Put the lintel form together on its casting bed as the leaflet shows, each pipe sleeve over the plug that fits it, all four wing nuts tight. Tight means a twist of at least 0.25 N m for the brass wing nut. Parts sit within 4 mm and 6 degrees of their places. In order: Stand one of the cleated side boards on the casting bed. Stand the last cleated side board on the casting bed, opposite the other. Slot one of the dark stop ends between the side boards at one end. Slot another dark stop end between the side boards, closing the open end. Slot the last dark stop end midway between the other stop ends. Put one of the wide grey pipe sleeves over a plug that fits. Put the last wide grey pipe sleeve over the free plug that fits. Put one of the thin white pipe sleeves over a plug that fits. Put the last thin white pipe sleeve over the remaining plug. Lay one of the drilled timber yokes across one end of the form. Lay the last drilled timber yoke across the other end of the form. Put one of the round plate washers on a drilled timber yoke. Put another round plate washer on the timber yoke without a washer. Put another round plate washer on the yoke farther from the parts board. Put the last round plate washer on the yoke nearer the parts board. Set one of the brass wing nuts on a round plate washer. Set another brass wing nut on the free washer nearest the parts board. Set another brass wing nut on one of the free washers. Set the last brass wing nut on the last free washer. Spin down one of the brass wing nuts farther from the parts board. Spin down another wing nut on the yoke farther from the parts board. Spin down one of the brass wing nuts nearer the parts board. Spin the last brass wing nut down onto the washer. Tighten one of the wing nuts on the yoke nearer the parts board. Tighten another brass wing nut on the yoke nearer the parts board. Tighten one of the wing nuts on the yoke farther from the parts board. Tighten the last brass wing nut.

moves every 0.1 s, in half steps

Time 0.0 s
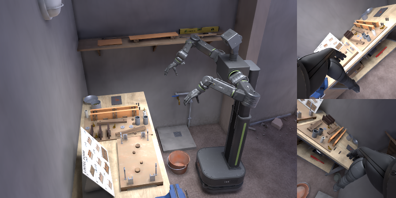C532 R544750750500600500400500492081t513490603i518589604m503590605r489590602l476588586e601698820 L571744629500600500600500508081t513510603i518411604m503410605r489410602l476412586e657713588

R502498501 L502498501
B501504503
B502513509
R503500497 L503500497 B503525518
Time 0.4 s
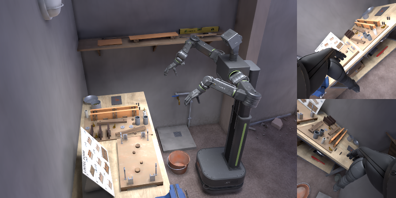C532 R543750746500600499400500491081t513490603i518589604m503590605r489590602l476588586e600698817 L572744625500600499600500510081t513510603i518411604m503410605r489410602l476412586e658713586

B505537527
B506547534
B507553539
B507557541
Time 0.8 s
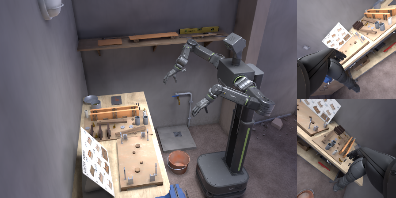C532 R540750709500600500402500480081t513490603i518589604m503590605r489590602l476588586e590698790 L582745592500600500598500520081t513510603i518411604m503410605r489410602l476412586e670713566

B507557541
B506554539
B506547535
B505539528
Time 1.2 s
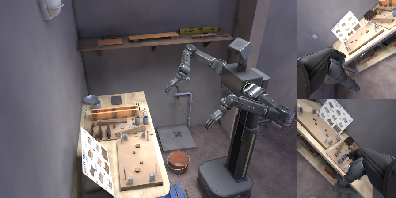C532 R542750672500600501405500469081t513490603i518589604m503590605r489590602l476588586e582698757 L597745560500600500595500531081t513510603i518411604m503410605r489410602l476412586e687713543

B504528520
B502516511
B502505505
L500496513 B506500502
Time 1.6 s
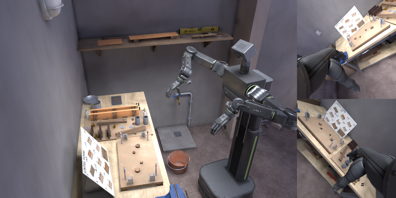C532 R543750662500600501406500467081t513490603i518589604m503590605r489590602l476588586e580698746 L601745552500600500594500533081t513510603i518411604m503410605r489410602l476412586e693712536

B512500503
B519502506
B525504508
B531505510
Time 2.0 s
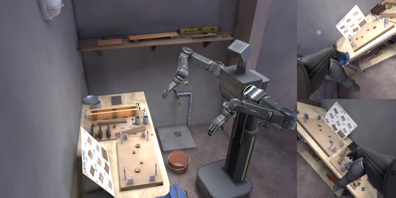C532 R536750658500600500406500465081t513490603i518589604m503590605r489590602l476588586e572698740 L596744549500600500594500535081t513510603i518411604m503410605r489410602l476412586e689713533

B537506512
B542507514
B546507515
B549508516
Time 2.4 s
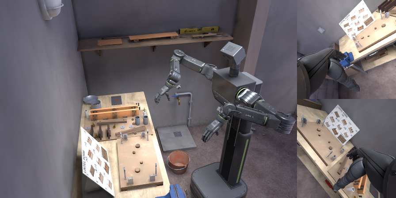C532 R519750641500600500408500461081t513490603i518589604m503590605r489590602l476588586e554698727 L584744535500600500592500539081t513510603i518411604m503410605r489410602l476412586e679713525

B553508517
B556509518
B558509519
B560510520
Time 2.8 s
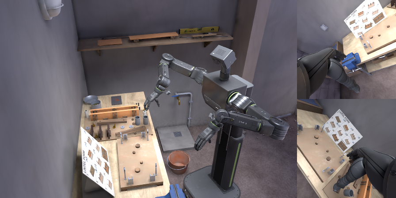C532 R501750623500600500410500457081t513490603i518589604m503590605r489590602l476588586e530698709 L571745520500600500590500543081t513510603i518411604m503410605r489410602l476412586e666713513

B560510520
B560510519
B559509519
B558509519
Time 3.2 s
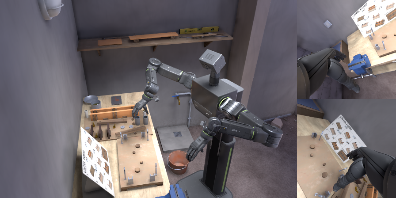C532 R482750600500600500413500451081t513490603i518589604m503590605r489590602l476588586e505698688 L557745501500600500587500549081t513510603i518411604m503410605r489410602l476412586e652713500

B555509518
B552508517
B549508516
B545507515
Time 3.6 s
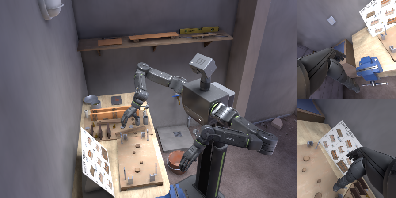C532 R463750576500600500416500447081t513490603i518589604m503590605r489590602l476588586e484698668 L545745482500600500584500554081t513510603i518411604m503410605r489410602l476412586e641713488

B539506513
B534505511
B529505509
B523504508
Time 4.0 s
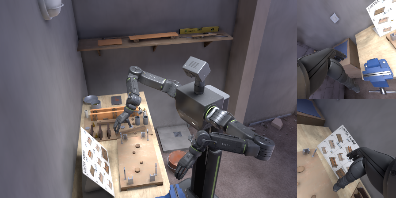C532 R454750563500600500417500444081t513490603i518589604m503590605r489590602l476588586e471698654 L538745471500600500583500556081t513510603i518411604m503410605r489410602l476412586e634713479

B516502506
B510501503
hold
hold
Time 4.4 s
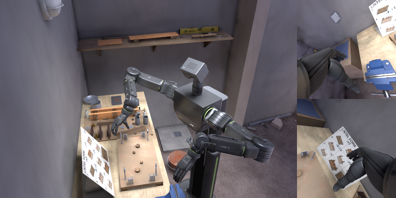C532 R452750559500600500418500443081t513490603i518589604m503590605r489590602l476588586e467698649 L537745468500600500582500557081t513510603i518411604m503410605r489410602l476412586e631713477

hold
hold
hold
hold
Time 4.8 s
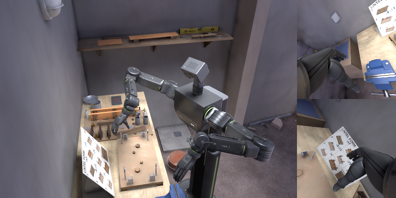C532 R452750560500600500418500443081t513490603i518589604m503590605r489590602l476588586e467698649 L537745468500600500582500557081t513510603i518411604m503410605r489410602l476412586e631713476

R497500503498502499500
R483506512495510496500
R456516526490524490500e495534519
R420536548487542482500e494558533
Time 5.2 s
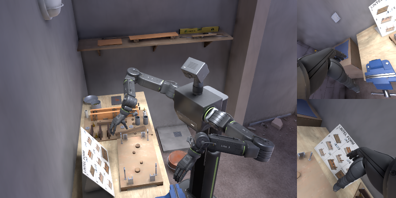C532 R447752562504600497413502451081t513490603i518589604m503590605r489590602l476588586e466700651 L537744468500600500582500557081t513510603i518411604m503410605r489410602l476412586e631713477

R386558580484562475500e497580552
R359586627483582471500e508592570
R343610685487600469500e520594583
R346630751494616472500e539590598 Le498498499
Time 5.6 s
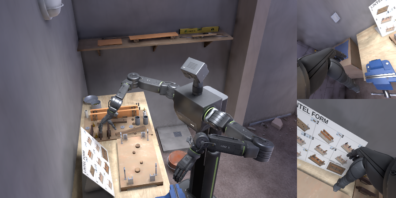C532 R426765579516597484402515490081t513490603i518589604m503590605r489590602l476588586e467715662 L537745468500600500582500557081t513510603i518411604m503410605r489410602l476412586e631713477

R366640816503626477500e557576605
R403632869514630483500e570556608 Le497500497
R449606901524626489500e580532601
R493564903534618496500
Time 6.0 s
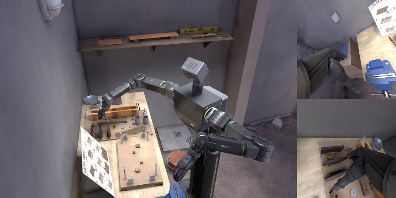C532 R406790648512597477431525568081t513490603i518589604m503590605r489590602l476588586e479726681 L537744469500600500582500557081t513510603i518411604m503410605r489410602l476412586e631714476

R529522878539606503500
R549484828539590506500
R556464761535570508500
R548460683528548507500
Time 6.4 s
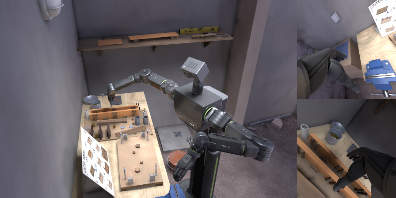C532 R413788704501600494475506597081t513490603i518589604m503590605r489590602l476588586e491723693 L537744469500600500582500557081t513510603i518411604m503410605r489410602l476412586e631713476

R531470605517528504500e517482514 Le497498500
R515484545
hold
hold
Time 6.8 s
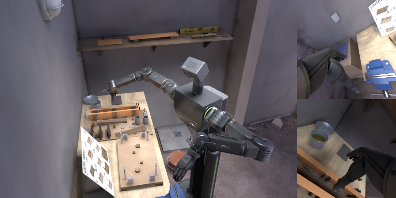C532 R415786713500600499484501599081t513490603i518589604m503590605r489590602l476588586e493721694 L537744469500600500582500557081t513510603i518411604m503410605r489410602l476412586e631713476

hold
hold
hold
hold
R504498498
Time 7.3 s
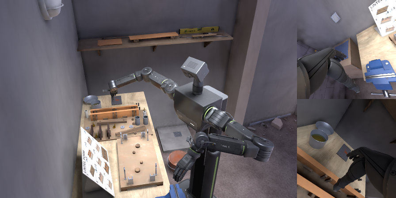C532 R416786713500600499484501599081t513490603i518589604m503590605r489590602l476588586e493721694 L537744469500600500582500557081t513510603i518411604m503410605r489410602l476412586e631713476

R504496498
R506496499
hold
hold
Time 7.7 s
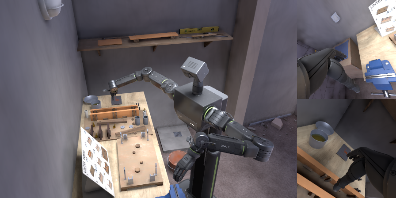C532 R416786713500600499483501599081t513490603i518589604m503590605r489590602l476588586e494720695 L537744469500600500582500557081t513510603i518411604m503410605r489410602l476412586e631713476

hold
R501500498502496501500t500501501i500499501m500498500r500498500l500499501 L507476498498498506500
R503502497503490500500t500507501i500493501m500493500r500493500l500495503 L511454493496496512500
R503510497503488500500t500511501i500488501m500488500r500488500l500491504 L517428488492494519500
R504518498500488500500t500514501i500490500m500488500r500488500l500491504 L521418486491494524500
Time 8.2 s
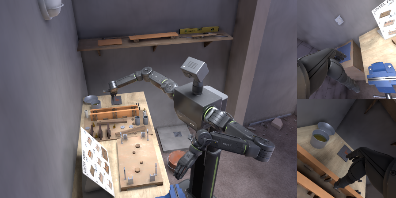C532 R416786713500600501479499598074t513496604i518581607m503583605r490583602l476583588e494720695 L538738468494600498581506558081t513510603i518411604m503410605r489410602l476412586e633715477

R503530500500490500500t500513500m500488500r500488500l501492503 L523410488490494531500
R503540500t500512500i500493499m500488500r500488500l500491502 L523410488492494535500
R501550498t500505500i500489500m500489500r500490500l500491501 L523408485491496537500
R501552498t500505500m500495500r500495500 L524408483491496537500
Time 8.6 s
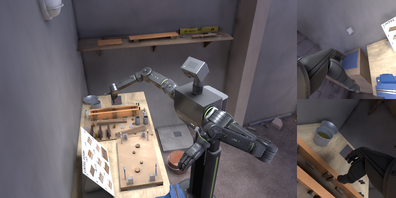C532 R416793713500600501475500597047t513510605i518571605m503568605r490568602l477571592e493721694 L541722465475596492576525560081t513510603i518411604m503410605r489410602l476412586e637719479

R502548501t500504500i500495500m500497500r500497500l500496500 L525402484488496534500
R503542500 L527398486486494533500
R504532501t501513498i500495499m500495499l500498500 L527394486483492530500
R503522500t500501500i500498500m500499500 L527394486483492527500
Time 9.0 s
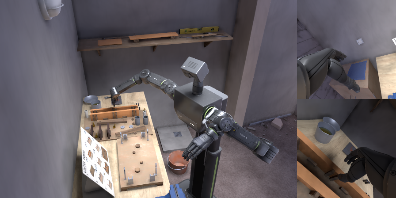C532 R416801713500600501475499597037t513515604i518565605m503565605r490565602l477567592e490724692 L544703462456588483567544560081t513510603i518411604m503410605r489410602l476412586e640721481

Ri501500500 L524400486483492525500
Ri500502500 L520412488485494521500
L516434490489496517500
L513454493491496511500
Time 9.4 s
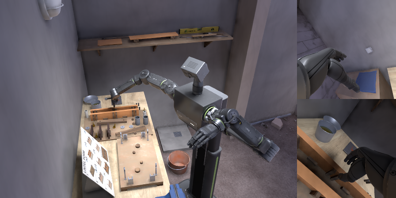C532 R416803713500600501475499597037t513514605i518564605m503564605r490565602l477566592e490725692 L547687459446580474558558558081t513510603i518411604m503410605r489410602l476412586e639718480

L510476498
L506490499497498503500
hold
hold
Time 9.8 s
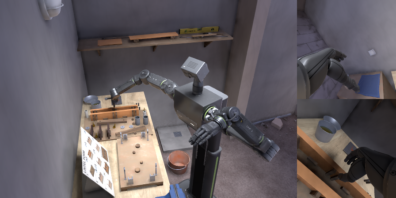C532 R416803713500600501475499597038t513514605i518564605m503564605r490565602l477566592e490725692 L548684459444578471555561557081t513510603i518411604m503410605r489410602l476412586e639718480

hold
hold
L504498501
L507498501
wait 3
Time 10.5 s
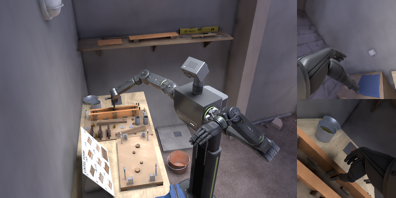C532 R416803713500600501475499597038t513514605i518564605m503564605r490565602l477566592e490725692 L548684459444578471555561557081t513510603i518411604m503410605r489410602l476412586e639718480

R503500500
hold
hold
R503508500
R504520501499498502500
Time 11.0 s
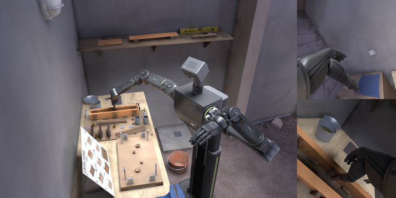C532 R416804713500600501475499597038t513514605i518564605m503564605r490565602l477566592e490725692 L548684459444578471555561557081t513510603i518411604m503410605r489410602l476412586e639718480

R504534501
R503542500
R502542501
R502536501t500503500i500498500m500497500r500497500l500496500
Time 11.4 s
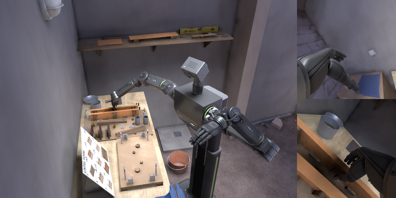C532 R416811713500600500474500597038t513514605i518564605m503564605r490565602l477566592e488728690 L548684459444578471555561557081t513510603i518411604m503410605r489410602l476412586e639718480

R503526500t500505500i500496500m500495500r500495500l500494500
R503516500t500505500i500496500m500495500r500495500l500494500
Rt500505500i500496500m500495500r500495500l500494500
Rt500504500i500496500m500495500r500495500l500495500
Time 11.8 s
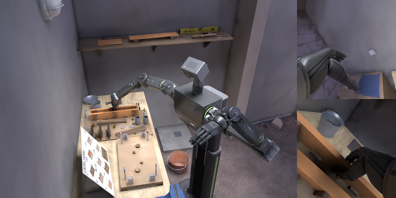C532 R416814713500600500474500597027t513520605i518560605m503558605r490559602l477559592e487730689 L548684459444578471555561557081t513510603i518411604m503410605r489410602l476412586e639718480

Rt500504500i500496500m500495500r500495500l500495500
Rt500505500i500496500m500495500r500495500l500495500
Rt499505500i500496500m500495500r500495500l500495500
Rt499505500i500496500m500495500r500495500l500495500
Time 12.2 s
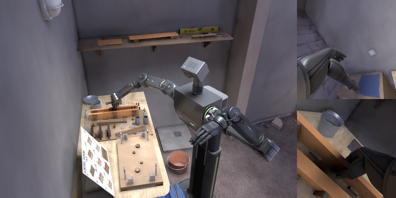C532 R416814713500600500474500597018t513524605i517555605m503553605r490554602l476553592e487730689 L548684459444578471555561557081t513510603i518411604m503410605r489410602l476412586e639718480

Rt499505500i500496500m500495500r500495500l500495500
Rt499500499i500496500m500500499r500494500l500495500
Rt500505499i500499500m500498499r500496500l500498500
R503500500t500512496i500497498m500496498r500498499
Rt501519494i500494498m500495498r500497499
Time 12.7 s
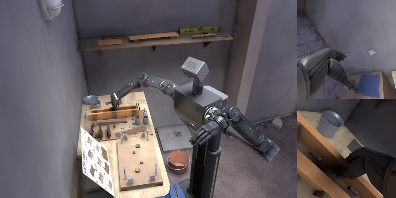C532 R416814713500600500474500597014t513525605i518553605m503551605r489550603l476549592e487730689 L548684459444578471555561557081t513510603i518411604m503410605r489410602l476412586e639718480

Rt501519494i500493498m500495498
hold
R502494501r501496498l501499500
R502476501
R503452500
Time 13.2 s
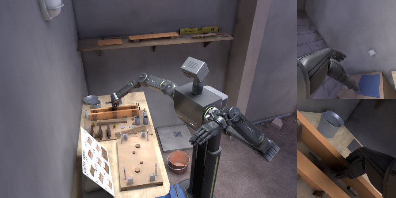C532 R416813713500600500474500597013t514526605i518553605m503551605r490550603l477549592e487729689 L548684459444578471555561557081t513510603i518411604m503410605r489410602l476412586e639718480

R503424500
R504404498
R503396493502498501500
R504402483500492500500
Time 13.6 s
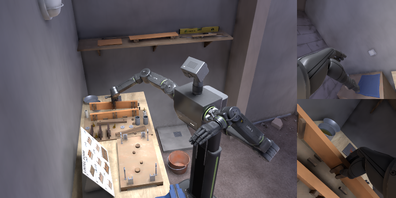C532 R416799712500600501474499596013t514527605i518553605m503551605r490549602l477548592e492723693 L548684459444578471555561557081t513510603i518411604m503410605r489410602l476412586e639718480

R502418466500484500500
R502436450500476500500t499516494i499492497r500498499
R501454432500466500500
R503466420498460499500
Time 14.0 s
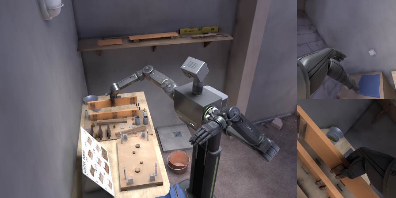C532 R416787703499600501458499591013t514527604i517553605m503551605r489549602l477548592e496718696 L548684459444578471555561557081t513510603i518411604m503410605r489410602l476412586e639718480

R503474413498456499500
R505478411498456499500
R505478411499456502500
R503478410499456502500
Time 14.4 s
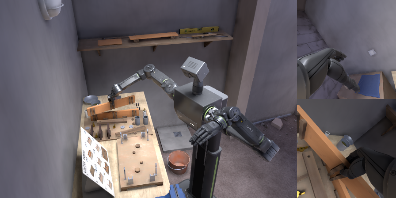C532 R416783687499600501436499576013t514527604i517553605m503551605r489549602l477548592e498716698 L548684459444578471555561557081t513510603i518411604m503410605r489410602l476412586e639718480

R502478412498456499500t498516495m501494498
R503478410498456499500
R502478412498456499500
R503478410500456500500
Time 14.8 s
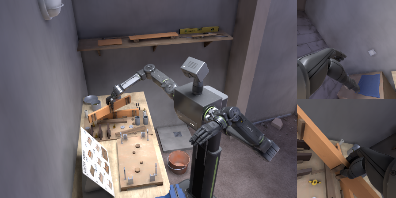C532 R416780671500600501417499556013t514526605i517553605m504551606r489549602l477548592e498716698 L548684459444578471555561557081t513510603i518411604m503410605r489410602l476412586e639718480

R502476412500456500500
R502478412500456500500
R502478412498456499500
R503480410498456499500
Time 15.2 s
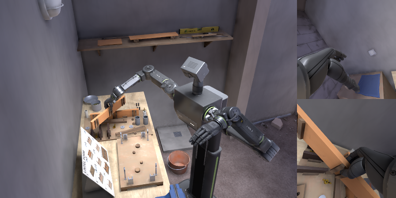C532 R416776655500600501405500532013t514526605i517553605m504551606r489549602l477548592e496717696 L548684459444578471555561557081t513510603i518411604m503410605r489410602l476412586e639718480

R509482409497458500500
R514486409497460500500
R525490405500466500500
R536492398500472500500
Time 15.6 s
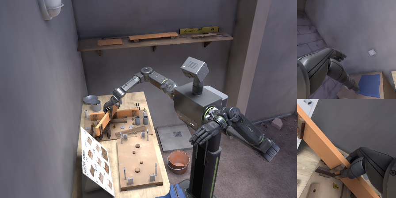C532 R418775641500600500401500511013t514526605i517553605m504551606r489549602l477548592e492719694 L548684459444578471555561557081t513510603i518411604m503410605r489410602l476412586e639718480

R548494392500478500500
R555494390500482500500
R561494390498484499500
R561494390498486499500t497516494m500494497
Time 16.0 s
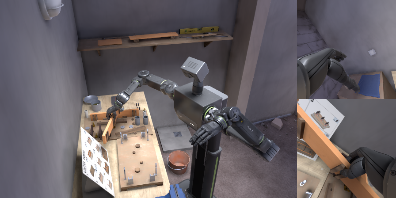C532 R428774619500600501400500498013t514526605i517553605m504551606r489549602l477548592e486724689 L548684459444578471555561557081t513510603i518411604m503410605r489410602l476412586e639718480

R556494399498486499500
R551496408500488500500e455516454
R550496412498488499500e453490447
R554494405498488499500e446462436
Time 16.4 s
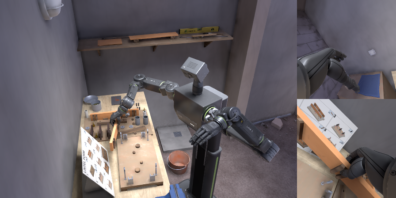C532 R437774602500600500400500490013t513526605i517553605m503551605r489550602l477548592e478727680 L548684459444578471555561557081t513510603i518411604m503410605r489410602l476412586e639718480

R557494397500486500500e443446421 Le502500501
R561492392500486500500e444438406
R561494392500486500500e449442395
R560496394500486500500e457440388
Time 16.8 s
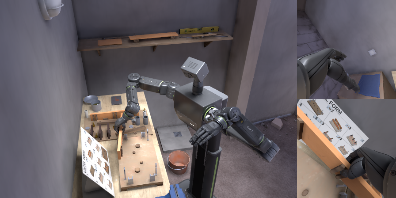C532 R447774583500600501402500482013t513526605i517553605m503551605r489550602l477548592e468718665 L548684459444578471555561557081t513510603i518411604m503410605r489410602l476412586e639718480

R556502402500486500500e466444386
R547506417500488500500e477450402
R537512438498492499500e486464422
R525514463e493478448
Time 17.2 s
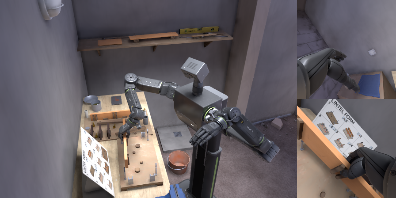C532 R455776568500600501403500475013t513526605i517553605m503551605r489550602l477548592e463709647 L548684458444578471555561557081t513510603i518411604m503410605r489410602l476412586e639718480

R514512483e497486469
R505506494500498500500e498496483
R502502501e499498494
Re501496496
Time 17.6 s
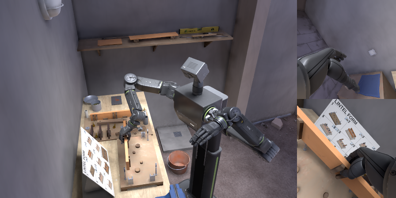C532 R456777566500600501403500475013t513526605i517553605m503551605r489550602l477548592e463708642 L548684459444578471555561557081t513510603i518411604m503410605r489410602l476412586e639718480

hold
hold
hold
Rt499516494i501493498l499500500
hold
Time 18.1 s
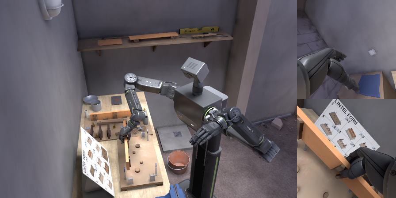C532 R456777566500600501403500475013t513526605i518553605m503551605r489550602l477548592e463707642 L548684458444578471555561557081t513510603i518411604m503410605r489410602l476412586e639718480

R499496504
hold
R501496506
hold
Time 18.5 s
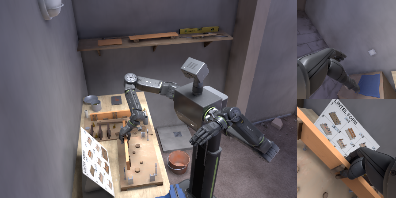C532 R456777567500600501403500474013t513526604i518552605m503551605r489550602l476549592e463707643 L548684458444578471555561557081t513510603i518411604m503410605r489410602l476412586e639718480

Rt499516495i499494498l501499500
hold
hold
R503504503499500504500
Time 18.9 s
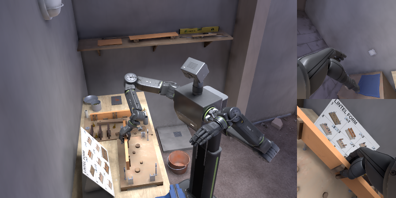C532 R456777567500600501403500475013t513526605i517553605m503551605r489550602l477548592e463707643 L548684458444578471555561557081t513510603i518411604m503410605r489410602l476412586e639718480

R506514502500500510500e497502485
R510526503500498516500e498498468
R513536503499498520500e496502461
R516540503500498523500e495510455
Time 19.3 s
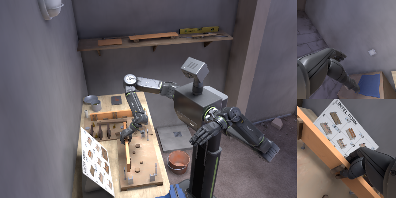C532 R457783567490600501404491474013t513526605i517553605m503551605r489550602l477548592e463707639 L548684458444578471555561557081t513510603i518411604m503410605r489410602l476412586e639718480

R516542503498498524500e499500438
R513540503500500523500e501488432
R512536504499500517500e505482430 L502498504
R507528503500500510500e505490450
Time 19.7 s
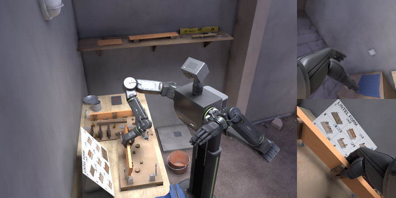C532 R458790567477597500406478473013t513526605i517552605m503551605r489550602l477548592e463707628 L548684458444578471555561557081t513510603i518411604m503410605r489410602l476412586e639718480

R505520504e503496471
R502512504e501502486
hold
hold
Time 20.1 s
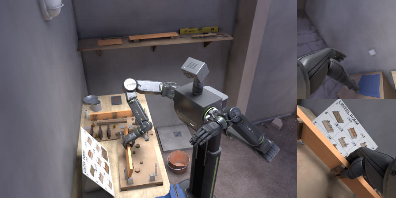C532 R459793567477597500406478473013t513526605i517552605m503551605r489550602l477548592e463706624 L548684459444578471555561557081t513510603i518411604m503410605r489410602l476412586e639718480

hold
R503502503
R503508503500498500500
R503512503t500516495m500494497l502499499
R503514503
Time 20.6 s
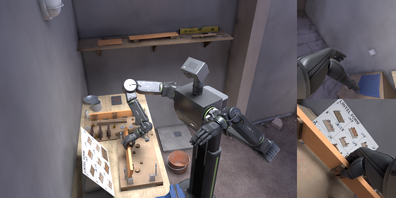C532 R459794567477597500406478473013t513526605i517552605m503551605r489550602l477548592e463707623 L548684458444578471555561557081t513510603i518411604m503410605r489410602l476412586e639718480

R505510504
R507506503501500498500e501500493
R500504503502500488500r500498500l499500500e502490504
R492502501503500477500
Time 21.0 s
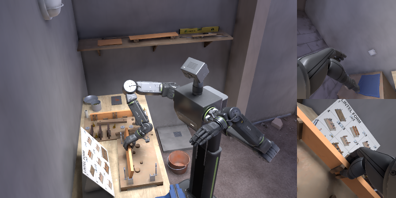C532 R459796567478597501406479472013t513526605i517552605m503551605r489549602l478548591e463708623 L548684458444578471555561557081t513510603i518411604m503410605r489410602l476412586e639718480

R482502501505500468500e497494542
R477500500505500465500e496504546
R484500500503500474500r501497499e497508536
hold
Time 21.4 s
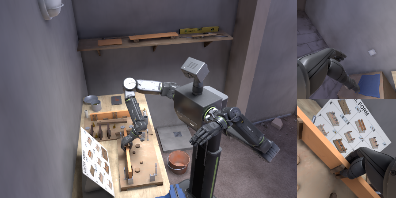C532 R457797567498600504404499472013t513526605i517552605m503551605r489549603l477548591e462708630 L548684459444578471555561557081t513510603i518411604m503410605r489410602l476412586e639718480

hold
hold
hold
R500496503
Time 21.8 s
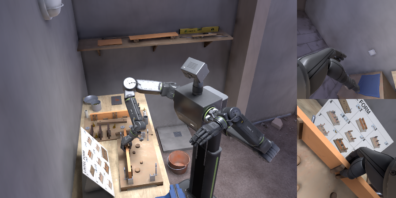C532 R457797567499600504404500472013t513526605i517552605m503551605r490549603l477548591e462708630 L548684458444578471555561557081t513510603i518411604m503410605r489410602l476412586e639718480

hold
R497500503500500497500e499508504
R497506503e498518506
R499514502e495528509
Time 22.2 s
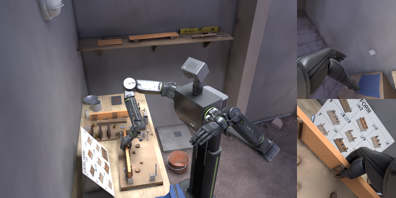C532 R456798567500600504404502472013t513526605i517552605m503551605r490549603l477548591e462709631 L548684459444578471555561557081t513510603i518411604m503410605r489410602l476412586e639718480

R500524503
R500532503
R500536503e497540497
R500532500e497540500
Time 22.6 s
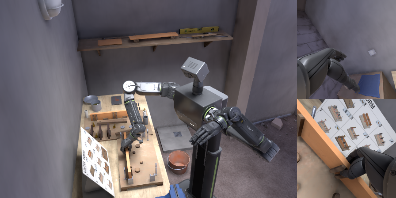C532 R456803567501600504404502472013t512526605i517552605m503551605r490549603l477548591e461715631 L548684459444578471555561557081t513510603i518411604m503410605r489410602l476412586e639718480

R500524500e498534506
hold
R500508503t500509498i500497499m500497499r500498499
Rt499500500i499500500m500500501r500501500
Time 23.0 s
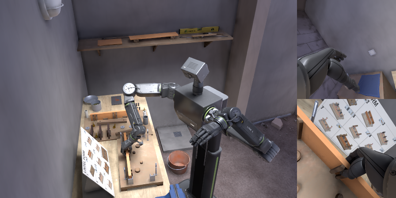C532 R456807567500600504404502472014t513525605i517552605m503551605r490549602l477548591e461720632 L548684458444578471555561557081t513510603i518411604m503410605r489410602l476412586e639718480

R500502503t500499500i500501500m500501500l500501500
Rt500499500i500502500m500502500r500502500l500502500
Rt500499499i500503500m500503499r500503500l500503500
Rt500498499i500503500m500503500r500504500l500504500
Rt500492499i500509500m500509500r500511500l499511500
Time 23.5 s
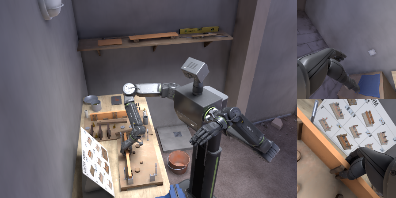C532 R456807567500600504404501472020t513522605i517555605m503554605r490552602l477551591e461720632 L548684458444578471555561557081t513510603i518411604m503410605r489410602l476412586e639718480

Rt500490499i500509500m500510500l500511501
Ri500506500r500509500l500510500
Rt500497500l500507500
R500486503t500501500
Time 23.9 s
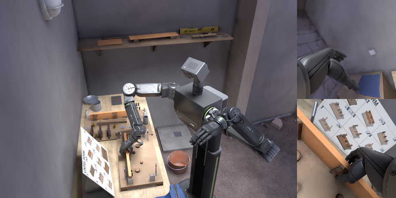C532 R456807567500600504404502472038t513513604i517563605m503563605r490563603l477563592e461720632 L548684459444578471555561557081t513510603i518411604m503410605r489410602l476412586e639718480

R499466504t500502501
R497446513500502500500t500500501i500501500m501501500r500502500l500502500
R495434529500506500500e505460542
R486434553500512500500e508460563
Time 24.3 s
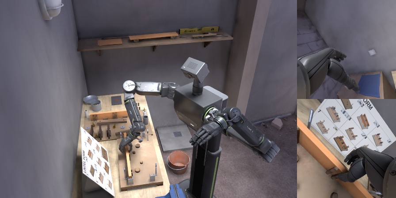C532 R455800568500600504404501473038t513514605i517564605m503564605r490565603l477566592e461716636 L548684458444578471555561557081t513510603i518411604m503410605r489410602l476412586e639718480

R480442576500516500500e514466578
R473452597500520500500e521478599
R471460613500524500500e529488614
R466466622500526500500e540500622
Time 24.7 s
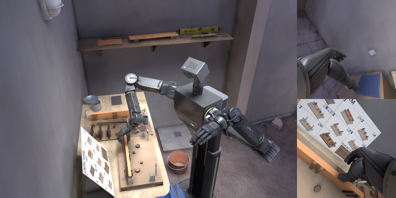C532 R451790584501600503401501484038t513513605i517564605m504564605r490565602l477567592e465711653 L548684458444578471555561557081t513510603i518411604m503410605r489410602l476412586e639718480

R466472624500526500500e550514623
R466480624500526500500e559532622
R466488624500528500500e567550618
R465498626500528500500e571558606
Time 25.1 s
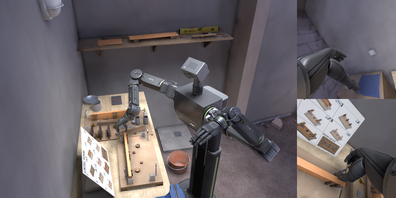C532 R445786605501600502400501500038t513513605i517564605m504564605r490565602l477567592e475715676 L548684459444578471555561557081t513510603i518411604m503410605r489410602l476412586e639718480

R467506627502528501500e577554593
R466510624502530501500
R467514620502532501500
R470516614502534501500
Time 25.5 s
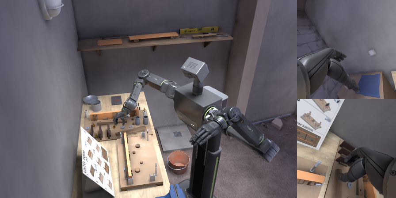C532 R438788627502600502402501518038t513513605i517564605m504564605r490565602l477567592e488724691 L548684459444578471555561557081t513510603i518411604m503410605r489410602l476412586e639718480

R473518607502538501500e544514535
R474518602500540503500e531504525
R473516597500544503500e523496516
R475516595500544503500
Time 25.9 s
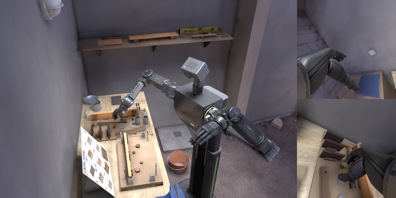C532 R434791643502600501408501538038t513513605i517564605m504564605r490565602l477567592e496726696 L548684459444578471555561557081t513510603i518411604m503410605r489410602l476412586e639718480

R474514592500544503500
R476516594502544501500
R476516594502546501500
R476516594502546501500
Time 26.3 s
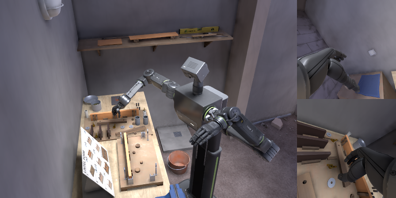C532 R429794660501600501421501562038t513513605i517564605m504564605r490565602l477567592e498726697 L548684459444578471555561557081t513510603i518411604m503410605r489410602l476412586e639718480

R476516594500544503500
R477516592500544503500
R477516592500544503500
R476516591502544501500
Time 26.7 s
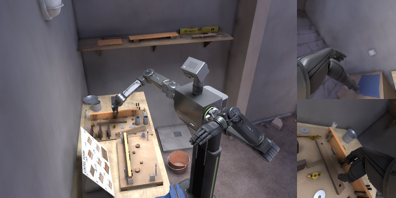C532 R424797678501600500444500583038t513513605i517564605m504564605r490565602l477567592e497725697 L548684459444578471555561557081t513510603i518411604m503410605r489410602l476412586e639718480

R476516591502544501500
R477518582502540501500
R481518572502536501500
R486518553500526503500
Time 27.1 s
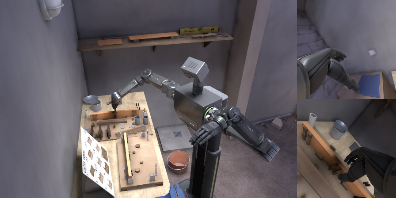C532 R420801694501600500467500594038t513513605i517564605m504564605r490565602l477567592e493725694 L548684459444578471555561557081t513510603i518411604m503410605r489410602l476412586e639718480

R491514537500518503500
R496510520
R499504507502504501500
hold
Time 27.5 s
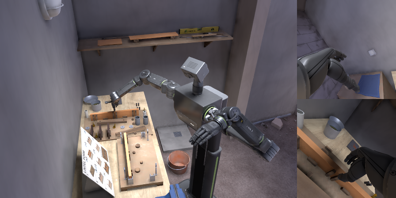C532 R418803698500600500475500597038t513513605i517564605m504564605r490565602l477567592e491725692 L548684459444578471555561557081t513510603i518411604m503410605r489410602l476412586e639718480

hold
hold
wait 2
R504500498
hold
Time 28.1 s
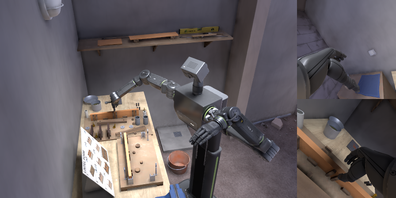C532 R418803698500600501475499597038t513513605i517564605m504564605r490565602l477567592e490725692 L548684459444578471555561557081t513510603i518411604m503410605r489410602l476412586e639718480

hold
hold
R503508500
R503520500498500499500
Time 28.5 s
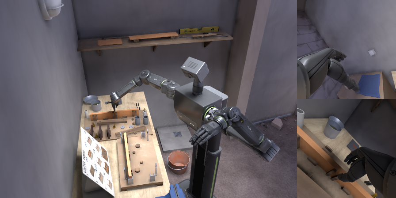C532 R418804698500600501475499597038t513513605i517564605m504564605r490565602l477567592e490725692 L548684459444578471555561557081t513510603i518411604m503410605r489410602l476412586e639718480

R503532500
R502538501
R503540500
R502536501t500504499i500499500m500498500r500497500l500498500
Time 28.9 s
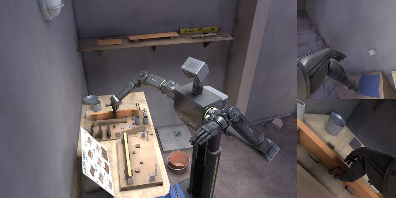C532 R418811698500600500475500597038t513514605i517564605m504564605r490565602l477567592e487726690 L548684459444578471555561557081t513510603i518411604m503410605r489410602l476412586e639718480

R503526500t500506499i500496500m500496500r500495500l500495500
R503516500t500506500r500495500
Ri500496500m500496500r500494500l500495500
Rt500503500i500497500m500496500r500494500l500495500
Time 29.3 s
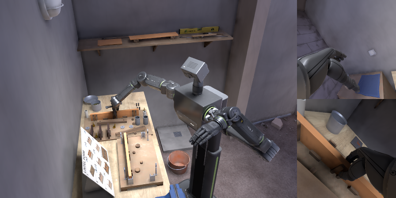C532 R418814698500600500475500597029t513519605i517560605m504560605r490560603l477562592e485727688 L548684459444578471555561557081t513510603i518411604m503410605r489410602l476412586e639718480

R502498501t500504500i500497501m500496501r500494500l500495500
Rt499505500i501497501m500496501r500494500l500495500
Ri501496500m500495500r500494500l500495500
Rt499505500i500494500m500494500r500494500l500495500
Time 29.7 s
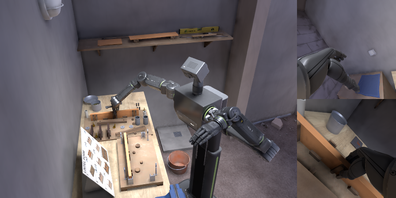C532 R418814698500600500475500597019t513524605i518556605m504554606r490552603l477555592e485727688 L548684459444578471555561557081t513510603i518411604m503410605r489410602l476412586e639718480

Rt500505500i500494500m500494500r500494500l500495500
Rt500503500i500495500m500495500r500499499l500495500
Rt500504499i500498499m500499499r500497499
Rt500511496i500496498m500498498r500497499
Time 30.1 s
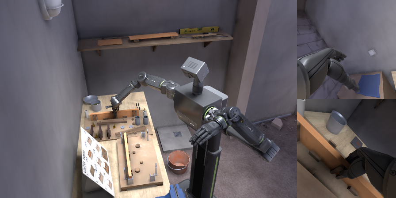C532 R418814698500600500475500597015t513524605i518553606m504552606r489550603l477549592e485727688 L548684459444578471555561557081t513510603i518411604m503410605r489410602l476412586e639718480

Rt501517494i499493497m500497498r500497499
Rt501518494i499492498m500495498r500496499
Ri499492497l500499500
R503494500
R503476500r501495498l500498499
R503452500500498500500i500492498
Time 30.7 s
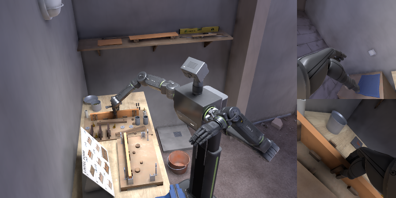C532 R418813698500600500475500597013t513526605i517552605m504551605r489550603l477549592e486726688 L548684459444578471555561557081t513510603i518411604m503410605r489410602l476412586e639718480

R507430495500494500500
R512418489500488500500
R515420479500480500500
R518430471500470500500t499517494i500491497r500497499
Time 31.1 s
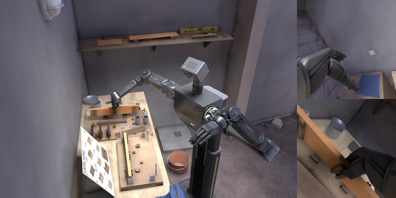C532 R419801696500600500468500595013t514526605i517553606m504551605r489549602l477547591e493725695 L548684459444578471555561557081t513510603i518411604m503410605r489410602l476412586e639718480

R522444464500462500500
R524452460500456500500
R527456457500454500500
R527458457500454500500
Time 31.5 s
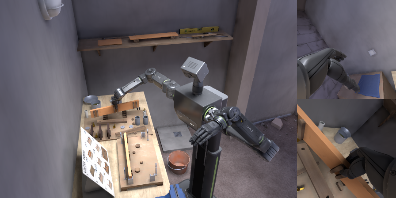C532 R423792689500600501445500584013t514526605i518553605m504551605r489549602l477547591e502725700 L548684459444578471555561557081t513510603i518411604m503410605r489410602l476412586e639718480

R528462456498454499500
R527466457498454499500t498517494r501497499l500501500
R527468457498454499500
R527468457500454500500
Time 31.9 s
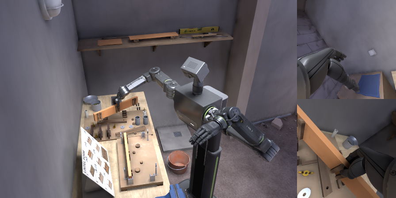C532 R427786683501600501427500568013t514526605i518553605m504551605r489549603l477548591e510724703 L548684459444578471555561557081t513510603i518411604m503410605r489410602l476412586e639718480

R528468456500454500500
R528468456498454499500
R527468457498454499500
R527468457498452499500e535504510
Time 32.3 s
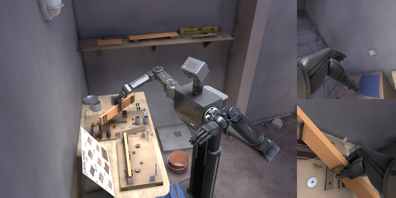C532 R431781675501600501410500544013t514526605i518553605m504551605r490549603l477549591e516723706 L548684459444578471555561557081t513510603i518411604m503410605r489410602l476412586e639718480

R527468457499452502500
R527468457499454502500
R527470457498454499500
R527472457498454499500
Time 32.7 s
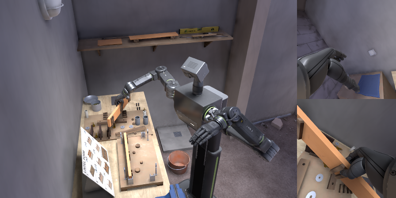C532 R436775666500600501401500513013t514526605i518553605m504551605r490549603l477549591e521724707 L548684459444578471555561557081t513510603i518411604m503410605r489410602l476412586e639718480

R527478457498454499500t498516494
R527484457500454500500
R527488457500454500500
R527492457500454500500e507502501
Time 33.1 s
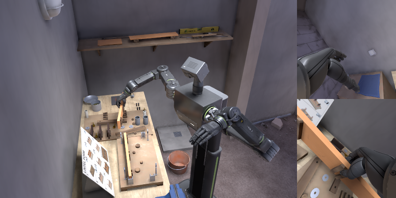C532 R441773659500600501401500485013t513526604i518552605m504551605r490549603l477549591e524722708 L548684459444578471555561557081t513510603i518411604m503410605r489410602l476412586e639718480

R527496457498454499500
R527498457498454499500
R525500459498454499500
R525498459498454499500
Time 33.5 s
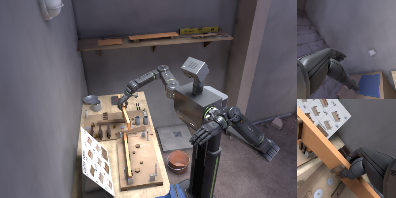C532 R445772651500600501410500457013t513526604i518552605m504551605r490549603l477549591e524722708 L548684459444578471555561557081t513510603i518411604m503410605r489410602l476412586e639718480

R527498457498454499500
R527498457500454500500e488502498
R527498457500454500500e487508497
R527498457500454500500
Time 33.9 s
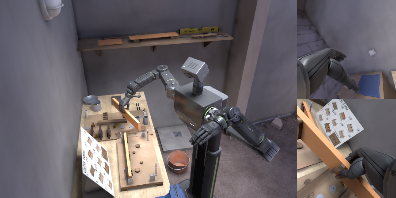C532 R450773643500600501425501433013t513526604i518552605m504551605r490549603l477549591e523722707 L548684459444578471555561557081t513510603i518411604m503410605r489410602l476412586e639718480

R525496456498454499500
R525498459498454499500
R525498459498454499500
R527498457500454500500
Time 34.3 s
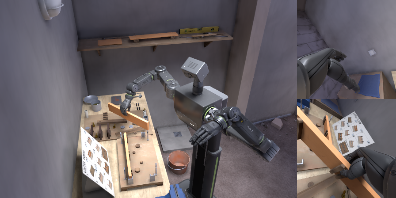C532 R453773636500600501444501417013t513526604i518552605m504551605r490549603l477549591e519723706 L548684459444578471555561557081t513510603i518411604m503410605r489410602l476412586e639718480

R527498457500454500500
R527498457500454500500
R527498457500454500500
R527498457501454498500
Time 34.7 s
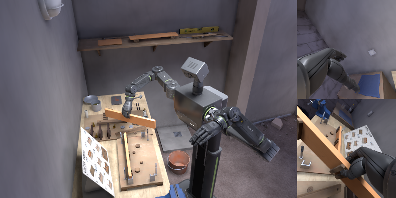C532 R458773628499600501474501404013t513526604i518552605m504551605r490549603l477549591e513723705 L548684459444578471555561557081t513510603i518411604m503410605r489410602l476412586e639718480

R527498457500452500500
R525496459498454499500
R525496459498454499500
R528496459498454499500
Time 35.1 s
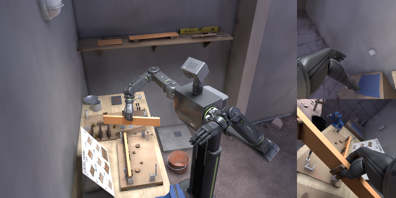C532 R462773620499600501502501400013t513526604i518552605m504551605r490549603l477549591e505723701 L548684459444578471555561557081t513510603i518411604m503410605r489410602l476412586e639718480

R528498459500454500500
R528498459500454500500
R527498457500454500500
R527498457500454500500
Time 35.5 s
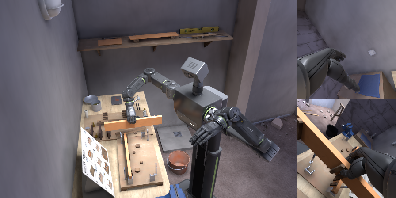C532 R466773613499600501527501404013t513526604i518552605m504551605r490549603l477549591e496723696 L548684459444578471555561557081t513510603i518411604m503410605r489410602l476412586e639718480

R525498459500454500500
R525498459500454500500
R525496459500454500500
R527496457498454499500
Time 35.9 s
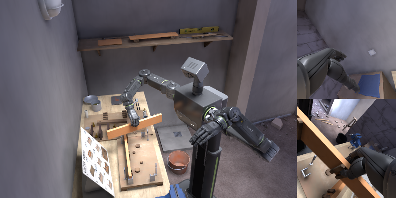C532 R471773605499600501557501418013t513526604i518552605m504551605r490549603l477549591e487723689 L548684459444578471555561557081t513510603i518411604m503410605r489410602l476412586e639718480

R527496457498454499500
R528498459500454500500e447494444
R528498459500454500500e450494441
R527496457500454500500e451494440
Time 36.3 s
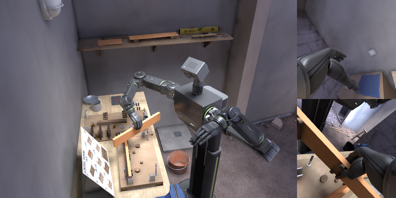C532 R476773597499600500578501437013t513526604i518552605m504551605r490549603l477549591e478722680 L548684459444578471555561557081t513510603i518411604m503410605r489410602l476412586e639718480

R525498459500454500500e453498437
R525496459500454500500e459498433
R527498460500454500500e461496430
R528498459500454500500e465488426
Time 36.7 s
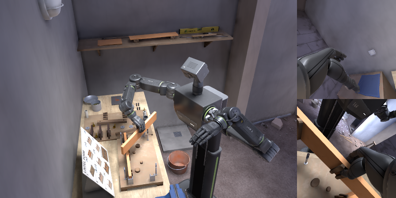C532 R480773589499600500592501462013t513526604i518552605m504551605r490549603l477549591e470722668 L548684459444578471555561557081t513510603i518411604m503410605r489410602l476412586e639718480

R528498459500454500500e466476421 Le502500501
R527498457498456499500e470468416
R525496459498454499500e475458413
R525496459500454500500t497516494r500496498e479456414
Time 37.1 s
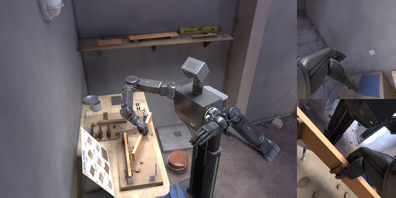C532 R485774582500600500599500489013t513526604i518552605m504551605r490549603l477549591e464717654 L548684459444578471555561557081t513510603i518411604m503410605r489410602l476412586e639718480

R526498462500456500500e486456409
R526502462499458502500e491464413
R522508469499464502500e496470422
R517510475499470502500e499476435
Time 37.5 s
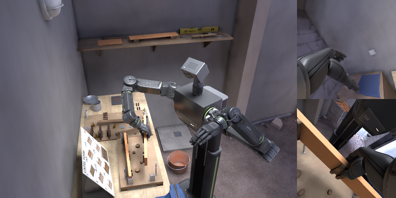C532 R489774574500600500599500516013t512526604i518552605m504551605r489549602l477549591e462710638 L548684458444578471555561557081t513510603i518411604m503410605r489410602l476412586e639718480

R511514486500480500500e501482452
R507512495e501490470
R503508500e501494486
Re501496496
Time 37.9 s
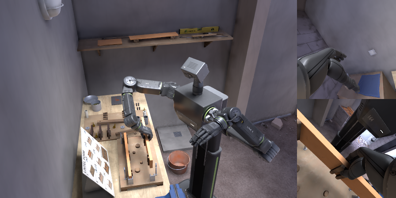C532 R490777572500600500597500525013t512526604i518552605m504551605r489549602l477549591e462708632 L548684458444578471555561557081t513510603i518411604m503410605r489410602l476412586e639718480

hold
Rt499516495
hold
R500498503500498500500
hold
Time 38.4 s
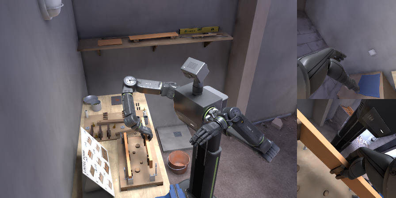C532 R490777572500600500597500525013t512525604i518552605m504551605r489549602l477549591e462707632 L548684458444578471555561557081t513510603i518411604m503410605r489410602l476412586e639718480

R500502503500498497500
R499512504499500492500
R496524505498500486500
R493534505499500482500
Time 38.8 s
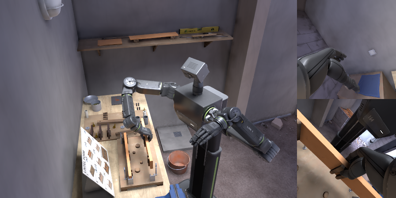C532 R490780572504600500597496525013t512525605i518552605m504551605r489549602l477549591e462710632 L548684458444578471555561557081t513510603i518411604m503410605r489410602l476412586e639718480

R492540507500500477500
R492542507500498477500e496542489
R495542506499498479500e497540487
R496538505500500484500e498534486
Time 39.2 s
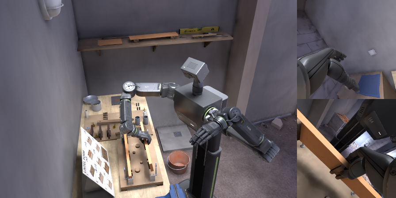C532 R489787573518598500595482526013t512525605i518552605m504551605r489549602l477549591e461718630 L548684459444578471555561557081t513510603i518411604m503410605r489410602l476412586e639718480

R498532506500500490500e499528492
R499522504e499520492
R500512503e501510493
Re500504497
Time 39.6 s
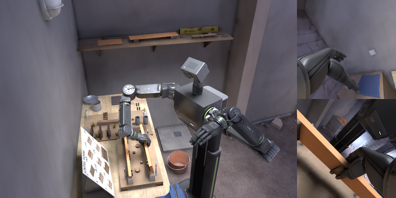C532 R489792573523597501594478526014t512525605i518552605m504551605r489549602l477549591e461722629 L548684459444578471555561557081t513510603i518411604m503410605r489410602l476412586e639718480

R500500503t500517495i500493498m500497499r501497499l499500500
hold
hold
hold
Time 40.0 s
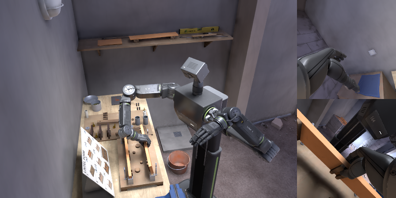C532 R488793573523597501594478526013t513526605i518552605m503551606r489550603l476549591e461722629 L548684458444578471555561557081t513510603i518411604m503410605r489410602l476412586e639718480

Ri499492497m500496498l501500500
R499496504
hold
hold
hold
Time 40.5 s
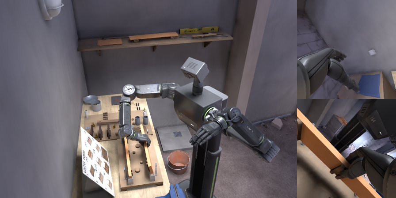C532 R488793573523597501594478526013t513526605i517552605m503551605r490550603l477549591e461722629 L548684458444578471555561557081t513510603i518411604m503410605r489410602l476412586e639718480

R502504501500500497500
R503510500
R503514500
R500514500
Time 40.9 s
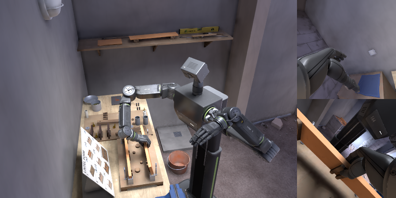C532 R488794573524597501594477526013t513526605i517552605m503551605r490550603l477549591e461723629 L548684458444578471555561557081t513510603i518411604m503410605r489410602l476412586e639718480

R496512502
R493506502500498503500
R500502503497498513500e499486494
R512502504497500523500
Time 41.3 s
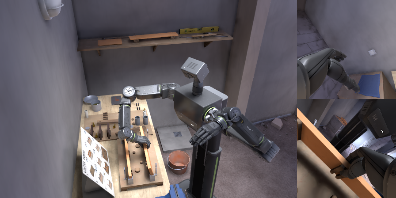C532 R488796573522598501594479527013t513526605i517552605m503551605r490550603l477549591e461724628 L548684458444578471555561557081t513510603i518411604m503410605r489410602l476412586e639718480

R521502506495500532500
R525502507494500533500
R519500505494500526500
hold
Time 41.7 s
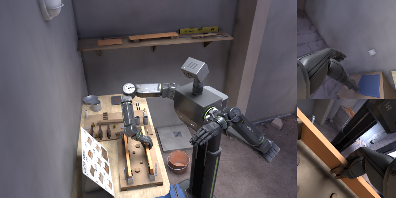C532 R491798573503600498596498527013t513526605i517552605m503551605r490550603l477549591e461719629 L548684458444578471555561557081t513510603i518411604m503410605r489410602l476412586e639718480

hold
hold
R502498504498500499500
R502502504497500500500
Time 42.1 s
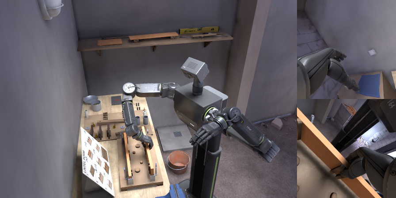C532 R491798573501600497596500527013t513526605i517552605m503551605r490550603l477549591e461718629 L548684458444578471555561557081t513510603i518411604m503410605r489410602l476412586e639718480

R502510504
R502520504
R502530504499500502500e500512490
R502536504e500514487
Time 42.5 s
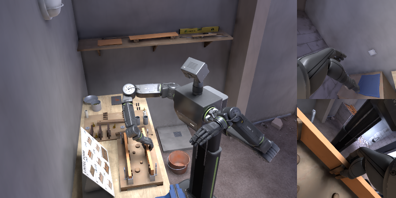C532 R491801573501600496596500527013t513526605i517552605m503551605r490550603l477549591e461720629 L548684459444578471555561557081t513510603i518411604m503410605r489410602l476412586e639718480

R502534504
R503528503
R503518503
R503510503t500513496i500494498m500497499r500498499
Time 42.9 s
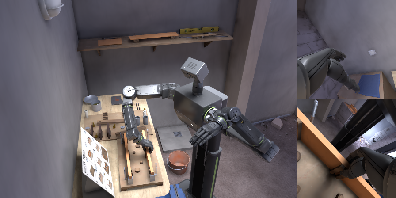C532 R491807573500600496596501527013t513526605i517552605m503551605r490549603l477549591e461723627 L548684458444578471555561557081t513510603i518411604m503410605r489410602l476412586e639718480

Rt500505499i500498500m500499500r500499500
R502500504t500499500i500501500m500501500r500501500l500501500
R500500503t500499500i500502500m500502500r500502500l500502500
Rt500499500i500503500m500503500r500503500l500503500
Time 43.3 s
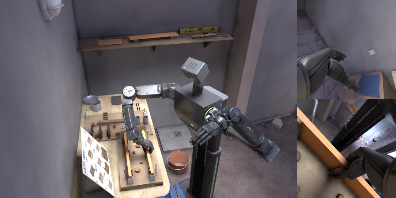C532 R491807573500600496596501527017t513523605i517553605m503552605r489550603l477550591e461723627 L548684459444578471555561557081t513510603i518411604m503410605r489410602l476412586e639718480

Rt500499500i500503500m500503500r500503500l500503500
R500498503t500495499i500506500m500506500r500507500l500507500
R500484503t500489499i500510500m500510500r500511500l499510501
R502468501t500490499i500507500r500511500l500511501
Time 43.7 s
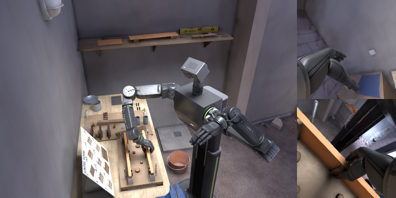C532 R491806573500600496596501527032t513517604i517562605m503561605r489560603l476559592e461723627 L548684458444578471555561557081t513510603i518411604m503410605r489410602l476412586e639718480

R502454501t500495500l500509500
R503446503r500503499e500468513
R500452503t500501500e501468508
R500464503e501480506
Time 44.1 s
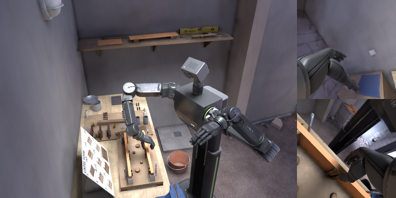C532 R491798573500600496596501527037t513514604i517563605m503564605r489564602l477566592e461718630 L548684459444578471555561557081t513510603i518411604m503410605r489410602l476412586e639718480

Re500492503
R500492503
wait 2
Ri500502501
Rt500494501i501508501m501504500r500495499l501499500
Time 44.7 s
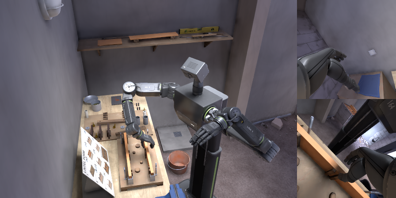C532 R491796573500600496596501527037t513514604i517565606m503564605r489564602l477566592e461717630 L548684458444578471555561557081t513510603i518411604m503410605r489410602l476412586e639718480

Rt500485501i502515501m501512501r501479489l502487497
Rt500479500i502521499m502520501r502471472l505473486
Rt500481498m502521500r502476459l505469468
Rt500488498i501511498m501515499r501489466l503481465
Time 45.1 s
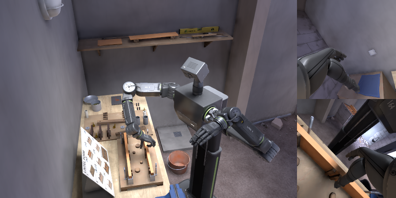C532 R491796573500600496596501527080t513493604i519586605m505585606r491534567l482535570e461717630 L548684458444578471555561557081t513510603i518411604m503410605r489410602l476412586e639718480

Rl501493475
Rr500500494l500500488
hold
R497498507500504500500t500505501i500494500m500494499l500500497
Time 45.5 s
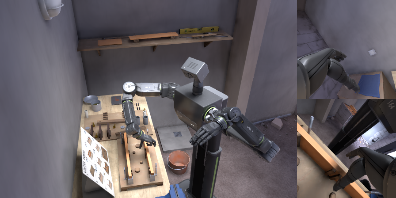C532 R491796573500600496596501527081t513490603i520588605m505590606r491533556l482533551e461717630 L548684458444578471555561557081t513510603i518411604m503410605r489410602l476412586e639718480

R488496518500514500500t500511501i500489500m500489499
R478492531500524500500t500515501i500488500m500489500
R469490542500532500500t500513500i500489500m500488500
R464490551500538500500t500511500i500487500m500487500
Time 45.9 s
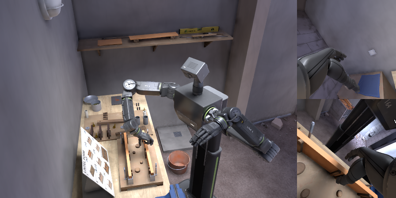C532 R488795577500600496599501515060t513504605i520575605m505577605r491533556l482533550e461716638 L548684458444578471555561557081t513510603i518411604m503410605r489410602l476412586e639718480

R460492553500542500500t500513500i500487500m500488500
R459494554500544500500t500513500i500488500m500488500
R459496554503546500500i500495500m500490500
R459498554503546500500t500503500i500496500m500495500
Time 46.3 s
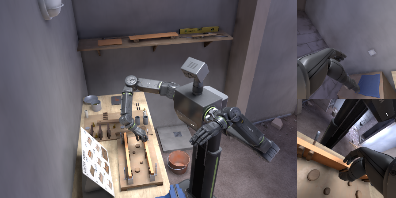C532 R479794588499600497599501484030t513518605i520560605m505561605r491533556l482533550e464717653 L548684459444578471555561557081t513510603i518411604m503410605r489410602l476412586e639718480

R459498554502546501500i501500500
R459498554500544500500t500506498i500495499m500498499r500501499e533524580
R459498554500544500500t500501500i500499500m500498500
R458500556501544498500t500506499i499497500m500497500r500500499l501500500
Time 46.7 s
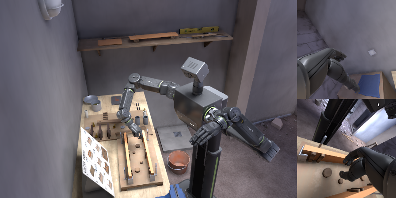C532 R472794597498600497591500458025t513521604i520558605m505559605r491534555l482533550e470720668 L548684459444578471555561557081t513510603i518411604m503410605r489410602l476412586e639718480

R458500556502544501500t501511498i499495499m500494499r500500498l501501498
R459500554502544501500t500499500i500501500m500500501r500500501l501500500
R460498553500544500500m500502501r500500501
R459498551500546500500m500503501l500500501
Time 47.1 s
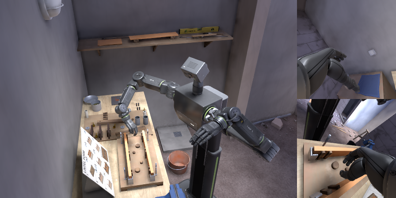C532 R464794606498600498576500435023t513522604i520558605m505558606r492534556l482533550e477722679 L548684459444578471555561557081t513510603i518411604m503410605r489410602l476412586e639718480

R459500554500546500500
R459500554500544500500
R459500554500544500500
R457498553500544500500
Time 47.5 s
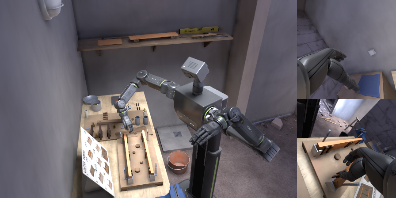C532 R456794616498600499555500416026t513520604i520559605m505558605r492534556l482533550e484723687 L548684459444578471555561557081t513510603i518411604m503410605r489410602l476412586e639718480

R459498554502544501500
R459498551502544501500
R461500548500546500500
R462500544500546500500
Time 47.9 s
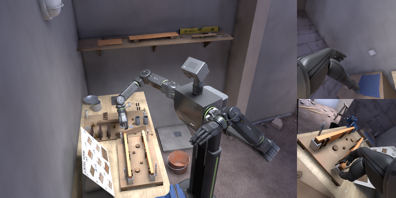C532 R449794625498600500529500404026t513520604i520559605m505558605r492534556l482533550e491724693 L548684459444578471555561557081t513510603i518411604m503410605r489410602l476412586e639718480

R464500535500544500500
R466500529500544500500
R467500522500544500500e517508508
R469500519500546500500e517510511
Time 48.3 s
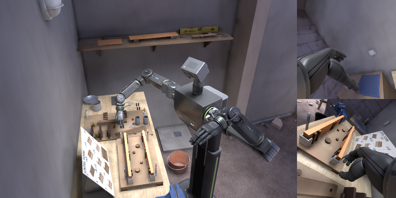C532 R442794630498600500502500400026t513520604i520559605m505558605r492534556l482533550e494725695 L548684459444578471555561557081t513510603i518411604m503410605r489410602l476412586e639718480

R469502516500546500500
R469504516500544500500
R469506516499544502500
R469506516499544502500
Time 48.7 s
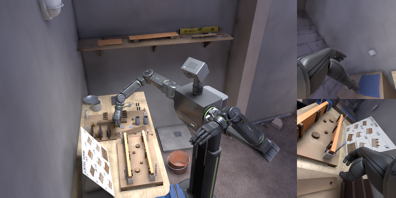C532 R436795632499600500474500403026t513520604i520559605m505558605r492534556l482533550e496726696 L548684459444578471555561557081t513510603i518411604m503410605r489410602l476412586e639718480

R469506516499544502500
R469504516500544500500
R469504516500544500500
R470506515500546500500
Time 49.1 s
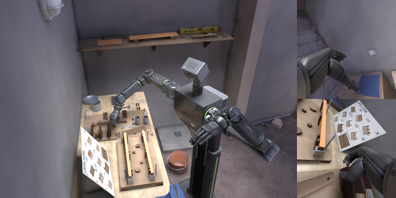C532 R430796635500600500449500414026t513520604i520559605m505558605r492534556l482533550e496726697 L548684459444578471555561557081t513510603i518411604m503410605r489410602l476412586e639718480

R470506515499546502500
R470506515499546502500
R469504516499544502500
R469504516499544502500
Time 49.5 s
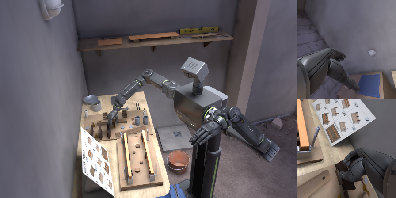C532 R424797638500600500427500431026t513520604i520559605m505558605r492534556l482533550e496725696 L548684459444578471555561557081t513510603i518411604m503410605r489410602l476412586e639718480

R469506516500544503500
R469506516500546500500
R469506516500546500500
R469506516500546500500
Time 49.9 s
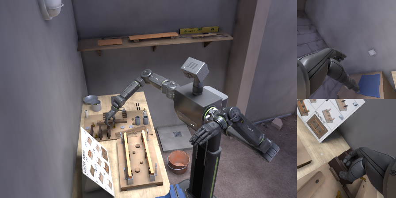C532 R419799640500600500413500451026t513520604i520559605m505558605r492534556l482533550e493725695 L548684459444578471555561557081t513510603i518411604m503410605r489410602l476412586e639718480

R471506517499544502500
R473508514499540502500
R477510512499536502500
R482512509502528501500
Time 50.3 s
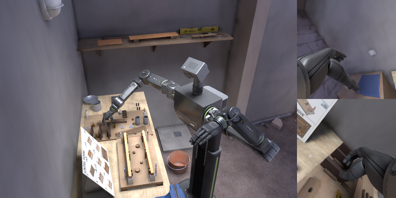C532 R414801643499600499403499477026t513520604i520559605m505558605r492534556l482533550e490725692 L548684459444578471555561557081t513510603i518411604m503410605r489410602l476412586e639718480

R489510507502518501500
R493508505502510501500
R499504502
hold
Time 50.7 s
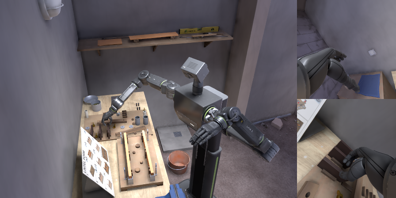C532 R412802643499600500401499483026t513520604i520559605m505558605r492534556l482533550e488725691 L548684459444578471555561557081t513510603i518411604m503410605r489410602l476412586e639718480

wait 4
R503498500
hold
R503498500
hold
hold
R501508498498500499500
R501518496
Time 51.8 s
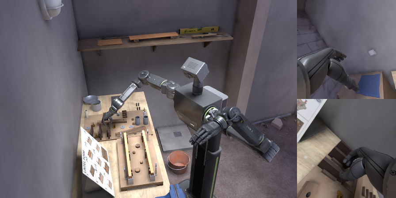C532 R412802643499600500401499483026t513520604i520559605m505558605r492534556l482533550e488725690 L548684459444578471555561557081t513510603i518411604m503410605r489410602l476412586e639718480

R501532496
R503540497
R503542500
R503538500t500502500i500498500m500497499
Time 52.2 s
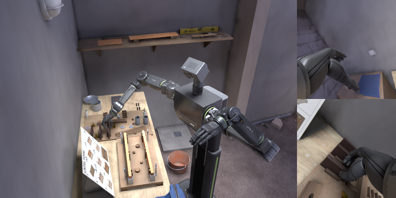C532 R412808642500600500401500483026t513520604i520559605m505558605r492534556l482533550e485726688 L548684459444578471555561557081t513510603i518411604m503410605r489410602l476412586e639718480

R502526501t500504500i500496500m500495499
R502516501m500495500
Rt500504500i500496500m500496500
Ri500496500m500496500
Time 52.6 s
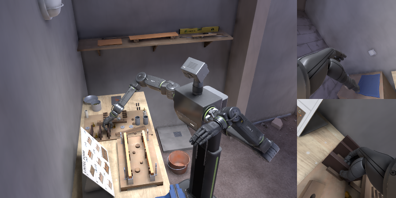C532 R412813642500600500401499483018t513524604i520555605m505554605r492534556l482533550e484727686 L548684459444578471555561557081t513510603i518411604m503410605r489410602l476412586e639718480

Rt500503500i500496500m500495500
Rt500503500i500496500
Rt500503500i500496500m500496500
Rt500501500i500496500m501500500
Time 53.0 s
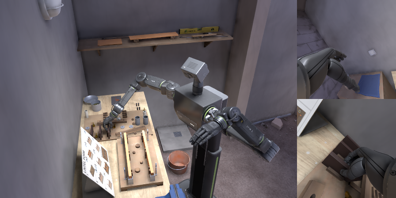C532 R412813642499600500401499483011t513526604i520550605m505549605r492534556l482533550e484727686 L548684459444578471555561557081t513510603i518411604m503410605r489410602l476412586e639718480

Rt500498500i500495500
Rt500502500i500499500m500499500
Rt500507498i499498499m499496499r500500498l500500499
Rt501509498l500500498
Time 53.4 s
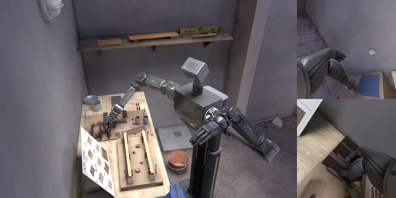C532 R412813642499600500401499483010t513525605i520548606m506549605r492534556l482533550e484727686 L548684459444578471555561557081t513510603i518411604m503410605r489410602l476412586e639718480

Ri499497499m500496499r500500497
R503496500m500496498l501500498
R504478498t500507498r500500498l501500498
R507458495497498500500r500500498
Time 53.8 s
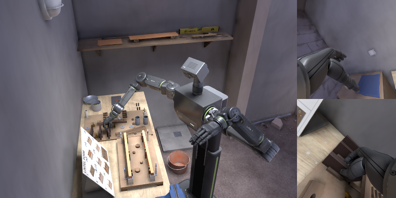C532 R412812642499600500401499483009t513527604i519548606m505548605r492534553l482533547e484727687 L548684459444578471555561557081t513510603i518411604m503410605r489410602l476412586e639718480

R512438482497492500500r500500498l500500498
R523430465500486500500
R536432442500476500500
R547438425501470498500r500501498l500501499
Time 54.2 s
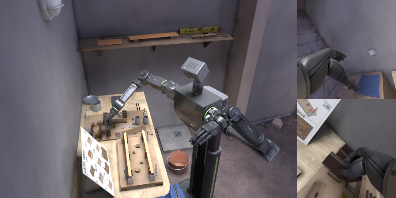C532 R416801637499600499403499476008t513527604i519549606m505548605r492534551l482533545e488725690 L548684459444578471555561557081t513510603i518411604m503410605r489410602l476412586e639718480

R553444412500464500500
R559448404500462500500
R562450401498460499500
R563452399500460497500
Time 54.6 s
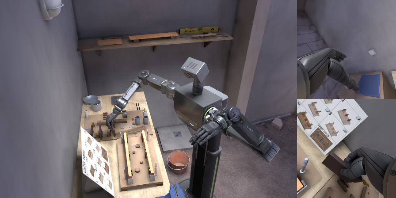C532 R425792621499600500411499455008t513527604i519549606m505548605r492535549l482534545e488724690 L548684459444578471555561557081t513510603i518411604m503410605r489410602l476412586e639718480

R562456398500460497500
R563462397500458500500e467488468 Le499500502
R564470395500458500500
R564478395500458500500
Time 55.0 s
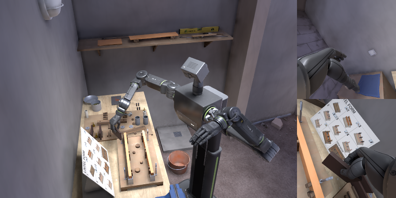C532 R436785602499600500425500434008t513527604i519549606m505548605r492535549l482534545e483723685 L548684459444578471555561557081t513510603i518411604m503410605r489410602l476412586e639718480

R567488395498458499500
R567494395498456499500
R568496393498456499500e451488427
R567498392500456500500e449486417
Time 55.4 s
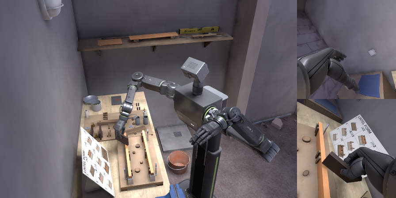C532 R448783583500600500445500417008t513527604i519549606m505548605r492535549l482534545e474721675 L548684459444578471555561557081t513510603i518411604m503410605r489410602l476412586e639718480

R565498393500458500500e451484411
R565500393500458500500
R567498395498458499500
R567500395498456499500
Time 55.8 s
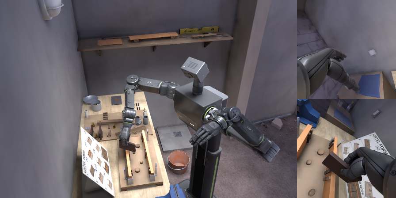C532 R458783566500600501465501406008t513527604i519549606m505548605r492535549l482534545e466719658 L548684459444578471555561557081t513510603i518411604m503410605r489410602l476412586e639718480

R567498395498456499500
R565498393498456499500e478492387
R567500395498458499500e485494388
R564500398497460500500e493496384
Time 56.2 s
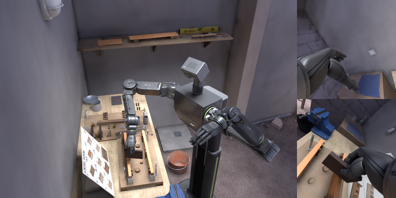C532 R469783547500600501492501400008t513527604i519549606m505548605r492535549l482534545e461718639 L548684459444578471555561557081t513510603i518411604m503410605r489410602l476412586e639718480

R557504410499464502500
R546504427499470502500
R532508451497480500500
R518508471497488500500
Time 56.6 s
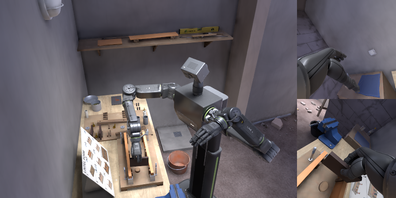C532 R479784531500600501513501401008t513527604i519549606m505548605r492535549l482534545e461719623 L548684458444578471555561557081t513510603i518411604m503410605r489410602l476412586e639718480

R507504488498494499500
R504502498
hold
hold
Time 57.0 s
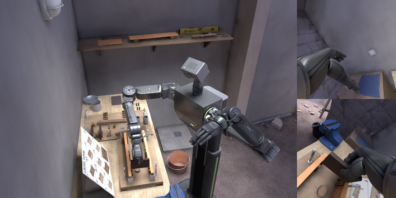C532 R481785528500600501517501401008t513527604i519549606m505548605r492535549l482534545e462720621 L548684459444578471555561557081t513510603i518411604m503410605r489410602l476412586e639718480

hold
R500498503
hold
R499498504
R498498506
hold
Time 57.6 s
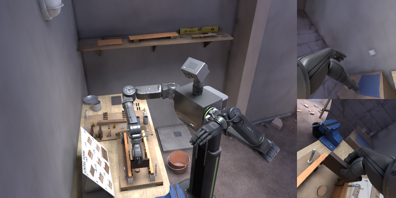C532 R480785528500600501517501401008t513527604i519549606m505548605r492535549l482534545e462720621 L548684458444578471555561557081t513510603i518411604m503410605r489410602l476412586e639718480

hold
hold
R502502501501496496500i500496498m500497499r500501500
R501504498502494488500
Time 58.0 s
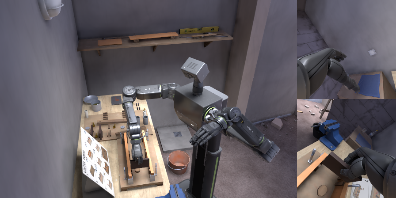C532 R480786528502600501518501402008t513527604i520548605m505548605r492535549l482534545e462720621 L548684458444578471555561557081t513510603i518411604m503410605r489410602l476412586e639718480

R500508500501494486500
R497508500501498486500
R497512503500500490500
R497512503499500494500
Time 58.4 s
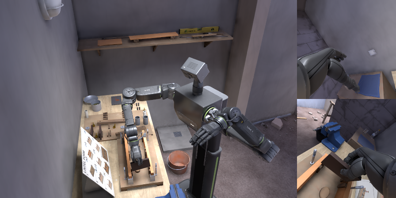C532 R480788528510600502520500402008t513527604i520548605m506548606r492535549l482534545e462724621 L548684458444578471555561557081t513510603i518411604m503410605r489410602l476412586e639718480

R497508503
R496504502
R494502501
R494504501
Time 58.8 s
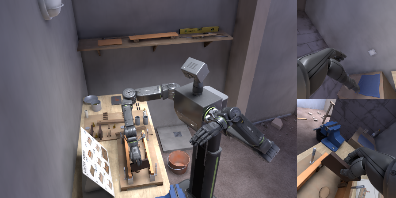C532 R479789528510599502520500402008t513527604i520548605m506548606r492535549l482534545e462725621 L548684458444578471555561557081t513510603i518411604m503410605r489410602l476412586e639718480

R497506503
R502508504499500504500
R509512505498500512500e501486493
R513512506497500516500e501480493
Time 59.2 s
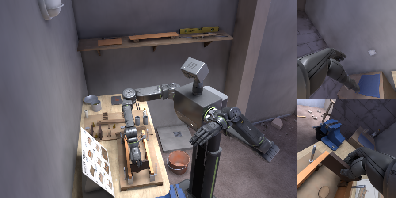C532 R480791528506600501520500402008t513527604i520548605m506548606r492535549l482534545e462725621 L548684458444578471555561557081t513510603i518411604m503410605r489410602l476412586e639718480

R513508506497500513500e501482493
hold
hold
Rt501506499m499495498
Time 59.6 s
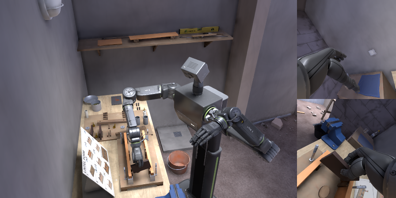C532 R481792528502600500520500402008t512527604i520548605m506549606r492535549l482534545e462723620 L548684458444578471555561557081t513510603i518411604m503410605r489410602l476412586e639718480

hold
hold
R502492501
R502486501
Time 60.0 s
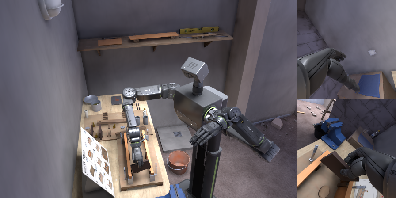C532 R481791528502600500520500402009t513527605i520548605m505548606r492535549l482534545e462722620 L548684458444578471555561557081t513510603i518411604m503410605r489410602l476412586e639718480

R500480503
R502478504
R502476504t501508498m500497499
R502476504
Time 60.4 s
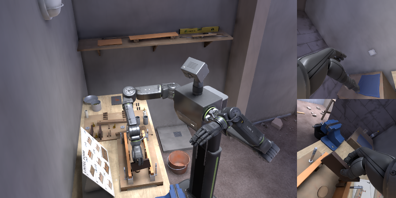C532 R481787528502600500520500402009t513527605i520548605m505548606r492535549l482534545e462721620 L548684458444578471555561557081t513510603i518411604m503410605r489410602l476412586e639718480

R500480503
R500486503
hold
hold
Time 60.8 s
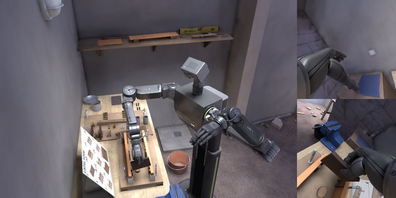C532 R481785528502600500520500402008t513527605i520548605m505548606r492535549l482534545e462720621 L548684458444578471555561557081t513510603i518411604m503410605r489410602l476412586e639718480

hold
R502498504499500507500
R502498504497500513500
R505498504496502517500
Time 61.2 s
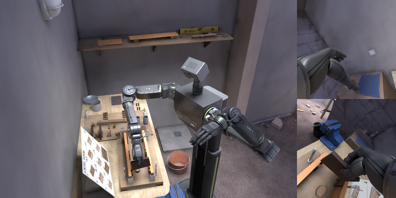C532 R481785528497600500520500402008t513527605i520548605m505548606r492535549l482534545e462719621 L548684458444578471555561557081t513510603i518411604m503410605r489410602l476412586e639718480

R505500504496502520500
R505500504498502519500
R502498504497500516500
R500498503499500504500e501492496
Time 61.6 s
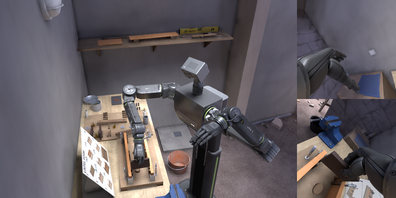C532 R481785528486599498519501402008t513527605i520548605m505548606r492535549l482534545e462718620 L548684458444578471555561557081t513510603i518411604m503410605r489410602l476412586e639718480

R497498503501500496500
R497502503502500488500
R497506503502500488500
R497512503500500490500i499498500m500496498
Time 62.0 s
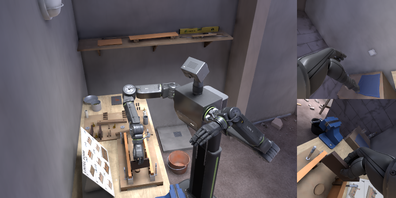C532 R480786528492600499519501402008t513527605i520548605m505548606r492535549l482534545e462717620 L548684458444578471555561557081t513510603i518411604m503410605r489410602l476412586e639718480

R497512503
R497510503
R496504502
R494502501
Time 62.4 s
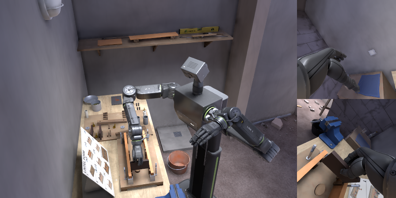C532 R480788528494600499519500402009t513527605i520549606m505548606r492535549l482534545e462719620 L548684458444578471555561557081t513510603i518411604m503410605r489410602l476412586e639718480

R494502501
R497506503500500503500
R503510505499500504500
R511512506498500512500
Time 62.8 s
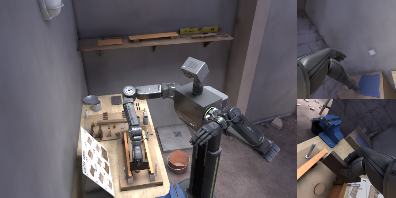C532 R479789528493600499519500402009t513527605i520549606m505547605r492535549l482534545e462719620 L548684458444578471555561557081t513510603i518411604m503410605r489410602l476412586e639718480

R515512507497500516500e502498491
R512508504
R507504503
hold
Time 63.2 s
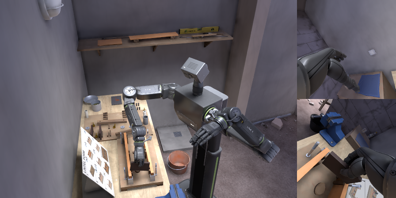C532 R481791528486599498519501402008t513527605i520549606m505547605r492535549l482534545e462719619 L548684458444578471555561557081t513510603i518411604m503410605r489410602l476412586e639718480

hold
hold
R500492503
R500486503
R502480501
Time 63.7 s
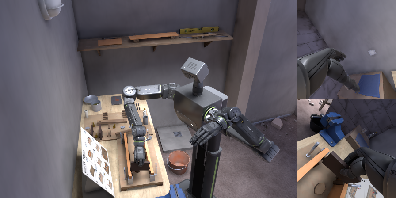C532 R481791528486599498519501402008t513527605i520549606m505547605r492535549l482534545e462719619 L548684458444578471555561557081t513510603i518411604m503410605r489410602l476412586e639718480

R500478503
R502476504
R502476504t499507498i500496499
R500480503
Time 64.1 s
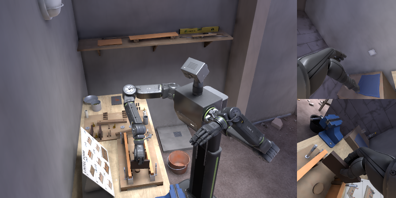C532 R481786528486599498519501402008t513527605i520548606m505547605r492535549l482534545e462716619 L548684458444578471555561557081t513510603i518411604m503410605r489410602l476412586e639718480

R500486503
hold
hold
hold
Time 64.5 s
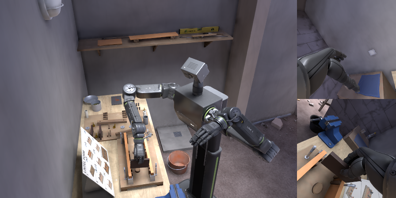C532 R481785528486599498519501402008t513527605i520548606m505548605r492535549l482534545e462716620 L548684458444578471555561557081t513510603i518411604m503410605r489410602l476412586e639718480

R502500501500500497500
R500500500499500492500
R499502502499500489500
R497504503498500486500
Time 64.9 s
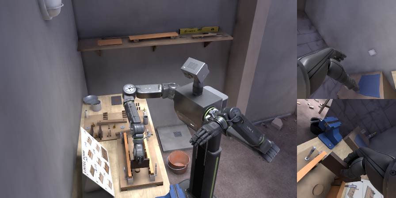C532 R481785528490599498519500402008t512527605i520548606m505548605r492535549l482534545e462716620 L548684458444578471555561557081t513510603i518411604m503410605r489410602l476412586e639718480

R500504503498500486500
R500502503499500489500
R500498503498500499500
R503498503498500506500
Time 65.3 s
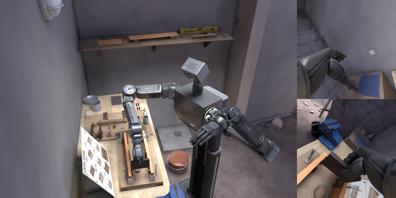C532 R481786528495600497519498402008t512527605i520548606m505548605r492535549l482534545e462717621 L548684458444578471555561557081t513510603i518411604m503410605r489410602l476412586e639718480

R505502504497500510500e502494491
R505508504498500512500
R505510504498500509500
R505512504499500507500
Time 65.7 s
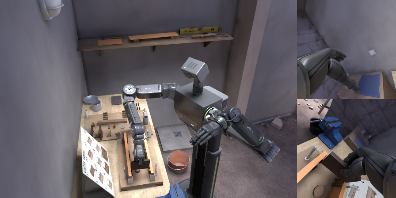C532 R481787528490599496519498402008t512527605i520548606m505548605r492535549l482534545e462717620 L548684458444578471555561557081t513510603i518411604m503410605r489410602l476412586e639718480

R505510504
R506506505
R509502505
R509502505t501508498m500497499
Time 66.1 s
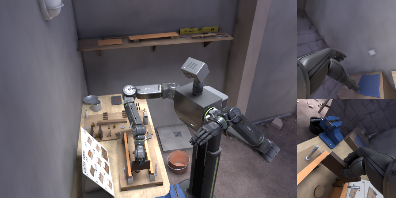C532 R482788528488599496519498402008t512527605i520548606m505548605r492535549l482534545e462718619 L548684458444578471555561557081t513510603i518411604m503410605r489410602l476412586e639718480

R505506504500500497500
R499510504499500494500
R492512504502500488500
R486512502503500484500
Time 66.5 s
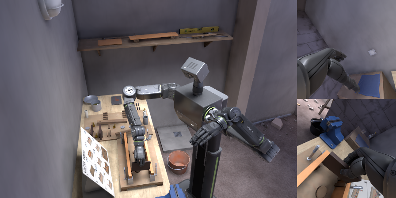C532 R482790528491600496519498402008t513527605i520548606m505548606r492535549l482534545e462719620 L548684458444578471555561557081t513510603i518411604m503410605r489410602l476412586e639718480

R490508500
R494502501501500493500
hold
hold
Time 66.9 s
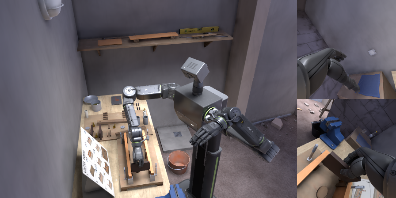C532 R481791528497600498519498402008t513527605i520548606m505548606r492535549l482534545e462719619 L548684458444578471555561557081t513510603i518411604m503410605r489410602l476412586e639718480

hold
R500510503
R500522503e501510493
R502534504e502516488
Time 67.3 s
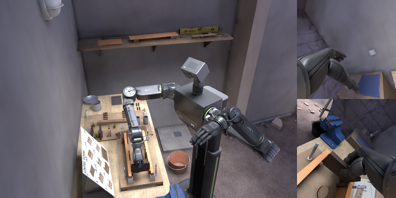C532 R481794528497600498519498402008t513527605i520548606m505548606r492535549l482534545e462720619 L548684458444578471555561557081t513510603i518411604m503410605r489410602l476412586e639718480

R502540504e502520491
R502544504e502524491
R500544503
R502540504
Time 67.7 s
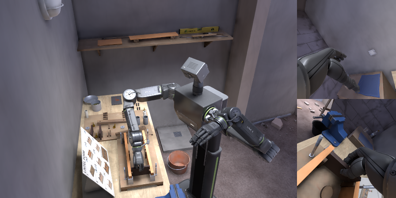C532 R481802528497600498519498402008t513527605i520548606m505548606r492535549l482534545e462724617 L548684458444578471555561557081t513510603i518411604m503410605r489410602l476412586e639718480

R502534504
R502522504
Rt501506499i499497499m500497499
R499504504t500502500i500499500m500499500
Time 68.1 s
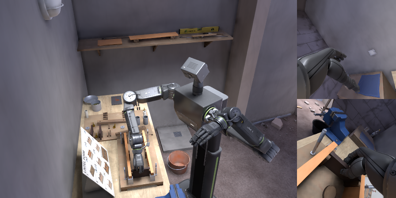C532 R481805528497600498519498402009t513527605i520548606m506548606r492535549l482534545e463727617 L548684458444578471555561557081t513510603i518411604m503410605r489410602l476412586e639718480

Rt500499500i500501500m500501500
R500502503t500499500i500501500m500501500
R500500503t500498500i500502500m500502500
Rt500497500i500502500m500502500
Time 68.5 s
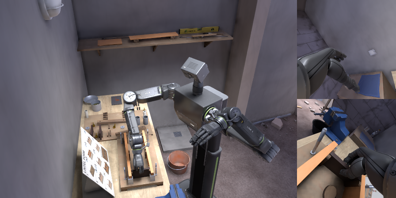C532 R481806528497600498519498402012t513525605i520550606m506550606r492535549l482534545e463728616 L548684458444578471555561557081t513510603i518411604m503410605r489410602l476412586e639718480

Rt500495499i500507499m500507499r500500501l500500501
Rt500495499i500508499m500508499r500499503l500499502
Rt500497500i500506500r500499504l501498503
Rt500499500m500503500r500499504
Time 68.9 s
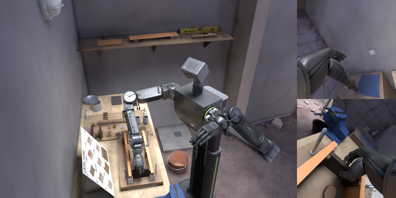C532 R481806528497600498519498402025t513520605i520558605m506558605r492534552l482533547e463728616 L548684458444578471555561557081t513510603i518411604m503410605r489410602l476412586e639718480

R500496503r500499503l501499502
R499476504r500500502
R495456506500502500500l500500501
R484438510500510500500r500500501
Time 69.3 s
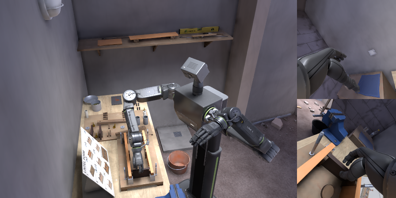C532 R480803528497600498519498402025t513521604i520558606m506558605r492534555l483532548e462726617 L548684458444578471555561557081t513510603i518411604m503410605r489410602l476412586e639718480

R472432516500516500500l500500501
R450434524500526500500e495460535
R432442533501534498500
R419448537501540498500l500501501
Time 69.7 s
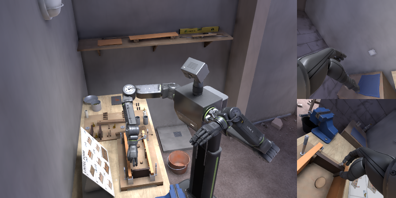C532 R471790532497600498501498400025t513521604i520558606m506558605r492534555l482532549e461719624 L548684458444578471555561557081t513510603i518411604m503410605r489410602l476412586e639718480

R412454539501544498500
R409456542500546500500
R408458541500546500500
R409458542501546498500e502478535
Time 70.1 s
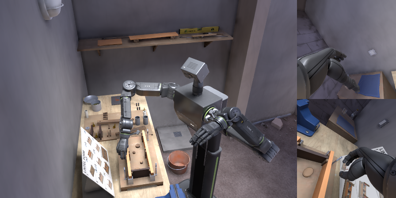C532 R456783538498600499477499403025t513521604i520558606m506558605r492534555l482533550e461716633 L548684458444578471555561557081t513510603i518411604m503410605r489410602l476412586e639718480

R410458541501544498500e503476528
R410456541501544498500
R408456541500546500500
R408456541500546500500
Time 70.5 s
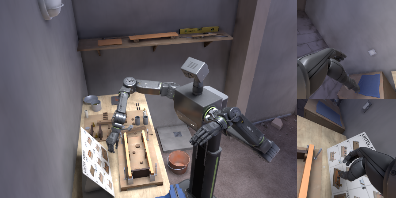C532 R438775546499600500448500415025t513521604i520558606m506558605r492534555l482533550e462712638 L548684458444578471555561557081t513510603i518411604m503410605r489410602l476412586e639718480

R408458541500546500500
R409458542500546500500
R410460541500544500500e503482497
R419464537500542500500
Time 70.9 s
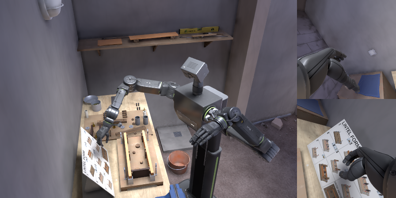C532 R421768553500600500427500432025t513521604i520558606m506558605r492534555l482533550e462710640 L548684459444578471555561557081t513510603i518411604m503410605r489410602l476412586e639718480

R430470533502536501500
R447480524502528501500
R465488518502518501500
R481494511500510500500
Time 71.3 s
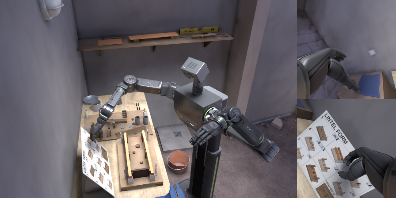C532 R413765557500600501417501444025t513521604i520558606m506558605r492534555l482533550e462708638 L548684459444578471555561557081t513510603i518411604m503410605r489410602l476412586e639718480

hold
hold
R502498501
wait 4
R503500503
hold
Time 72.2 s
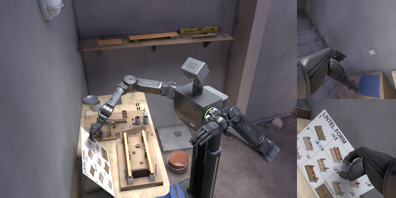C532 R412765557500600501416501446025t513521604i520558606m506558605r492534555l482533550e462709638 L548684459444578471555561557081t513510603i518411604m503410605r489410602l476412586e639718480

hold
hold
B500499499
B498492493
R500498503 B495478481
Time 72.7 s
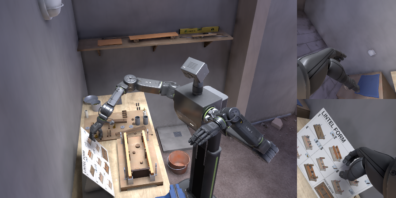C532 R411764559500600501416501446025t513521604i520558606m506558605r492534555l482533550e462709640 L547684459444578472555561557081t513510603i518411604m503410605r489410602l476412586e638718481

B491463468
B488452458
B487446452
B487446452
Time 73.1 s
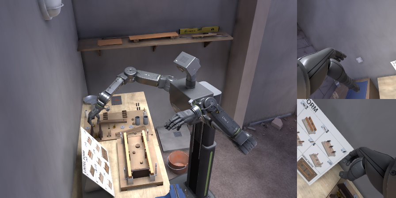C532 R401765598500600500410501457025t513521604i520558606m506558605r492534555l482533550e461709673 L524684484441578478562561550081t513510603i518411604m503410605r489410602l476412586e617717493

B487450456
B490460464
B494473476
B497489489
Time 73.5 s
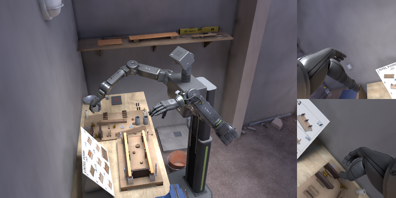C532 R396764635500600500406500466025t513521604i520558606m506558605r492534555l482533550e464708701 L506683509439578484567561543081t513510603i518411604m503410605r489410602l476412586e600719507

hold
hold
hold
hold
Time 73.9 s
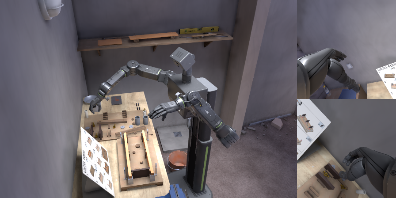C532 R396764634500600501406501467025t513521604i520558606m506558605r492534555l482533550e464709702 L506685506439578485567561543081t513510603i518411604m503410605r489410602l476412586e599718508

hold
hold
hold
hold
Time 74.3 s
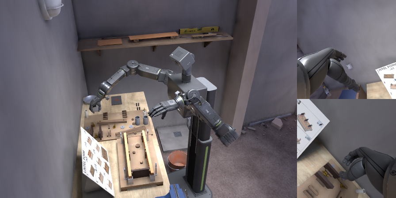C532 R396765636500600500406501467025t513521604i520558606m506558605r492534555l482533550e464709702 L506684508439578485567561543081t513510603i518411604m503410605r489410602l476412586e599718508

hold
hold
hold
hold
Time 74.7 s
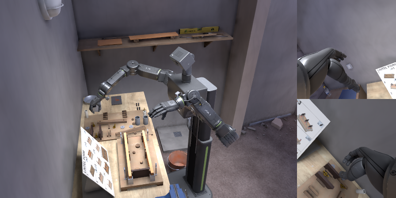C532 R396764635500600501406501467025t513521604i520558606m506558605r492534555l482533550e464709702 L506684507439578485567561543081t513510603i518411604m503410605r489410602l476412586e599718508

L502500504
R502498501e500506497 L502506501e498506499
Re500510497 L502514501e498512499
Re501514498 L503520503e498520499
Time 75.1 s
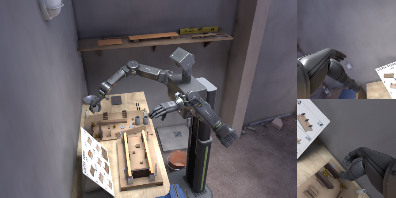C532 R396765635500600501406501467025t513521604i520558606m506558605r492534555l482533550e464709702 L506686507439578485567561543081t513510603i518411604m503410605r489410602l476412586e599719508

R502496501e501516498 L503524503e500524500
Re501520498 L503530503e498530499
Re503522497 L502534504e498534499
Re504526498 L502540504e498540499
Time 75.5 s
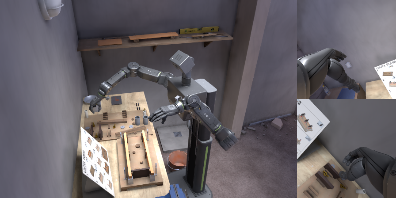C532 R396764635500600501406501467025t513521604i520558606m506558605r492534555l482533550e464712702 L506692508439578485567561543081t513510603i518411604m503410605r489410602l476412586e599725508

Re503528497 L502544501e500544500
Re503528497 L502546501e500546500
Re504528495 L503548503e502546501
Re504530495 L503552503e502550501
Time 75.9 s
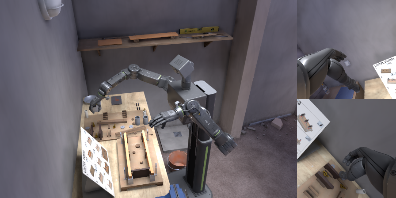C532 R396764635500600501406500467025t513521604i520558606m506558605r492534555l482533550e465717702 L506699507439577485567561543081t513510603i518411604m503410605r489410602l476412586e599733508

Re502532494 L503554503e500550500
Re502530494 L503548503e500546500
Re502528494 L500544503e500542500
Re503526493 L500540503e498540499
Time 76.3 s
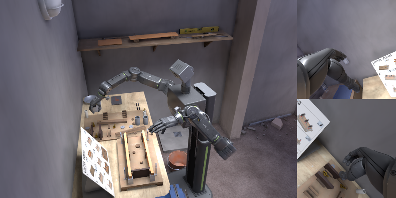C532 R396764635500600501406501467025t513521604i520558606m506558605r492534555l482533550e466722702 L506708508439578485567561543081t513510603i518411604m503410605r489410602l476412586e600742508

Re503528493 L503540503e497542500
Re502530491 L503540503e498542499
Re502530491 L503540503e498540499
Re503528490 L502536501e497538500
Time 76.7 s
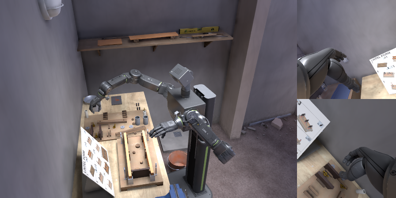C532 R396764635500600501406501467025t513521604i520558606m506558605r492534555l482533550e466727701 L506716508439578485567561543081t513510603i518411604m503410605r489410602l476412586e600749508

R502500504e503528490 L502532501e496536499
Re503524490 L500526503e496530499
L502520504e497522500
R502500501 L502514504
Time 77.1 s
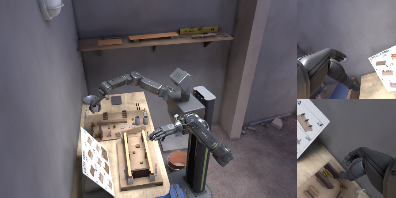C532 R396764635500600501406501467025t513521604i520558606m506558605r492534555l482533550e467732699 L506721508439578485567561543081t513510603i518411604m503410605r489410602l476412586e599755508

hold
hold
hold
R502514507500504500500t500499500i500501500m500501500
R503528513499508502500
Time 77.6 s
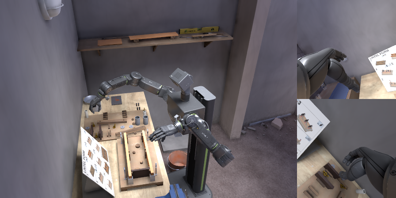C532 R396765635500600501406501467025t513521604i520558606m506558605r492534555l482533550e467732699 L506722508439578485567561543081t513510603i518411604m503410605r489410602l476412586e599756508

R503550515499512502500
R503568515499512502500
R503588515499512502500
R502598514499512502500
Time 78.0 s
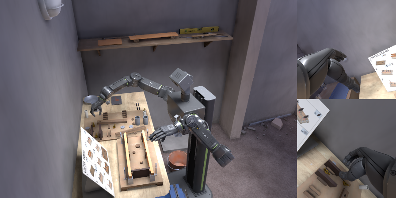C532 R396776637499600500403499474027t513520604i520559606m506559605r492534555l482533550e467736703 L506722508439578485567561543081t513510603i518411604m503410605r489410602l476412586e599756508

R503604513499510502500
R503604513500510500500e493534505
R504594511500508500500e493530499
R502578510499508502500e493526497
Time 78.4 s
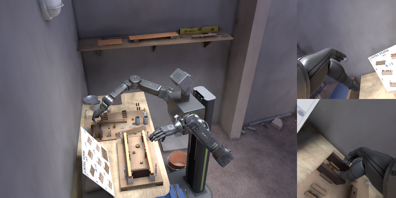C532 R396794639499600500402499480027t513520604i520559606m506559605r492534555l482533550e466742704 L506722508439578485567561543081t513510603i518411604m503410605r489410602l476412586e599756508

R502558507
R502538504
R502520504
hold
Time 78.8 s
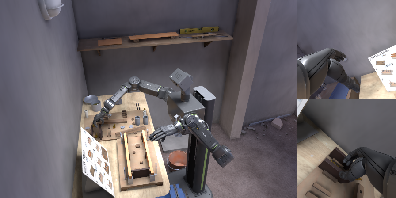C532 R396803640498600499402498483027t513520604i520559606m506559605r492534555l482533550e465746705 L506722508439578485567561543081t513510603i518411604m503410605r489410602l476412586e599756508

hold
hold
R502508501500502500500
R502518501
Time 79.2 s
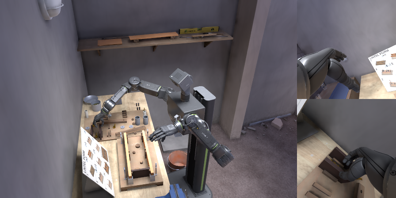C532 R396804640498600499401498483027t513520604i520559606m506559605r492534555l482533550e465746705 L506722508439578485567561543081t513510603i518411604m503410605r489410602l476412586e599756508

R502530501
R502538501
R502540501
R503536503500500500500t500503500i500495500m500497500
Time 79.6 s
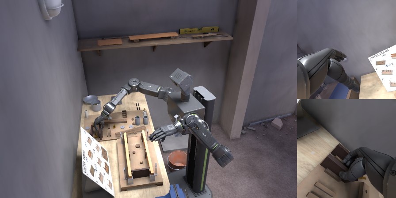C532 R396810640498600500401498483027t513520604i520559606m506559605r492534555l482533550e464749704 L506722508439578485567561543081t513510603i518411604m503410605r489410602l476412586e599756508

R503526503t500505500i500493500m500495500
R502514501i500493500m500495500
R502506501t500504500i500493500m500494500
Rt500504500i500493500m500494500
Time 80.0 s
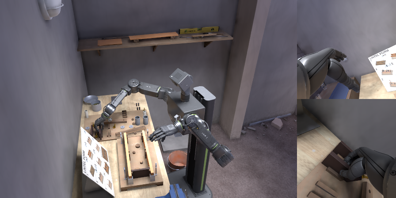C532 R396813640499600500401499484015t513525604i520551606m506553605r492534555l482533550e464750704 L506722508439578485567561543081t513510603i518411604m503410605r489410602l476412586e599756508

Rt500504500i499493499m500494500
Rt500504500i499492499m500494500
Rt500499500i499498499m500494500
hold
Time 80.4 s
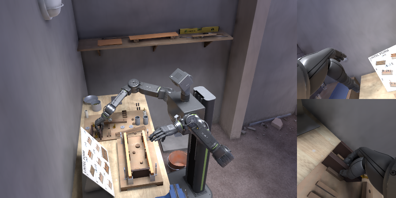C532 R396813640499600500401498483010t513524605i520546606m506546606r492534555l482533550e464750704 L506722508439578485567561543081t513510603i518411604m503410605r489410602l476412586e599756508

Rt500508498i499496498m499498498l500500499
Rt501512497i499495499r500500498l500500498
hold
Rm500497499r500500497l500500498
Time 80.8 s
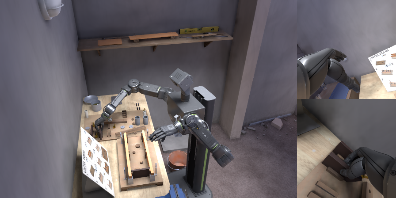C532 R396813640499600500401498483008t513526605i520547606m505548605r492534554l482533548e464750704 L506722508439578485567561543081t513510603i518411604m503410605r489410602l476412586e599756508

Rt500508498i499494498l501500498
R502496501r500500498
R504478501500498500500m500496498r500500498l500500498
R508458499500496500500e505478504
R519442495500490500500e508470509
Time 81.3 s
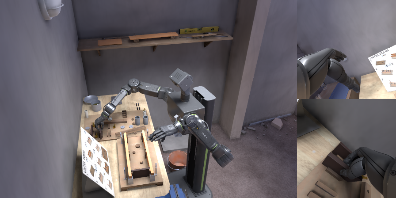C532 R396810640499600500402498482008t513526605i520546606m506547605r492534551l482533546e464749704 L506722508439578485567561543081t513510603i518411604m503410605r489410602l476412586e599756508

R530436491500482500500i499495498m499497499r499501499l500501499
R545440485501472498500
R556446481501464498500
R564454477501460498500r500501499l500501499
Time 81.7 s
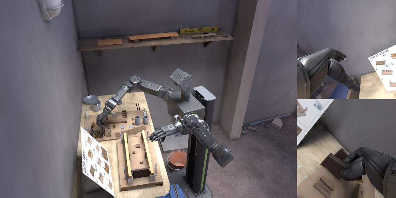C532 R402801638499600500404499471008t512526605i520546606m505547606r491534550l482534545e467744708 L506722508439578485567561543081t513510603i518411604m503410605r489410602l476412586e599756508

R570458474498456499500
R571460473498454499500
R571460473498454499500
R573460474501454498500
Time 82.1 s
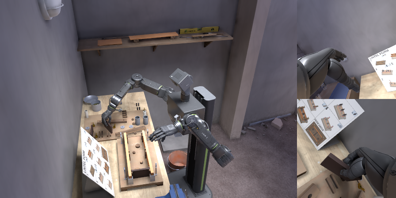C532 R415793632499600499417499444008t512526605i520546606m505547606r492535549l482535544e470743713 L506722508439578485567561543081t513510603i518411604m503410605r489410602l476412586e599756508

R573462474501454498500e510488513
R573462474500454500500e510486510
R571466473498454499500t502509498m500496498e508488509
R571474473500456497500
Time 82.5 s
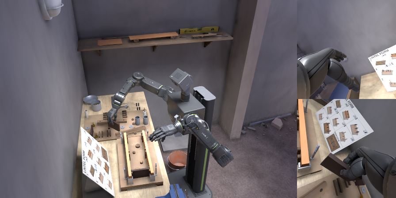C532 R428786627499600500436499423008t512526605i520546606m505547606r492535549l482535544e471740716 L506722508439578485567561543081t513510603i518411604m503410605r489410602l476412586e599756508

R571480473500456497500
R573490474501454498500
R573494474500454500500
R573498474498454499500
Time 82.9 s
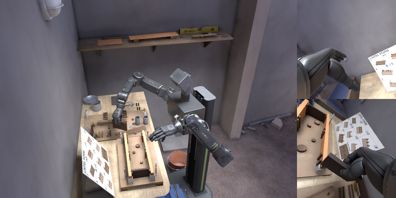C532 R439784623499600500456500410008t512526605i521546606m505547606r492535549l482535544e472740716 L506722508439578485567561543081t513510603i518411604m503410605r489410602l476412586e599756508

R571498473498454499500
R571500473500454497500
R571500473501454498500
R571500475501454498500e489498478
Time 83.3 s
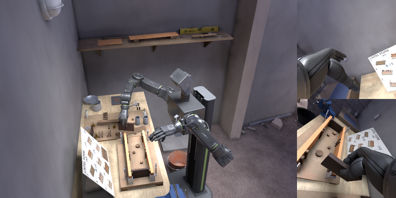C532 R451784618499600500483500402008t512526605i521546606m505547606r492535549l482535544e470741714 L506722508439578485567561543081t513510603i518411604m503410605r489410602l476412586e599756508

R569500476500456500500
R562504478498462499500
R551506482498468499500
R536508488498478499500
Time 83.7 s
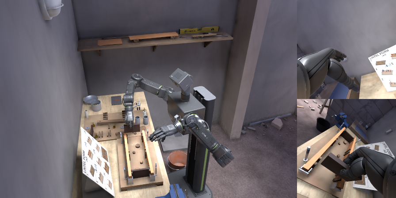C532 R463784614499600500508500400008t512526605i521546606m505547606r492535549l482535544e468742710 L506722508439578485567561543081t513510603i518411604m503410605r489410602l476412586e599756508

R523508493500486500500
R513506497
hold
hold
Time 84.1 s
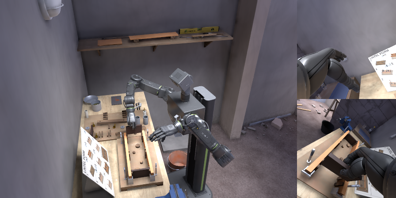C532 R467786612499600500517500401008t512526605i521546606m505547606r492535549l482535544e467742709 L506722508439578485567561543081t513510603i518411604m503410605r489410602l476412586e599756508

hold
R502500501502504494500
R500502500506508489500
R500506500508508486500
R500510500506504487500
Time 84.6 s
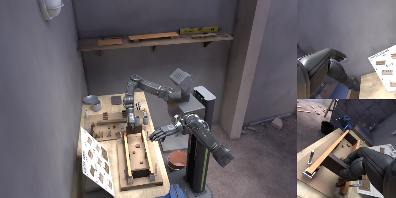C532 R467786612505600503513502401008t512526605i521546606m505547606r492535549l482535544e467742707 L506722508439578485567561543081t513510603i518411604m503410605r489410602l476412586e599756508

R499512502502502491500
R499512502
R497510503500500497500
R496506502
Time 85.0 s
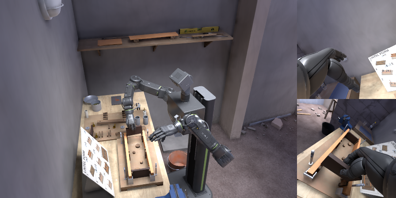C532 R466788611509600504513503401008t512526605i521546606m505547606r492535549l482535544e466744706 L506722508439578485567561543081t513510603i518411604m503410605r489410602l476412586e599756508

R494502501
R494502501
R499506502500500503500
R503508503501500506500
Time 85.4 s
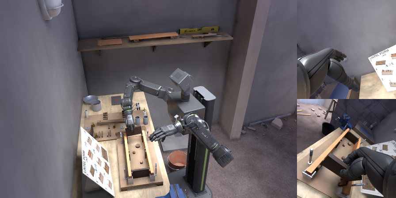C532 R465789611509599504513503401008t512526605i521546606m505547606r492535549l482535544e466744706 L506722507439578485567561543081t513510603i518411604m503410605r489410602l476412586e599756508

R510512503498500512500
R515512504497500516500e505490507
R513508506497500513500e507486508
Re503492503
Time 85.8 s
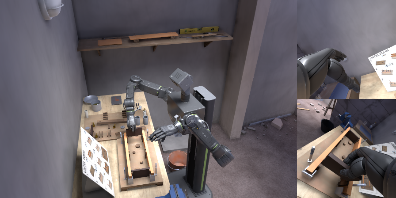C532 R467791611502600503513503401008t513526605i521546606m505547606r492535549l482535544e467743707 L506722508439578485567561543081t513510603i518411604m503410605r489410602l476412586e599756508

R503500503
hold
hold
R500510503
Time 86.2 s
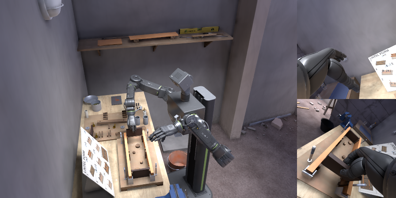C532 R467792612501600503513503401008t513526605i521546606m505547606r492535549l482535544e467743707 L506722508439578485567561543081t513510603i518411604m503410605r489410602l476412586e599756508

R503520503
R503534503
R502540504
R500544503
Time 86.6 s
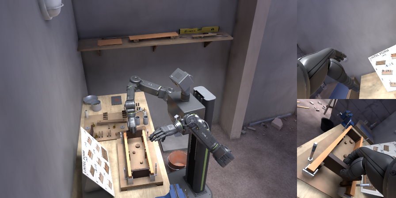C532 R467796612501600503513503401008t513526605i521546606m505547606r492535549l482535544e466745707 L506722508439578485567561543081t513510603i518411604m503410605r489410602l476412586e599756508

R500544503
R500540503
R502534504
R502522504
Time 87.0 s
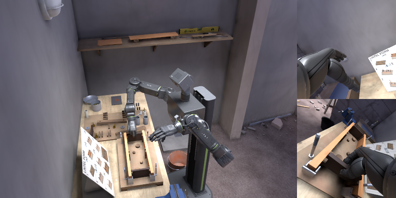C532 R467804611501600503513503401008t513526605i521546606m505547606r492535549l482535544e465749707 L506722507439578485567561543081t513510603i518411604m503410605r489410602l476412586e599756508

R502512504t501507498i499496498m500497498
R500506503t500502500i500498500m500499500
Rt500499500i500501500m500501500
Rt500498500i500501500m500501500
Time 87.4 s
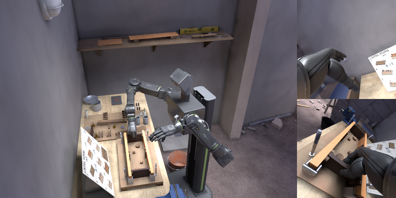C532 R467806612501600503513503401010t513526605i521547606m505548606r492535549l482535544e465750706 L506722507439578485567561543081t513510603i518411604m503410605r489410602l476412586e599756508

Rt500498500i499502500m500502500
Rt500497500i500502500m500502500
Rt500495500i500507500m500506500r500500501l500500501
Rt500495499i500509499m500508499r500499503l500500502
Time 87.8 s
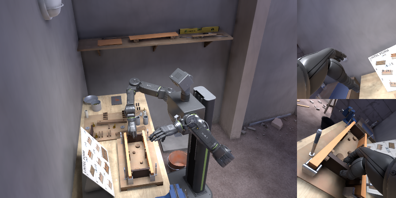C532 R467806612501600503513503401014t512523605i521549606m505550606r492535549l482535544e465750707 L506722508439578485567561543081t513510603i518411604m503410605r489410602l476412586e599756508

Rt500498499r500499504l500498504
Rr500499504
R503496503t500501500r500500503l500500502
R500478503i499500500l501500501e503484500
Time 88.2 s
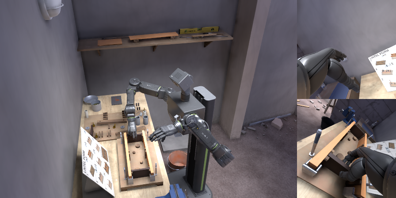C532 R467806612501600503513503401025t512520604i521558605m506558605r492534554l481533548e465749707 L506722508439578485567561543081t513510603i518411604m503410605r489410602l476412586e599756508

R497456503500502500500t500499500i499501500m500501500r500500502l501500501
R487440507500508500500t500499500l501499502
R474434510500516500500
R455436518500524500500
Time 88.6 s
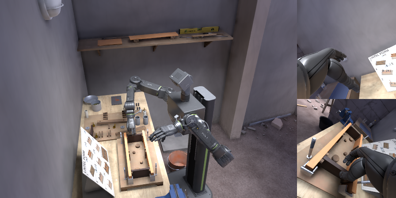C532 R465797612501600503508503400026t512520604i520559605m506559605r492534556l482533550e466745708 L506722507439578485567561543081t513510603i518411604m503410605r489410602l476412586e599756508

R438446522500532500500
R426456525497538500500
R419466527497542500500e512484517
R415478529499544502500
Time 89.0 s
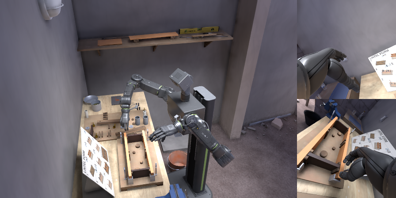C532 R454789615502600502490502401027t512520604i520559605m506559605r492534556l482533550e469743711 L506722508439578485567561543081t513510603i518411604m503410605r489410602l476412586e599756508

R412490529499544502500
R413502528499544502500
R413510528499544502500
R415516529500544503500
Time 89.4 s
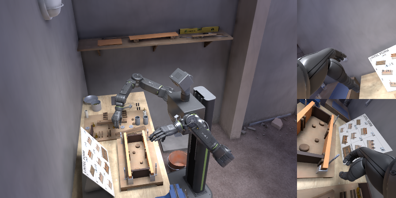C532 R436788621502600500461501408027t512520604i520559605m506559605r492534556l482533550e469742713 L506722508439578485567561543081t513510603i518411604m503410605r489410602l476412586e599756508

R415518529500544503500
R415520529500544503500e494500488
R413520528500546503500e492496481
R413520528500546503500
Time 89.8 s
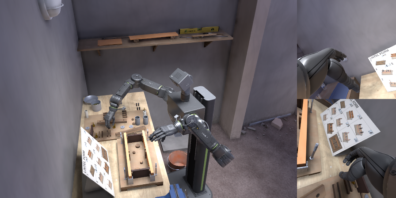C532 R423791625502600500440501420027t512520604i520559605m506559605r492534556l482533550e468742711 L506722508439578485567561543081t513510603i518411604m503410605r489410602l476412586e599756508

R413520528499544504500
R413520528499544504500
R413520528499544504500
R416520527500544503500
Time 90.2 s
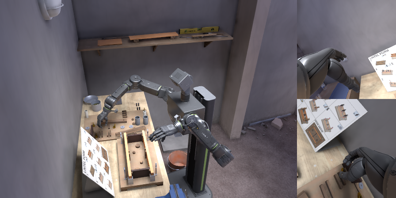C532 R405795630501600499418500442027t512520604i520559605m506559605r492534556l482533550e466743706 L506722508439578485567561543081t513510603i518411604m503410605r489410602l476412586e599756508

R416520527500544503500
R416520527500544503500e482508449
R417522526500544503500e481512444
R427520523500538503500e483514445
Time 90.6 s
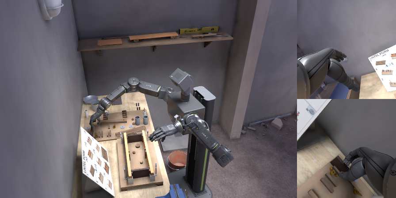C532 R390799635500600499406500466027t512520604i520559605m506559605r492534556l482533550e463745698 L506722508439578485567561543081t513510603i518411604m503410605r489410602l476412586e599756508

R441522519500532503500e486516450
R459518513500522503500
R475516508500514503500
R489510504
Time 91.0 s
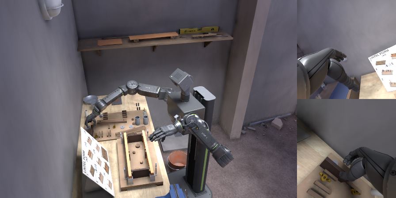C532 R381802637499600499402499481027t512520604i520559605m506559605r492534556l482533550e461747691 L506722508439578485567561543081t513510603i518411604m503410605r489410602l476412586e599756508

hold
hold
hold
R503508503
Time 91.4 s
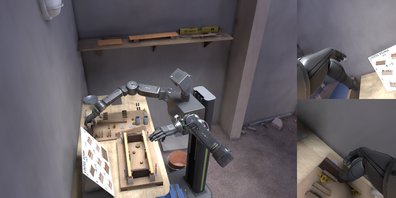C532 R380803637499600499402499482027t512520604i520559605m506559605r492534556l482533550e461748691 L506722508439578485567561543081t513510603i518411604m503410605r489410602l476412586e599756508

R503518503
R502532501500502500500
R502540501
R502540501
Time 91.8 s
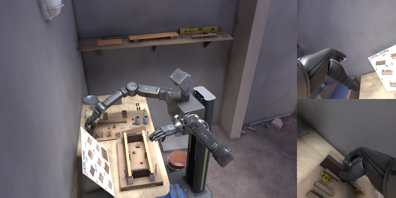C532 R380809637499600499401499483027t512520604i520559605m506559605r492534556l482533550e461750690 L506722508439578485567561543081t513510603i518411604m503410605r489410602l476412586e599756508

R503534503t500503500i500497500m500498500
R503524503t500505500i500495500m500495500
R502514501
Rt500504500i500495500m500495500
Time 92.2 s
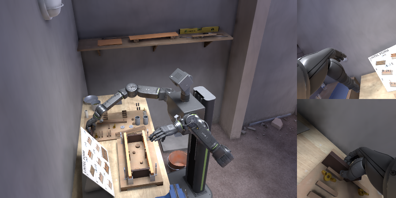C532 R380813637499600499401499483018t513524604i520554605m506554605r492534556l482533550e460753690 L506722508439578485567561543081t513510603i518411604m503410605r489410602l476412586e599756508

R502502501t500504500i500495500m500495500
Ri500495500m500495500
Rt500504500i500495500m500495500
Rt500504500i500494500m500495500
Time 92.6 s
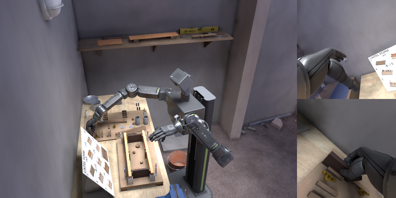C532 R380813637499600499401499483010t513527605i520549606m506549605r492534556l482533550e460753690 L506722508439578485567561543081t513510603i518411604m503410605r489410602l476412586e599756508

Rt500501500i500499500m500499500
Rt501506498i500498498m500498498r500500499l500500499
Rt501508497i499498498r500500497l500500498
Rt501509498i499495499m499496499
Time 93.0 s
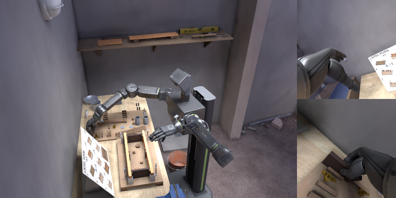C532 R380813637499600499401499483009t513528604i520549605m506549605r492534554l482533549e460753690 L506722508439578485567561543081t513510603i518411604m503410605r489410602l476412586e599756508

Ri499495499l501500498
Rm499495499r500500498l501500498
R503496503r500500498
R504478501
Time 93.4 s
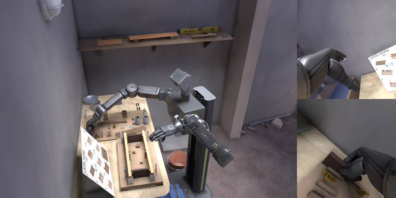C532 R380813637499600499401499483008t513527605i520548606m505548606r492534552l483533547e460753690 L506722508439578485567561543081t513510603i518411604m503410605r489410602l476412586e599756508

R507456498500498500500r500500498l500500498
R520440488500490500500e507468511
R536434478500484500500e507462513
R557440464500474500500e511460522
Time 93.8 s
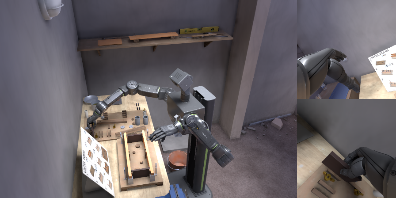C532 R384803634499600499403498477008t513527605i520548606m505548606r492534550l482533545e461748692 L506722508439578485567561543081t513510603i518411604m503410605r489410602l476412586e599756508

R573450451500466500500
R585460443500460500500
R591464438498456499500
R594466434500454497500
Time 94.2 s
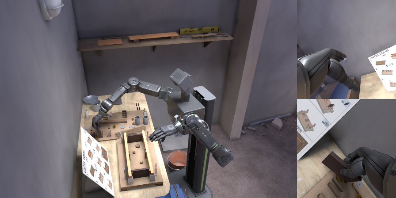C532 R397797626498600499410498457008t513527605i520548606m505548606r492534550l482533545e463743697 L506722508439578485567561543081t513510603i518411604m503410605r489410602l476412586e599756508

R595468433500454497500
R598470433501454498500e504482498
R598468433500454500500e503482493
R598468433498452499500e501482486
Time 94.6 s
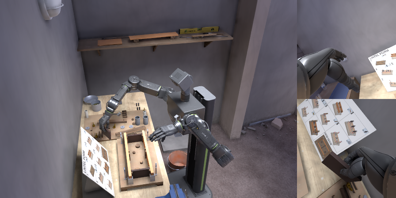C532 R415791612498600500427499431008t513527605i520548606m505548606r492534550l482533545e464740697 L506722508439578485567561543081t513510603i518411604m503410605r489410602l476412586e599756508

R595468433500452497500
R595470433500454497500
R597474434501454498500t500508497m500497498r500501499l500501500
R597478434498454499500
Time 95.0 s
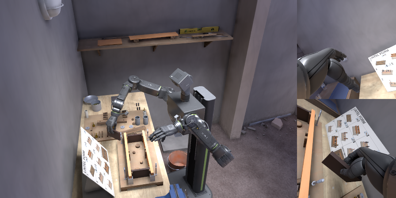C532 R432786600499600500449499414008t513527605i520548606m505548605r492534550l482533545e464737694 L506722508439578485567561543081t513510603i518411604m503410605r489410602l476412586e599756508

R597484434498454499500e495496462
R597490434498454499500e494498454
R597494434501454498500e493500448
R597496434501454498500e492506442
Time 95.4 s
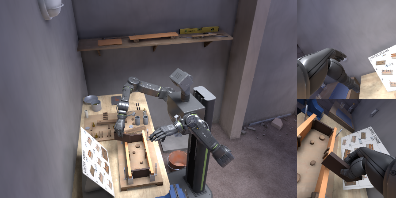C532 R449784588499600500475500403008t512528604i520548606m505548605r492534549l482534545e463737686 L506722507439578485567561543081t513510603i518411604m503410605r489410602l476412586e599756508

R595498433498454499500e493510438
R594500434498454499500e496510435
R591502438498456499500e499510435
R582502446500460500500
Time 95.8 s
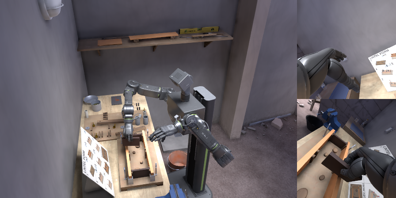C532 R465784576499600500503500400008t512528604i520548606m505548605r492534549l482534545e462738675 L506722507439578485567561543081t513510603i518411604m503410605r489410602l476412586e599756508

R569504456498468499500
R549506468498476499500
R531508481498486499500
hold
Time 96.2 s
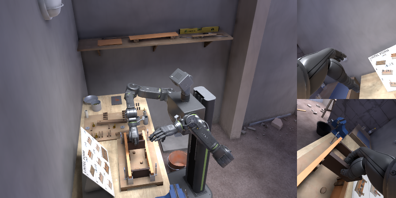C532 R473786570500600500517500401008t512528604i520548606m505548605r492534549l482534545e463740668 L506722507439578485567561543081t513510603i518411604m503410605r489410602l476412586e599756508

R507502501500498500500
hold
hold
hold
R499504502500502490500
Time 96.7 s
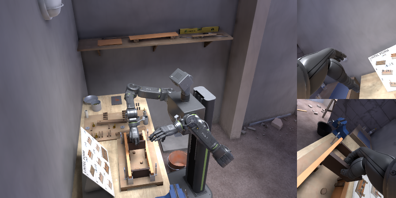C532 R474786570500600500517500401008t512528604i520548606m505548605r492534549l482534545e463740667 L506722507439578485567561543081t513510603i518411604m503410605r489410602l476412586e599756508

R496510502501502483500
R496514502501502483500
R496514502
R497510503
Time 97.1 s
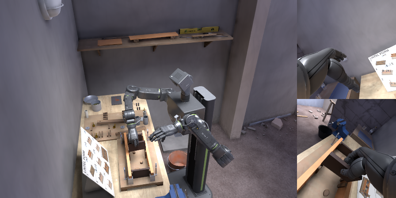C532 R473788570508600501516500401008t512528604i520548606m505548605r492534549l482534545e462744667 L506722507439578485567561543081t513510603i518411604m503410605r489410602l476412586e599756508

R496506502
R494502501
R494502501
R497504503
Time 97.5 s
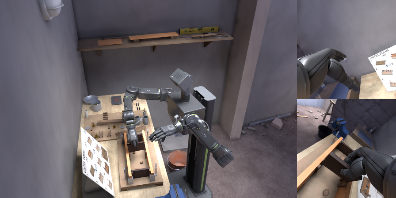C532 R472789569509600501516499401008t512528604i520548606m505548605r492534549l482534545e461745666 L506722507439578485567561543081t513510603i518411604m503410605r489410602l476412586e599756508

R502508504499500504500
R509512505498500512500
R516512505497500516500
R515508504499500514500
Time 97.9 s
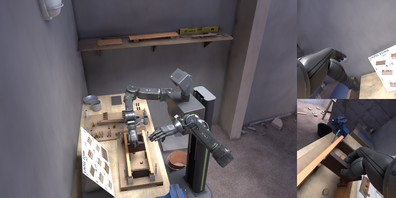C532 R473791570505600500516499401008t512528604i520548606m505549605r492534549l482534545e462744667 L506722507439578485567561543081t513510603i518411604m503410605r489410602l476412586e599756508

hold
hold
hold
hold
hold
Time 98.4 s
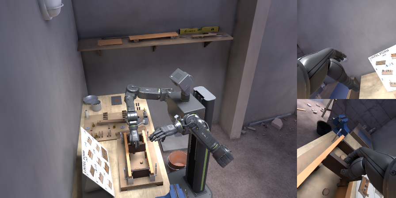C532 R474792570500600500516500401008t512528604i520548606m505548605r492534549l482534545e462743667 L506722507439578485567561543081t513510603i518411604m503410605r489410602l476412586e599756508

R502498504
hold
R501498506
hold
hold
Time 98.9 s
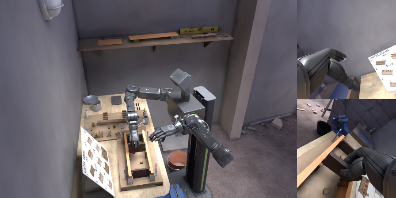C532 R474792570500600500516500401008t512528604i520548606m505548605r492534549l482534545e462743667 L506722507439578485567561543081t513510603i518411604m503410605r489410602l476412586e599756508

hold
R503510503e501498496
R503522503
R503534503
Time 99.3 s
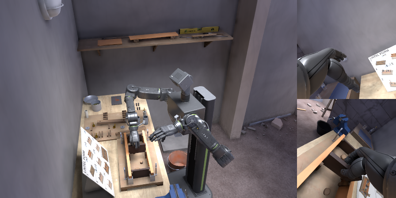C532 R474794570500600500516500401008t512528604i520548606m505548605r492534549l482534545e462743667 L506722507439578485567561543081t513510603i518411604m503410605r489410602l476412586e599756508

R500540503
R500544503
R500544503
R502540504
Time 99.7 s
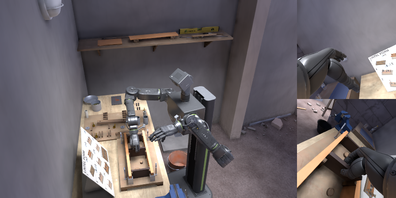C532 R474802570500600500516500401008t512528604i520548606m505549605r492534549l482534545e461747666 L506722507439578485567561543081t513510603i518411604m503410605r489410602l476412586e599756508

R502534504
R502520504
R500510503t501506499m500497499r500501499l500501499
R500504503t500502500i500499500m500499500r500501500l500501500
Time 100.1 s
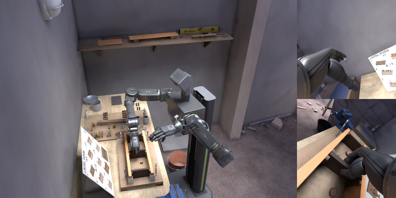C532 R474806570500600500516500401009t512528604i520548606m505549605r492535549l482534544e461749666 L506722507439578485567561543081t513510603i518411604m503410605r489410602l476412586e599756508

Rt500499500i500501500m500501500r500499500l500499500
R502500504t500499500i500501500m500501500r500499500l500499501
R502500504t500498500i500502500m500502500
Rt500497500i500502500m500502500
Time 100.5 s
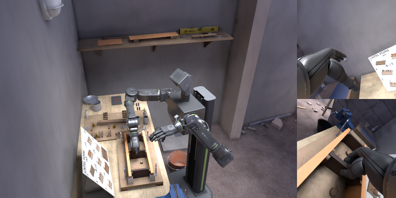C532 R474806570500600500516500401012t512526605i520551606m505551606r492534549l482533545e461749666 L506722507439578485567561543081t513510603i518411604m503410605r489410602l476412586e599756508

Rt500494500i500507500m500506500r500500501
Rt500496500i500507500m500506500r500500503l500500501
Rl500500503
hold
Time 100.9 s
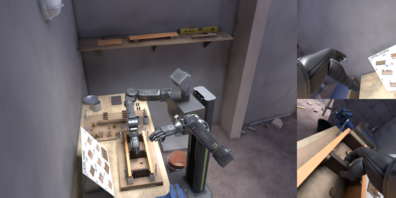C532 R474806570500600500516500401023t512521605i520557606m505556606r492534551l482533546e461750666 L506722507439578485567561543081t513510603i518411604m503410605r489410602l476412586e599756508

R500494503r500500502
R502478504l500500501
R502458510t501499500i500501500m500502500r500500502l500500501e502476510
R504444527500498500500t501493500i500506500m500507500r500500502l501499502e501472524
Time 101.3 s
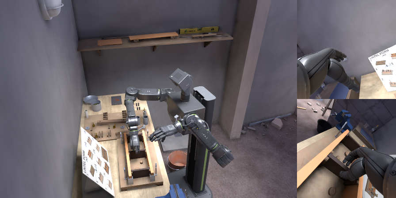C532 R474802571500600500516500401025t512521605i520558606m505558606r492534554l482533549e461748667 L506722507439578485567561543081t513510603i518411604m503410605r489410602l476412586e599756508

R506442546500494500500t500488500i500512500m500513500e500470544
R511454573500490500500t500485500i500514500m500514500e498480566
R512470597500488500500e498492591
R514484617500486500500i500505499e502502609
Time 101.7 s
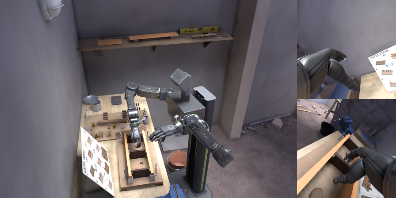C532 R475795581500600500520500402052t512507605i520572606m505572606r492534555l482532550e461744678 L506722507439578485567561543081t513510603i518411604m503410605r489410602l476412586e599756508

R515492628501484498500e508510617
R517496632501484498500e517514622
R518498633501484498500
R517498632503484500500
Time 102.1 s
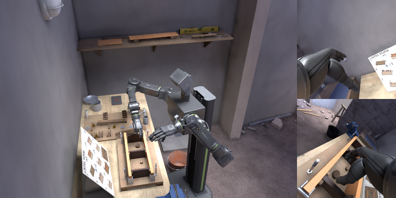C532 R478794607500600499530499405056t513505605i520573605m505573606r492534555l482532550e463746700 L506722508439578485567561543081t513510603i518411604m503410605r489410602l476412586e599756508

R516500633503484500500
R516502633503484500500
R518504633501484498500
R517508632501484498500e579526610
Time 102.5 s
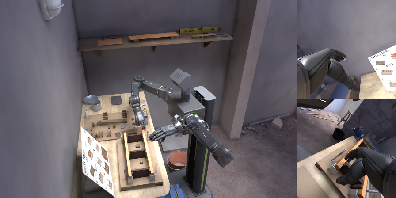C532 R481794630499600499539499408056t513505605i520573605m505573606r492534555l482532550e473751722 L506722508439578485567561543081t513510603i518411604m503410605r489410602l476412586e599756508

R517514632504484498500
R517518632503484500500
R518520630503484500500
R517522629503484500500
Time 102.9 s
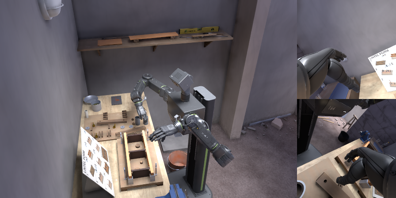C532 R483797653499600499548499412056t513505605i520573605m505573606r492534555l482532550e491757741 L506722508439578485567561543081t513510603i518411604m503410605r489410602l476412586e599756508

R516522626504484498500
R515522615504484498500
R513518598501488498500
R511516573503490500500
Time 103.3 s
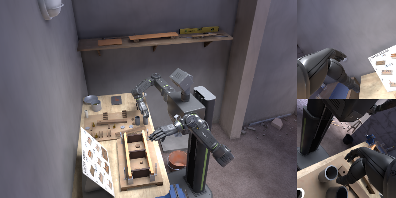C532 R485800670499600499554499416056t513505605i520573605m505573606r492534555l482532550e510761751 L506722508439578485567561543081t513510603i518411604m503410605r489410602l476412586e599756508

R507512549
R504508527503496500500
hold
hold
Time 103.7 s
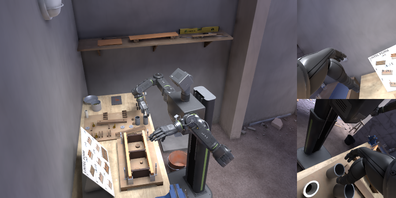C532 R486802677500600500557500418056t513505605i520573605m505573606r492534555l482532550e515762753 L506722508439578485567561543081t513510603i518411604m503410605r489410602l476412586e599756508

hold
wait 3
R501500498
hold
hold
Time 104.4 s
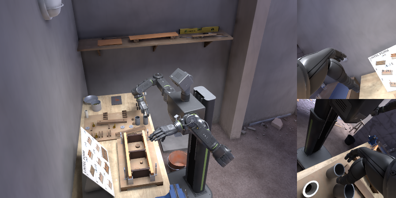C532 R486802676500600500557500418056t513505605i520573605m505573606r492534555l482532550e515761752 L506722508439578485567561543081t513510603i518411604m503410605r489410602l476412586e599756508

hold
R502508501
R503516500
R503528500
R503532500
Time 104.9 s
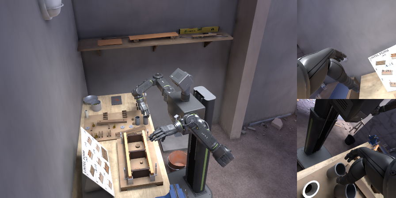C532 R486805676500600500557500418056t513505605i520573605m505573606r492534555l482532550e515761752 L506722508439578485567561543081t513510603i518411604m503410605r489410602l476412586e599756508

R502534501500500500500
R502530501t500502500i500496501m500497500
R502522501t500505500i500494501m500495500
R502512501i500495500
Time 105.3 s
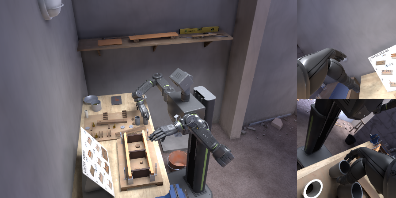C532 R486810676500600500557500418054t513505605i520572606m505572606r492534555l482532550e514761752 L506722508439578485567561543081t513510603i518411604m503410605r489410602l476412586e599756508

Rt500504500i500497500m500495500
Rt500504500i500495500m500494500
Rt500504500i500495500m500494500
Rt500504500i500495500m500494500
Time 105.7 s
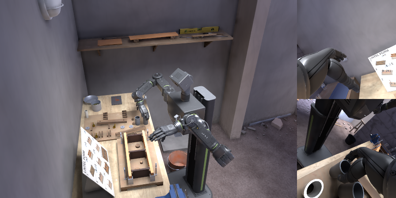C532 R486811676500600500557500418040t513511605i520564606m505564606r492534555l482532550e514761752 L506722508439578485567561543081t513510603i518411604m503410605r489410602l476412586e599756508

Rt500504500i500493500m500494500
Rt500499500m500499500
Rt500502500i500498500m500498499
Rt500509499i499497499m500496498l500501499
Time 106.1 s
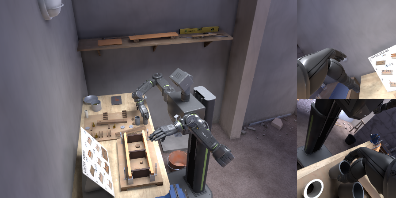C532 R486811676500600500557500418038t513510605i520561606m505561606r492534555l482532550e514761752 L506722508439578485567561543081t513510603i518411604m503410605r489410602l476412586e599756508

Rt501515498i499496499m500494498r500500497l500500498
Rt501512499i499496499m500495499
R503500500t501512499i499494499m500494499l501500498
R501496498t501512498r499500498l501500498
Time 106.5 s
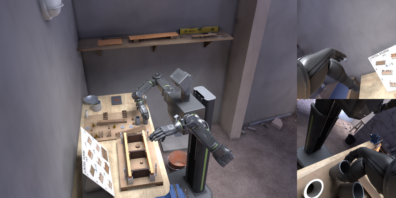C532 R486811676500600500557500418036t513512605i520561606m505561606r492534552l482533548e514761752 L506722508439578485567561543081t513510603i518411604m503410605r489410602l476412586e599756508

R502480491r499500498
R498458480r500500498l500500498
R494440459t501513498m500493498r500500498l500500498
R491432438r500500498
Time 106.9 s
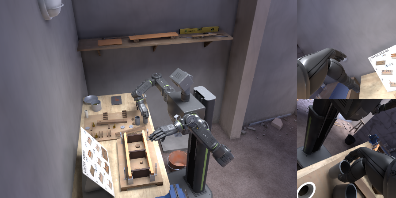C532 R486807674500600500557500418036t513513604i520561606m505561606r492534550l483533546e511761751 L506722508439578485567561543081t513510603i518411604m503410605r489410602l476412586e599756508

R488430416t501514498i499493498r500500498l500501498
R485434401t501515497i499492498m500492497r500501498
R483438391e390462429
R482442385t501515498l500501499
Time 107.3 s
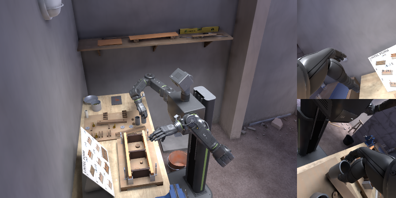C532 R482793656500600501557501418035t513512604i520561605m505560605r492534548l482534544e493757742 L506722508439578485567561543081t513510603i518411604m503410605r489410602l476412586e599756508

R482446382m500493498r500501499
R483450381
R481460380
R480468378e429462391
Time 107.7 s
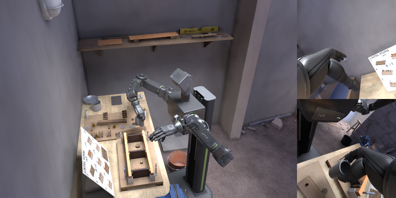C532 R479784635500600501557501418036t513512605i520560605m505560605r492535547l482534543e475749725 L506722508439578485567561543081t513510603i518411604m503410605r489410602l476412586e599756508

R480480376e438464386
R480490376
R480500381
R481512392
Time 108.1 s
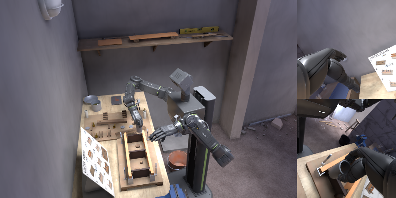C532 R475782613501600501557501418036t513512605i520560605m505560605r492535547l482534543e465743704 L506722507439578485567561543081t513510603i518411604m503410605r489410602l476412586e599756508

R485530413
R489546437e483512438
R493556464
R497560485
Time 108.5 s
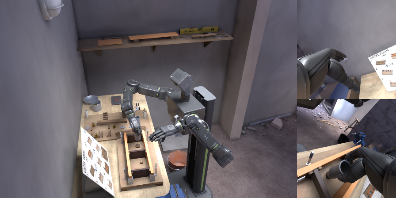C532 R473789600501600501557501418036t513512605i520560605m505560605r492535547l482534543e462745691 L506722507439578485567561543081t513510603i518411604m503410605r489410602l476412586e599756508

R498550499 L502498504
R500538503
R500520503
hold
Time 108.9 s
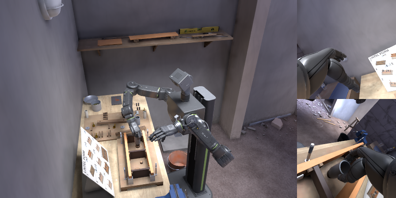C532 R473796599500600501557500418036t513512605i520560605m505560605r492535547l482534543e461749690 L506722507439578485567561543081t513510603i518411604m503410605r489410602l476412586e599756508

hold
hold
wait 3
R499498504
hold
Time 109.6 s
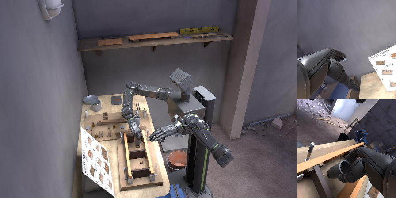C532 R473797599500600500557500418036t513512605i520560605m505560605r492535547l482534543e461749691 L506722507439578485567561543081t513510603i518411604m503410605r489410602l476412586e599756508

hold
R502498504
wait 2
R502504501499500502500
R503510500
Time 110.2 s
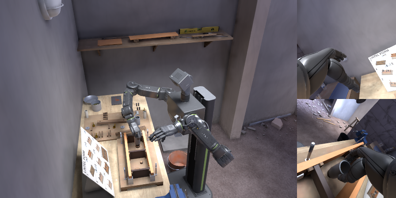C532 R473797599500600500557500418036t513512605i520560605m505560605r492535547l482534543e461749691 L506722507439578485567561543081t513510603i518411604m503410605r489410602l476412586e599756508

R504514501
R504516501497500500500
R503516503
R503518503
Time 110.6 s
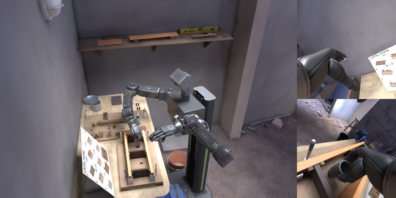C532 R473800599499600499557499418036t513512605i520560605m505560605r492535547l482534543e461751691 L506722507439578485567561543081t513510603i518411604m503410605r489410602l476412586e599756508

R502516501
R502516501
R500514503
R502514504
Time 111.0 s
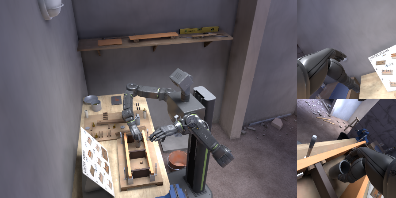C532 R473803599499600499557499418036t513512605i520560605m505560605r492535547l482534543e460752691 L506722507439578485567561543081t513510603i518411604m503410605r489410602l476412586e599756508

R502510504e500500497
R502506504
R502502501
hold
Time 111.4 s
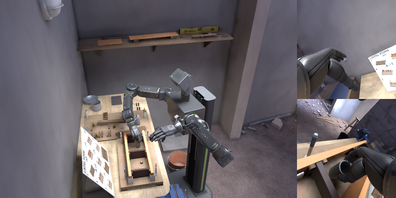C532 R473804599499600499557499418036t513512605i520560605m505560605r492535547l482534543e460752691 L506722507439578485567561543081t513510603i518411604m503410605r489410602l476412586e599756508

hold
hold
Rt500512498i500495499m500495499r500501500
Rt500504500i500498500m500498500r500501500
Rt500499500i500501500m500501500r500499500
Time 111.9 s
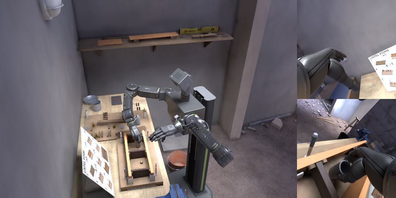C532 R473804599499600499557499418036t512512605i520561605m505561606r492536547l482534543e460752691 L506722507439578485567561543081t513510603i518411604m503410605r489410602l476412586e599756508

Rt500499500i499501500r500499500
Rt500498500i500502500m500502500
Rt500498500i500503500m500502500
Rt500495500i500507500m500507500r500500501l500500501
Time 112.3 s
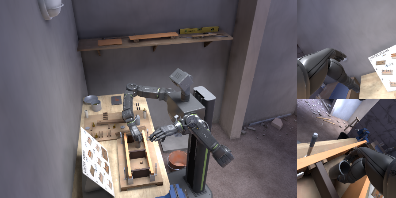C532 R473804599499600499557499418040t512510605i520563606m505562606r492535547l482534543e460752691 L506722507439578485567561543081t513510603i518411604m503410605r489410602l476412586e599756508

Rt500496500i500508500m500508500r500498502l501498502
Rt500499500r500499505l500499504
Rr500499504l500499503
hold
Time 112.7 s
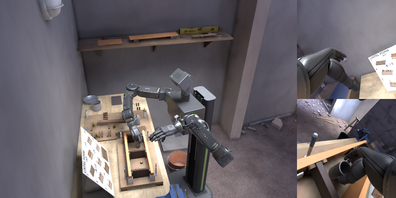C532 R473804599499600499557499418051t512507605i520571606m505570606r492534551l482533546e460752691 L506722507439578485567561543081t513510603i518411604m503410605r489410602l476412586e599756508

Rr500500502l500500501
Rl500500501
Rr500500503l501500503
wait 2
R501480508t500498500i500503500m500503500l500500501
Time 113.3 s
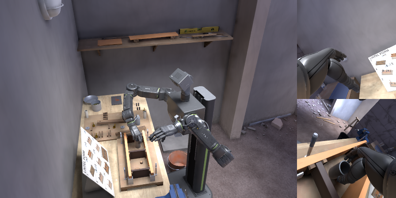C532 R473804599499600499557499418051t512507605i520571606m505571606r492533555l483533550e460752691 L506722507439578485567561543081t513510603i518411604m503410605r489410602l476412586e599756508

R500462516500502500500
R500450536500504500500
R499452558500508500500
R497464587500510500500e526484585
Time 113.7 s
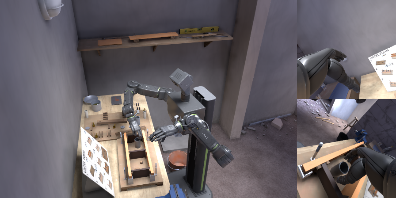C532 R473796605499600499554499416055t512506605i520574606m505573606r492533555l482533550e462750696 L506722507439578485567561543081t513510603i518411604m503410605r489410602l476412586e599756508

R495478609500514500500e539490608
R494492626501516498500
R494500634503518500500
R496506636503518500500
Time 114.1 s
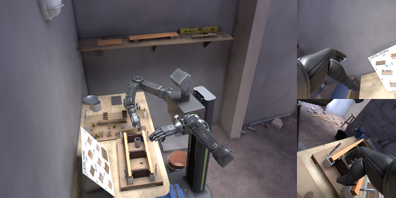C532 R471795627499600499545499411055t512506605i520574606m505573606r492533555l482533550e470750717 L506722508439578485567561543081t513510603i518411604m503410605r489410602l476412586e599756508

R494510634503516500500
R494514634501516498500
R494518634503516497500
R494520634503518497500
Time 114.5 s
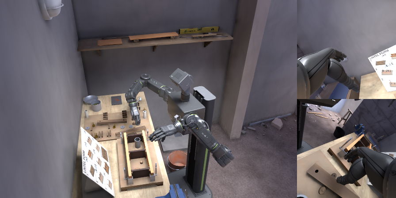C532 R470797650499600499536499407055t512506605i520574606m505573606r492533555l482533550e487756738 L506722508439578485567561543081t513510603i518411604m503410605r489410602l476412586e599756508

R494522631503518500500
R496520620503516500500
R498520601503512500500
R498516573503508500500
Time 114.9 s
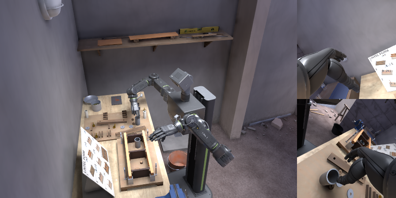C532 R469800669499600499528499404055t512506605i520574606m505573606r492533555l482533550e505760749 L506722508439578485567561543081t513510603i518411604m503410605r489410602l476412586e599756508

R498512550503506500500
hold
R501502511
hold
hold
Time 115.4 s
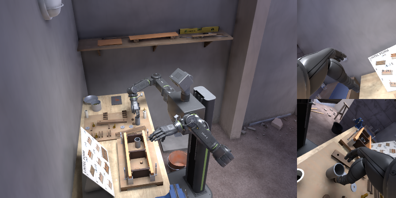C532 R469802675500600500525500403055t512506605i520574606m505573606r492533555l482533550e510761751 L506722508439578485567561543081t513510603i518411604m503410605r489410602l476412586e599756508

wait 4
R503500500
hold
hold
hold
R502506501
R503516500498500499500
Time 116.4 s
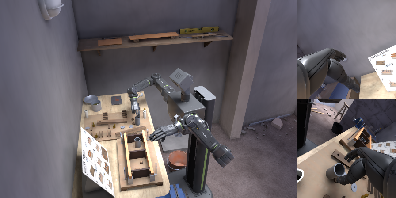C532 R469803675500600500525500403055t512506605i520574606m505573606r492533555l482533550e510761751 L506722508439578485567561543081t513510603i518411604m503410605r489410602l476412586e599756508

R503528500
R503534500
R502534501
R502530501t500502500i500498500m500497500
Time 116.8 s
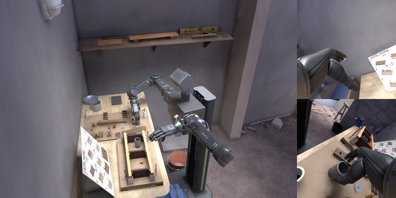C532 R469808675500600500525500403055t512506605i520574606m505573606r492533555l482533550e510761751 L506722508439578485567561543081t513510603i518411604m503410605r489410602l476412586e599756508

R502520501t500505500i500496500m500495500
R503512500
Rt500504500i500496500m500495500
Rt500504500i500495500m500494500
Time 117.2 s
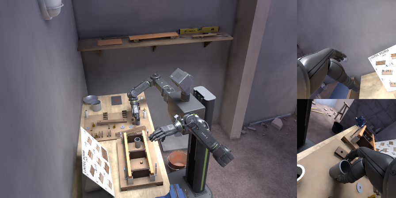C532 R469811674500600500525500403045t512510605i520569606m505568606r492533555l482533550e510761751 L506722508439578485567561543081t513510603i518411604m503410605r489410602l476412586e599756508

Rt500504500
Rt500504500i500495500m500494500
Rt500504500i500495500m500494500
R502500501t500499500i500494500m500499500
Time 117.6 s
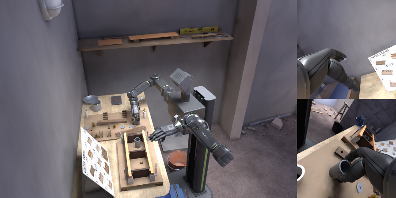C532 R469811674500600500525500403038t512513605i520564606m505563606r492533555l482533550e510761751 L506722508439578485567561543081t513510603i518411604m503410605r489410602l476412586e599756508

Ri500497500m500500499
Rt500506499m500496498l500500499
Rt501513498i499497499m500494498r500500498l500500498
Rt501510499i499498499m500495499
Rt501510499i499496499r500500497l501500498
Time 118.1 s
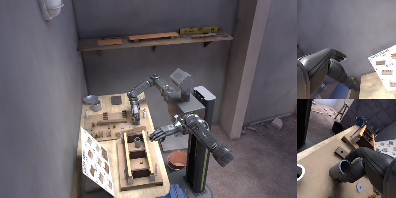C532 R469811675500600500525500403036t512513604i520563605m505561605r492533554l482533549e510761751 L506722508439578485567561543081t513510603i518411604m503410605r489410602l476412586e599756508

R503496500t501510499m500495499l501500498
R503480497500498500500m500494499r500500498
R503460490i500495499r500500498l500500498
R503442471500496500500t500511498r499500498l500500498
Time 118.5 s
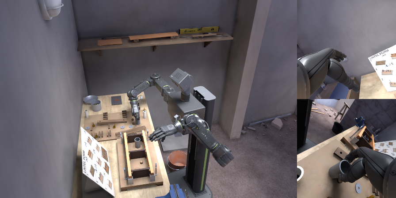C532 R469808674500600500526500403036t513514605i520563605m505561605r492533551l483533547e509761751 L506722508439578485567561543081t513510603i518411604m503410605r489410602l476412586e599756508

R505434450500494500500m500494498r499500498
R505436424500492500500r500500498l500500498
R506440407500490500500r500501498
R507444393500488500500t501513498i499494499m500493498l500501499e406466442
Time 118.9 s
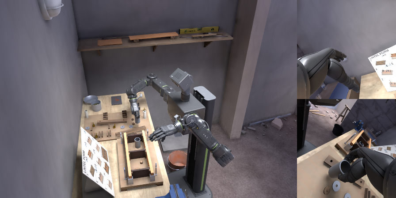C532 R469797662500600500530500405036t512513604i520562605m505561605r492533549l482533544e499759746 L506722508439578485567561543081t513510603i518411604m503410605r489410602l476412586e599756508

R508446388498488499500t501514498l500501499e404456431
R508448385498488499500r500501499
R508450385497488500500l500501499
R507454383499486502500r500501499
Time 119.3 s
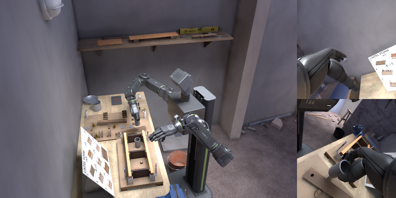C532 R470789644501600501536500407036t513514604i520562605m505561605r492534548l482534543e482751732 L506722508439578485567561543081t513510603i518411604m503410605r489410602l476412586e599756508

R509462381499486502500
R507472380497486500500e433462389
R507482377497486500500e441470385
R507490377497486500500e450472380
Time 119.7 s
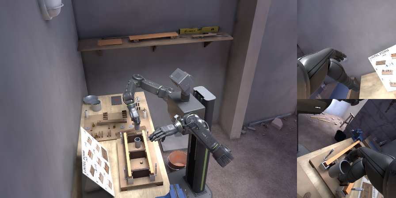C532 R471783623501600501545501410036t513514604i520562605m505561605r492535547l482535543e469744713 L506722508439578485567561543081t513510603i518411604m503410605r489410602l476412586e599756508

R508496375497486500500
R506500374497488500500
R506500374499488502500
R505500376497486503500e485498369
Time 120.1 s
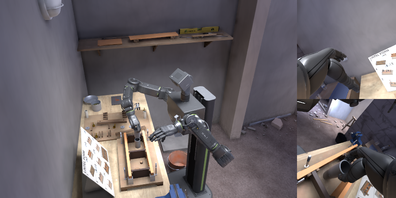C532 R473782598501600501553501415036t513514604i520562605m505561605r492535547l482535543e462742689 L506722507439578485567561543081t513510603i518411604m503410605r489410602l476412586e599756508

R505502376497486503500e495502370
R505502376496486502500e504506367
R507504377497486500500e514512368
R506512379497486500500e524518368
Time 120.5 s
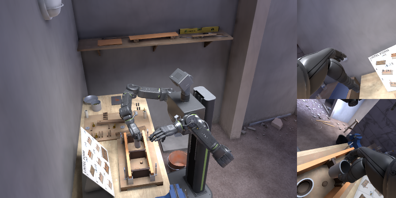C532 R474782575501600501560500420036t513514604i520562605m505561605r492535547l482535543e462742665 L506722507439578485567561543081t513510603i518411604m503410605r489410602l476412586e599756508

R505522383497488503500
R504538387497488503500
R503548394497490503500
R503556407499490502500
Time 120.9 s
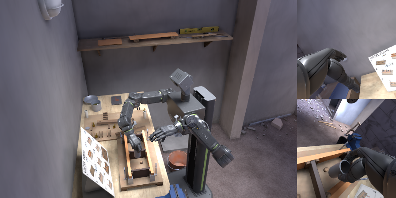C532 R474788554501600501567500425036t513514604i520562605m505561605r492535547l482535543e469748642 L506722507439578485567561543081t513510603i518411604m503410605r489410602l476412586e599756508

R503554420499492502500
R502542443497494503500
R502530463497496503500
R500516484
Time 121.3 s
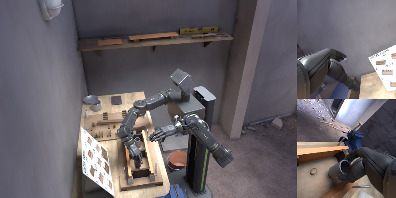C532 R475796542500600501570500428036t513514604i520562605m505561605r492535547l482535543e479754627 L506722507439578485567561543081t513510603i518411604m503410605r489410602l476412586e599756508

hold
hold
R500500503
hold
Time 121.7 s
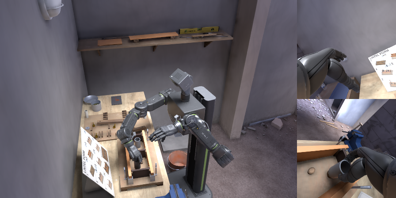C532 R475797541500600500570500429036t513514604i520562605m505561605r492535547l482535543e480755626 L506722508439578485567561543081t513510603i518411604m503410605r489410602l476412586e599756508

hold
R502504504497500500500
R502508504494500501500
R502514504
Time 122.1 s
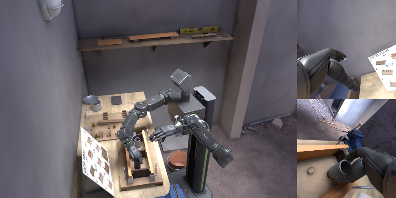C532 R475798541500600499570500429036t513514604i520562605m505561605r492535547l482535543e480756626 L506722507439578485567561543081t513510603i518411604m503410605r489410602l476412586e599756508

R502516504
R502516504497500500500
R500516503
R500514503
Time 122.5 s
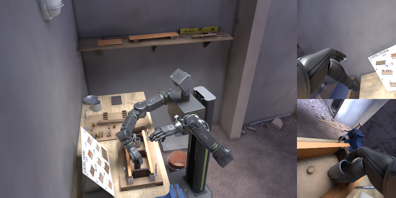C532 R475800540499600498570499429036t513514604i520562605m505561605r492535547l482535543e479758627 L506722507439578485567561543081t513510603i518411604m503410605r489410602l476412586e599756508

R502514504
R502514504
R502512504e503502497 Le500500500
R502510504
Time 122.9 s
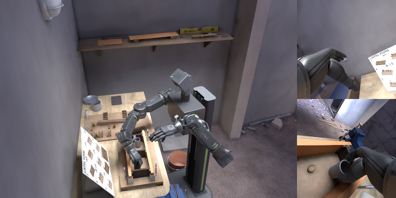C532 R475803540500600497570498429036t513514604i520562605m505561605r492535547l482535543e479759627 L506722507439578485567561543081t513510603i518411604m503410605r489410602l476412586e599756508

R502506504
hold
hold
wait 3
R503498505
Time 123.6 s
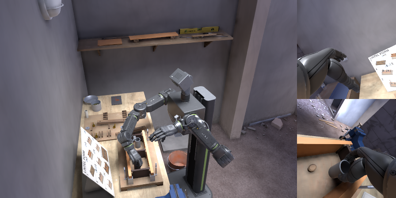C532 R475805541500600497570498429036t513514604i520562605m505561605r492535547l482535543e478759627 L506722507439578485567561543081t513510603i518411604m503410605r489410602l476412586e599756508

hold
hold
hold
Rt500510498i500496499m500494498r500501500
R502498504t500504500i500499500m500498500
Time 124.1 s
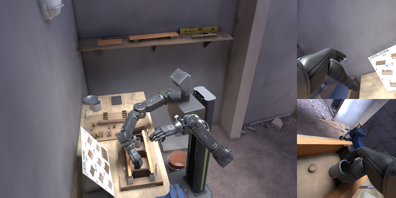C532 R475805541500600497570498429036t513514604i520562605m505561605r492535547l482535543e478759628 L506722507439578485567561543081t513510603i518411604m503410605r489410602l476412586e599756508

Rt500499500i500501500m500501500r500499500
Rt500499500i500502500r500499500
Rt500498500i500502500m500502500
Rt500498500i500502500m500502500
R502498504t500495500i500505500m500508500r500500501l500500501
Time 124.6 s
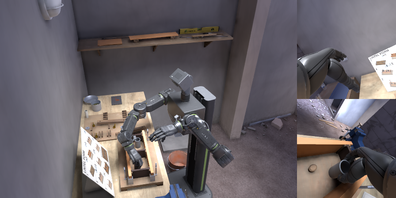C532 R475805541500600497570498429041t512511604i520565605m505564605r492535547l482535543e478759628 L506722507439578485567561543081t513510603i518411604m503410605r489410602l476412586e599756508

Rt500496500i500505500r500500503l501498502
Rt500498500r500499503l500498504
Rr500499506l500499503
Ri500501500l500500502
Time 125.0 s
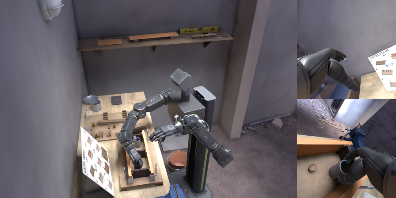C532 R475805541500600497570498429050t512508604i520569605m505570605r492534550l482533546e478759628 L506722507439578485567561543081t513510603i518411604m503410605r489410602l476412586e599756508

Rl500500501
Rl500500501
Rr500500502l500500501
Rl500500501
Rl501500503
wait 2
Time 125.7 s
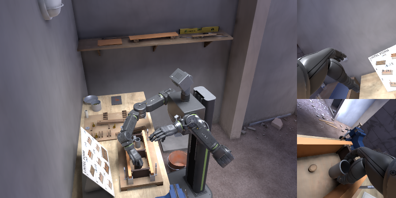C532 R475805541500600497570498429050t512508604i520570605m505571605r492534556l482533550e478759628 L506722507439578485567561543081t513510603i518411604m503410605r489410602l476412586e599756508

R501478508t500505500i499496500m500495500
R500460516500502500500t501509499i499495500m500496499r500500499l500500499
R498448534500504500500t500502500i500498500m500498500l500500499
R495452557500506500500t500504500i500497500m500497500
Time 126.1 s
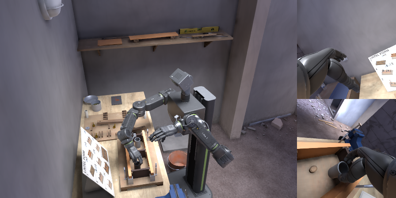C532 R475800542499600497570498428041t513513604i520566605m505567605r492534555l482533550e476756631 L506722507439578485567561543081t513510603i518411604m503410605r489410602l476412586e599756508

R492464586500508500500t501514498i500492499m500492499r500501498l500500499e442464594
R489478609500512500500t500504500i500498500m500498500r499500500l500500501
R489490625501514498500t500497500i500502500m500501500l500500501
R489494632501514498500
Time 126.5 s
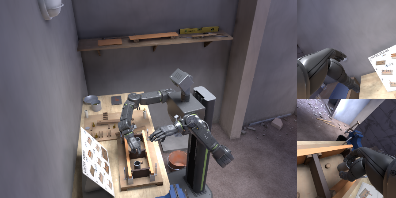C532 R473795557498600497565499424029t513521604i520562605m505563605r492534554l482533550e465750651 L506722507439578485567561543081t513510603i518411604m503410605r489410602l476412586e599756508

R487498634501514498500r500500501e468482636
R486498635501514498500e479484635
R486500635503516497500e490488633
R487500634503516497500e500494634
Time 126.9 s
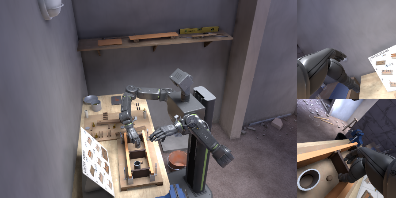C532 R470794583498600497557499418039t513514604i520566605m505565605r491534556l482533550e460747676 L506722507439578485567561543081t513510603i518411604m503410605r489410602l476412586e599756508

R490500633503514497500e510500631
R494500634501514498500e521500630
R502500635503512500500
R510500634503512500500
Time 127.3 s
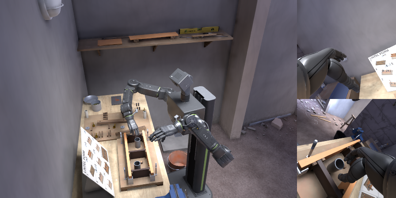C532 R469794603499600497550498413040t513513604i520566605m505565605r491534556l482533550e463747700 L506722507439578485567561543081t513510603i518411604m503410605r489410602l476412586e599756508

R516500633504512498500
R521502633503510497500
R524504633503510497500e574518622
R524508633503510497500
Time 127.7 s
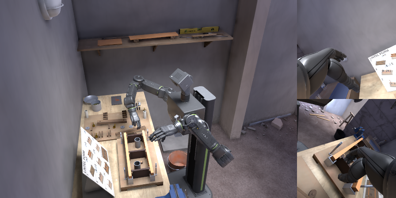C532 R471795627499600498544499410040t513513604i520566605m505565605r491534556l482533550e474750723 L506722508439578485567561543081t513510603i518411604m503410605r489410602l476412586e599756508

R525510631503510500500
R525512631503510500500
R525512631503510500500
R525512631503510497500
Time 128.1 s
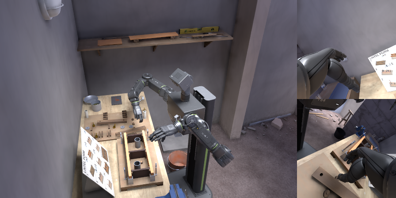C532 R475796650499600498538499407040t513513604i520566605m505565605r491534556l482533550e493757742 L506722508439578485567561543081t513510603i518411604m503410605r489410602l476412586e599756508

R525514631503510497500
R525514631504510498500
R525514631504510498500
R525514628503510500500e634512528
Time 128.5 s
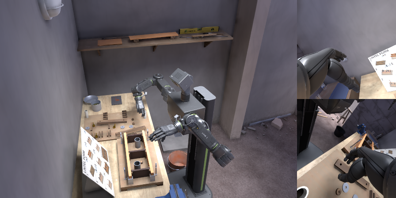C532 R480799675499600499531499405040t513513604i520566605m505565605r491534556l482533550e518764753 L506722508439578485567561543081t513510603i518411604m503410605r489410602l476412586e599756508

R524514617501510498500e620490517
R519514600504508498500e595474510
R515510574504506498500e564472503
R509508549e540480501
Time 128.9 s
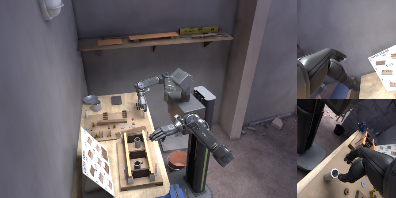C532 R484801693500600499526499403040t513513604i520566605m505565605r491534556l482533550e536761755 L506722508439578485567561543081t513510603i518411604m503410605r489410602l476412586e599756508

R504504527e522484498
Re507492501
hold
hold
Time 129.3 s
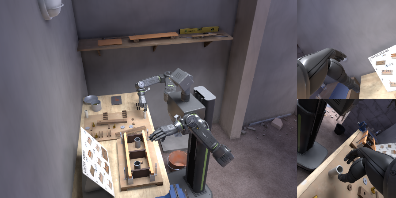C532 R484802697500600500525500403040t513513604i520566605m505565605r491534556l482533550e539759755 L506722508439578485567561543081t513510603i518411604m503410605r489410602l476412586e599756508

hold
hold
hold
R500502497
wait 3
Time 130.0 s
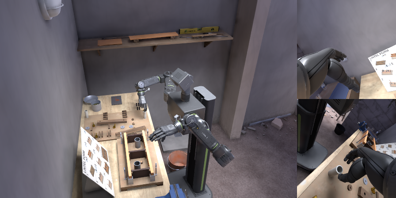C532 R484802696500600500525500403040t513513604i520566605m505565605r491534556l482533550e538759755 L506722508439578485567561543081t513510603i518411604m503410605r489410602l476412586e599756508

R503508500
R503516500e498492499
R501526498e500478500
R500532500e496474499
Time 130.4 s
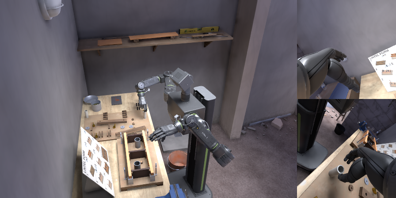C532 R484805696500600500525500403040t513513604i520566605m505565605r491534556l482533550e538758755 L506722508439578485567561543081t513510603i518411604m503410605r489410602l476412586e599756508

R500534500e497476500
R502530501t500503500i500498500m500498500e496482499
R502522501t500505500i500495500m500495500
R502514501
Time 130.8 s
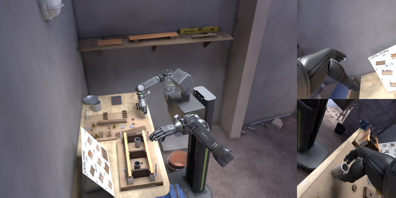C532 R484810696500600500525500403036t513516604i520564605m505563605r491534556l482533550e537754755 L506722508439578485567561543081t513510603i518411604m503410605r489410602l476412586e599756508

Rt500504500i500496500m500495500
Rt500503500i500496500m500495500
Rt500503500i500496500m500495500
Rt500503500i500496500m500495500
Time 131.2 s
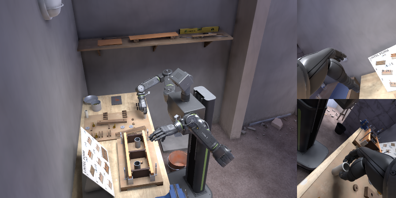C532 R484811696500600500525500403027t513519604i520559605m505558605r491534556l482533550e537754755 L506722508439578485567561543081t513510603i518411604m503410605r489410602l476412586e599756508

Rt500503500i500496500m500495500
Rt500499500i500496500m500501500
Ri500496500m500501500
Rt500502500i500501500m500498499
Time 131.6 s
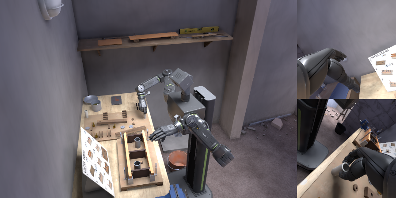C532 R484811696500600500525500403024t513519605i520555605m505556605r491534556l482533550e537754755 L506722508439578485567561543081t513510603i518411604m503410605r489410602l476412586e599756508

Rt500508499i500499500m500495499r500500499l500500499
Rt501510498r500500497l500500498
Rt500508498i499497499
R501496498t500508498i499496499m500495498l501500498
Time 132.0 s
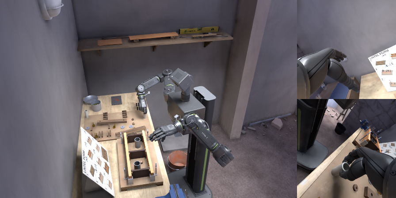C532 R484811696500600500525500403021t513522604i520556606m505555606r492534553l482533549e537754755 L506722508439578485567561543081t513510603i518411604m503410605r489410602l476412586e599756508

R499484489500498500500t500508498i499495498m500494498r500500498l501501498
R497468475500496500500t501509498r500500498
R495456449500494500500r500500498l500500498
R491450426500490500500t501510498r500500498l500500498
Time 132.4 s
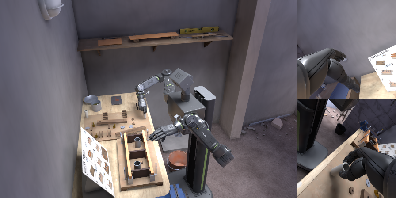C532 R483807692500600500527500404021t513521604i520555605m506554605r492534551l482534546e534755755 L506722508439578485567561543081t513510603i518411604m503410605r489410602l476412586e599756508

R485452403500488500500r500500498
R484454389498486499500t501511497m499494498r500500498l500500498
R483456381497484500500t501513497i499495499r500501498l500501498
R483456378497484500500
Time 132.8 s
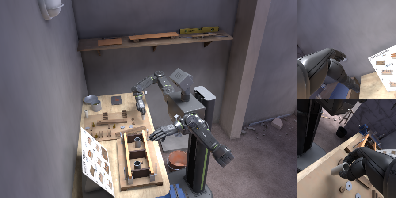C532 R481799676500600501534501406021t513521604i520555605m505554605r492533549l482534545e514757752 L506722508439578485567561543081t513510603i518411604m503410605r489410602l476412586e599756508

R483458378497484500500m500493497
R483458378497484500500r500501499l500501499
R483458378499484502500e365506409
R483456378499484502500e377498398 Le502500501
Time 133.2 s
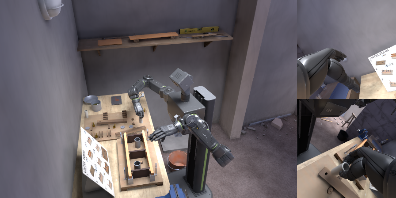C532 R477791652500600501545500410020t513522604i519555605m505554605r492535548l482535543e489760739 L506722508439578485567561543081t513510603i518411604m503410605r489410602l476412586e599756508

R484458377499484502500e390492388
R486462378497484500500e403484381
R484468377497484500500e417472377
R482476375497484500500e431466378
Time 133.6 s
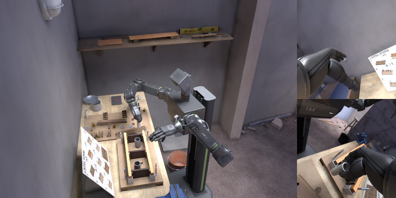C532 R474784630500600501553500415020t513522604i519555605m505554605r492535547l481535543e470757719 L506722508439578485567561543081t513510603i518411604m503410605r489410602l476412586e599756508

R482486375499484502500e444462375
R482494375499484502500e455468371
R481496374499484502500t499512497r500501499e465480369
R481500374499484502500e476480367
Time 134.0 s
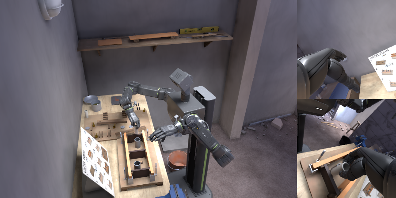C532 R470782607501600501562500421020t513522604i519555605m505554605r492535547l481535543e461752696 L506722507439578485567561543081t513510603i518411604m503410605r489410602l476412586e599756508

R481506380497486503500e488476375
R483514391497486503500e496486384
R487528415497488503500
R491544438
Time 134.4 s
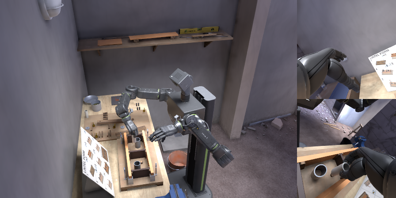C532 R468784587501600501569500428020t512522604i519555605m505554605r492536547l481535543e460749674 L506722507439578485567561543081t513510603i518411604m503410605r489410602l476412586e599756508

R492556465499496502500
R496560486
R496552499
R500536503
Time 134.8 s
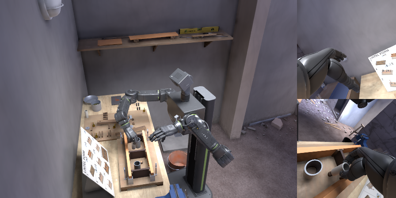C532 R467794582500600501570500429020t512522604i519555605m505554605r492536547l481535543e460755669 L506722507439578485567561543081t513510603i518411604m503410605r489410602l476412586e599756508

R500520503
R500508503499500502500
hold
hold
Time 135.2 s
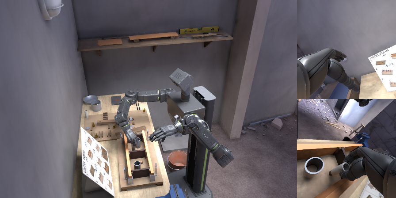C532 R466797582500600500570500429020t512522604i519555605m505554605r492536547l481535543e460756670 L506722507439578485567561543081t513510603i518411604m503410605r489410602l476412586e599756508

hold
R503498503
hold
R503504503497500500500
R503510503
R502514504496500499500e499506504
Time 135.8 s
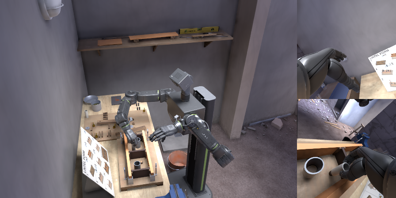C532 R467798582500600499570500429020t512522604i519555605m505554605r492536547l481535543e460757670 L506722507439578485567561543081t513510603i518411604m503410605r489410602l476412586e599756508

R502516504
R502516504
R502516504t501513497
R500516503
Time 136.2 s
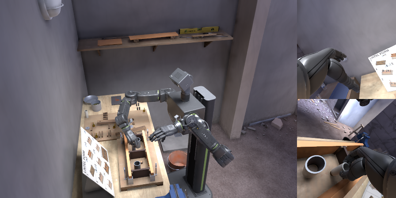C532 R467801582500600498570499429020t512522604i519555605m505554605r492536547l481535543e459758671 L506722507439578485567561543081t513510603i518411604m503410605r489410602l476412586e599756508

R500516503
R502514501
R503512503
R503510503
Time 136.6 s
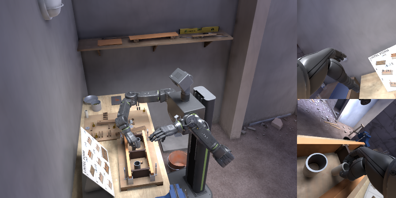C532 R467803582500600498570499429020t512522604i519555605m505554605r492536547l481535543e459760671 L506722507439578485567561543081t513510603i518411604m503410605r489410602l476412586e599756508

R502506504
R500502503
R500500503
hold
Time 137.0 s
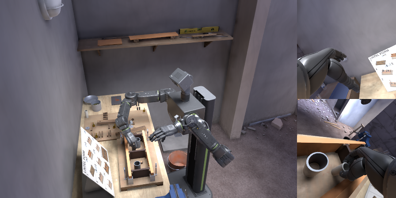C532 R467805582500600498570499429020t512522604i519555605m505554605r492536547l481535543e459760671 L506722507439578485567561543081t513510603i518411604m503410605r489410602l476412586e599756508

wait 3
R502498504
hold
R502498504
hold
hold
Rt501506499i500497500m500496499
Rt500499500i500499500m500499500
Ri500501500m500501500
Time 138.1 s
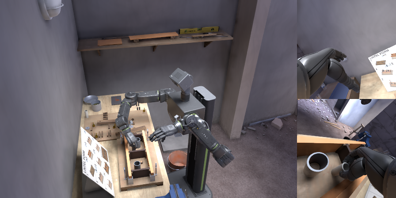C532 R467804582500600498570499429022t513521605i520555605m505555605r492536547l481535543e459760671 L506722507439578485567561543081t513510603i518411604m503410605r489410602l476412586e599756508

Rt500499500i500502500m500502500
Rt500499500i500503500m500503500
Rt500498500i500503500m500503500
Rt500495500i500505500m500507500r500499503l500499503
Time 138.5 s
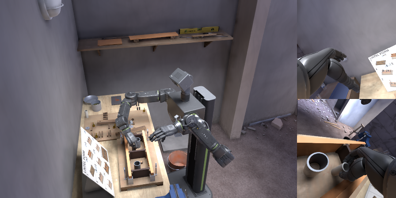C532 R467804582500600498570499429025t513519605i520557605m505557606r492536547l481535543e459760671 L506722507439578485567561543081t513510603i518411604m503410605r489410602l476412586e599756508

Rt500496500i500505500
Rr500498506
Rr500499503l501499504
Rl500499503
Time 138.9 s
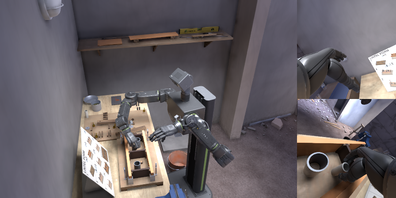C532 R467804582500600498570499429035t512515605i520563605m505563606r492534552l482534546e459760671 L506722507439578485567561543081t513510603i518411604m503410605r489410602l476412586e599756508

Rr500500502l500500502
Rl500500501
hold
Rr500500502l501499502
Rl500500501
Rl500500501
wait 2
R501478506500502500500t500498500i500503500m500502500l501499500
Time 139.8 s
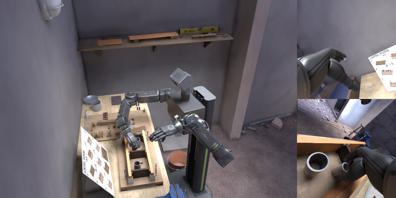C532 R467804582500600498570499429036t512515605i520563605m505563606r492534555l482533550e459760671 L506722507439578485567561543081t513510603i518411604m503410605r489410602l476412586e599756508

R497456510
R485436521497508503500e500462523
R471432536496512505500
R451436558494520508500
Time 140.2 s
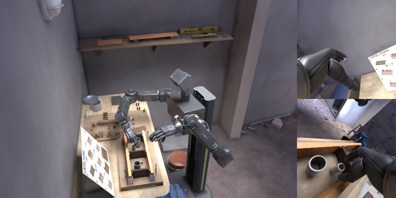C532 R464796585498600497567499426040t512513605i520566605m505565606r492534555l482532550e459755675 L506722507439578485567561543081t513510603i518411604m503410605r489410602l476412586e599756508

R437442575492526509500
R427454587491532511500
R422464594493534512500e513486595
R418474596493534512500e519488595
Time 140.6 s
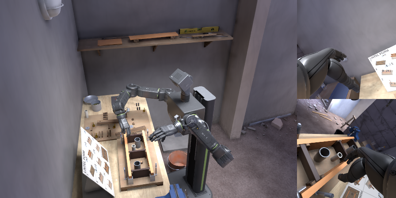C532 R454787597492599493555499417040t512513605i520566605m505565606r492534555l482532550e461752691 L506722508439578485567561543081t513510603i518411604m503410605r489410602l476412586e599756508

R417482597493534515500e524488591
R417492597493536515500
R417500597495536516500
R415508599497536516500
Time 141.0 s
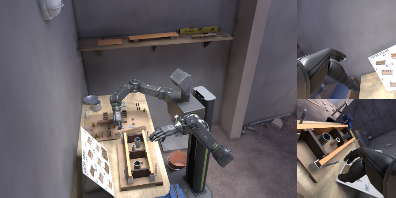C532 R436785615481598491533498406040t512513605i520566605m505565606r492534555l482532550e465751707 L506722507439578485567561543081t513510603i518411604m503410605r489410602l476412586e599756508

R414514597497536516500
R415516596497536516500
R415516596499536517500e528508551
R417516597499536517500e528502545
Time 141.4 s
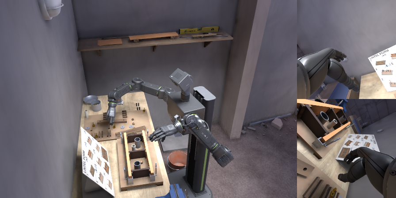C532 R422787630471596494515498401040t512513605i520566605m505565606r492534555l482532550e470754718 L506722508439578485567561543081t513510603i518411604m503410605r489410602l476412586e599756508

R417516597502536517500
R415516596502536517500
R415516593502536517500
R415518593503536518500
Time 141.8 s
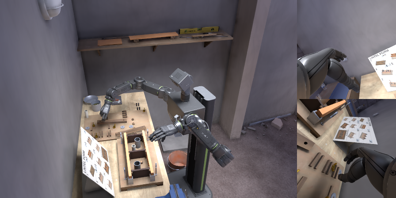C532 R406790648462592502493499400040t512513605i520566605m505565606r492534555l482532550e474755724 L506722508439578485567561543081t513510603i518411604m503410605r489410602l476412586e599756508

R416518594505536517500
R416518594506536518500
R415516593506536518500e497504497
R415518593507538516500e495500491
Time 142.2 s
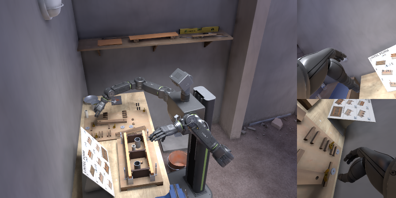C532 R389794667454588515468500405040t512513605i520566605m505565606r492534555l482532550e475757725 L506722508439578485567561543081t513510603i518411604m503410605r489410602l476412586e599756508

R415516593507538516500
R413516592507536516500
R414514590510536516500
R414518590510536516500
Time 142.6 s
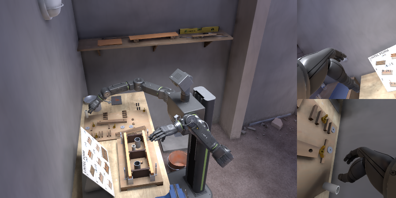C532 R375796682452583527450500413040t512513605i520566605m505565606r492534555l482532550e472758722 L506722508439578485567561543081t513510603i518411604m503410605r489410602l476412586e599756508

R417518587511536514500
R426518576510530513500
R440518562510526510500
R459518541507518508500
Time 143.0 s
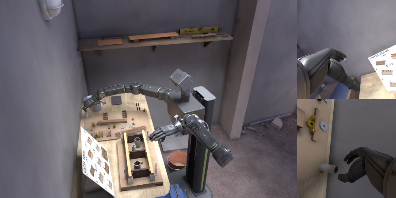C532 R360800697453578542434500425040t512513605i520566605m505565606r492534555l482532550e467761712 L506722508439578485567561543081t513510603i518411604m503410605r489410602l476412586e599756508

R474514526505512507500
R488508511
hold
hold
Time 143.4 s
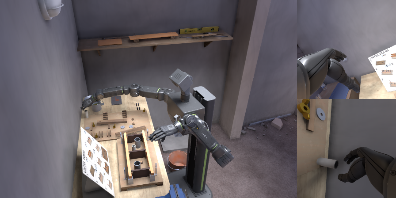C532 R355802702454575547429500430040t512513605i520566605m505565606r492534555l482532550e465762708 L506722508439578485567561543081t513510603i518411604m503410605r489410602l476412586e599756508

R503500500500500500500
hold
hold
R504504495
R505514491
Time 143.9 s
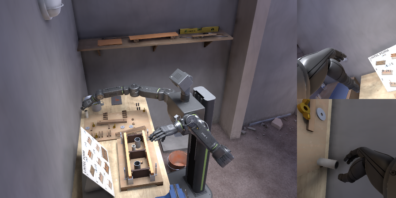C532 R356803702454575547429500430040t512513605i520566605m505565606r492534555l482532550e465762708 L506722508439578485567561543081t513510603i518411604m503410605r489410602l476412586e599756508

R505526491
R502534494
R503536497e493514487
R503534500t500504500i500497500m500497500e493510487
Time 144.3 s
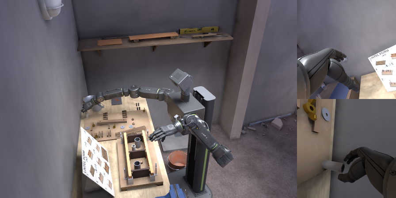C532 R355809701454575547429500430040t512513605i520566605m505565606r492534555l482532550e464765706 L506722508439578485567561543081t513510603i518411604m503410605r489410602l476412586e599756508

R504524501t500506500i500495500m500494500
R504514501i500495500
Rt500505500i500495500m500494500
Rt500505500i500495500m500494500
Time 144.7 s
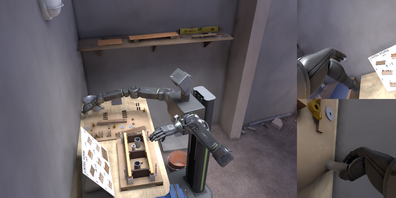C532 R356812701454575547429500430027t512519605i520559605m505558606r492534555l482532550e464766706 L506722508439578485567561543081t513510603i518411604m503410605r489410602l476412586e599756508

R503500500i500495500m500494500
Rt500502500i500495500m500494500
Rt500500499i500495500m500500499
Rt500502500i500498500m500498499
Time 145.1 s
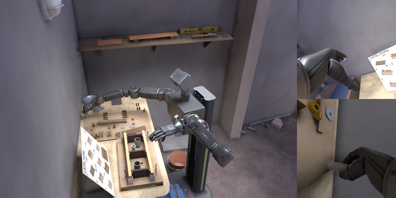C532 R356812701454575547429500430024t512519605i520555606m505556606r492534555l482532550e464766706 L506722508439578485567561543081t513510603i518411604m503410605r489410602l476412586e599756508

Rt501509498i500498499m500496498
Rt501514497i499497499m500493498r500500498l500500498
Rt501515496i499495498
Rm500493498r500500497
Rt501513497l501500498
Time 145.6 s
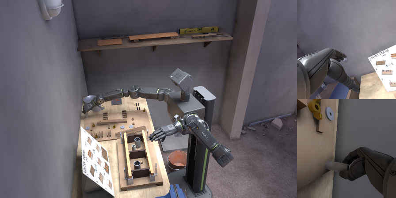C532 R356812701454575547429500430021t512522604i520555605m505555606r492534553l482533548e464766706 L506722508439578485567561543081t513510603i518411604m503410605r489410602l476412586e599756508

Rr500500498
Rr500500498l501500498
hold
R506498499r500500498l500500498
hold
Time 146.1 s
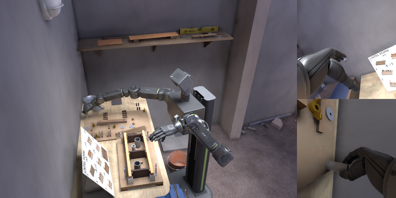C532 R356812701454575547429500430021t512521604i520555605m505555606r492534550l483533545e464766706 L506722508439578485567561543081t513510603i518411604m503410605r489410602l476412586e599756508

Rr499500498
R503498500
hold
Rr500501499l500501499
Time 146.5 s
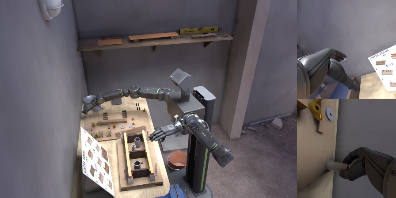C532 R356812700454575547429500430021t512521605i520555605m505555606r492533549l482533544e464765706 L506722508439578485567561543081t513510603i518411604m503410605r489410602l476412586e599756508

R507490495500498500500
R514474489500496500500
R527458476500492500500
R541448459500486500500
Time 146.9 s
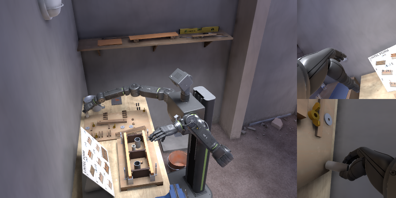C532 R358807698452575546431500428021t512521605i520555605m505555606r492534548l482534544e466763710 L506722508439578485567561543081t513510603i518411604m503410605r489410602l476412586e599756508

R556448443500480500500
R572454427498476499500t501515496i499494499m499492497r500501499l500501499
R581460416498472499500
R584464411498470499500
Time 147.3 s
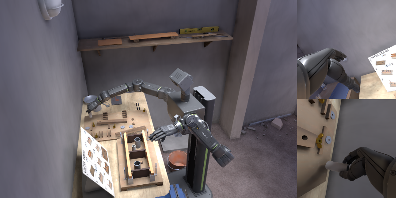C532 R370799684446575538442500418021t513522604i519555606m505555606r492535547l482534543e471758720 L506722508439578485567561543081t513510603i518411604m503410605r489410602l476412586e599756508

R586466410498470499500r500501499l500501500
R586466410500470497500e518486525
R586466410500470497500e513480516
R586466410500470500500
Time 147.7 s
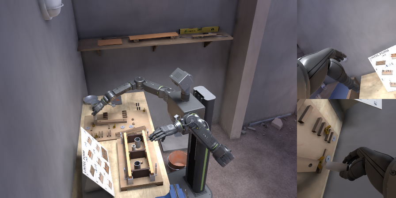C532 R385793668440575528458500409021t513522604i519555606m504555606r492536547l482535543e475756726 L506722508439578485567561543081t513510603i518411604m503410605r489410602l476412586e599756508

R586468410500470500500
R584466409498470499500
R586468410498470499500
R586468410498470499500
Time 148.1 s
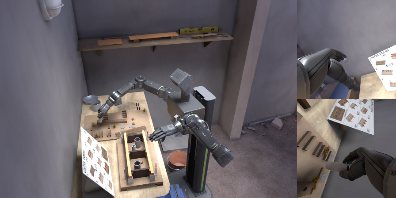C532 R399788652436575517475500403021t513522604i519555606m504555606r492536547l482535543e476754727 L506722508439578485567561543081t513510603i518411604m503410605r489410602l476412586e599756508

R586466410500470500500
R584466409500470497500
R584468409500468497500e483478473
R583468410498468499500
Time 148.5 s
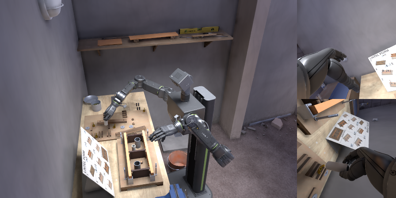C532 R414782635434575505493500400021t513522604i519555606m504555606r492536547l482535543e475752724 L506722508439578485567561543081t513510603i518411604m503410605r489410602l476412586e599756508

R583468410500470500500
R584466411500470500500
R584466411500470500500
R584468411498470499500e478472451
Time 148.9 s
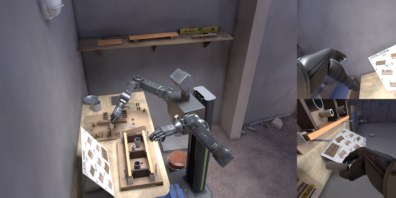C532 R429776619434575493511501401021t513522604i519555606m504555606r492536547l482535543e471748718 L506722508439578485567561543081t513510603i518411604m503410605r489410602l476412586e599756508

R583474410498470499500
R583482410498470499500
R584492411500468500500
R584502411500468500500
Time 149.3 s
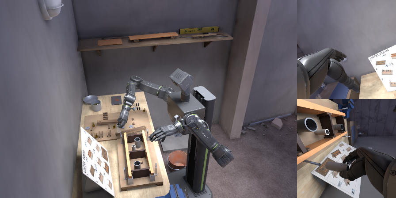C532 R441774604436575483527501404021t513522604i519555606m504555606r492536547l482535543e467744707 L506722507439578485567561543081t513510603i518411604m503410605r489410602l476412586e599756508

R584512411498470499500
R583518410498470499500e478498423
R583522410498470499500e480500420
R583522413500470500500e484500415
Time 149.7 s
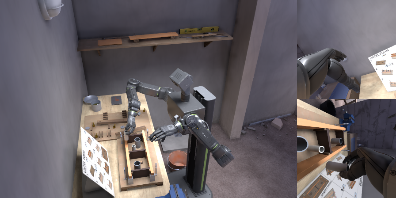C532 R458777585441575470546501411021t513522604i519555606m504555606r492536547l482535543e462743694 L506722507439578485567561543081t513510603i518411604m503410605r489410602l476412586e599756508

R583524413497470500500t500514496i500493498e488506410
R582526414497470500500
R577536418498472499500
R570548426500474500500
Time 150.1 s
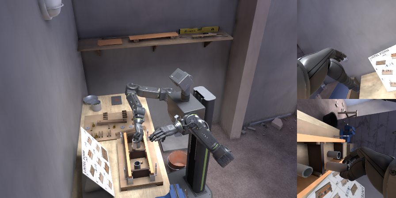C532 R471781571447575461559500420021t512522604i520554605m504555606r492536547l482535543e461745678 L506722507439578485567561543081t513510603i518411604m503410605r489410602l476412586e599756508

R559560437500478500500
R547566451497482500500
R535562466497486500500
R522550479
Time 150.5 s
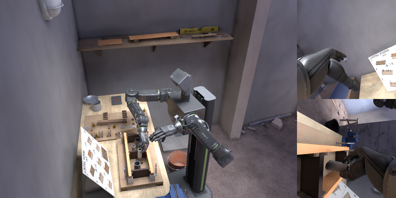C532 R481794560452575455569500428021t512522604i520554605m504555606r492536547l482535543e460752666 L506722507439578485567561543081t513510603i518411604m503410605r489410602l476412586e599756508

R514530489
R508514496500498500500
R504504501
hold
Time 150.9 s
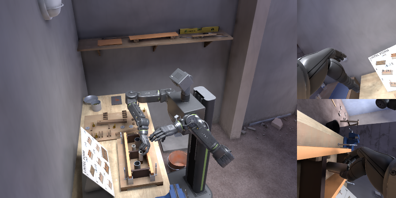C532 R482797558453575454570500429021t512522604i520554605m504555606r492536547l482535543e461754664 L506722507439578485567561543081t513510603i518411604m503410605r489410602l476412586e599756508

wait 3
R499498504
R498498506
hold
Rt502514497i498493498m501492497
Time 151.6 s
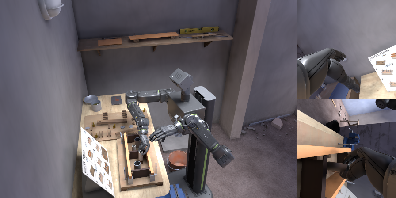C532 R481797559453575454570500429021t512522604i520554605m504555606r492536547l482535543e461754664 L506722507439578485567561543081t513510603i518411604m503410605r489410602l476412586e599756508

hold
hold
R503504503498500499500
R503512503498500496500
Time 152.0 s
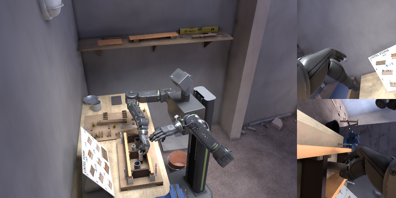C532 R481797559453575454570500429021t512521605i519554605m506555606r492536547l482535543e461755665 L506722507439578485567561543081t513510603i518411604m503410605r489410602l476412586e599756508

R503518503497500495500
R503520503497500495500
R503518503498500496500
R503516503
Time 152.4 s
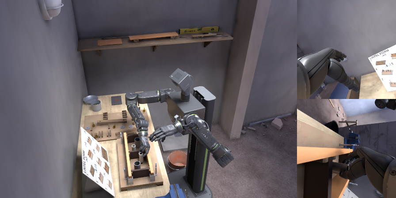C532 R482801559455576453570497429021t512521605i519554605m506555606r492536547l482535543e460758665 L506722507439578485567561543081t513510603i518411604m503410605r489410602l476412586e599756508

R503516503
R502516504
R500516503
R500514503
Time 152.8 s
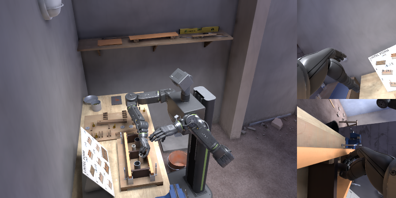C532 R482804559456576453570497429021t512521605i519554605m506555606r492536547l482535543e460760665 L506722507439578485567561543081t513510603i518411604m503410605r489410602l476412586e599756508

R502512501
R503508503
hold
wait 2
Rt501508498i500497499m499496499
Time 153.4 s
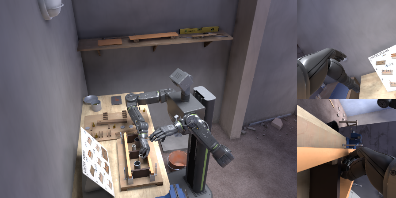C532 R482805559456576453570496429021t512521605i519554605m506555606r492536547l482535543e460762665 L506722507439578485567561543081t513510603i518411604m503410605r489410602l476412586e599756508

Rt500501500i501500500m500499500
Rt500499500i500501500m500501500
Rt500499500i500502500m501502500
Rt500498500i500503500m500503500
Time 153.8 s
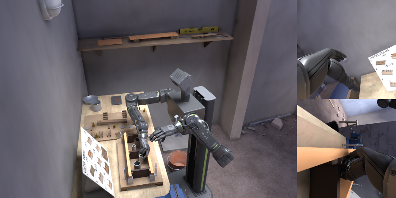C532 R482805559456576453570496429024t512519605i519554605m506556606r492536547l482535543e460762665 L506722507439578485567561543081t513510603i518411604m503410605r489410602l476412586e599756508

Rt500498500i500504500m500503500
Rt501494499i501510500m500507499r500500502l500498502
Rt501496499i501511500r500499503l500499502
Rt500499500i502511500m500504500r500498506l500498505
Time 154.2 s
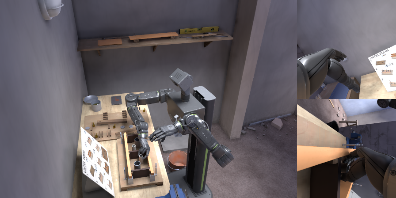C532 R482805559456576453570496429034t513514604i518559605m506562605r492535548l482534544e460762665 L506722507439578485567561543081t513510603i518411604m503410605r489410602l476412586e599756508

Rt500501500i502510500m499501500r500500504l500500503
R506500502i503509500r500499503
Ri503509500r500500502l501500501
Rr500499503l501499503
Ri503508500
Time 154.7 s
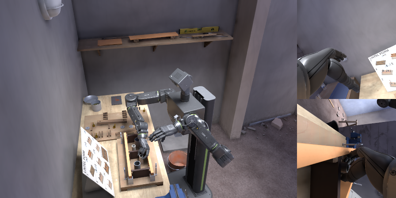C532 R481805559456576453570496428035t513515604i519563605m505563605r492534554l482533549e460762665 L506722508439578485567561543081t513510603i518411604m503410605r489410602l476412586e599756508

R509490502
R509470502i504507500e500472497 Le498498499
R509456502
R505452504
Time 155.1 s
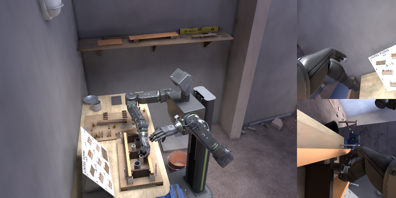C532 R482800559456576453570497429039t513515604i523570605m505563605r492534555l482533550e460758665 L506722507439578485567561543081t513510603i518411604m503410605r489410602l476412586e599756508

R500464503i498496500
R497480503i497494500
hold
Ri499497500
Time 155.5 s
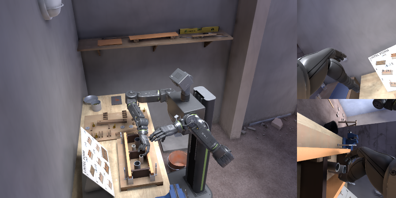C532 R482797559456576453570497429036t513515604i520565605m505563605r492534555l482533550e460755665 L506722507439578485567561543081t513510603i518411604m503410605r489410602l476412586e599756508

hold
R503498503
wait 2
Rt500498500i500503501m500501500r500500501
Rt500490501i499510502m500508501r499499512l500499503
Rt500481500i498519500m499517501r498509533l500501522
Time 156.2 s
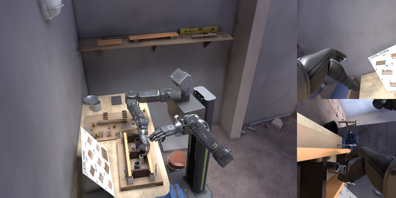C532 R482797559456576453570497429046t512510605i520570607m505568606r492532562l482532552e460755665 L506722507439578485567561543081t513510603i518411604m503410605r489410602l476412586e599756508

Rt500478499i498519499m498521501r497537545l497520539
Rt500483498m498519499r498552535l494550533
Ri499508498r499544515l494554514
Rr501523501l497532500
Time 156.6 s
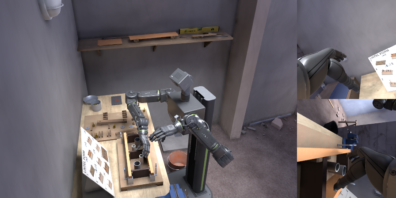C532 R482797559456576453570497429081t512490604i518587605m503588606r489579604l477574591e460755665 L506722507439578485567561543081t513510603i518411604m503410605r489410602l476412586e599756508

Rr500511498l500512496
R499498507t500502501i500495501m500498500r500501499l500492503
R491490521501502498500t500508501i500489501m500492500r500493499l500490504
R480482541504504495500t500511501i500485501m500488500r500490499l500491503
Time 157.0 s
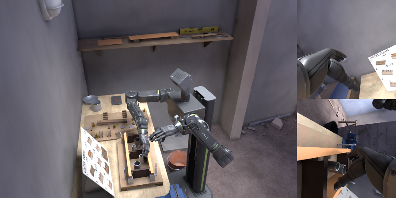C532 R481796561456577453570497428077t512493604i517580605m503585605r490582602l477576591e460755666 L506722507439578485567561543081t513510603i518411604m503410605r489410602l476412586e599756508

R464478566506508492500t500511501i500488500m500488500r500489499l500494501
R452478585509510492500i500496500m500488500r500490500
R444480601512512489500t500504499i500496500m500495500r500494500
R439480610513514487500t500504498i500497500m500495500r500496500
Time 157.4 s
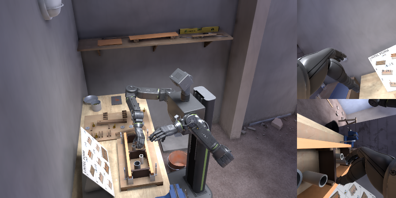C532 R474793573457580459566497425057t513503605i517573605m503573605r490572602l477571592e460751680 L506722507439578485567561543081t513510603i518411604m503410605r489410602l476412586e599756508

R435482615513516487500t500501500i500499500m500499500e513486608
R434482617513516487500t500507500i500494499m500495499e520488606
R434482617513514487500t500502500i500499500m500498500e525494603
R436484618513514484500t500503499
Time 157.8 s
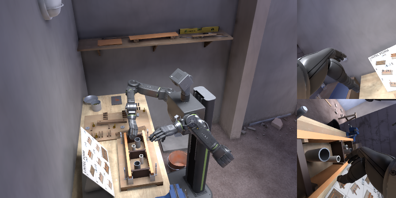C532 R462790593460586469558497419047t513508605i517568605m503569605r490570602l477571592e463749699 L506722507439578485567561543081t513510603i518411604m503410605r489410602l476412586e599756508

R436484618513514484500t500504499i500499500m500499500
R434484617513516484500t500501500i500501500m500501500
R434488617511516486500
R434496617511514486500m500501500e536508567
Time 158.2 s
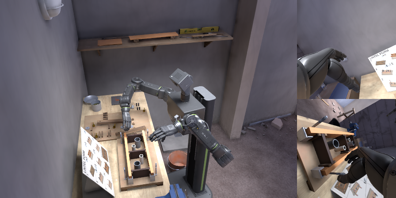C532 R449788617467592479549498413048t512510605i517569605m503570605r490570602l477571592e469752715 L506722508439578485567561543081t513510603i518411604m503410605r489410602l476412586e599756508

R435508615510514485500e535510559
R435520615510514485500e534510553
R437532613510514485500
R438540612510514485500
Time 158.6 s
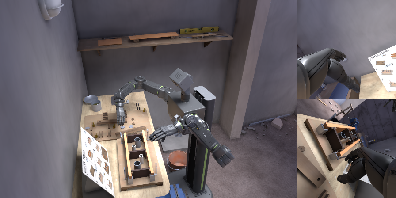C532 R438791637474596486542498409048t512509605i517570605m503570605r490570602l477571592e475754725 L506722508439578485567561543081t513510603i518411604m503410605r489410602l476412586e599756508

R438544612510514485500
R436546611510516485500
R436546611508516486500
R436548611508514486500
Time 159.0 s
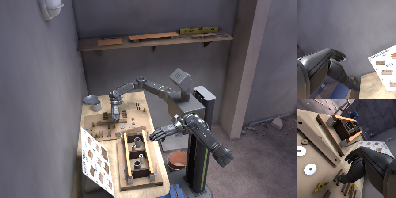C532 R427800656482598492533499406048t512509605i517570605m503570605r490570602l477571592e479758730 L506722508439578485567561543081t513510603i518411604m503410605r489410602l476412586e599756508

R439548610508514486500e502508501 Le500500500
R441548604508514486500
R450546591507512488500
R459542573506510489500
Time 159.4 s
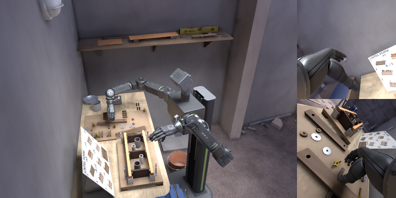C532 R418807672490599497527500404048t512509605i517570605m503570605r490570602l477571592e478760730 L506722508439578485567561543081t513510603i518411604m503410605r489410602l476412586e599756508

R473534550
R485526531503504497500
R495514516
R501506506
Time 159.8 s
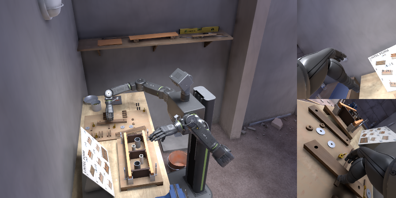C532 R414812679493600498524500403048t512509605i517570605m503570605r490570602l477571592e477761728 L506722508439578485567561543081t513510603i518411604m503410605r489410602l476412586e599756508

hold
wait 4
R501498498
hold
hold
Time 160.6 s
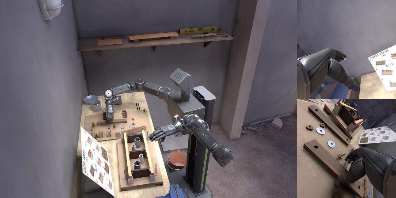C532 R414813679493600499524500403048t512509605i517570605m503570605r490570602l477571592e477761728 L506722508439578485567561543081t513510603i518411604m503410605r489410602l476412586e599756508

R503500500
hold
hold
R503510500
R503522500
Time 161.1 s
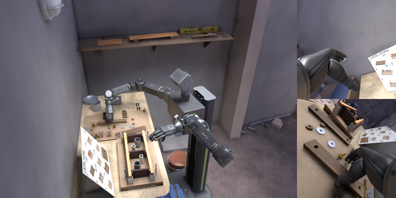C532 R414814679493600499524500403048t512509605i517570605m503570605r490570602l477571592e477762728 L506722508439578485567561543081t513510603i518411604m503410605r489410602l476412586e599756508

R503534500
R503538500t500503500i500497500m500497500r500497500l500497500
R503532500t500505500i500495500m500495500r500495500l500495500
R503520500500500500500r500495500l500495500
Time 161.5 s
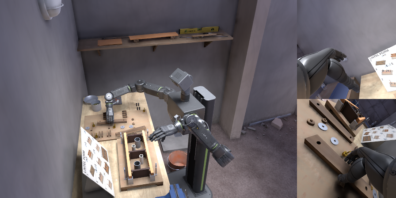C532 R414820678493600499524500403042t512512605i517566605m503567605r490567602l477568592e477764727 L506722508439578485567561543081t513510603i518411604m503410605r489410602l476412586e599756508

Rt500504500i500495500m500495500r500495500l500495500
Rt500504500i500495500m500495500r500495500l500495500
Rt500504500i500495500m500495500r500495500l500495500
Rt500504500i500498500m500495500r500495500l500495500
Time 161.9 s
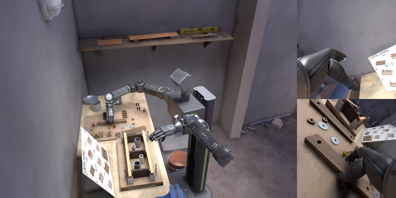C532 R414821678493600499524500403034t513515605i517562605m503561605r490561602l476562592e477764727 L506722508439578485567561543081t513510603i518411604m503410605r489410602l476412586e599756508

Rt500499500i500501500m500495500r500495500l500495500
Rt500504499i500498499m500500499r500496500
Rt501510498i500495499m500499499r500499500
Rt501514497i500494499
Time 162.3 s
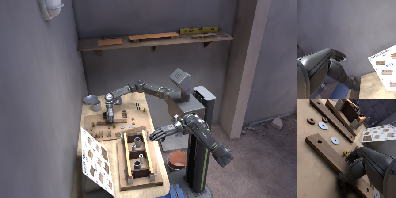C532 R414821678493600499524500403033t513516604i517561605m503561605r489559602l476558592e477764727 L506722508439578485567561543081t513510603i518411604m503410605r489410602l476412586e599756508

Rt500512498m500498500r500499500
Ri500494499
Rm500497499
R503496500
R504478498
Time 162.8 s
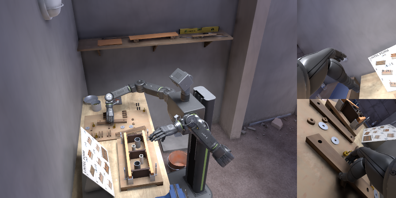C532 R415820678493600499524500403032t513516604i517562605m503561605r489559602l476557592e477764727 L506722508439578485567561543081t513510603i518411604m503410605r489410602l476412586e599756508

R507458495
R515440484e504476508
R527432470501500498500e505474509
R541432449e508474509
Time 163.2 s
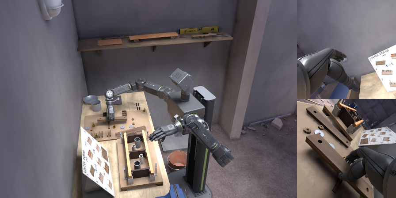C532 R417810675493600499524501403032t513517604i517562605m503561605r489559602l476557592e478761729 L506722508439578485567561543081t513510603i518411604m503410605r489410602l476412586e599756508

R554436433500500497500e505482507
R564442421e506480505
R568446416498500496500
R570448413
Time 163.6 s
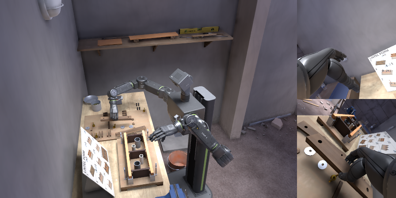C532 R428800661495600499524501403032t513517604i517562605m503561605r489559602l476557592e479757730 L506722508439578485567561543081t513510603i518411604m503410605r489410602l476412586e599756508

R572448411
R573450410500498497500
R573450410
R572450411499498494500
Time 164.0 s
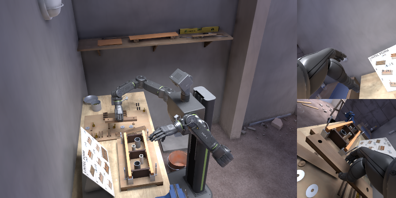C532 R441792645496600500525501403032t513517604i517562605m503561605r489559602l476557592e477754728 L506722508439578485567561543081t513510603i518411604m503410605r489410602l476412586e599756508

R572450411e475472464
R573450413t499510498r500497499e474464459
R573448413500500497500
R573452413
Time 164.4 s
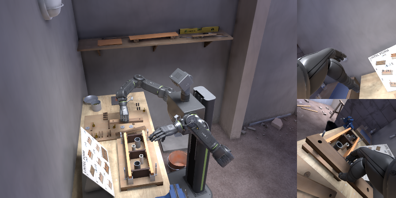C532 R453783629498600500525501403032t513516604i517561605m503560605r489559602l476557592e473749721 L506722508439578485567561543081t513510603i518411604m503410605r489410602l476412586e599756508

R570458413498500496500
R564476421
R557494433
R543514450e485490462
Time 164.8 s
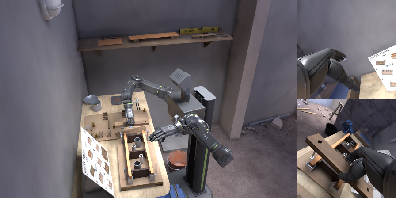C532 R464779615499600500525500403032t513516604i517561605m503560605r489559602l476557592e468744711 L506722507439578485567561543081t513510603i518411604m503410605r489410602l476412586e599756508

R529526467498498499500e489498473
R515532484e493504487
R508528496
hold
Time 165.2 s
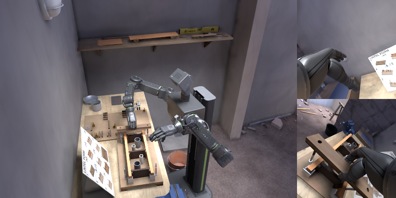C532 R467784612500600500526500403032t513516604i517561605m503560605r489559602l476557592e467744708 L506722507439578485567561543081t513510603i518411604m503410605r489410602l476412586e599756508

hold
R502500501
hold
hold
R500504503501500498500
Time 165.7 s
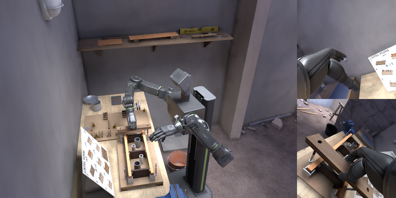C532 R467785612500600500526500403032t513516604i517561605m503560605r489559602l476557592e466745708 L506722507439578485567561543081t513510603i518411604m503410605r489410602l476412586e599756508

R500510503501498498500
R499514502501498498500t498511498m501498500r501498499
R499516502501498498500
R500516503501498498500
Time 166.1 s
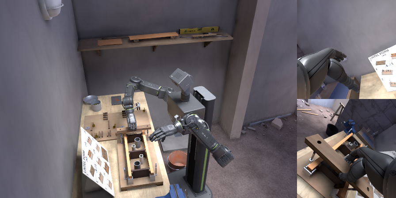C532 R467787612501600501527501404032t512516604i517561605m504561605r490559602l476557592e466746707 L506722507439578485567561543081t513510603i518411604m503410605r489410602l476412586e599756508

R500516503
R502514504
R502512504
R502512504
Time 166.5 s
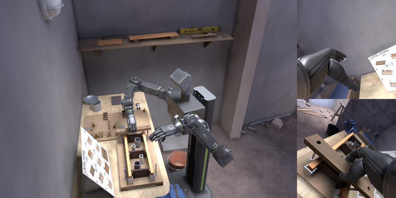C532 R467789612501600501527501404032t511516604i518561605m504561605r490559602l476557592e466747707 L506722508439578485567561543081t513510603i518411604m503410605r489410602l476412586e599756508

R500512503t501510498r500498500
hold
hold
hold
R502496501
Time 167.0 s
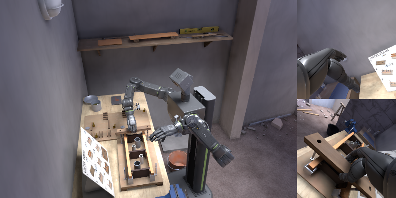C532 R467791612501600501527501404032t511516604i518561605m504561605r490559602l476558592e466748707 L506722507439578485567561543081t513510603i518411604m503410605r489410602l476412586e599756508

R502488501t502511498l501499500
R500478503
R502472504
R503476503
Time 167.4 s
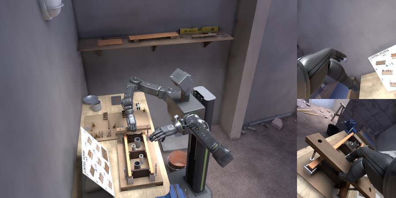C532 R466789612501600501527501404032t513516604i518561605m504561605r490559602l477558592e466747707 L506722507439578485567561543081t513510603i518411604m503410605r489410602l476412586e599756508

R503482503
hold
hold
hold
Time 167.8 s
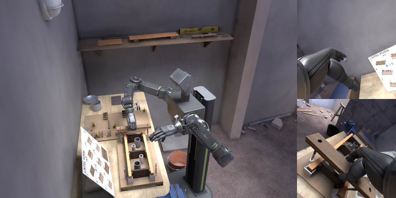C532 R467786612501600501527501404032t513516604i518561605m504561605r490559602l477557592e466746707 L506722507439578485567561543081t513510603i518411604m503410605r489410602l476412586e599756508

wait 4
R502498504
hold
hold
hold
R502500504500502503500
R501504506501504506500
R501508506502504507500
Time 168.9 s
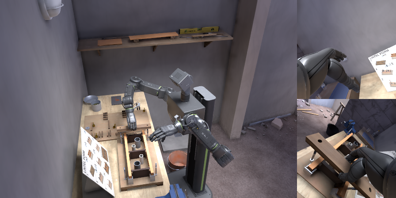C532 R467786612500600501526501403032t513516604i518561605m504561605r490559602l477557592e466746707 L506722507439578485567561543081t513510603i518411604m503410605r489410602l476412586e599756508

R501510506502504507500
R502512504
R502512504
R503514503
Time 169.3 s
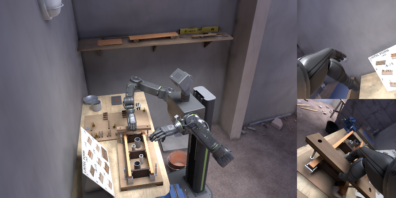C532 R466789613497600503524503403032t513516604i518561605m504561605r490559602l477557592e466746708 L506722507439578485567561543081t513510603i518411604m503410605r489410602l476412586e599756508

R502514501
R502512501
R500508503
hold
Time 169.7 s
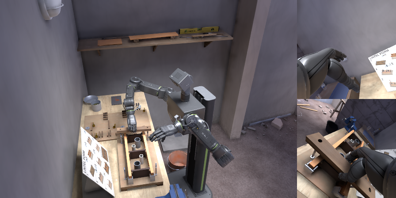C532 R466791613497600503524503403032t513516604i518561605m504561605r490559602l477557592e466747708 L506722507439578485567561543081t513510603i518411604m503410605r489410602l476412586e599756508

hold
hold
R502510501e500498500
R502524501e498504499
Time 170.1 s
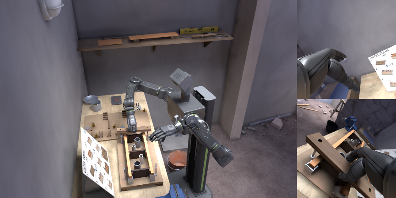C532 R466792613497600503524503403032t513516604i518561605m504561605r490559602l477557592e466747708 L506722507439578485567561543081t513510603i518411604m503410605r489410602l476412586e599756508

R502534501e497512497
R500536503e497514497
R500528503
R500520503t500507499i500495499m499498499
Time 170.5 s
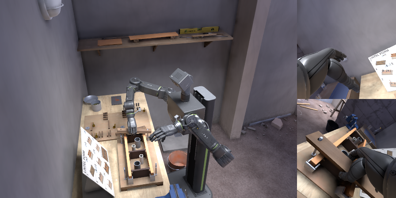C532 R466798613497600503524503403027t513520604i517559605m504559605r490558602l477558592e466749708 L506722507439578485567561543081t513510603i518411604m503410605r489410602l476412586e599756508

Rt500501500i500501500m500501500r500501500
R503502503t500495501i500504501m500502501l500499500
R503500503t500494501i500505501m501503501r500503500l500501500
Rt500494500i500504500m500504500r500503500l500502500
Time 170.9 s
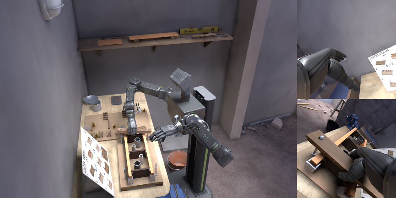C532 R467799613497600503524503403033t513516604i517562605m504561606r490560602l477558592e466749708 L506722507439578485567561543081t513510603i518411604m503410605r489410602l476412586e599756508

Rt500496500i500504500m500504500r500504500l500503500
Rt500494500i500506500m500507500r500508500l500508500
Rt500496500r500508500l500511500
Rm500504500
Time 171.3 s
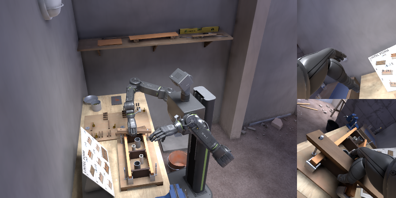C532 R466799613497600503524503403045t513511604i518568605m504568605r490568602l477568592e466749708 L506722507439578485567561543081t513510603i518411604m503410605r489410602l476412586e599756508

hold
hold
R502496501496500502500t499500500
R503492503492500504500
R505486504488500506500
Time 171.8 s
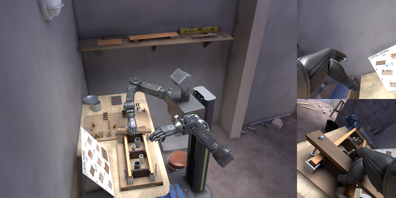C532 R467798613496600500524501403046t512510604i518568605m504569605r490569602l477570592e466749708 L506722507439578485567561543081t513510603i518411604m503410605r489410602l476412586e599756508

R503484505487500507500
R503482505485500506500
R505482504484500507500
R505482504485502506500
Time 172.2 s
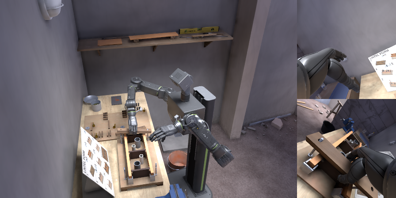C532 R467795613492599492524494403046t512510604i518568605m504569605r490569602l477570592e468750712 L506722507439578485567561543081t513510603i518411604m503410605r489410602l476412586e599756508

R505484504487502507500t500503500i500497500m499497500r500497500l500498500
R502488504488502506500t500506500i500495500m499495500r500495500l500496500
R503492503i500495500m500495500
R502496501496500502500t500504500i500495500m500495500r500495500l500496500
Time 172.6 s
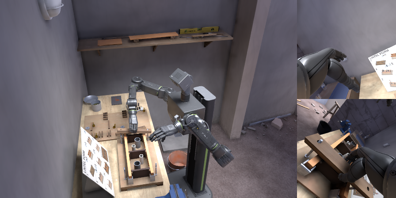C532 R467793613488598485524488404037t512515604i517564605m503564605r490565602l477567592e469751716 L506722508439578485567561543081t513510603i518411604m503410605r489410602l476412586e599756508

R502498501t500504500i500495500m500495500r500495500l500496500
Rt500499500i500495500m500495500r500495500l500496500
Ri500501500m500494500r500495500l500496500
Rt500504500i500498500m500499500r500495500l500494500
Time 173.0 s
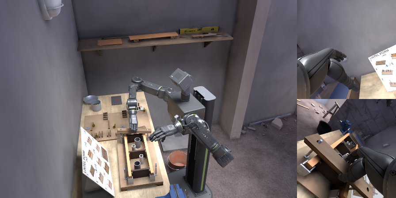C532 R467793613488598484524487404034t513513604i518562605m503559606r490559602l477562592e469751716 L506722507439578485567561543081t513510603i518411604m503410605r489410602l476412586e599756508

R502498504t501514498i500495499m500499499
R500496503501500498500t502522495i500490498m500497498
R502496501504500498500t502522494i500489497m500495498r500497499
R501492498507500498500t501522494i500488497m500493498l500498500
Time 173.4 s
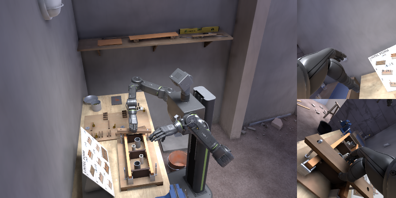C532 R467793613489598486524489404031t513517604i518561605m503560605r490558602l477558592e469750715 L506722508439578485567561543081t513510603i518411604m503410605r489410602l476412586e599756508

R501490498508498496500r500496499
R501488498509498495500
R501486498509498495500r500497499
R501486498511500496500
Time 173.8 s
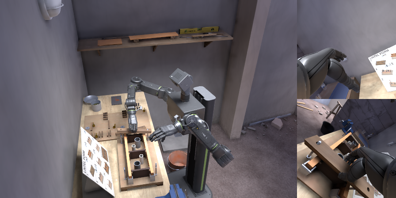C532 R467792612492599491525493403031t514516604i518560605m503559605r490558602l477556592e468749713 L506722507439578485567561543081t513510603i518411604m503410605r489410602l476412586e599756508

R501486498510500498500
R501486498510500498500
R501486498508500496500
R501486498508500496500
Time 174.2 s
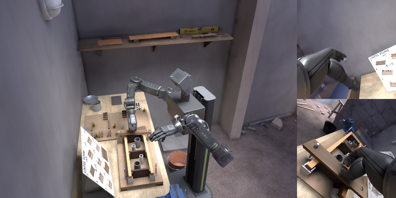C532 R467790612494600497525498403007t514533600i518551603m503554604r490556601l477556592e467747710 L506722507439578485567561543081t513510603i518411604m503410605r489410602l476412586e599756508

Rt501511497i499492499m501494499r500499500l500496500
hold
Rt499490506i500504503m500499502r500497501l500495500
Rt499491505i501501502m500499502l500494500
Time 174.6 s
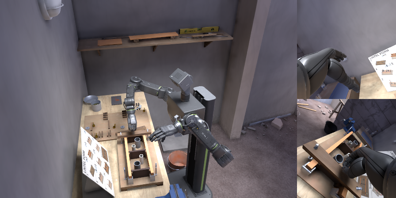C532 R467789612495600499525500403004t513534602i517550605m504551605r490554602l477551592e466746708 L506722507439578485567561543081t513510603i518411604m503410605r489410602l476412586e599756508

Rt499493504m500498501r500496501l500494500
Rt499501501i500496500m500495500r500495500l500494500
Rt500503500i500495500m500495500r500495500l500496500
Rt500504500m500495500r500494500
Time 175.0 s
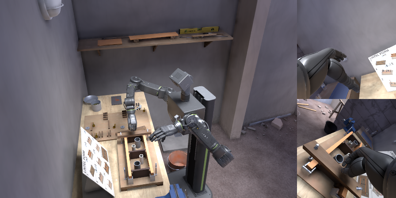C532 R467789612495600499525500403003t513531604i518547605m504547605r490549602l477545592e466746708 L506722507439578485567561543081t513510603i518411604m503410605r489410602l476412586e599756508

R501498506t500497500i500501500m500503500r500502500l500504500
R496500525496496499500t500490500i500510500m500510500r500507500l500511500
R488502550490492497500t500485500i500516500m500516500r500510499l499514500
R480510576484488495500t500482500i500519500m500518500r500513500l499516500
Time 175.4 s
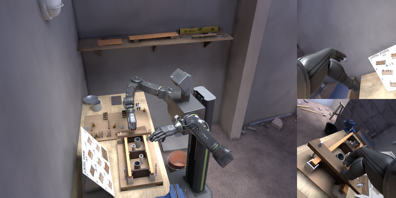C532 R466790615496600496527498404017t513525604i518554605m504554605r490554602l477554592e468748712 L506722507439578485567561543081t513510603i518411604m503410605r489410602l476412586e599756508

R473520594481486492500t500484500i500516500m500514500r500515500l500516500
R471538600479486491500m500510500r500513500l500512500
R471554600479486491500t500495500l501508499
R473568594482486491500
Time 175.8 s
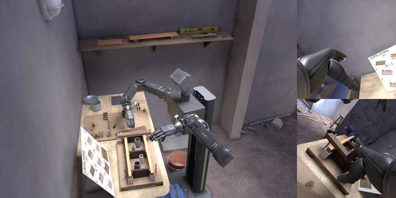C532 R461797633503598482535482408048t513509604i518569605m504569605r490569602l477571592e477758728 L506722508439578485567561543081t513510603i518411604m503410605r489410602l476412586e599756508

R475578588483486492500
R480576576488488493500e532526531
R483570563489490494500e521516519
R488552544493494497500
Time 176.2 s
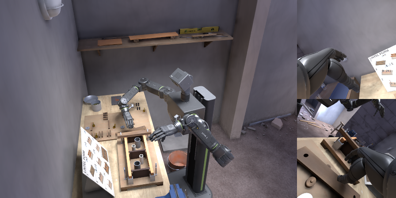C532 R457810646509596474541472413048t513509604i518569605m504570605r490570602l477572591e484763735 L506722508439578485567561543081t513510603i518411604m503410605r489410602l476412586e599756508

R493538528494496498500
R499520514
R501508506
hold
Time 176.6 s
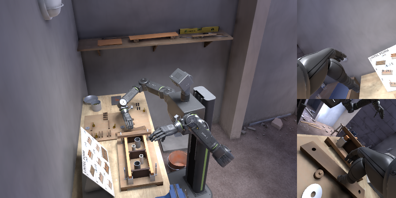C532 R456814648510595472541470414048t513509604i518569605m504570605r490570602l477572591e485765736 L506722508439578485567561543081t513510603i518411604m503410605r489410602l476412586e599756508

hold
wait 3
R501498498
hold
hold
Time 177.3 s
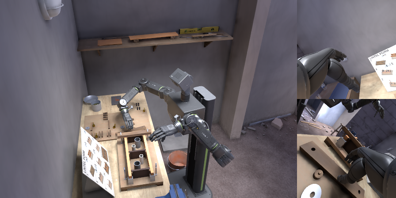C532 R456814648510596472541471414048t513509604i518569605m504570605r490570602l477572591e485765736 L506722508439578485567561543081t513510603i518411604m503410605r489410602l476412586e599756508

hold
R503506503
R503516503
R503526503
R503532503
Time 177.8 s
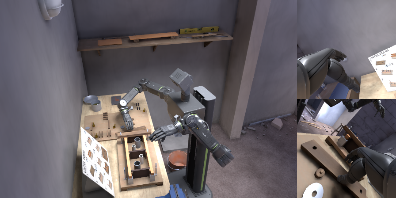C532 R456816648510596472541471414048t513509604i518569605m504570605r490570602l477572591e485765735 L506722508439578485567561543081t513510603i518411604m503410605r489410602l476412586e599756508

R503532503
R502528501t500504500i500497500m500497500r500497500l500496500
R502518501t500506500i500495500m500495500r500495500l500494500
R502512501i500495500r500495500l500494500
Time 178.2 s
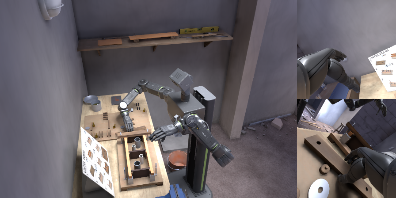C532 R456821648510596472541471414043t513512604i518567605m504568605r490568602l477568591e484767735 L506722508439578485567561543081t513510603i518411604m503410605r489410602l476412586e599756508

Rt500505500i500495500m500495500r500495500l500494500
Rt500504500i500495500m500495500r500495500l500494500
Rt500504500i500495500m500495500r500495500l500494500
Rt500499500i499500500m500495500r500495500l500495500
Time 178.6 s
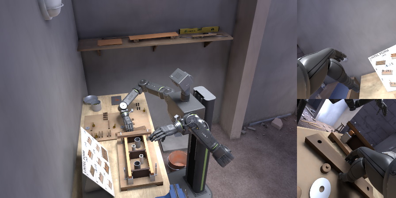C532 R456822648510596472541471414034t513516605i518563605m504562605r490562602l477562591e484767735 L506722508439578485567561543081t513510603i518411604m503410605r489410602l476412586e599756508

Rt500501500i500499500m499500500r500495500
Rt500506499i500497499m500500499
Rt501512498i500494499m500499499r500499500
Rt501512498m500497499
Ri500494499r500498500
Rt500511498
Rr500498499
R503494500r500497499
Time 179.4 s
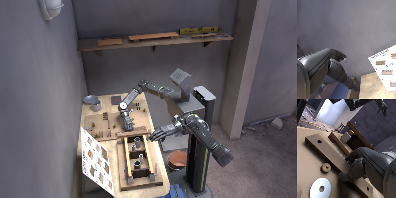C532 R456822648510596472541471414032t513516604i518561605m503561605r489559603l477558592e484767735 L506722508439578485567561543081t513510603i518411604m503410605r489410602l476412586e599756508

R503476500
R504452495r500498500
R505428484500502500500
R510410469
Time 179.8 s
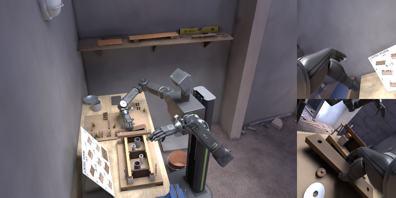C532 R457817648510596472541471414032t513516604i518561605m503561605r489559602l477558592e485765735 L506722508439578485567561543081t513510603i518411604m503410605r489410602l476412586e599756508

R512402450503502500500
R514398434504502501500e467470471
R517400421506504502500e460466457
R519402415e455462448
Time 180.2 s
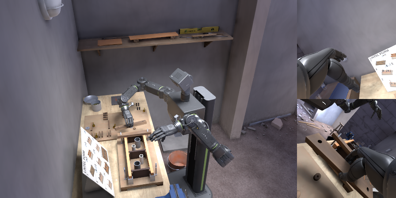C532 R458800638509596474540473413032t513516604i518561605m503561605r489559603l477558592e480761731 L506722508439578485567561543081t513510603i518411604m503410605r489410602l476412586e599756508

R522408410504504501500e452458441
R523416405506504502500
R524428396506504502500
R525442389506504502500
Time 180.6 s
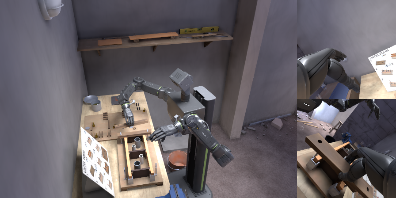C532 R462783620507598479538478410032t513516604i518561605m503561605r489559603l477558592e471753719 L506722508439578485567561543081t513510603i518411604m503410605r489410602l476412586e599756508

R526458382506506502500e455454394
R527474378507506503500e461454386
R529486375507506503500e469456380
R529494375507506503500e477464376
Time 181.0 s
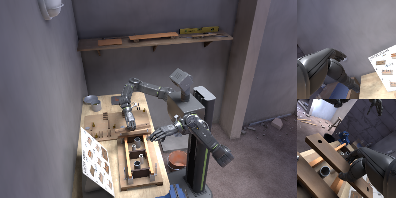C532 R466777598505599484535484408032t513516604i518561605m503561605r489559603l477558592e463745699 L506722507439578485567561543081t513510603i518411604m503410605r489410602l476412586e599756508

R528498373507506503500r501497499e488462372
R528500373507506503500e497468367
R528500373505506504500e507474364
R528502373506506502500e517480365
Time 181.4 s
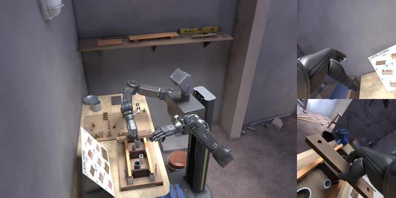C532 R471777575504599490533489406032t513516604i518561605m503561605r490559602l477558592e462739675 L506722507439578485567561543081t513510603i518411604m503410605r489410602l476412586e599756508

R528500373506506502500
R528500373507506503500
R528502373507506503500
R526502375507506503500
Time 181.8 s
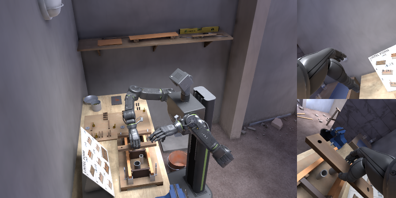C532 R476777552502600496529495405032t513516604i518561605m503561605r490559602l477558592e468737650 L506722507439578485567561543081t513510603i518411604m503410605r489410602l476412586e599756508

R524508381505506504500
R523514392505506504500
R518524417503504503500
R514528442503504503500
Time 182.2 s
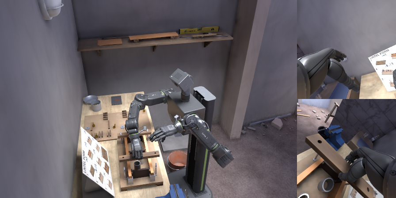C532 R480780532501600500527500404032t513516604i518561605m503561605r490559602l477558592e481742628 L506722507439578485567561543081t513510603i518411604m503410605r489410602l476412586e599756508

R507528469
R502526488
R498516499
hold
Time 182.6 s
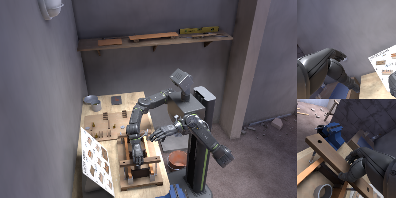C532 R481784528501600501526501403032t513516604i518561605m503561605r490559602l477558592e485745623 L506722507439578485567561543081t513510603i518411604m503410605r489410602l476412586e599756508

hold
R502500504
hold
hold
hold
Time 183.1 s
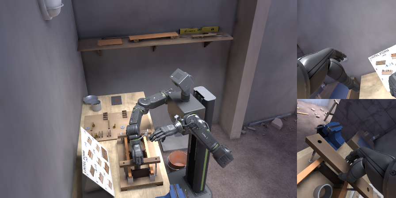C532 R481785527500600501525501403032t513516604i518561605m503561605r490559602l477558592e485746623 L506722507439578485567561543081t513510603i518411604m503410605r489410602l476412586e599756508

hold
hold
R502496507
hold
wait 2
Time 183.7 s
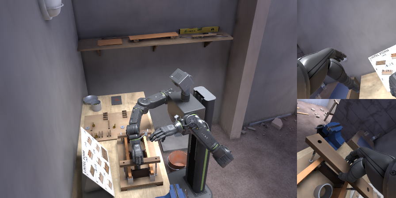C532 R481784528500600501525501403032t513516604i518561605m503561605r490559602l477558592e485745623 L506722507439578485567561543081t513510603i518411604m503410605r489410602l476412586e599756508

hold
R502504504500498500500
R502512504
R501516506500498500500
R501518506500498500500
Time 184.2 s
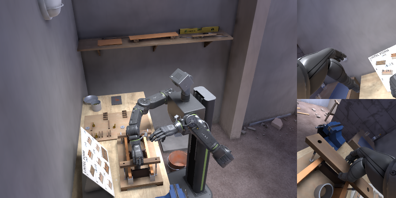C532 R481786528500600501526501404032t513516604i518561605m503561605r490559602l477558592e484747623 L506722507439578485567561543081t513510603i518411604m503410605r489410602l476412586e599756508

R502518504
R502518504
R502514504t499511498m501498500
R502512504
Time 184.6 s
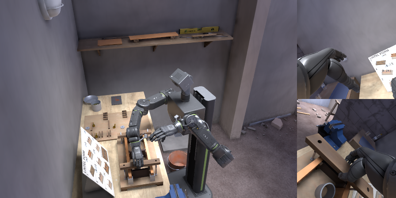C532 R481789528501600501527501404032t513516604i518561605m503561605r490559602l477558592e484748623 L506722507439578485567561543081t513510603i518411604m503410605r489410602l476412586e599756508

R502510504
hold
R502502504
hold
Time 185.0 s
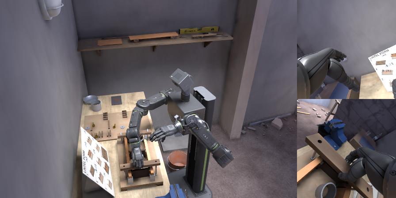C532 R481791528501600501527501404032t513516604i518561605m504561605r490559602l477558592e484749623 L506722507439578485567561543081t513510603i518411604m503410605r489410602l476412586e599756508

hold
hold
R502510504
R502524504
R502534504
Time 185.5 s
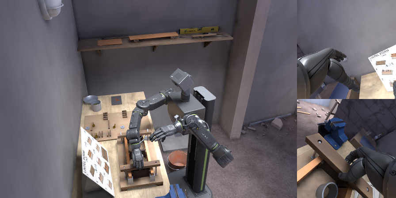C532 R481793528501600501527501404032t513516604i518561605m504561605r490559602l477558592e483750623 L506722507439578485567561543081t513510603i518411604m503410605r489410602l476412586e599756508

R502534504
R502526504
R502514504t499508499i499496500r500498499
R502506504t500503500i500499500m500499500r500499500
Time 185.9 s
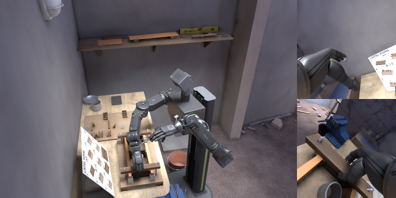C532 R481799528501600501527501404033t513516605i517562606m504561605r490559602l477558592e483753623 L506722507439578485567561543081t513510603i518411604m503410605r489410602l476412586e599756508

R502502504t500499500i500501500m500501500r500501500l500501500
Rt500499500m500502500l500502500
Rt500498500i500502500m500503500r500502500l500503500
Rt500498500i500503500m500503500r500503500l500503500
R502496504t500495500i500506500m500506500r500508500l500507500
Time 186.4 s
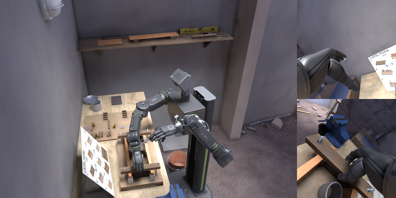C532 R481799528501600501527501404038t513514605i518564605m504564605r490561602l477561592e483754623 L506722507439578485567561543081t513510603i518411604m503410605r489410602l476412586e599756508

R502480504i500505500r500508500l500510500
R502462504t500497500i500503500l500508500
R502454504
R502458504
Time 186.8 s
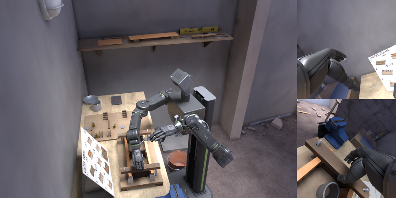C532 R481794528501600501527501404046t513510605i518568605m504568605r490569602l477570592e483751623 L506722507439578485567561543081t513510603i518411604m503410605r489410602l476412586e599756508

R502474504l500501500
hold
hold
hold
hold
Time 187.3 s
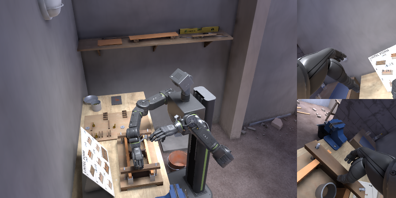C532 R481791528501600501527501404046t513510605i518568605m504569605r490569602l477571592e483750623 L506722507439578485567561543081t513510603i518411604m503410605r489410602l476412586e599756508

Rt500498500i500503500m499496498r500499500
Rt500492501i498510501m500485491r500487496l501494500
Rt500485500i496516500m501473476r501471481l503475494
Rt500483498i496515498m502473465r502468465l505463477
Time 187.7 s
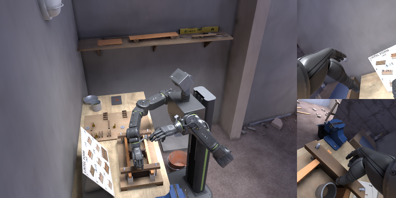C532 R481791528501600501527501404053t513499605i515582606m503547589r491547591l479555589e483750623 L506722507439578485567561543081t513510603i518411604m503410605r489410602l476412586e599756508

Rt500487498i497510498m502485469r501479460l504469463
Rm501495484r500493472l502487467
Rm500498494r501499490l500499480
Rm500499496r500500498l500500495
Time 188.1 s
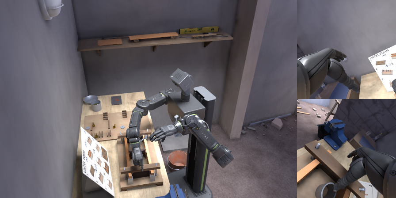C532 R481791528501600501527501404060t513489603i513588604m505537566r491534558l482533552e483750623 L506722507439578485567561543081t513510603i518411604m503410605r489410602l476412586e599756508

Ri500501500r501500498l500500498
Rl501500498
Rr500500498l501500498
R499498507t500507502i500498501l500500499
R493498528t500511499i499493501
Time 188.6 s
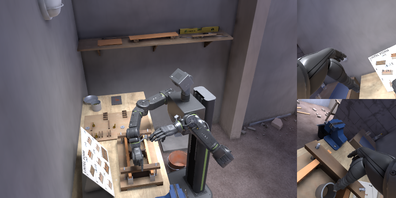C532 R481791528501600501527501404060t513490603i513588604m505536563r492534556l482532550e483750623 L506722507439578485567561543081t513510603i518411604m503410605r489410602l476412586e599756508

R486498553t500514493i500488495
R476498581t500512488i500488492
R470500601t500509488i500489487
R467500614t500506499i500493498m500500499r500500499l501500499
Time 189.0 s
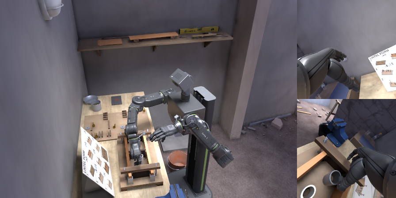C532 R477791540500600500527500404035t513507594i513573597m505536562r492534556l482532550e473748636 L506722507439578485567561543081t513510603i518411604m503410605r489410602l476412586e599756508

R465502620t500501498i500500498m500501500r500501500l501500500
R465500623t500502498i500500499m500501500r500501500e451494615
R465502623t500509497i501491496m500500499r500500499l500501499e461494615
R465500623t500499499i500500498m500499500r500499500l500501500
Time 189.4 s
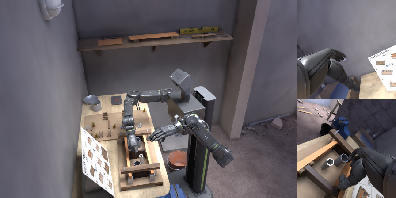C532 R471792558500600500527500404032t513510592i513570595m505537562r492534555l482533550e463747657 L506722507439578485567561543081t513510603i518411604m503410605r489410602l476412586e599756508

R463500622t500500499i500500499
R462500624501502498500t500498499i500502498m500500501r500500501l500500501
R462502624t500498499i500501498e494506613
R462502624
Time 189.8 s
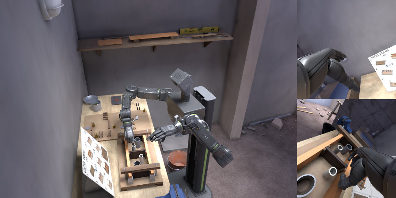C532 R464792579500600500526500403028t513511591i513568592m505536562r492534556l482533550e460748678 L506722507439578485567561543081t513510603i518411604m503410605r489410602l476412586e599756508

R462502624
R463500622
R463502622e521514604
R462502624e528510602
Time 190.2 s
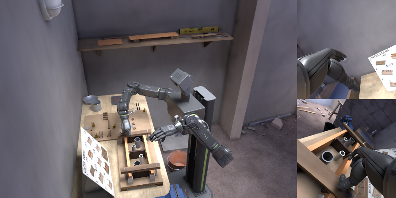C532 R458792600500600500526500403031t513509591i513569591m505537563r492534556l482533550e462750698 L506722507439578485567561543081t513510603i518411604m503410605r489410602l476412586e599756508

R462502624502500501500
R463508622
R465516620
R464528615
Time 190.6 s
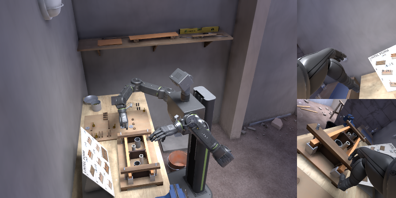C532 R450794624499600500526500403031t513509591i513569591m505537563r492534556l482533550e469753715 L506722508439578485567561543081t513510603i518411604m503410605r489410602l476412586e599756508

R466542612501500498500
R469556606
R470566601e541522551
R469570599e536518545
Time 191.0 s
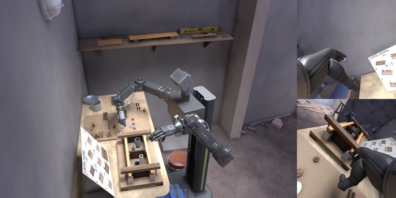C532 R445801641500600499526499403031t513509591i513569591m505537563r492534556l482533550e476759727 L506722508439578485567561543081t513510603i518411604m503410605r489410602l476412586e599756508

R471570597
R474566590
R478558578502502501500
R484542559
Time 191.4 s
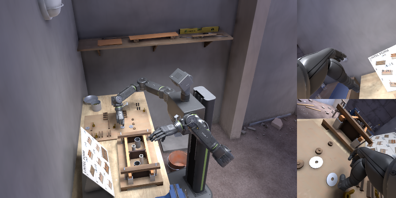C532 R439813657501600499526499403031t513509591i513569591m505537563r492534556l482533550e482762733 L506722508439578485567561543081t513510603i518411604m503410605r489410602l476412586e599756508

R489528540
R495514522
hold
hold
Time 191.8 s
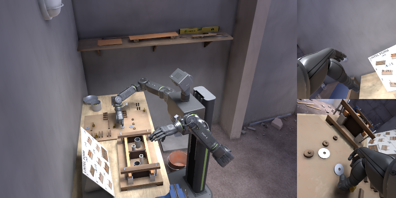C532 R437819664500600500525500403031t513509591i513569591m505537563r492534556l482533550e483763735 L506722508439578485567561543081t513510603i518411604m503410605r489410602l476412586e599756508

hold
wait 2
R501500498
R501500496
hold
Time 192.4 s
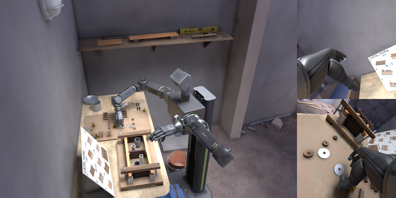C532 R437819664500600500525500403031t513509591i513569591m505537563r492534556l482533550e483763734 L506722508439578485567561543081t513510603i518411604m503410605r489410602l476412586e599756508

hold
hold
R502506501
R502516501
R502528501
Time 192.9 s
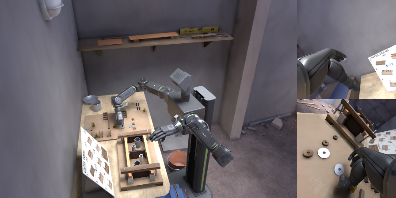C532 R437820664500600500525500403031t513509591i513569591m505537563r492534556l482533550e483763734 L506722508439578485567561543081t513510603i518411604m503410605r489410602l476412586e599756508

R503536503
R503536503
R502532501
R502520501
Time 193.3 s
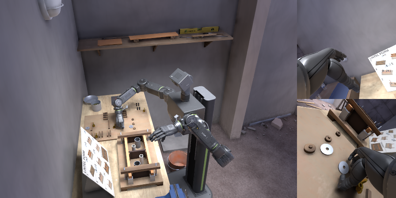C532 R437825664500600500525500403031t513509591i513569591m505537563r492534556l482533550e482765733 L506722508439578485567561543081t513510603i518411604m503410605r489410602l476412586e599756508

R503512500t500502500i500497500
Rt500504499i500495500
R502502501
R502500501t501505500i501495500
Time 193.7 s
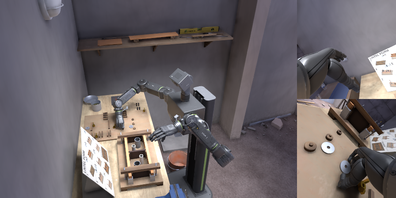C532 R437828664500600500525500403026t513513590i513565591m505537563r492534556l482533550e482766733 L506722508439578485567561543081t513510603i518411604m503410605r489410602l476412586e599756508

Rt501504500i501495500
Rt500503500i500495500
Rt500502500i500495500
Rt499498500i500499500
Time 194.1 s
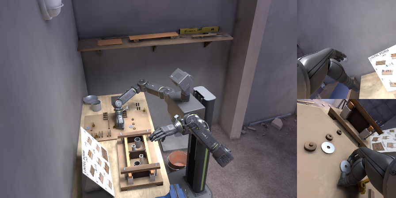C532 R437828664500600500525500403020t514516591i514561592m505537563r492534556l482533550e482766733 L506722508439578485567561543081t513510603i518411604m503410605r489410602l476412586e599756508

Rt500502499i501496498m500500499r500500499l500500499
Rt500504499i501496498m500500497r500500497l500500498
Rt501506499i501494498
Rt500504500i500496500m500500497l500500498
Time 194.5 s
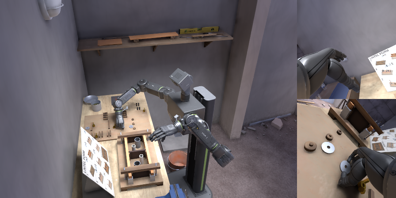C532 R437828664500600500525500403019t513516590i514560591m505537561r492534554l482533549e482766733 L506722508439578485567561543081t513510603i518411604m503410605r489410602l476412586e599756508

Rt501504499i501495499m500500497r500501498l500500498
Rt501505499i501494499
R501498498r500501498l501500498
R505482494
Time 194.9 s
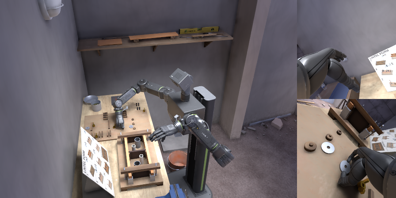C532 R437828664500600500525500403019t514517591i514560592m505537557r492535552l482533547e482766733 L506722508439578485567561543081t513510603i518411604m503410605r489410602l476412586e599756508

R510462485t500506498i501492497m500500499l500501499
R519442467t500508498i501491497r500500499
R529430449e489478491
R538428431498498499500t500510497i502489496m500500498r500501498l500500499e483478483
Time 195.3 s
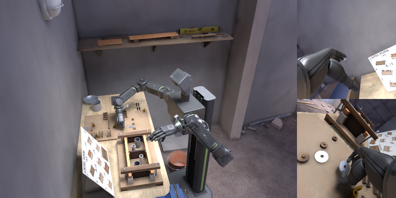C532 R440819658500600500525500403018t515517591i514559592m505537557r492535550l482534546e482763733 L506722508439578485567561543081t513510603i518411604m503410605r489410602l476412586e599756508

R544428417e478476480
R548430408t500512496i502488495l500500499e471480469
R551432405e466476460
R551432405t500513495i502487494m500501499r500500499l500501499e464476455
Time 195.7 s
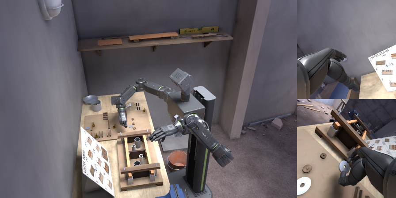C532 R448807643500600500526500403018t515517591i514559592m505537555r492536549l482534545e477759728 L506722508439578485567561543081t513510603i518411604m503410605r489410602l476412586e599756508

R553432406e463468450
R552438403
R554446402
R554458397i503486494m500500499r499501499l500500499
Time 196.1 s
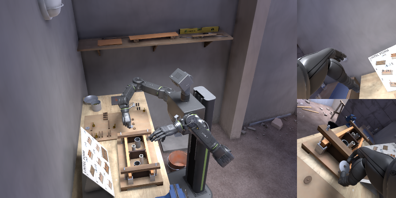C532 R457796625500600500525500403019t515517591i514559592m505538554r492536548l481535544e470754718 L506722508439578485567561543081t513510603i518411604m503410605r489410602l476412586e599756508

R557468394
R559480391e463474409
R561486390e468472400
R559490388e473474396
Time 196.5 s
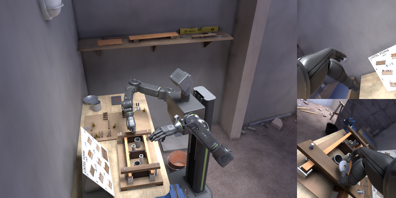C532 R466792608500600501526501403019t515517591i515559592m505538553r491536547l481535543e463749702 L506722507439578485567561543081t513510603i518411604m503410605r489410602l476412586e599756508

R559492388e480476391
R559494388e486478386
R558494390e495478385
R559494391
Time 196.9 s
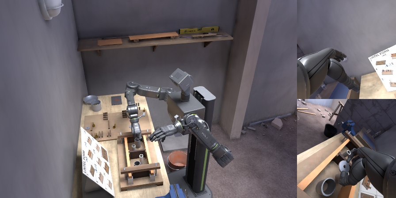C532 R477790586500600501526501403019t515517591i515559592m505538553r491536547l481535543e461744681 L506722507439578485567561543081t513510603i518411604m503410605r489410602l476412586e599756508

R559492391
R559492388
R559492388e528488379
R559492388
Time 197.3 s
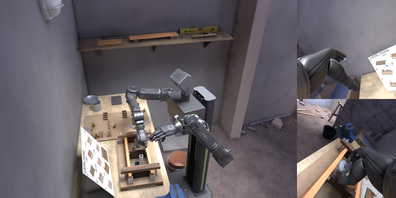C532 R488789565501600501526501403019t515517591i515559592m505538553r491536547l481535543e464742660 L506722507439578485567561543081t513510603i518411604m503410605r489410602l476412586e599756508

R558492390
R558492390
R555494393e558504393
R551496402
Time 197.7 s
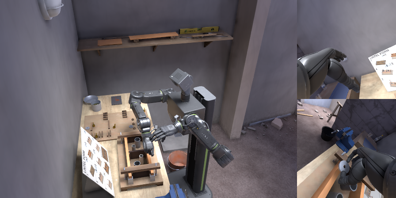C532 R497788548501600501526501403019t515517591i515559592m505538553r491536547l481535543e472742640 L506722507439578485567561543081t513510603i518411604m503410605r489410602l476412586e599756508

R545496416
R533498437
R523500459
R509500482
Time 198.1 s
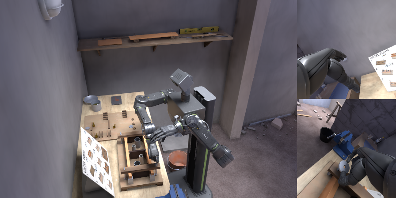C532 R505788533500600501526501403019t515517591i515559592m505538553r491536547l481535543e481744627 L506722507439578485567561543081t513510603i518411604m503410605r489410602l476412586e599756508

R502498494
hold
R500498503
hold
hold
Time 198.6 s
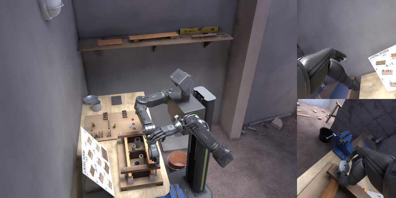C532 R505788531500600500525500403019t515517591i515559592m505538553r491536547l481535543e482744627 L506722507439578485567561543081t513510603i518411604m503410605r489410602l476412586e599756508

R499504504
R498510506
R498516506500502500500
R498518506
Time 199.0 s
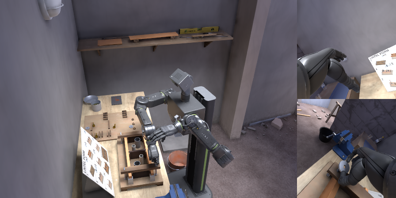C532 R505790532500600500525500403019t515517591i515559592m505538553r491536547l481535543e481745627 L506722507439578485567561543081t513510603i518411604m503410605r489410602l476412586e599756508

R499518504e497520497
R499516504e497526495
R500514503
R500512503
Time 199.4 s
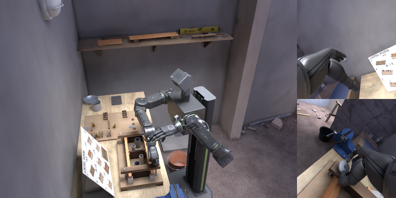C532 R504793532500600500525500403019t515517591i515559592m505538553r491536547l481535543e480748627 L506722507439578485567561543081t513510603i518411604m503410605r489410602l476412586e599756508

R502510504499500502500
R502506504
hold
R500500503
hold
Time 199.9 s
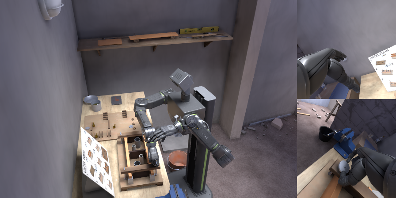C532 R504795532500600500525500403019t515517591i515559592m505538553r491536547l481535543e480749627 L506722507439578485567561543081t513510603i518411604m503410605r489410602l476412586e599756508

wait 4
R502498507
hold
hold
hold
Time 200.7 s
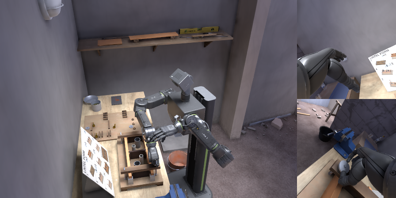C532 R504795532500600500525500403018t515518591i515559592m505538553r491536547l481535543e480749627 L506722507439578485567561543081t513510603i518411604m503410605r489410602l476412586e599756508

hold
R502502504
R502506504
R502512504
R502512504
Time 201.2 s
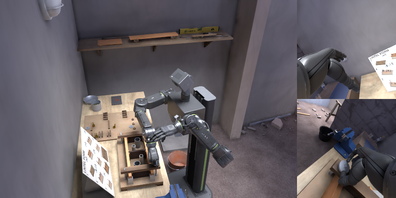C532 R504796532500600500525500403018t515518591i515559593m505538553r491536547l481535543e480749627 L506722507439578485567561543081t513510603i518411604m503410605r489410602l476412586e599756508

R502510504
Rt500510497i501489496
R502502504t500503499i500496499
Rt500499500i500501500e501512496
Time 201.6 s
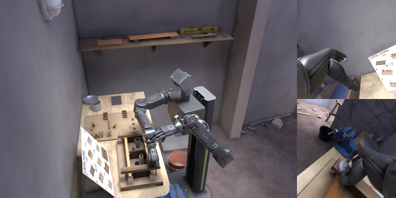C532 R505797532500600500525500403018t515518591i515559593m505538553r491536547l481535543e480750627 L506722507439578485567561543081t513510603i518411604m503410605r489410602l476412586e599756508

Rt500498500
R499500504t500497500i500502500
Rt500496500i500504500
Rt498494500i499508499m500499504r500500502l500500502
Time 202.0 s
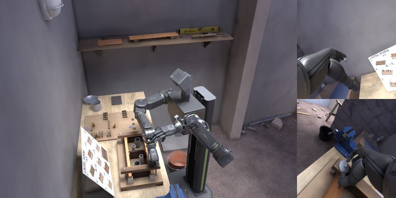C532 R504798532500600500525500403021t515516591i515561593m505538553r491536547l481535543e479751627 L506722507439578485567561543081t513510603i518411604m503410605r489410602l476412586e599756508

R503498503t499496500i499506499m500500505r500498505l501498504
Rm500500505r500499503l501499503
Ri499501499m500500505r500498505l501499504
R502496504t499498500i499502500m500499504l501499503
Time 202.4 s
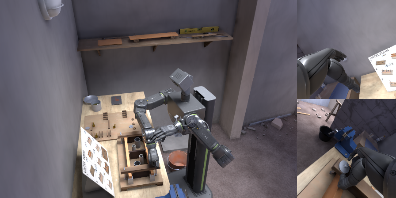C532 R505798532500600500525500403029t513511591i514567592m505537559r491535551l482534547e479751627 L506722507439578485567561543081t513510603i518411604m503410605r489410602l476412586e599756508

R499480507i499502500m500499503l500499503
R495462516r500500502
R490452535m500500501l500500501
R482456557500502500500
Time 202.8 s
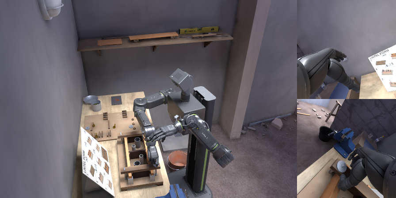C532 R504793534500600500525500403031t512509591i513569592m505536562r491534555l482533550e478749629 L506722507439578485567561543081t513510603i518411604m503410605r489410602l476412586e599756508

R472468583500504500500
R463484604e446478593
R457496620501504498500
R457502627501504498500
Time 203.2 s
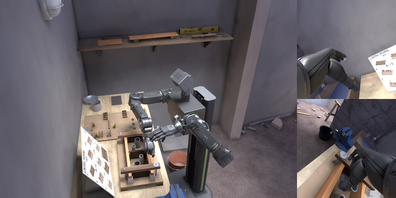C532 R497789550499600499522499403031t512509591i513569592m505536562r491534555l482533550e468745645 L506722507439578485567561543081t513510603i518411604m503410605r489410602l476412586e599756508

R455504628503504500500
R455506628503504500500e465502623
R455506628503504500500e475502624
R455506628503504500500
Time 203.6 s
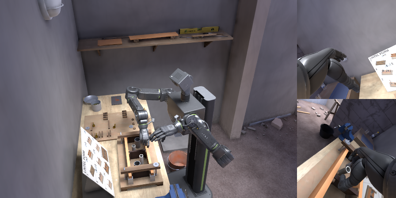C532 R490790570499600499520499402031t512509591i513569592m505536562r491534555l482533550e461745667 L506722507439578485567561543081t513510603i518411604m503410605r489410602l476412586e599756508

R455506628501504498500
R455508628503504497500
R455508628504506498500e513516634
R455508628503506500500e525514631
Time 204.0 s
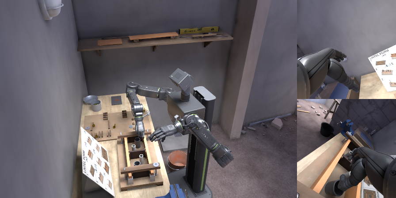C532 R481791595500600499517499401031t512509591i513569592m505536562r491534555l482533550e461748691 L506722507439578485567561543081t513510603i518411604m503410605r489410602l476412586e599756508

R455506628
R455508628503504500500
R455514628503504500500
R455520626503504500500
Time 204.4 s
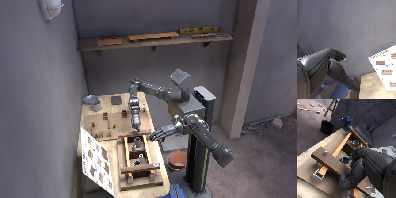C532 R473793617499600499514499401031t512509591i513569592m505536562r491534555l482533550e469752715 L506722508439578485567561543081t513510603i518411604m503410605r489410602l476412586e599756508

R459532621501504498500
R460544617501504498500
R460558614503504500500
R461566612503504500500
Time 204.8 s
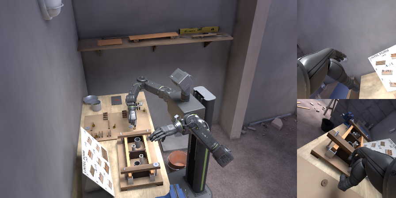C532 R465800638500600499512499401031t512509591i513569592m505536562r491534555l482533550e481758732 L506722508439578485567561543081t513510603i518411604m503410605r489410602l476412586e599756508

R462572608503504500500
R464572605503504500500
R466566596502504501500
R472556585
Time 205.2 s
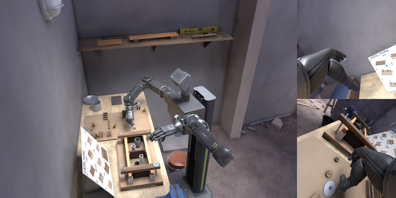C532 R459812656500600499509499400031t512509591i513569592m505536562r491534555l482533550e493762742 L506722508439578485567561543081t513510603i518411604m503410605r489410602l476412586e599756508

R478542565502502501500
R486528546
R494514523
hold
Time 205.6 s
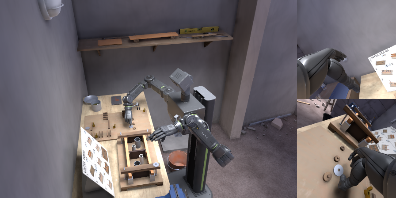C532 R455818665500600499508499400031t512509591i513569592m505536562r491534555l482533550e497762745 L506722508439578485567561543081t513510603i518411604m503410605r489410602l476412586e599756508

hold
hold
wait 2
R501500498
hold
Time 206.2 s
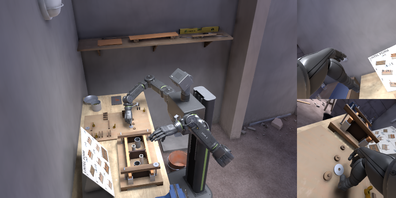C532 R455818666500600500508500400031t512509591i513569592m505536562r491534555l482533550e497762745 L506722508439578485567561543081t513510603i518411604m503410605r489410602l476412586e599756508

R501500498
hold
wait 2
R502508501
R502516501500502500500
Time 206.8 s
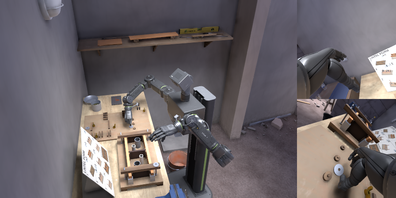C532 R455819665500600500508500400031t512509591i513569592m505536562r491534555l482533550e497762745 L506722508439578485567561543081t513510603i518411604m503410605r489410602l476412586e599756508

R502528501
R502534501
R502536501
R502532501
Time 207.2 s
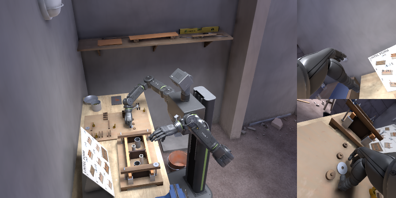C532 R455824665500600500507500400031t512509591i513569592m505536562r491534555l482533550e496763744 L506722508439578485567561543081t513510603i518411604m503410605r489410602l476412586e599756508

R502522501
R502512501t500502500i500498500
Rt501504500i501496500
R503502500
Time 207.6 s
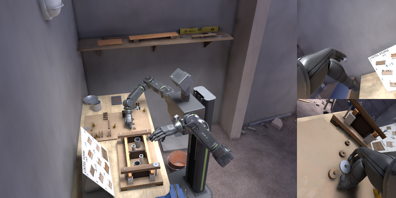C532 R455828665500600500507500400029t512511591i513568592m505536562r491534555l482533550e496764744 L506722508439578485567561543081t513510603i518411604m503410605r489410602l476412586e599756508

Ri501495500
Rt500505499i500495500
R502500501i500495500
Ri500495500
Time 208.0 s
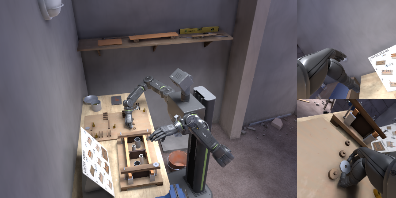C532 R455828665500600500507500400021t513516590i514562592m505536562r491534555l482533550e495764744 L506722508439578485567561543081t513510603i518411604m503410605r489410602l476412586e599756508

Rt501502500i501495500
Rt500498500i500498499
Rt500501500i500496499m500500499r500500499l500500499
Rm500500498r500500498l501500498
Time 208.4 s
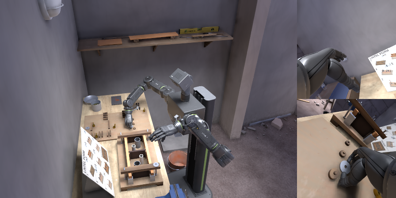C532 R455828665500600500507500400019t513516590i514559591m505536562r491534555l482533549e495764744 L506722508439578485567561543081t513510603i518411604m503410605r489410602l476412586e599756508

Rt501505499i501496499m500500497
Rt501505499i501495499r500500498
Rm500500498l500501499
R500498500t500505498i501494498m500500498r500500498l500501499
R501480498500498500500t500506498i501493498r500501498l500501499
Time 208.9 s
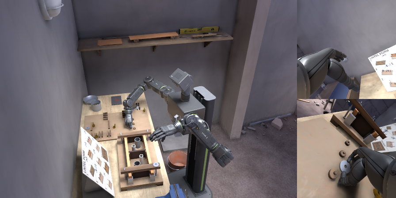C532 R455828665500600500507500400018t514517591i514559592m505537559r491534552l482533547e495764744 L506722508439578485567561543081t513510603i518411604m503410605r489410602l476412586e599756508

R497460495500496500500
R490440484500490500500t500507498i501491497m500500498r500501498l500500498e483488492
R481432469500484500500e465486480
R471432451500474500500t500509497i501489496l500500498e441488458
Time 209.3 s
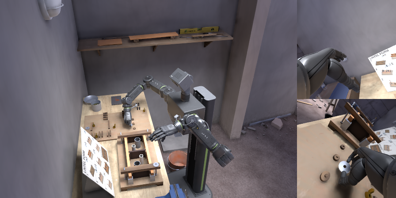C532 R453819663500600500513500401018t514517591i514559592m505537556r491535550l482534546e493762742 L506722508439578485567561543081t513510603i518411604m503410605r489410602l476412586e599756508

R461438437500466500500e424488441
R454442427500460500500t500511496i502488495m500501498r500500499l500501499
R450446421500458500500
R452448420500458500500t500512495i502487494r500501498l500501499
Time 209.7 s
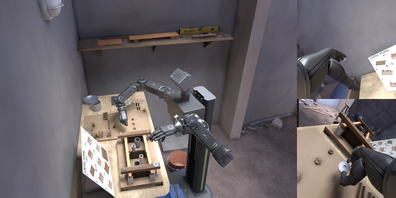C532 R445809651500600500535500406018t514517591i514559592m505537555r491535549l482534544e479760730 L506722508439578485567561543081t513510603i518411604m503410605r489410602l476412586e599756508

R452448420499458502500e425482396
R452448420499458502500e433466389
R454448420499458502500t501513495i503486494m500500499r500500499e442452384
R467448417499466502500e455444387
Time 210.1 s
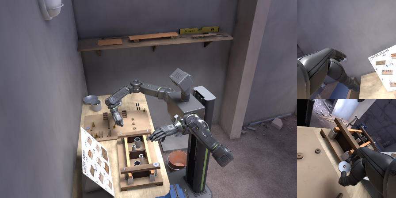C532 R436800636501600500558499419018t514518591i514559592m505538554r491536548l481535543e466755711 L506722508439578485567561543081t513510603i518411604m503410605r489410602l476412586e599756508

R482448414500476503500e469450398
R506452410500492503500e480462417
R524458409500506503500e489468437
R536468414499514502500e495474455
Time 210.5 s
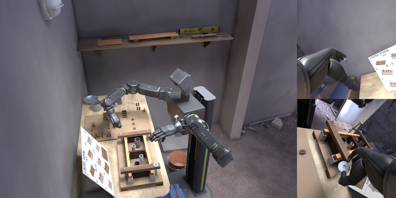C532 R435792622500600500566500425018t514518591i515559592m505538553r491536547l481535543e462747695 L506722507439578485567561543081t513510603i518411604m503410605r489410602l476412586e599756508

R540476425499518502500
R534488442498516499500
R526494462498512499500
R515500481
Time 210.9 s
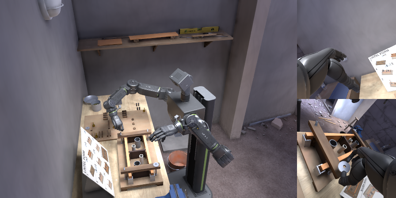C532 R441788608500600500558500418018t514518591i515559592m505538553r491536547l481535543e461744690 L506722507439578485567561543081t513510603i518411604m503410605r489410602l476412586e599756508

hold
hold
hold
hold
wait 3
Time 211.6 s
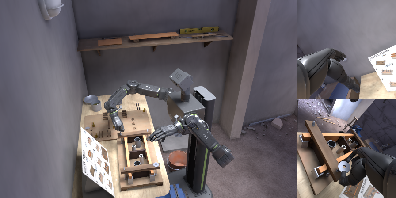C532 R442788607500600500557500418018t514518591i515559592m505538553r491536547l481535543e461745690 L506722507439578485567561543081t513510603i518411604m503410605r489410602l476412586e599756508

R501498506
hold
hold
hold
R502502501504502495500
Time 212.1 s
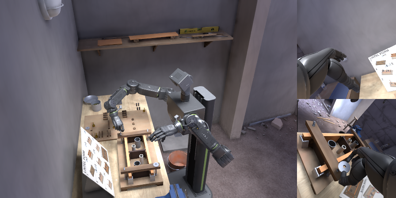C532 R442788607500600500557500418018t514518591i515559592m505538553r491536547l481535543e461745690 L506722507439578485567561543081t513510603i518411604m503410605r489410602l476412586e599756508

R500504500506502489500
R500506500510500485500
R499508502512500482500
R499510502512500482500
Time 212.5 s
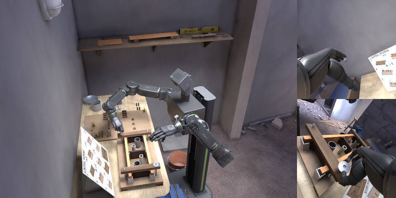C532 R442789607508600505557499418018t514518591i515559592m505538553r491536547l481535543e461746686 L506722507439578485567561543081t513510603i518411604m503410605r489410602l476412586e599756508

R500512500511500483500
R502514501509500489500
R502516501505500494500
R502518504503500497500e499504492
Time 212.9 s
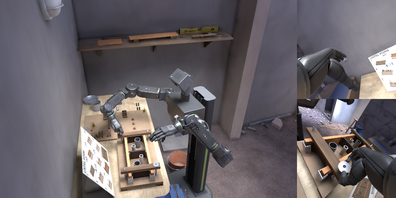C532 R442792607517598511556500417018t514518591i515559592m505538553r491536547l481535543e460748682 L506722507439578485567561543081t513510603i518411604m503410605r489410602l476412586e599756508

R502516504
R500512503
R502508501
hold
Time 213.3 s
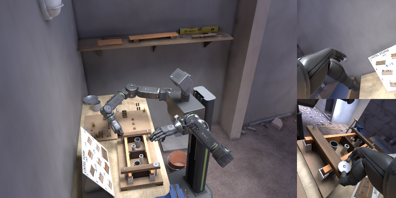C532 R442794607517598511556500417018t514518591i515559592m505538553r491536547l481535543e460748681 L506722507439578485567561543081t513510603i518411604m503410605r489410602l476412586e599756508

Rt502512496m500500499l500500499
R503500503
hold
hold
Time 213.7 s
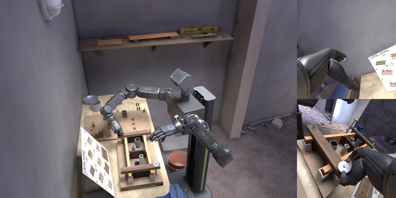C532 R442795607517598511556500417018t514517591i515559592m505538553r491536547l481535543e460749681 L506722507439578485567561543081t513510603i518411604m503410605r489410602l476412586e599756508

R503504503
R503508503
R503512503
R503512503
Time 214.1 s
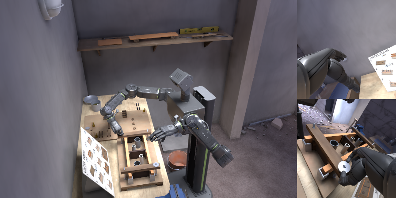C532 R442796607517598511556499417018t514517591i515559592m505538552r491536547l481535543e460749681 L506722507439578485567561543081t513510603i518411604m503410605r489410602l476412586e599756508

R503510503
Rt501510497i501490496
Rt500503499i500496499
R503502503t500499500i500501500
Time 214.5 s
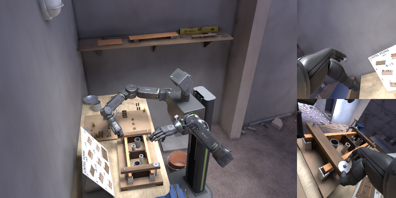C532 R442797607517598511556499417018t514517592i515559592m505538552r491536547l481535543e460750681 L506722507439578485567561543081t513510603i518411604m503410605r489410602l476412586e599756508

Rt500498500i500502500
Rt500497500i500503500
Rt499496500i499505500m500500502r500499501l500500501
Rt499495499i499507499m500499505r500499504
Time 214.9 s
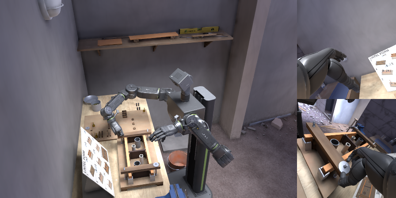C532 R442798607517598511557500417023t514514592i515562592m505537553r492536547l481535543e460750681 L506722507439578485567561543081t513510603i518411604m503410605r489410602l476412586e599756508

Ri498506499m500499507r500499503l501498504
Rt500498499m500499506r500499506l501497504
Ri499501500m500500505l501499505
R500496503t499499500i499502500
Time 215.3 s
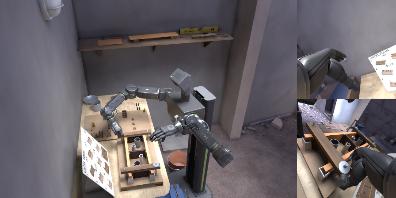C532 R442798607517598511556500417028t514511590i513567592m505536560r492534553l482532547e460750681 L506722507439578485567561543081t513510603i518411604m503410605r489410602l476412586e599756508

R498480506499502502500r500500502l500501502
R492462509497502503500l500500501
R477452522495506506500t500499500r500500501
R460454534493510512500
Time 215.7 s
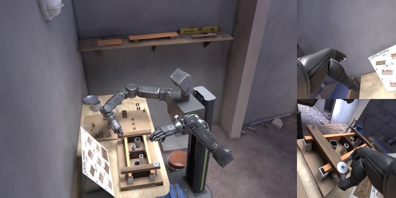C532 R440793608516598510555500417030t513510591i513569592m505536562r492534555l482533549e460748683 L506722507439578485567561543081t513510603i518411604m503410605r489410602l476412586e599756508

R437472552489518520500l501500501e508484548
R420494564486522524500e507494555
R408516572485524529500e509508562
R403532576485526531500e508516558
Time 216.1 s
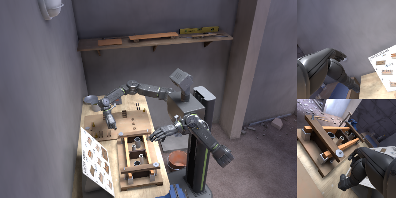C532 R427791618503600501545499411031t513510591i513569592m505536562r492534555l482533550e461747692 L506722507439578485567561543081t513510603i518411604m503410605r489410602l476412586e599756508

R403540576486526533500
R403542576488526534500
R403544576490526535500
R403546576491526537500
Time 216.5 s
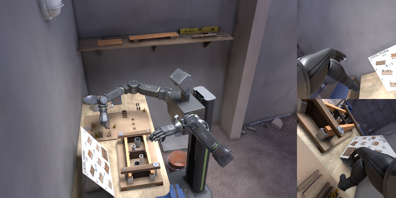C532 R411797629486599494532499405031t513510591i513569592m505536562r492534555l482533550e463751702 L506722508439578485567561543081t513510603i518411604m503410605r489410602l476412586e599756508

R401546575492526535500
R403544573494526536500e505530519
R403546573494526536500e504526511
R403546573497526536500e499530504
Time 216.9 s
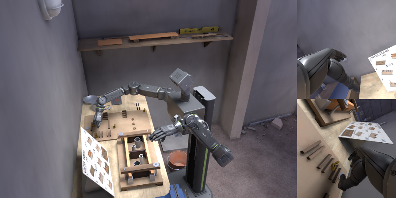C532 R392805642465593494517500401031t513510591i513569592m505536562r492534555l482533550e464757706 L506722508439578485567561543081t513510603i518411604m503410605r489410602l476412586e599756508

R401546572498528537500
R404544569500528536500
R413542563501524534500
R425536555502520530500
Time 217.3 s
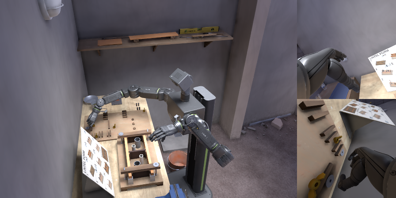C532 R374813654445584500500500400031t513510591i513569592m505536562r492534555l482533550e463764703 L506722508439578485567561543081t513510603i518411604m503410605r489410602l476412586e599756508

R443528542501516524500
R462520528502512517500
R480510515
R492504507501504506500
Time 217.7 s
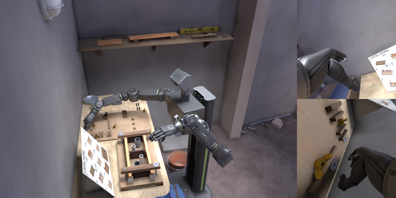C532 R363818662435576506491500400031t513510591i513569592m505536562r492534555l482533550e462769699 L506722508439578485567561543081t513510603i518411604m503410605r489410602l476412586e599756508

hold
R503500500
hold
R503500500
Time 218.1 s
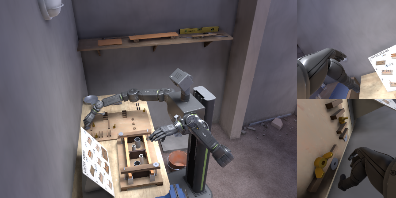C532 R363818662434575506490500400031t513510591i513569592m505536562r492534555l482533550e462770699 L506722508439578485567561543081t513510603i518411604m503410605r489410602l476412586e599756508

R503506500
R504516498
R504526498
R504534498
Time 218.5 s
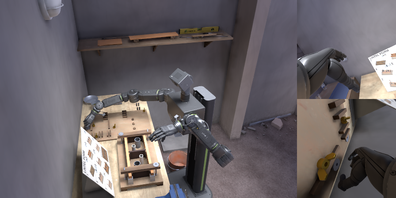C532 R363820662434575506490500400031t513510591i513569592m505536562r492534555l482533550e462771698 L506722508439578485567561543081t513510603i518411604m503410605r489410602l476412586e599756508

R503536500
R504532501
R503520503
R503510500t500502500i500497500
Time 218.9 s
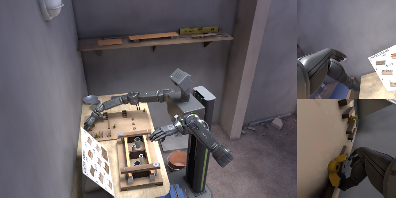C532 R363826662434575506490500400031t513510591i513569592m505536562r492534555l482533550e463775696 L506722508439578485567561543081t513510603i518411604m503410605r489410602l476412586e599756508

R502504501t501505500i501495500
hold
Rt501505500i501495500
R504500501t501504500i501495500
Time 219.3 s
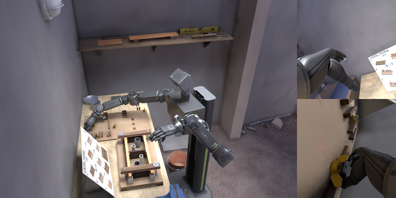C532 R363827662434575506490500400025t513513591i513565592m505536562r492534555l482533550e462775695 L506722508439578485567561543081t513510603i518411604m503410605r489410602l476412586e599756508

Ri501495500
Ri501495500
Ri500495500
Rt500498500i500499500
Rt500503499i500496498m500500499r500500499l500500499
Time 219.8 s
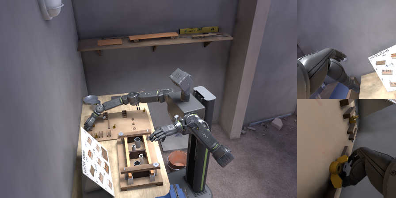C532 R363827661434575506490500400020t513516591i514559592m505536562r492534555l482533550e463775695 L506722507439578485567561543081t513510603i518411604m503410605r489410602l476412586e599756508

Rt501509498i502492497m500500497r500500497l500500498
Rt501512497i502489496
R502500501m500500497l501500498
Rt502513496i502487495m500500497r500500498l501500498
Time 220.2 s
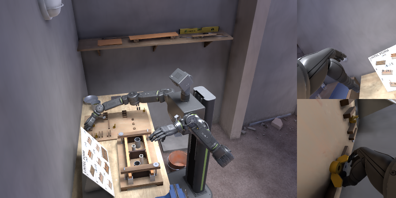C532 R363827662434575506490500400018t513517591i514559591m505537559r492534553l482533548e463775695 L506722508439578485567561543081t513510603i518411604m503410605r489410602l476412586e599756508

Rr500500498
R502498501m500500497r500500498l500500498
R506480499498498499500r500500498l500500498
R513460497498494499500
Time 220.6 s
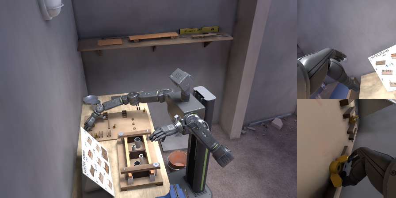C532 R363827662434575506490500400018t513517591i514559591m505537556r492534551l483533546e463775696 L506722508439578485567561543081t513510603i518411604m503410605r489410602l476412586e599756508

R529440493500488500500t500509497i501491497m500500498r500500498l500500498e509458553
R548434488500480500500t500505498i501494498r500501498e510454564
R569442481500470500500t500507498i501493498m500501498l500501499e522460572
R584454475498462499500t501507498i501493498l500501499e527472568
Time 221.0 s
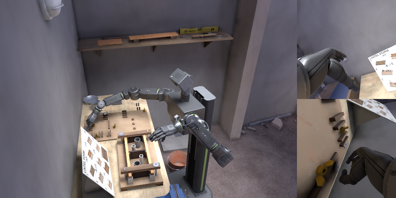C532 R370816659434575499501500400010t514522589i515553590m505537553r492534548l482533544e465768707 L506722508439578485567561543081t513510603i518411604m503410605r489410602l476412586e599756508

R595464471498456499500t501507498i501494498r500501499
R599472469498452499500t500500501i500499502m500499509r500499507l500499506
R576480476500464500500t500500502i500499503
R541488487500480500500t500501502i500499503l500499506
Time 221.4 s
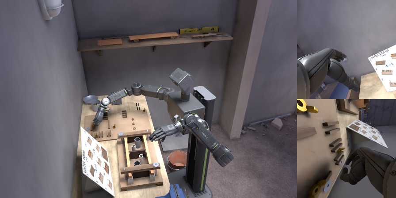C532 R386811653436575483526500404004t514526590i515549591m505536559r492533553l482533548e470765717 L506722508439578485567561543081t513510603i518411604m503410605r489410602l476412586e599756508

Rt500503501i500496501
Rt500505500i500495500
Rt500505500i500495500m500500501
R502496504500502500500t500504500
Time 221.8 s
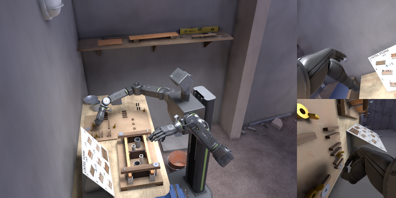C532 R387811653437575481529500404000t514531590i516545592m505536562r492534555l482533550e470765718 L506722508439578485567561543081t513510603i518411604m503410605r489410602l476412586e599756508

R507492511501510496500t500504500
R511486519502520491500t500504500
R514480527503528487500t500504500i500499499
R514476534503534484500t501502498i501496497m500500499l500500499
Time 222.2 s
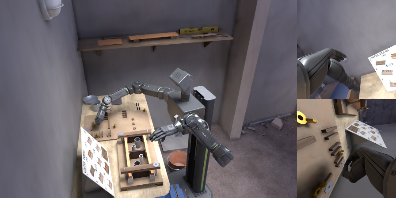C532 R388809656439578488519500402000t514534591i516544592m505536562r492534555l482533550e472762721 L506722508439578485567561543081t513510603i518411604m503410605r489410602l476412586e599756508

R515474538502538481500m500500498r500501498l500500498
R515474538501540480500i501496498m500500497r500500498l501500498
R517474539499540479500t500502499r500500497l501500498
R517474539498540480500m500500498r500500498
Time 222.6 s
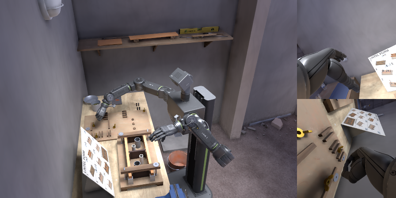C532 R391805663447585502496500400000t515533590i516542591m505536560r492534553l482533548e475757725 L506722508439578485567561543081t513510603i518411604m503410605r489410602l476412586e599756508

R516474541498540480500m500500498l500501498e515474517
R516474541495542481500r499501499e513476516
R516474541494542479500e516476515
R516474541494542479500
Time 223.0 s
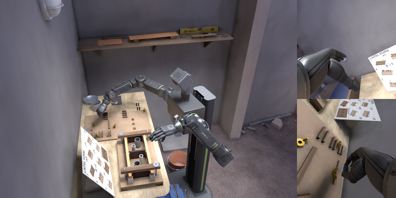C532 R394801669458590511474500404000t515533590i516542591m505536558r492534552l482534546e478753729 L506722508439578485567561543081t513510603i518411604m503410605r489410602l476412586e599756508

R516474541492540481500
R514472543491540482500m500501499
R516472544491540482500t500502499i500498499
R516474544491540482500
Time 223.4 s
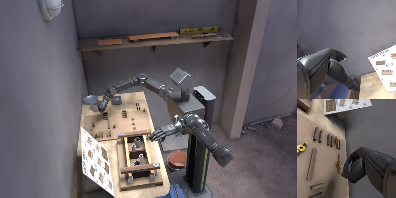C532 R397796678474595515448500415000t514533590i516542592m505537557r491535551l482534546e481751732 L506722508439578485567561543081t513510603i518411604m503410605r489410602l476412586e599756508

R516474544488540483500
R516476544487540484500
R516474544486542486500
R516476544486542486500
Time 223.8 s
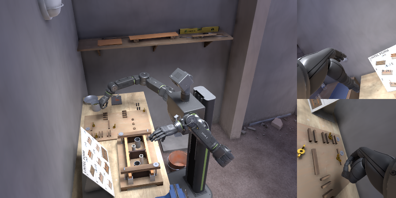C532 R400793685486598513430500428000t514533590i516542592m506537557r491535551l482534546e485751735 L506722508439578485567561543081t513510603i518411604m503410605r489410602l476412586e599756508

R516474544484540487500
R516478544484538487500
R515480538485536490500
R514484534488530493500
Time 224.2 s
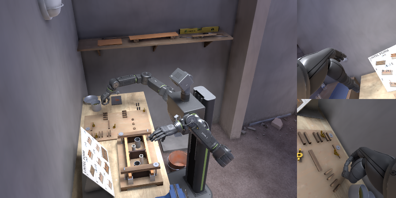C532 R403788693497600504413500450000t514533590i516542592m506537557r491535551l482534546e489752739 L506722508439578485567561543081t513510603i518411604m503410605r489410602l476412586e599756508

R511490524491522495500
R507494516494516498500t501501499i501499499
R504496508
Rt500501499
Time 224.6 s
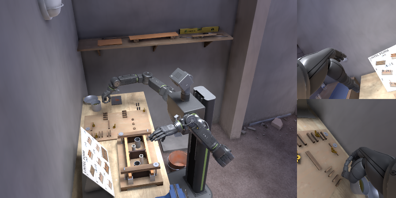C532 R404787696499600500408500460000t515533590i517543592m506537557r491535551l482534546e491753741 L506722508439578485567561543081t513510603i518411604m503410605r489410602l476412586e599756508

hold
Ri500498499
hold
hold
Rt500502499
R504498498
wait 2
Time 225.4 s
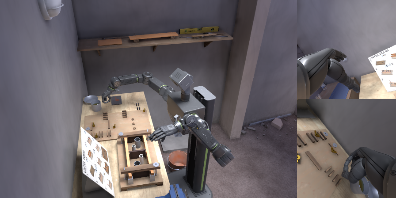C532 R404787696499600500408500460000t514533590i517542591m506537557r491535551l482534546e491753741 L506722508439578485567561543081t513510603i518411604m503410605r489410602l476412586e599756508

hold
B500501502
B499504510
B497508523
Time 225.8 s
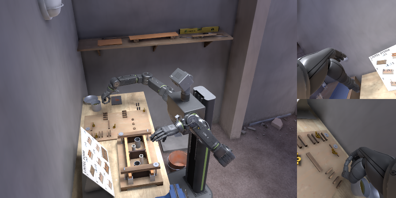C532 R403787692500600500409500459000t514533590i517542591m506537557r491535551l482534546e490753739 L508722506439578484566561544081t513510603i518411604m503410605r489410602l476412586e601756507

B495513538
R507496495500500500500 B494518551
B493522561
B491525569
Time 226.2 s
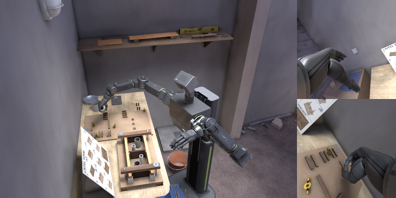C532 R403787658500600500417500445000t514533590i517542591m506537557r491535551l482534546e482753721 L536722491442578474558561554081t513510603i518411604m503410605r489410602l476412586e624756507

R503498500 B490526573
B491526574
B491525572
B492523566
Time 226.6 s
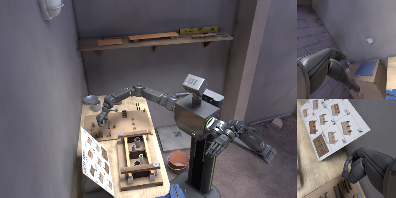C532 R410787613500600500430500428000t514533590i517542591m506537557r491535551l482534546e473753691 L576722478449578463545561565081t513510603i518411604m503410605r489410602l476412586e658756513

Rt501503500i500497499 B493520557
B494517546
B496512533
Ri500498498 B498506518
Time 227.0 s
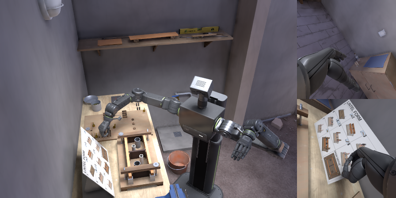C532 R419786588500600500440500420000t515533591i516542592m506537557r491535551l482534546e472753671 L601722475454577457537561570081t513510603i518411604m503410605r489410602l476412586e680756521

Rt500502498 B499501509
B498496514
B497492527
B495488542
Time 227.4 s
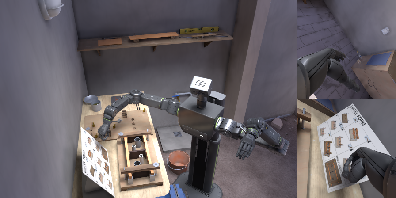C532 R419787580500600500445500417000t514533590i516542591m506537557r491535551l482534546e469753666 L607722478457578454533561572081t513510603i518411604m503410605r489410602l476412586e685756527

B493485554
B491482564
B491480570
B491479574
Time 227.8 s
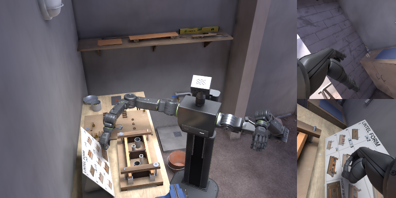C532 R426787555500600500462500408000t514533590i516542591m506537557r491535551l482534546e458753650 L631722491466578446518561577081t513510603i518411604m503410605r489410602l476412586e696756552

Ri500499499 B491479574
Rt500502499 B491480571
B492482564
Ri501498499 B494485554
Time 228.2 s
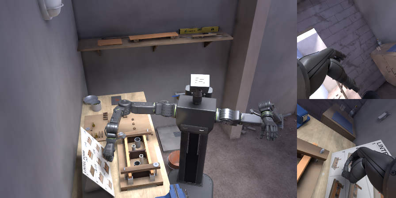C532 R438787530500600500481500402000t514533590i516543591m506537557r491535551l482534546e450753629 L651722509478578441502561579081t513510603i518411604m503410605r489410602l476412586e703756583

B495489542
B496492529
Ri500498499 B498496514
hold
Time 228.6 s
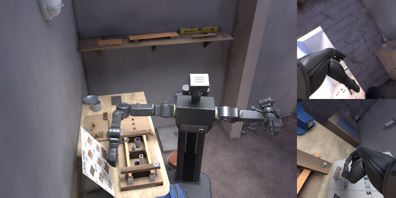C532 R443787522500600500488500401000t514533590i517542591m506537557r491535551l482534546e448753619 L657722516482578439496561579081t513510603i518411604m503410605r489410602l476412586e704756597

hold
hold
hold
hold
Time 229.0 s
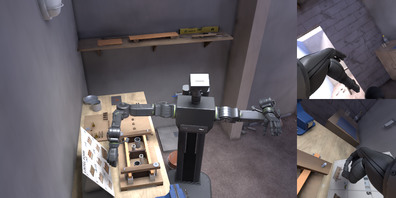C532 R443787522500600500488500401000t514533590i516543591m506537557r491535551l482534546e448753619 L657722515482578440497561579081t513510603i518411604m503410605r489410602l476412586e704756596

R491494521500510500500t501500500i500500499
R480490538500520500500t499492502i498509501m500499502r500500501l500500501
R469486557500530500500t498482502i497521501m500499504r500499503l500499502
R463484571500536500500t498478501i497524501m500500504l500499503
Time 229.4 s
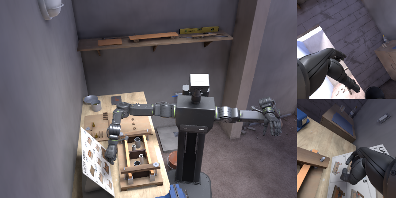C532 R440785529500600500476500403011t513522592i514556592m506536560r491534553l482533548e448754624 L657722515482578440497561579081t513510603i518411604m503410605r489410602l476412586e704756596

R459482580500540500500t499483500i498519500m500500504r500499503
R456480583500544500500t499491499r500500502
R453480583500544500500t500496499l501500501
R455482584501544498500t500499499i500500499
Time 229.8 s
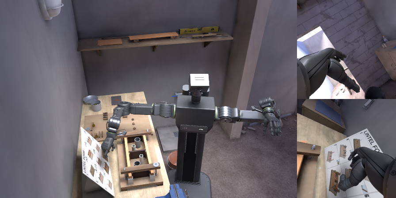C532 R433783541500600499454499411031t512510591i513570592m506536563r491534555l482533550e448759635 L657722516482578440497561579081t513510603i518411604m503410605r489410602l476412586e704756596

R457482579501542498500
R461484574503540500500e506510541
R461484571502538501500
R458482577502540501500
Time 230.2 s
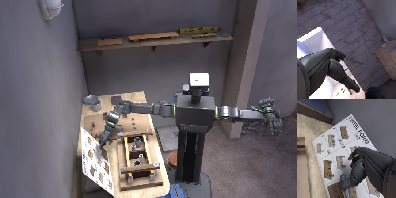C532 R424779556500600499431499427030t513510591i513569591m506536563r491534556l482533550e449762643 L657722515482578439497561579081t513510603i518411604m503410605r489410602l476412586e704756596

R456480583502542501500e516450559 Le498500499
R455478584502544501500e521438560
R455476584502544501500e521442553
R455476584502546501500e522452546
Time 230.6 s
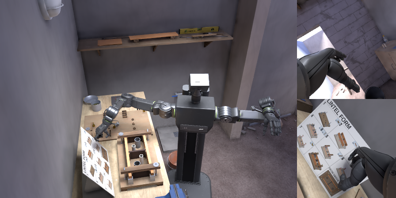C532 R416776571500600500414500448030t513510591i513569591m506536563r491534556l482533550e452753654 L657722516482578439497561579081t513510603i518411604m503410605r489410602l476412586e704756596

R455478584500546500500e524450543
R455480584500546500500e525450539
R454482586500544500500e528450538
R454484586502544501500e529446531
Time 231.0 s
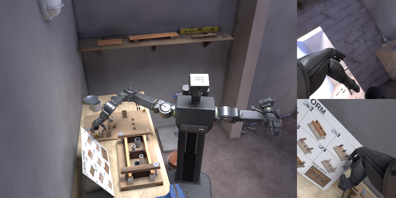C532 R409773584500600499404500471030t513510591i513569591m506536563r491534556l482533550e457745661 L657722516482578439497561579081t513510603i518411604m503410605r489410602l476412586e704756596

R454492586502546501500e530440524
R455504584502546501500e531438519
R455520584500544500500e531436512
R455536584500544500500e530434501
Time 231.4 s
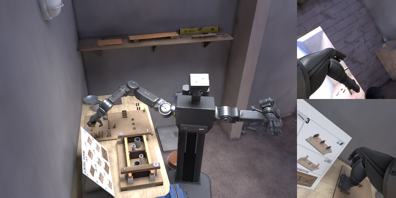C532 R399775601500600500400500502030t513510591i513569591m506536563r491534556l482533550e462734665 L657722516482578439497561579081t513510603i518411604m503410605r489410602l476412586e704756596

R454548586500544500500e523444493
R454554586502546501500e510468490
R452558585500546503500
R452562585502546501500
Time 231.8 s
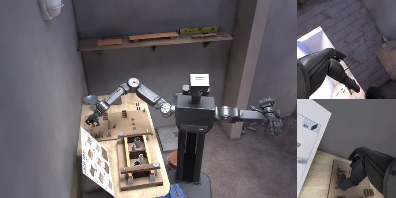C532 R392783614500600500404500526030t513510591i513569591m506536563r491534556l482533550e465727664 L657722516482578439497561579081t513510603i518411604m503410605r489410602l476412586e704756596

R455564584500546500500
R455564584500544500500
R455564584500544500500
R455564584502544501500
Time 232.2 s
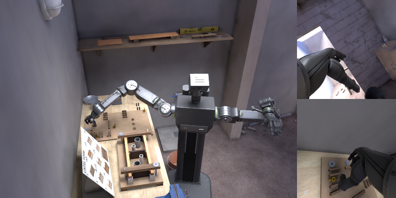C532 R383795629501600499415501552030t513510591i513569591m506536563r491534556l482533550e462731662 L657722516482578439497561579081t513510603i518411604m503410605r489410602l476412586e704756596

R455564584502546501500
R453564583502546501500
R453564583502546501500
R455564582502544501500
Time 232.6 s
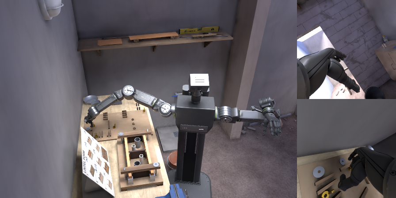C532 R374807646500600499435501576030t513510591i513569591m506536563r491534556l482533550e457739657 L657722516482578439497561579081t513510603i518411604m503410605r489410602l476412586e704756596

R457560579502544501500
R462556572502540501500
R468546559502532501500
R477534541502522501500
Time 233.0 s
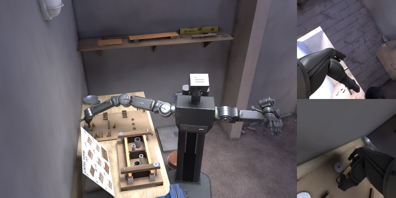C532 R367817659500600499455501589030t513510591i513569591m506536563r491534556l482533550e451751649 L657722516482578439497561579081t513510603i518411604m503410605r489410602l476412586e704756596

R487520523502514501500
hold
hold
R500500500
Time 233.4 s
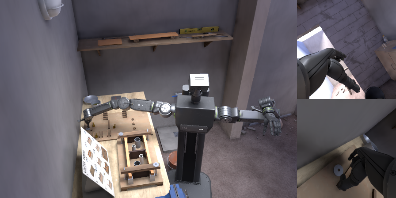C532 R366819661500600500459500591030t513510591i513569591m506536563r491534556l482533550e450756645 L657722516482578439497561579081t513510603i518411604m503410605r489410602l476412586e704756596

hold
hold
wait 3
R503498500
hold
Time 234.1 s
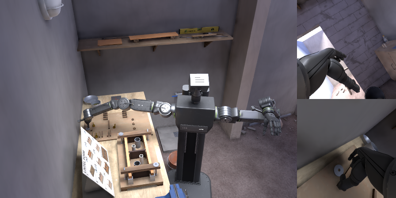C532 R366819660500600500458500591030t513510591i513569591m506536563r491534556l482533550e450756644 L657722516482578439497561579081t513510603i518411604m503410605r489410602l476412586e704756596

R503498500
hold
hold
R502506501
R502516501
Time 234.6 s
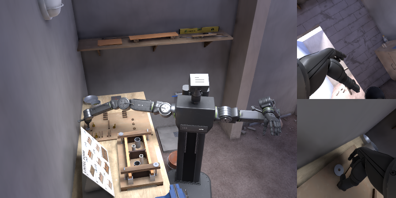C532 R366819660500600500458500591030t513510591i513569591m506536563r491534556l482533550e450756644 L657722516482578439497561579081t513510603i518411604m503410605r489410602l476412586e704756596

R503528500498500499500
R503536500
R503538500
R502532501
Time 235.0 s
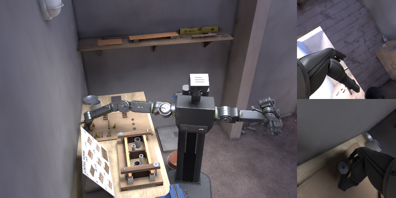C532 R366826660500600499458501591030t513510591i513569591m506536563r491534556l482533550e449759642 L657722516482578439497561579081t513510603i518411604m503410605r489410602l476412586e704756596

R502522501
R502510501t500502500i500497500
R502504501t501505500i500495501
hold
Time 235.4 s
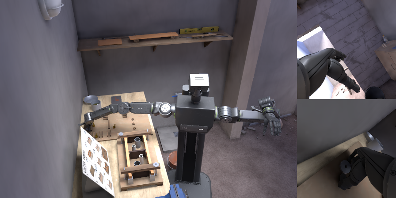C532 R366828660500600499458501591026t513512591i513566591m506536563r491534556l482533550e449762640 L657722516482578439497561579081t513510603i518411604m503410605r489410602l476412586e704756596

R502500501t501505500i501495500
Ri501495500
Ri500495500
Rt500502500i500495500
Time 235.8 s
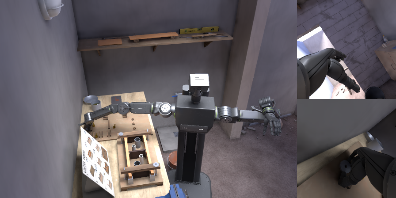C532 R366828660500600500458500591020t513516591i514561592m506536563r491534556l482533550e449762640 L657722516482578439497561579081t513510603i518411604m503410605r489410602l476412586e704756596

Rt500500499i500498499
Rt500505499i501494498m500500498r500500498l500500498
Rt501510497i502490496m500500497
Rt500507499i501494498r500500497
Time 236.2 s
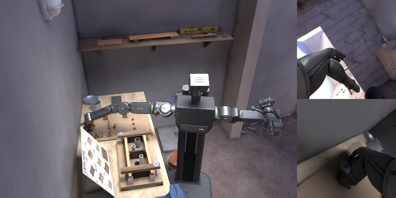C532 R366828660500600500458501591019t513517590i514559591m506536560r491534554l482533548e449762640 L657722516482578439497561579081t513510603i518411604m503410605r489410602l476412586e704756596

Rt501504499i501495499m500500497l501500498
Rt500502499i500497499m500500497r500500498
Rr500500498l501501498
R502498501t500503499i500495499m500500497r500500498l500500498
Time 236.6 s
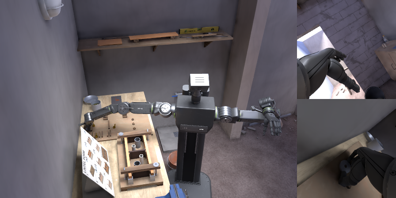C532 R366828660500600500458501591019t514517590i514560591m506536557r492534552l483533546e449762640 L657722516482578439497561579081t513510603i518411604m503410605r489410602l476412586e704756596

R504480498r500500498l500500498
R509458492501498498500t500506498i501492498m500500497r500500498l500500498
R518436478500494500500t501505499i501493499r500501498
R529424461500490500500t500506499i501493498m500501498r500501498
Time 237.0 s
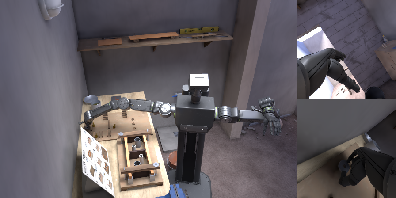C532 R367823659501600500457500590018t514518591i514559592m506536554r492534549l482533544e450756645 L657722516482578439497561579081t513510603i518411604m503410605r489410602l476412586e704756596

R541418440499484502500t501507498i502492497l500501499
R550418425499480502500t501509497i502491496m500501499r500501499
R558420413499478502500t501510496i502489495r500501499e532410531
R561424408498476499500t501511496i502488495l500501499e531404507
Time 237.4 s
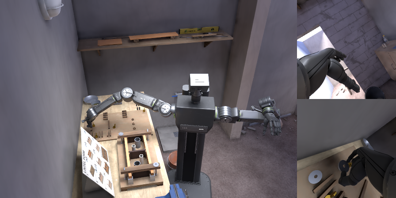C532 R375808647499600500448499585018t514518591i514559592m506538553r492535548l482534543e455741654 L657722516482578439497561579081t513510603i518411604m503410605r489410602l476412586e704756596

R563428407498476499500t501512496i502487494r500501499e531400487
R564432405500476497500e532408480
R568440403500474497500e533414472
R569450402498474496500e529432477
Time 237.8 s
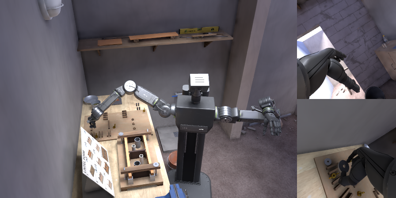C532 R387795628499600501434499575018t514518591i514559592m506538553r492536547l482535543e460725651 L657722516482578439497561579081t513510603i518411604m503410605r489410602l476412586e704756596

R572464398497474497500e525442472
R571476396497474497500e522450466
R574484393498472499500
R574490393500472497500
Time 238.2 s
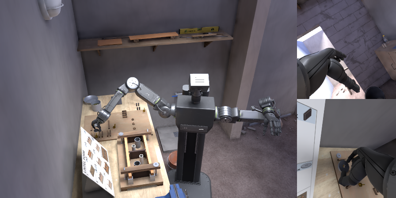C532 R400790609499600501422499563018t514518591i514559592m506538553r492536547l482535543e464715646 L657722516482578439497561579081t513510603i518411604m503410605r489410602l476412586e704756596

R575494391500472497500
R574496393498472499500e504482460
R574498393497472497500e509476448
R575498391498470496500e506480445
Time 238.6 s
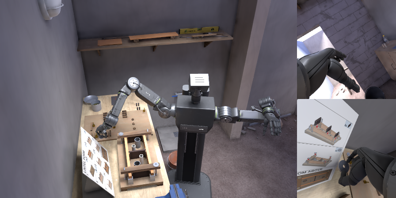C532 R411790592499600501414499551018t514518591i514559592m506538553r492536547l482535543e465711639 L657722516482578439497561579081t513510603i518411604m503410605r489410602l476412586e704756596

R575498391498470496500
R575498391498472499500
R574498393498472499500
R575500394498472499500
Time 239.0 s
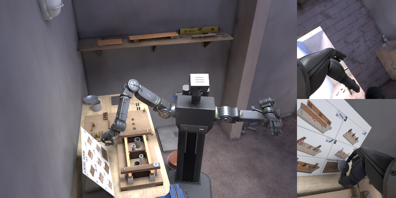C532 R426789569499600501405499532018t514518591i514559592m506538553r492536547l482535543e465711629 L657722515482578439497561579081t513510603i518411604m503410605r489410602l476412586e704756596

R574498393498472499500e504500431
R574498393497472497500e511498426
R575498391498472496500e517496421
R575498391498470496500e517502421
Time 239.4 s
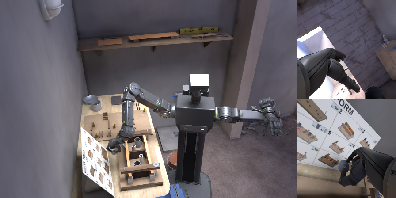C532 R439788550499600501401499516018t514518591i514559592m506538553r492536547l482535543e467710616 L657722515482578440497561579081t513510603i518411604m503410605r489410602l476412586e704756596

R574498393500470497500e516508423
R571498396498472499500
R564500405497474497500
R557502417497478497500
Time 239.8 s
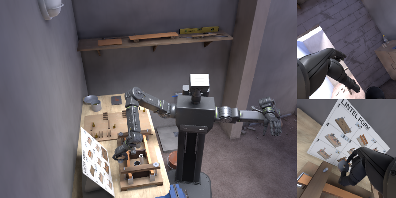C532 R451788531499600501400499499018t514518591i514559592m506538553r492536547l482535543e471711602 L657722515482578440497561579081t513510603i518411604m503410605r489410602l476412586e704756596

R543502440497484497500
R529502461498490499500e507512469
R514500480498494499500
Rt501511496i502489495
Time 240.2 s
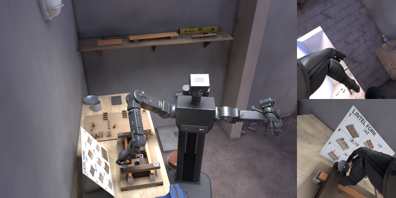C532 R456788524500600501400500493018t514518591i514559592m506538553r492536547l482535543e473712595 L657722515482578440497561579081t513510603i518411604m503410605r489410602l476412586e704756596

R500500500t501507498i501492497m500500499
Rt501505498i501494497
hold
Rt500505498
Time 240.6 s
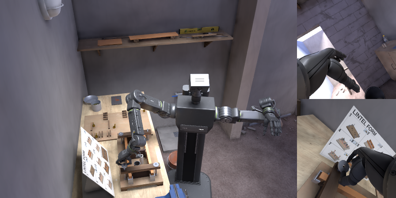C532 R456789524500600500400500492018t514518591i514559592m506538552r492536547l482535543e473713595 L657722515482578440497561579081t513510603i518411604m503410605r489410602l476412586e704756596

hold
R497498503
R496498505
hold
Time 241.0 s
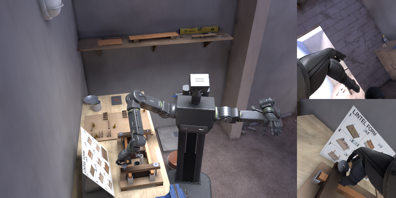C532 R456788524500600500400500492018t514518591i514559592m506538552r492536547l482535543e473713595 L657722515482578440497561579081t513510603i518411604m503410605r489410602l476412586e704756596

R497500503
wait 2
R499504504
R499510507
R498514509
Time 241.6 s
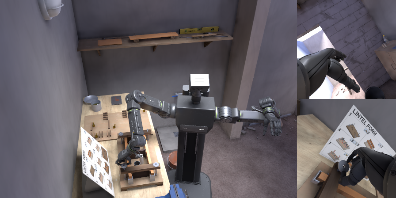C532 R456789524500600500400500492018t514518591i514559592m506538552r492536547l482535543e472713595 L657722515482578440497561579081t513510603i518411604m503410605r489410602l476412586e704756596

R497518510
R497518507
R498518506500502500500
R497514503
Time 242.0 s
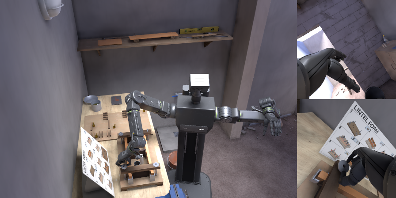C532 R455792525500600500400500492018t514518591i514559592m506538552r492536547l482535543e472714595 L657722515482578440497561579081t513510603i518411604m503410605r489410602l476412586e704756596

R500512503
R500510503
R500508503
hold
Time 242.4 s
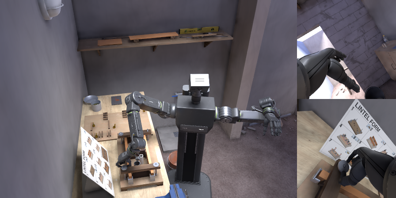C532 R455795526500600500400500493018t514518591i514559592m506538552r492536547l482535543e471715594 L657722515482578440497561579081t513510603i518411604m503410605r489410602l476412586e704756596

hold
hold
R499502502
R499508502e491512498
R500512503e486518499
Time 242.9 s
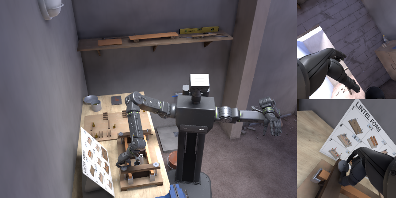C532 R455796525500600500400500493018t514518591i514559592m506538552r492536547l482535543e471715594 L657722515482578440497561579081t513510603i518411604m503410605r489410602l476412586e704756596

R500512503e483520499
R500508503
R499506502t500504498i500495498
Rt500501500i500498500
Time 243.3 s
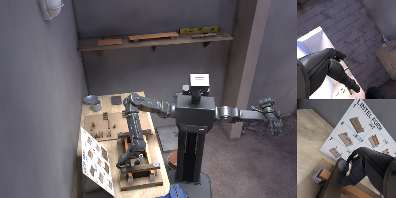C532 R455798526500600500400500493018t514518591i514559592m506538552r492536547l482535543e469718594 L657722515482578439497561579081t513510603i518411604m503410605r489410602l476412586e704756596

Rt500499500i500501500
R500500503t500498500
Rt500497500i500503500
Rt499495500i499507500m500499503r500499502l500500501
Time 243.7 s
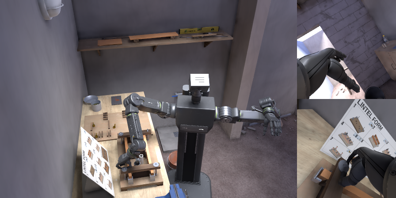C532 R455798526500600500400500493020t514516591i514560592m506538552r492536547l482535543e469718594 L657722515482578440497561579081t513510603i518411604m503410605r489410602l476412586e704756596

Rt499495500i499507500m500498506r500498505l500498505
Rt499497499m500498506r500500504l500499504
Rm500500505r500500502l501498503
Rm500501505r500500502l501499502
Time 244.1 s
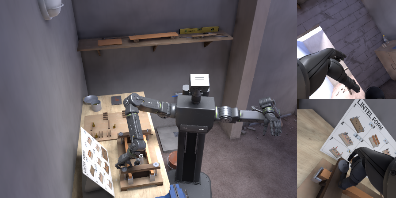C532 R455798526500600500400500493027t513511591i513567592m506536558r492535551l482534547e469718594 L657722515482578440497561579081t513510603i518411604m503410605r489410602l476412586e704756596

R497496503t500498500i499502500l501499502
R492484509500502500500
R486470520500508500500r500500502l500500501
R473462537500516500500l500500501
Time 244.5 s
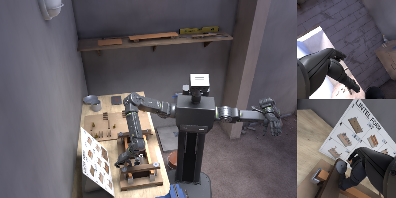C532 R454796527500600500400500494030t513510591i513568592m506537562r492534553l482532549e468717596 L657722515482578440497561579081t513510603i518411604m503410605r489410602l476412586e704756596

R459462554503524500500l500500501e498480537
R444470573503532500500r500500501l500500501e500476541
R435476584504538501500e506472541
R429480592504542501500e505474542
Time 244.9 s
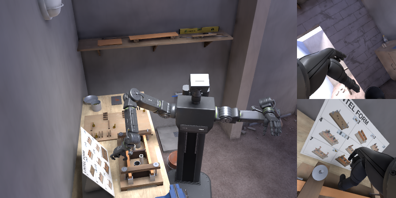C532 R446790538501600501401500512031t513510591i513569592m506537562r492534555l482532550e468713604 L657722516482578440497561579081t513510603i518411604m503410605r489410602l476412586e704756596

R426482595504544501500e508474538
R425482596503546500500e508476535
R426484597503546500500e501484537
R426484597503546500500e503486531
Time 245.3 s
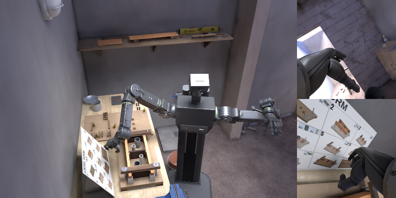C532 R433787554502600502408501538031t513510591i513569592m506537562r492534555l482532550e468709611 L657722515482578440497561579081t513510603i518411604m503410605r489410602l476412586e704756596

R424484598506544499500e506488525
R424482598506544499500e502492522
R424482598506542499500e502494517
R424482598503538500500e502494517
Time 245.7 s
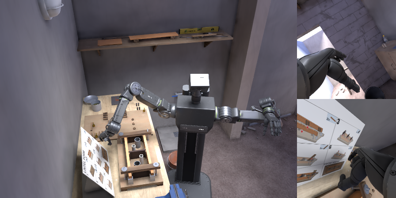C532 R419784571504600504421501561031t513510591i513569592m506537562r492534555l482532550e468708617 L657722515482578440497561579081t513510603i518411604m503410605r489410602l476412586e704756596

R422484599503532500500e498500522
R422484599503524500500
R423488602503518500500e489508527
R421490604503512500500e491506521
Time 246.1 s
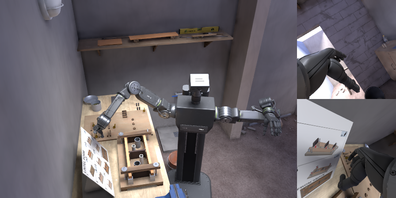C532 R406782588506600504432501573031t513510591i513569592m506537562r492534555l482532550e467709622 L657722516482578440497561579081t513510603i518411604m503410605r489410602l476412586e704756596

R421492604504510501500e486512520
R420494602504508501500e480524525
R421498604503510500500e476530524
R423502602503510500500e476532511
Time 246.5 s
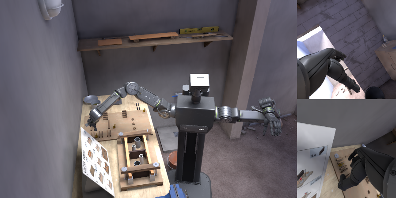C532 R392781606507600505436501577031t513510591i513569592m506537562r492534555l482532550e464712626 L657722515482578440497561579081t513510603i518411604m503410605r489410602l476412586e704756596

R425508599503508500500e472538506
R432524587504506501500
R441544576504506501500
R454572560
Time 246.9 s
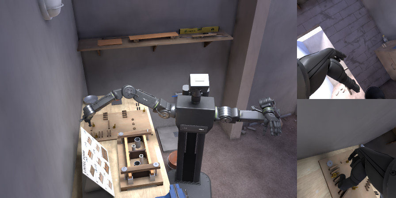C532 R381784620509599505440501580031t513510591i513569592m506537562r492534555l482532550e458720628 L657722515482578440497561579081t513510603i518411604m503410605r489410602l476412586e704756596

R463594550502504501500
R470610543502504501500
R473614537502504501500
R478606531
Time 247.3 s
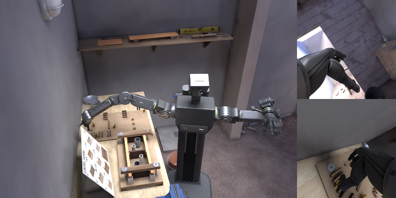C532 R374801629510599506442501582031t513510591i513569592m506537562r492534555l482532550e452734629 L657722516482578440497561579081t513510603i518411604m503410605r489410602l476412586e704756596

R481594526502502501500
R486570520
R492548514e489542494
R497524507e497518495
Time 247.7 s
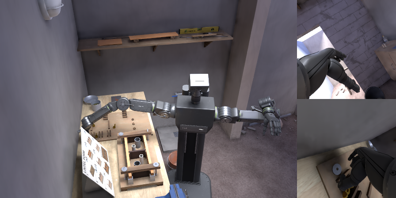C532 R371817632510599506443501582031t513510591i513569592m506537562r492534555l482532550e449746630 L657722516482578440497561579081t513510603i518411604m503410605r489410602l476412586e704756596

R501508506
hold
hold
hold
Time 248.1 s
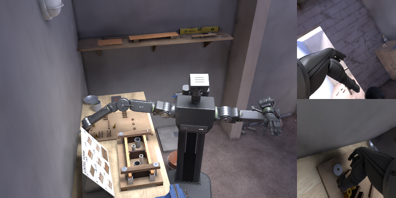C532 R371819633509599506443500582031t513510591i513569592m506537562r492534555l482532550e449746629 L657722516482578440497561579081t513510603i518411604m503410605r489410602l476412586e704756596

hold
hold
hold
R503498500
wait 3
R503506503
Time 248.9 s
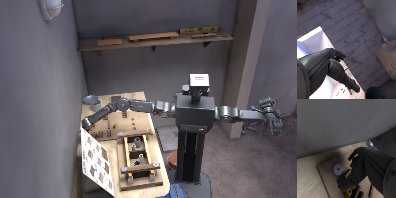C532 R371819633509599506443500582031t513510591i513569592m506537562r492534555l482532550e449746629 L657722516482578440497561579081t513510603i518411604m503410605r489410602l476412586e704756596

R503516503500502500500
R505528504
R503536503
R503538503
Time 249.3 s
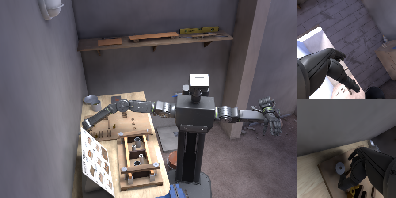C532 R371822633509599507444500583031t513510591i513569592m506537562r492534555l482532550e448749630 L657722516482578440497561579081t513510603i518411604m503410605r489410602l476412586e704756596

R502532501
R502522501
Rt500502500i500497500
R502504501t501505500i501495500
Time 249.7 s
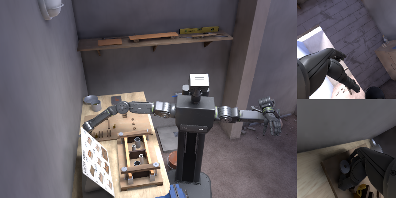C532 R371828633510599507444500583031t513510591i513569592m506537562r492534555l482532550e448753630 L657722516482578440497561579081t513510603i518411604m503410605r489410602l476412586e704756596

R502502501i501495500
Rt501505500i501495500
Ri500495500
Rt500503500i500495500
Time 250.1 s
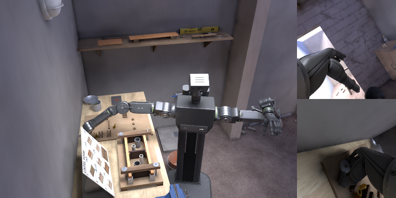C532 R371828633509599507444500583022t514515591i514562591m506537562r492534555l482532550e448754630 L657722516482578439497561579081t513510603i518411604m503410605r489410602l476412586e704756596

Ri501495500
Rt500499500i500499500
Rt500501499i501496499m500500499
Rt500507498i501492497m500500497r500500498l500500498
Rt501511497i502489496l501500498
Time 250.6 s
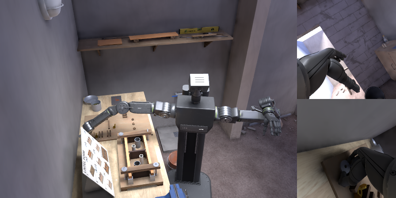C532 R371828633509599507444500583019t514516590i514559591m506537561r492534555l482532549e448754630 L657722516482578439497561579081t513510603i518411604m503410605r489410602l476412586e704756596

Rm500500497r500500498
Rt501512497i502488496m500500497r500500498l501501498
Rr500500498
R500496500m500500497r500500498l500500498
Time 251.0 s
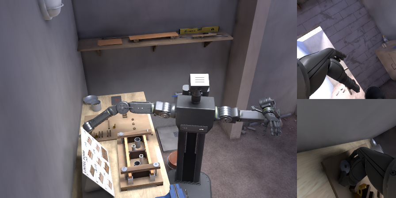C532 R371828633509599506444500583018t514517591i514559591m506537557r492534552l483533547e448754630 L657722516482578439497561579081t513510603i518411604m503410605r489410602l476412586e704756596

R502478501i502487495r500500498l500500498
R503452500
R510422498t501512496m500500498r499500498l500500498
R518402494500502500500
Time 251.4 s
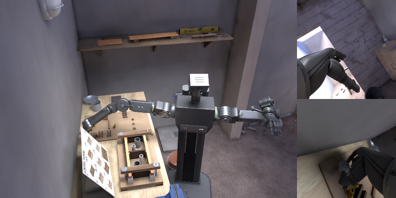C532 R372822633509599506444500583018t514517591i514559592m506537555r492534550l482533545e449747629 L657722516482578439497561579081t513510603i518411604m503410605r489410602l476412586e704756596

R529388490500504500500m500501498r500501498l500501499
R537382486e532396492
R542380483500506500500
R545380480
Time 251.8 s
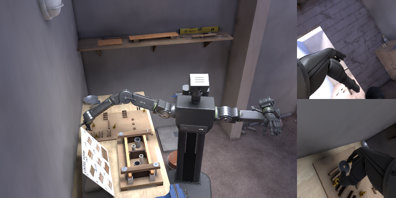C532 R378799630508599506446499584018t514517591i514559592m506538553r492535548l482534544e454729629 L657722516482578439497561579081t513510603i518411604m503410605r489410602l476412586e704756596

R550386476500506497500r499501499l500501499
R555398473500506497500
R569422466500508497500
R581448457498510499500e550432486
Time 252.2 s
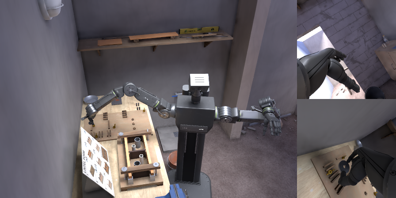C532 R388783624509599505449500586018t514517591i514559592m506538553r491536547l482535543e462715629 L657722516482578439497561579081t513510603i518411604m503410605r489410602l476412586e704756596

R594480450498512499500
R601506448501512498500
R597524450501510498500
R585530455500508497500
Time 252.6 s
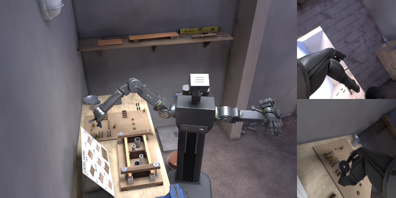C532 R405784615509599505455499589018t514517591i514559592m506538553r491536547l482535543e470705625 L657722515482578440497561579081t513510603i518411604m503410605r489410602l476412586e704756596

R563526466500508497500
R544518477
R524510489
hold
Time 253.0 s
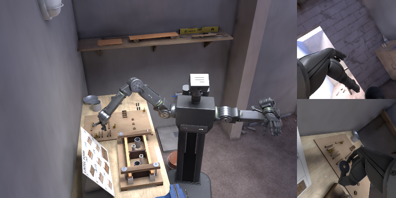C532 R412787611510599505458499591018t514517591i514559592m506538553r491536547l482535543e472703623 L657722515482578440497561579081t513510603i518411604m503410605r489410602l476412586e704756596

hold
R502500501
hold
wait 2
B501501496
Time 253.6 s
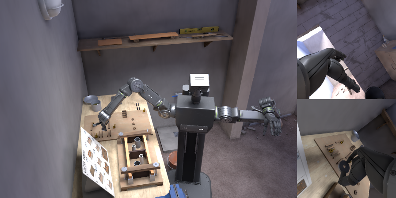C532 R413787611510599505458500591018t514517591i514559592m506538553r491536547l482535543e472703623 L657722515482578440497561579081t513510603i518411604m503410605r489410602l476412586e704756596

B506505485
B512510469
B518515454
B522518442
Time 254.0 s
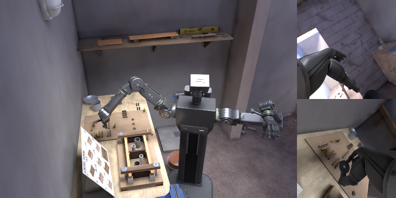C532 R414787621511599504465500594018t514517591i514559592m506538553r491536547l482535543e474703627 L649722505477577441503561579081t513510603i518411604m503410605r489410602l476412586e703756581

B526521434
B527522430
B527521431
B524519437
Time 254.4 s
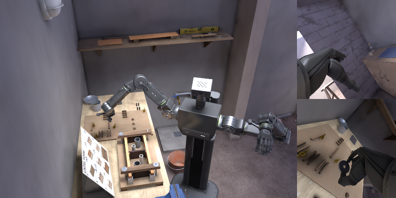C532 R421787640511599502485500599018t514517591i514559592m506538553r491536547l482535543e481703635 L629722480466578447519561577081t513510603i518411604m503410605r489410602l476412586e696756544

B520516448
B515512461
B509508476
B503502489
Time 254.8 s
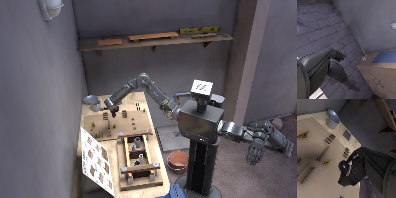C532 R427787652511599501497500600018t514517591i514559592m506538553r491536547l482535543e486703640 L613722467460578452528561574081t513510603i518411604m503410605r489410602l476412586e688756523

B500497487
B499492473
B499489456
B499485444
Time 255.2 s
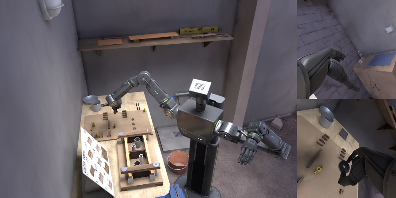C532 R429787666511599500505500600018t514517591i514559592m506538553r491536547l482535543e487703649 L601722468456578455534561572081t513510603i518411604m503410605r489410602l476412586e679756518

B499483435
B499482430
B499483430
B499484436
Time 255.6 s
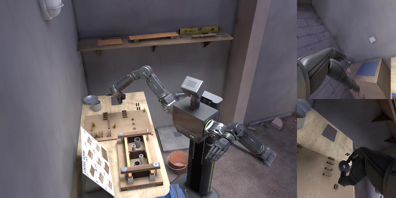C532 R437787702511599497525500597018t514517591i514559592m506538553r491536547l482535543e491703674 L566722473448578464548561563081t513510603i518411604m503410605r489410602l476412586e653756506

B499486446
B500489459
B500493474
hold
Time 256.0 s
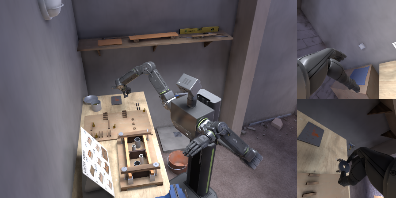C532 R446787724511599496537500593018t514517591i514559592m506538553r491536547l482535543e496703689 L544722481444578471555561557081t513510603i518411604m503410605r489410602l476412586e635756502

hold
hold
hold
hold
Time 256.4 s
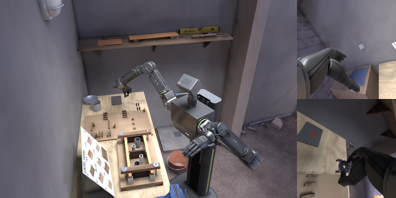C532 R446787724510599496537500593018t514517591i514559592m506538553r491536547l482535543e496703689 L545722480444578471555561557081t513510603i518411604m503410605r489410602l476412586e635756502

hold
hold
hold
hold
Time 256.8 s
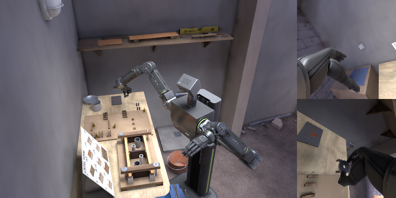C532 R446787724511599496537500593018t514517591i514559592m506538553r491536547l482535543e496703689 L544722480444578471555561557081t513510603i518411604m503410605r489410602l476412586e635756502

L503496500
R502500501e496496502 L502492501e500492500
Re493490502 L502484501e500484500
R502502501e489484504 L503474503e500476500
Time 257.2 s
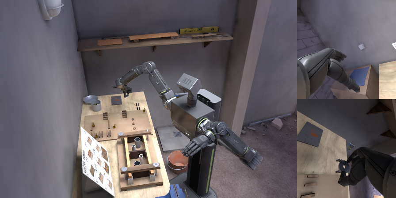C532 R446787724511599496537500593018t514517591i514559592m506538553r491536547l482535543e495702689 L544721480444578471555561557081t513510603i518411604m503410605r489410602l476412586e635755502

Re486480504 L503466503e500468500
Re483478505 L502462501e500462500
Re481474505 L502458501e500456500
Re479474506 L503452500e500454500
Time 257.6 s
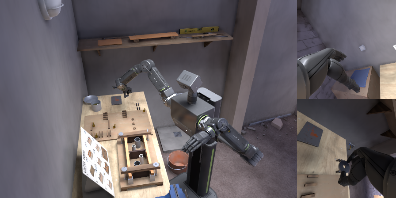C532 R446787724511599496537500593018t514517591i514559592m506538553r491536547l482535543e492699690 L544715480444578471555561557081t513510603i518411604m503410605r489410602l476412586e635748502

Re479472506 L504450501e500450500
Rt500512495i502488496e479474506 L503450503e500450500
Re479474506 L502452501e500452500
R502498501e481476505 L502454501e500454500
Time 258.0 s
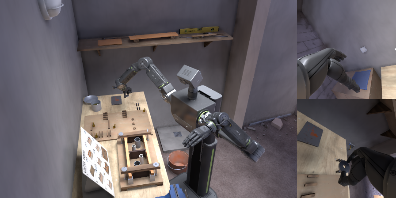C532 R446787724511599496537500593018t514518591i514559592m506538553r491536547l482535543e489694691 L544706480444578471555561557081t513510603i518411604m503410605r489410602l476412586e635740502

Re482480506 L503458500e500458500
Re486482504 L504464501e500464500
Re489486504 L504470501e500470500
R503496500 L503478503
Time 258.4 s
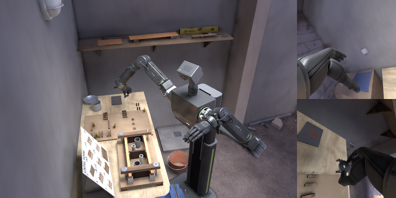C532 R446787724511599496537500593018t514518591i514559593m506538553r491536547l482535543e486691692 L545699480444578471555561557081t513510603i518411604m503410605r489410602l476412586e635733502

L502488501
hold
hold
R502498501500498500500
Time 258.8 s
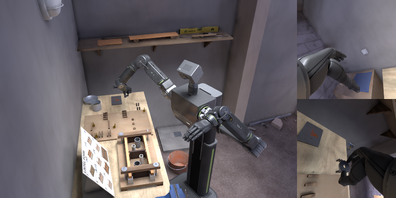C532 R446787724511599496537500593018t514518591i514559593m506538553r491536547l482535543e485690692 L544698480444578471555561557081t513510603i518411604m503410605r489410602l476412586e635732502

R501498496500490500500
R499498489500482500500
R497498482500472500500
R495498478500464500500 L503498500
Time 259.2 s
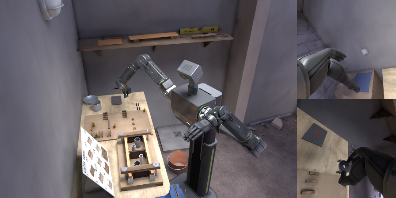C532 R445787722511599498525499597018t514518591i514559593m506538553r491536547l482535543e486689691 L544697481444578471555561557081t513510603i518411604m503410605r489410602l476412586e635732502

R494498475500458500500e515484504
R496498473499456502500e520486514
R494500472499454502500e526492526
R494500472500454500500e524494522
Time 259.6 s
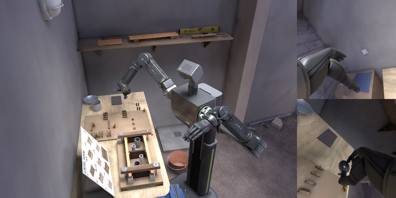C532 R444787717511599501498500600018t514518591i514559593m506538553r491536547l482535543e489687692 L544697480444578471555561557081t513510603i518411604m503410605r489410602l476412586e635731502

R494500472500454500500i503487494
R494498472500454500500e520494514
R494498472500454500500e524498522
R494500472500456500500
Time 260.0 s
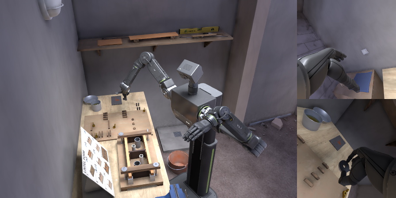C532 R442787712511599504470499595018t514518591i515559593m506538553r491536547l482535543e493686695 L544698480444578471555561557081t513510603i518411604m503410605r489410602l476412586e635731502

R494500475499456502500
R493500474499456502500
R494498472499454502500
R494498472498454499500e519498515
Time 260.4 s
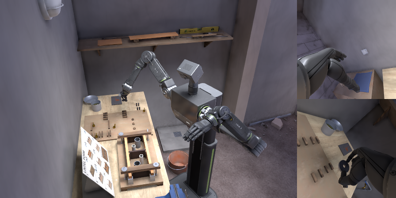C532 R441787708509599506448499585018t514518591i515559593m506538553r491536547l482535543e495685697 L544697480444578471555561557081t513510603i518411604m503410605r489410602l476412586e635731502

R496498473498454499500e524506527
R496500473500454500500
R496500473500454500500
R493500474499454502500
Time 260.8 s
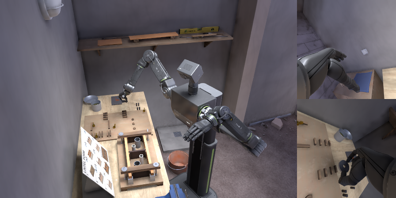C532 R440787702507599509423500564018t514518591i515559593m506538553r491536547l482535543e499685701 L544697480444578471555561557081t513510603i518411604m503410605r489410602l476412586e635731502

R493498474500456500500
R494498472499456502500
R496498473500456500500t501511496i501486493
R496500473500454500500
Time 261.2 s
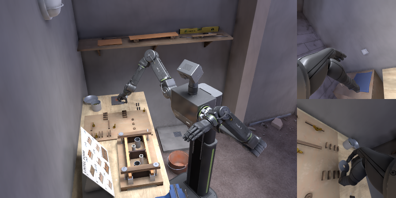C532 R438787697505599510410500544018t514518591i515559593m506538553r491536547l482535543e501685702 L544697480444578471555561557081t513510603i518411604m503410605r489410602l476412586e635731502

R494500475500454500500
R494500475499454502500
R494498475499454502500
R496498473500454500500
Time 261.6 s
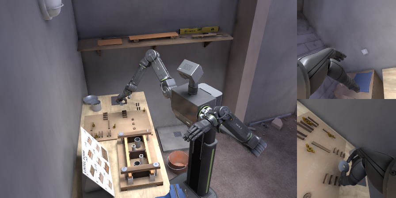C532 R437787693501599511401499517018t514518591i514559593m506538553r491536547l482535543e503686704 L544697480444578471555561557081t513510603i518411604m503410605r489410602l476412586e635731502

R494498472500454500500
R493500474498456499500
R493500474498456499500
R494500475498456499500
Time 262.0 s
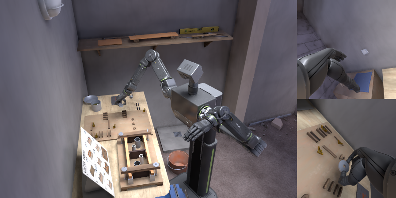C532 R435787687499599511401500485018t514518591i514559593m506538553r491536547l482535543e503687705 L544697480444578471555561557081t513510603i518411604m503410605r489410602l476412586e635731502

R494498475499454502500
R494498475499454502500
R496498473499454502500
R497500475500454500500
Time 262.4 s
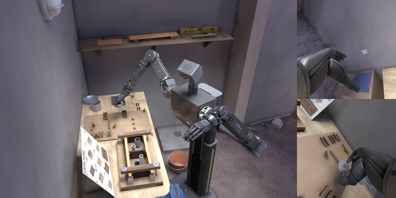C532 R434787682495599510409500458018t514518591i514559593m506538553r491536547l482535543e502688705 L544697480444578471555561557081t513510603i518411604m503410605r489410602l476412586e635731502

R501500473500454500500
R508500471500454500500
R516498467500456500500
R526498465498456499500
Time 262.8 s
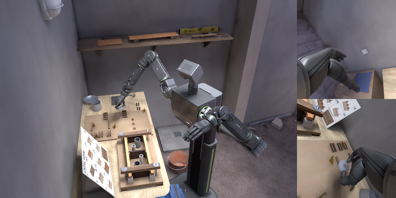C532 R435788677492599509425500434018t514518591i514559593m506538553r491536547l482535543e501688705 L544697480444578471555561557081t513510603i518411604m503410605r489410602l476412586e635731502

R533498465498456499500e505506509
R536500465498454499500e507508511
R539500465500454500500e505506509
R539500465500454500500e502500501
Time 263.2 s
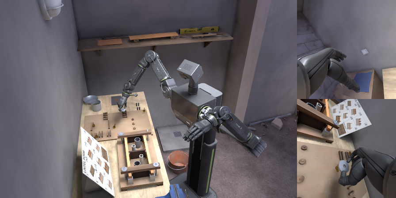C532 R441788670490599506446500416018t514518591i514559593m506538553r491536547l482535543e502689706 L544697480444578471555561557081t513510603i518411604m503410605r489410602l476412586e635731502

R537498463500454500500
R537500463498454499500
R539498462498454499500
R540500463498454499500
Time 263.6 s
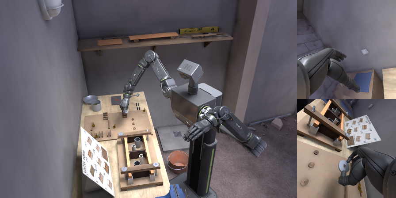C532 R448788663489599503472500404018t514518591i514559593m506538553r491536547l482535543e501689706 L544697480444578471555561557081t513510603i518411604m503410605r489410602l476412586e635731502

R539500465500456500500
R539500465500456500500
R537498463498454499500
R537498463498454499500
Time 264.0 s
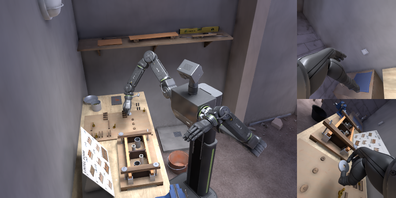C532 R454788656489599500500500400018t514518591i514559593m506538553r491536547l482535543e499689705 L544697480444578471555561557081t513510603i518411604m503410605r489410602l476412586e635731502

R537500463498454499500
R537500463500454500500
R537500463500454500500
R537500463500456500500
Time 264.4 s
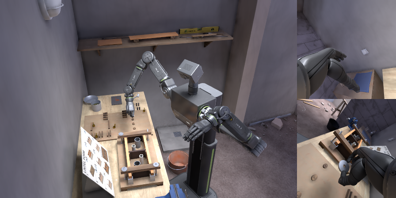C532 R460788650489599497525500403018t514518591i514559593m506538553r491536547l482535543e496689702 L544697480444578471555561557081t513510603i518411604m503410605r489410602l476412586e635731502

R539500465498456499500
R539498465498454499500
R537498463500454500500
R537498463500454500500
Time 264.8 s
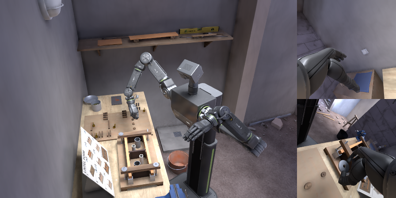C532 R467788642490599494554500416018t514518591i514559593m506538553r491536547l482535543e492690699 L544697480444578471555561557081t513510603i518411604m503410605r489410602l476412586e635731502

R537500463500456500500
R537500463498456499500
R537500463498454499500
R537500463498454499500
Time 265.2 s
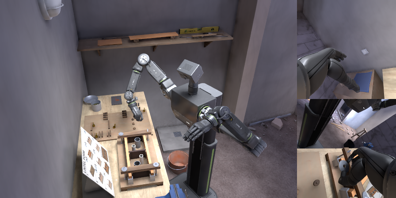C532 R473788635493599492575500434018t514518591i514559593m506538553r491536547l482535543e487691694 L544697480444578471555561557081t513510603i518411604m503410605r489410602l476412586e635731502

R537500463500454500500
R537500463500456500500t501510497i503486492
R537498463500454500500
R537498463498454499500
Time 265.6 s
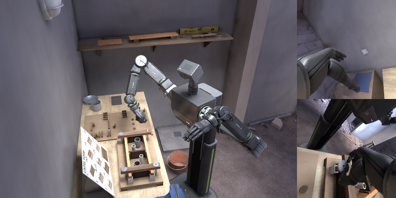C532 R479788629494599491589501455018t515517592i514558592m506538553r491536547l482535543e481691687 L544697480444578471555561557081t513510603i518411604m503410605r489410602l476412586e635731502

R537498463498454499500
R537500463498456499500t500512495i502488494e468512456
R537500463498456499500e466524465
R535500466498458499500e467532471
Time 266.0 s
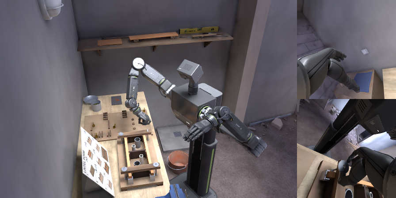C532 R487788621498599490599500485018t515517592i514558591m506538553r491536547l482535543e476692679 L545697480444578471555561557081t513510603i518411604m503410605r489410602l476412586e635731502

R523500478498470499500e477524481
Re488514493
hold
hold
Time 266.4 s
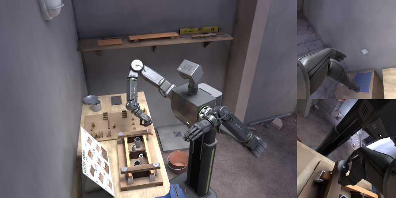C532 R489788619500599489600500495018t515517592i514558591m506538553r491536547l482535543e473695676 L544697480444578471555561557081t513510603i518411604m503410605r489410602l476412586e635731502

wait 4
R500500503
hold
hold
R509500495500488500500e492508491
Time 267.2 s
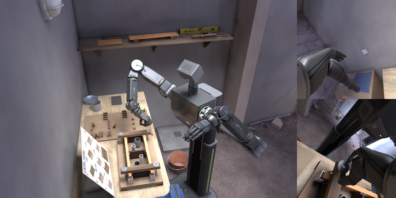C532 R489788619500599489600500495018t515517592i514558591m506538553r491536547l482535543e473695676 L545697480444578471555561557081t513510603i518411604m503410605r489410602l476412586e635731502

R517500485500480500500e485514480
R519502482500478500500t499513495i502489496e483514473
R516502487499484502500
R509500495499490502500
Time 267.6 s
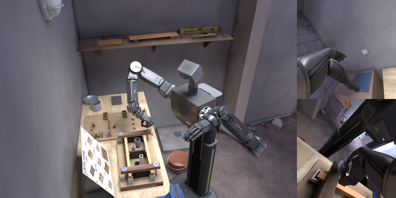C532 R491789616501599489600500507018t514517592i514558592m506538553r491536547l482535543e470697672 L544697480444578471555561557081t513510603i518411604m503410605r489410602l476412586e635731502

hold
hold
hold
hold
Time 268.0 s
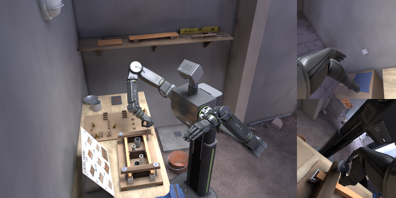C532 R492788616501599489600500508018t514517592i514558592m506538553r491536547l482535543e470697672 L545697480444578471555561557081t513510603i518411604m503410605r489410602l476412586e635731502

R500504500
R500510497501500498500
R501516496
R501518496503500500500e486518489
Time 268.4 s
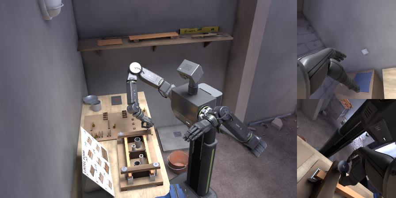C532 R492790615501599490600500508018t514517592i514558592m506538553r491536547l482535543e469698670 L545697480444578471555561557081t513510603i518411604m503410605r489410602l476412586e635731502

R501516498e487522497
R502516501e489522501
R502514501e492516501
R502514501
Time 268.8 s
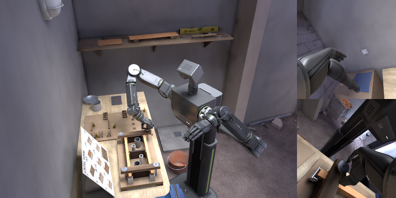C532 R492793615501600491600500508018t514517592i514558592m506538553r491536547l482535543e467701670 L544697480444578471555561557081t513510603i518411604m503410605r489410602l476412586e635731502

R502510501
R500506503
R500502503
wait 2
R500504503
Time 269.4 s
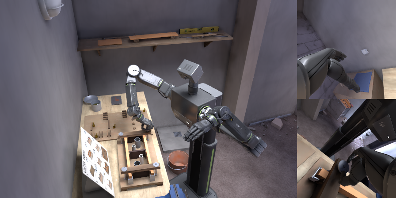C532 R492795615501600491600500508018t514517592i514559592m506538553r491536547l482535543e467702669 L545697480444578471555561557081t513510603i518411604m503410605r489410602l476412586e635731502

R500508503
R500512503
R502512501
R502510501
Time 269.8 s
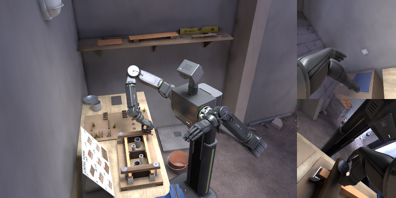C532 R492796615501600491600500508018t514518592i514559592m506538553r491536547l482535543e466703668 L545697480444578471555561557081t513510603i518411604m503410605r489410602l476412586e635731502

Rt501509497i501491496
R500502503t500503499i500497499
R500502503t500499500i500501500
Rt500498500i500502500
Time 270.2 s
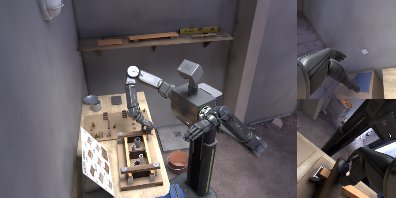C532 R492797615501600491600500508018t514517592i514559592m506538553r491536547l482535543e466704668 L545697480444578471555561557081t513510603i518411604m503410605r489410602l476412586e635731502

Rt500497500i500503500
Rt499495500i499507500m500499503r500499502l500500501
R502498504t499495499i499507499m500500505r500499503l500498505
R503486503m500500505r501497504l500499504
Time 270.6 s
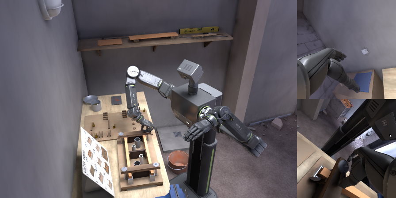C532 R492798615501600491600500508026t513513591i513565592m506537556r491535549l482534544e466704668 L544697480444578471555561557081t513510603i518411604m503410605r489410602l476412586e635731502

R502472501t500499499m500500505r500499505l501498503
R502458501m500499504l501499502
R500454503m500499504r500501503l501499502
R502458504r500500502
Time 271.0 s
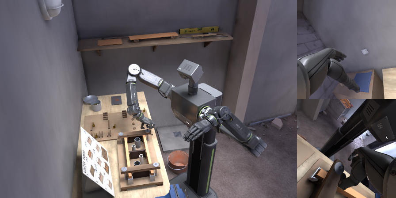C532 R492792615501600490600500508028t513511591i513567591m506537561r491534553l482533548e468701671 L544697480444578471555561557081t513510603i518411604m503410605r489410602l476412586e635731502

R500470503r500500502l500500501
R502484501l500500501
hold
hold
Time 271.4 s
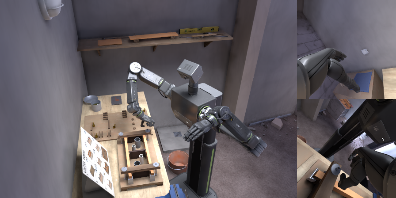C532 R492788615501600490600500508028t513512590i513567591m506536562r492534555l482532549e469699672 L545697480444578471555561557081t513510603i518411604m503410605r489410602l476412586e635731502

R500498503
hold
Ri500500501
Rt501499503i500502505m499500503
Rt503493510i502509512m499504519
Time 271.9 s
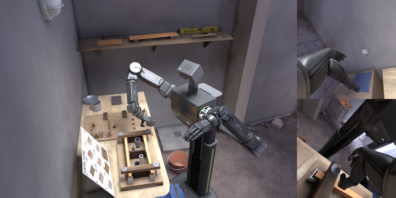C532 R492787615501600490600500508028t513511591i513568593m505536563r492534556l482532550e469699672 L545697480444578471555561557081t513510603i518411604m503410605r489410602l476412586e635731502

Rt501486513i503517512m499524537
Rt499481509i505517507m500544537
Rt500485503i505509502m500545523
Rt499492500i504502501m502533507
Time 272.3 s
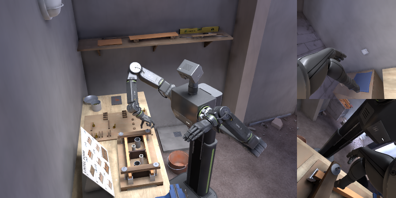C532 R492787615501600491600500508068t514495604i517586604m504565603r492534556l482532550e469699672 L544697480444578471555561557081t513510603i518411604m503410605r489410602l476412586e635731502

Rt499497500i502502500m501516501
Rt498498500m501507500
hold
hold
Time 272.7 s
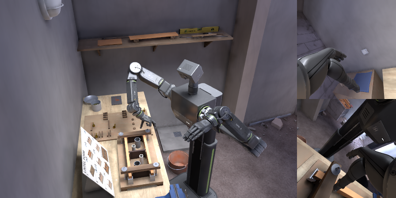C532 R492787615501600491600500508081t513489603i520589604m506589606r492534556l482532550e469699672 L545697480444578471555561557081t513510603i518411604m503410605r489410602l476412586e635731502

R495498506500510500500t500503501i500495501m500498500
R488496511500520500500t500508501i500489501m500492500
R481492518500530500500t500511501i500486501m500489500 L502498504
R475490521500536500500t500512501i500488500m500489500
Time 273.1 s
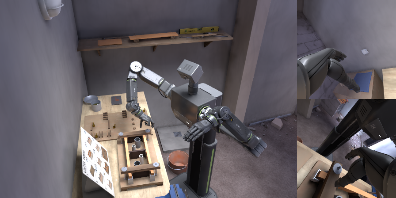C532 R489787616500600491600500495068t513498605i519576606m505581606r492534556l482532550e470699676 L545697480444578472555561557081t513510603i518411604m503410605r489410602l476412586e635731502

R471490523502542501500t500511500i500489500m500489500
R470492525502544501500t500511500i500489500m500488500
R470494525503546500500t500511500i500489500m500488500
R470496525501546498500t500511500i500495500m500488500
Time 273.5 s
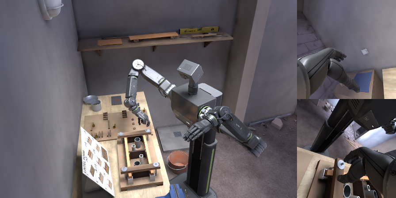C532 R484785620498600491596500472044t513510605i519565606m505568606r492534556l482532550e475700687 L545697480444578471555561557081t513510603i518411604m503410605r489410602l476412586e635731502

R468498523502546501500t500509500i500495500m500494500
R470500525502544501500t500503500m500495500
R470502525502544501500t500503500e526510544
R470504525501544498500t500505499i500496499m500495499r500500499
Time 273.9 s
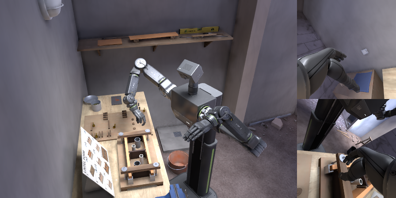C532 R478786624496600493582500443030t513517605i519560606m505560606r492534556l482532550e479701695 L545697480444578472555561557081t513510603i518411604m503410605r489410602l476412586e635731502

R470508525501546498500t500502500i501500500m500499500r501500500
R468510523503546500500r500500501
R470512522502546501500t500499500r500500501
R470514522502544501500m500501500
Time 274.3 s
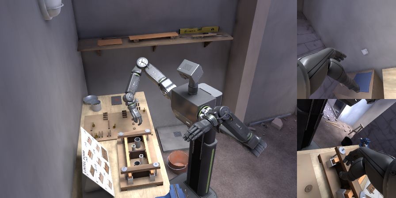C532 R472787628495600495566499425028t513519605i520560606m505559606r492534556l482532550e483702701 L544697480444578471555561557081t513510603i518411604m503410605r489410602l476412586e635731502

R471514523500544500500
R470514525501544498500
R470516525501546498500
R468516523502546501500
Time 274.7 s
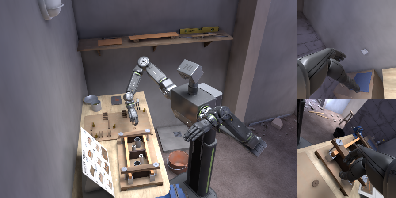C532 R466791632495600497539499408028t513519604i520560606m505560605r492534556l482532550e486701703 L545697480444578471555561557081t513510603i518411604m503410605r489410602l476412586e635731502

R468516523502546501500
R470516525502546501500
R470516525500544500500
R470516525500544500500
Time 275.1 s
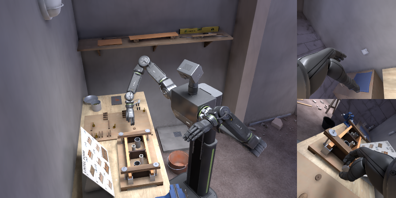C532 R460794636495600499512500401028t513519604i520560606m505560605r492534556l482532550e488700704 L545697480444578471555561557081t513510603i518411604m503410605r489410602l476412586e635731502

R468516523500546500500
R470516525501546498500
R468516523501546498500
R470516525500544500500
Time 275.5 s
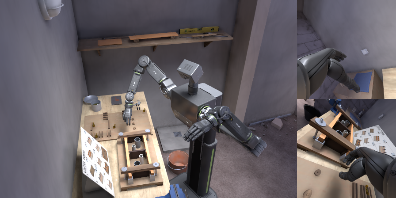C532 R454797640496600501483500401028t513519604i520560606m505560605r492534556l482532550e489699704 L544697480444578471555561557081t513510603i518411604m503410605r489410602l476412586e635731502

R470518525500544500500
R470516525500546500500
R470516522500546500500
R470516522500546500500
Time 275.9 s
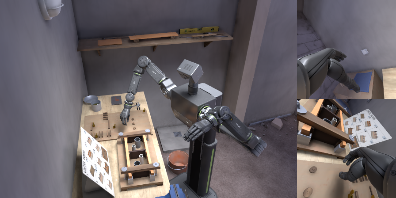C532 R449800644497600502456500410028t513519604i520560606m505560605r492534556l482532550e488698702 L544697480444578471555561557081t513510603i518411604m503410605r489410602l476412586e635731502

R470516522500544500500
R470518525500544500500
R470516525500546500500
R470516525500546500500
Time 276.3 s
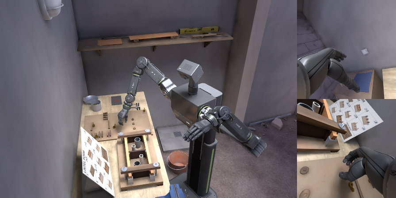C532 R443803649498600502433500426028t513519604i520560606m505560605r492534556l482532550e485699700 L544697480444578471555561557081t513510603i518411604m503410605r489410602l476412586e635731502

R468516523500546500500
R468516523499544502500
R468516523499544502500e479506481
R468516523499546502500
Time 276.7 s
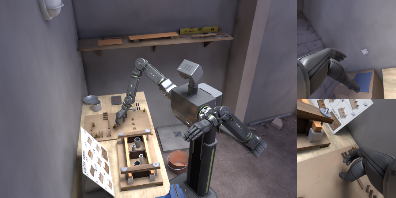C532 R438806652499600502417500444028t513519604i520560606m505560605r492534556l482532550e482700698 L544697480444578471555561557081t513510603i518411604m503410605r489410602l476412586e635731502

R471518523500546500500
R470516522498546499500
R470516522498544499500
R468516523499546502500
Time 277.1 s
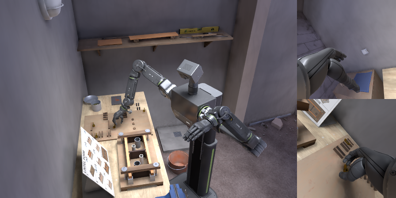C532 R431809656500600501404501473028t513519604i520560606m505560605r492534556l482532550e478702694 L544697480444578471555561557081t513510603i518411604m503410605r489410602l476412586e635731502

R470516525499546502500
R470516525499546502500e477514474
R470516525499544502500
R470516522500544500500
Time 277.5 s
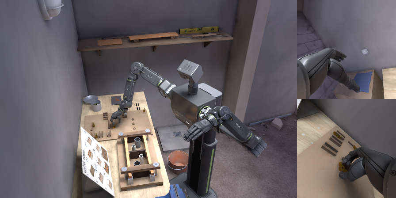C532 R426812660500600501400500497028t513519604i520560606m505560605r492534556l482532550e474704690 L544697480444578471555561557081t513510603i518411604m503410605r489410602l476412586e635731502

R472514521500540500500
R478512518500536500500
R483510515499526502500
R488506508499518502500
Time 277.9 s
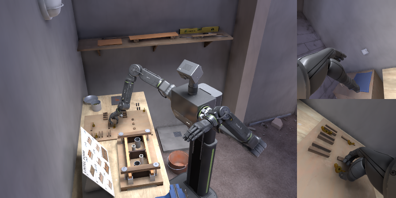C532 R421815663500600500402500521028t513519604i520560606m505560605r492534556l482532550e471706686 L544697480444578471555561557081t513510603i518411604m503410605r489410602l476412586e635731502

R495502506500510500500
hold
hold
hold
hold
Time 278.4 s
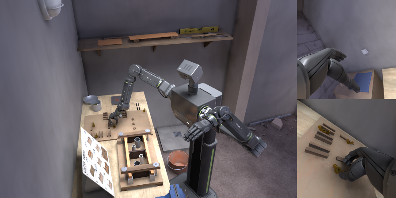C532 R421815664501600500403501524028t513519604i520560606m505560605r492534556l482532550e471707686 L544697480444578471555561557081t513510603i518411604m503410605r489410602l476412586e635731502

hold
R502506501499500502500e495506496
R500516503e493516499
R499526502
R502532501
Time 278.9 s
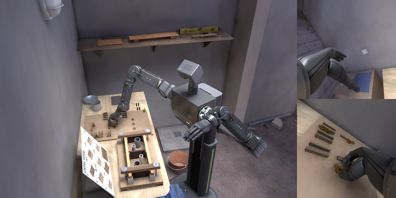C532 R421818664500600500403500524028t513519604i520560606m505560605r492534556l482532550e470709685 L545697480444578471555561557081t513510603i518411604m503410605r489410602l476412586e635731502

R502532501
R502528501
R502518501
R502508501t500503500i500496500m500497500
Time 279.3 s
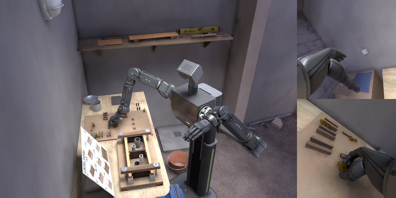C532 R421823664500600500403500524028t513519604i520560606m505560605r492534556l482532550e468714686 L544697480444578471555561557081t513510603i518411604m503410605r489410602l476412586e635731502

R502504501t500505500i500494500m500494500
hold
Rt500504500i499494500m500494500
Rt500504500i499494500m500494500
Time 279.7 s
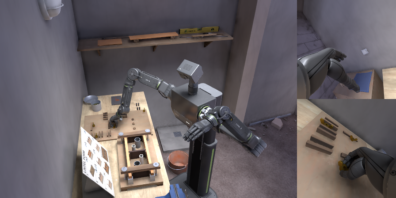C532 R421824664500600500403500524018t513523604i520554606m505554606r492534556l482532550e468715686 L544697480444578471555561557081t513510603i518411604m503410605r489410602l476412586e635731502

Rt500504500i500494500m500494500
Rt500503499i500498499m500498499r500500499
Rt501509497i499496498m500497497r500500498l500501499
Rt502515495i498494497m499495496r500500497l501500498
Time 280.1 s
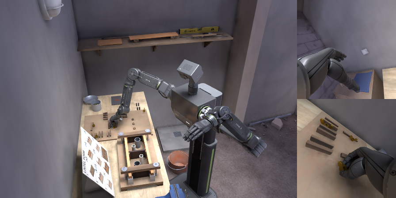C532 R421824664500600500403500524015t513524605i520551606m506551605r492534555l482533549e468715686 L544697480444578471555561557081t513510603i518411604m503410605r489410602l476412586e635731502

Rt502516495i499493497m499494497
Ri499492498m499493498r500500497l501500498
Rt501514496m500493498l500500498
Rr500500498
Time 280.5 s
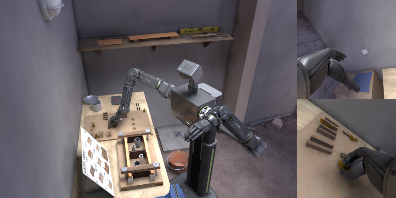C532 R420824664500600500403500524013t513526604i520552606m505551605r492534552l483533547e468715686 L544697480444578471555561557081t513510603i518411604m503410605r489410602l476412586e635731502

Ri498492497r500500498l500500498
hold
R503498500r500500498l500501498
hold
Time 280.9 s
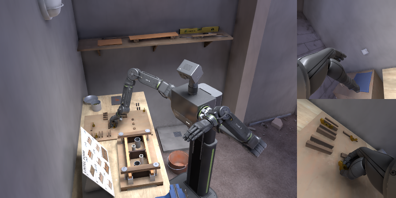C532 R420824664500600500403500524013t513525604i520551605m505551605r492534550l482533545e468715686 L544697480444578471555561557081t513510603i518411604m503410605r489410602l476412586e635731502

hold
Rr500501498l500501499
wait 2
R503484503
R503466503r499501499l500501499
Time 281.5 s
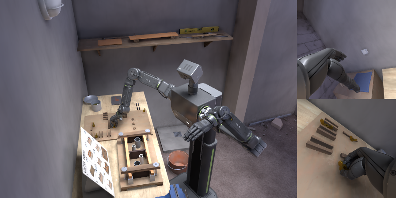C532 R421823664500600500403500524013t513525604i520551605m505551605r492534548l482535543e468714687 L544697480444578471555561557081t513510603i518411604m503410605r489410602l476412586e635731502

R502448501e513454493
R503438500e516442487
R502434501502500501500e518440484
R502438501e520444485
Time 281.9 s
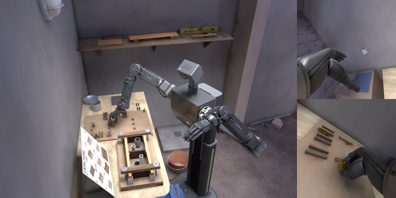C532 R421812664499600500403499524013t513525604i520551605m505551605r491535547l482535542e471705686 L544697480444578471555561557081t513510603i518411604m503410605r489410602l476412586e635731502

R502452501e516456487
R502466501e510468488
R502482501e505482491
Re502492494
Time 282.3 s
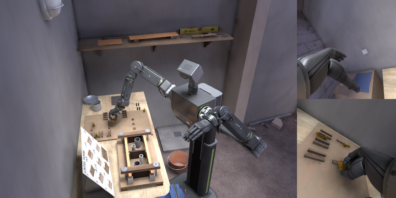C532 R421806664499600500403499524013t513525604i520551605m505551605r491535547l482535542e474699684 L544697480444578471555561557081t513510603i518411604m503410605r489410602l476412586e635731502

hold
R502498501
hold
hold
R502498501e506518533
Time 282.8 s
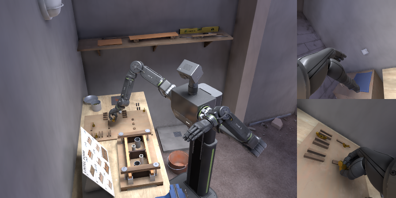C532 R421806664499600500403499524013t513525604i520551605m505551605r491535547l482535542e474698684 L544697480444578471555561557081t513510603i518411604m503410605r489410602l476412586e635731502

Rt500514495r500501500e517538568
Re525560590
Re530574594
Re532586590
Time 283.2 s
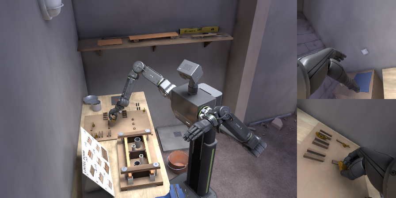C532 R421806664500600500403500524013t512525604i520551605m505551605r491536547l482535542e478707697 L544697480444578471555561557081t513510603i518411604m503410605r489410602l476412586e635732502

R502498501e536594583
R502500501e534596569
R502500501e533594555
Re527576540
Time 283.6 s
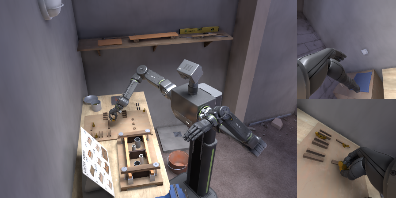C532 R421806664500600500403500524013t512525604i520551605m505551605r491536547l482535542e484723710 L544697480444578471555561557081t513510603i518411604m503410605r489410602l476412586e635731502

hold
Re507530508
R503500500
hold
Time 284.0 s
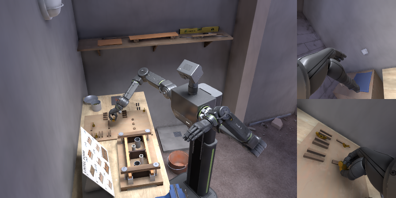C532 R421806664500600500403500524013t512525604i520551605m505551605r491536547l482535542e486730713 L544697480444578471555561557081t513510603i518411604m503410605r489410602l476412586e635732502

hold
hold
R510490485500492500500
R515482466500482500500
R524472445500472500500t502514496m500493497
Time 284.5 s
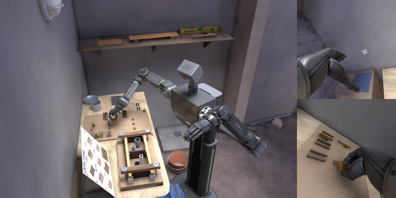C532 R422805661500600500402500520013t512525604i520551605m505551605r491536547l482535542e486730713 L544697480444578471555561557081t513510603i518411604m503410605r489410602l476412586e635731502

R528466433499464502500
R532462423499458502500
R533458418500456500500
R534458417498456499500
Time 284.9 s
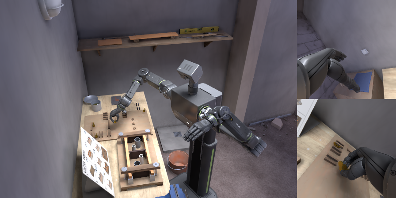C532 R427799648499600500400499496013t512525604i520551605m505551605r491536547l482535542e486732713 L544697480444578471555561557081t513510603i518411604m503410605r489410602l476412586e635731502

R534458417498456499500
R534460417498456499500
R534460417500454500500
R534460417500454500500
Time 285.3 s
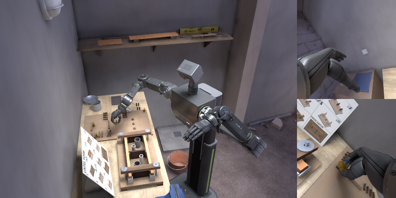C532 R433791633500600500405500469013t512525604i520551605m505551605r491536547l482535542e484745711 L544697480444578471555561557081t513510603i518411604m503410605r489410602l476412586e635731502

R534462417500456500500e473558460
R534468417498456499500e468538456
R533476418500456500500e465524454
R531486427498460499500e468516456
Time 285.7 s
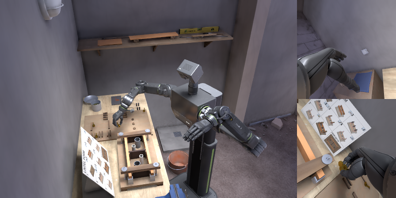C532 R438786618500600500417500444013t512525604i520551605m505551605r491536547l482535542e479754703 L544697480444578471555561557081t513510603i518411604m503410605r489410602l476412586e635731502

R526494439500466500500e474510466
R520500457498476499500e482504475
R514502473497484500500e490502484
R507502488e497502495
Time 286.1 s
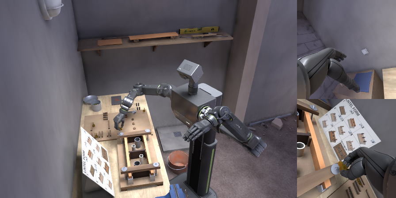C532 R442785609500600500428500431013t512525604i520551605m505551605r491536547l482535542e475755698 L544697480444578471555561557081t513510603i518411604m503410605r489410602l476412586e635731502

Re498500496
Rt503514496
R502498501500500500500
hold
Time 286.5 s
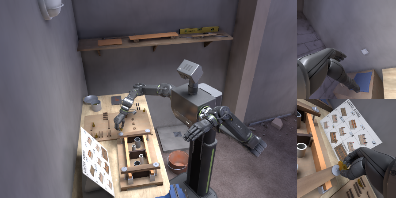C532 R442785608500600500429500430013t512525604i520551605m505551605r491536547l482535542e475755698 L545697480444578471555561557081t513510603i518411604m503410605r489410602l476412586e635731502

R502498501
hold
R502504501
R500510500
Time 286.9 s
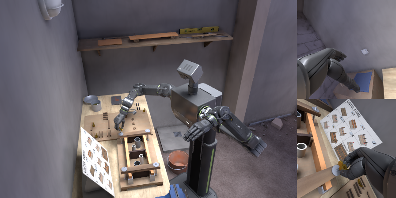C532 R442786608500600500429500430013t513525604i520551605m505551605r491536547l482535542e475756698 L545697480444578471555561557081t513510603i518411604m503410605r489410602l476412586e635731502

R501516498
R501518498
R500520500
R502518501
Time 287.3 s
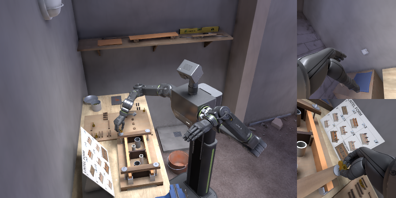C532 R442789608500600500429500430013t513525604i520551605m505551605r491536547l482535542e475757697 L544697480444578471555561557081t513510603i518411604m503410605r489410602l476412586e635731502

R502516501
R502514501
R502512501
R502508501
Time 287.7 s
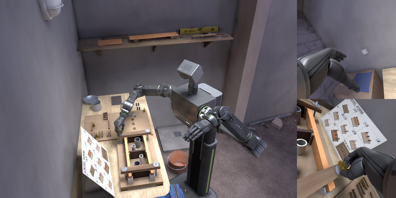C532 R442792608500600500429500430013t513525604i520551605m505551605r491536547l482535542e476758697 L545697480444578471555561557081t513510603i518411604m503410605r489410602l476412586e635731502

hold
Rt500515496
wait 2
R502500501t500507498i500496499m500497499
Rt501500500i500499500m500499500
Rt500499500i500501500m500501500
Rt500499500i499502500m500502500
Rt500498500i500503500m500503500
Rt500498500i500503500m500503500
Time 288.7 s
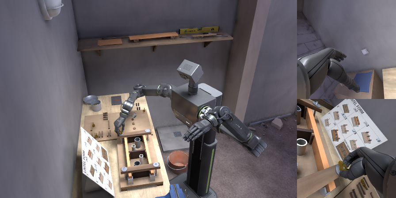C532 R442792608500600500429500430018t513523605i520553606m505553606r491536547l482535542e476758697 L544697480444578471555561557081t513510603i518411604m503410605r489410602l476412586e635731502

Rt500495500i500506500m500507500r500499503l500499503
Rt500497500l500499502
Rr500498506l500499504
Rl501498503
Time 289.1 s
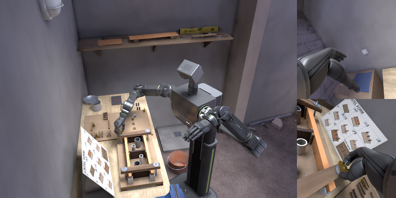C532 R442792608500600500429500430028t513519605i520559606m505560606r491534551l481534546e476758697 L545697480444578471555561557081t513510603i518411604m503410605r489410602l476412586e635731502

Rr500500503l501498503
Rr500500502l501499503
Rr500500502l500500503
Rl500500502
Rr500500501
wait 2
R502478504500498500500
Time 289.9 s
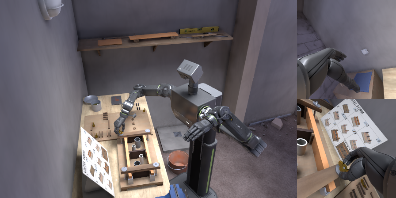C532 R442792608500600500429500430028t513519605i520559606m505560606r492534555l482533550e476758697 L545697480444578471555561557081t513510603i518411604m503410605r489410602l476412586e635731502

R504458508500496500500
R508446519500490500500
R514448534500484500500
R520464555500474500500
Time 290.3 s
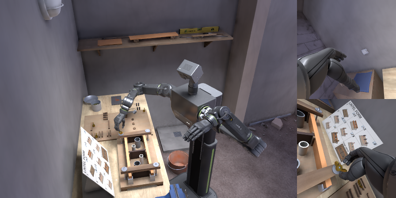C532 R443785610500600500432500426028t513519605i520559606m505560606r492534555l482533550e476753700 L544697480444578471555561557081t513510603i518411604m503410605r489410602l476412586e635731502

R525484571501466498500
R529502582501460498500
R532514588498456499500
R532520590498456499500
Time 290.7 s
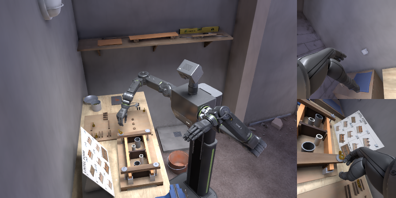C532 R448784623500600501451500413028t513519605i520559606m505560606r492534555l482533550e486734713 L544697480444578471555561557081t513510603i518411604m503410605r489410602l476412586e635731502

R531524592498456499500
R530524594500456500500
R530526594500456500500
R529526595500456500500
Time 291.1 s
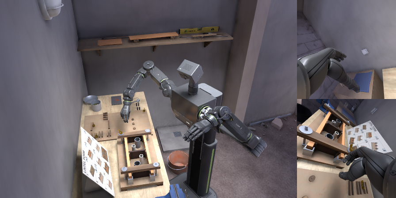C532 R453788639500600500477500403028t513519605i520559606m505560606r492534555l482533550e497716718 L544697480444578471555561557081t513510603i518411604m503410605r489410602l476412586e635731502

R531528595501456498500
R533528593501454498500
R536526593501454498500
R534526592500454500500
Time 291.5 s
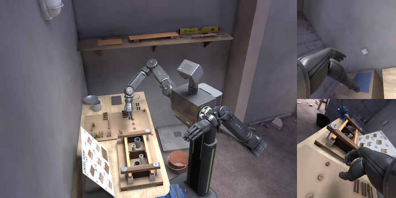C532 R459793656500600500504500400028t513519605i520559606m505560606r492534555l482533550e505715722 L544697480444578471555561557081t513510603i518411604m503410605r489410602l476412586e635731502

R534528592501454498500
R534528592501454498500
R534528594501454498500
R534528594501454498500
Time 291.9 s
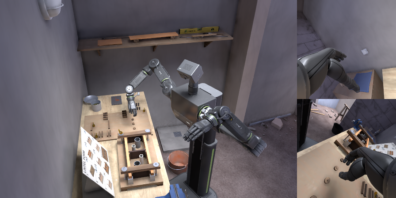C532 R464798672499600499531500405028t513519605i520559606m505560606r492534555l482533550e509716724 L544697480444578471555561557081t513510603i518411604m503410605r489410602l476412586e635731502

R534528594501454498500
R534528592501454498500
R534528592503454500500
R534528592503454500500
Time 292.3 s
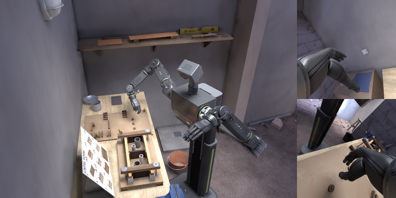C532 R470803688499600499556499417028t513519605i520559606m505560606r492534555l482533550e511716724 L545697480444578471555561557081t513510603i518411604m503410605r489410602l476412586e635731502

R533526593503454500500
R533528593503454497500
R534528592503454497500
R534528592503454500500e487494494
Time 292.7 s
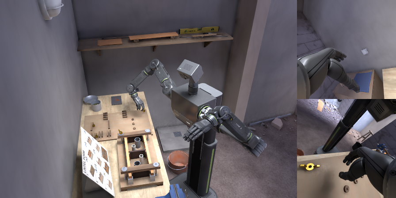C532 R475807704500600499577499436028t513519605i520559606m505560606r492534555l482533550e511717725 L545697480444578471555561557081t513510603i518411604m503410605r489410602l476412586e635731502

R534528589503456500500e483490492
R530528578503460500500
R524528566503466500500
R518524545503476500500
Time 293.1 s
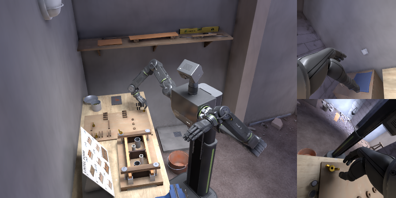C532 R480812716500600499589500454028t513519605i520559606m505560606r492534555l482533550e509716724 L545697480444578471555561557081t513510603i518411604m503410605r489410602l476412586e635731502

R511520527503486500500
R507512513
hold
hold
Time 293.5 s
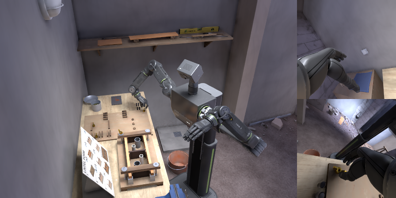C532 R482815721500600500592500462028t513519605i520559606m505560606r492534555l482533550e508717723 L544697481444578471555561557081t513510603i518411604m503410605r489410602l476412586e635731502

hold
R501506498
R500516497498500499500
R500526497
R500532497
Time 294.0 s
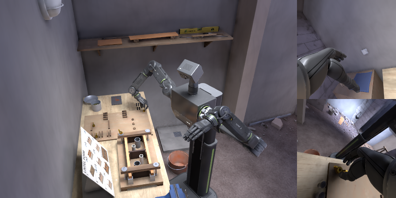C532 R482817721500600500592500462028t513519605i520559606m505560606r492534555l482533550e506719723 L545697480444578471555561557081t513510603i518411604m503410605r489410602l476412586e635731502

R501532498
R501528498
R501520498
Rt500504500i500497500m500497500
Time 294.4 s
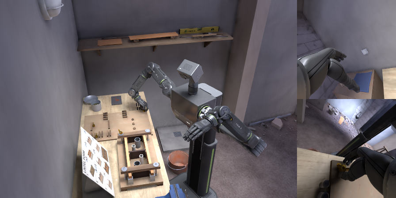C532 R481823721501600500592499462028t513519605i520559606m505560606r492534555l482533550e504722723 L544697481444578471555561557081t513510603i518411604m503410605r489410602l476412586e635731502

R502504501t500506500i500494500m500494500
R502502501
Rt500505500i500494500m500494500
Rt500505500i500494500m500494500
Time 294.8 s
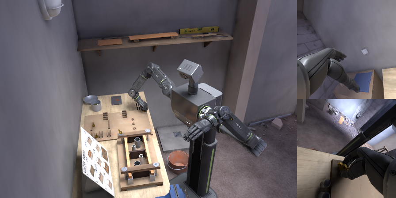C532 R481824721501600500592499462018t513524605i520554606m505555606r492534555l482533550e503722723 L544697480444578471555561557081t513510603i518411604m503410605r489410602l476412586e635731502

Rt500500499i500499500m500494500
Rt500506498i499497498m500498498
Rt501512496i499495498m500496497r500500498l500501498
Rt501516496i499494498m500496497l501500498
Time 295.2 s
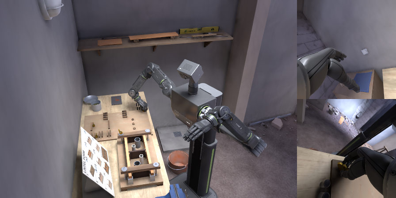C532 R481824721500600500592499462015t513525604i520553605m505552605r492534555l482533550e503722723 L545697480444578471555561557081t513510603i518411604m503410605r489410602l476412586e635731502

Rt501512497m500496499r500500497
Rt501510497m500496498l501500498
Rr500500498
R501496498r500500498l500500498
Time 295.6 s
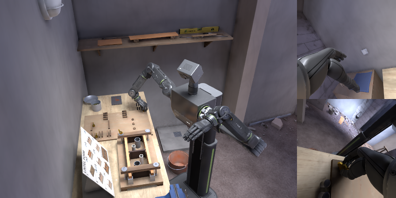C532 R481824721501600500592499462014t513526604i520553606m506552605r492534552l483533547e503722723 L544697480444578471555561557081t513510603i518411604m503410605r489410602l476412586e635731502

R503484490
R503466477r500500498l500500498
R505454455500502500500
R508448432500506500500
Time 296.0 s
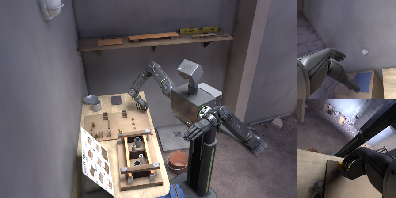C532 R482819717500600500592500462014t513525604i520553605m506552605r492534550l482533545e506719723 L544697481444578471555561557081t513510603i518411604m503410605r489410602l476412586e635731502

R510450411500506500500t501512497i499493498m499495498r500501498l500501499
R513454395500508500500t501513496i499492498l500501499
R512456386499508502500t502515496m499494498
R511458381497508500500i499492497r500501499l500501499
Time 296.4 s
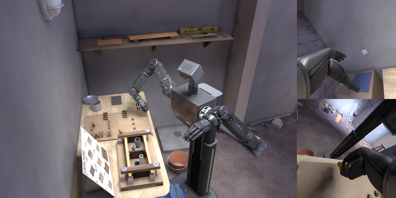C532 R483811700500600501591501458014t513526604i520553606m505552605r492535548l482534544e509714723 L545697480444578471555561557081t513510603i518411604m503410605r489410602l476412586e635731502

R511458381497508500500m500494498
R513460379498508499500i498491497
R513458379498508499500
R513458379498508499500
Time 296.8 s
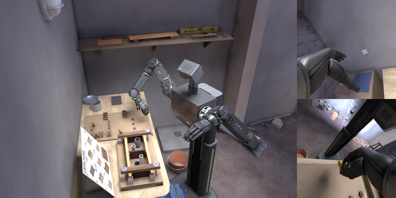C532 R485803678500600501589501454013t514527604i520553605m505552605r492535548l482535543e508714723 L545697480444578471555561557081t513510603i518411604m503410605r489410602l476412586e635731502

R513458382497508500500
R514458380497508500500
R513458379496508499500t500514495r499501499
R513458379497508497500
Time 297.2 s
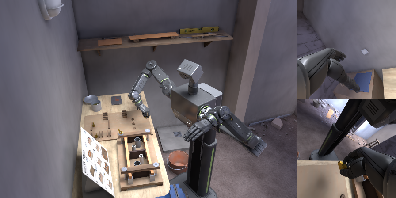C532 R487797660499600501587501450013t514526604i520553605m505552605r492535548l482535543e502719721 L545697480444578471555561557081t513510603i518411604m503410605r489410602l476412586e635731502

R511458381497508497500
R511460381497508500500
R513462379497510500500
R513466382497510500500
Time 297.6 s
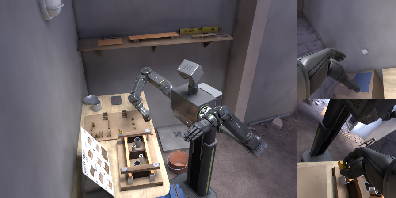C532 R489789639500600501585501447013t513527604i520553605m505552605r491536547l482535543e489732715 L544697480444578471555561557081t513510603i518411604m503410605r489410602l476412586e635731502

R513474392
R511482406497506500500
R510492431
R508498455498504499500
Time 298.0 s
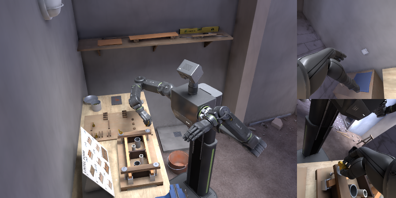C532 R491785619500600501582501443013t513527604i520553605m505552605r491536547l482535543e477745703 L544697480444578471555561557081t513510603i518411604m503410605r489410602l476412586e635731502

R505500478
hold
hold
Rt499513495
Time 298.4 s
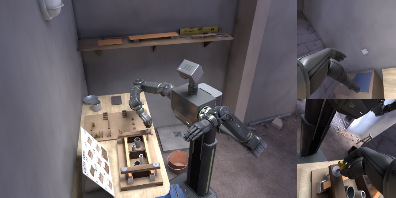C532 R491785616500600500581500442013t513527604i520553605m505552605r491536547l482535543e475748700 L545697480444578471555561557081t513510603i518411604m503410605r489410602l476412586e635731502

hold
hold
hold
R500506503
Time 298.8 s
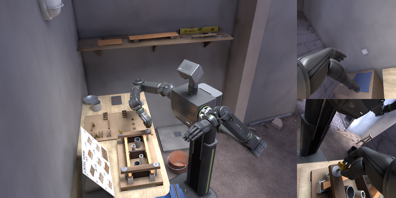C532 R491785616500600500581500442013t511526604i520552605m505552605r491536547l482535543e475747700 L545697480444578471555561557081t513510603i518411604m503410605r489410602l476412586e635731502

R502512504497500500500
R502518504
R502518504t502514496
R500518503
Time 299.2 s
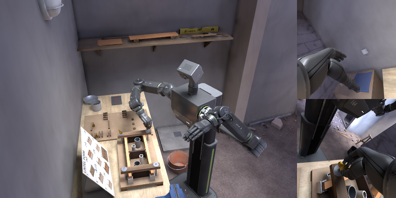C532 R491788616500600499581499442013t511526604i520552605m505552605r491536547l482535543e476748701 L545697480444578471555561557081t513510603i518411604m503410605r489410602l476412586e635731502

R502518501
R502518501
R502514501
R502512501
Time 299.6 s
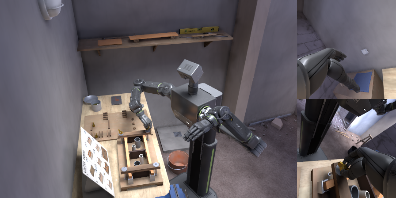C532 R491791616500600499581499442013t512526604i520552605m505552605r491536547l482535543e476749701 L545697480444578471555561557081t513510603i518411604m503410605r489410602l476412586e635731502

R502508501
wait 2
Rt501510497i499494498m500495498
Rt500504499i500498499m500498499
Rt500499500i500501500m500501500
Rt500499500i500501500m500502500
Rt500498500i500502500m500502500
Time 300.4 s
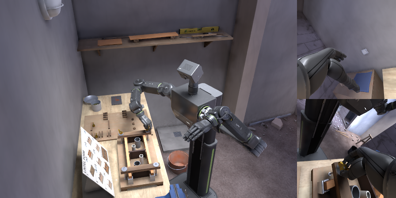C532 R491792616500600499581499442017t512524604i520554605m504554605r491536547l482535543e476749701 L545697480444578471555561557081t513510603i518411604m503410605r489410602l476412586e635731502

Rt500498500i500502500m500503500
Rt500495500i500506500m500506500r500499501l500500501
Rl500499503
Rr500498505
Rm501501500r500499504l501499504
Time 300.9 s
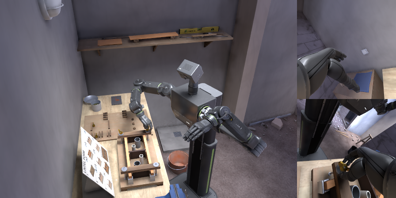C532 R491792616500600499581499442027t512520604i520559605m504560605r491535549l481534545e476749701 L545697480444578471555561557081t513510603i518411604m503410605r489410602l476412586e635731502

hold
Rr500500502l500500502
Rt501500500
Rr500500502l500500501
hold
Rr500500502l501500501
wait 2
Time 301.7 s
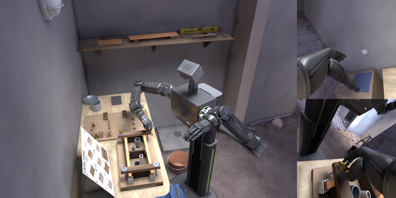C532 R491792616500600499581499442028t513519604i520560605m505560605r491534555l482534549e476749701 L545697480444578471555561557081t513510603i518411604m503410605r489410602l476412586e635731502

R500480503r500500501
R496458505500502500500t500502500i500497500m500497500l500499501
R485446509500508500500t500504500i500495500m500495500
R475448516500516500500
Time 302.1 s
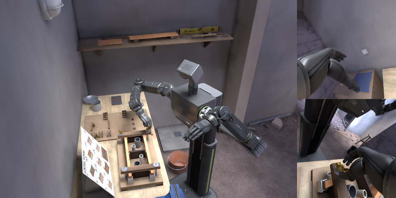C532 R491788616500600499581499441026t513520604i520559605m505558605r491534555l482533550e476747702 L544697480444578471555561557081t513510603i518411604m503410605r489410602l476412586e635731502

R457464524500526500500t500504499m500498499
R442480533500532500500t501513497i499494498m500494498r500500498l501500498
R430500539500538500500t500499500i500499500m500499500r501500500l501500500
R426512541500542500500t500505499i499496499m500497499r500500499l500500499
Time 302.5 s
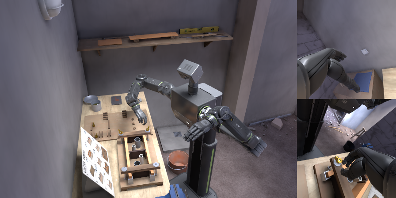C532 R481782621500600499568499427010t513529603i520552604m505552604r492534554l482533549e481740708 L545697480444578471555561557081t513510603i518411604m503410605r489410602l476412586e635731502

R422518542500544500500t499495502i500503501m500503501r500500501l500500501
R422520542502544501500m500502501
R422522542502544501500
R423522541500546503500
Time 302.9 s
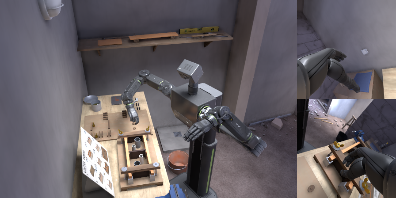C532 R467786629500600499546499411017t512525605i520555605m505554605r492534555l482533550e487734714 L544697480444578471555561557081t513510603i518411604m503410605r489410602l476412586e635731502

R422522542500546503500
R422522542500544503500
R422522542500544500500
R423522541500544500500
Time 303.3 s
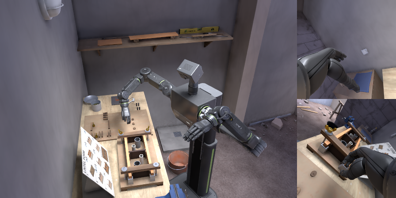C532 R454790635500600499524499403018t512524605i520555605m505555605r492534555l482533550e489731716 L545697480444578471555561557081t513510603i518411604m503410605r489410602l476412586e635731502

R422522540502544501500
R422522540500544503500
R423522541500546503500
R423522541500546503500
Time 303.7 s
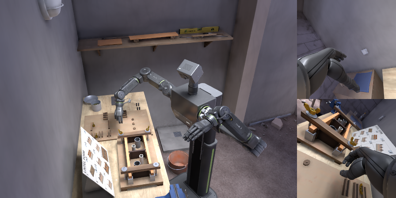C532 R440794642500600500496500400018t512524605i520555605m505555605r492534555l482533550e489731716 L544697480444578471555561557081t513510603i518411604m503410605r489410602l476412586e635731502

R425522539500544500500
R425522539500544500500
R422524540502544501500
R423524538502544501500
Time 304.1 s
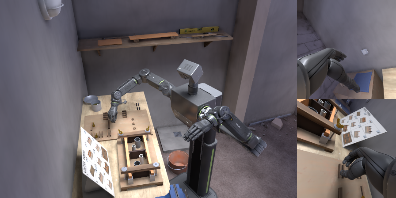C532 R426798649500600500469500405018t512524605i520555605m505555605r492534555l482533550e487734714 L544697480444578471555561557081t513510603i518411604m503410605r489410602l476412586e635731502

R423522538500546503500
R425522539500546503500
R423522541500546503500
R423522538500544500500
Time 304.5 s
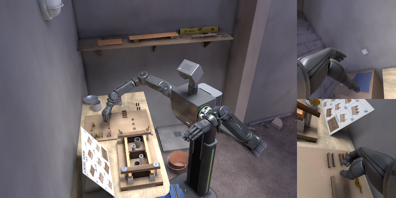C532 R410803657500600500441500419018t512524605i520555605m505555605r492534555l482533550e484738712 L544697480444578471555561557081t513510603i518411604m503410605r489410602l476412586e635731502

R423522538500544500500
R423522538502544501500
R423522538502546501500e468530464
R423522538500546503500
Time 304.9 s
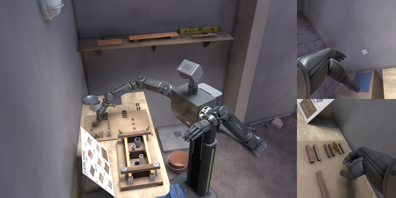C532 R396807665501600500422501438018t512524605i520555605m505555605r492534555l482533550e480745706 L544697480444578471555561557081t513510603i518411604m503410605r489410602l476412586e635731502

R421520537500546503500
R423520538502544501500
R430520533502540501500
R439518528502534501500
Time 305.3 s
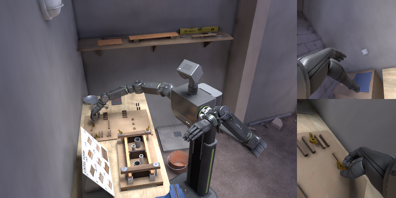C532 R384810671501600499409501458018t512524605i520555605m505555605r492534555l482533550e473751697 L544697480444578471555561557081t513510603i518411604m503410605r489410602l476412586e635731502

R455514520502526501500
R472510513502518501500
R485504506
hold
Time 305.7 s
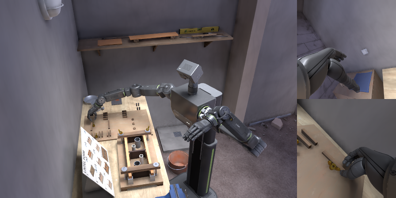C532 R375813675501600499404501473018t512524605i520555605m505555605r492534555l482533550e469753690 L544697480444578471555561557081t513510603i518411604m503410605r489410602l476412586e635731502

R501498498502502501500
hold
hold
hold
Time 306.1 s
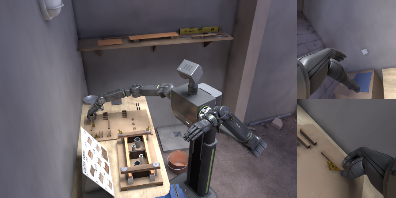C532 R375813675501600500403501474018t512524605i520555605m505555605r492534555l482533550e469753690 L544697480444578471555561557081t513510603i518411604m503410605r489410602l476412586e635731502

hold
hold
R501506498499500502500
R500514497
R500524497
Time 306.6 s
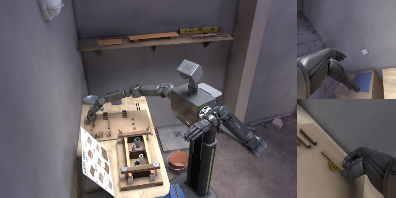C532 R375815674500600500403500474018t512524605i520555605m505555605r492534555l482533550e469754689 L544697480444578471555561557081t513510603i518411604m503410605r489410602l476412586e635731502

R501530496
R501532498
R503528500
R503518500
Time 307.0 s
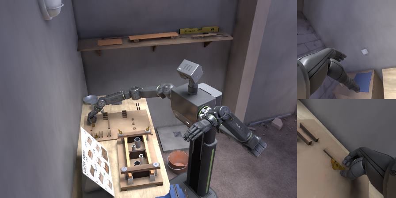C532 R375820674500600500403500474018t512524605i520555605m505555605r492534555l482533550e469757686 L544697480444578471555561557081t513510603i518411604m503410605r489410602l476412586e635731502

R503508500t500504500i500497500m500497500
R503504500t500506500i500495500m500495500
Rt500506500i500495500m500495500
Rt500506500i500494500m500495500
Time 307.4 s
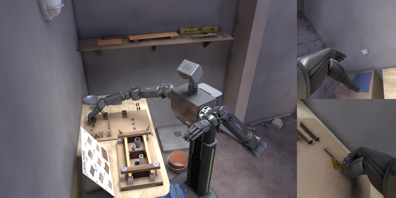C532 R375821674500600500403500474008t512530605i520550606m505550605r492534555l482533550e468758685 L544697480444578471555561557081t513510603i518411604m503410605r489410602l476412586e635731502

Rt500505500i500494500m500495500
Rt500505500i500494500m500495500
Rt500501500i500494500m500499500
Rt501507497i499497498m499497498
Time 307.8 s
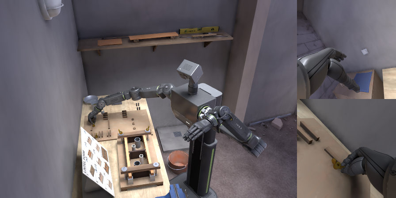C532 R375821674500600500403500474003t512531605i520546606m506547606r492534555l482533550e468758685 L544697480444578471555561557081t513510603i518411604m503410605r489410602l476412586e635731502

Rt502513495i499495497m499495497r500500498l500500498
R502500501t502518493i498494497m499493496l501500498
Rt502516494i498494497r500500497
Ri498493497l501501498
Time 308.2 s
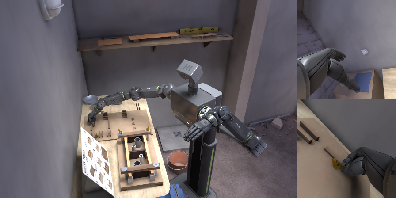C532 R375822674500600500403500474000t512534604i520546606m505547605r492534553l482533548e468758685 L544697480444578471555561557081t513510603i518411604m503410605r489410602l476412586e635731502

Rr500500498
Rr500500498l500500498
R503494500
R505480494r500500498l500500498
R510462488
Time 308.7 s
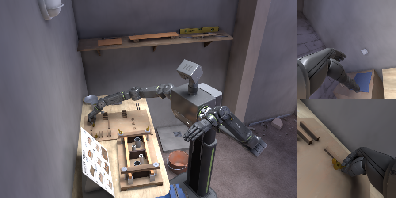C532 R375821673500600500403500474000t512533604i520546605m505546605r492534551l482533546e469757686 L544697480444578471555561557081t513510603i518411604m503410605r489410602l476412586e635731502

R521448468499498502500m500493497r500500498l500501498
R533446450
R546454424499500502500
R555462406499500502500i499492497r500501499l500501499
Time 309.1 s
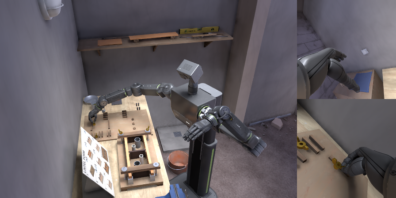C532 R378813667499600500404499473000t512533604i520546605m505546605r492534549l482534544e472752694 L544697481444578471555561557081t513510603i518411604m503410605r489410602l476412586e635731502

R561468392499500502500
R562472388
R563472387497500503500
R565472388r500501499e493496492
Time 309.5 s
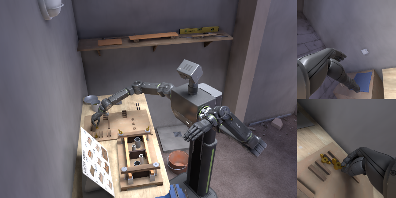C532 R390807646497600500403497474000t512534604i521545605m505546605r492535548l482535543e473750697 L544697480444578471555561557081t513510603i518411604m503410605r489410602l476412586e635731502

R565472388e488500483
R565474388497500500500t500511495m500492496e484504475
R563474387499500502500
R565474388499500502500
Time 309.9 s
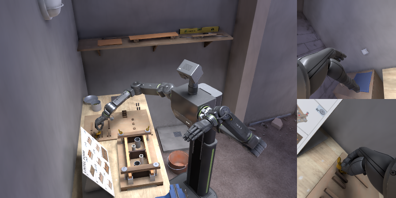C532 R401803626496600499403496474000t514537603i520543604m505546605r492535547l482535543e471751693 L544697480444578471555561557081t513510603i518411604m503410605r489410602l476412586e635731502

R562472388t498510496m499493497r499501499
R564474389499500502500
R564474389499500502500
R564474389e474514427
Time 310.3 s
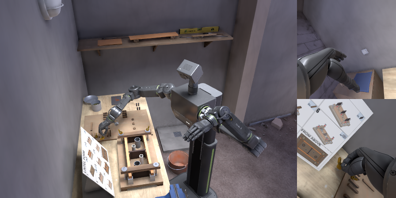C532 R412798606495600499403494475000t514537604i520543604m504545605r491536547l482535543e467754684 L544697480444578471555561557081t513510603i518411604m503410605r489410602l476412586e635731502

R564474389499500502500e470496419
R564474389e468478415
R564472389499500502500e469464408
R564472389t497511496m500493496e473452403
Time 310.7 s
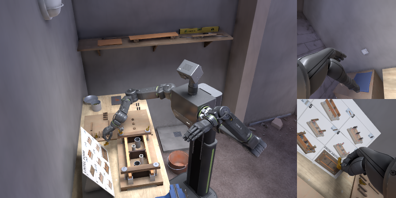C532 R423794586494600498403493475000t514537604i520543604m504545605r491536547l482535543e461752669 L544697480444578471555561557081t513510603i518411604m503410605r489410602l476412586e635732502

R564472389499500502500e477436394
R562472391497500503500e484422389
R564472392e494420387
R563472394e505428383
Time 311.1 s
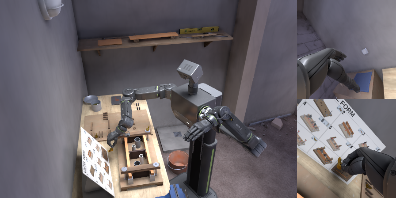C532 R433790568492600498404492475000t514537604i520543604m504545605r491536547l482535543e458740650 L545697480444578471555561557081t513510603i518411604m503410605r489410602l476412586e635732502

R564472392500500503500t496510495e518434379
R562472391e530438377
R562476391e542436377
R561476395499500502500e554438379
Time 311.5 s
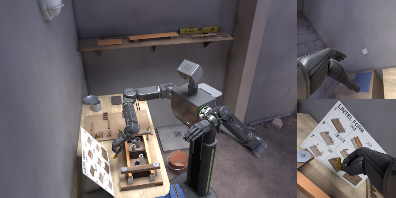C532 R445785546491600498404491475000t514536604i520543604m504545605r491536547l482535543e463728628 L545698480444578471555561557081t513510603i518411604m503410605r489410602l476412586e635732502

R555484406497500503500e560442394
R547488422e558458408
R534494445e546476434
R522498466e531488458
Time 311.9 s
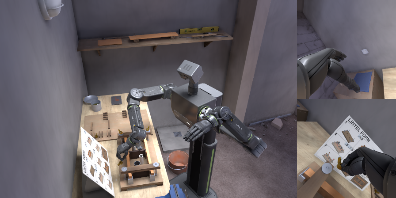C532 R453783532489599498404489475000t513536604i520543604m504545605r491536547l482535543e472720611 L545698480444578471555561557081t513510603i518411604m503410605r489410602l476412586e635731502

R510500485e518494478
R504500495t495510495
hold
hold
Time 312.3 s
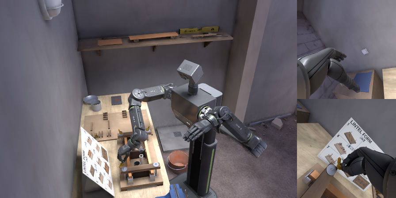C532 R455783528489599497404489475000t513536603i520542604m504545605r491536547l482535543e475719608 L545697480444578471555561557081t513510603i518411604m503410605r489410602l476412586e635731502

hold
hold
hold
R501498506
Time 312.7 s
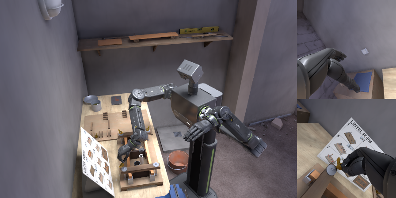C532 R455783528489599497404489475000t513536603i520542604m504545605r491536547l482535543e475719608 L545697480444578471555561557081t513510603i518411604m503410605r489410602l476412586e635731502

R499498507
hold
hold
hold
R499486514500498500500
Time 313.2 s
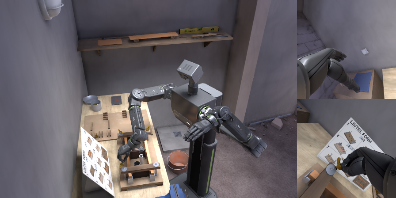C532 R455783529489599497404489475000t513536603i520542604m504545605r491536547l482535543e474719609 L545697480444578471555561557081t513510603i518411604m503410605r489410602l476412586e635731502

R496476530500494500500
R490468556500492500500
R486470581501488498500e466462578
R481476603500484497500e464456599
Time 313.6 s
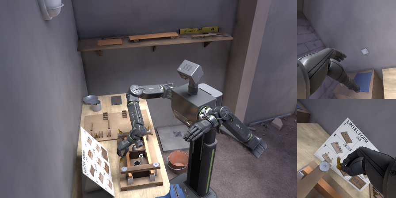C532 R453779536489599497405489471000t513536603i520542604m504545605r491536547l482535543e470714617 L545698480444578472555561557081t513510603i518411604m503410605r489410602l476412586e635731502

R479484619501482496500e463460619
R478488626503480497500e467472627
R478490629504480495500e472486634
R478490629503480497500e481492639
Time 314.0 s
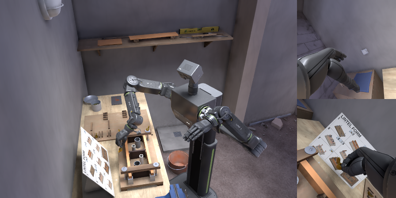C532 R449777557491600496409490460000t513536603i520542604m504545605r491536547l482535543e464708640 L545697480444578472555561557081t513510603i518411604m503410605r489410602l476412586e635731502

R478490629503480497500e491498645
R478490629503480497500
R478492629504480495500
R477490628504480495500e518546653
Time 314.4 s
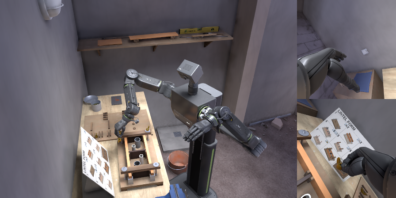C532 R446775580494600496415492449000t513536603i520542604m504545605r491536547l482535543e463709666 L545697480444578472555561557081t513510603i518411604m503410605r489410602l476412586e635732502

R475490629503480497500e531560653
R475492629503480497500e544564649
R475494629503482497500e556570638
R478496626503482497500e564574621
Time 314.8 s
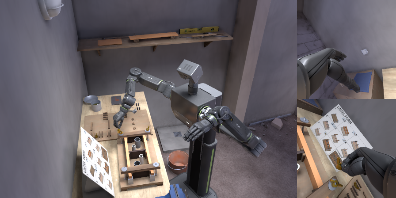C532 R441774602496600497421495438000t513536603i520542604m504545605r491536547l482535543e470720693 L544697480444578472555561557081t513510603i518411604m503410605r489410602l476412586e635732502

R479502625503482497500e573572610
R479518619504480498500
R479534612504482498500
R482558601504484498500
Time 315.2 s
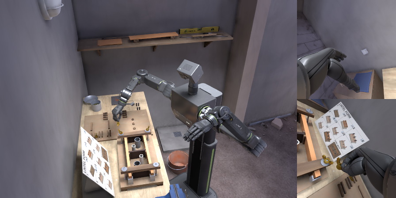C532 R438775621498600497428496431000t513536603i520542604m504545605r491536547l482535543e483733711 L545697480444578471555561557081t513510603i518411604m503410605r489410602l476412586e635731502

R484576593503486497500
R487588587501486498500
R486594584503488500500
R486596581503488500500e534512522
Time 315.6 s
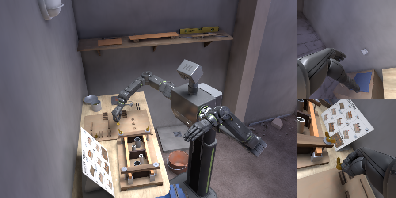C532 R434791639499600498436498424000t512536603i520542604m504545605r491536547l482535543e493741718 L544697480444578471555561557081t513510603i518411604m503410605r489410602l476412586e635731502

R488596578503488500500e523502513
R490586569503490500500e512498507
R492574558503492500500e505494504
R495554542e496492499
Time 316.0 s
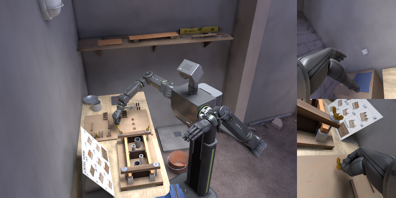C532 R432807651500600500441500419000t512536603i520542604m504545605r491536547l482535543e496741720 L544697480444578471555561557081t513510603i518411604m503410605r489410602l476412586e635731502

R497536526e494492498
R500518513500498500500e497498497
hold
hold
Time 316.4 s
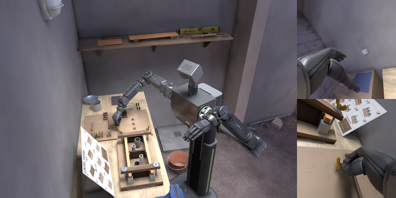C532 R432812654500600500442500419000t512536603i520542604m504545605r491536547l482535543e495740719 L544697480444578471555561557081t513510603i518411604m503410605r489410602l476412586e635731502

Rt496510496m500492495
hold
hold
hold
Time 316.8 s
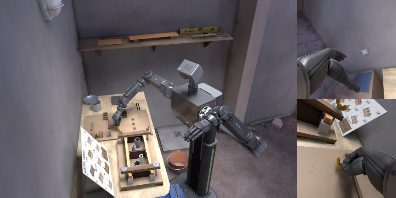C532 R432812654500600500442500418000t512536603i520542604m504545605r491536547l482535543e495740719 L544697480444578471555561557081t513510603i518411604m503410605r489410602l476412586e635731502

R501498498
R503498497
hold
hold
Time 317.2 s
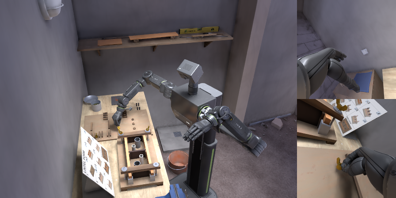C532 R432812654500600500442500418000t512536604i520542604m504545605r491536547l482535543e495740719 L544697480444578471555561557081t513510603i518411604m503410605r489410602l476412586e635731502

hold
hold
Re497494500
Re493486499
Re491480498
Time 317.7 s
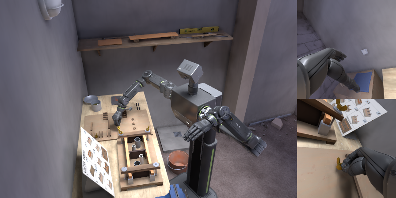C532 R432812654500600500442500418000t512536604i520542604m504545604r491536547l482535543e495739719 L544697480444578471555561557081t513510603i518411604m503410605r489410602l476412586e635731502

Re491478495 Le500502500
hold
Re493482497 Le499502502
hold
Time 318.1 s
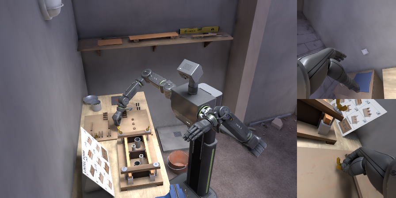C532 R432812654500600500442500419000t512536604i520542604m504545604r491536547l482535543e493736718 L544697480444578471555561557081t513510603i518411604m503410605r489410602l476412586e635732502

hold
hold
hold
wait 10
R502500501502508501500
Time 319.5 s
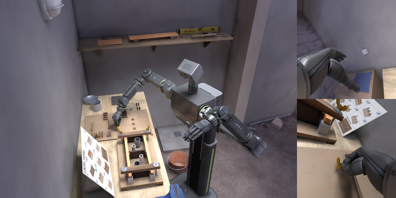C532 R432812654500600500442500419000t512536604i520542604m504545604r491536547l482535543e493735718 L544697480444578471555561557081t513510603i518411604m503410605r489410602l476412586e635732502

R504504501502516501500
R506506499499524502500
R507510498499530502500e483460486
R508512496500532500500e468440476
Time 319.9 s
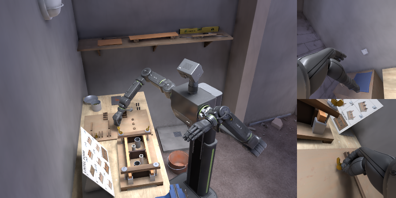C532 R432812654499600500431500428000t512536604i520542604m504545604r491536547l482535543e493733718 L544697480444578471555561557081t513510603i518411604m503410605r489410602l476412586e635731502

R509518495500534500500e463444473 Le500500500
R512528492498538499500e472478477
R512528492497540500500e474484474
R508516493499532502500e474472474
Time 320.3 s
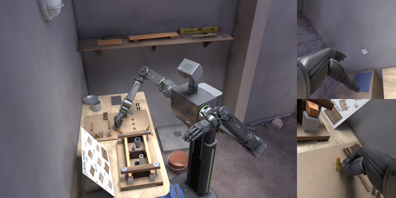C532 R433816654500600501417500445000t512536604i520542604m504545604r491536547l482535543e488727715 L544698480444578471555561557081t513510603i518411604m503410605r489410602l476412586e635732501

R507512498499520502500e471470469
R506508499498512499500e473472470
R503508503497506500500e481480479
R503504505492502504500e493490492
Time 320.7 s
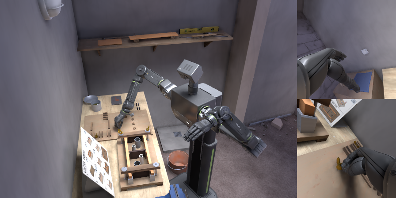C532 R433818653499600500413499451000t512536604i520542604m504545604r491536547l482535543e484722710 L545697480444578471555561557081t513510603i518411604m503410605r489410602l476412586e635732501

R504504508484500507500e510502510
R507504511477500510500e517510517
R508504512476500511500e517512517
R508504512476500511500e513508513
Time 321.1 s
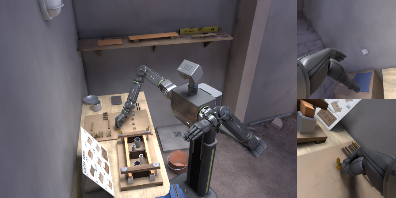C532 R434819655493599487413488451000t512536604i520542604m504545604r491536547l482535543e486722711 L545697480444578471555561557081t513510603i518411604m503410605r489410602l476412586e635732501

R507504511476500511500e459460452
R505506509476500511500e435450422
R508508499471498510500e494510498
R512508492470496509500e539558550
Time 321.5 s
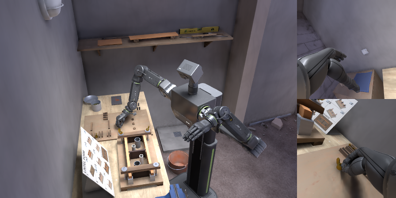C532 R434820657486595473414475455000t512536604i520542604m504545604r491536547l482535543e481718706 L544698480444578472555561557081t513510603i518411604m503410605r489410602l476412586e635732501

R510508500471498510500e501532511 Le500502500
R512508507474498513500e477514481 Le500502500
R509510508474498510500t497508497i499498499m500494497e475514480 Le500502500
R502506501478496505500t499503499i500499500m500498499e489518494
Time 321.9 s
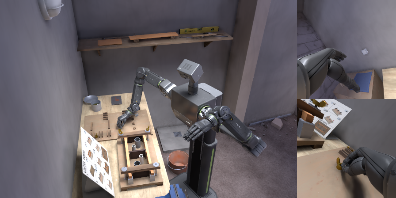C532 R435821656477590463416463460000t512535604i520542604m504546605r491536547l482535543e484725710 L544697480444578471555561557081t513510603i518411604m503410605r489410602l476412586e635732502

R499502504t500499500i500501500m500501500e488506490
Rt500499500i500501500m500501500e483496483
R499498507487492497500t500498500i500502500m500502500e483494483
R499498507t500497500i500503500e483494483
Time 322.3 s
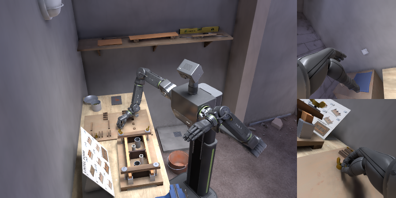C532 R435821656477590463416462461000t513534604i520543604m504548605r491536547l482535543e485726711 L545697480444578471555561557081t513510603i518411604m503410605r489410602l476412586e635732501

Rt500493500i501507500m500505499r500499501l500500501e483494483
Rt500487501i500516501m500512500l500499503e483494483
Rt500488501i500518501m501515500r500498505e483494483
Ri499517500m501513499r500499503l501498504e483494483
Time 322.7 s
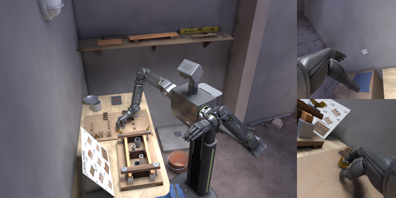C532 R435821656477590463416462461022t513523605i520557605m504559605r491535549l481534545e485726711 L544697480444578471555561557081t513510603i518411604m503410605r489410602l476412586e635732501

Rt500496500i499511499m501508499r500499506l500500503e483494483
Ri499506500m501504500e483494483
Rm501501501r500500504l500500501e483494483
Ri499499501m501499501l501500501e483494483
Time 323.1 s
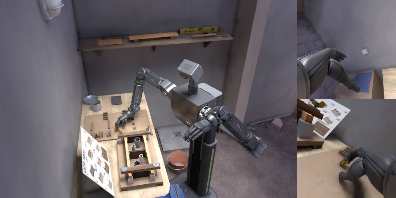C532 R435821656477590463416462461035t512520605i520567605m505567605r491534555l481534548e485726711 L544697480444578471555561557081t513510603i518411604m503410605r489410602l476412586e635732501

Ri500497501m501497501e481492482
R499490507i500496500m500496500e479482478 Le500502500
R499480507i500496500m500496500l500500501e477468471
R499468504490496497500i499496500m500496500e482458475 Le500502500
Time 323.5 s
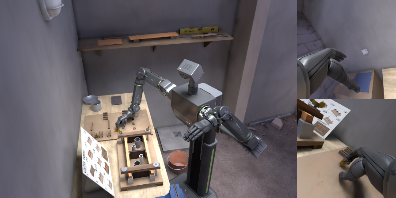C532 R435821656477590463416462461031t512519605i520563605m505563605r491534555l482534549e485726711 L544697480444578471555561557081t513510603i518411604m503410605r489410602l476412586e635732501

R497460503492502494500m500497500e471438459 Le500502500
R497464500499512492500i500497500m500497500l500499500e504462495
R498484496504522488500e466452452
R498492493511530486500i500498500l501499500
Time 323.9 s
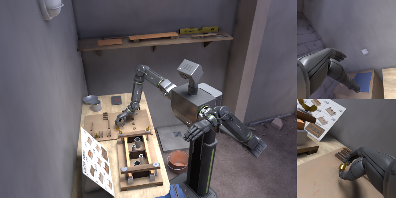C532 R434815656477591464412465467028t512519605i520560605m505560605r491534555l482533550e483719709 L544697480444578471555561557081t513510603i518411604m503410605r489410602l476412586e635732501

R499498489517534485500
R497498487518536484500
R499496492519536482500m500501500e461460427
R500494497519536482500i500501500m500501500e432432339
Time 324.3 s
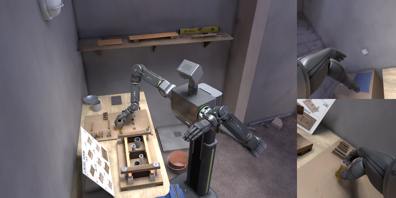C532 R434815655481596481403479487027t512519605i519558605m505560605r491534555l482533550e476712698 L544697480444578471555561557081t513510603i518411604m503410605r489410602l476412586e635732501

R499496494515530481500e421428241
R499500489510520488500e439454258
Rm500499500e468484323
Re487498379
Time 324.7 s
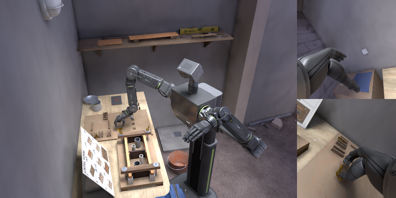C532 R434815653486599492401486496028t512519605i520559605m505560605r491534555l482533550e466703672 L544698479444578472555561557081t513510603i518411604m503410605r489410602l476412586e635732502

Re491498390
Re490500392
Re490500392
Re490500392
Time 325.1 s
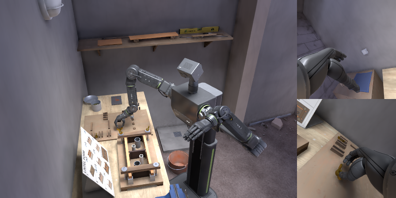C532 R434815654486599492401486496027t512519605i520559605m505559605r491534555l482533550e466703672 L545697481444578471555561557081t513510603i518411604m503410605r489410602l476412586e635732502

Re490500392
Re490500392
Re490500392
Re507508536
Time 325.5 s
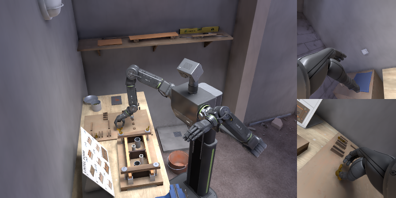C532 R434815654486599492401486496027t512519605i520559605m505559605r491534555l482533550e466703672 L545697480444578471555561557081t513510603i518411604m503410605r489410602l476412586e635732502

hold
hold
R500490503498494499500e509492518
R502476501503486497500e520480529
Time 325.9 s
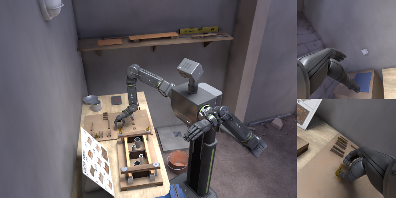C532 R434814654487599489401486495027t512519605i520559605m505559605r491534555l482533550e467703677 L544697480444578471555561557081t513510603i518411604m503410605r489410602l476412586e635732502

R502462501504478495500e533466542
R500452503505472494500e540460545
R500446503505466494500e546458548
R500444503505462494500e551462551
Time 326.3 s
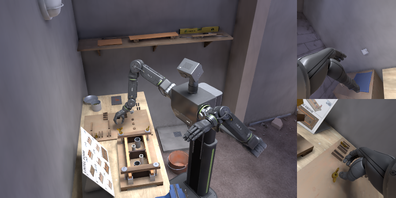C532 R434806654492599490403490477027t512519605i520559605m505559605r491534555l482533550e474697684 L545697480444578471555561557081t513510603i518411604m503410605r489410602l476412586e635732502

R500444503505462497500e554468554
R499442504505462497500e554474554
R500442503505462497500e555480552
R500442503505462497500e554486551
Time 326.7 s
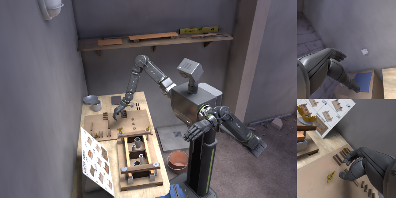C532 R434796655497600492411493455027t512519605i520559605m505559605r491534555l482533550e484691694 L544697480444578471555561557081t513510603i518411604m503410605r489410602l476412586e635732502

R500444503505462497500
R502442504504462498500
R502446504506464499500
R502450504506468499500
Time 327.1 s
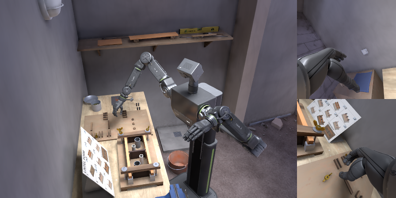C532 R434786655499600495424496435027t512519605i520559605m505559605r491534555l482533550e493691702 L544697480444578471555561557081t513510603i518411604m503410605r489410602l476412586e635732502

R500462503506474499500
R500472503503482500500
R502484501501490498500
hold
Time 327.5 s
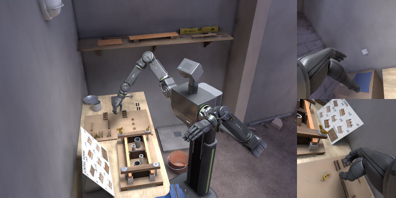C532 R434782655500600497431498427027t512519605i520559605m505559605r491534555l482533550e496691705 L544697480444578471555561557081t513510603i518411604m503410605r489410602l476412586e635731502

R502498501500498500500
hold
hold
hold
R501496498
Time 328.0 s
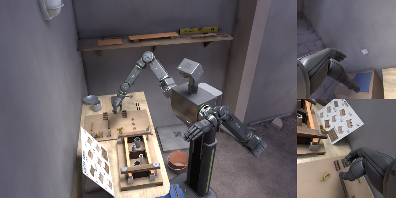C532 R434782655500600497432498427027t512519605i520559605m505559605r491534555l482533550e496691706 L544697480444578471555561557081t513510603i518411604m503410605r489410602l476412586e635732502

R497490497496500505500
R492480494490500510500
R483470492483502517500e519518528
R478458490479502526500e525522533
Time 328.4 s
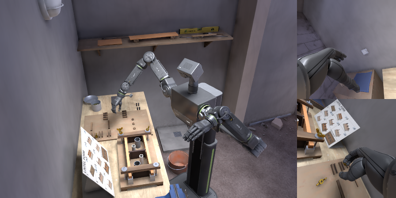C532 R431778654493599490432488428027t512519605i520559605m505559605r491534555l482533550e498693708 L544697480444578471555561557081t513510603i518411604m503410605r489410602l476412586e635732502

R470448489475504534500e528530538
R465438490474508538500e532542544
R461434494475512541500
R463434495477514541500e530560545
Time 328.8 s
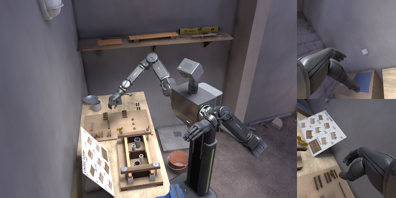C532 R424767651470592477434462435027t512519605i520559605m505559605r491534555l482533550e503699716 L544697480444578471555561557081t513510603i518411604m503410605r489410602l476412586e635732502

R464438497481516539500e524572543
R470446496488518531500e518576538
R478460495495516522500e510582532
R489474501503512513500e507582526
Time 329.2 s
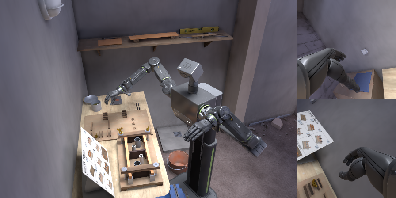C532 R418758651452584474436447444027t512519605i520559605m505559605r491534555l482533550e507712722 L544697480444578471555561557081t513510603i518411604m503410605r489410602l476412586e635732502

R497490513510510503500e508572519
R504508524518506491500e507568516
R512538530523500478500e502562510
R519566528529490467500e490558502
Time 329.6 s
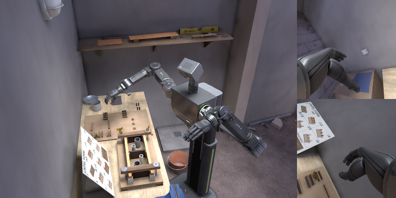C532 R418761655457589485431457441027t512519605i520559605m505559605r491534555l482533550e508724725 L545697480444578471555561557081t513510603i518411604m503410605r489410602l476412586e635731502

R526590521532478457500e478550495
R537592509533466452500e469540490
R545582498529458454500e467534486 Le501500498
R550562492521454461500e470524486
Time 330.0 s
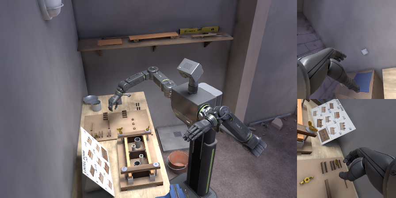C532 R426777657485599497438488423027t512519605i520559605m505559605r491534555l482533550e504732724 L544697480444578471555561557081t513510603i518411604m503410605r489410602l476412586e635732502

R547542489512456469500e476522486
R540528489507462475500e478512490
R530516491504472483500e482506491
R519508495500484490500e489502494
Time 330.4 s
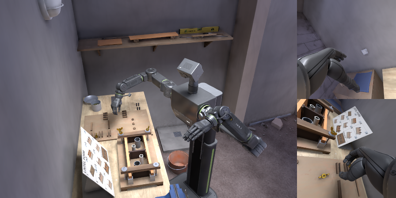C532 R433782655499600500456500410027t512519605i520559605m505559605r491534555l482533550e500735722 L544697480444578471555561557081t513510603i518411604m503410605r489410602l476412586e635732502

Re497504497
R503500500500498500500
R502498501
hold
hold
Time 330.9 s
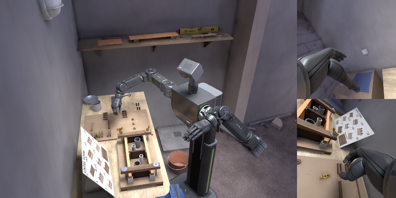C532 R433783655500600500457500410027t512519605i520559605m505559605r491534555l482532550e500735722 L544697480444578471555561557081t513510603i518411604m503410605r489410602l476412586e635731502

R502510501500492500500
R502524501500482500500
R502542501500472500500
R502558504500466500500
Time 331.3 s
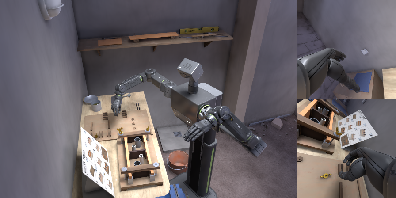C532 R433786655500600500466500406027t512519605i520559605m505559605r491534555l482533550e498735721 L545697480444578471555561557081t513510603i518411604m503410605r489410602l476412586e635731502

R503570503500462500500
R502580501500458500500
R502584501500458500500
R500584503500460500500
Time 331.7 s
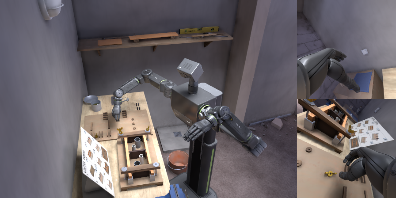C532 R433800655501600500490500401027t512519605i520559605m505559605r491534555l482532550e492735717 L544697480444578471555561557081t513510603i518411604m503410605r489410602l476412586e635731502

R503578503502464501500
R503568503500470503500
R503550503500480503500
R502534501500488500500
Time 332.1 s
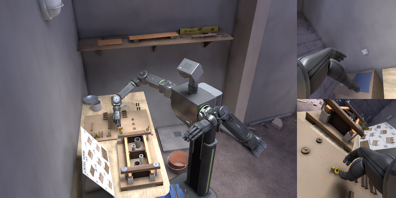C532 R433813655500600500509500400027t512519605i520559605m505559605r491534555l482532550e485736712 L544697480444578471555561557081t513510603i518411604m503410605r489410602l476412586e635732502

R502518501
hold
hold
hold
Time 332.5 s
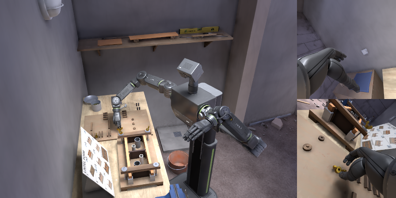C532 R433815655501600500511500401027t512519605i520559605m505559605r491534555l482532550e483736711 L544697480444578471555561557081t513510603i518411604m503410605r489410602l476412586e635732502

R503506500
R503514500499500502500
R503524500
R503530500
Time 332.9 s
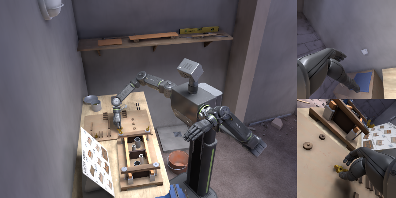C532 R433818655500600500511500401027t512519605i520559605m505559605r491534555l482532550e483737710 L544697480444578471555561557081t513510603i518411604m503410605r489410602l476412586e635732502

R501532498
R503528500
R502518501
R502510501t500503500i500498500m500497500
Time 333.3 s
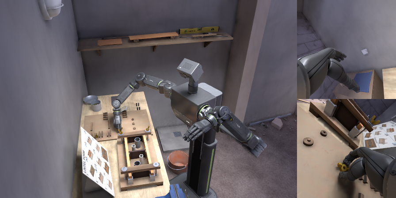C532 R433823655500600499511499401027t512519605i520559605m505559605r491534555l482532550e481738708 L544697480444578471555561557081t513510603i518411604m503410605r489410602l476412586e635732502

Rt500505500i500495500m500495500
R502502501t500505500m500495500
Rt500505500i500495500m500495500
Rt500504500i500495500m500495500
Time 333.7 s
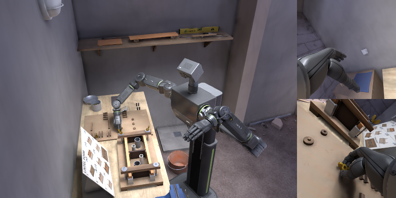C532 R433824655500600500511500401017t513524605i520554605m505554605r491534555l482532550e481738708 L544697480444578471555561557081t513510603i518411604m503410605r489410602l476412586e635732502

Rt500501500i500495500m500499500
Rt500504499i500499499m500498499
Rt501510497i500497499m500496498r500500498l500501499
Rt501515495i499496498m500494497l500500498
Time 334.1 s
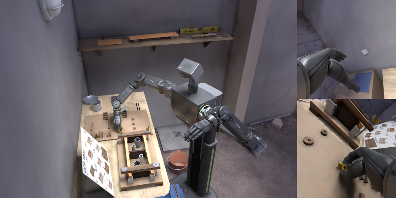C532 R433824655500600500511500401015t513525604i520553605m506553605r491534555l482533549e481738708 L544697480444578471555561557081t513510603i518411604m503410605r489410602l476412586e635732502

Rt501511497m500495498r500500497l501500498
Rt501511497i499494498m499494498l501500498
R501498498r500500498l501500498
R501496498r500500498l500500498
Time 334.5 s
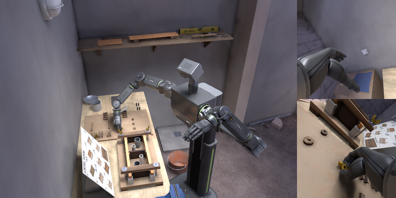C532 R433824655500600500511500401014t513526604i520553605m505552605r491534552l483533547e481738708 L544697480444578471555561557081t513510603i518411604m503410605r489410602l476412586e635732502

R499482489500502500500t501512497r500500498l500500498
R496464476500506500500r500500498l500500498
R492448452500512500500i499494498r500500498
R488442432500518500500t500512496i499493498r500501498l500501498
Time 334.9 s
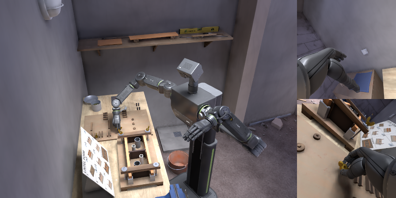C532 R432817649500600500507500400014t513526605i520553605m505552605r492534550l482533544e481737708 L544697481444578471555561557081t513510603i518411604m503410605r489410602l476412586e635732502

R482444408500524500500m500494497r500501498e478484480
R479446393499528502500e465484467
R476448383499532502500t500513496m500493497r500501499l500501499e458480456
R476448380499532502500t500514495r500501499e457480448
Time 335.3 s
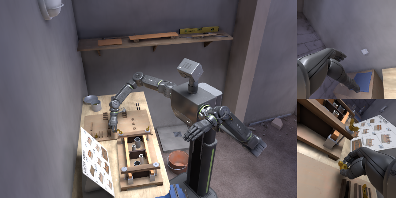C532 R428809633500600500492500400013t513526604i520553605m505552605r492535548l482534543e476735703 L544697480444578471555561557081t513510603i518411604m503410605r489410602l476412586e635732502

R477448382499532502500i498493498e455476438
R477448382497532500500r500501499e453470428
R477448382497532500500e453468421
R476448383500532500500e455474415
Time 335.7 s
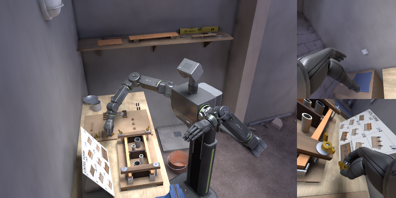C532 R423799609500600500470500405013t513527604i519553605m505552605r492536547l482535542e468730691 L544697480444578471555561557081t513510603i518411604m503410605r489410602l476412586e635732502

R476448383500532500500e459472408
R477450382499532502500e464468401
R476452380499532502500e469466392
R476454380499532502500e475466385
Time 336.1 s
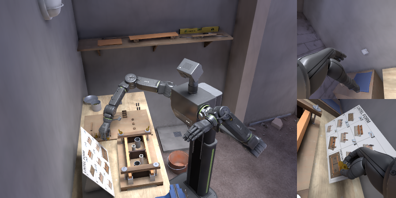C532 R418791588500600500452500412013t513527604i519553605m504552605r492536547l482535542e461724675 L544697480444578471555561557081t513510603i518411604m503410605r489410602l476412586e635732502

R482460382499534502500e483468384
R492466386499536502500e490472382
R511476391499538502500e499472386
R532484397499540502500
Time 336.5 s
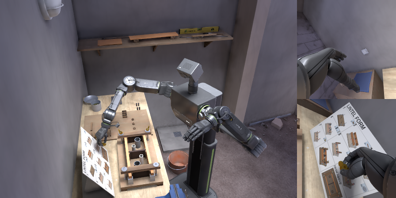C532 R418785567501600500434500425013t513527604i519553605m504552605r492536547l482535542e459718654 L544697480444578471555561557081t513510603i518411604m503410605r489410602l476412586e635732502

R554492405499542502500
R570496410499544502500
R579498415500546500500t499513496i499492498e523486398
R583498416500546500500e531488391
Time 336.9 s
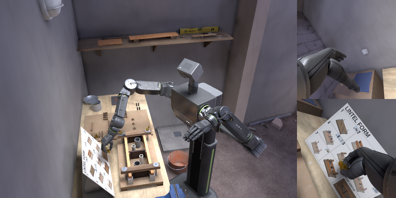C532 R430785551500600500416500445013t513527604i520553605m505552605r492536547l482535542e462715637 L545697480444578471555561557081t513510603i518411604m503410605r489410602l476412586e635732502

R585496417500546500500e539492388
R585498417500546500500e543510393
R584498419500544500500e545528393
R581500422500544500500e554532395
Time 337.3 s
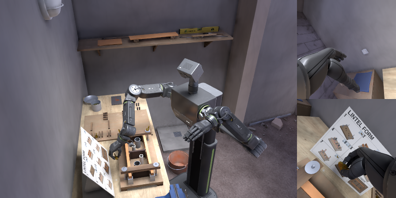C532 R444785536500600501404500470013t512526604i520552605m505552605r492536547l482535542e469715618 L545698480444578471555561557081t513510603i518411604m503410605r489410602l476412586e635732502

R573502428499540502500
R565502439499534502500
R548502456499524502500e543532440
R531502474500516500500e529532461
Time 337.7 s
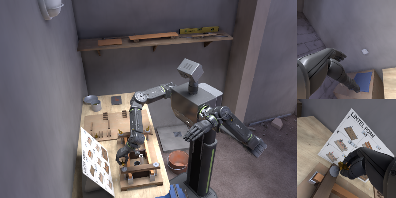C532 R454785525500600500401500489013t512526604i520552605m505552605r492536547l482535542e478720603 L545697480444578471555561557081t513510603i518411604m503410605r489410602l476412586e635731502

R514502489
hold
hold
hold
R502498504
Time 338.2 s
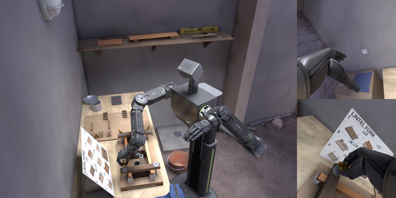C532 R456786523500600500400500492013t512526604i520552605m505552605r492536547l482535542e480723600 L545697480444578471555561557081t513510603i518411604m503410605r489410602l476412586e635731502

hold
R501504506
R501510506e498516499
R501516506502500501500e500524497
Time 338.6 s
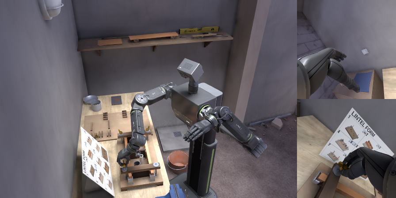C532 R456786524500600500400500492013t512526604i520552605m505552605r492536547l482535542e480724600 L545697480444578471555561557081t513510603i518411604m503410605r489410602l476412586e635731502

R501518506e498528499
R501518506e498526499
R501518506e498526499
R502516504e501522496
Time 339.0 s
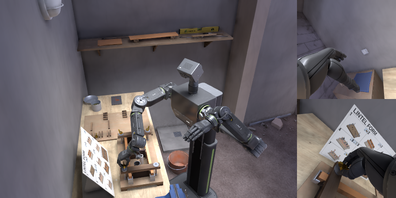C532 R456790524499600501400500492013t512526604i520552605m505552605r492536547l482535542e479728601 L545697480444578471555561557081t513510603i518411604m503410605r489410602l476412586e635731502

R500514503e500524500
R500510503e500522500
R502508504
hold
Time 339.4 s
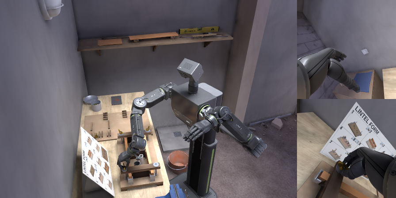C532 R456792524500600501400500492013t512526604i520552605m505552605r492536547l482535542e479732601 L545697480444578471555561557081t513510603i518411604m503410605r489410602l476412586e635731502

hold
Rt501511497i499494498m500495498
Rt500504499i500498499m500498499
Rt500499500i500501500m500501500
Rt500499500i500501500m500501500
Rt500498500i499502500m500502500
Rt500497500i499502500m500502500
Rt500494500i500505500m500505500r500499501l500500501
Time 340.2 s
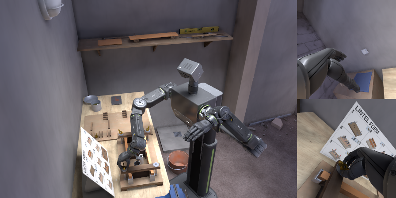C532 R456793524499600501400500492019t512524604i520556605m504555605r492536547l482535542e479732601 L545697480444578471555561557081t513510603i518411604m503410605r489410602l476412586e635731502

R500498503i500505500r500498503l500499503
Ri500503500r500498505l500498505
Ri500501500m501501500r500500504l500499504
Rr500500503
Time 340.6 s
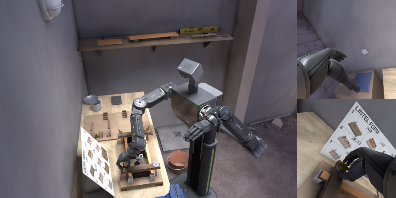C532 R456793524499600501400500492028t512519604i520560605m505559605r492534551l482533546e479732601 L545697480444578471555561557081t513510603i518411604m503410605r489410602l476412586e635731502

Rl501500501
Rr500500502l501500501
Rl500500501
Rr500500502l500500501
Rl500500501
Rl500500501
Rr500500501l500500501
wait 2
R501498506
R499498507
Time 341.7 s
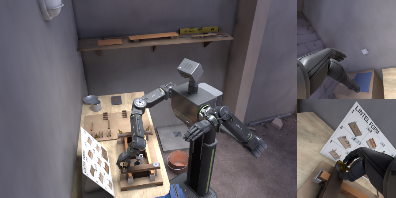C532 R456793524499600501400500492028t512519604i520560605m505559605r492534555l482533550e479732601 L545697480444578471555561557081t513510603i518411604m503410605r489410602l476412586e635731502

hold
hold
hold
R501478506
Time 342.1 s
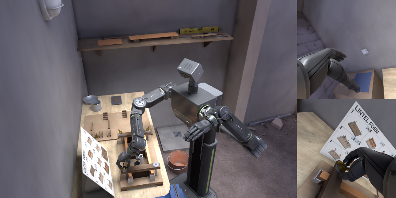C532 R456792524499600501400500492028t512519604i520560605m505559605r492534555l482533550e478732601 L545697480444578471555561557081t513510603i518411604m503410605r489410602l476412586e635731502

R497458510t501503500i500497500m500497500e498464506
R488446524t501505500i500494500m500495500e489448517
R479448539e483438527
R467462563t500504500i500494500m500495500e475430547
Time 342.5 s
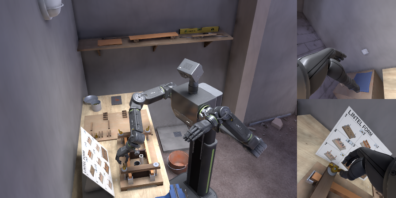C532 R454784529499600501400499492019t513523604i520555606m505555605r492534555l482533550e476724604 L545697480444578471555561557081t513510603i518411604m503410605r489410602l476412586e635731502

R453478583t500504500i500495500m500495500e471426561
R442494600e464442576
R438504609501498498500t500501500m500499500e458462587
R437512613t500506499i500496499m500497499r500500499e456482593
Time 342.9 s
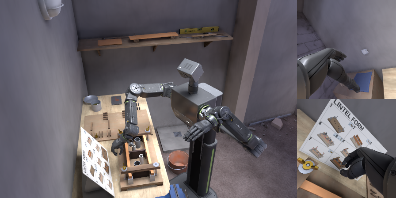C532 R443783545499600501400499491012t513526604i520550606m505551605r492534555l482533550e470713617 L545697480444578472555561557081t513510603i518411604m503410605r489410602l476412586e635732502

R437512613t500501500i500500499m499500500r500499500e460490594
R438514612t500503499i500498499m500498499e462504601
R438512609500500500500t500499500i500502500m500501500
R438514609
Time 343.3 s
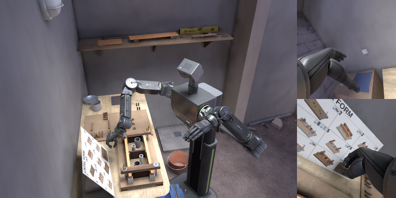C532 R434785562499600501400499491007t513529604i520549605m505549604r492533555l482533550e463712635 L545697480444578472555561557081t513510603i518411604m503410605r489410602l476412586e635732502

R436514611500498500500m500501501
R438514612r500501500
R438512612e490528602
R438514612e494540600
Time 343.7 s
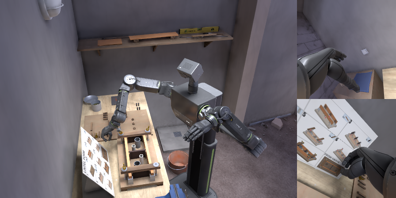C532 R421788584500600500401500490010t513528604i520550605m505550605r492534555l482533550e460715654 L545697480444578472555561557081t513510603i518411604m503410605r489410602l476412586e635732502

R436518611500500500500e501542598
R438522609
R439530608500498500500
R441538604
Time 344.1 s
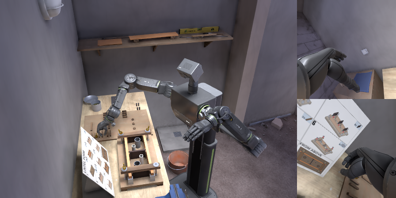C532 R409793603500600500401500489010t513528604i520550605m505550605r492534555l482533550e460722671 L545697480444578471555561557081t513510603i518411604m503410605r489410602l476412586e635732502

R444546601
R442550600
R444554598e512540543
R442554600e511542537
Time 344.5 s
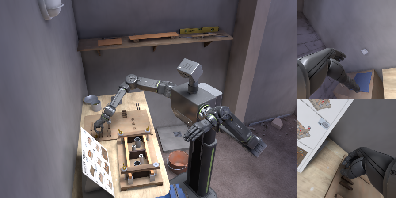C532 R400801618500600500401500489010t513528604i520550605m505550605r492534555l482533550e463728680 L545697480444578471555561557081t513510603i518411604m503410605r489410602l476412586e635732502

R445554600499498502500e510536529
R450548591
R457542579
R468530559
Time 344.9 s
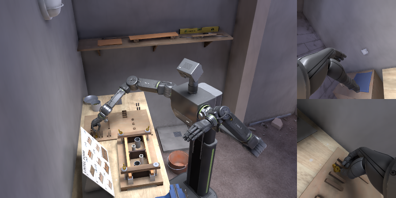C532 R390811636500600500401500487010t513528604i520550605m505550605r492534555l482533550e464734684 L544697480444578471555561557081t513510603i518411604m503410605r489410602l476412586e635732502

R479520539
R490510522
hold
hold
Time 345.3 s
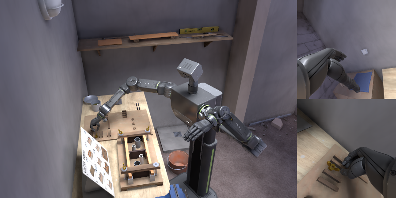C532 R388813640500600500401500487010t513528604i520550605m505550605r492534555l482533550e464735685 L544697480444578471555561557081t513510603i518411604m503410605r489410602l476412586e635732502

hold
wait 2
R503498497
hold
hold
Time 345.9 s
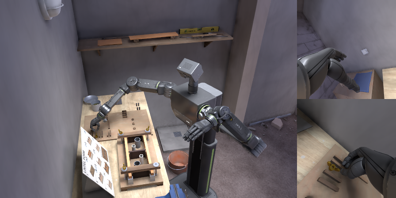C532 R388813639500600500401500488010t513528604i520550605m505550605r492534555l482533550e464735685 L544697480444578471555561557081t513510603i518411604m503410605r489410602l476412586e635732502

hold
hold
R503508500500498500500
R503518500500494500500
R504528498
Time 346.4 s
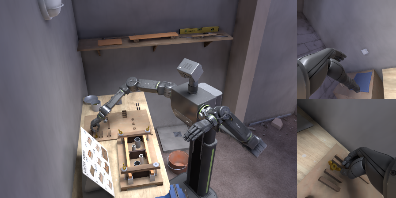C532 R388815639500600500401500486010t513528604i520550605m505550605r492534555l482533550e464736684 L544697480444578471555561557081t513510603i518411604m503410605r489410602l476412586e635732502

R501532498500494500500
R503530500
R502526501
R503518503
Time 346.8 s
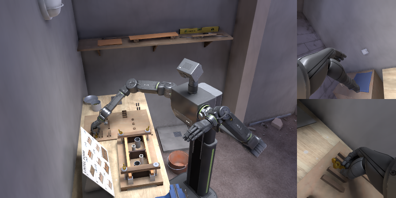C532 R388820639500600500401500484010t513528604i520550605m505550605r492534555l482533550e464738682 L544697480444578471555561557081t513510603i518411604m503410605r489410602l476412586e635732502

R502510501
hold
Rt500502500m500499500
Rt500506499i500498500m500497499r500500498l501500499
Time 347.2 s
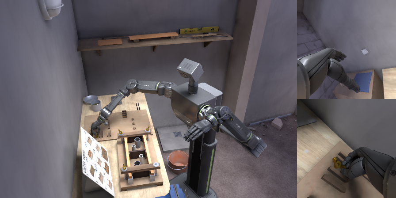C532 R388821639500600500401500484007t513529604i520550605m505549605r492534555l482533550e463739682 L545697480444578471555561557081t513510603i518411604m503410605r489410602l476412586e635732502

Rt500507498i499497499m500496498l501500498
Rt500506498i500497499r500500497
Rt500505498i500497499m500497499l500500498
Rr500500498l500500498
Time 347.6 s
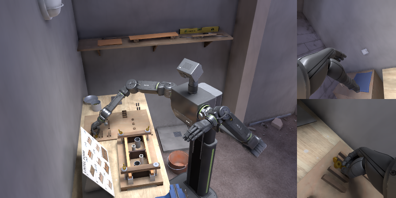C532 R388821639500600500401500484002t513533603i520548604m505547604r492534553l482533548e463739682 L544697480444578471555561557081t513510603i518411604m503410605r489410602l476412586e635732502

Rr500500498
Rr500500498l500500498
Rr500500498
Rr500500498l500501498
Rt501504499r500500498
R501498508
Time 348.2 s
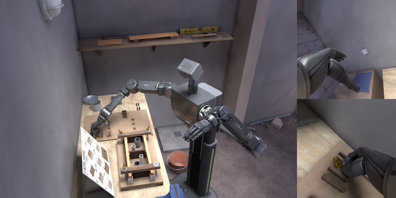C532 R388821639500600500401500484002t513533603i520548604m505547604r492534550l482534545e463739682 L544697480444578471555561557081t513510603i518411604m503410605r489410602l476412586e635732502

R501498518
R497498529r499501499l500501499
R497498536t500505499
R494498539
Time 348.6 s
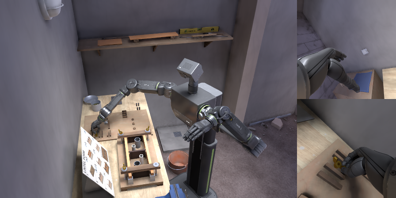C532 R387821643500600500401500484002t513533603i520548604m505547604r491535548l482535543e464739684 L544697480444578471555561557081t513510603i518411604m503410605r489410602l476412586e635732502

R496498540r500501499
R497498539t500505498m500497499
R497498539t500502499i499498500m500498500
R495498537r500500501e502496507
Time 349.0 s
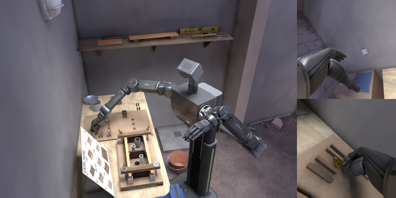C532 R386821649500600500401500484002t513533603i520548604m506547604r492535547l482535543e466739687 L544697480444578471555561557081t513510603i518411604m503410605r489410602l476412586e635732502

R495498535l500499501
R497498529t500504499
R498498522t500503499i500499500
Rt500501500m500499500l500501500
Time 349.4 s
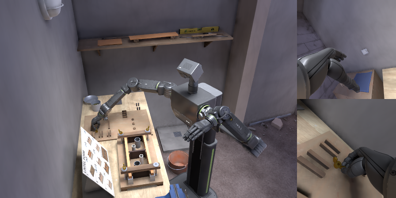C532 R385821655500600500401500484002t513532604i519548605m506546605r492535548l482534544e466739688 L544697480444578471555561557081t513510603i518411604m503410605r489410602l476412586e635732502

Rt500499500i500501500m500501500r500500499l500501499
Rt500498500m500502500
Rt500498500i500503500m500503500
Rt500497500i500503500m500503500
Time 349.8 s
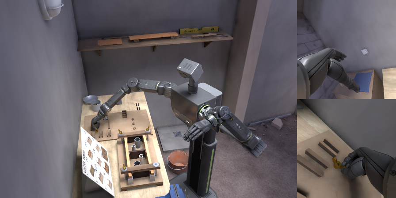C532 R385821656500600500401500484006t513530604i519549605m506548605r492535548l481535543e466739688 L544697480444578471555561557081t513510603i518411604m503410605r489410602l476412586e635732502

Rt500494500i500506500m500508500r500500502l501499502
Rt500490500i500509500m500510500l500499503
Rm500509500r500499505l501498504
Rr500499503l500500503
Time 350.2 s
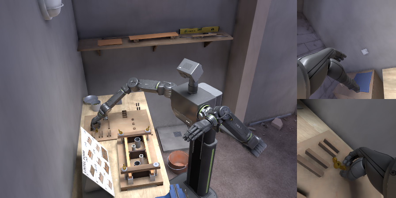C532 R385821656500600500401500484020t513523604i519556605m506556605r492535549l482534545e466739688 L544697480444578471555561557081t513510603i518411604m503410605r489410602l476412586e635732502

Rl500500502
Rt500499501r500500502l500500501
Rl500500501
Rl500500501
Rr500500502l500500501
R504498498
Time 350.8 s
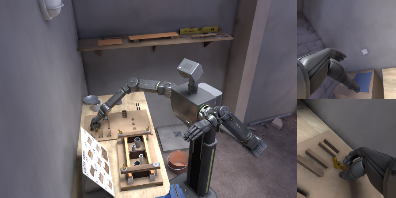C532 R385821656500600500401500484027t513519605i519559605m506560605r492534554l481534549e466739688 L544697480444578471555561557081t513510603i518411604m503410605r489410602l476412586e635732502

R503496493
R504492488l501500501
R504492485
R505492484
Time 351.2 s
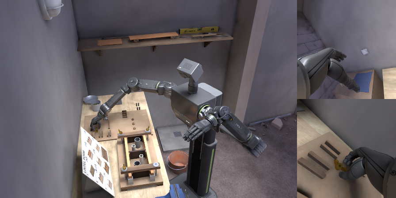C532 R386820654500600500401500484027t513519605i519559605m506560605r492534555l482534550e466738688 L544697480444578471555561557081t513510603i518411604m503410605r489410602l476412586e635732502

R505492484l500499501
R504492488
R503494493
hold
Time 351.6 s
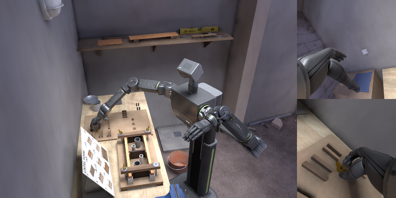C532 R386819651500600500401500484027t513519605i519559605m506560605r492534555l482533550e466738688 L544697480444578471555561557081t513510603i518411604m503410605r489410602l476412586e635732502

hold
R503498500
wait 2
R502506501500506500500
R500512500500510500500
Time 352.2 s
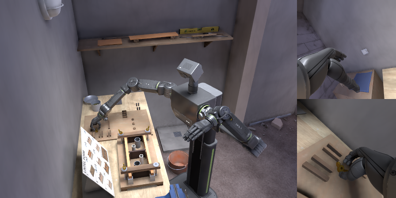C532 R386820651500600500401500486027t513519605i519559605m506560605r492534555l482533550e466738687 L544697480444578471555561557081t513510603i518411604m503410605r489410602l476412586e635732502

R500518500500512500500
R500518500500512500500
R502514501
R502510501t500504500i500498500m500497500
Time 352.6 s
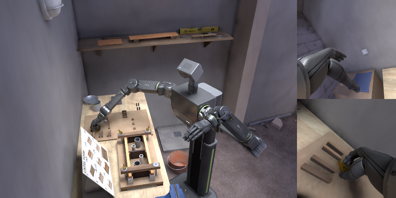C532 R386823651500600500400500492027t513520605i519559605m506560605r492534555l482533550e465740685 L544697480444578471555561557081t513510603i518411604m503410605r489410602l476412586e635732502

Rt500506500i500496500m500495500
R502502501
Rt500505500i500496500m500495500
Rt500505500i500496500m500495500
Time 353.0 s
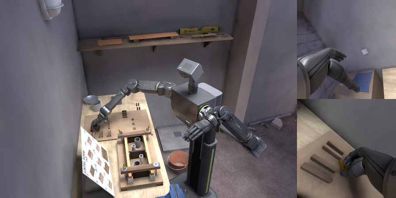C532 R386824651500600500400500492017t513525605i519555605m506554605r492534555l482533550e465740685 L544697480444578471555561557081t513510603i518411604m503410605r489410602l476412586e635732502

Rt499500500i500496500m500495500
Rt500504499i500499500m500499500
Rt501510497i500497499m499497498r500500499l500500498
Rt502517494i499496498m499495497r500500497l501500498
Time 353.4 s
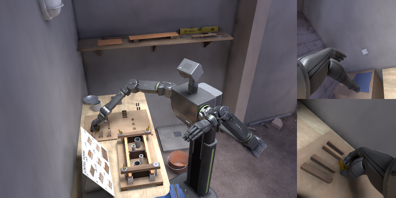C532 R386824651500600500400500492015t513525605i520554605m506553606r492534555l482533550e465740685 L544697480444578471555561557081t513510603i518411604m503410605r489410602l476412586e635732502

Ri499494498m499494497
Rt501515495i499493498m500492497l501501498
Ri499492498r500500498l501500498
R503496500r500500498
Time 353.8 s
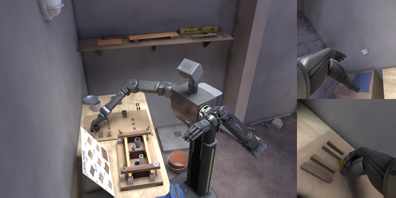C532 R386824651500600500400500492013t513528604i520554605m505553605r492534552l483533547e465740685 L544697480444578471555561557081t513510603i518411604m503410605r489410602l476412586e635732502

R505478497r500500498l500500498
R509456495
R521438484500496500500r500500498l500500498
R535430469500494500500
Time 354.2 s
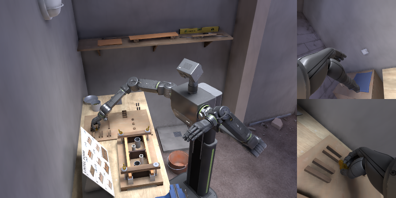C532 R388816649500600500400500491013t513528604i520554605m505553605r492534550l482533545e466737688 L544697480444578471555561557081t513510603i518411604m503410605r489410602l476412586e635732502

R553430450500490500500e513468531
R567436436500486500500r500501498l500501499e513472528
R576440425500484500500e514476521
R582444420500482500500e510482516
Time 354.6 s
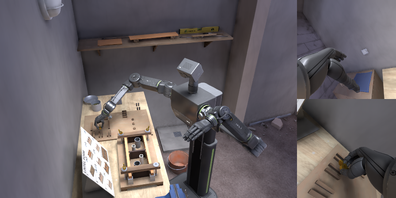C532 R399805638499600500401499483013t513528604i520554605m505553605r492535548l482534544e469732694 L544697480444578471555561557081t513510603i518411604m503410605r489410602l476412586e635732502

R584444419498482499500
R584446419500482497500
R585446417500482497500t500514496r499501499l500501499
R585446417498482499500
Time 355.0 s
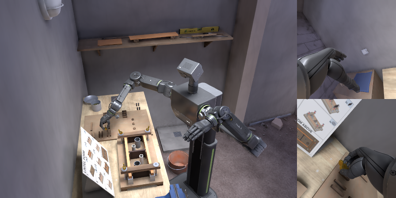C532 R414796624500600500404500472013t513527604i520554605m505553605r492535547l482534543e470730695 L544697480444578471555561557081t513510603i518411604m503410605r489410602l476412586e635732502

R585446417498482499500e489478478
R585446417498482499500
R587452418501482498500
R588460417501482498500
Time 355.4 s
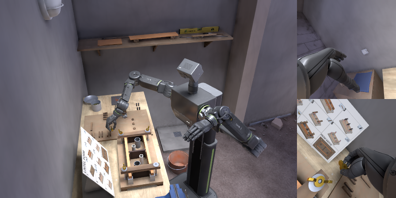C532 R428787609499600500407499462013t513527605i520553605m505553605r491536547l482535543e468726691 L544697480444578471555561557081t513510603i518411604m503410605r489410602l476412586e635732502

R590470414501480498500
R592480412498480499500e473478437
R592490412498480499500e473478425
R592496412498480499500
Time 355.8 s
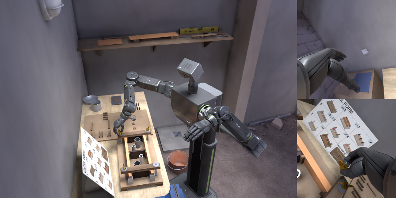C532 R444784593499600500412500452013t513527605i520553605m505553605r491536547l482535543e463723681 L545697480444578471555561557081t513510603i518411604m503410605r489410602l476412586e635731502

R592500412498480499500
R592500412498482499500
R592502412498482499500e485488395
R592500412500480500500
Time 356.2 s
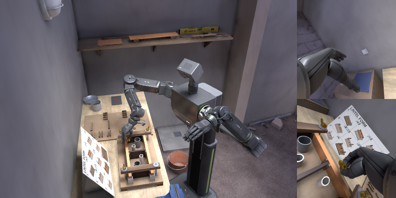C532 R460784577500600500418500442013t513527605i520553605m505553605r491536547l482535543e459721664 L545697480444578471555561557081t513510603i518411604m503410605r489410602l476412586e635732502

R592500412500480500500
R593500413498480499500e508476385
R593502413498482499500e516474382
R590500414498480499500e522480387
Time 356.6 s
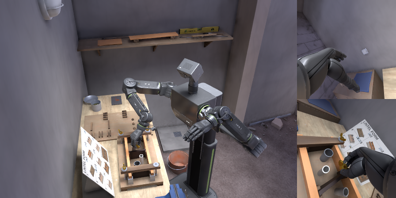C532 R475784563500600500425500434013t513527605i520553605m505553605r491536547l482535543e460717644 L545697480444578471555561557081t513510603i518411604m503410605r489410602l476412586e635732502

R590500414498480499500e527496390
R590498414498480499500e531504394
R589500415498482499500e537508396
R588500417498482499500e542508403
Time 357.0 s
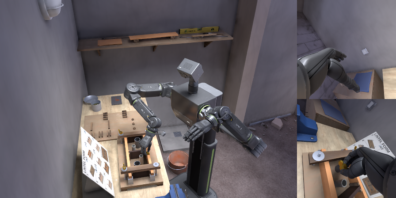C532 R493785545500600501434501425013t513527605i520553605m505553605r491536547l482535543e465716624 L545697480444578471555561557081t513510603i518411604m503410605r489410602l476412586e635731502

R579502425500484500500
R567502436499486502500
R549502455497490500500
R533502472497492500500
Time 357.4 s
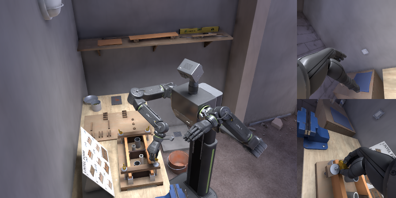C532 R504785533500600501441500420013t513527605i520553605m505553605r491536547l482535543e473718611 L545698480444578471555561557081t513510603i518411604m503410605r489410602l476412586e635731502

R517502488
hold
hold
R500498503
Rt502514495i499492497r500501500
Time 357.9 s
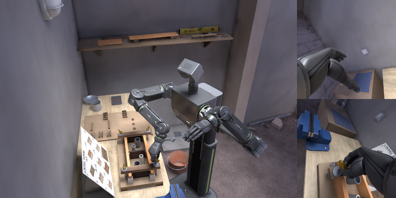C532 R505786532500600500442500419013t513527605i520553605m505553605r491536547l482535543e474719609 L545697480444578471555561557081t513510603i518411604m503410605r489410602l476412586e635731502

hold
hold
R499498504
R498498506
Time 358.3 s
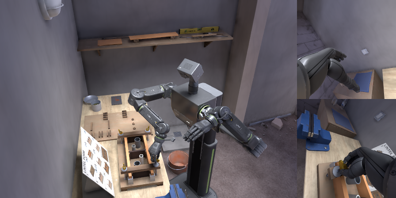C532 R505786532500600500442500419013t513527605i520553605m505552605r491536547l482535543e474719609 L545697480444578471555561557081t513510603i518411604m503410605r489410602l476412586e635731502

hold
hold
hold
R500504503
R500510503502500504500
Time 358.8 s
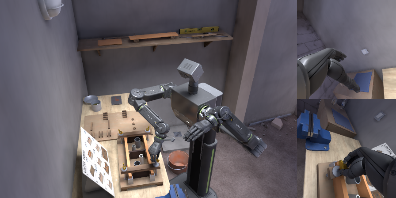C532 R505786532500600500442500419013t513527605i520553605m505552605r491536547l482535543e473719609 L545697480444578471555561557081t513510603i518411604m503410605r489410602l476412586e635731502

R502516504
R502518504501500506500
R502518504
R499516504
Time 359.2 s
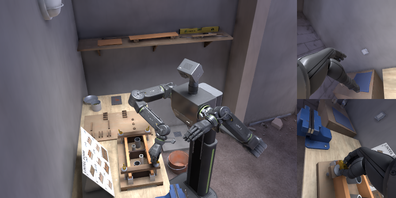C532 R505790532497600501442499419013t513527605i520553605m505552605r491536547l482535543e474721608 L545697480444578471555561557081t513510603i518411604m503410605r489410602l476412586e635731502

R499516504
R500514503500500500500
R500510503
R500506503
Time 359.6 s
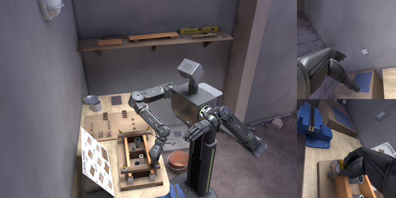C532 R505792532497600501442499419013t513527605i520553605m505552605r491536547l482535543e474723607 L545697480444578471555561557081t513510603i518411604m503410605r489410602l476412586e635731502

hold
hold
R500500503
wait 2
Rt500512497i499495499m500495498
Rt500504499i499498499m500498499
Rt500499500i500501500m500501500
Rt500499500i500501500m500501500
Rt500498500i500502500m500502500
Rt500498500i500502500m500503500
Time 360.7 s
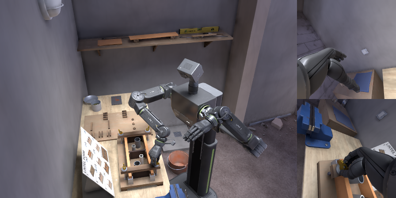C532 R505793532497600501442499419018t513524605i520555605m505554605r491536547l482535543e474723607 L545697480444578471555561557081t513510603i518411604m503410605r489410602l476412586e635731502

Rt500494500i500506500m500506500r500499501l500500501
Rr500500503l501498502
Ri500503500r500499504l500498505
Rr500497504l500499503
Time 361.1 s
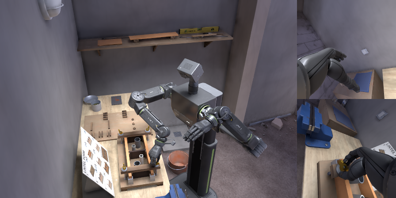C532 R505793532497600501442499419028t513519605i520560605m505559605r491535550l482533546e474723607 L545697480444578471555561557081t513510603i518411604m503410605r489410602l476412586e635731502

Rr500498504l500500502
Rr500499504l500500501
hold
Rl500500501
R500496503r500500501l501500501
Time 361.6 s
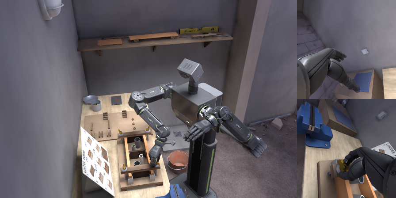C532 R505793532497600501442499419029t513519605i520560605m505560605r492534555l481533548e474723607 L545697480444578471555561557081t513510603i518411604m503410605r489410602l476412586e635731502

R500486503l501500501e504484498
R502474504l501500501e500482503
R502462504l500500501e502474504
R500456503l500500501
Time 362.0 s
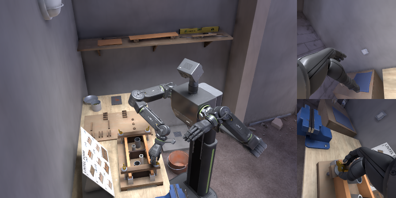C532 R505789532497600501442499419029t513519605i520560605m505560605r492534555l482533549e474720607 L545697480444578471555561557081t513510603i518411604m503410605r489410602l476412586e635731502

R500462503l500500501
R500472503
R500484503
R500492503
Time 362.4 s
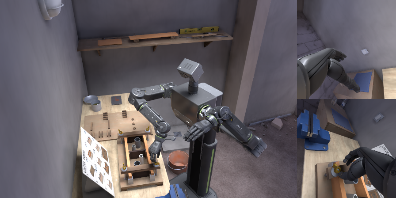C532 R505784532497600501442499419029t513519605i520560605m505560605r492534555l482533550e474717608 L545697480444578471555561557081t513510603i518411604m503410605r489410602l476412586e635731502

hold
hold
hold
Rt512506500i501510501m500504501r500500501
Rt533522493i501527499m500519503r500500514l500499505
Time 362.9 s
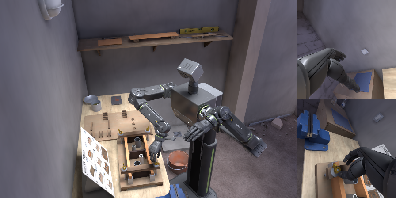C532 R505783532497600501442499419030t519521605i521565606m505562606r492533556l482533550e474717608 L545697480444578471555561557081t513510603i518411604m503410605r489410602l476412586e635731502

Rt542539480i502546488m499548496r497523541l497507525
Rt531550467i501548478m498560483r494566539l489535537
Rt503552462i500530482m498547479r494583514l482562522
Rt489536473i500514489r497564490l485559501
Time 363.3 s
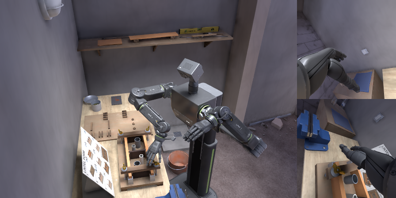C532 R505783532497600501442499419034t560570574i522614589m504620594r486589601l471562588e474717608 L545697480444578471555561557081t513510603i518411604m503410605r489410602l476412586e635731502

Rt490515489i500505495m500504496l494533491
Rt496500501i497494505m500493506r500508493l500511493
Rt498487509i493469520m499461518r500484510l501498502
Rt491476511i493440522m500425502r503445512l506468510
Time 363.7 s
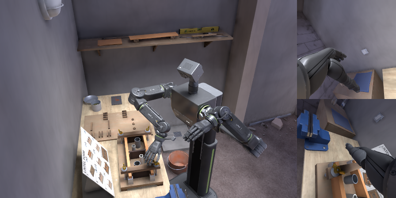C532 R505783532497600501442499419010t548580569i517601598m503603603r486608593l466595580e474717608 L545697480444578471555561557081t513510603i518411604m503410605r489410602l476412586e635731502

Rt480466507i496432512m502422470r505421486l513440494
Rt473464498i498454502m502450460r505437458l514443471
Rt479473494i500478497l505467465
Rt489485496i500495499l504493476
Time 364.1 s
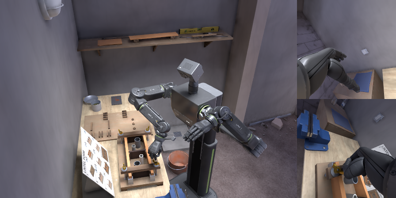C532 R505783532497600501442499419000t522541570i514545606m505537567r491534558l480532556e474717608 L545697480444578471555561557081t513510603i518411604m503410605r489410602l476412586e635731502

Rt495495498m500499495l503500493
R502498504t499498499i500498500m500500496l501500496
R504494511t498498499i500497499l501500498
R511492519500500497500i501497499
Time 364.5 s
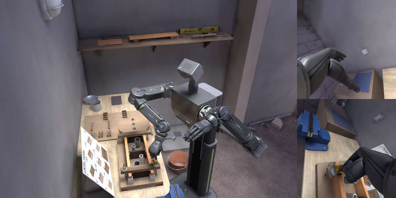C532 R506783533497600501442499419000t519538568i514542605m505536563r491534556l481532550e474717609 L545697480444578471555561557081t513510603i518411604m503410605r489410602l476412586e635731502

R514492524498500496500
R514498527498500496500i500499500
R511502522498500496500
R507506516
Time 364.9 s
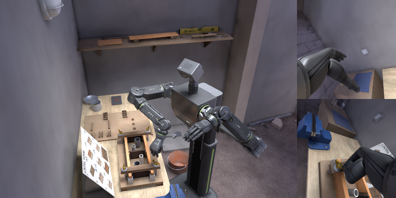C532 R508783537499600500442500419000t518537568i514541605m505536563r491534556l481532550e473717611 L545697480444578471555561557081t513510603i518411604m503410605r489410602l476412586e635731502

hold
hold
hold
hold
R503508503
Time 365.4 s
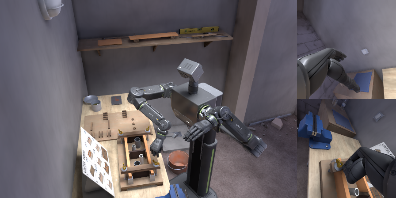C532 R508783537500600500442500419000t518537568i514541605m505536563r491534556l481532550e473717611 L545697480444578471555561557081t513510603i518411604m503410605r489410602l476412586e635731502

R503518503
R503530503
R500532503
R500528503e505512491
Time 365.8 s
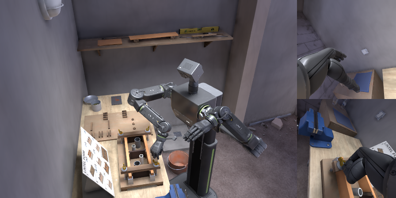C532 R508789537500600500442500419000t518537568i514541605m505536563r491534556l481532550e473720610 L545697480444578471555561557081t513510603i518411604m503410605r489410602l476412586e635731502

R503522500
R513514487
R521506474
R513500459
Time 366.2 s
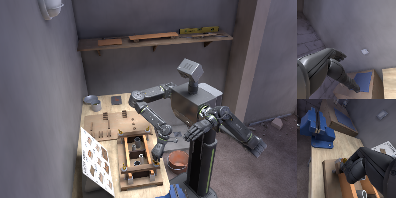C532 R510791535500600500442500419000t518537568i514541605m505536563r491534556l481532550e475722607 L545697480444578471555561557081t513510603i518411604m503410605r489410602l476412586e635731502

R496498453
R473498460
R457500473
R447500493
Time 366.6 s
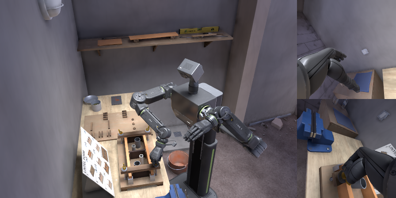C532 R506791527500600501442500419000t518537568i515538604m505536563r491534556l481532550e476723604 L545697480444578471555561557081t513510603i518411604m503410605r489410602l476412586e635731502

R447500514i499503501e477498528
R458500536e474492535
R474500551i499504501e474488538
R498500557
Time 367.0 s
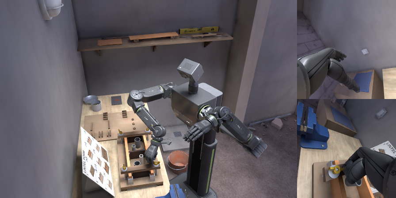C532 R499791532500600500442500419000t518537568i514541605m505536563r491534556l481532550e472722610 L545698480444578472555561557081t513510603i518411604m503410605r489410602l476412586e635731502

R519498553
R540498540i500502501
R552498521
R555500498i500501500
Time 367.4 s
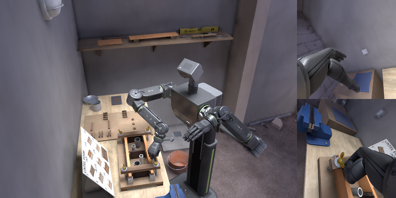C532 R505791538500600500442500419000t518537568i514544606m505536563r491534556l481532550e471722612 L544697480444578471555561557081t513510603i518411604m503410605r489410602l476412586e635732502

R549500478i500498499
R535500459i500497499e532502457
R515500450
R489500450
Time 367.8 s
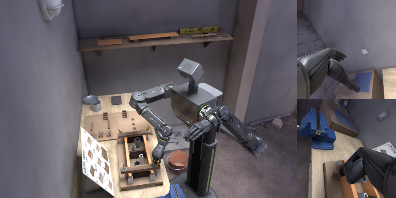C532 R511791532500600500442500419000t518537568i515538604m505536563r491534556l481532550e476722605 L545697480444578471555561557081t513510603i518411604m503410605r489410602l476412586e635732502

R469500459i500502501
R454500478
R446500500
R448498523i499503501
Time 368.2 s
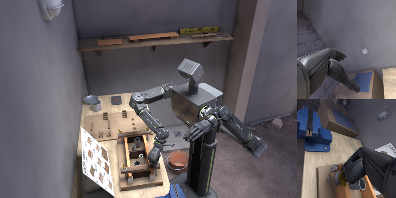C532 R503792527500600500442500419000t518537568i515538604m505536563r491534556l481532550e475724605 L545698480444578471555561557081t513510603i518411604m503410605r489410602l476412586e635731502

R460498540i499504501
R481498552i499504501e475488537
R503500557i499503501
R527500550
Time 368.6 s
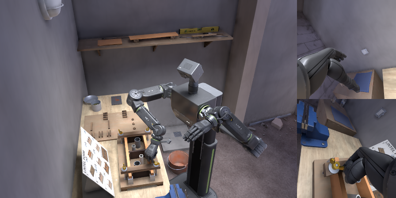C532 R500792535500600500442500419000t518537568i514542605m505536563r491534556l481532550e471722612 L545697480444578471555561557081t513510603i518411604m503410605r489410602l476412586e635731502

R542500537i499502501
R553498514i500499500
R553500494
R545500472
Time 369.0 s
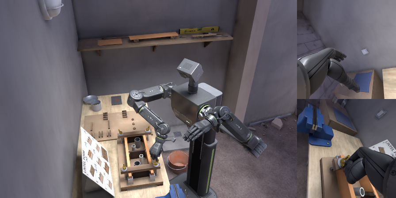C532 R508792537500600500442500419000t518537568i514545606m505536563r491534556l481532550e472722610 L544697480444578471555561557081t513510603i518411604m503410605r489410602l476412586e635732502

R532500457e531502458
R510500449i500497499
R486500450i500497499
R465500464i500498499
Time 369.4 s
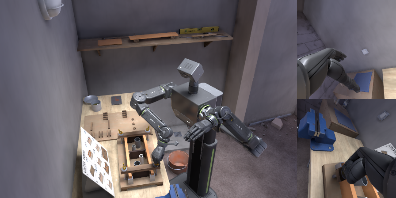C532 R509792528500600501442500419000t518537568i515538604m505536563r491534556l481532550e477723604 L545697480444578471555561557081t513510603i518411604m503410605r489410602l476412586e635732502

R448500481
R444500506i499502501
R450498527i499505502
R468498543
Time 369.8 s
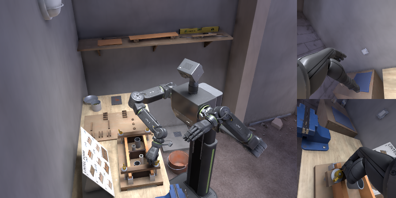C532 R501792528500600500442500419000t518537568i515538604m505536563r491534556l481532550e474724608 L545698480444578471555561557081t513510603i518411604m503410605r489410602l476412586e635731502

R484498554i499503501e478490534
R509500556i499502501e484488526
R529500549e494492511
R547500530e509496489
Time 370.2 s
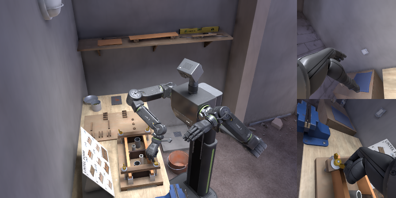C532 R502792538500600500442499419000t518537568i514545606m505536563r491534556l481532550e470722613 L544697480444578471555561557081t513510603i518411604m503410605r489410602l476412586e635731502

R555500511i500498499
R554500487i500498499
R544498468i500498499
R525498453i501496499
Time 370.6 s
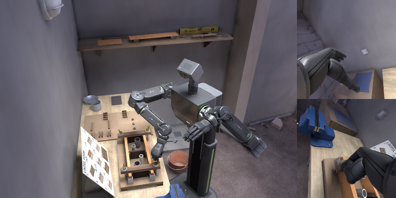C532 R510792535500600500442500419000t518537568i514544605m505536563r491534556l481532550e474723608 L544697480444578471555561557081t513510603i518411604m503410605r489410602l476412586e635732502

R506498448i501495499
R481500454i500497499
R461502466i500497499
R446500487i500501501
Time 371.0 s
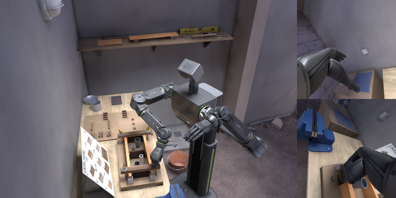C532 R507792527500600501442500419000t518537568i515535603m505536563r491534556l481532550e476724604 L545697480444578471555561557081t513510603i518411604m503410605r489410602l476412586e635731502

R444500509i499504502e480496525
R454498532i499503501e474490535
R470498547e473486540
R493498556i499504501
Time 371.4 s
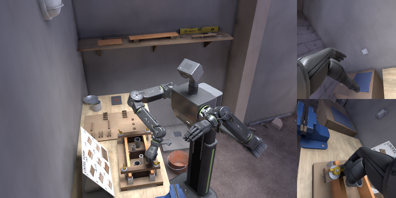C532 R499792532500600500442500419000t518537568i515539604m505536563r491534556l481532550e472723610 L545698480444578472555561557081t513510603i518411604m503410605r489410602l476412586e635731502

R514500555i500502501
R533500545
R547500528i500499500
R555500506
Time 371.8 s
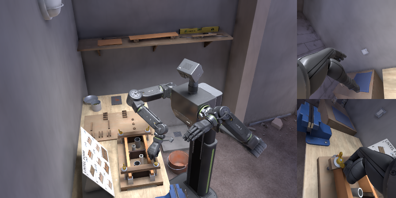C532 R505792538500600500442500419000t518537568i514545606m505536563r491534556l481532550e471723612 L544697480444578471555561557081t513510603i518411604m503410605r489410602l476412586e635732502

R554500484i500497499
R540500463i500496499
R523500452e530506460
R496500451i500497499e523502472
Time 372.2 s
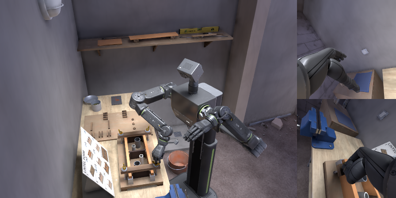C532 R511792532500600500442500419000t518537568i515539604m505536563r491534556l481532550e475724606 L545697480444578471555561557081t513510603i518411604m503410605r489410602l476412586e635732502

R476500460
R473500476i500501500
hold
hold
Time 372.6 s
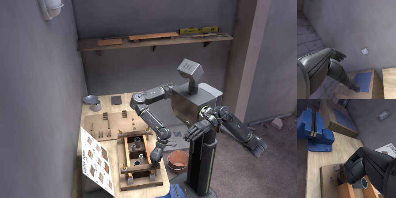C532 R507792527500600500442500419000t518537568i516535602m505536563r491534556l481532550e476724604 L545697480444578471555561557081t513510603i518411604m503410605r489410602l476412586e635731502

Ri499507503
hold
R499496502i498507502
R496482502
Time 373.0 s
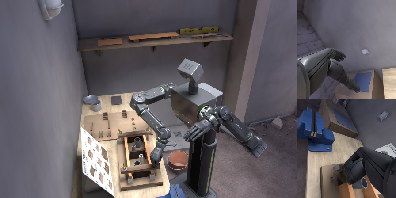C532 R508792527500600500442500419000t518537568i515539604m505536563r491534556l481532550e476724604 L545697480444578471555561557081t513510603i518411604m503410605r489410602l476412586e635731502

R492464501500498500500i499505501
R476452501500496500500i499505501
R458452502500490500500
R431464503500486500500
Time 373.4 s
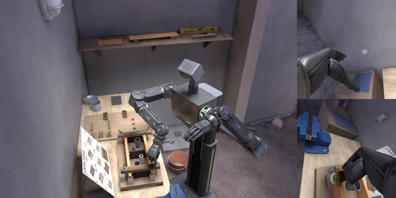C532 R504786527500600500444500417000t518537568i515540604m505536563r491534556l481532550e474721607 L545697480444578471555561557081t513510603i518411604m503410605r489410602l476412586e635731502

R411478502500480500500i500502501e468494546
R396490501498478499500e466500552
R388496499498476499500i500501500
R383500501499476502500i500499500
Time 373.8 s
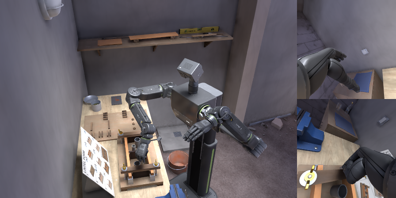C532 R484783526500600501457501410000t518537568i515541605m505536563r491534556l481532550e469720616 L545697480444578471555561557081t513510603i518411604m503410605r489410602l476412586e635731502

R383500501499476502500
R393500501499478502500
R408500500497480500500
R432500502499484502500
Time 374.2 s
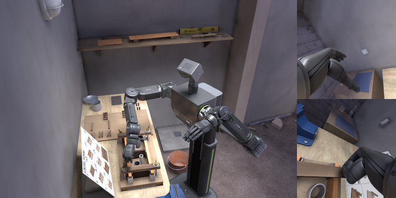C532 R465783526500600500470500405000t518537568i515540605m505536563r491534556l481532550e465724622 L545697480444578471555561557081t513510603i518411604m503410605r489410602l476412586e635732502

R452500502499490502500
R475500503
hold
hold
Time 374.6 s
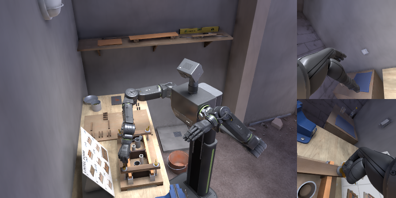C532 R461784526500600500473500404000t518537568i515540605m505536563r491534556l481532550e464726623 L545697480444578471555561557081t513510603i518411604m503410605r489410602l476412586e635732502

hold
R503508503500498500500e502502494
R504516501e503502493
R504526501
R503530503
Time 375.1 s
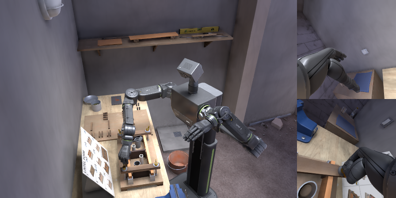C532 R461786526500600500474500404000t518537568i515540605m505536563r491534556l481532550e465726622 L545697480444578471555561557081t513510603i518411604m503410605r489410602l476412586e635732502

R502528504
R500522500
R498512483
R495506468
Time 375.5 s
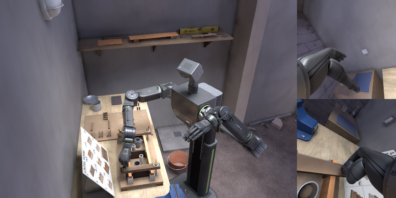C532 R461790525500600500473500404000t518537568i515540605m505536563r491534556l481532550e465729621 L545697480444578471555561557081t513510603i518411604m503410605r489410602l476412586e635732502

R482502462
R465500470
R450498488
R448498510
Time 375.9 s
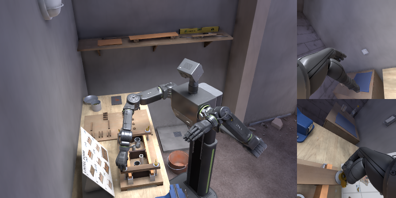C532 R456791518500600501474501404000t518537568i515538604m505536563r491534556l481532550e468733615 L545698480444578471555561557081t513510603i518411604m503410605r489410602l476412586e635732502

R454498532
R467500548i499502501
R490500556i500502500e474488548
R513500557e478478549
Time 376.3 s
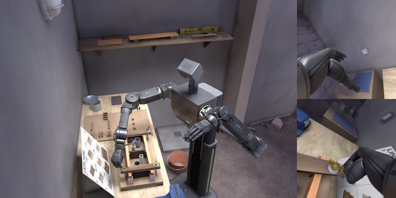C532 R450791525500600500474500404000t518537568i514542605m505536563r491534556l481532550e465733621 L545698480444578472555561557081t513510603i518411604m503410605r489410602l476412586e635731502

R536498545i500499500
R550498527i500499500
R556498504
R554498484i500497499
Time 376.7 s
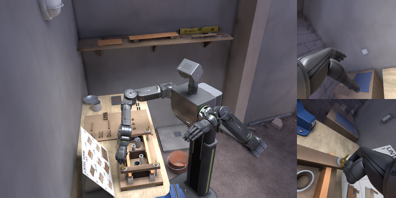C532 R456791530500600500473500404000t518537568i514542605m505536563r491534556l481532550e463729626 L544697480444578471555561557081t513510603i518411604m503410605r489410602l476412586e635732502

R539500465
R522500451
R497500449
R477500456
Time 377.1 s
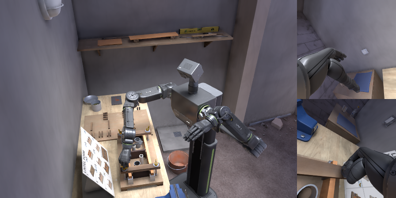C532 R461791522500600500474501404000t518537568i515537604m505536563r491534556l481532550e466731618 L545697480444578471555561557081t513510603i518411604m503410605r489410602l476412586e635732502

R457500473i499503501
R447500493i499504501
R448500517
R455498536e486498524
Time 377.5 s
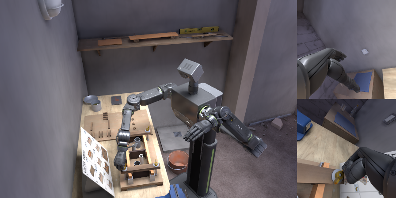C532 R453791519500600501474501403000t518537568i515539604m505536563r491534556l481532550e468734615 L545698480444578471555561557081t513510603i518411604m503410605r489410602l476412586e635731502

R474498551i499504502
R495498557i499505502
R519498553i499504501
R539500541i499500500
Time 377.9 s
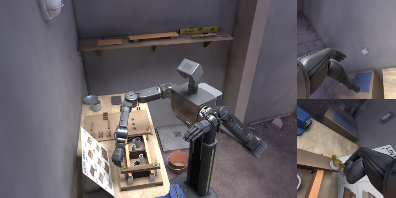C532 R451791527500600500473500404000t518537568i513548607m505536563r491534556l481532550e464731624 L545697480444578471555561557081t513510603i518411604m503410605r489410602l476412586e635732502

R552500521i500497499
R557500500i501496499
R552500477i501495499
R540500460i501494498
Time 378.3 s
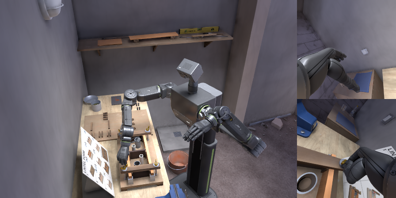C532 R459791529500600500473500404000t518537568i514545606m505536563r491534556l481532550e463730625 L544697480444578471555561557081t513510603i518411604m503410605r489410602l476412586e635732502

R519500451
R495500449i501496499
R470500461i500501500e521516455
R453500475e518514465
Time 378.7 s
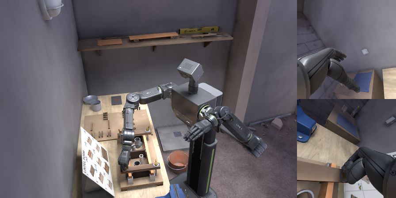C532 R460791520500600501474501404000t518537568i516535603m505536563r491534556l481532550e467732616 L545697480444578471555561557081t513510603i518411604m503410605r489410602l476412586e635732502

R447500499i499501501
R448500520i499505502
R460498540i499505502
R476498555
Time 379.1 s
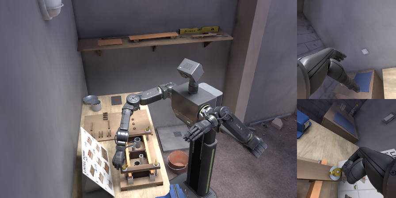C532 R451792521500600500474500404000t518537568i515539604m505536563r491534556l481532550e467734617 L545698480444578472555561557081t513510603i518411604m503410605r489410602l476412586e635731502

R502498558i499502501
R523498554i499502501
R542498537
R555500518i500497499e497480510
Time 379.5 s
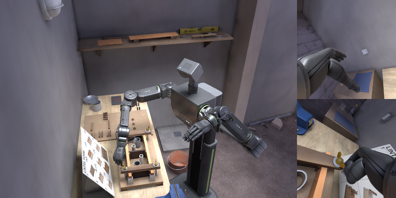C532 R453791530500600500473500404000t518537568i513546606m505536563r491534556l481532550e463731626 L544697480444578471555561557081t513510603i518411604m503410605r489410602l476412586e635732502

R556500494i501495498e506490487
R549498475i501494498e514494467
R531500458i500496499
R510500449i500499499
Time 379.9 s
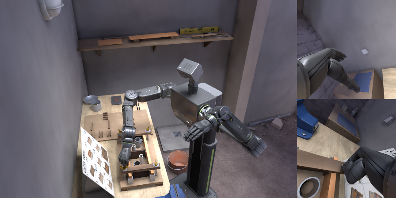C532 R461792526500600500473500404000t518537568i515537604m505536563r491534556l481532550e465730622 L545697480444578471555561557081t513510603i518411604m503410605r489410602l476412586e635732502

R486500450i500501500
R466500462i500502501
R453500482
R446500503i499504502
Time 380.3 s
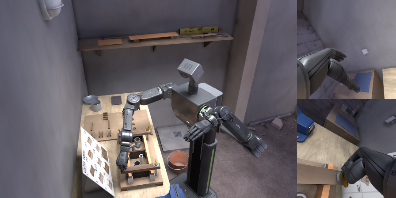C532 R457792519500600501474501404000t518537568i516535603m505536563r491534556l481532550e468733615 L545697480444578471555561557081t513510603i518411604m503410605r489410602l476412586e635732502

R450500527i499504501
R462500544i499504501
R483500556i499503501e475488547
R506498559
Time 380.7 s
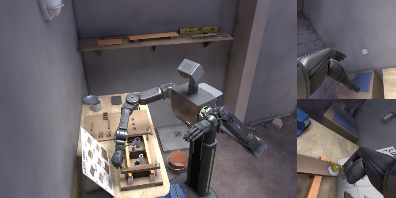C532 R450792524500600500474500404000t518537568i515540604m505536563r491534556l481532550e466734620 L545698480444578472555561557081t513510603i518411604m503410605r489410602l476412586e635731502

R528498551i499504501
R546498535i499500500
R555500511i500498499
R554498490
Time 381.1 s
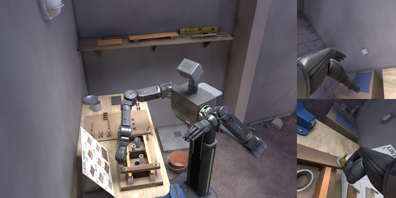C532 R455792530500600500473500404000t518537568i514544606m505536563r491534556l481532550e463731626 L544697480444578471555561557081t513510603i518411604m503410605r489410602l476412586e635732502

R544498468
R529500454i500497499
R506502448i500499500
R482500452
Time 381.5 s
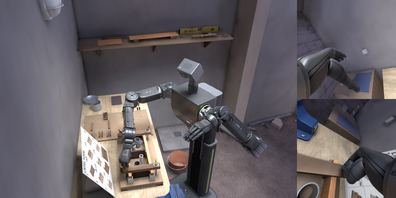C532 R461792525500600500473500404000t518537568i515537603m505536563r491534556l481532550e466731619 L545697480444578471555561557081t513510603i518411604m503410605r489410602l476412586e635732502

R461500469i499501501e519514464
R453500488i499503501
R463500498i499504501
hold
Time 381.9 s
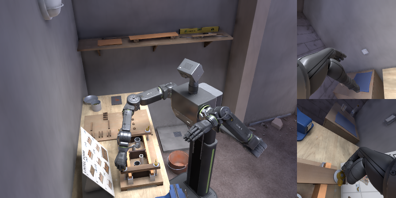C532 R455792519500600501474501403000t518536568i515535603m505536563r491534556l481532550e468734615 L545697480444578471555561557081t513510603i518411604m503410605r489410602l476412586e635731502

Ri499505501
Ri499506501
hold
R493496505i498507502
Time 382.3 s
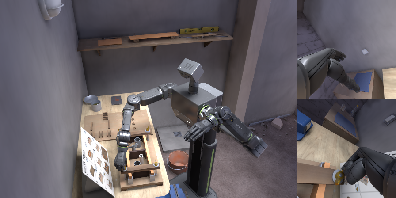C532 R455792519500600500474500404000t518536568i515535603m505536563r491534556l481532550e468734615 L545697480444578471555561557081t513510603i518411604m503410605r489410602l476412586e635731502

R492480509
R492462517500498500500i498508502
R490450535499492502500i498507502
R485450560499484502500i498508502
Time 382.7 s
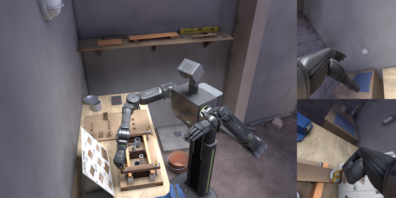C532 R454787520500600500475500403000t518537568i514541605m505536563r491534556l481532550e467732617 L545698479444578472555561557081t513510603i518411604m503410605r489410602l476412586e635731502

R484464587500476500500i499503501
R480478607501470498500i500499500e465492598
R480490620501466498500
R478496626500464500500
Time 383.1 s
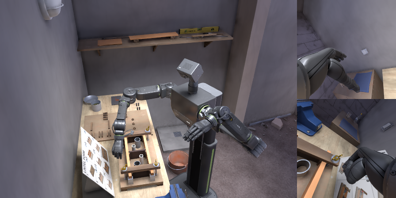C532 R450783535500600500489500401000t518537568i514542605m505536563r491534556l481532550e460729634 L544697480444578471555561557081t513510603i518411604m503410605r489410602l476412586e635732502

R478500629501462498500
R477500630501462498500i500499500
R476500632501462498500e497518606
R476500632501462498500e504512601
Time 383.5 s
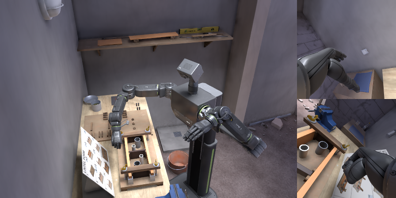C532 R446783557499600500511500401000t518537568i514541605m505536563r491534556l481532550e458733655 L545697480444578472555561557081t513510603i518411604m503410605r489410602l476412586e635732502

R476502632501462498500
R479502632501462498500
R477502630501462498500
R478502629501462498500
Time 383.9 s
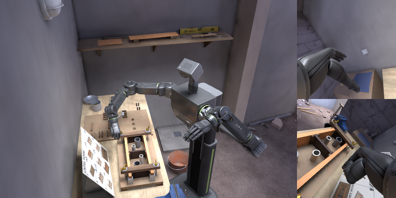C532 R441783582499600499536499407000t518537568i515540604m505536563r491534556l481532550e460736671 L545697480444578472555561557081t513510603i518411604m503410605r489410602l476412586e635732502

R480500617503464500500
R483500604503468500500
R487500580503476500500e510494532
R492500555501484498500
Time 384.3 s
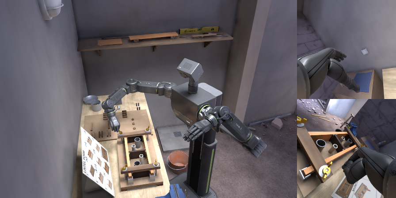C532 R438783599499600499552500415000t518537568i515540604m505536563r491534556l481532550e463736681 L545697480444578471555561557081t513510603i518411604m503410605r489410602l476412586e635732502

R496500530
hold
hold
hold
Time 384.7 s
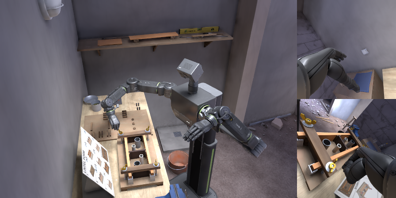C532 R437784604500600500556500417000t518537568i515540604m505536563r491534556l481532550e464736683 L544697480444578471555561557081t513510603i518411604m503410605r489410602l476412586e635732502

R502498501
hold
R503498500
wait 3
R504508501
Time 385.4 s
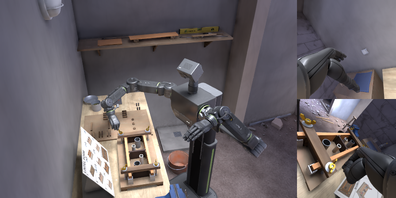C532 R437783604500600500556500417000t518537568i515540604m505536563r491534556l481532550e464736683 L545697480444578471555561557081t513510603i518411604m503410605r489410602l476412586e635732502

R504518501
R504528501
R503530500
R502528501
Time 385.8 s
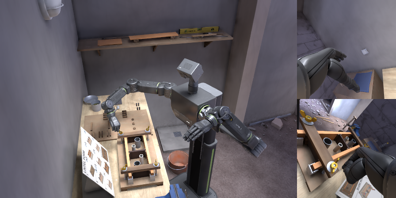C532 R438788604500600500556500417000t518537568i515540604m505536563r491534556l481532550e463737682 L545697480444578471555561557081t513510603i518411604m503410605r489410602l476412586e635732502

R499520504
R494512521
R491506537
R499502548
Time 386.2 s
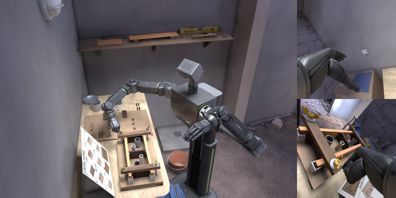C532 R436791606500600500556500417000t518537568i515540604m505536563r491534556l481532550e464739684 L544697480444578471555561557081t513510603i518411604m503410605r489410602l476412586e635732502

R517500549
R535500539
R551500523
R556500501
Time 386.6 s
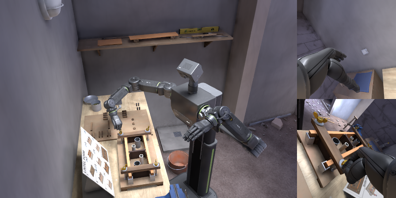C532 R440791613500600500556500417000t518537568i514540605m505536563r491534556l481532550e468738691 L544697480444578471555561557081t513510603i518411604m503410605r489410602l476412586e635732502

R552500480
R534500461
R516500449e480500464
R491498447e475496451
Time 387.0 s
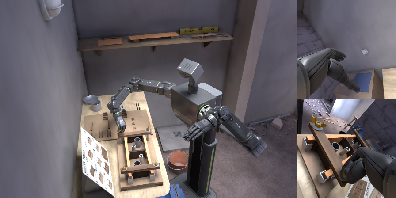C532 R447791608500600500556500417000t518537568i515538604m505536563r491534556l481532550e467738690 L545697481444578471555561557081t513510603i518411604m503410605r489410602l476412586e635732502

R475498454e476502450
R457498473e480502455
R449500493i499503501
R451500517i499504501
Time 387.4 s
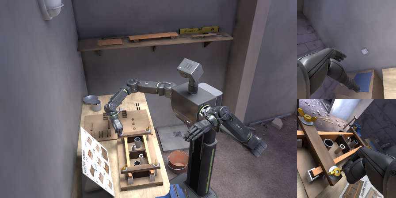C532 R441791602501600500556500417000t518537568i514540605m505536563r491534556l481532550e464738682 L545697480444578471555561557081t513510603i518411604m503410605r489410602l476412586e635732502

R460500537
R480500551
R500500557
R523500552i500499500
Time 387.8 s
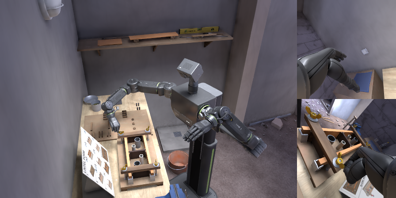C532 R436791609500600500556500417000t518537568i514542605m505536563r491534556l481532550e465738685 L545697480444578471555561557081t513510603i518411604m503410605r489410602l476412586e635732502

R540500540
R552500519
R555500498i500499500
R547500474
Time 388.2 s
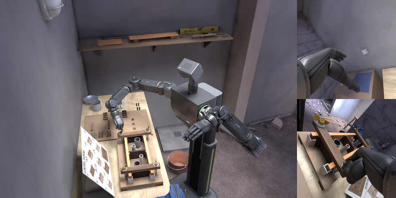C532 R443791613500600500556500417000t518537568i514540605m505536563r491534556l481532550e468738692 L544697480444578471555561557081t513510603i518411604m503410605r489410602l476412586e635732502

R532500457
R510500446
R490500448
R470498461i499504501e478500454
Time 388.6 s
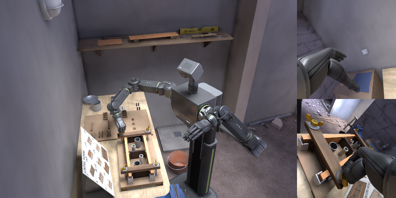C532 R447791606500600500556500417000t518537568i515538604m505536563r491534556l481532550e466739687 L544697480444578471555561557081t513510603i518411604m503410605r489410602l476412586e635732502

R455498476e480498455
R449498500i499504501
R452500521i499504501
R465500541i499505501
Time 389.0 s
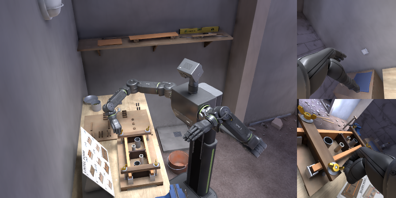C532 R440791602501600500556500417000t518537568i514543605m505536563r491534556l481532550e463739682 L545697480444578471555561557081t513510603i518411604m503410605r489410602l476412586e635732502

R483500553i500498500
R506500556i501495499
R527500550i501492498
R545500534i501492498
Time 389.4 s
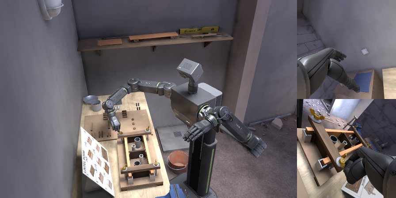C532 R437791610500600500556500417000t518537568i513546606m505536563r491534556l481532550e466739688 L544697480444578471555561557081t513510603i518411604m503410605r489410602l476412586e635732502

R554500516i501493498
R556500491i501494498
R545500470
R528500453i500501500
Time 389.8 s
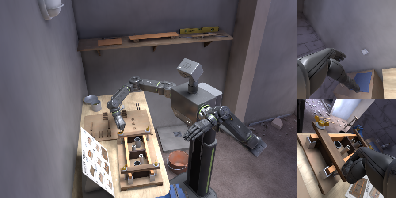C532 R446791611500600500556500417000t518537568i515535603m505536563r491534556l481532550e468738692 L545697481444578471555561557081t513510603i518411604m503410605r489410602l476412586e635732502

R506500445i499504502e479500460
R483500451e476500453
R466500462i499507503e476498450
R454498484e485502465
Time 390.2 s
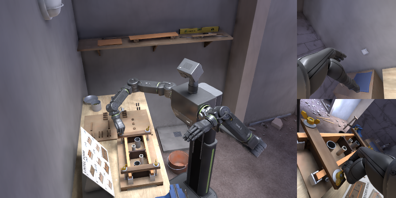C532 R445792603501600500556500417000t518537568i515538604m505536563r491534556l481532550e465739685 L545697480444578471555561557081t513510603i518411604m503410605r489410602l476412586e635732502

R448498504i499505501
R455498528
R466500545
R489500555i500501500
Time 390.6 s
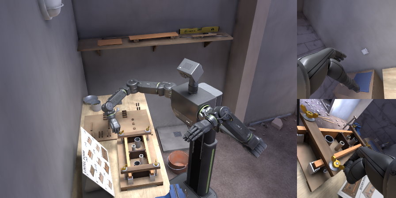C532 R437791604500600500556500417000t518537568i514542605m505536563r491534556l481532550e464739683 L545697480444578471555561557081t513510603i518411604m503410605r489410602l476412586e635732502

R512500556
R533500545
R547500530
R553500507i500501500
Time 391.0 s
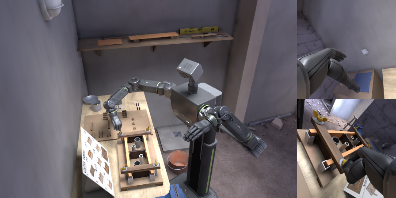C532 R440792613500600500556500417000t518537568i514540604m505536563r491534556l481532550e468739691 L544697480444578471555561557081t513510603i518411604m503410605r489410602l476412586e635732502

R553500486
R540500463i500502501
R525500450
R500500446i499502501e477500456
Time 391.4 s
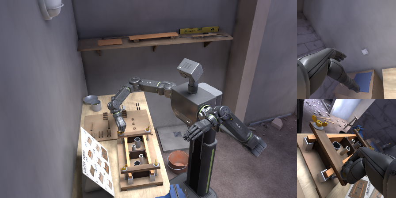C532 R447792610500600500556500417000t518537568i515538604m505536563r491534556l481532550e467739690 L545697481444578471555561557081t513510603i518411604m503410605r489410602l476412586e635732502

R479498452i499503501
R461498469i499504501
R452498487i499505502
R450500511
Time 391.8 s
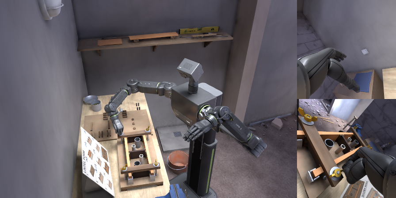C532 R442792602501600500556500417000t518537568i514540605m505536563r491534556l481532550e464739683 L545697480444578471555561557081t513510603i518411604m503410605r489410602l476412586e635732502

R455500530
R472500547
R492500555i500498499
R517500552i501496499
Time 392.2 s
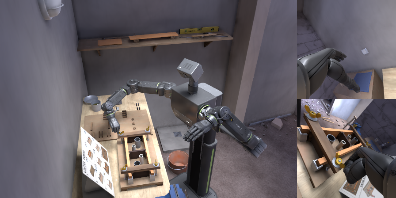C532 R436792608500600500556500417000t518537568i513546606m505536563r491534556l481532550e465739685 L545698480444578471555561557081t513510603i518411604m503410605r489410602l476412586e635732502

R534500540i501494499
R534500525i501493498
Ri501494498
hold
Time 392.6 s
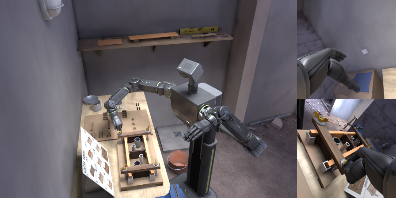C532 R440792613500600500556500417000t518537568i515538604m505536563r491534556l481532550e468739691 L544697480444578471555561557081t513510603i518411604m503410605r489410602l476412586e635732502

Ri500501500
Ri500501500
R503496500
R506480502500498500500
R510464503500496500500
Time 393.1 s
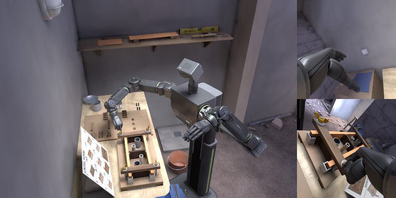C532 R441791613500600500556500417000t518536568i515537603m505536563r491534556l481532550e468739691 L544697480444578471555561557081t513510603i518411604m503410605r489410602l476412586e635732502

R525454504500492500500
R542454505500486500500i500501500
R568466508500478500500e509484518
R589480510500470500500e514488524
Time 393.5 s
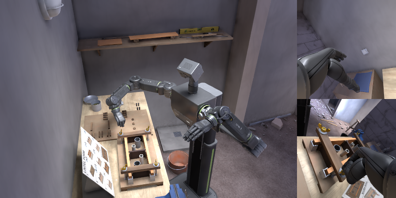C532 R447784614500600500563500422000t518536568i515537603m505536563r491534556l481532550e469736693 L545697480444578471555561557081t513510603i518411604m503410605r489410602l476412586e635732502

R605492513500466500500e514492521
R612498514501464498500
R615500513501462498500
R614502515500462497500
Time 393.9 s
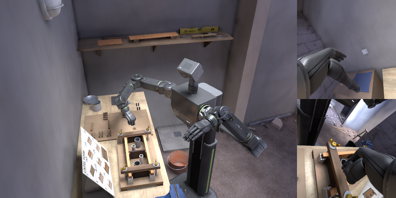C532 R466783616499600500578501437000t518536568i515537603m505536563r491534556l481532550e472735698 L545697480444578471555561557081t513510603i518411604m503410605r489410602l476412586e635732502

R605502513500464497500
R591502512500470497500
R571502508500476497500
R549500506500484497500
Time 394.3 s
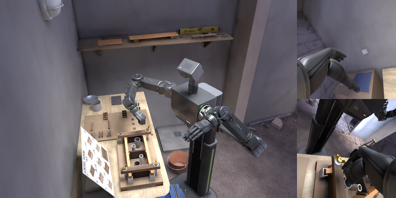C532 R481783618499600500588501452000t518536568i515537603m505536563r491534556l481532550e473736699 L545697480444578471555561557081t513510603i518411604m503410605r489410602l476412586e635732502

R527500504
R513500503500496500500
hold
hold
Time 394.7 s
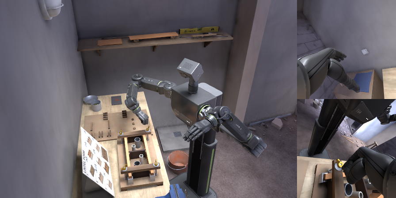C532 R486783618500600500590500457000t518536568i515537603m505536563r491534556l481532550e473736699 L544697480444578471555561557081t513510603i518411604m503410605r489410602l476412586e635732502

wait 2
R502508501
R502518501
R500528503
R500532503
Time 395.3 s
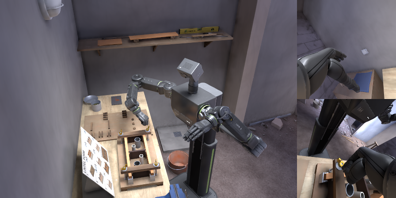C532 R486786618500600500590500457000t518536568i515537603m505536563r491534556l481532550e472737699 L545697480444578471555561557081t513510603i518411604m503410605r489410602l476412586e635732502

R500528503
R503522503
R514512514
R531506525
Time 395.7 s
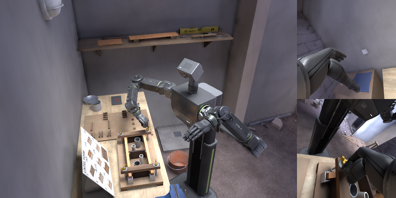C532 R486790619500600500590500457000t518536568i515537603m505536563r491534556l481532550e473738699 L544697480444578471555561557081t513510603i518411604m503410605r489410602l476412586e635732502

R545502521
R552500506
R548500482
R537500463e473504463
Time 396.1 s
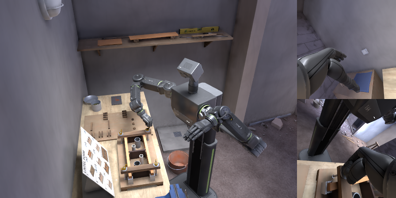C532 R494791620499600500590501457000t518536568i515536603m505536563r491534556l481532550e474738701 L545697481444578471555561557081t513510603i518411604m503410605r489410602l476412586e635732502

R519500451e465502451
R499500448i499504502
R476498457
R458498469
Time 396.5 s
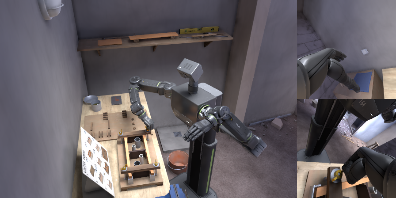C532 R495791612500600501590500457000t518537568i515538604m505536563r491534556l481532550e468739692 L545697480444578471555561557081t513510603i518411604m503410605r489410602l476412586e635732502

R451500491i499505502
R449500513
R460500534
R475500550
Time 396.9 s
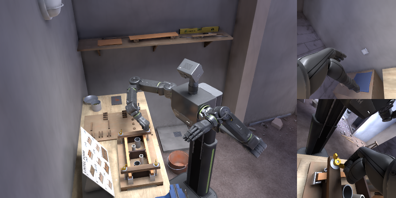C532 R487791611500600500590500457000t518537568i514544606m505536563r491534556l481532550e469739693 L545697480444578471555561557081t513510603i518411604m503410605r489410602l476412586e635732502

R499500556i500498499
R519500553
R539500541i500497499
R551500523
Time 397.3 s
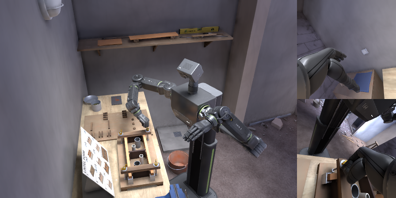C532 R487791620500600500590500457000t518537568i514540604m505536563r491534556l481532550e474738701 L544697480444578471555561557081t513510603i518411604m503410605r489410602l476412586e635732502

R554500500
R549500478i499502501
R534500458
R514500447
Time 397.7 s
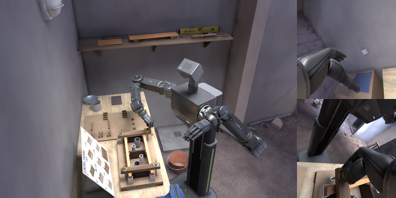C532 R496791618500600500590501457000t518537568i515537603m505536563r491534556l481532550e472738698 L545697481444578471555561557081t513510603i518411604m503410605r489410602l476412586e635732502

R490500448i499505501
R471500456e474500459
R456500475i499503501
R450500495i499503501
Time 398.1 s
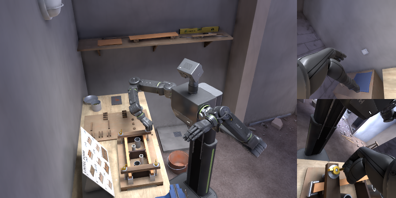C532 R493791610500600500590500457000t518537568i514542605m505536563r491534556l481532550e468739691 L545697480444578471555561557081t513510603i518411604m503410605r489410602l476412586e635731502

R452500521
R460500540
R481500552
R502500555i500496499
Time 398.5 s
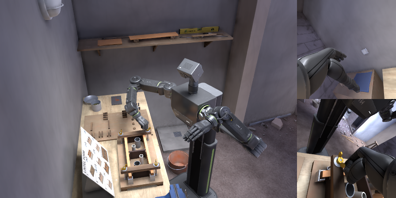C532 R486791613500600500590500457000t518537568i513546606m505536563r491534556l481532550e470738695 L545698480444578472555561557081t513510603i518411604m503410605r489410602l476412586e635732502

R527500550
R541500538i500496499
R553500517
R555500496i500497499
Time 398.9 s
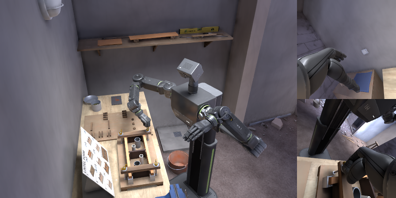C532 R491791621499600500590500457000t518537568i515539604m505536563r491534556l481532550e475737702 L545697480444578471555561557081t513510603i518411604m503410605r489410602l476412586e635732502

R545500472i500497499
R531500455
R509500448
R487500449i499503501
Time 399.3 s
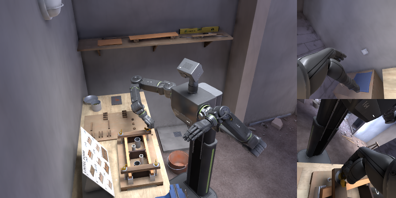C532 R497791615500600500590500457000t518537568i515535603m505536563r491534556l481532550e470739695 L544697480444578471555561557081t513510603i518411604m503410605r489410602l476412586e635731502

R466500462e478498464
R454500478i499504501
R448500501
R453500524
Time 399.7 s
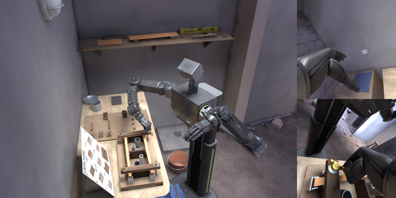C532 R490792610500600500590500457000t518537568i514542605m505536563r491534556l481532550e468739691 L545697480444578471555561557081t513510603i518411604m503410605r489410602l476412586e635732502

R466500545i500499500
R484500554i500499500
R509500556
R528500548
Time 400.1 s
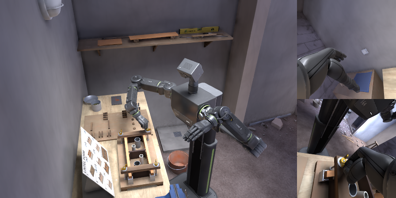C532 R486792617500600500590500457000t518537568i514544606m505536563r491534556l481532550e472738698 L545697480444578471555561557081t513510603i518411604m503410605r489410602l476412586e635732502

R546500532i501496498
R554500513i500497499
R553500489i500499499
R544500468i500500499
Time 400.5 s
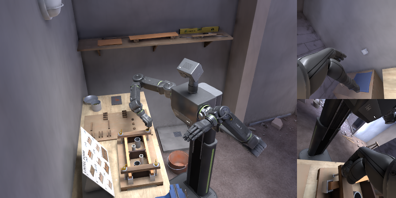C532 R494792621499600500590501457000t518537568i515537603m505536563r491534556l481532550e474738701 L545697481444578471555561557081t513510603i518411604m503410605r489410602l476412586e635732502

R525500453
R503500446
R481498451i499503501
R463498463i499504501
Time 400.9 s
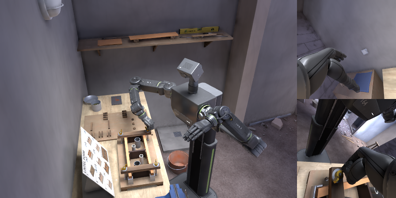C532 R495792612500600501590500457000t518536568i515536603m505536563r491534556l481532550e469740693 L544697480444578471555561557081t513510603i518411604m503410605r489410602l476412586e635731502

R453500485e491496485
R448500507i499503501e502492504
R455500530e512488523
R468500546i499503501
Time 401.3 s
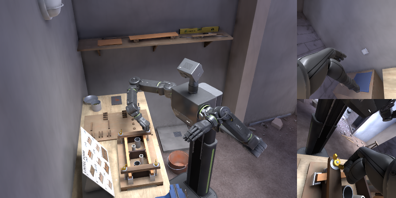C532 R487792611500600500590500457000t518537568i514541605m505536563r491534556l481532550e468739692 L545698480444578472555561557081t513510603i518411604m503410605r489410602l476412586e635732502

R492500555i499502500
R514500555
R535500546i500499499
R549500529
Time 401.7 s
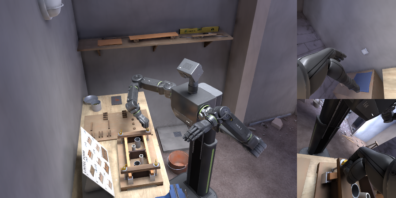C532 R487792620500600500590500457000t518537568i515540604m505536563r491534556l481532550e474738700 L544697480444578471555561557081t513510603i518411604m503410605r489410602l476412586e635732502

R553500504
R548500485i499503501
R532500482i499505502
R517500488
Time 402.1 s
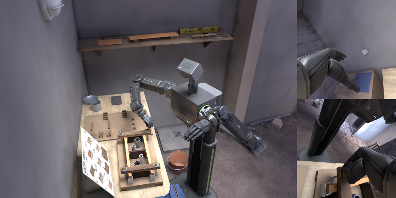C532 R495792620500600500590501457000t518537568i515536603m505536563r491534556l481532550e473738700 L544697480444578471555561557081t513510603i518411604m503410605r489410602l476412586e635732502

hold
Ri499507503
hold
R504498498i498509503
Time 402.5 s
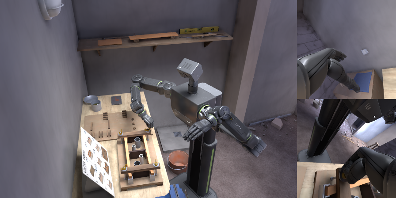C532 R496792619500600500590500457000t518537568i515535603m505536563r491534556l481532550e473738699 L544697481444578471555561557081t513510603i518411604m503410605r489410602l476412586e635732502

R504490498
R504480498i498508503
R503468497i498509503
R504464495i498510503
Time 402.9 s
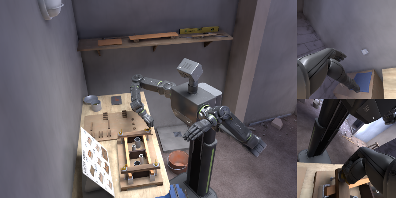C532 R496789619500600500590500457000t518537568i515538604m505536563r491534556l481532550e473738700 L544697481444578471555561557081t513510603i518411604m503410605r489410602l476412586e635732502

R503468497i498510503
R501478498i500501500
Ri501495499
R500494503
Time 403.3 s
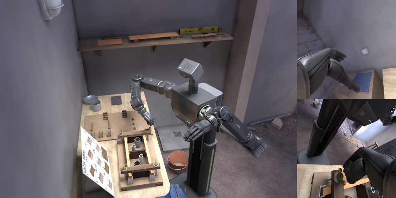C532 R496785618500600500590500457000t518537568i514544606m505536563r491534556l481532550e473737699 L545697480444578471555561557081t513510603i518411604m503410605r489410602l476412586e635732502

Ri501496499
hold
hold
hold
Rt499500506i499507502m500500503
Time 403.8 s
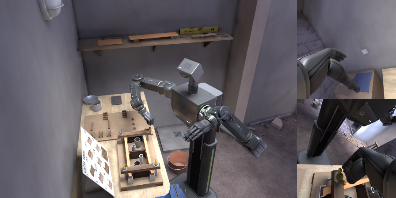C532 R496785619500600500590500457000t518537568i515540605m505536563r491534556l481532550e473736700 L545697480444578471555561557081t513510603i518411604m503410605r489410602l476412586e635732502

Rt498493524i500522504m499504519
Rt496473536i501539502m499524537
Rt496457529i503537499m501544537
Rt497461513i505527496m503544523l501500500
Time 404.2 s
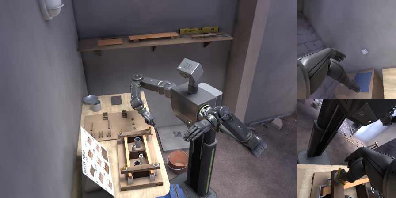C532 R496785619500600500590500457021t515524598i515568608m505547591r491534556l481532550e473736700 L545697480444578471555561557081t513510603i518411604m503410605r489410602l476412586e635732502

Rt499475501i504515497m500529508
Rt499489498m500516501
hold
Rm500505499
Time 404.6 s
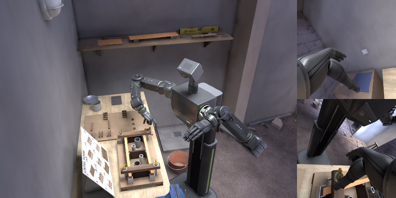C532 R496785619500600500590500457081t513490603i520589604m505588606r491534556l482532550e473736700 L545697480444578471555561557081t513510603i518411604m503410605r489410602l476412586e635732502

Rt500499500
hold
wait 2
R496498499500492500500t500503501i500494501m500497500
R490498497500482500500t500508501i500488501m500491500
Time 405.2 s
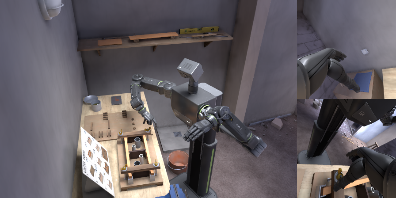C532 R496785619500600500591500458081t513490603i520588604m505589605r491534556l482532550e473737699 L545697480444578471555561557081t513510603i518411604m503410605r489410602l476412586e635732502

R487496494500472500500t500511501i500485501m500488500
R487496494500464500500t500512500i500488500m500488500
R491496495500460500500t500511500i500488500m500488500e475496461
R494496498500458500500t500512500i500488500m500488500e474482459
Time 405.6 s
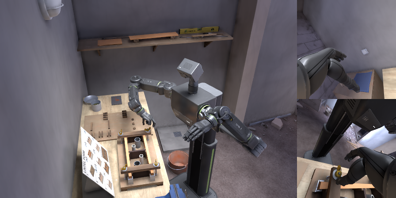C532 R493784617500600500597500474060t513502604i520572605m505577605r491534556l482532550e469737693 L544697480444578471555561557081t513510603i518411604m503410605r489410602l476412586e635731502

R497496500500458500500t500514500i500489500m500488500
R500494500500458500500t500512500i500495500m500489500e477464458 Le500502500
R500494500500456500500t500504500i500496500m500495500e478448454 Le498498499
R499494502499456502500t500503500m500496500e482432449
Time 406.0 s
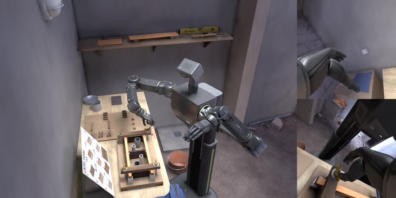C532 R493783617500600500600500503032t513517605i520561605m505562605r491534556l482532550e465731686 L545697480444578471555561557081t513510603i518411604m503410605r489410602l476412586e635732502

R499496502500458500500m500499500r500500499e485436452
R499496502500458500500t501511498i500494499m500494499r500500498l500501498e489434447
R499496502502458501500t500501500i500499500m500499500r501500500l500501500e491436444
R497496500500458503500t500499500i500501500e494440447
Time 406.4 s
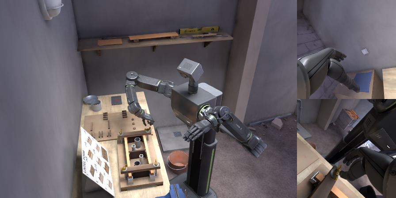C532 R492783617500600500596500530022t513523604i520556605m505558605r491534555l482533549e463720677 L545697480444578471555561557081t513510603i518411604m503410605r489410602l476412586e635732502

R499498502500458500500t499496501r500500501e497446446
R499500502500456500500e499452448
R499502502500456500500e501452444
R500502500500456500500e504454444
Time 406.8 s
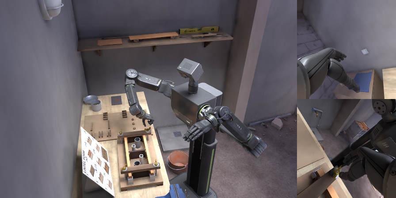C532 R492783617500600500584500554028t512519605i520559605m505559605r492534556l482533550e462711668 L545697480444578471555561557081t513510603i518411604m503410605r489410602l476412586e635732502

R500502500500458500500e507456444
R500502500500458500500e509462448
R499502502499456502500e509464453
R499502502499456502500e511468452
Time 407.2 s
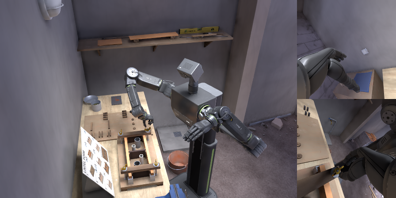C532 R491784616501600500567500574028t512519605i520559605m505559605r492534556l482533550e464703659 L545698480444578471555561557081t513510603i518411604m503410605r489410602l476412586e635732502

R499502502500456500500e512470453
R499502502500458500500e512472456
R499502502502458501500e513476459
R499502502499458502500e512478463
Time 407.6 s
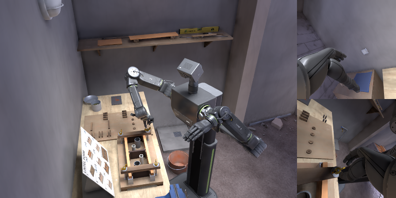C532 R491784616501600500548500588028t512519605i520559605m505559605r492534556l482533550e466698651 L545697480444578471555561557081t513510603i518411604m503410605r489410602l476412586e635732502

R499502502500462500500
R499500502500466500500e509484476
R500502503500474500500
R499500502499482502500
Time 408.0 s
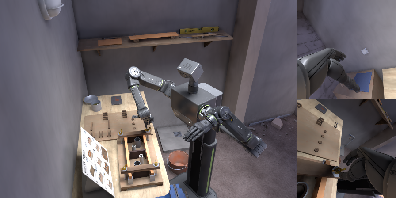C532 R491784616500600500525500597028t512519605i520559605m505559605r492534556l482533550e468696646 L545698480444578471555561557081t513510603i518411604m503410605r489410602l476412586e635732502

R500500503
R500500503500496500500
hold
R500500503
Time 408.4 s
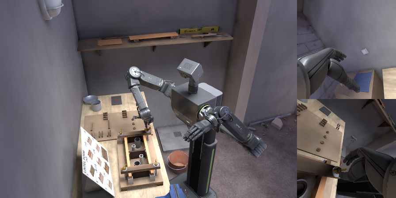C532 R491784616500600500520500598028t512519605i520559605m505559605r492534556l482533550e468695646 L545697480444578471555561557081t513510603i518411604m503410605r489410602l476412586e635732502

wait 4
R499500504
hold
hold
hold
R502510504
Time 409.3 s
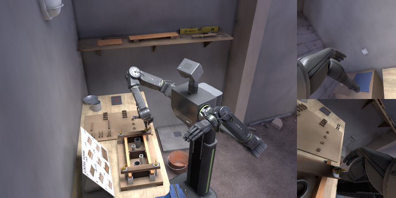C532 R490785616500600500521500598028t512519605i520559605m505559605r492534556l482533550e468696646 L545697480444578471555561557081t513510603i518411604m503410605r489410602l476412586e635732502

R501520506e497506487
R501530506
R501532506
R500530503
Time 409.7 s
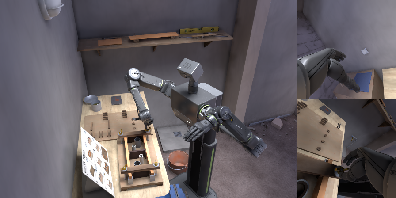C532 R490788616500600500521500598028t512519605i520559605m505559605r492534556l482533550e467698644 L545697480444578471555561557081t513510603i518411604m503410605r489410602l476412586e635732502

R500522503500502500500
R500512503499516502500
R502504504499530502500
R501500506500542500500e496504525
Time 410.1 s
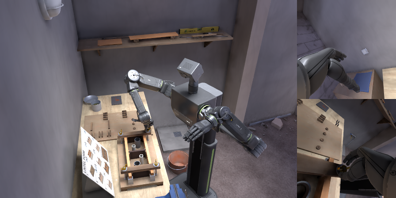C532 R490792616500600500526500597028t512519605i520559605m505559605r492534556l482533550e466700644 L545698480444578471555561557081t513510603i518411604m503410605r489410602l476412586e635732502

R501500506500544500500
R502500504498546499500
R502500504498546499500
R502500504500546500500e495506532
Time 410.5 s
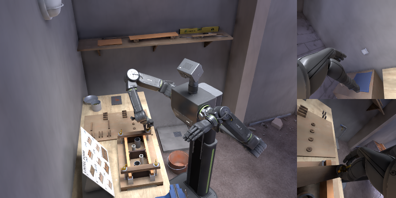C532 R491792617500600500554500584028t512519605i520559605m505559605r492534556l482533550e465701649 L545697480444578471555561557081t513510603i518411604m503410605r489410602l476412586e635732502

R502500504500546500500
R502500504500546500500t501501500
R502500504500546500500e491522547
R502500504500546500500t503502500e490532551
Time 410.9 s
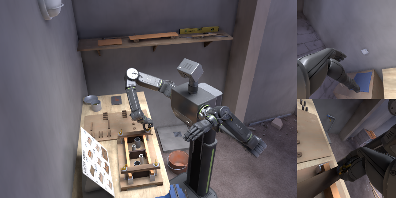C532 R491792617500600500573500568030t510518605i520559605m506561605r492534556l482533550e464703656 L545697480444578471555561557081t513510603i518411604m503410605r489410602l476412586e635732502

R503500503500544500500t504502500e489538558
R502500501500546500500t505503499e492536561
R503500503500546500500t506503499m499498500e495540560
R502500504500546500500
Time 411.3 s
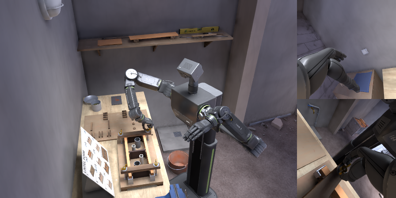C532 R491792617500600501591500542030t510518604i520559605m506561605r492534556l482533550e462709666 L545697480444578471555561557081t513510603i518411604m503410605r489410602l476412586e635732502

R503498503498546499500t507503500e502540561
R502498501498546499500m498497499e504548565
R500500503500548500500t508504500
R500500503499548502500t508504500e512542558
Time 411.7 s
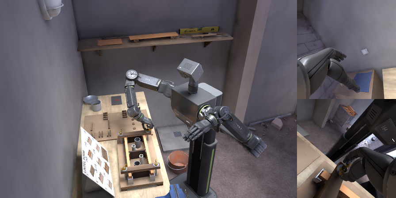C532 R491792617500600500599500516030t509518604i520559605m506561606r492534556l482533550e463717676 L545697480444578471555561557081t513510603i518411604m503410605r489410602l476412586e635732502

R503498503499548502500t509504500
R503498503500546500500t510504500m498496499e516540557
R502500501500546500500t511505500m498495499
R502500501500548500500e520536552
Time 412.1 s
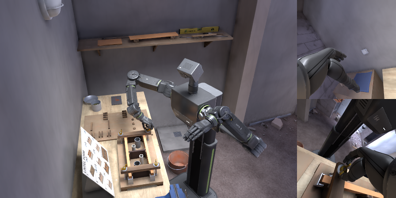C532 R492792617500600501599500488030t509518604i520559605m506561606r492534556l482533550e466723686 L545697480444578471555561557081t513510603i518411604m503410605r489410602l476412586e635732502

R502500501500548500500t512505499
R502500501498548499500t513505499m498494499
R502500501497546500500m498494498
R502498501499534502500t515506499m498493498
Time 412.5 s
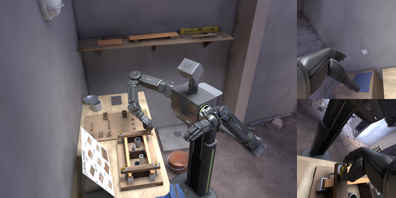C532 R492792617500600500592500462030t508518604i520559605m506562606r492534556l482533550e469727694 L545697480444578471555561557081t513510603i518411604m503410605r489410602l476412586e635732502

hold
Rt517507499
Rt518507499m497492498
hold
R500500503500502500500t519507498
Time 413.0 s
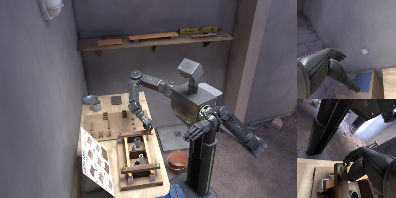C532 R492792617500600500590500456030t508518604i520559605m507562606r492534556l482533550e470727695 L545697480444578471555561557081t513510603i518411604m503410605r489410602l476412586e635732502

R499500502500490500500t520508498m496491497
R499498502500478500500
R499492502500474500500t520508498m497490497
R500484503500478500500t520508497m497490497
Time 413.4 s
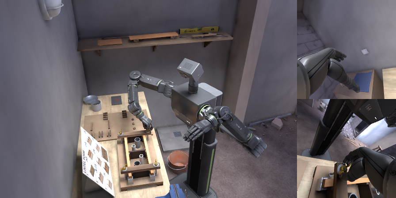C532 R492792617500600500595500467030t512518604i520559605m505561606r492534556l482533550e468727692 L545697480444578471555561557081t513510603i518411604m503410605r489410602l476412586e635732502

R499472504t518509497
R502458504t517509497
R502456504499502502500m499488495
R502464504t512510497m499487495
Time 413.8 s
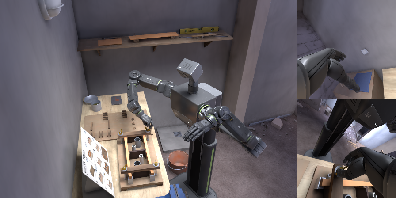C532 R492786617500600500596500473021t527524603i520559605m503555604r492534556l482533550e469725692 L545697480444578471555561557081t513510603i518411604m503410605r489410602l476412586e635732502

Rt494497501m501501500
R500494500t488493503m502507503
Rt488493503m502508503
Rt490496501
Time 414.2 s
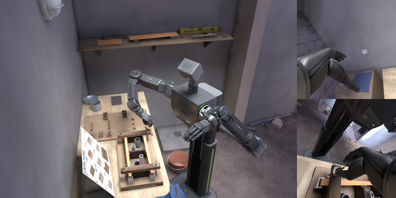C532 R491784617500600500596500472025t519520605i520559605m504558605r492534556l482533550e469725693 L544698480444578471555561557081t513510603i518411604m503410605r489410602l476412586e635732502

hold
hold
hold
R483496499500504500500
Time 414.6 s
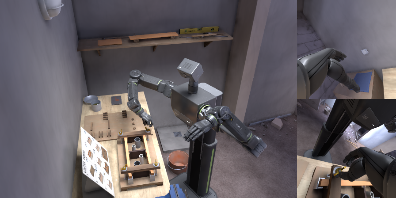C532 R492784617500600500596500472028t513519605i520559605m505559605r492534556l482533550e469725693 L545697480444578471555561557081t513510603i518411604m503410605r489410602l476412586e635732502

R463492495500510500500
R438490491500518500500
R422490488500524500500
R406494486500528500500e494494488
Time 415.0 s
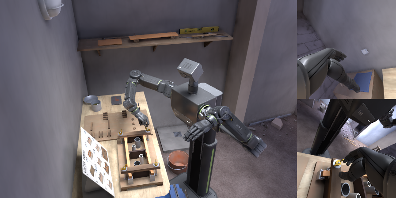C532 R484783616500600500594500465028t513519605i520559605m505559605r492534556l482533550e469725693 L545697480444578471555561557081t513510603i518411604m503410605r489410602l476412586e635732502

R399496485500530500500e493492487
R393498483499532502500e489492478
R393500483499532502500
R393502483500532503500
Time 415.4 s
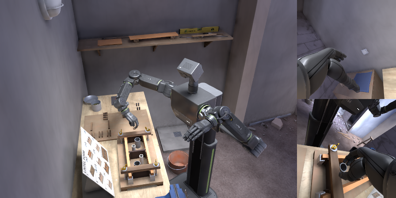C532 R464783612501600500585499447028t513519605i520559605m505559605r492534556l482533550e467724690 L544697480444578471555561557081t513510603i518411604m503410605r489410602l476412586e635732502

R397502484500530503500
R409504486500526503500
R425506488499522502500
R449508493499516502500
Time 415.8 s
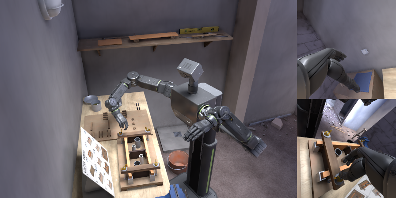C532 R447784609501600500575499433028t513519605i520559605m505559605r492534556l482533550e465725684 L544697480444578471555561557081t513510603i518411604m503410605r489410602l476412586e635732502

R470508496500510503500
R487506500
hold
hold
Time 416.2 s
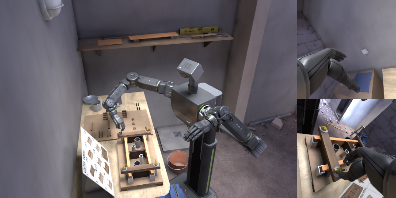C532 R443785609500600500572500430028t513519605i520559605m505559605r492534556l482533550e464725683 L545697480444578471555561557081t513510603i518411604m503410605r489410602l476412586e635732502

hold
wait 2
R503498500e498492493
hold
hold
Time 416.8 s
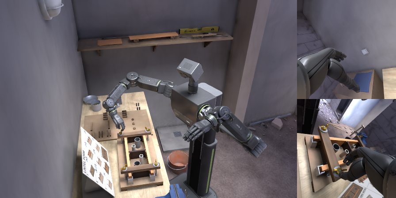C532 R443785609500600500572500430028t513519605i520559605m505559605r492534556l482533550e464724682 L544697480444578471555561557081t513510603i518411604m503410605r489410602l476412586e635732502

hold
hold
R502508501
R502518501
R502528501
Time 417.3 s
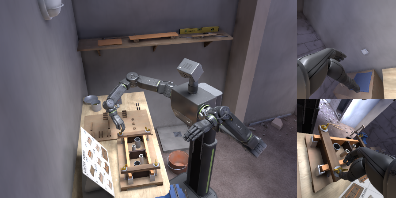C532 R443787608500600500572500430028t513519605i520559605m505559605r492534556l482533550e464725682 L545697480444578471555561557081t513510603i518411604m503410605r489410602l476412586e635732502

R502530501
R502528501
R502520501500504500500
R502512501500516500500
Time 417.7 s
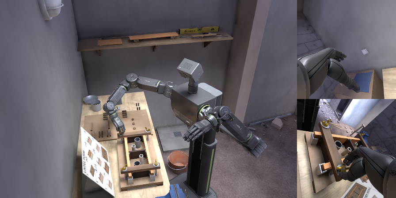C532 R443791608500600501571500430028t513519605i520559605m505559605r492534556l482533550e463727681 L544697480444578471555561557081t513510603i518411604m503410605r489410602l476412586e635732502

R502504501498530499500
R504500501497538500500
R503498503499542502500
R503498500499544502500e513492526
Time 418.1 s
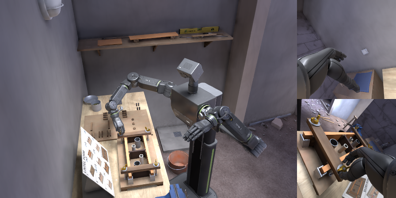C532 R443792608500600500555500417028t513519605i520559605m505559605r492534556l482533550e465727686 L545697480444578471555561557081t513510603i518411604m503410605r489410602l476412586e635732502

R502498501500544500500
R501498498500542500500
R503498500498542499500
R503500500498542499500e514508527
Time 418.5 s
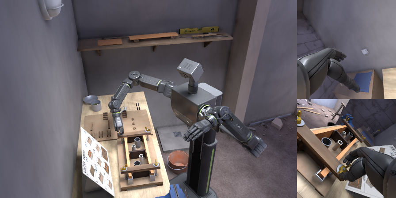C532 R443792608500600500528500404029t511518605i520559605m505560605r492534556l482533550e468726691 L545697480444578471555561557081t513510603i518411604m503410605r489410602l476412586e635732502

R502500501500544500500
R502500501500544500500
R500500500500544500500t504502500e511508519
R500500500500544500500
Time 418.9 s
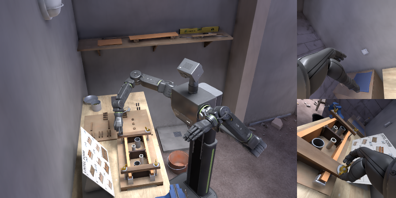C532 R443792608500600500502500400030t509517604i520559605m506561605r492534556l482533550e470727695 L545697480444578471555561557081t513510603i518411604m503410605r489410602l476412586e635732502

R499500502500544500500t506503500
R499498502499544502500
R499498502499544502500t507503500m499498499e509506515
R500500500500544500500t507503500m498497499
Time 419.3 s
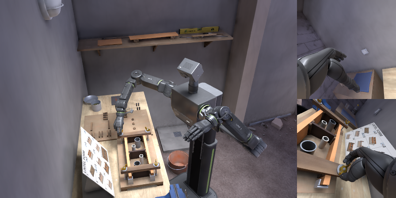C532 R443792607500600500476500403030t510518604i520559605m506561605r492534556l482533550e472728697 L545697480444578471555561557081t513510603i518411604m503410605r489410602l476412586e635732502

R500500500500544500500t508504500
R500500500500544500500m498496499
R500498500500546500500t509504500
R499500502498546499500
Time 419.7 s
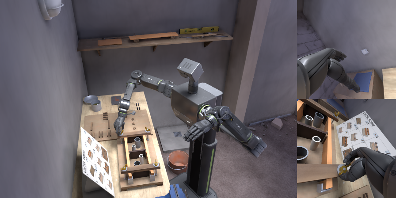C532 R443792607500600501451501413030t510518605i520559605m506561605r492534556l482533550e472728698 L545697480444578471555561557081t513510603i518411604m503410605r489410602l476412586e635732502

R500500500498546499500t510505499
R502498501499544502500m498495499
R499498502499542502500t511506499
R499498502499532502500t512506499
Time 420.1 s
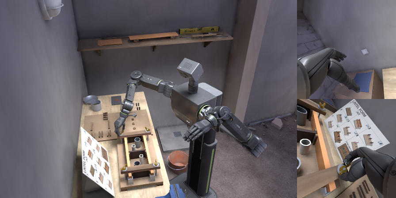C532 R443792607500600500433500426030t509518604i520559605m506561606r492534556l482533550e471729697 L544697480444578471555561557081t513510603i518411604m503410605r489410602l476412586e635732502

Rm498494499
Rt513507499
Rt514507499
Rt514508499m497494498
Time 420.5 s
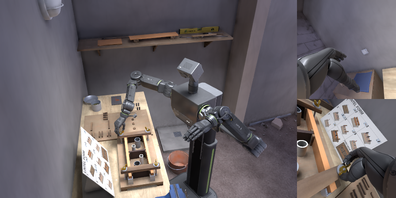C532 R443792607500600500428499430030t510517604i520559605m506561606r492534556l482533550e471729696 L545697480444578471555561557081t513510603i518411604m503410605r489410602l476412586e635732502

R500498503500504500500t515508499
R502498501500516500500
R502498501500530500500t515509499m498493498
R502500501500540500500t515509498
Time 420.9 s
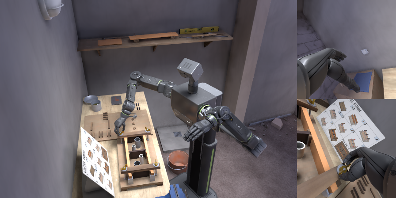C532 R443792607500600500422500438030t510518605i520559605m505561606r492534556l482533550e470729695 L544697480444578471555561557081t513510603i518411604m503410605r489410602l476412586e635732502

R502500501500544500500e484492475
R502498501500544500500t516509498
R500498500500542500500m498492497
R502498501500532500500t517510498m497492497
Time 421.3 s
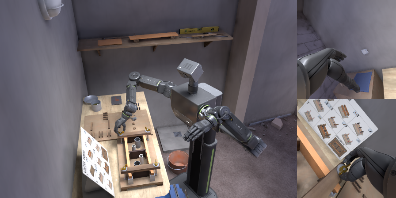C532 R442792607500600500409500458030t510518605i520559605m506561606r492534556l482533550e468728691 L544697480444578471555561557081t513510603i518411604m503410605r489410602l476412586e635732502

Rm497491497
Rt518510497
Rt519510497
Rm497490496
R502498501500502500500t520511497
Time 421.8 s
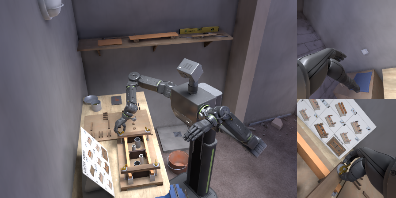C532 R442792607500600500408500461030t510518604i520559605m506562606r492534556l482533550e467728690 L544697480444578471555561557081t513510603i518411604m503410605r489410602l476412586e635732502

R502498501500490500500
R502498501500480500500m497489496
R503492503500476500500t521511496
R503482503500478500500t520512496m498489496
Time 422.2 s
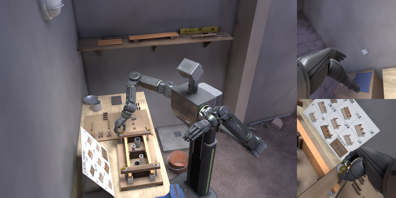C532 R442792607500600500413500451029t513518604i520559605m504561605r492534556l482533550e468728692 L544697480444578471555561557081t513510603i518411604m503410605r489410602l476412586e635732502

R502470501
R503456500
R504452498t515512496m499488495
R506460499m499487495
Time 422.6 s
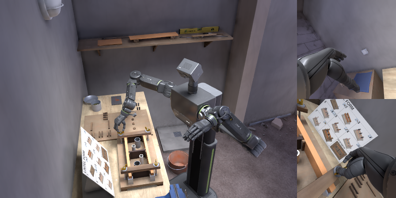C532 R443785607500600499416500446016t529527602i520559605m503552602r492534556l482533550e470727695 L545697480444578471555561557081t513510603i518411604m503410605r489410602l476412586e635732502

R504480501t492498501m501501501
R499494502t485492503m502508503
R499500502500500500500t485491503m502509503
Rt490494502m502506502
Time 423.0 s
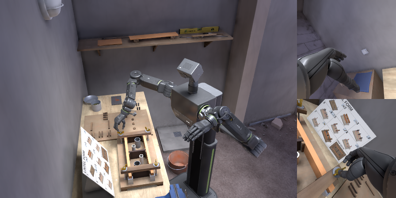C532 R442784607500600500416500446024t517522604i520559605m504557604r492534556l482533550e470727694 L544697480444578471555561557081t513510603i518411604m503410605r489410602l476412586e635732502

hold
R503498503t498499500
hold
R505496497500496500500
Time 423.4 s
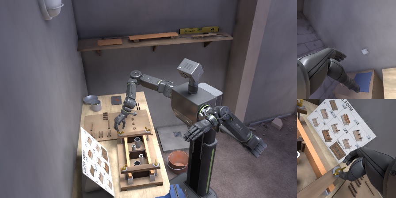C532 R443784607500600500416500446028t513519604i520559605m506560605r492534556l482533550e470727695 L545697480444578471555561557081t513510603i518411604m503410605r489410602l476412586e635732502

R513494487500488500500
R524492473500478500500e491486482
R536492462500470500500
R543492453500462500500
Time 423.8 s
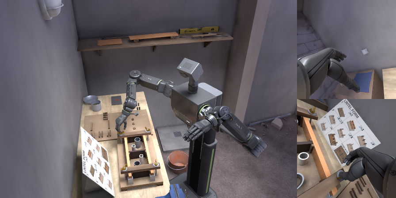C532 R447783602500600500424500435028t513519604i520559605m506560605r492534556l482533550e469725692 L544697480444578471555561557081t513510603i518411604m503410605r489410602l476412586e635732502

R548496446500456500500
R550498445500454500500
R551498443498454499500
R551498443498454499500
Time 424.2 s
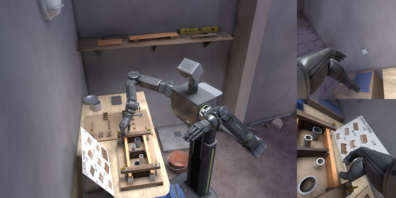C532 R456783591500600501445500416028t513519604i520559605m506560605r492534556l482533550e466724686 L544697480444578471555561557081t513510603i518411604m503410605r489410602l476412586e635732502

R551498443498454499500e482484455
R552500445500454500500
R551500443500454500500
R551498443498454499500
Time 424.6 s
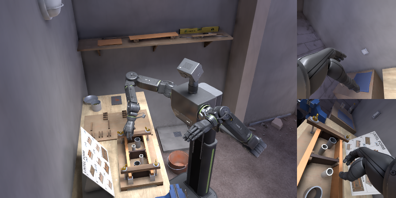C532 R465783581500600501471501404028t513519604i520559605m506560605r492534556l482533550e462721677 L545697480444578471555561557081t513510603i518411604m503410605r489410602l476412586e635732502

R551498443498454499500
R551498443498454499500
R551498443497454500500e490488433
R552498445497454500500
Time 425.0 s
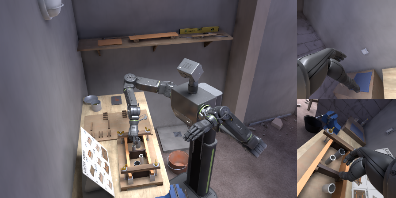C532 R473783570500600500499500400028t513519604i520559605m506560605r492534556l482533550e460720666 L545697480444578471555561557081t513510603i518411604m503410605r489410602l476412586e635732502

R552498445498454499500
R551500443500454500500
R550500445500454500500
R550498445497456500500
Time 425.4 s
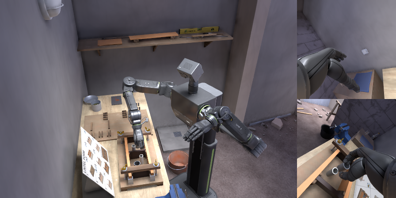C532 R481783561500600501524501403028t513519604i520559605m506560605r492534556l482533550e459720653 L545697480444578471555561557081t513510603i518411604m503410605r489410602l476412586e635732502

R550498445498456499500
R551498443498454499500
R551500443500454500500
R552500445497454500500e513526420
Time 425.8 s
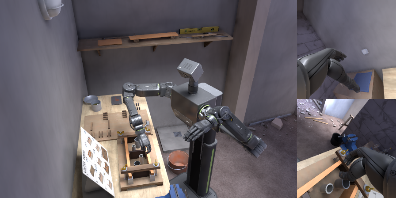C532 R491783549500600501553501416028t513519604i520559605m506560605r492534556l482533550e459724640 L545697480444578471555561557081t513510603i518411604m503410605r489410602l476412586e635732502

R551500446497454500500
R551500446497454500500
R551500446500456500500
R546502450500460500500
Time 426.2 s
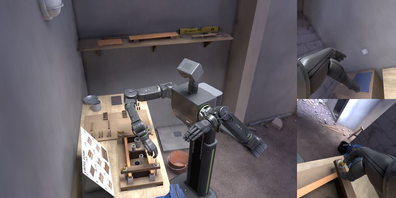C532 R500783539500600501575500434028t513519604i520559605m506560605r492534556l482533550e463729626 L545697480444578471555561557081t513510603i518411604m503410605r489410602l476412586e635732502

R540504457500464500500
R531506468497472500500
R521508481497482500500
R511508493
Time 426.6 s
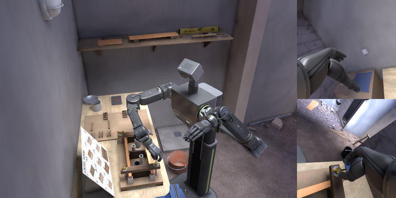C532 R506784533500600500585500447028t513519604i520559605m506560605r492534556l482533550e468733616 L545698480444578471555561557081t513510603i518411604m503410605r489410602l476412586e635732502

R506504499500496500500
hold
hold
hold
R499508504e500496500
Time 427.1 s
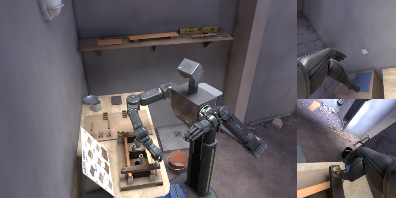C532 R506785533500600500585500448028t513519604i520559605m506560605r492534556l482533550e468734615 L545697480444578471555561557081t513510603i518411604m503410605r489410602l476412586e635732502

R499518504e501504498
R499526504
R499530504
R499526504
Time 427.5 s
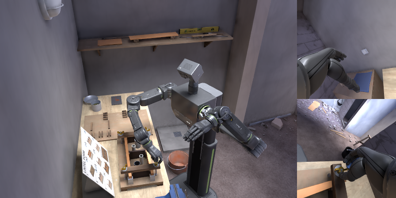C532 R506789533500600500585500448028t513519604i520559605m506560605r492534556l482533550e468735615 L545697480444578471555561557081t513510603i518411604m503410605r489410602l476412586e635732502

R500522503500502500500
R500512503500516500500
R502504501500530500500
R502498504497540500500
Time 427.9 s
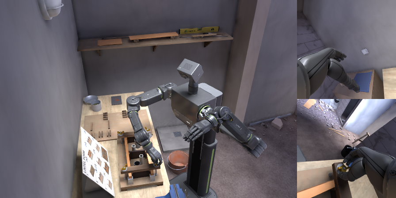C532 R506792533500600501581500441028t513519604i520559605m506560605r492534556l482533550e468736616 L545697480444578471555561557081t513510603i518411604m503410605r489410602l476412586e635732502

R502498504497544500500e492466514
R502498504500544500500
R502498501500544500500
R502498501500544500500
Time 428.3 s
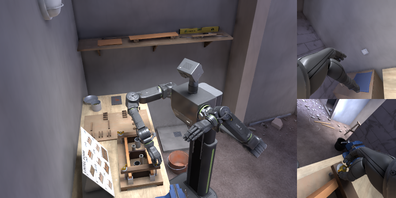C532 R506792533500600500564500424028t513519604i520559605m506560605r492534556l482533550e467730618 L545697480444578471555561557081t513510603i518411604m503410605r489410602l476412586e635732502

R502498501500544500500
R502498501500544500500
R500498503500544500500m499499500
R500498503500544500500e509472492
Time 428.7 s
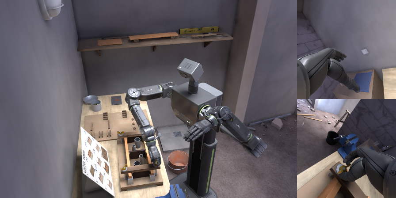C532 R506792532500600501542501409029t511519604i520559605m506560605r492534556l482533550e468721617 L545697480444578471555561557081t513510603i518411604m503410605r489410602l476412586e635732502

R502498501500546500500
R502498501498546499500t502501500
R500498503498546499500t503501500m499498499
R499498502500546500500
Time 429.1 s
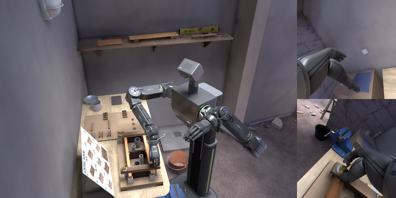C532 R506792532500600500512500401029t511518604i520559605m506561606r492534556l482533550e469719616 L545697480444578471555561557081t513510603i518411604m503410605r489410602l476412586e635731502

R499500502500546500500t504501500
R500498500500546500500m498497499
R500498500497546500500t504501500
R499498502499546502500t505502500e513506477
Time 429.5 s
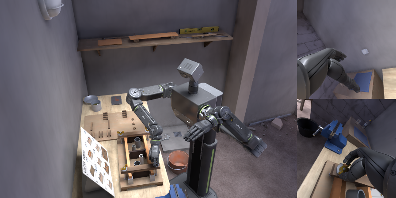C532 R506792532500600500484500401029t511518604i520559605m505561605r492534556l482533550e469721614 L545697480444578471555561557081t513510603i518411604m503410605r489410602l476412586e635731502

R499498502500546500500m499497499
R500498503500544500500
R500498503500544500500t505503500
R499498504500546500500t506503500m499496499e521498471
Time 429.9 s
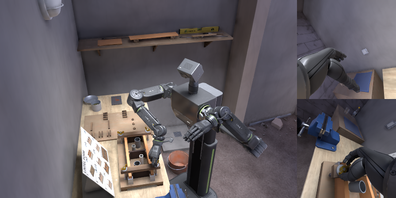C532 R506792532500600500461500408030t510518604i520559605m505561605r492534556l482533550e472722611 L545697480444578471555561557081t513510603i518411604m503410605r489410602l476412586e635731502

R500498503500544500500t507503500e525488469
R499498504500530500500t507504500
R499498504499516502500t508504500
Rt509504500m498495499
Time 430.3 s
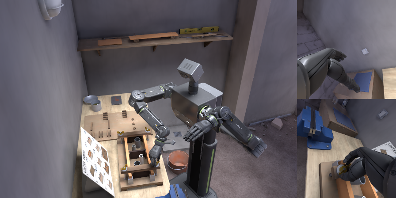C532 R506792531501600500442500418030t510518605i520559605m506561606r492534556l482533550e475721607 L545698480444578471555561557081t513510603i518411604m503410605r489410602l476412586e635731502

hold
Rt510504500m498494498
R500500503502504501500t510505500
R500500503502512501500
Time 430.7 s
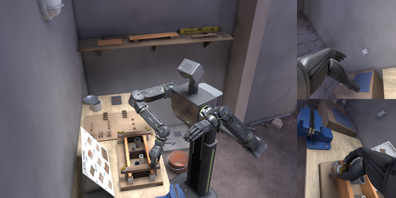C532 R506792532500600499441500419030t511518605i520559605m506561606r492534556l482533550e475721607 L545697480444578471555561557081t513510603i518411604m503410605r489410602l476412586e635731502

R500498503500524500500t510505499m497494498
R500498503500532500500t511505499
R499500504500536500500m497493498
R499500504500536500500t511506499e515524479
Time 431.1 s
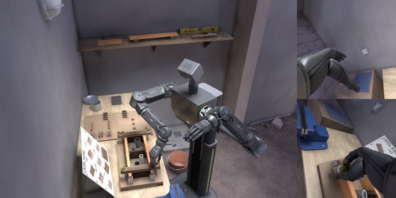C532 R506792531500600500431500428030t511518605i520559605m505561606r492534556l482533550e477722604 L545698480444578471555561557081t513510603i518411604m503410605r489410602l476412586e635731502

R499498504500534500500t512506499
R499498504500524500500
Rt513506498m498492497
Rt513507498
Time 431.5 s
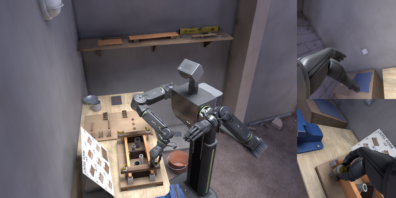C532 R506792531500600500420500440030t511518605i520559605m505561606r492534556l482533550e478724602 L545698480444578471555561557081t513510603i518411604m503410605r489410602l476412586e635731501

hold
R499498504500504500500t514507498m498492497
R499498504500502500500
R501498506500490500500t514508498
R501498506500478500500m498491497
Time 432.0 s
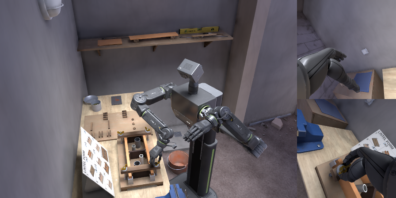C532 R506792531500600500422500437029t512518604i520559605m505561605r492534556l482533550e478724602 L545697480444578471555561557081t513510603i518411604m503410605r489410602l476412586e635731502

R501492506500474500500t509505500m499495499e494478511
R502482504500476500500t502506499i500497499m500496499r500500499l500500499e497466510
R502470504500486500500t500510498i500495499m500495498r500500497l500500498e503456505
R503460503t499508499m500496499l501500498e506456505
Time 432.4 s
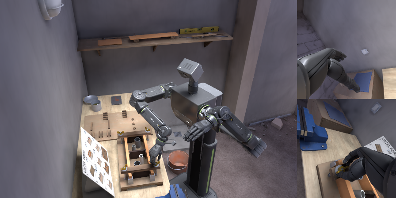C532 R506789532500600500431500427021t513523603i520556604m505558604r492534554l482533549e477720605 L545697480444578471555561557081t513510603i518411604m503410605r489410602l476412586e635732502

R502462504t500504499i500498500l501500498
R500470503t499494501i500504501m500503501r500500502l500500501
Rr500500502
R500492503
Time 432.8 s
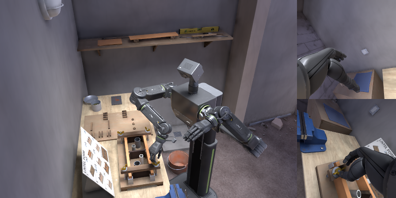C532 R506784532500600500431500427026t513521604i520558605m505559605r492534555l482533549e477715606 L545697480444578471555561557081t513510603i518411604m503410605r489410602l476412586e635731502

Rr500500501
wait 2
R500498503
hold
R497498503
hold
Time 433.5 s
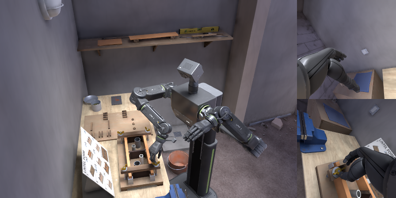C532 R506784532500600500431500428028t512519604i520559605m505560605r492534555l482533550e477715606 L545697480444578471555561557081t513510603i518411604m503410605r489410602l476412586e635731502

R499498504
hold
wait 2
R490496502500492500500
R479492501500484500500
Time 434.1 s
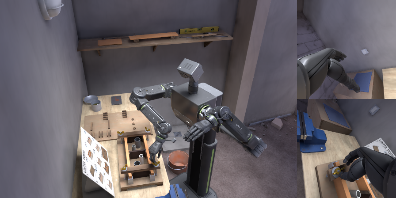C532 R505784532500600500432500427028t512519604i520559605m505560605r492534555l482533550e477715606 L545697480444578471555561557081t513510603i518411604m503410605r489410602l476412586e635731502

R463490498499474502500
R454492496499468502500
R447494496500464500500
R443498495500460500500
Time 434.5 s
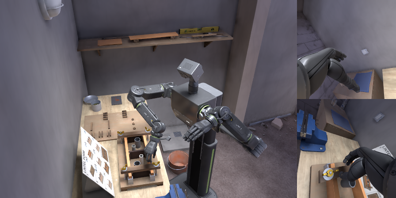C532 R499783531500600500444500417028t512519604i520559605m505560605r492534555l482533550e472715612 L545697480444578471555561557081t513510603i518411604m503410605r489410602l476412586e635731502

R441498494498458499500
R440498495498458499500e477506538
R440498495498458499500
R440498495500458500500
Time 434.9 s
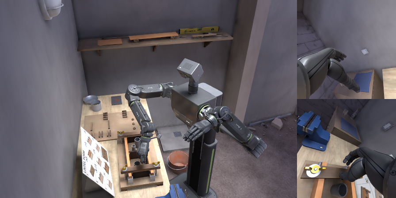C532 R488783529500600501467501406028t512519604i520559605m505560605r492534555l482533550e468716619 L545697480444578471555561557081t513510603i518411604m503410605r489410602l476412586e635732502

R440498495499458502500
R438498494499458502500
R438498494499458502500
R438500494499458502500
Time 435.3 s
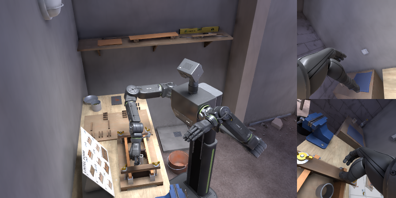C532 R478783528500600501492501400028t512519604i520559605m505560605r492534555l482533550e465721623 L545697480444578471555561557081t513510603i518411604m503410605r489410602l476412586e635732502

R440498495499458502500
R440500495500458500500
R441500494500458500500
R443502495498458499500
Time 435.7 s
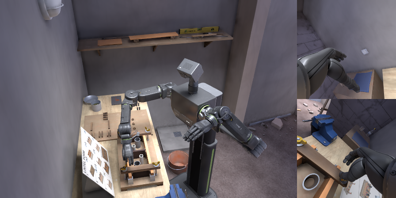C532 R465783526500600501521501402028t512519604i520559605m505560605r492534555l482533550e465730621 L545697480444578471555561557081t513510603i518411604m503410605r489410602l476412586e635732502

R451504497497464500500
R460508499499470502500
R472510500499480502500
R484508500499488502500
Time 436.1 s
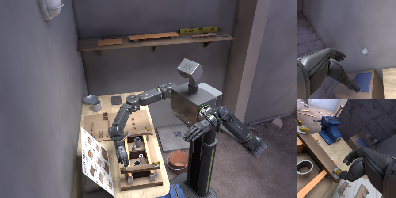C532 R457784525501600500540500408028t512519604i520559605m505560605r492534555l482533550e468736616 L545697480444578471555561557081t513510603i518411604m503410605r489410602l476412586e635732502

R493504502499494502500
hold
hold
hold
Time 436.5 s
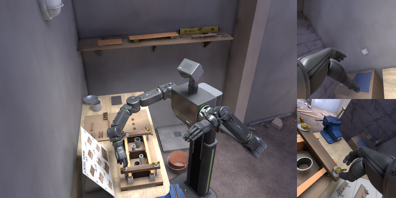C532 R456785524500600500542500409028t512519604i520559605m505560605r492534555l482533550e468737615 L545697480444578471555561557081t513510603i518411604m503410605r489410602l476412586e635732502

R503508503
R503518503
R505528504
R503532503
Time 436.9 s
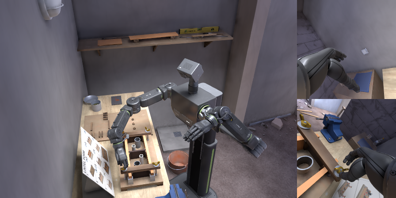C532 R457788524500600500542500409028t512519604i520559605m505560605r492534555l482533550e469738614 L545697480444578471555561557081t513510603i518411604m503410605r489410602l476412586e635732502

R503528503
R502522504500502500500
R502512504500514500500e496498505
R500504503500530500500e489484517
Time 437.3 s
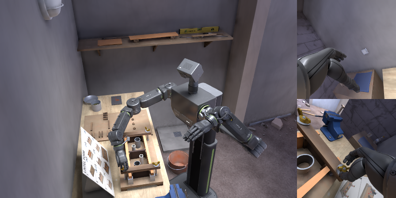C532 R457792524500600500540500408028t512519604i520559605m505560605r492534555l482533550e469741615 L545697480444578471555561557081t513510603i518411604m503410605r489410602l476412586e635732502

R502498501500540500500
R500498503500544500500
R503496503500544500500
R503496503499544502500
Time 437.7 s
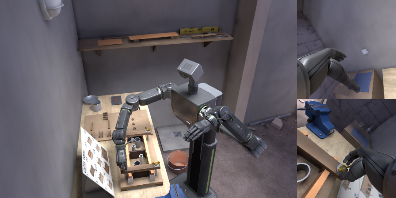C532 R457792524500600501512501401028t512519604i520559605m505560605r492534555l482533550e466736618 L545697480444578471555561557081t513510603i518411604m503410605r489410602l476412586e635732502

R503498503497544500500
R502498501497544500500
R500498503498544499500e505458494
R502498501500544500500m500499500
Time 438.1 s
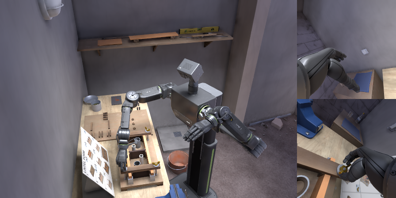C532 R457792524500600500485500401029t510518604i520559605m506561605r492534555l482533550e466729619 L545697480444578471555561557081t513510603i518411604m503410605r489410602l476412586e635732502

R500498503500544500500t502501501
R499498502500544500500t504501501
R499498502500546500500t506502501e511482486
R497498503500546500500t508502500m498497499e508496486
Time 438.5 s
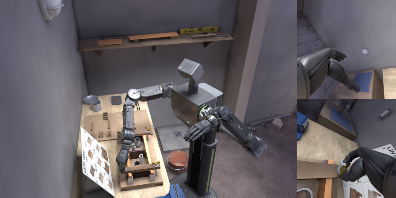C532 R457792523500600500459500409030t507517605i520559605m507562606r492534555l482533550e468723617 L545697480444578471555561557081t513510603i518411604m503410605r489410602l476412586e635732502

R499498502500546500500t510503500m498496499
R499500502500546500500t511503500
R499498502500546500500t512503500
R500498503500548500500t512504500m497495499
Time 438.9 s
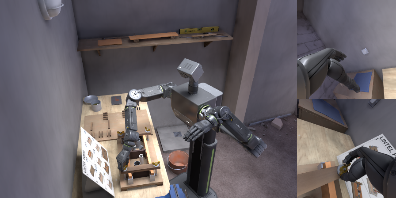C532 R457792523500600500439500421030t508517604i520559605m507562606r492534555l482533550e469723614 L545697480444578471555561557081t513510603i518411604m503410605r489410602l476412586e635732502

R500498503500548500500t513504500
R500498503500548500500t514504500
R499498504500546500500m497494498
R499500504500546500500t515505499e525498466
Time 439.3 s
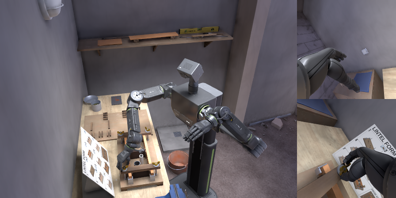C532 R457792523500600500420500440030t508518604i520559605m506562606r492534555l482533550e472723610 L545698480444578471555561557081t513510603i518411604m503410605r489410602l476412586e635732502

R499500504500546500500t516505499m497493498
R500498503500548500500t517506499
R499498504500548500500m496492498e525520463
R499498504500546500500t518506499e521528471
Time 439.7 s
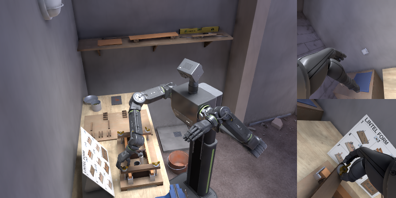C532 R456792523501600500406500467030t508517604i520559605m506562606r492534555l482533550e476723605 L545698480444578471555561557081t513510603i518411604m503410605r489410602l476412586e635732502

R501500506502532501500t519507499
Rt520507498m496491497
Rt521508498
R502498507500506500500t522508498
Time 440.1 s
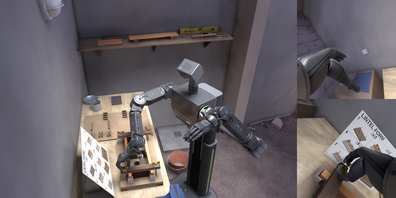C532 R456792523500600500403500475030t508518604i520559605m506562606r492534555l482533550e477726603 L545698480444578471555561557081t513510603i518411604m503410605r489410602l476412586e635731502

Rt522508498m497490497
Rt523509498
R502498504500504500500t522509497m497489497
R502498504500494500500t523509497
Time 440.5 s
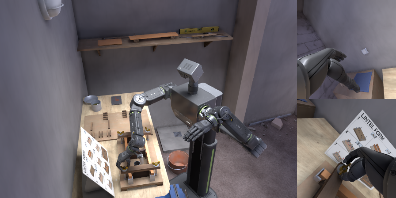C532 R456792523500600500403500475030t510518604i520559605m506562606r492534555l482533550e477726603 L545697480444578471555561557081t513510603i518411604m503410605r489410602l476412586e635732502

R502498504500480500500t523510497m496488496
R502492504500474500500
R502486504500478500500
R502472504500488500500t520510496m498488496
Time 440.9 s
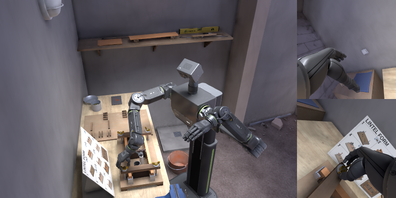C532 R456792523500600500408500461030t514518605i520559605m504561606r492534555l482533550e475725606 L544698480444578471555561557081t513510603i518411604m503410605r489410602l476412586e635732502

R503458503
R503450503t518511496
R506454502t516513496m499486494
R503478505t495502501m501498499
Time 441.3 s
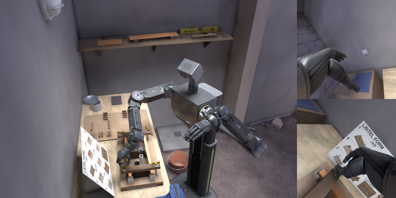C532 R457785523500600500409500459014t531527601i520559605m503550602r492534555l482533550e474722607 L545697480444577471555561557081t513510603i518411604m503410605r489410602l476412586e635732502

R500492503t484494503m502507503
Rt483492503m502509504
Rm502507502
hold
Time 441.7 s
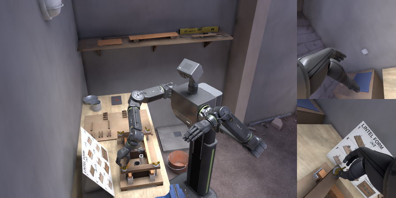C532 R456784523500600500409500460026t514520605i520559605m505558605r492534555l482533550e474721607 L544698480444578472555561557081t513510603i518411604m503410605r489410602l476412586e635731502

hold
hold
hold
R502500504
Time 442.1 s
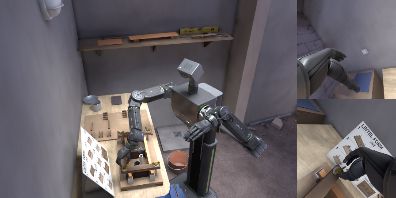C532 R457784523500600500409500460027t513519605i520559605m505560605r492534555l482533550e474721607 L545697480444578471555561557081t513510603i518411604m503410605r489410602l476412586e635732502

hold
R502498504
hold
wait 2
R508484509500496500500t499496500i500505500m500504500
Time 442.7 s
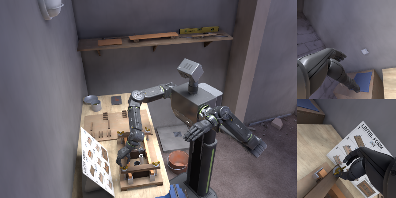C532 R457784523500600500409500460028t513519605i520559605m505560605r492534555l482533550e474721607 L545697480444578471555561557081t513510603i518411604m503410605r489410602l476412586e635732502

R516470515500490500500t499490500i500510500m500510500
R525454523499482502500t500485500i500515500m500515500
R532444531500478500500t500482500i500517500m500517500e485456537
R539438534500474500500t500484500i500514500m500515500e485452544
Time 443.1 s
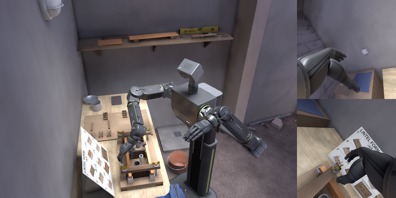C532 R461776527499600500413500450062t513503605i520577606m505577605r492534555l482533550e472716612 L545697480444578471555561557081t513510603i518411604m503410605r489410602l476412586e635732502

R544434538500472500500i500510500e487450548
R548434539501470498500
R548434539501468498500
R547434538501468498500
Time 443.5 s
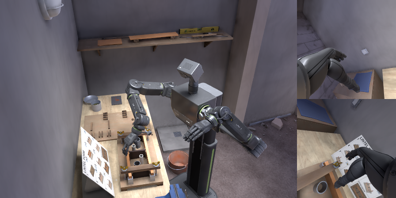C532 R469765533499600500424499435076t512495605i520584606m505583605r492534555l482533550e470708621 L545697480444578471555561557081t513510603i518411604m503410605r489410602l476412586e635732502

R545438539500470497500
R542448537500472497500
R538458533501476498500
R528474525500482500500
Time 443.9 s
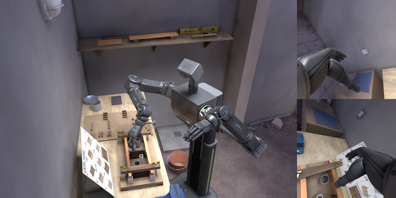C532 R477756539500600500436500423076t512495605i520584606m505583605r492534555l482533550e468703629 L545697480444578471555561557081t513510603i518411604m503410605r489410602l476412586e635732502

R519484518500486500500
hold
hold
R502500504
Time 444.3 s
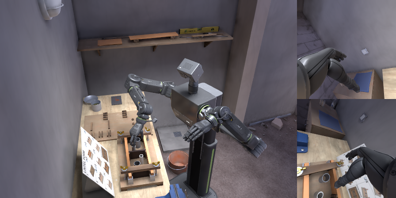C532 R478755540500600500439499420076t512495605i520584606m505583605r492534555l482533550e468702631 L545697480444578471555561557081t513510603i518411604m503410605r489410602l476412586e635732502

hold
hold
hold
hold
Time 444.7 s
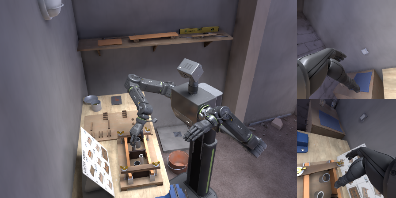C532 R478755540500600500439500421076t512495605i520584606m505583605r492534555l482533550e468703631 L545697480444578471555561557081t513510603i518411604m503410605r489410602l476412586e635732502

hold
hold
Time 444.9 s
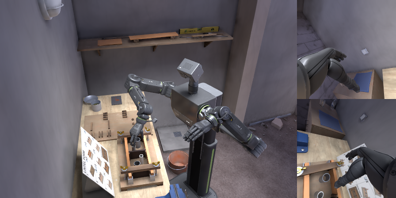C532 R478755540500600500439500421076t512495605i520584606m505583605r492534555l482533550e468703631 L545697480444578471555561557081t513510603i518411604m503410605r489410602l476412586e635732502

hold
hold
hold
hold
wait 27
done
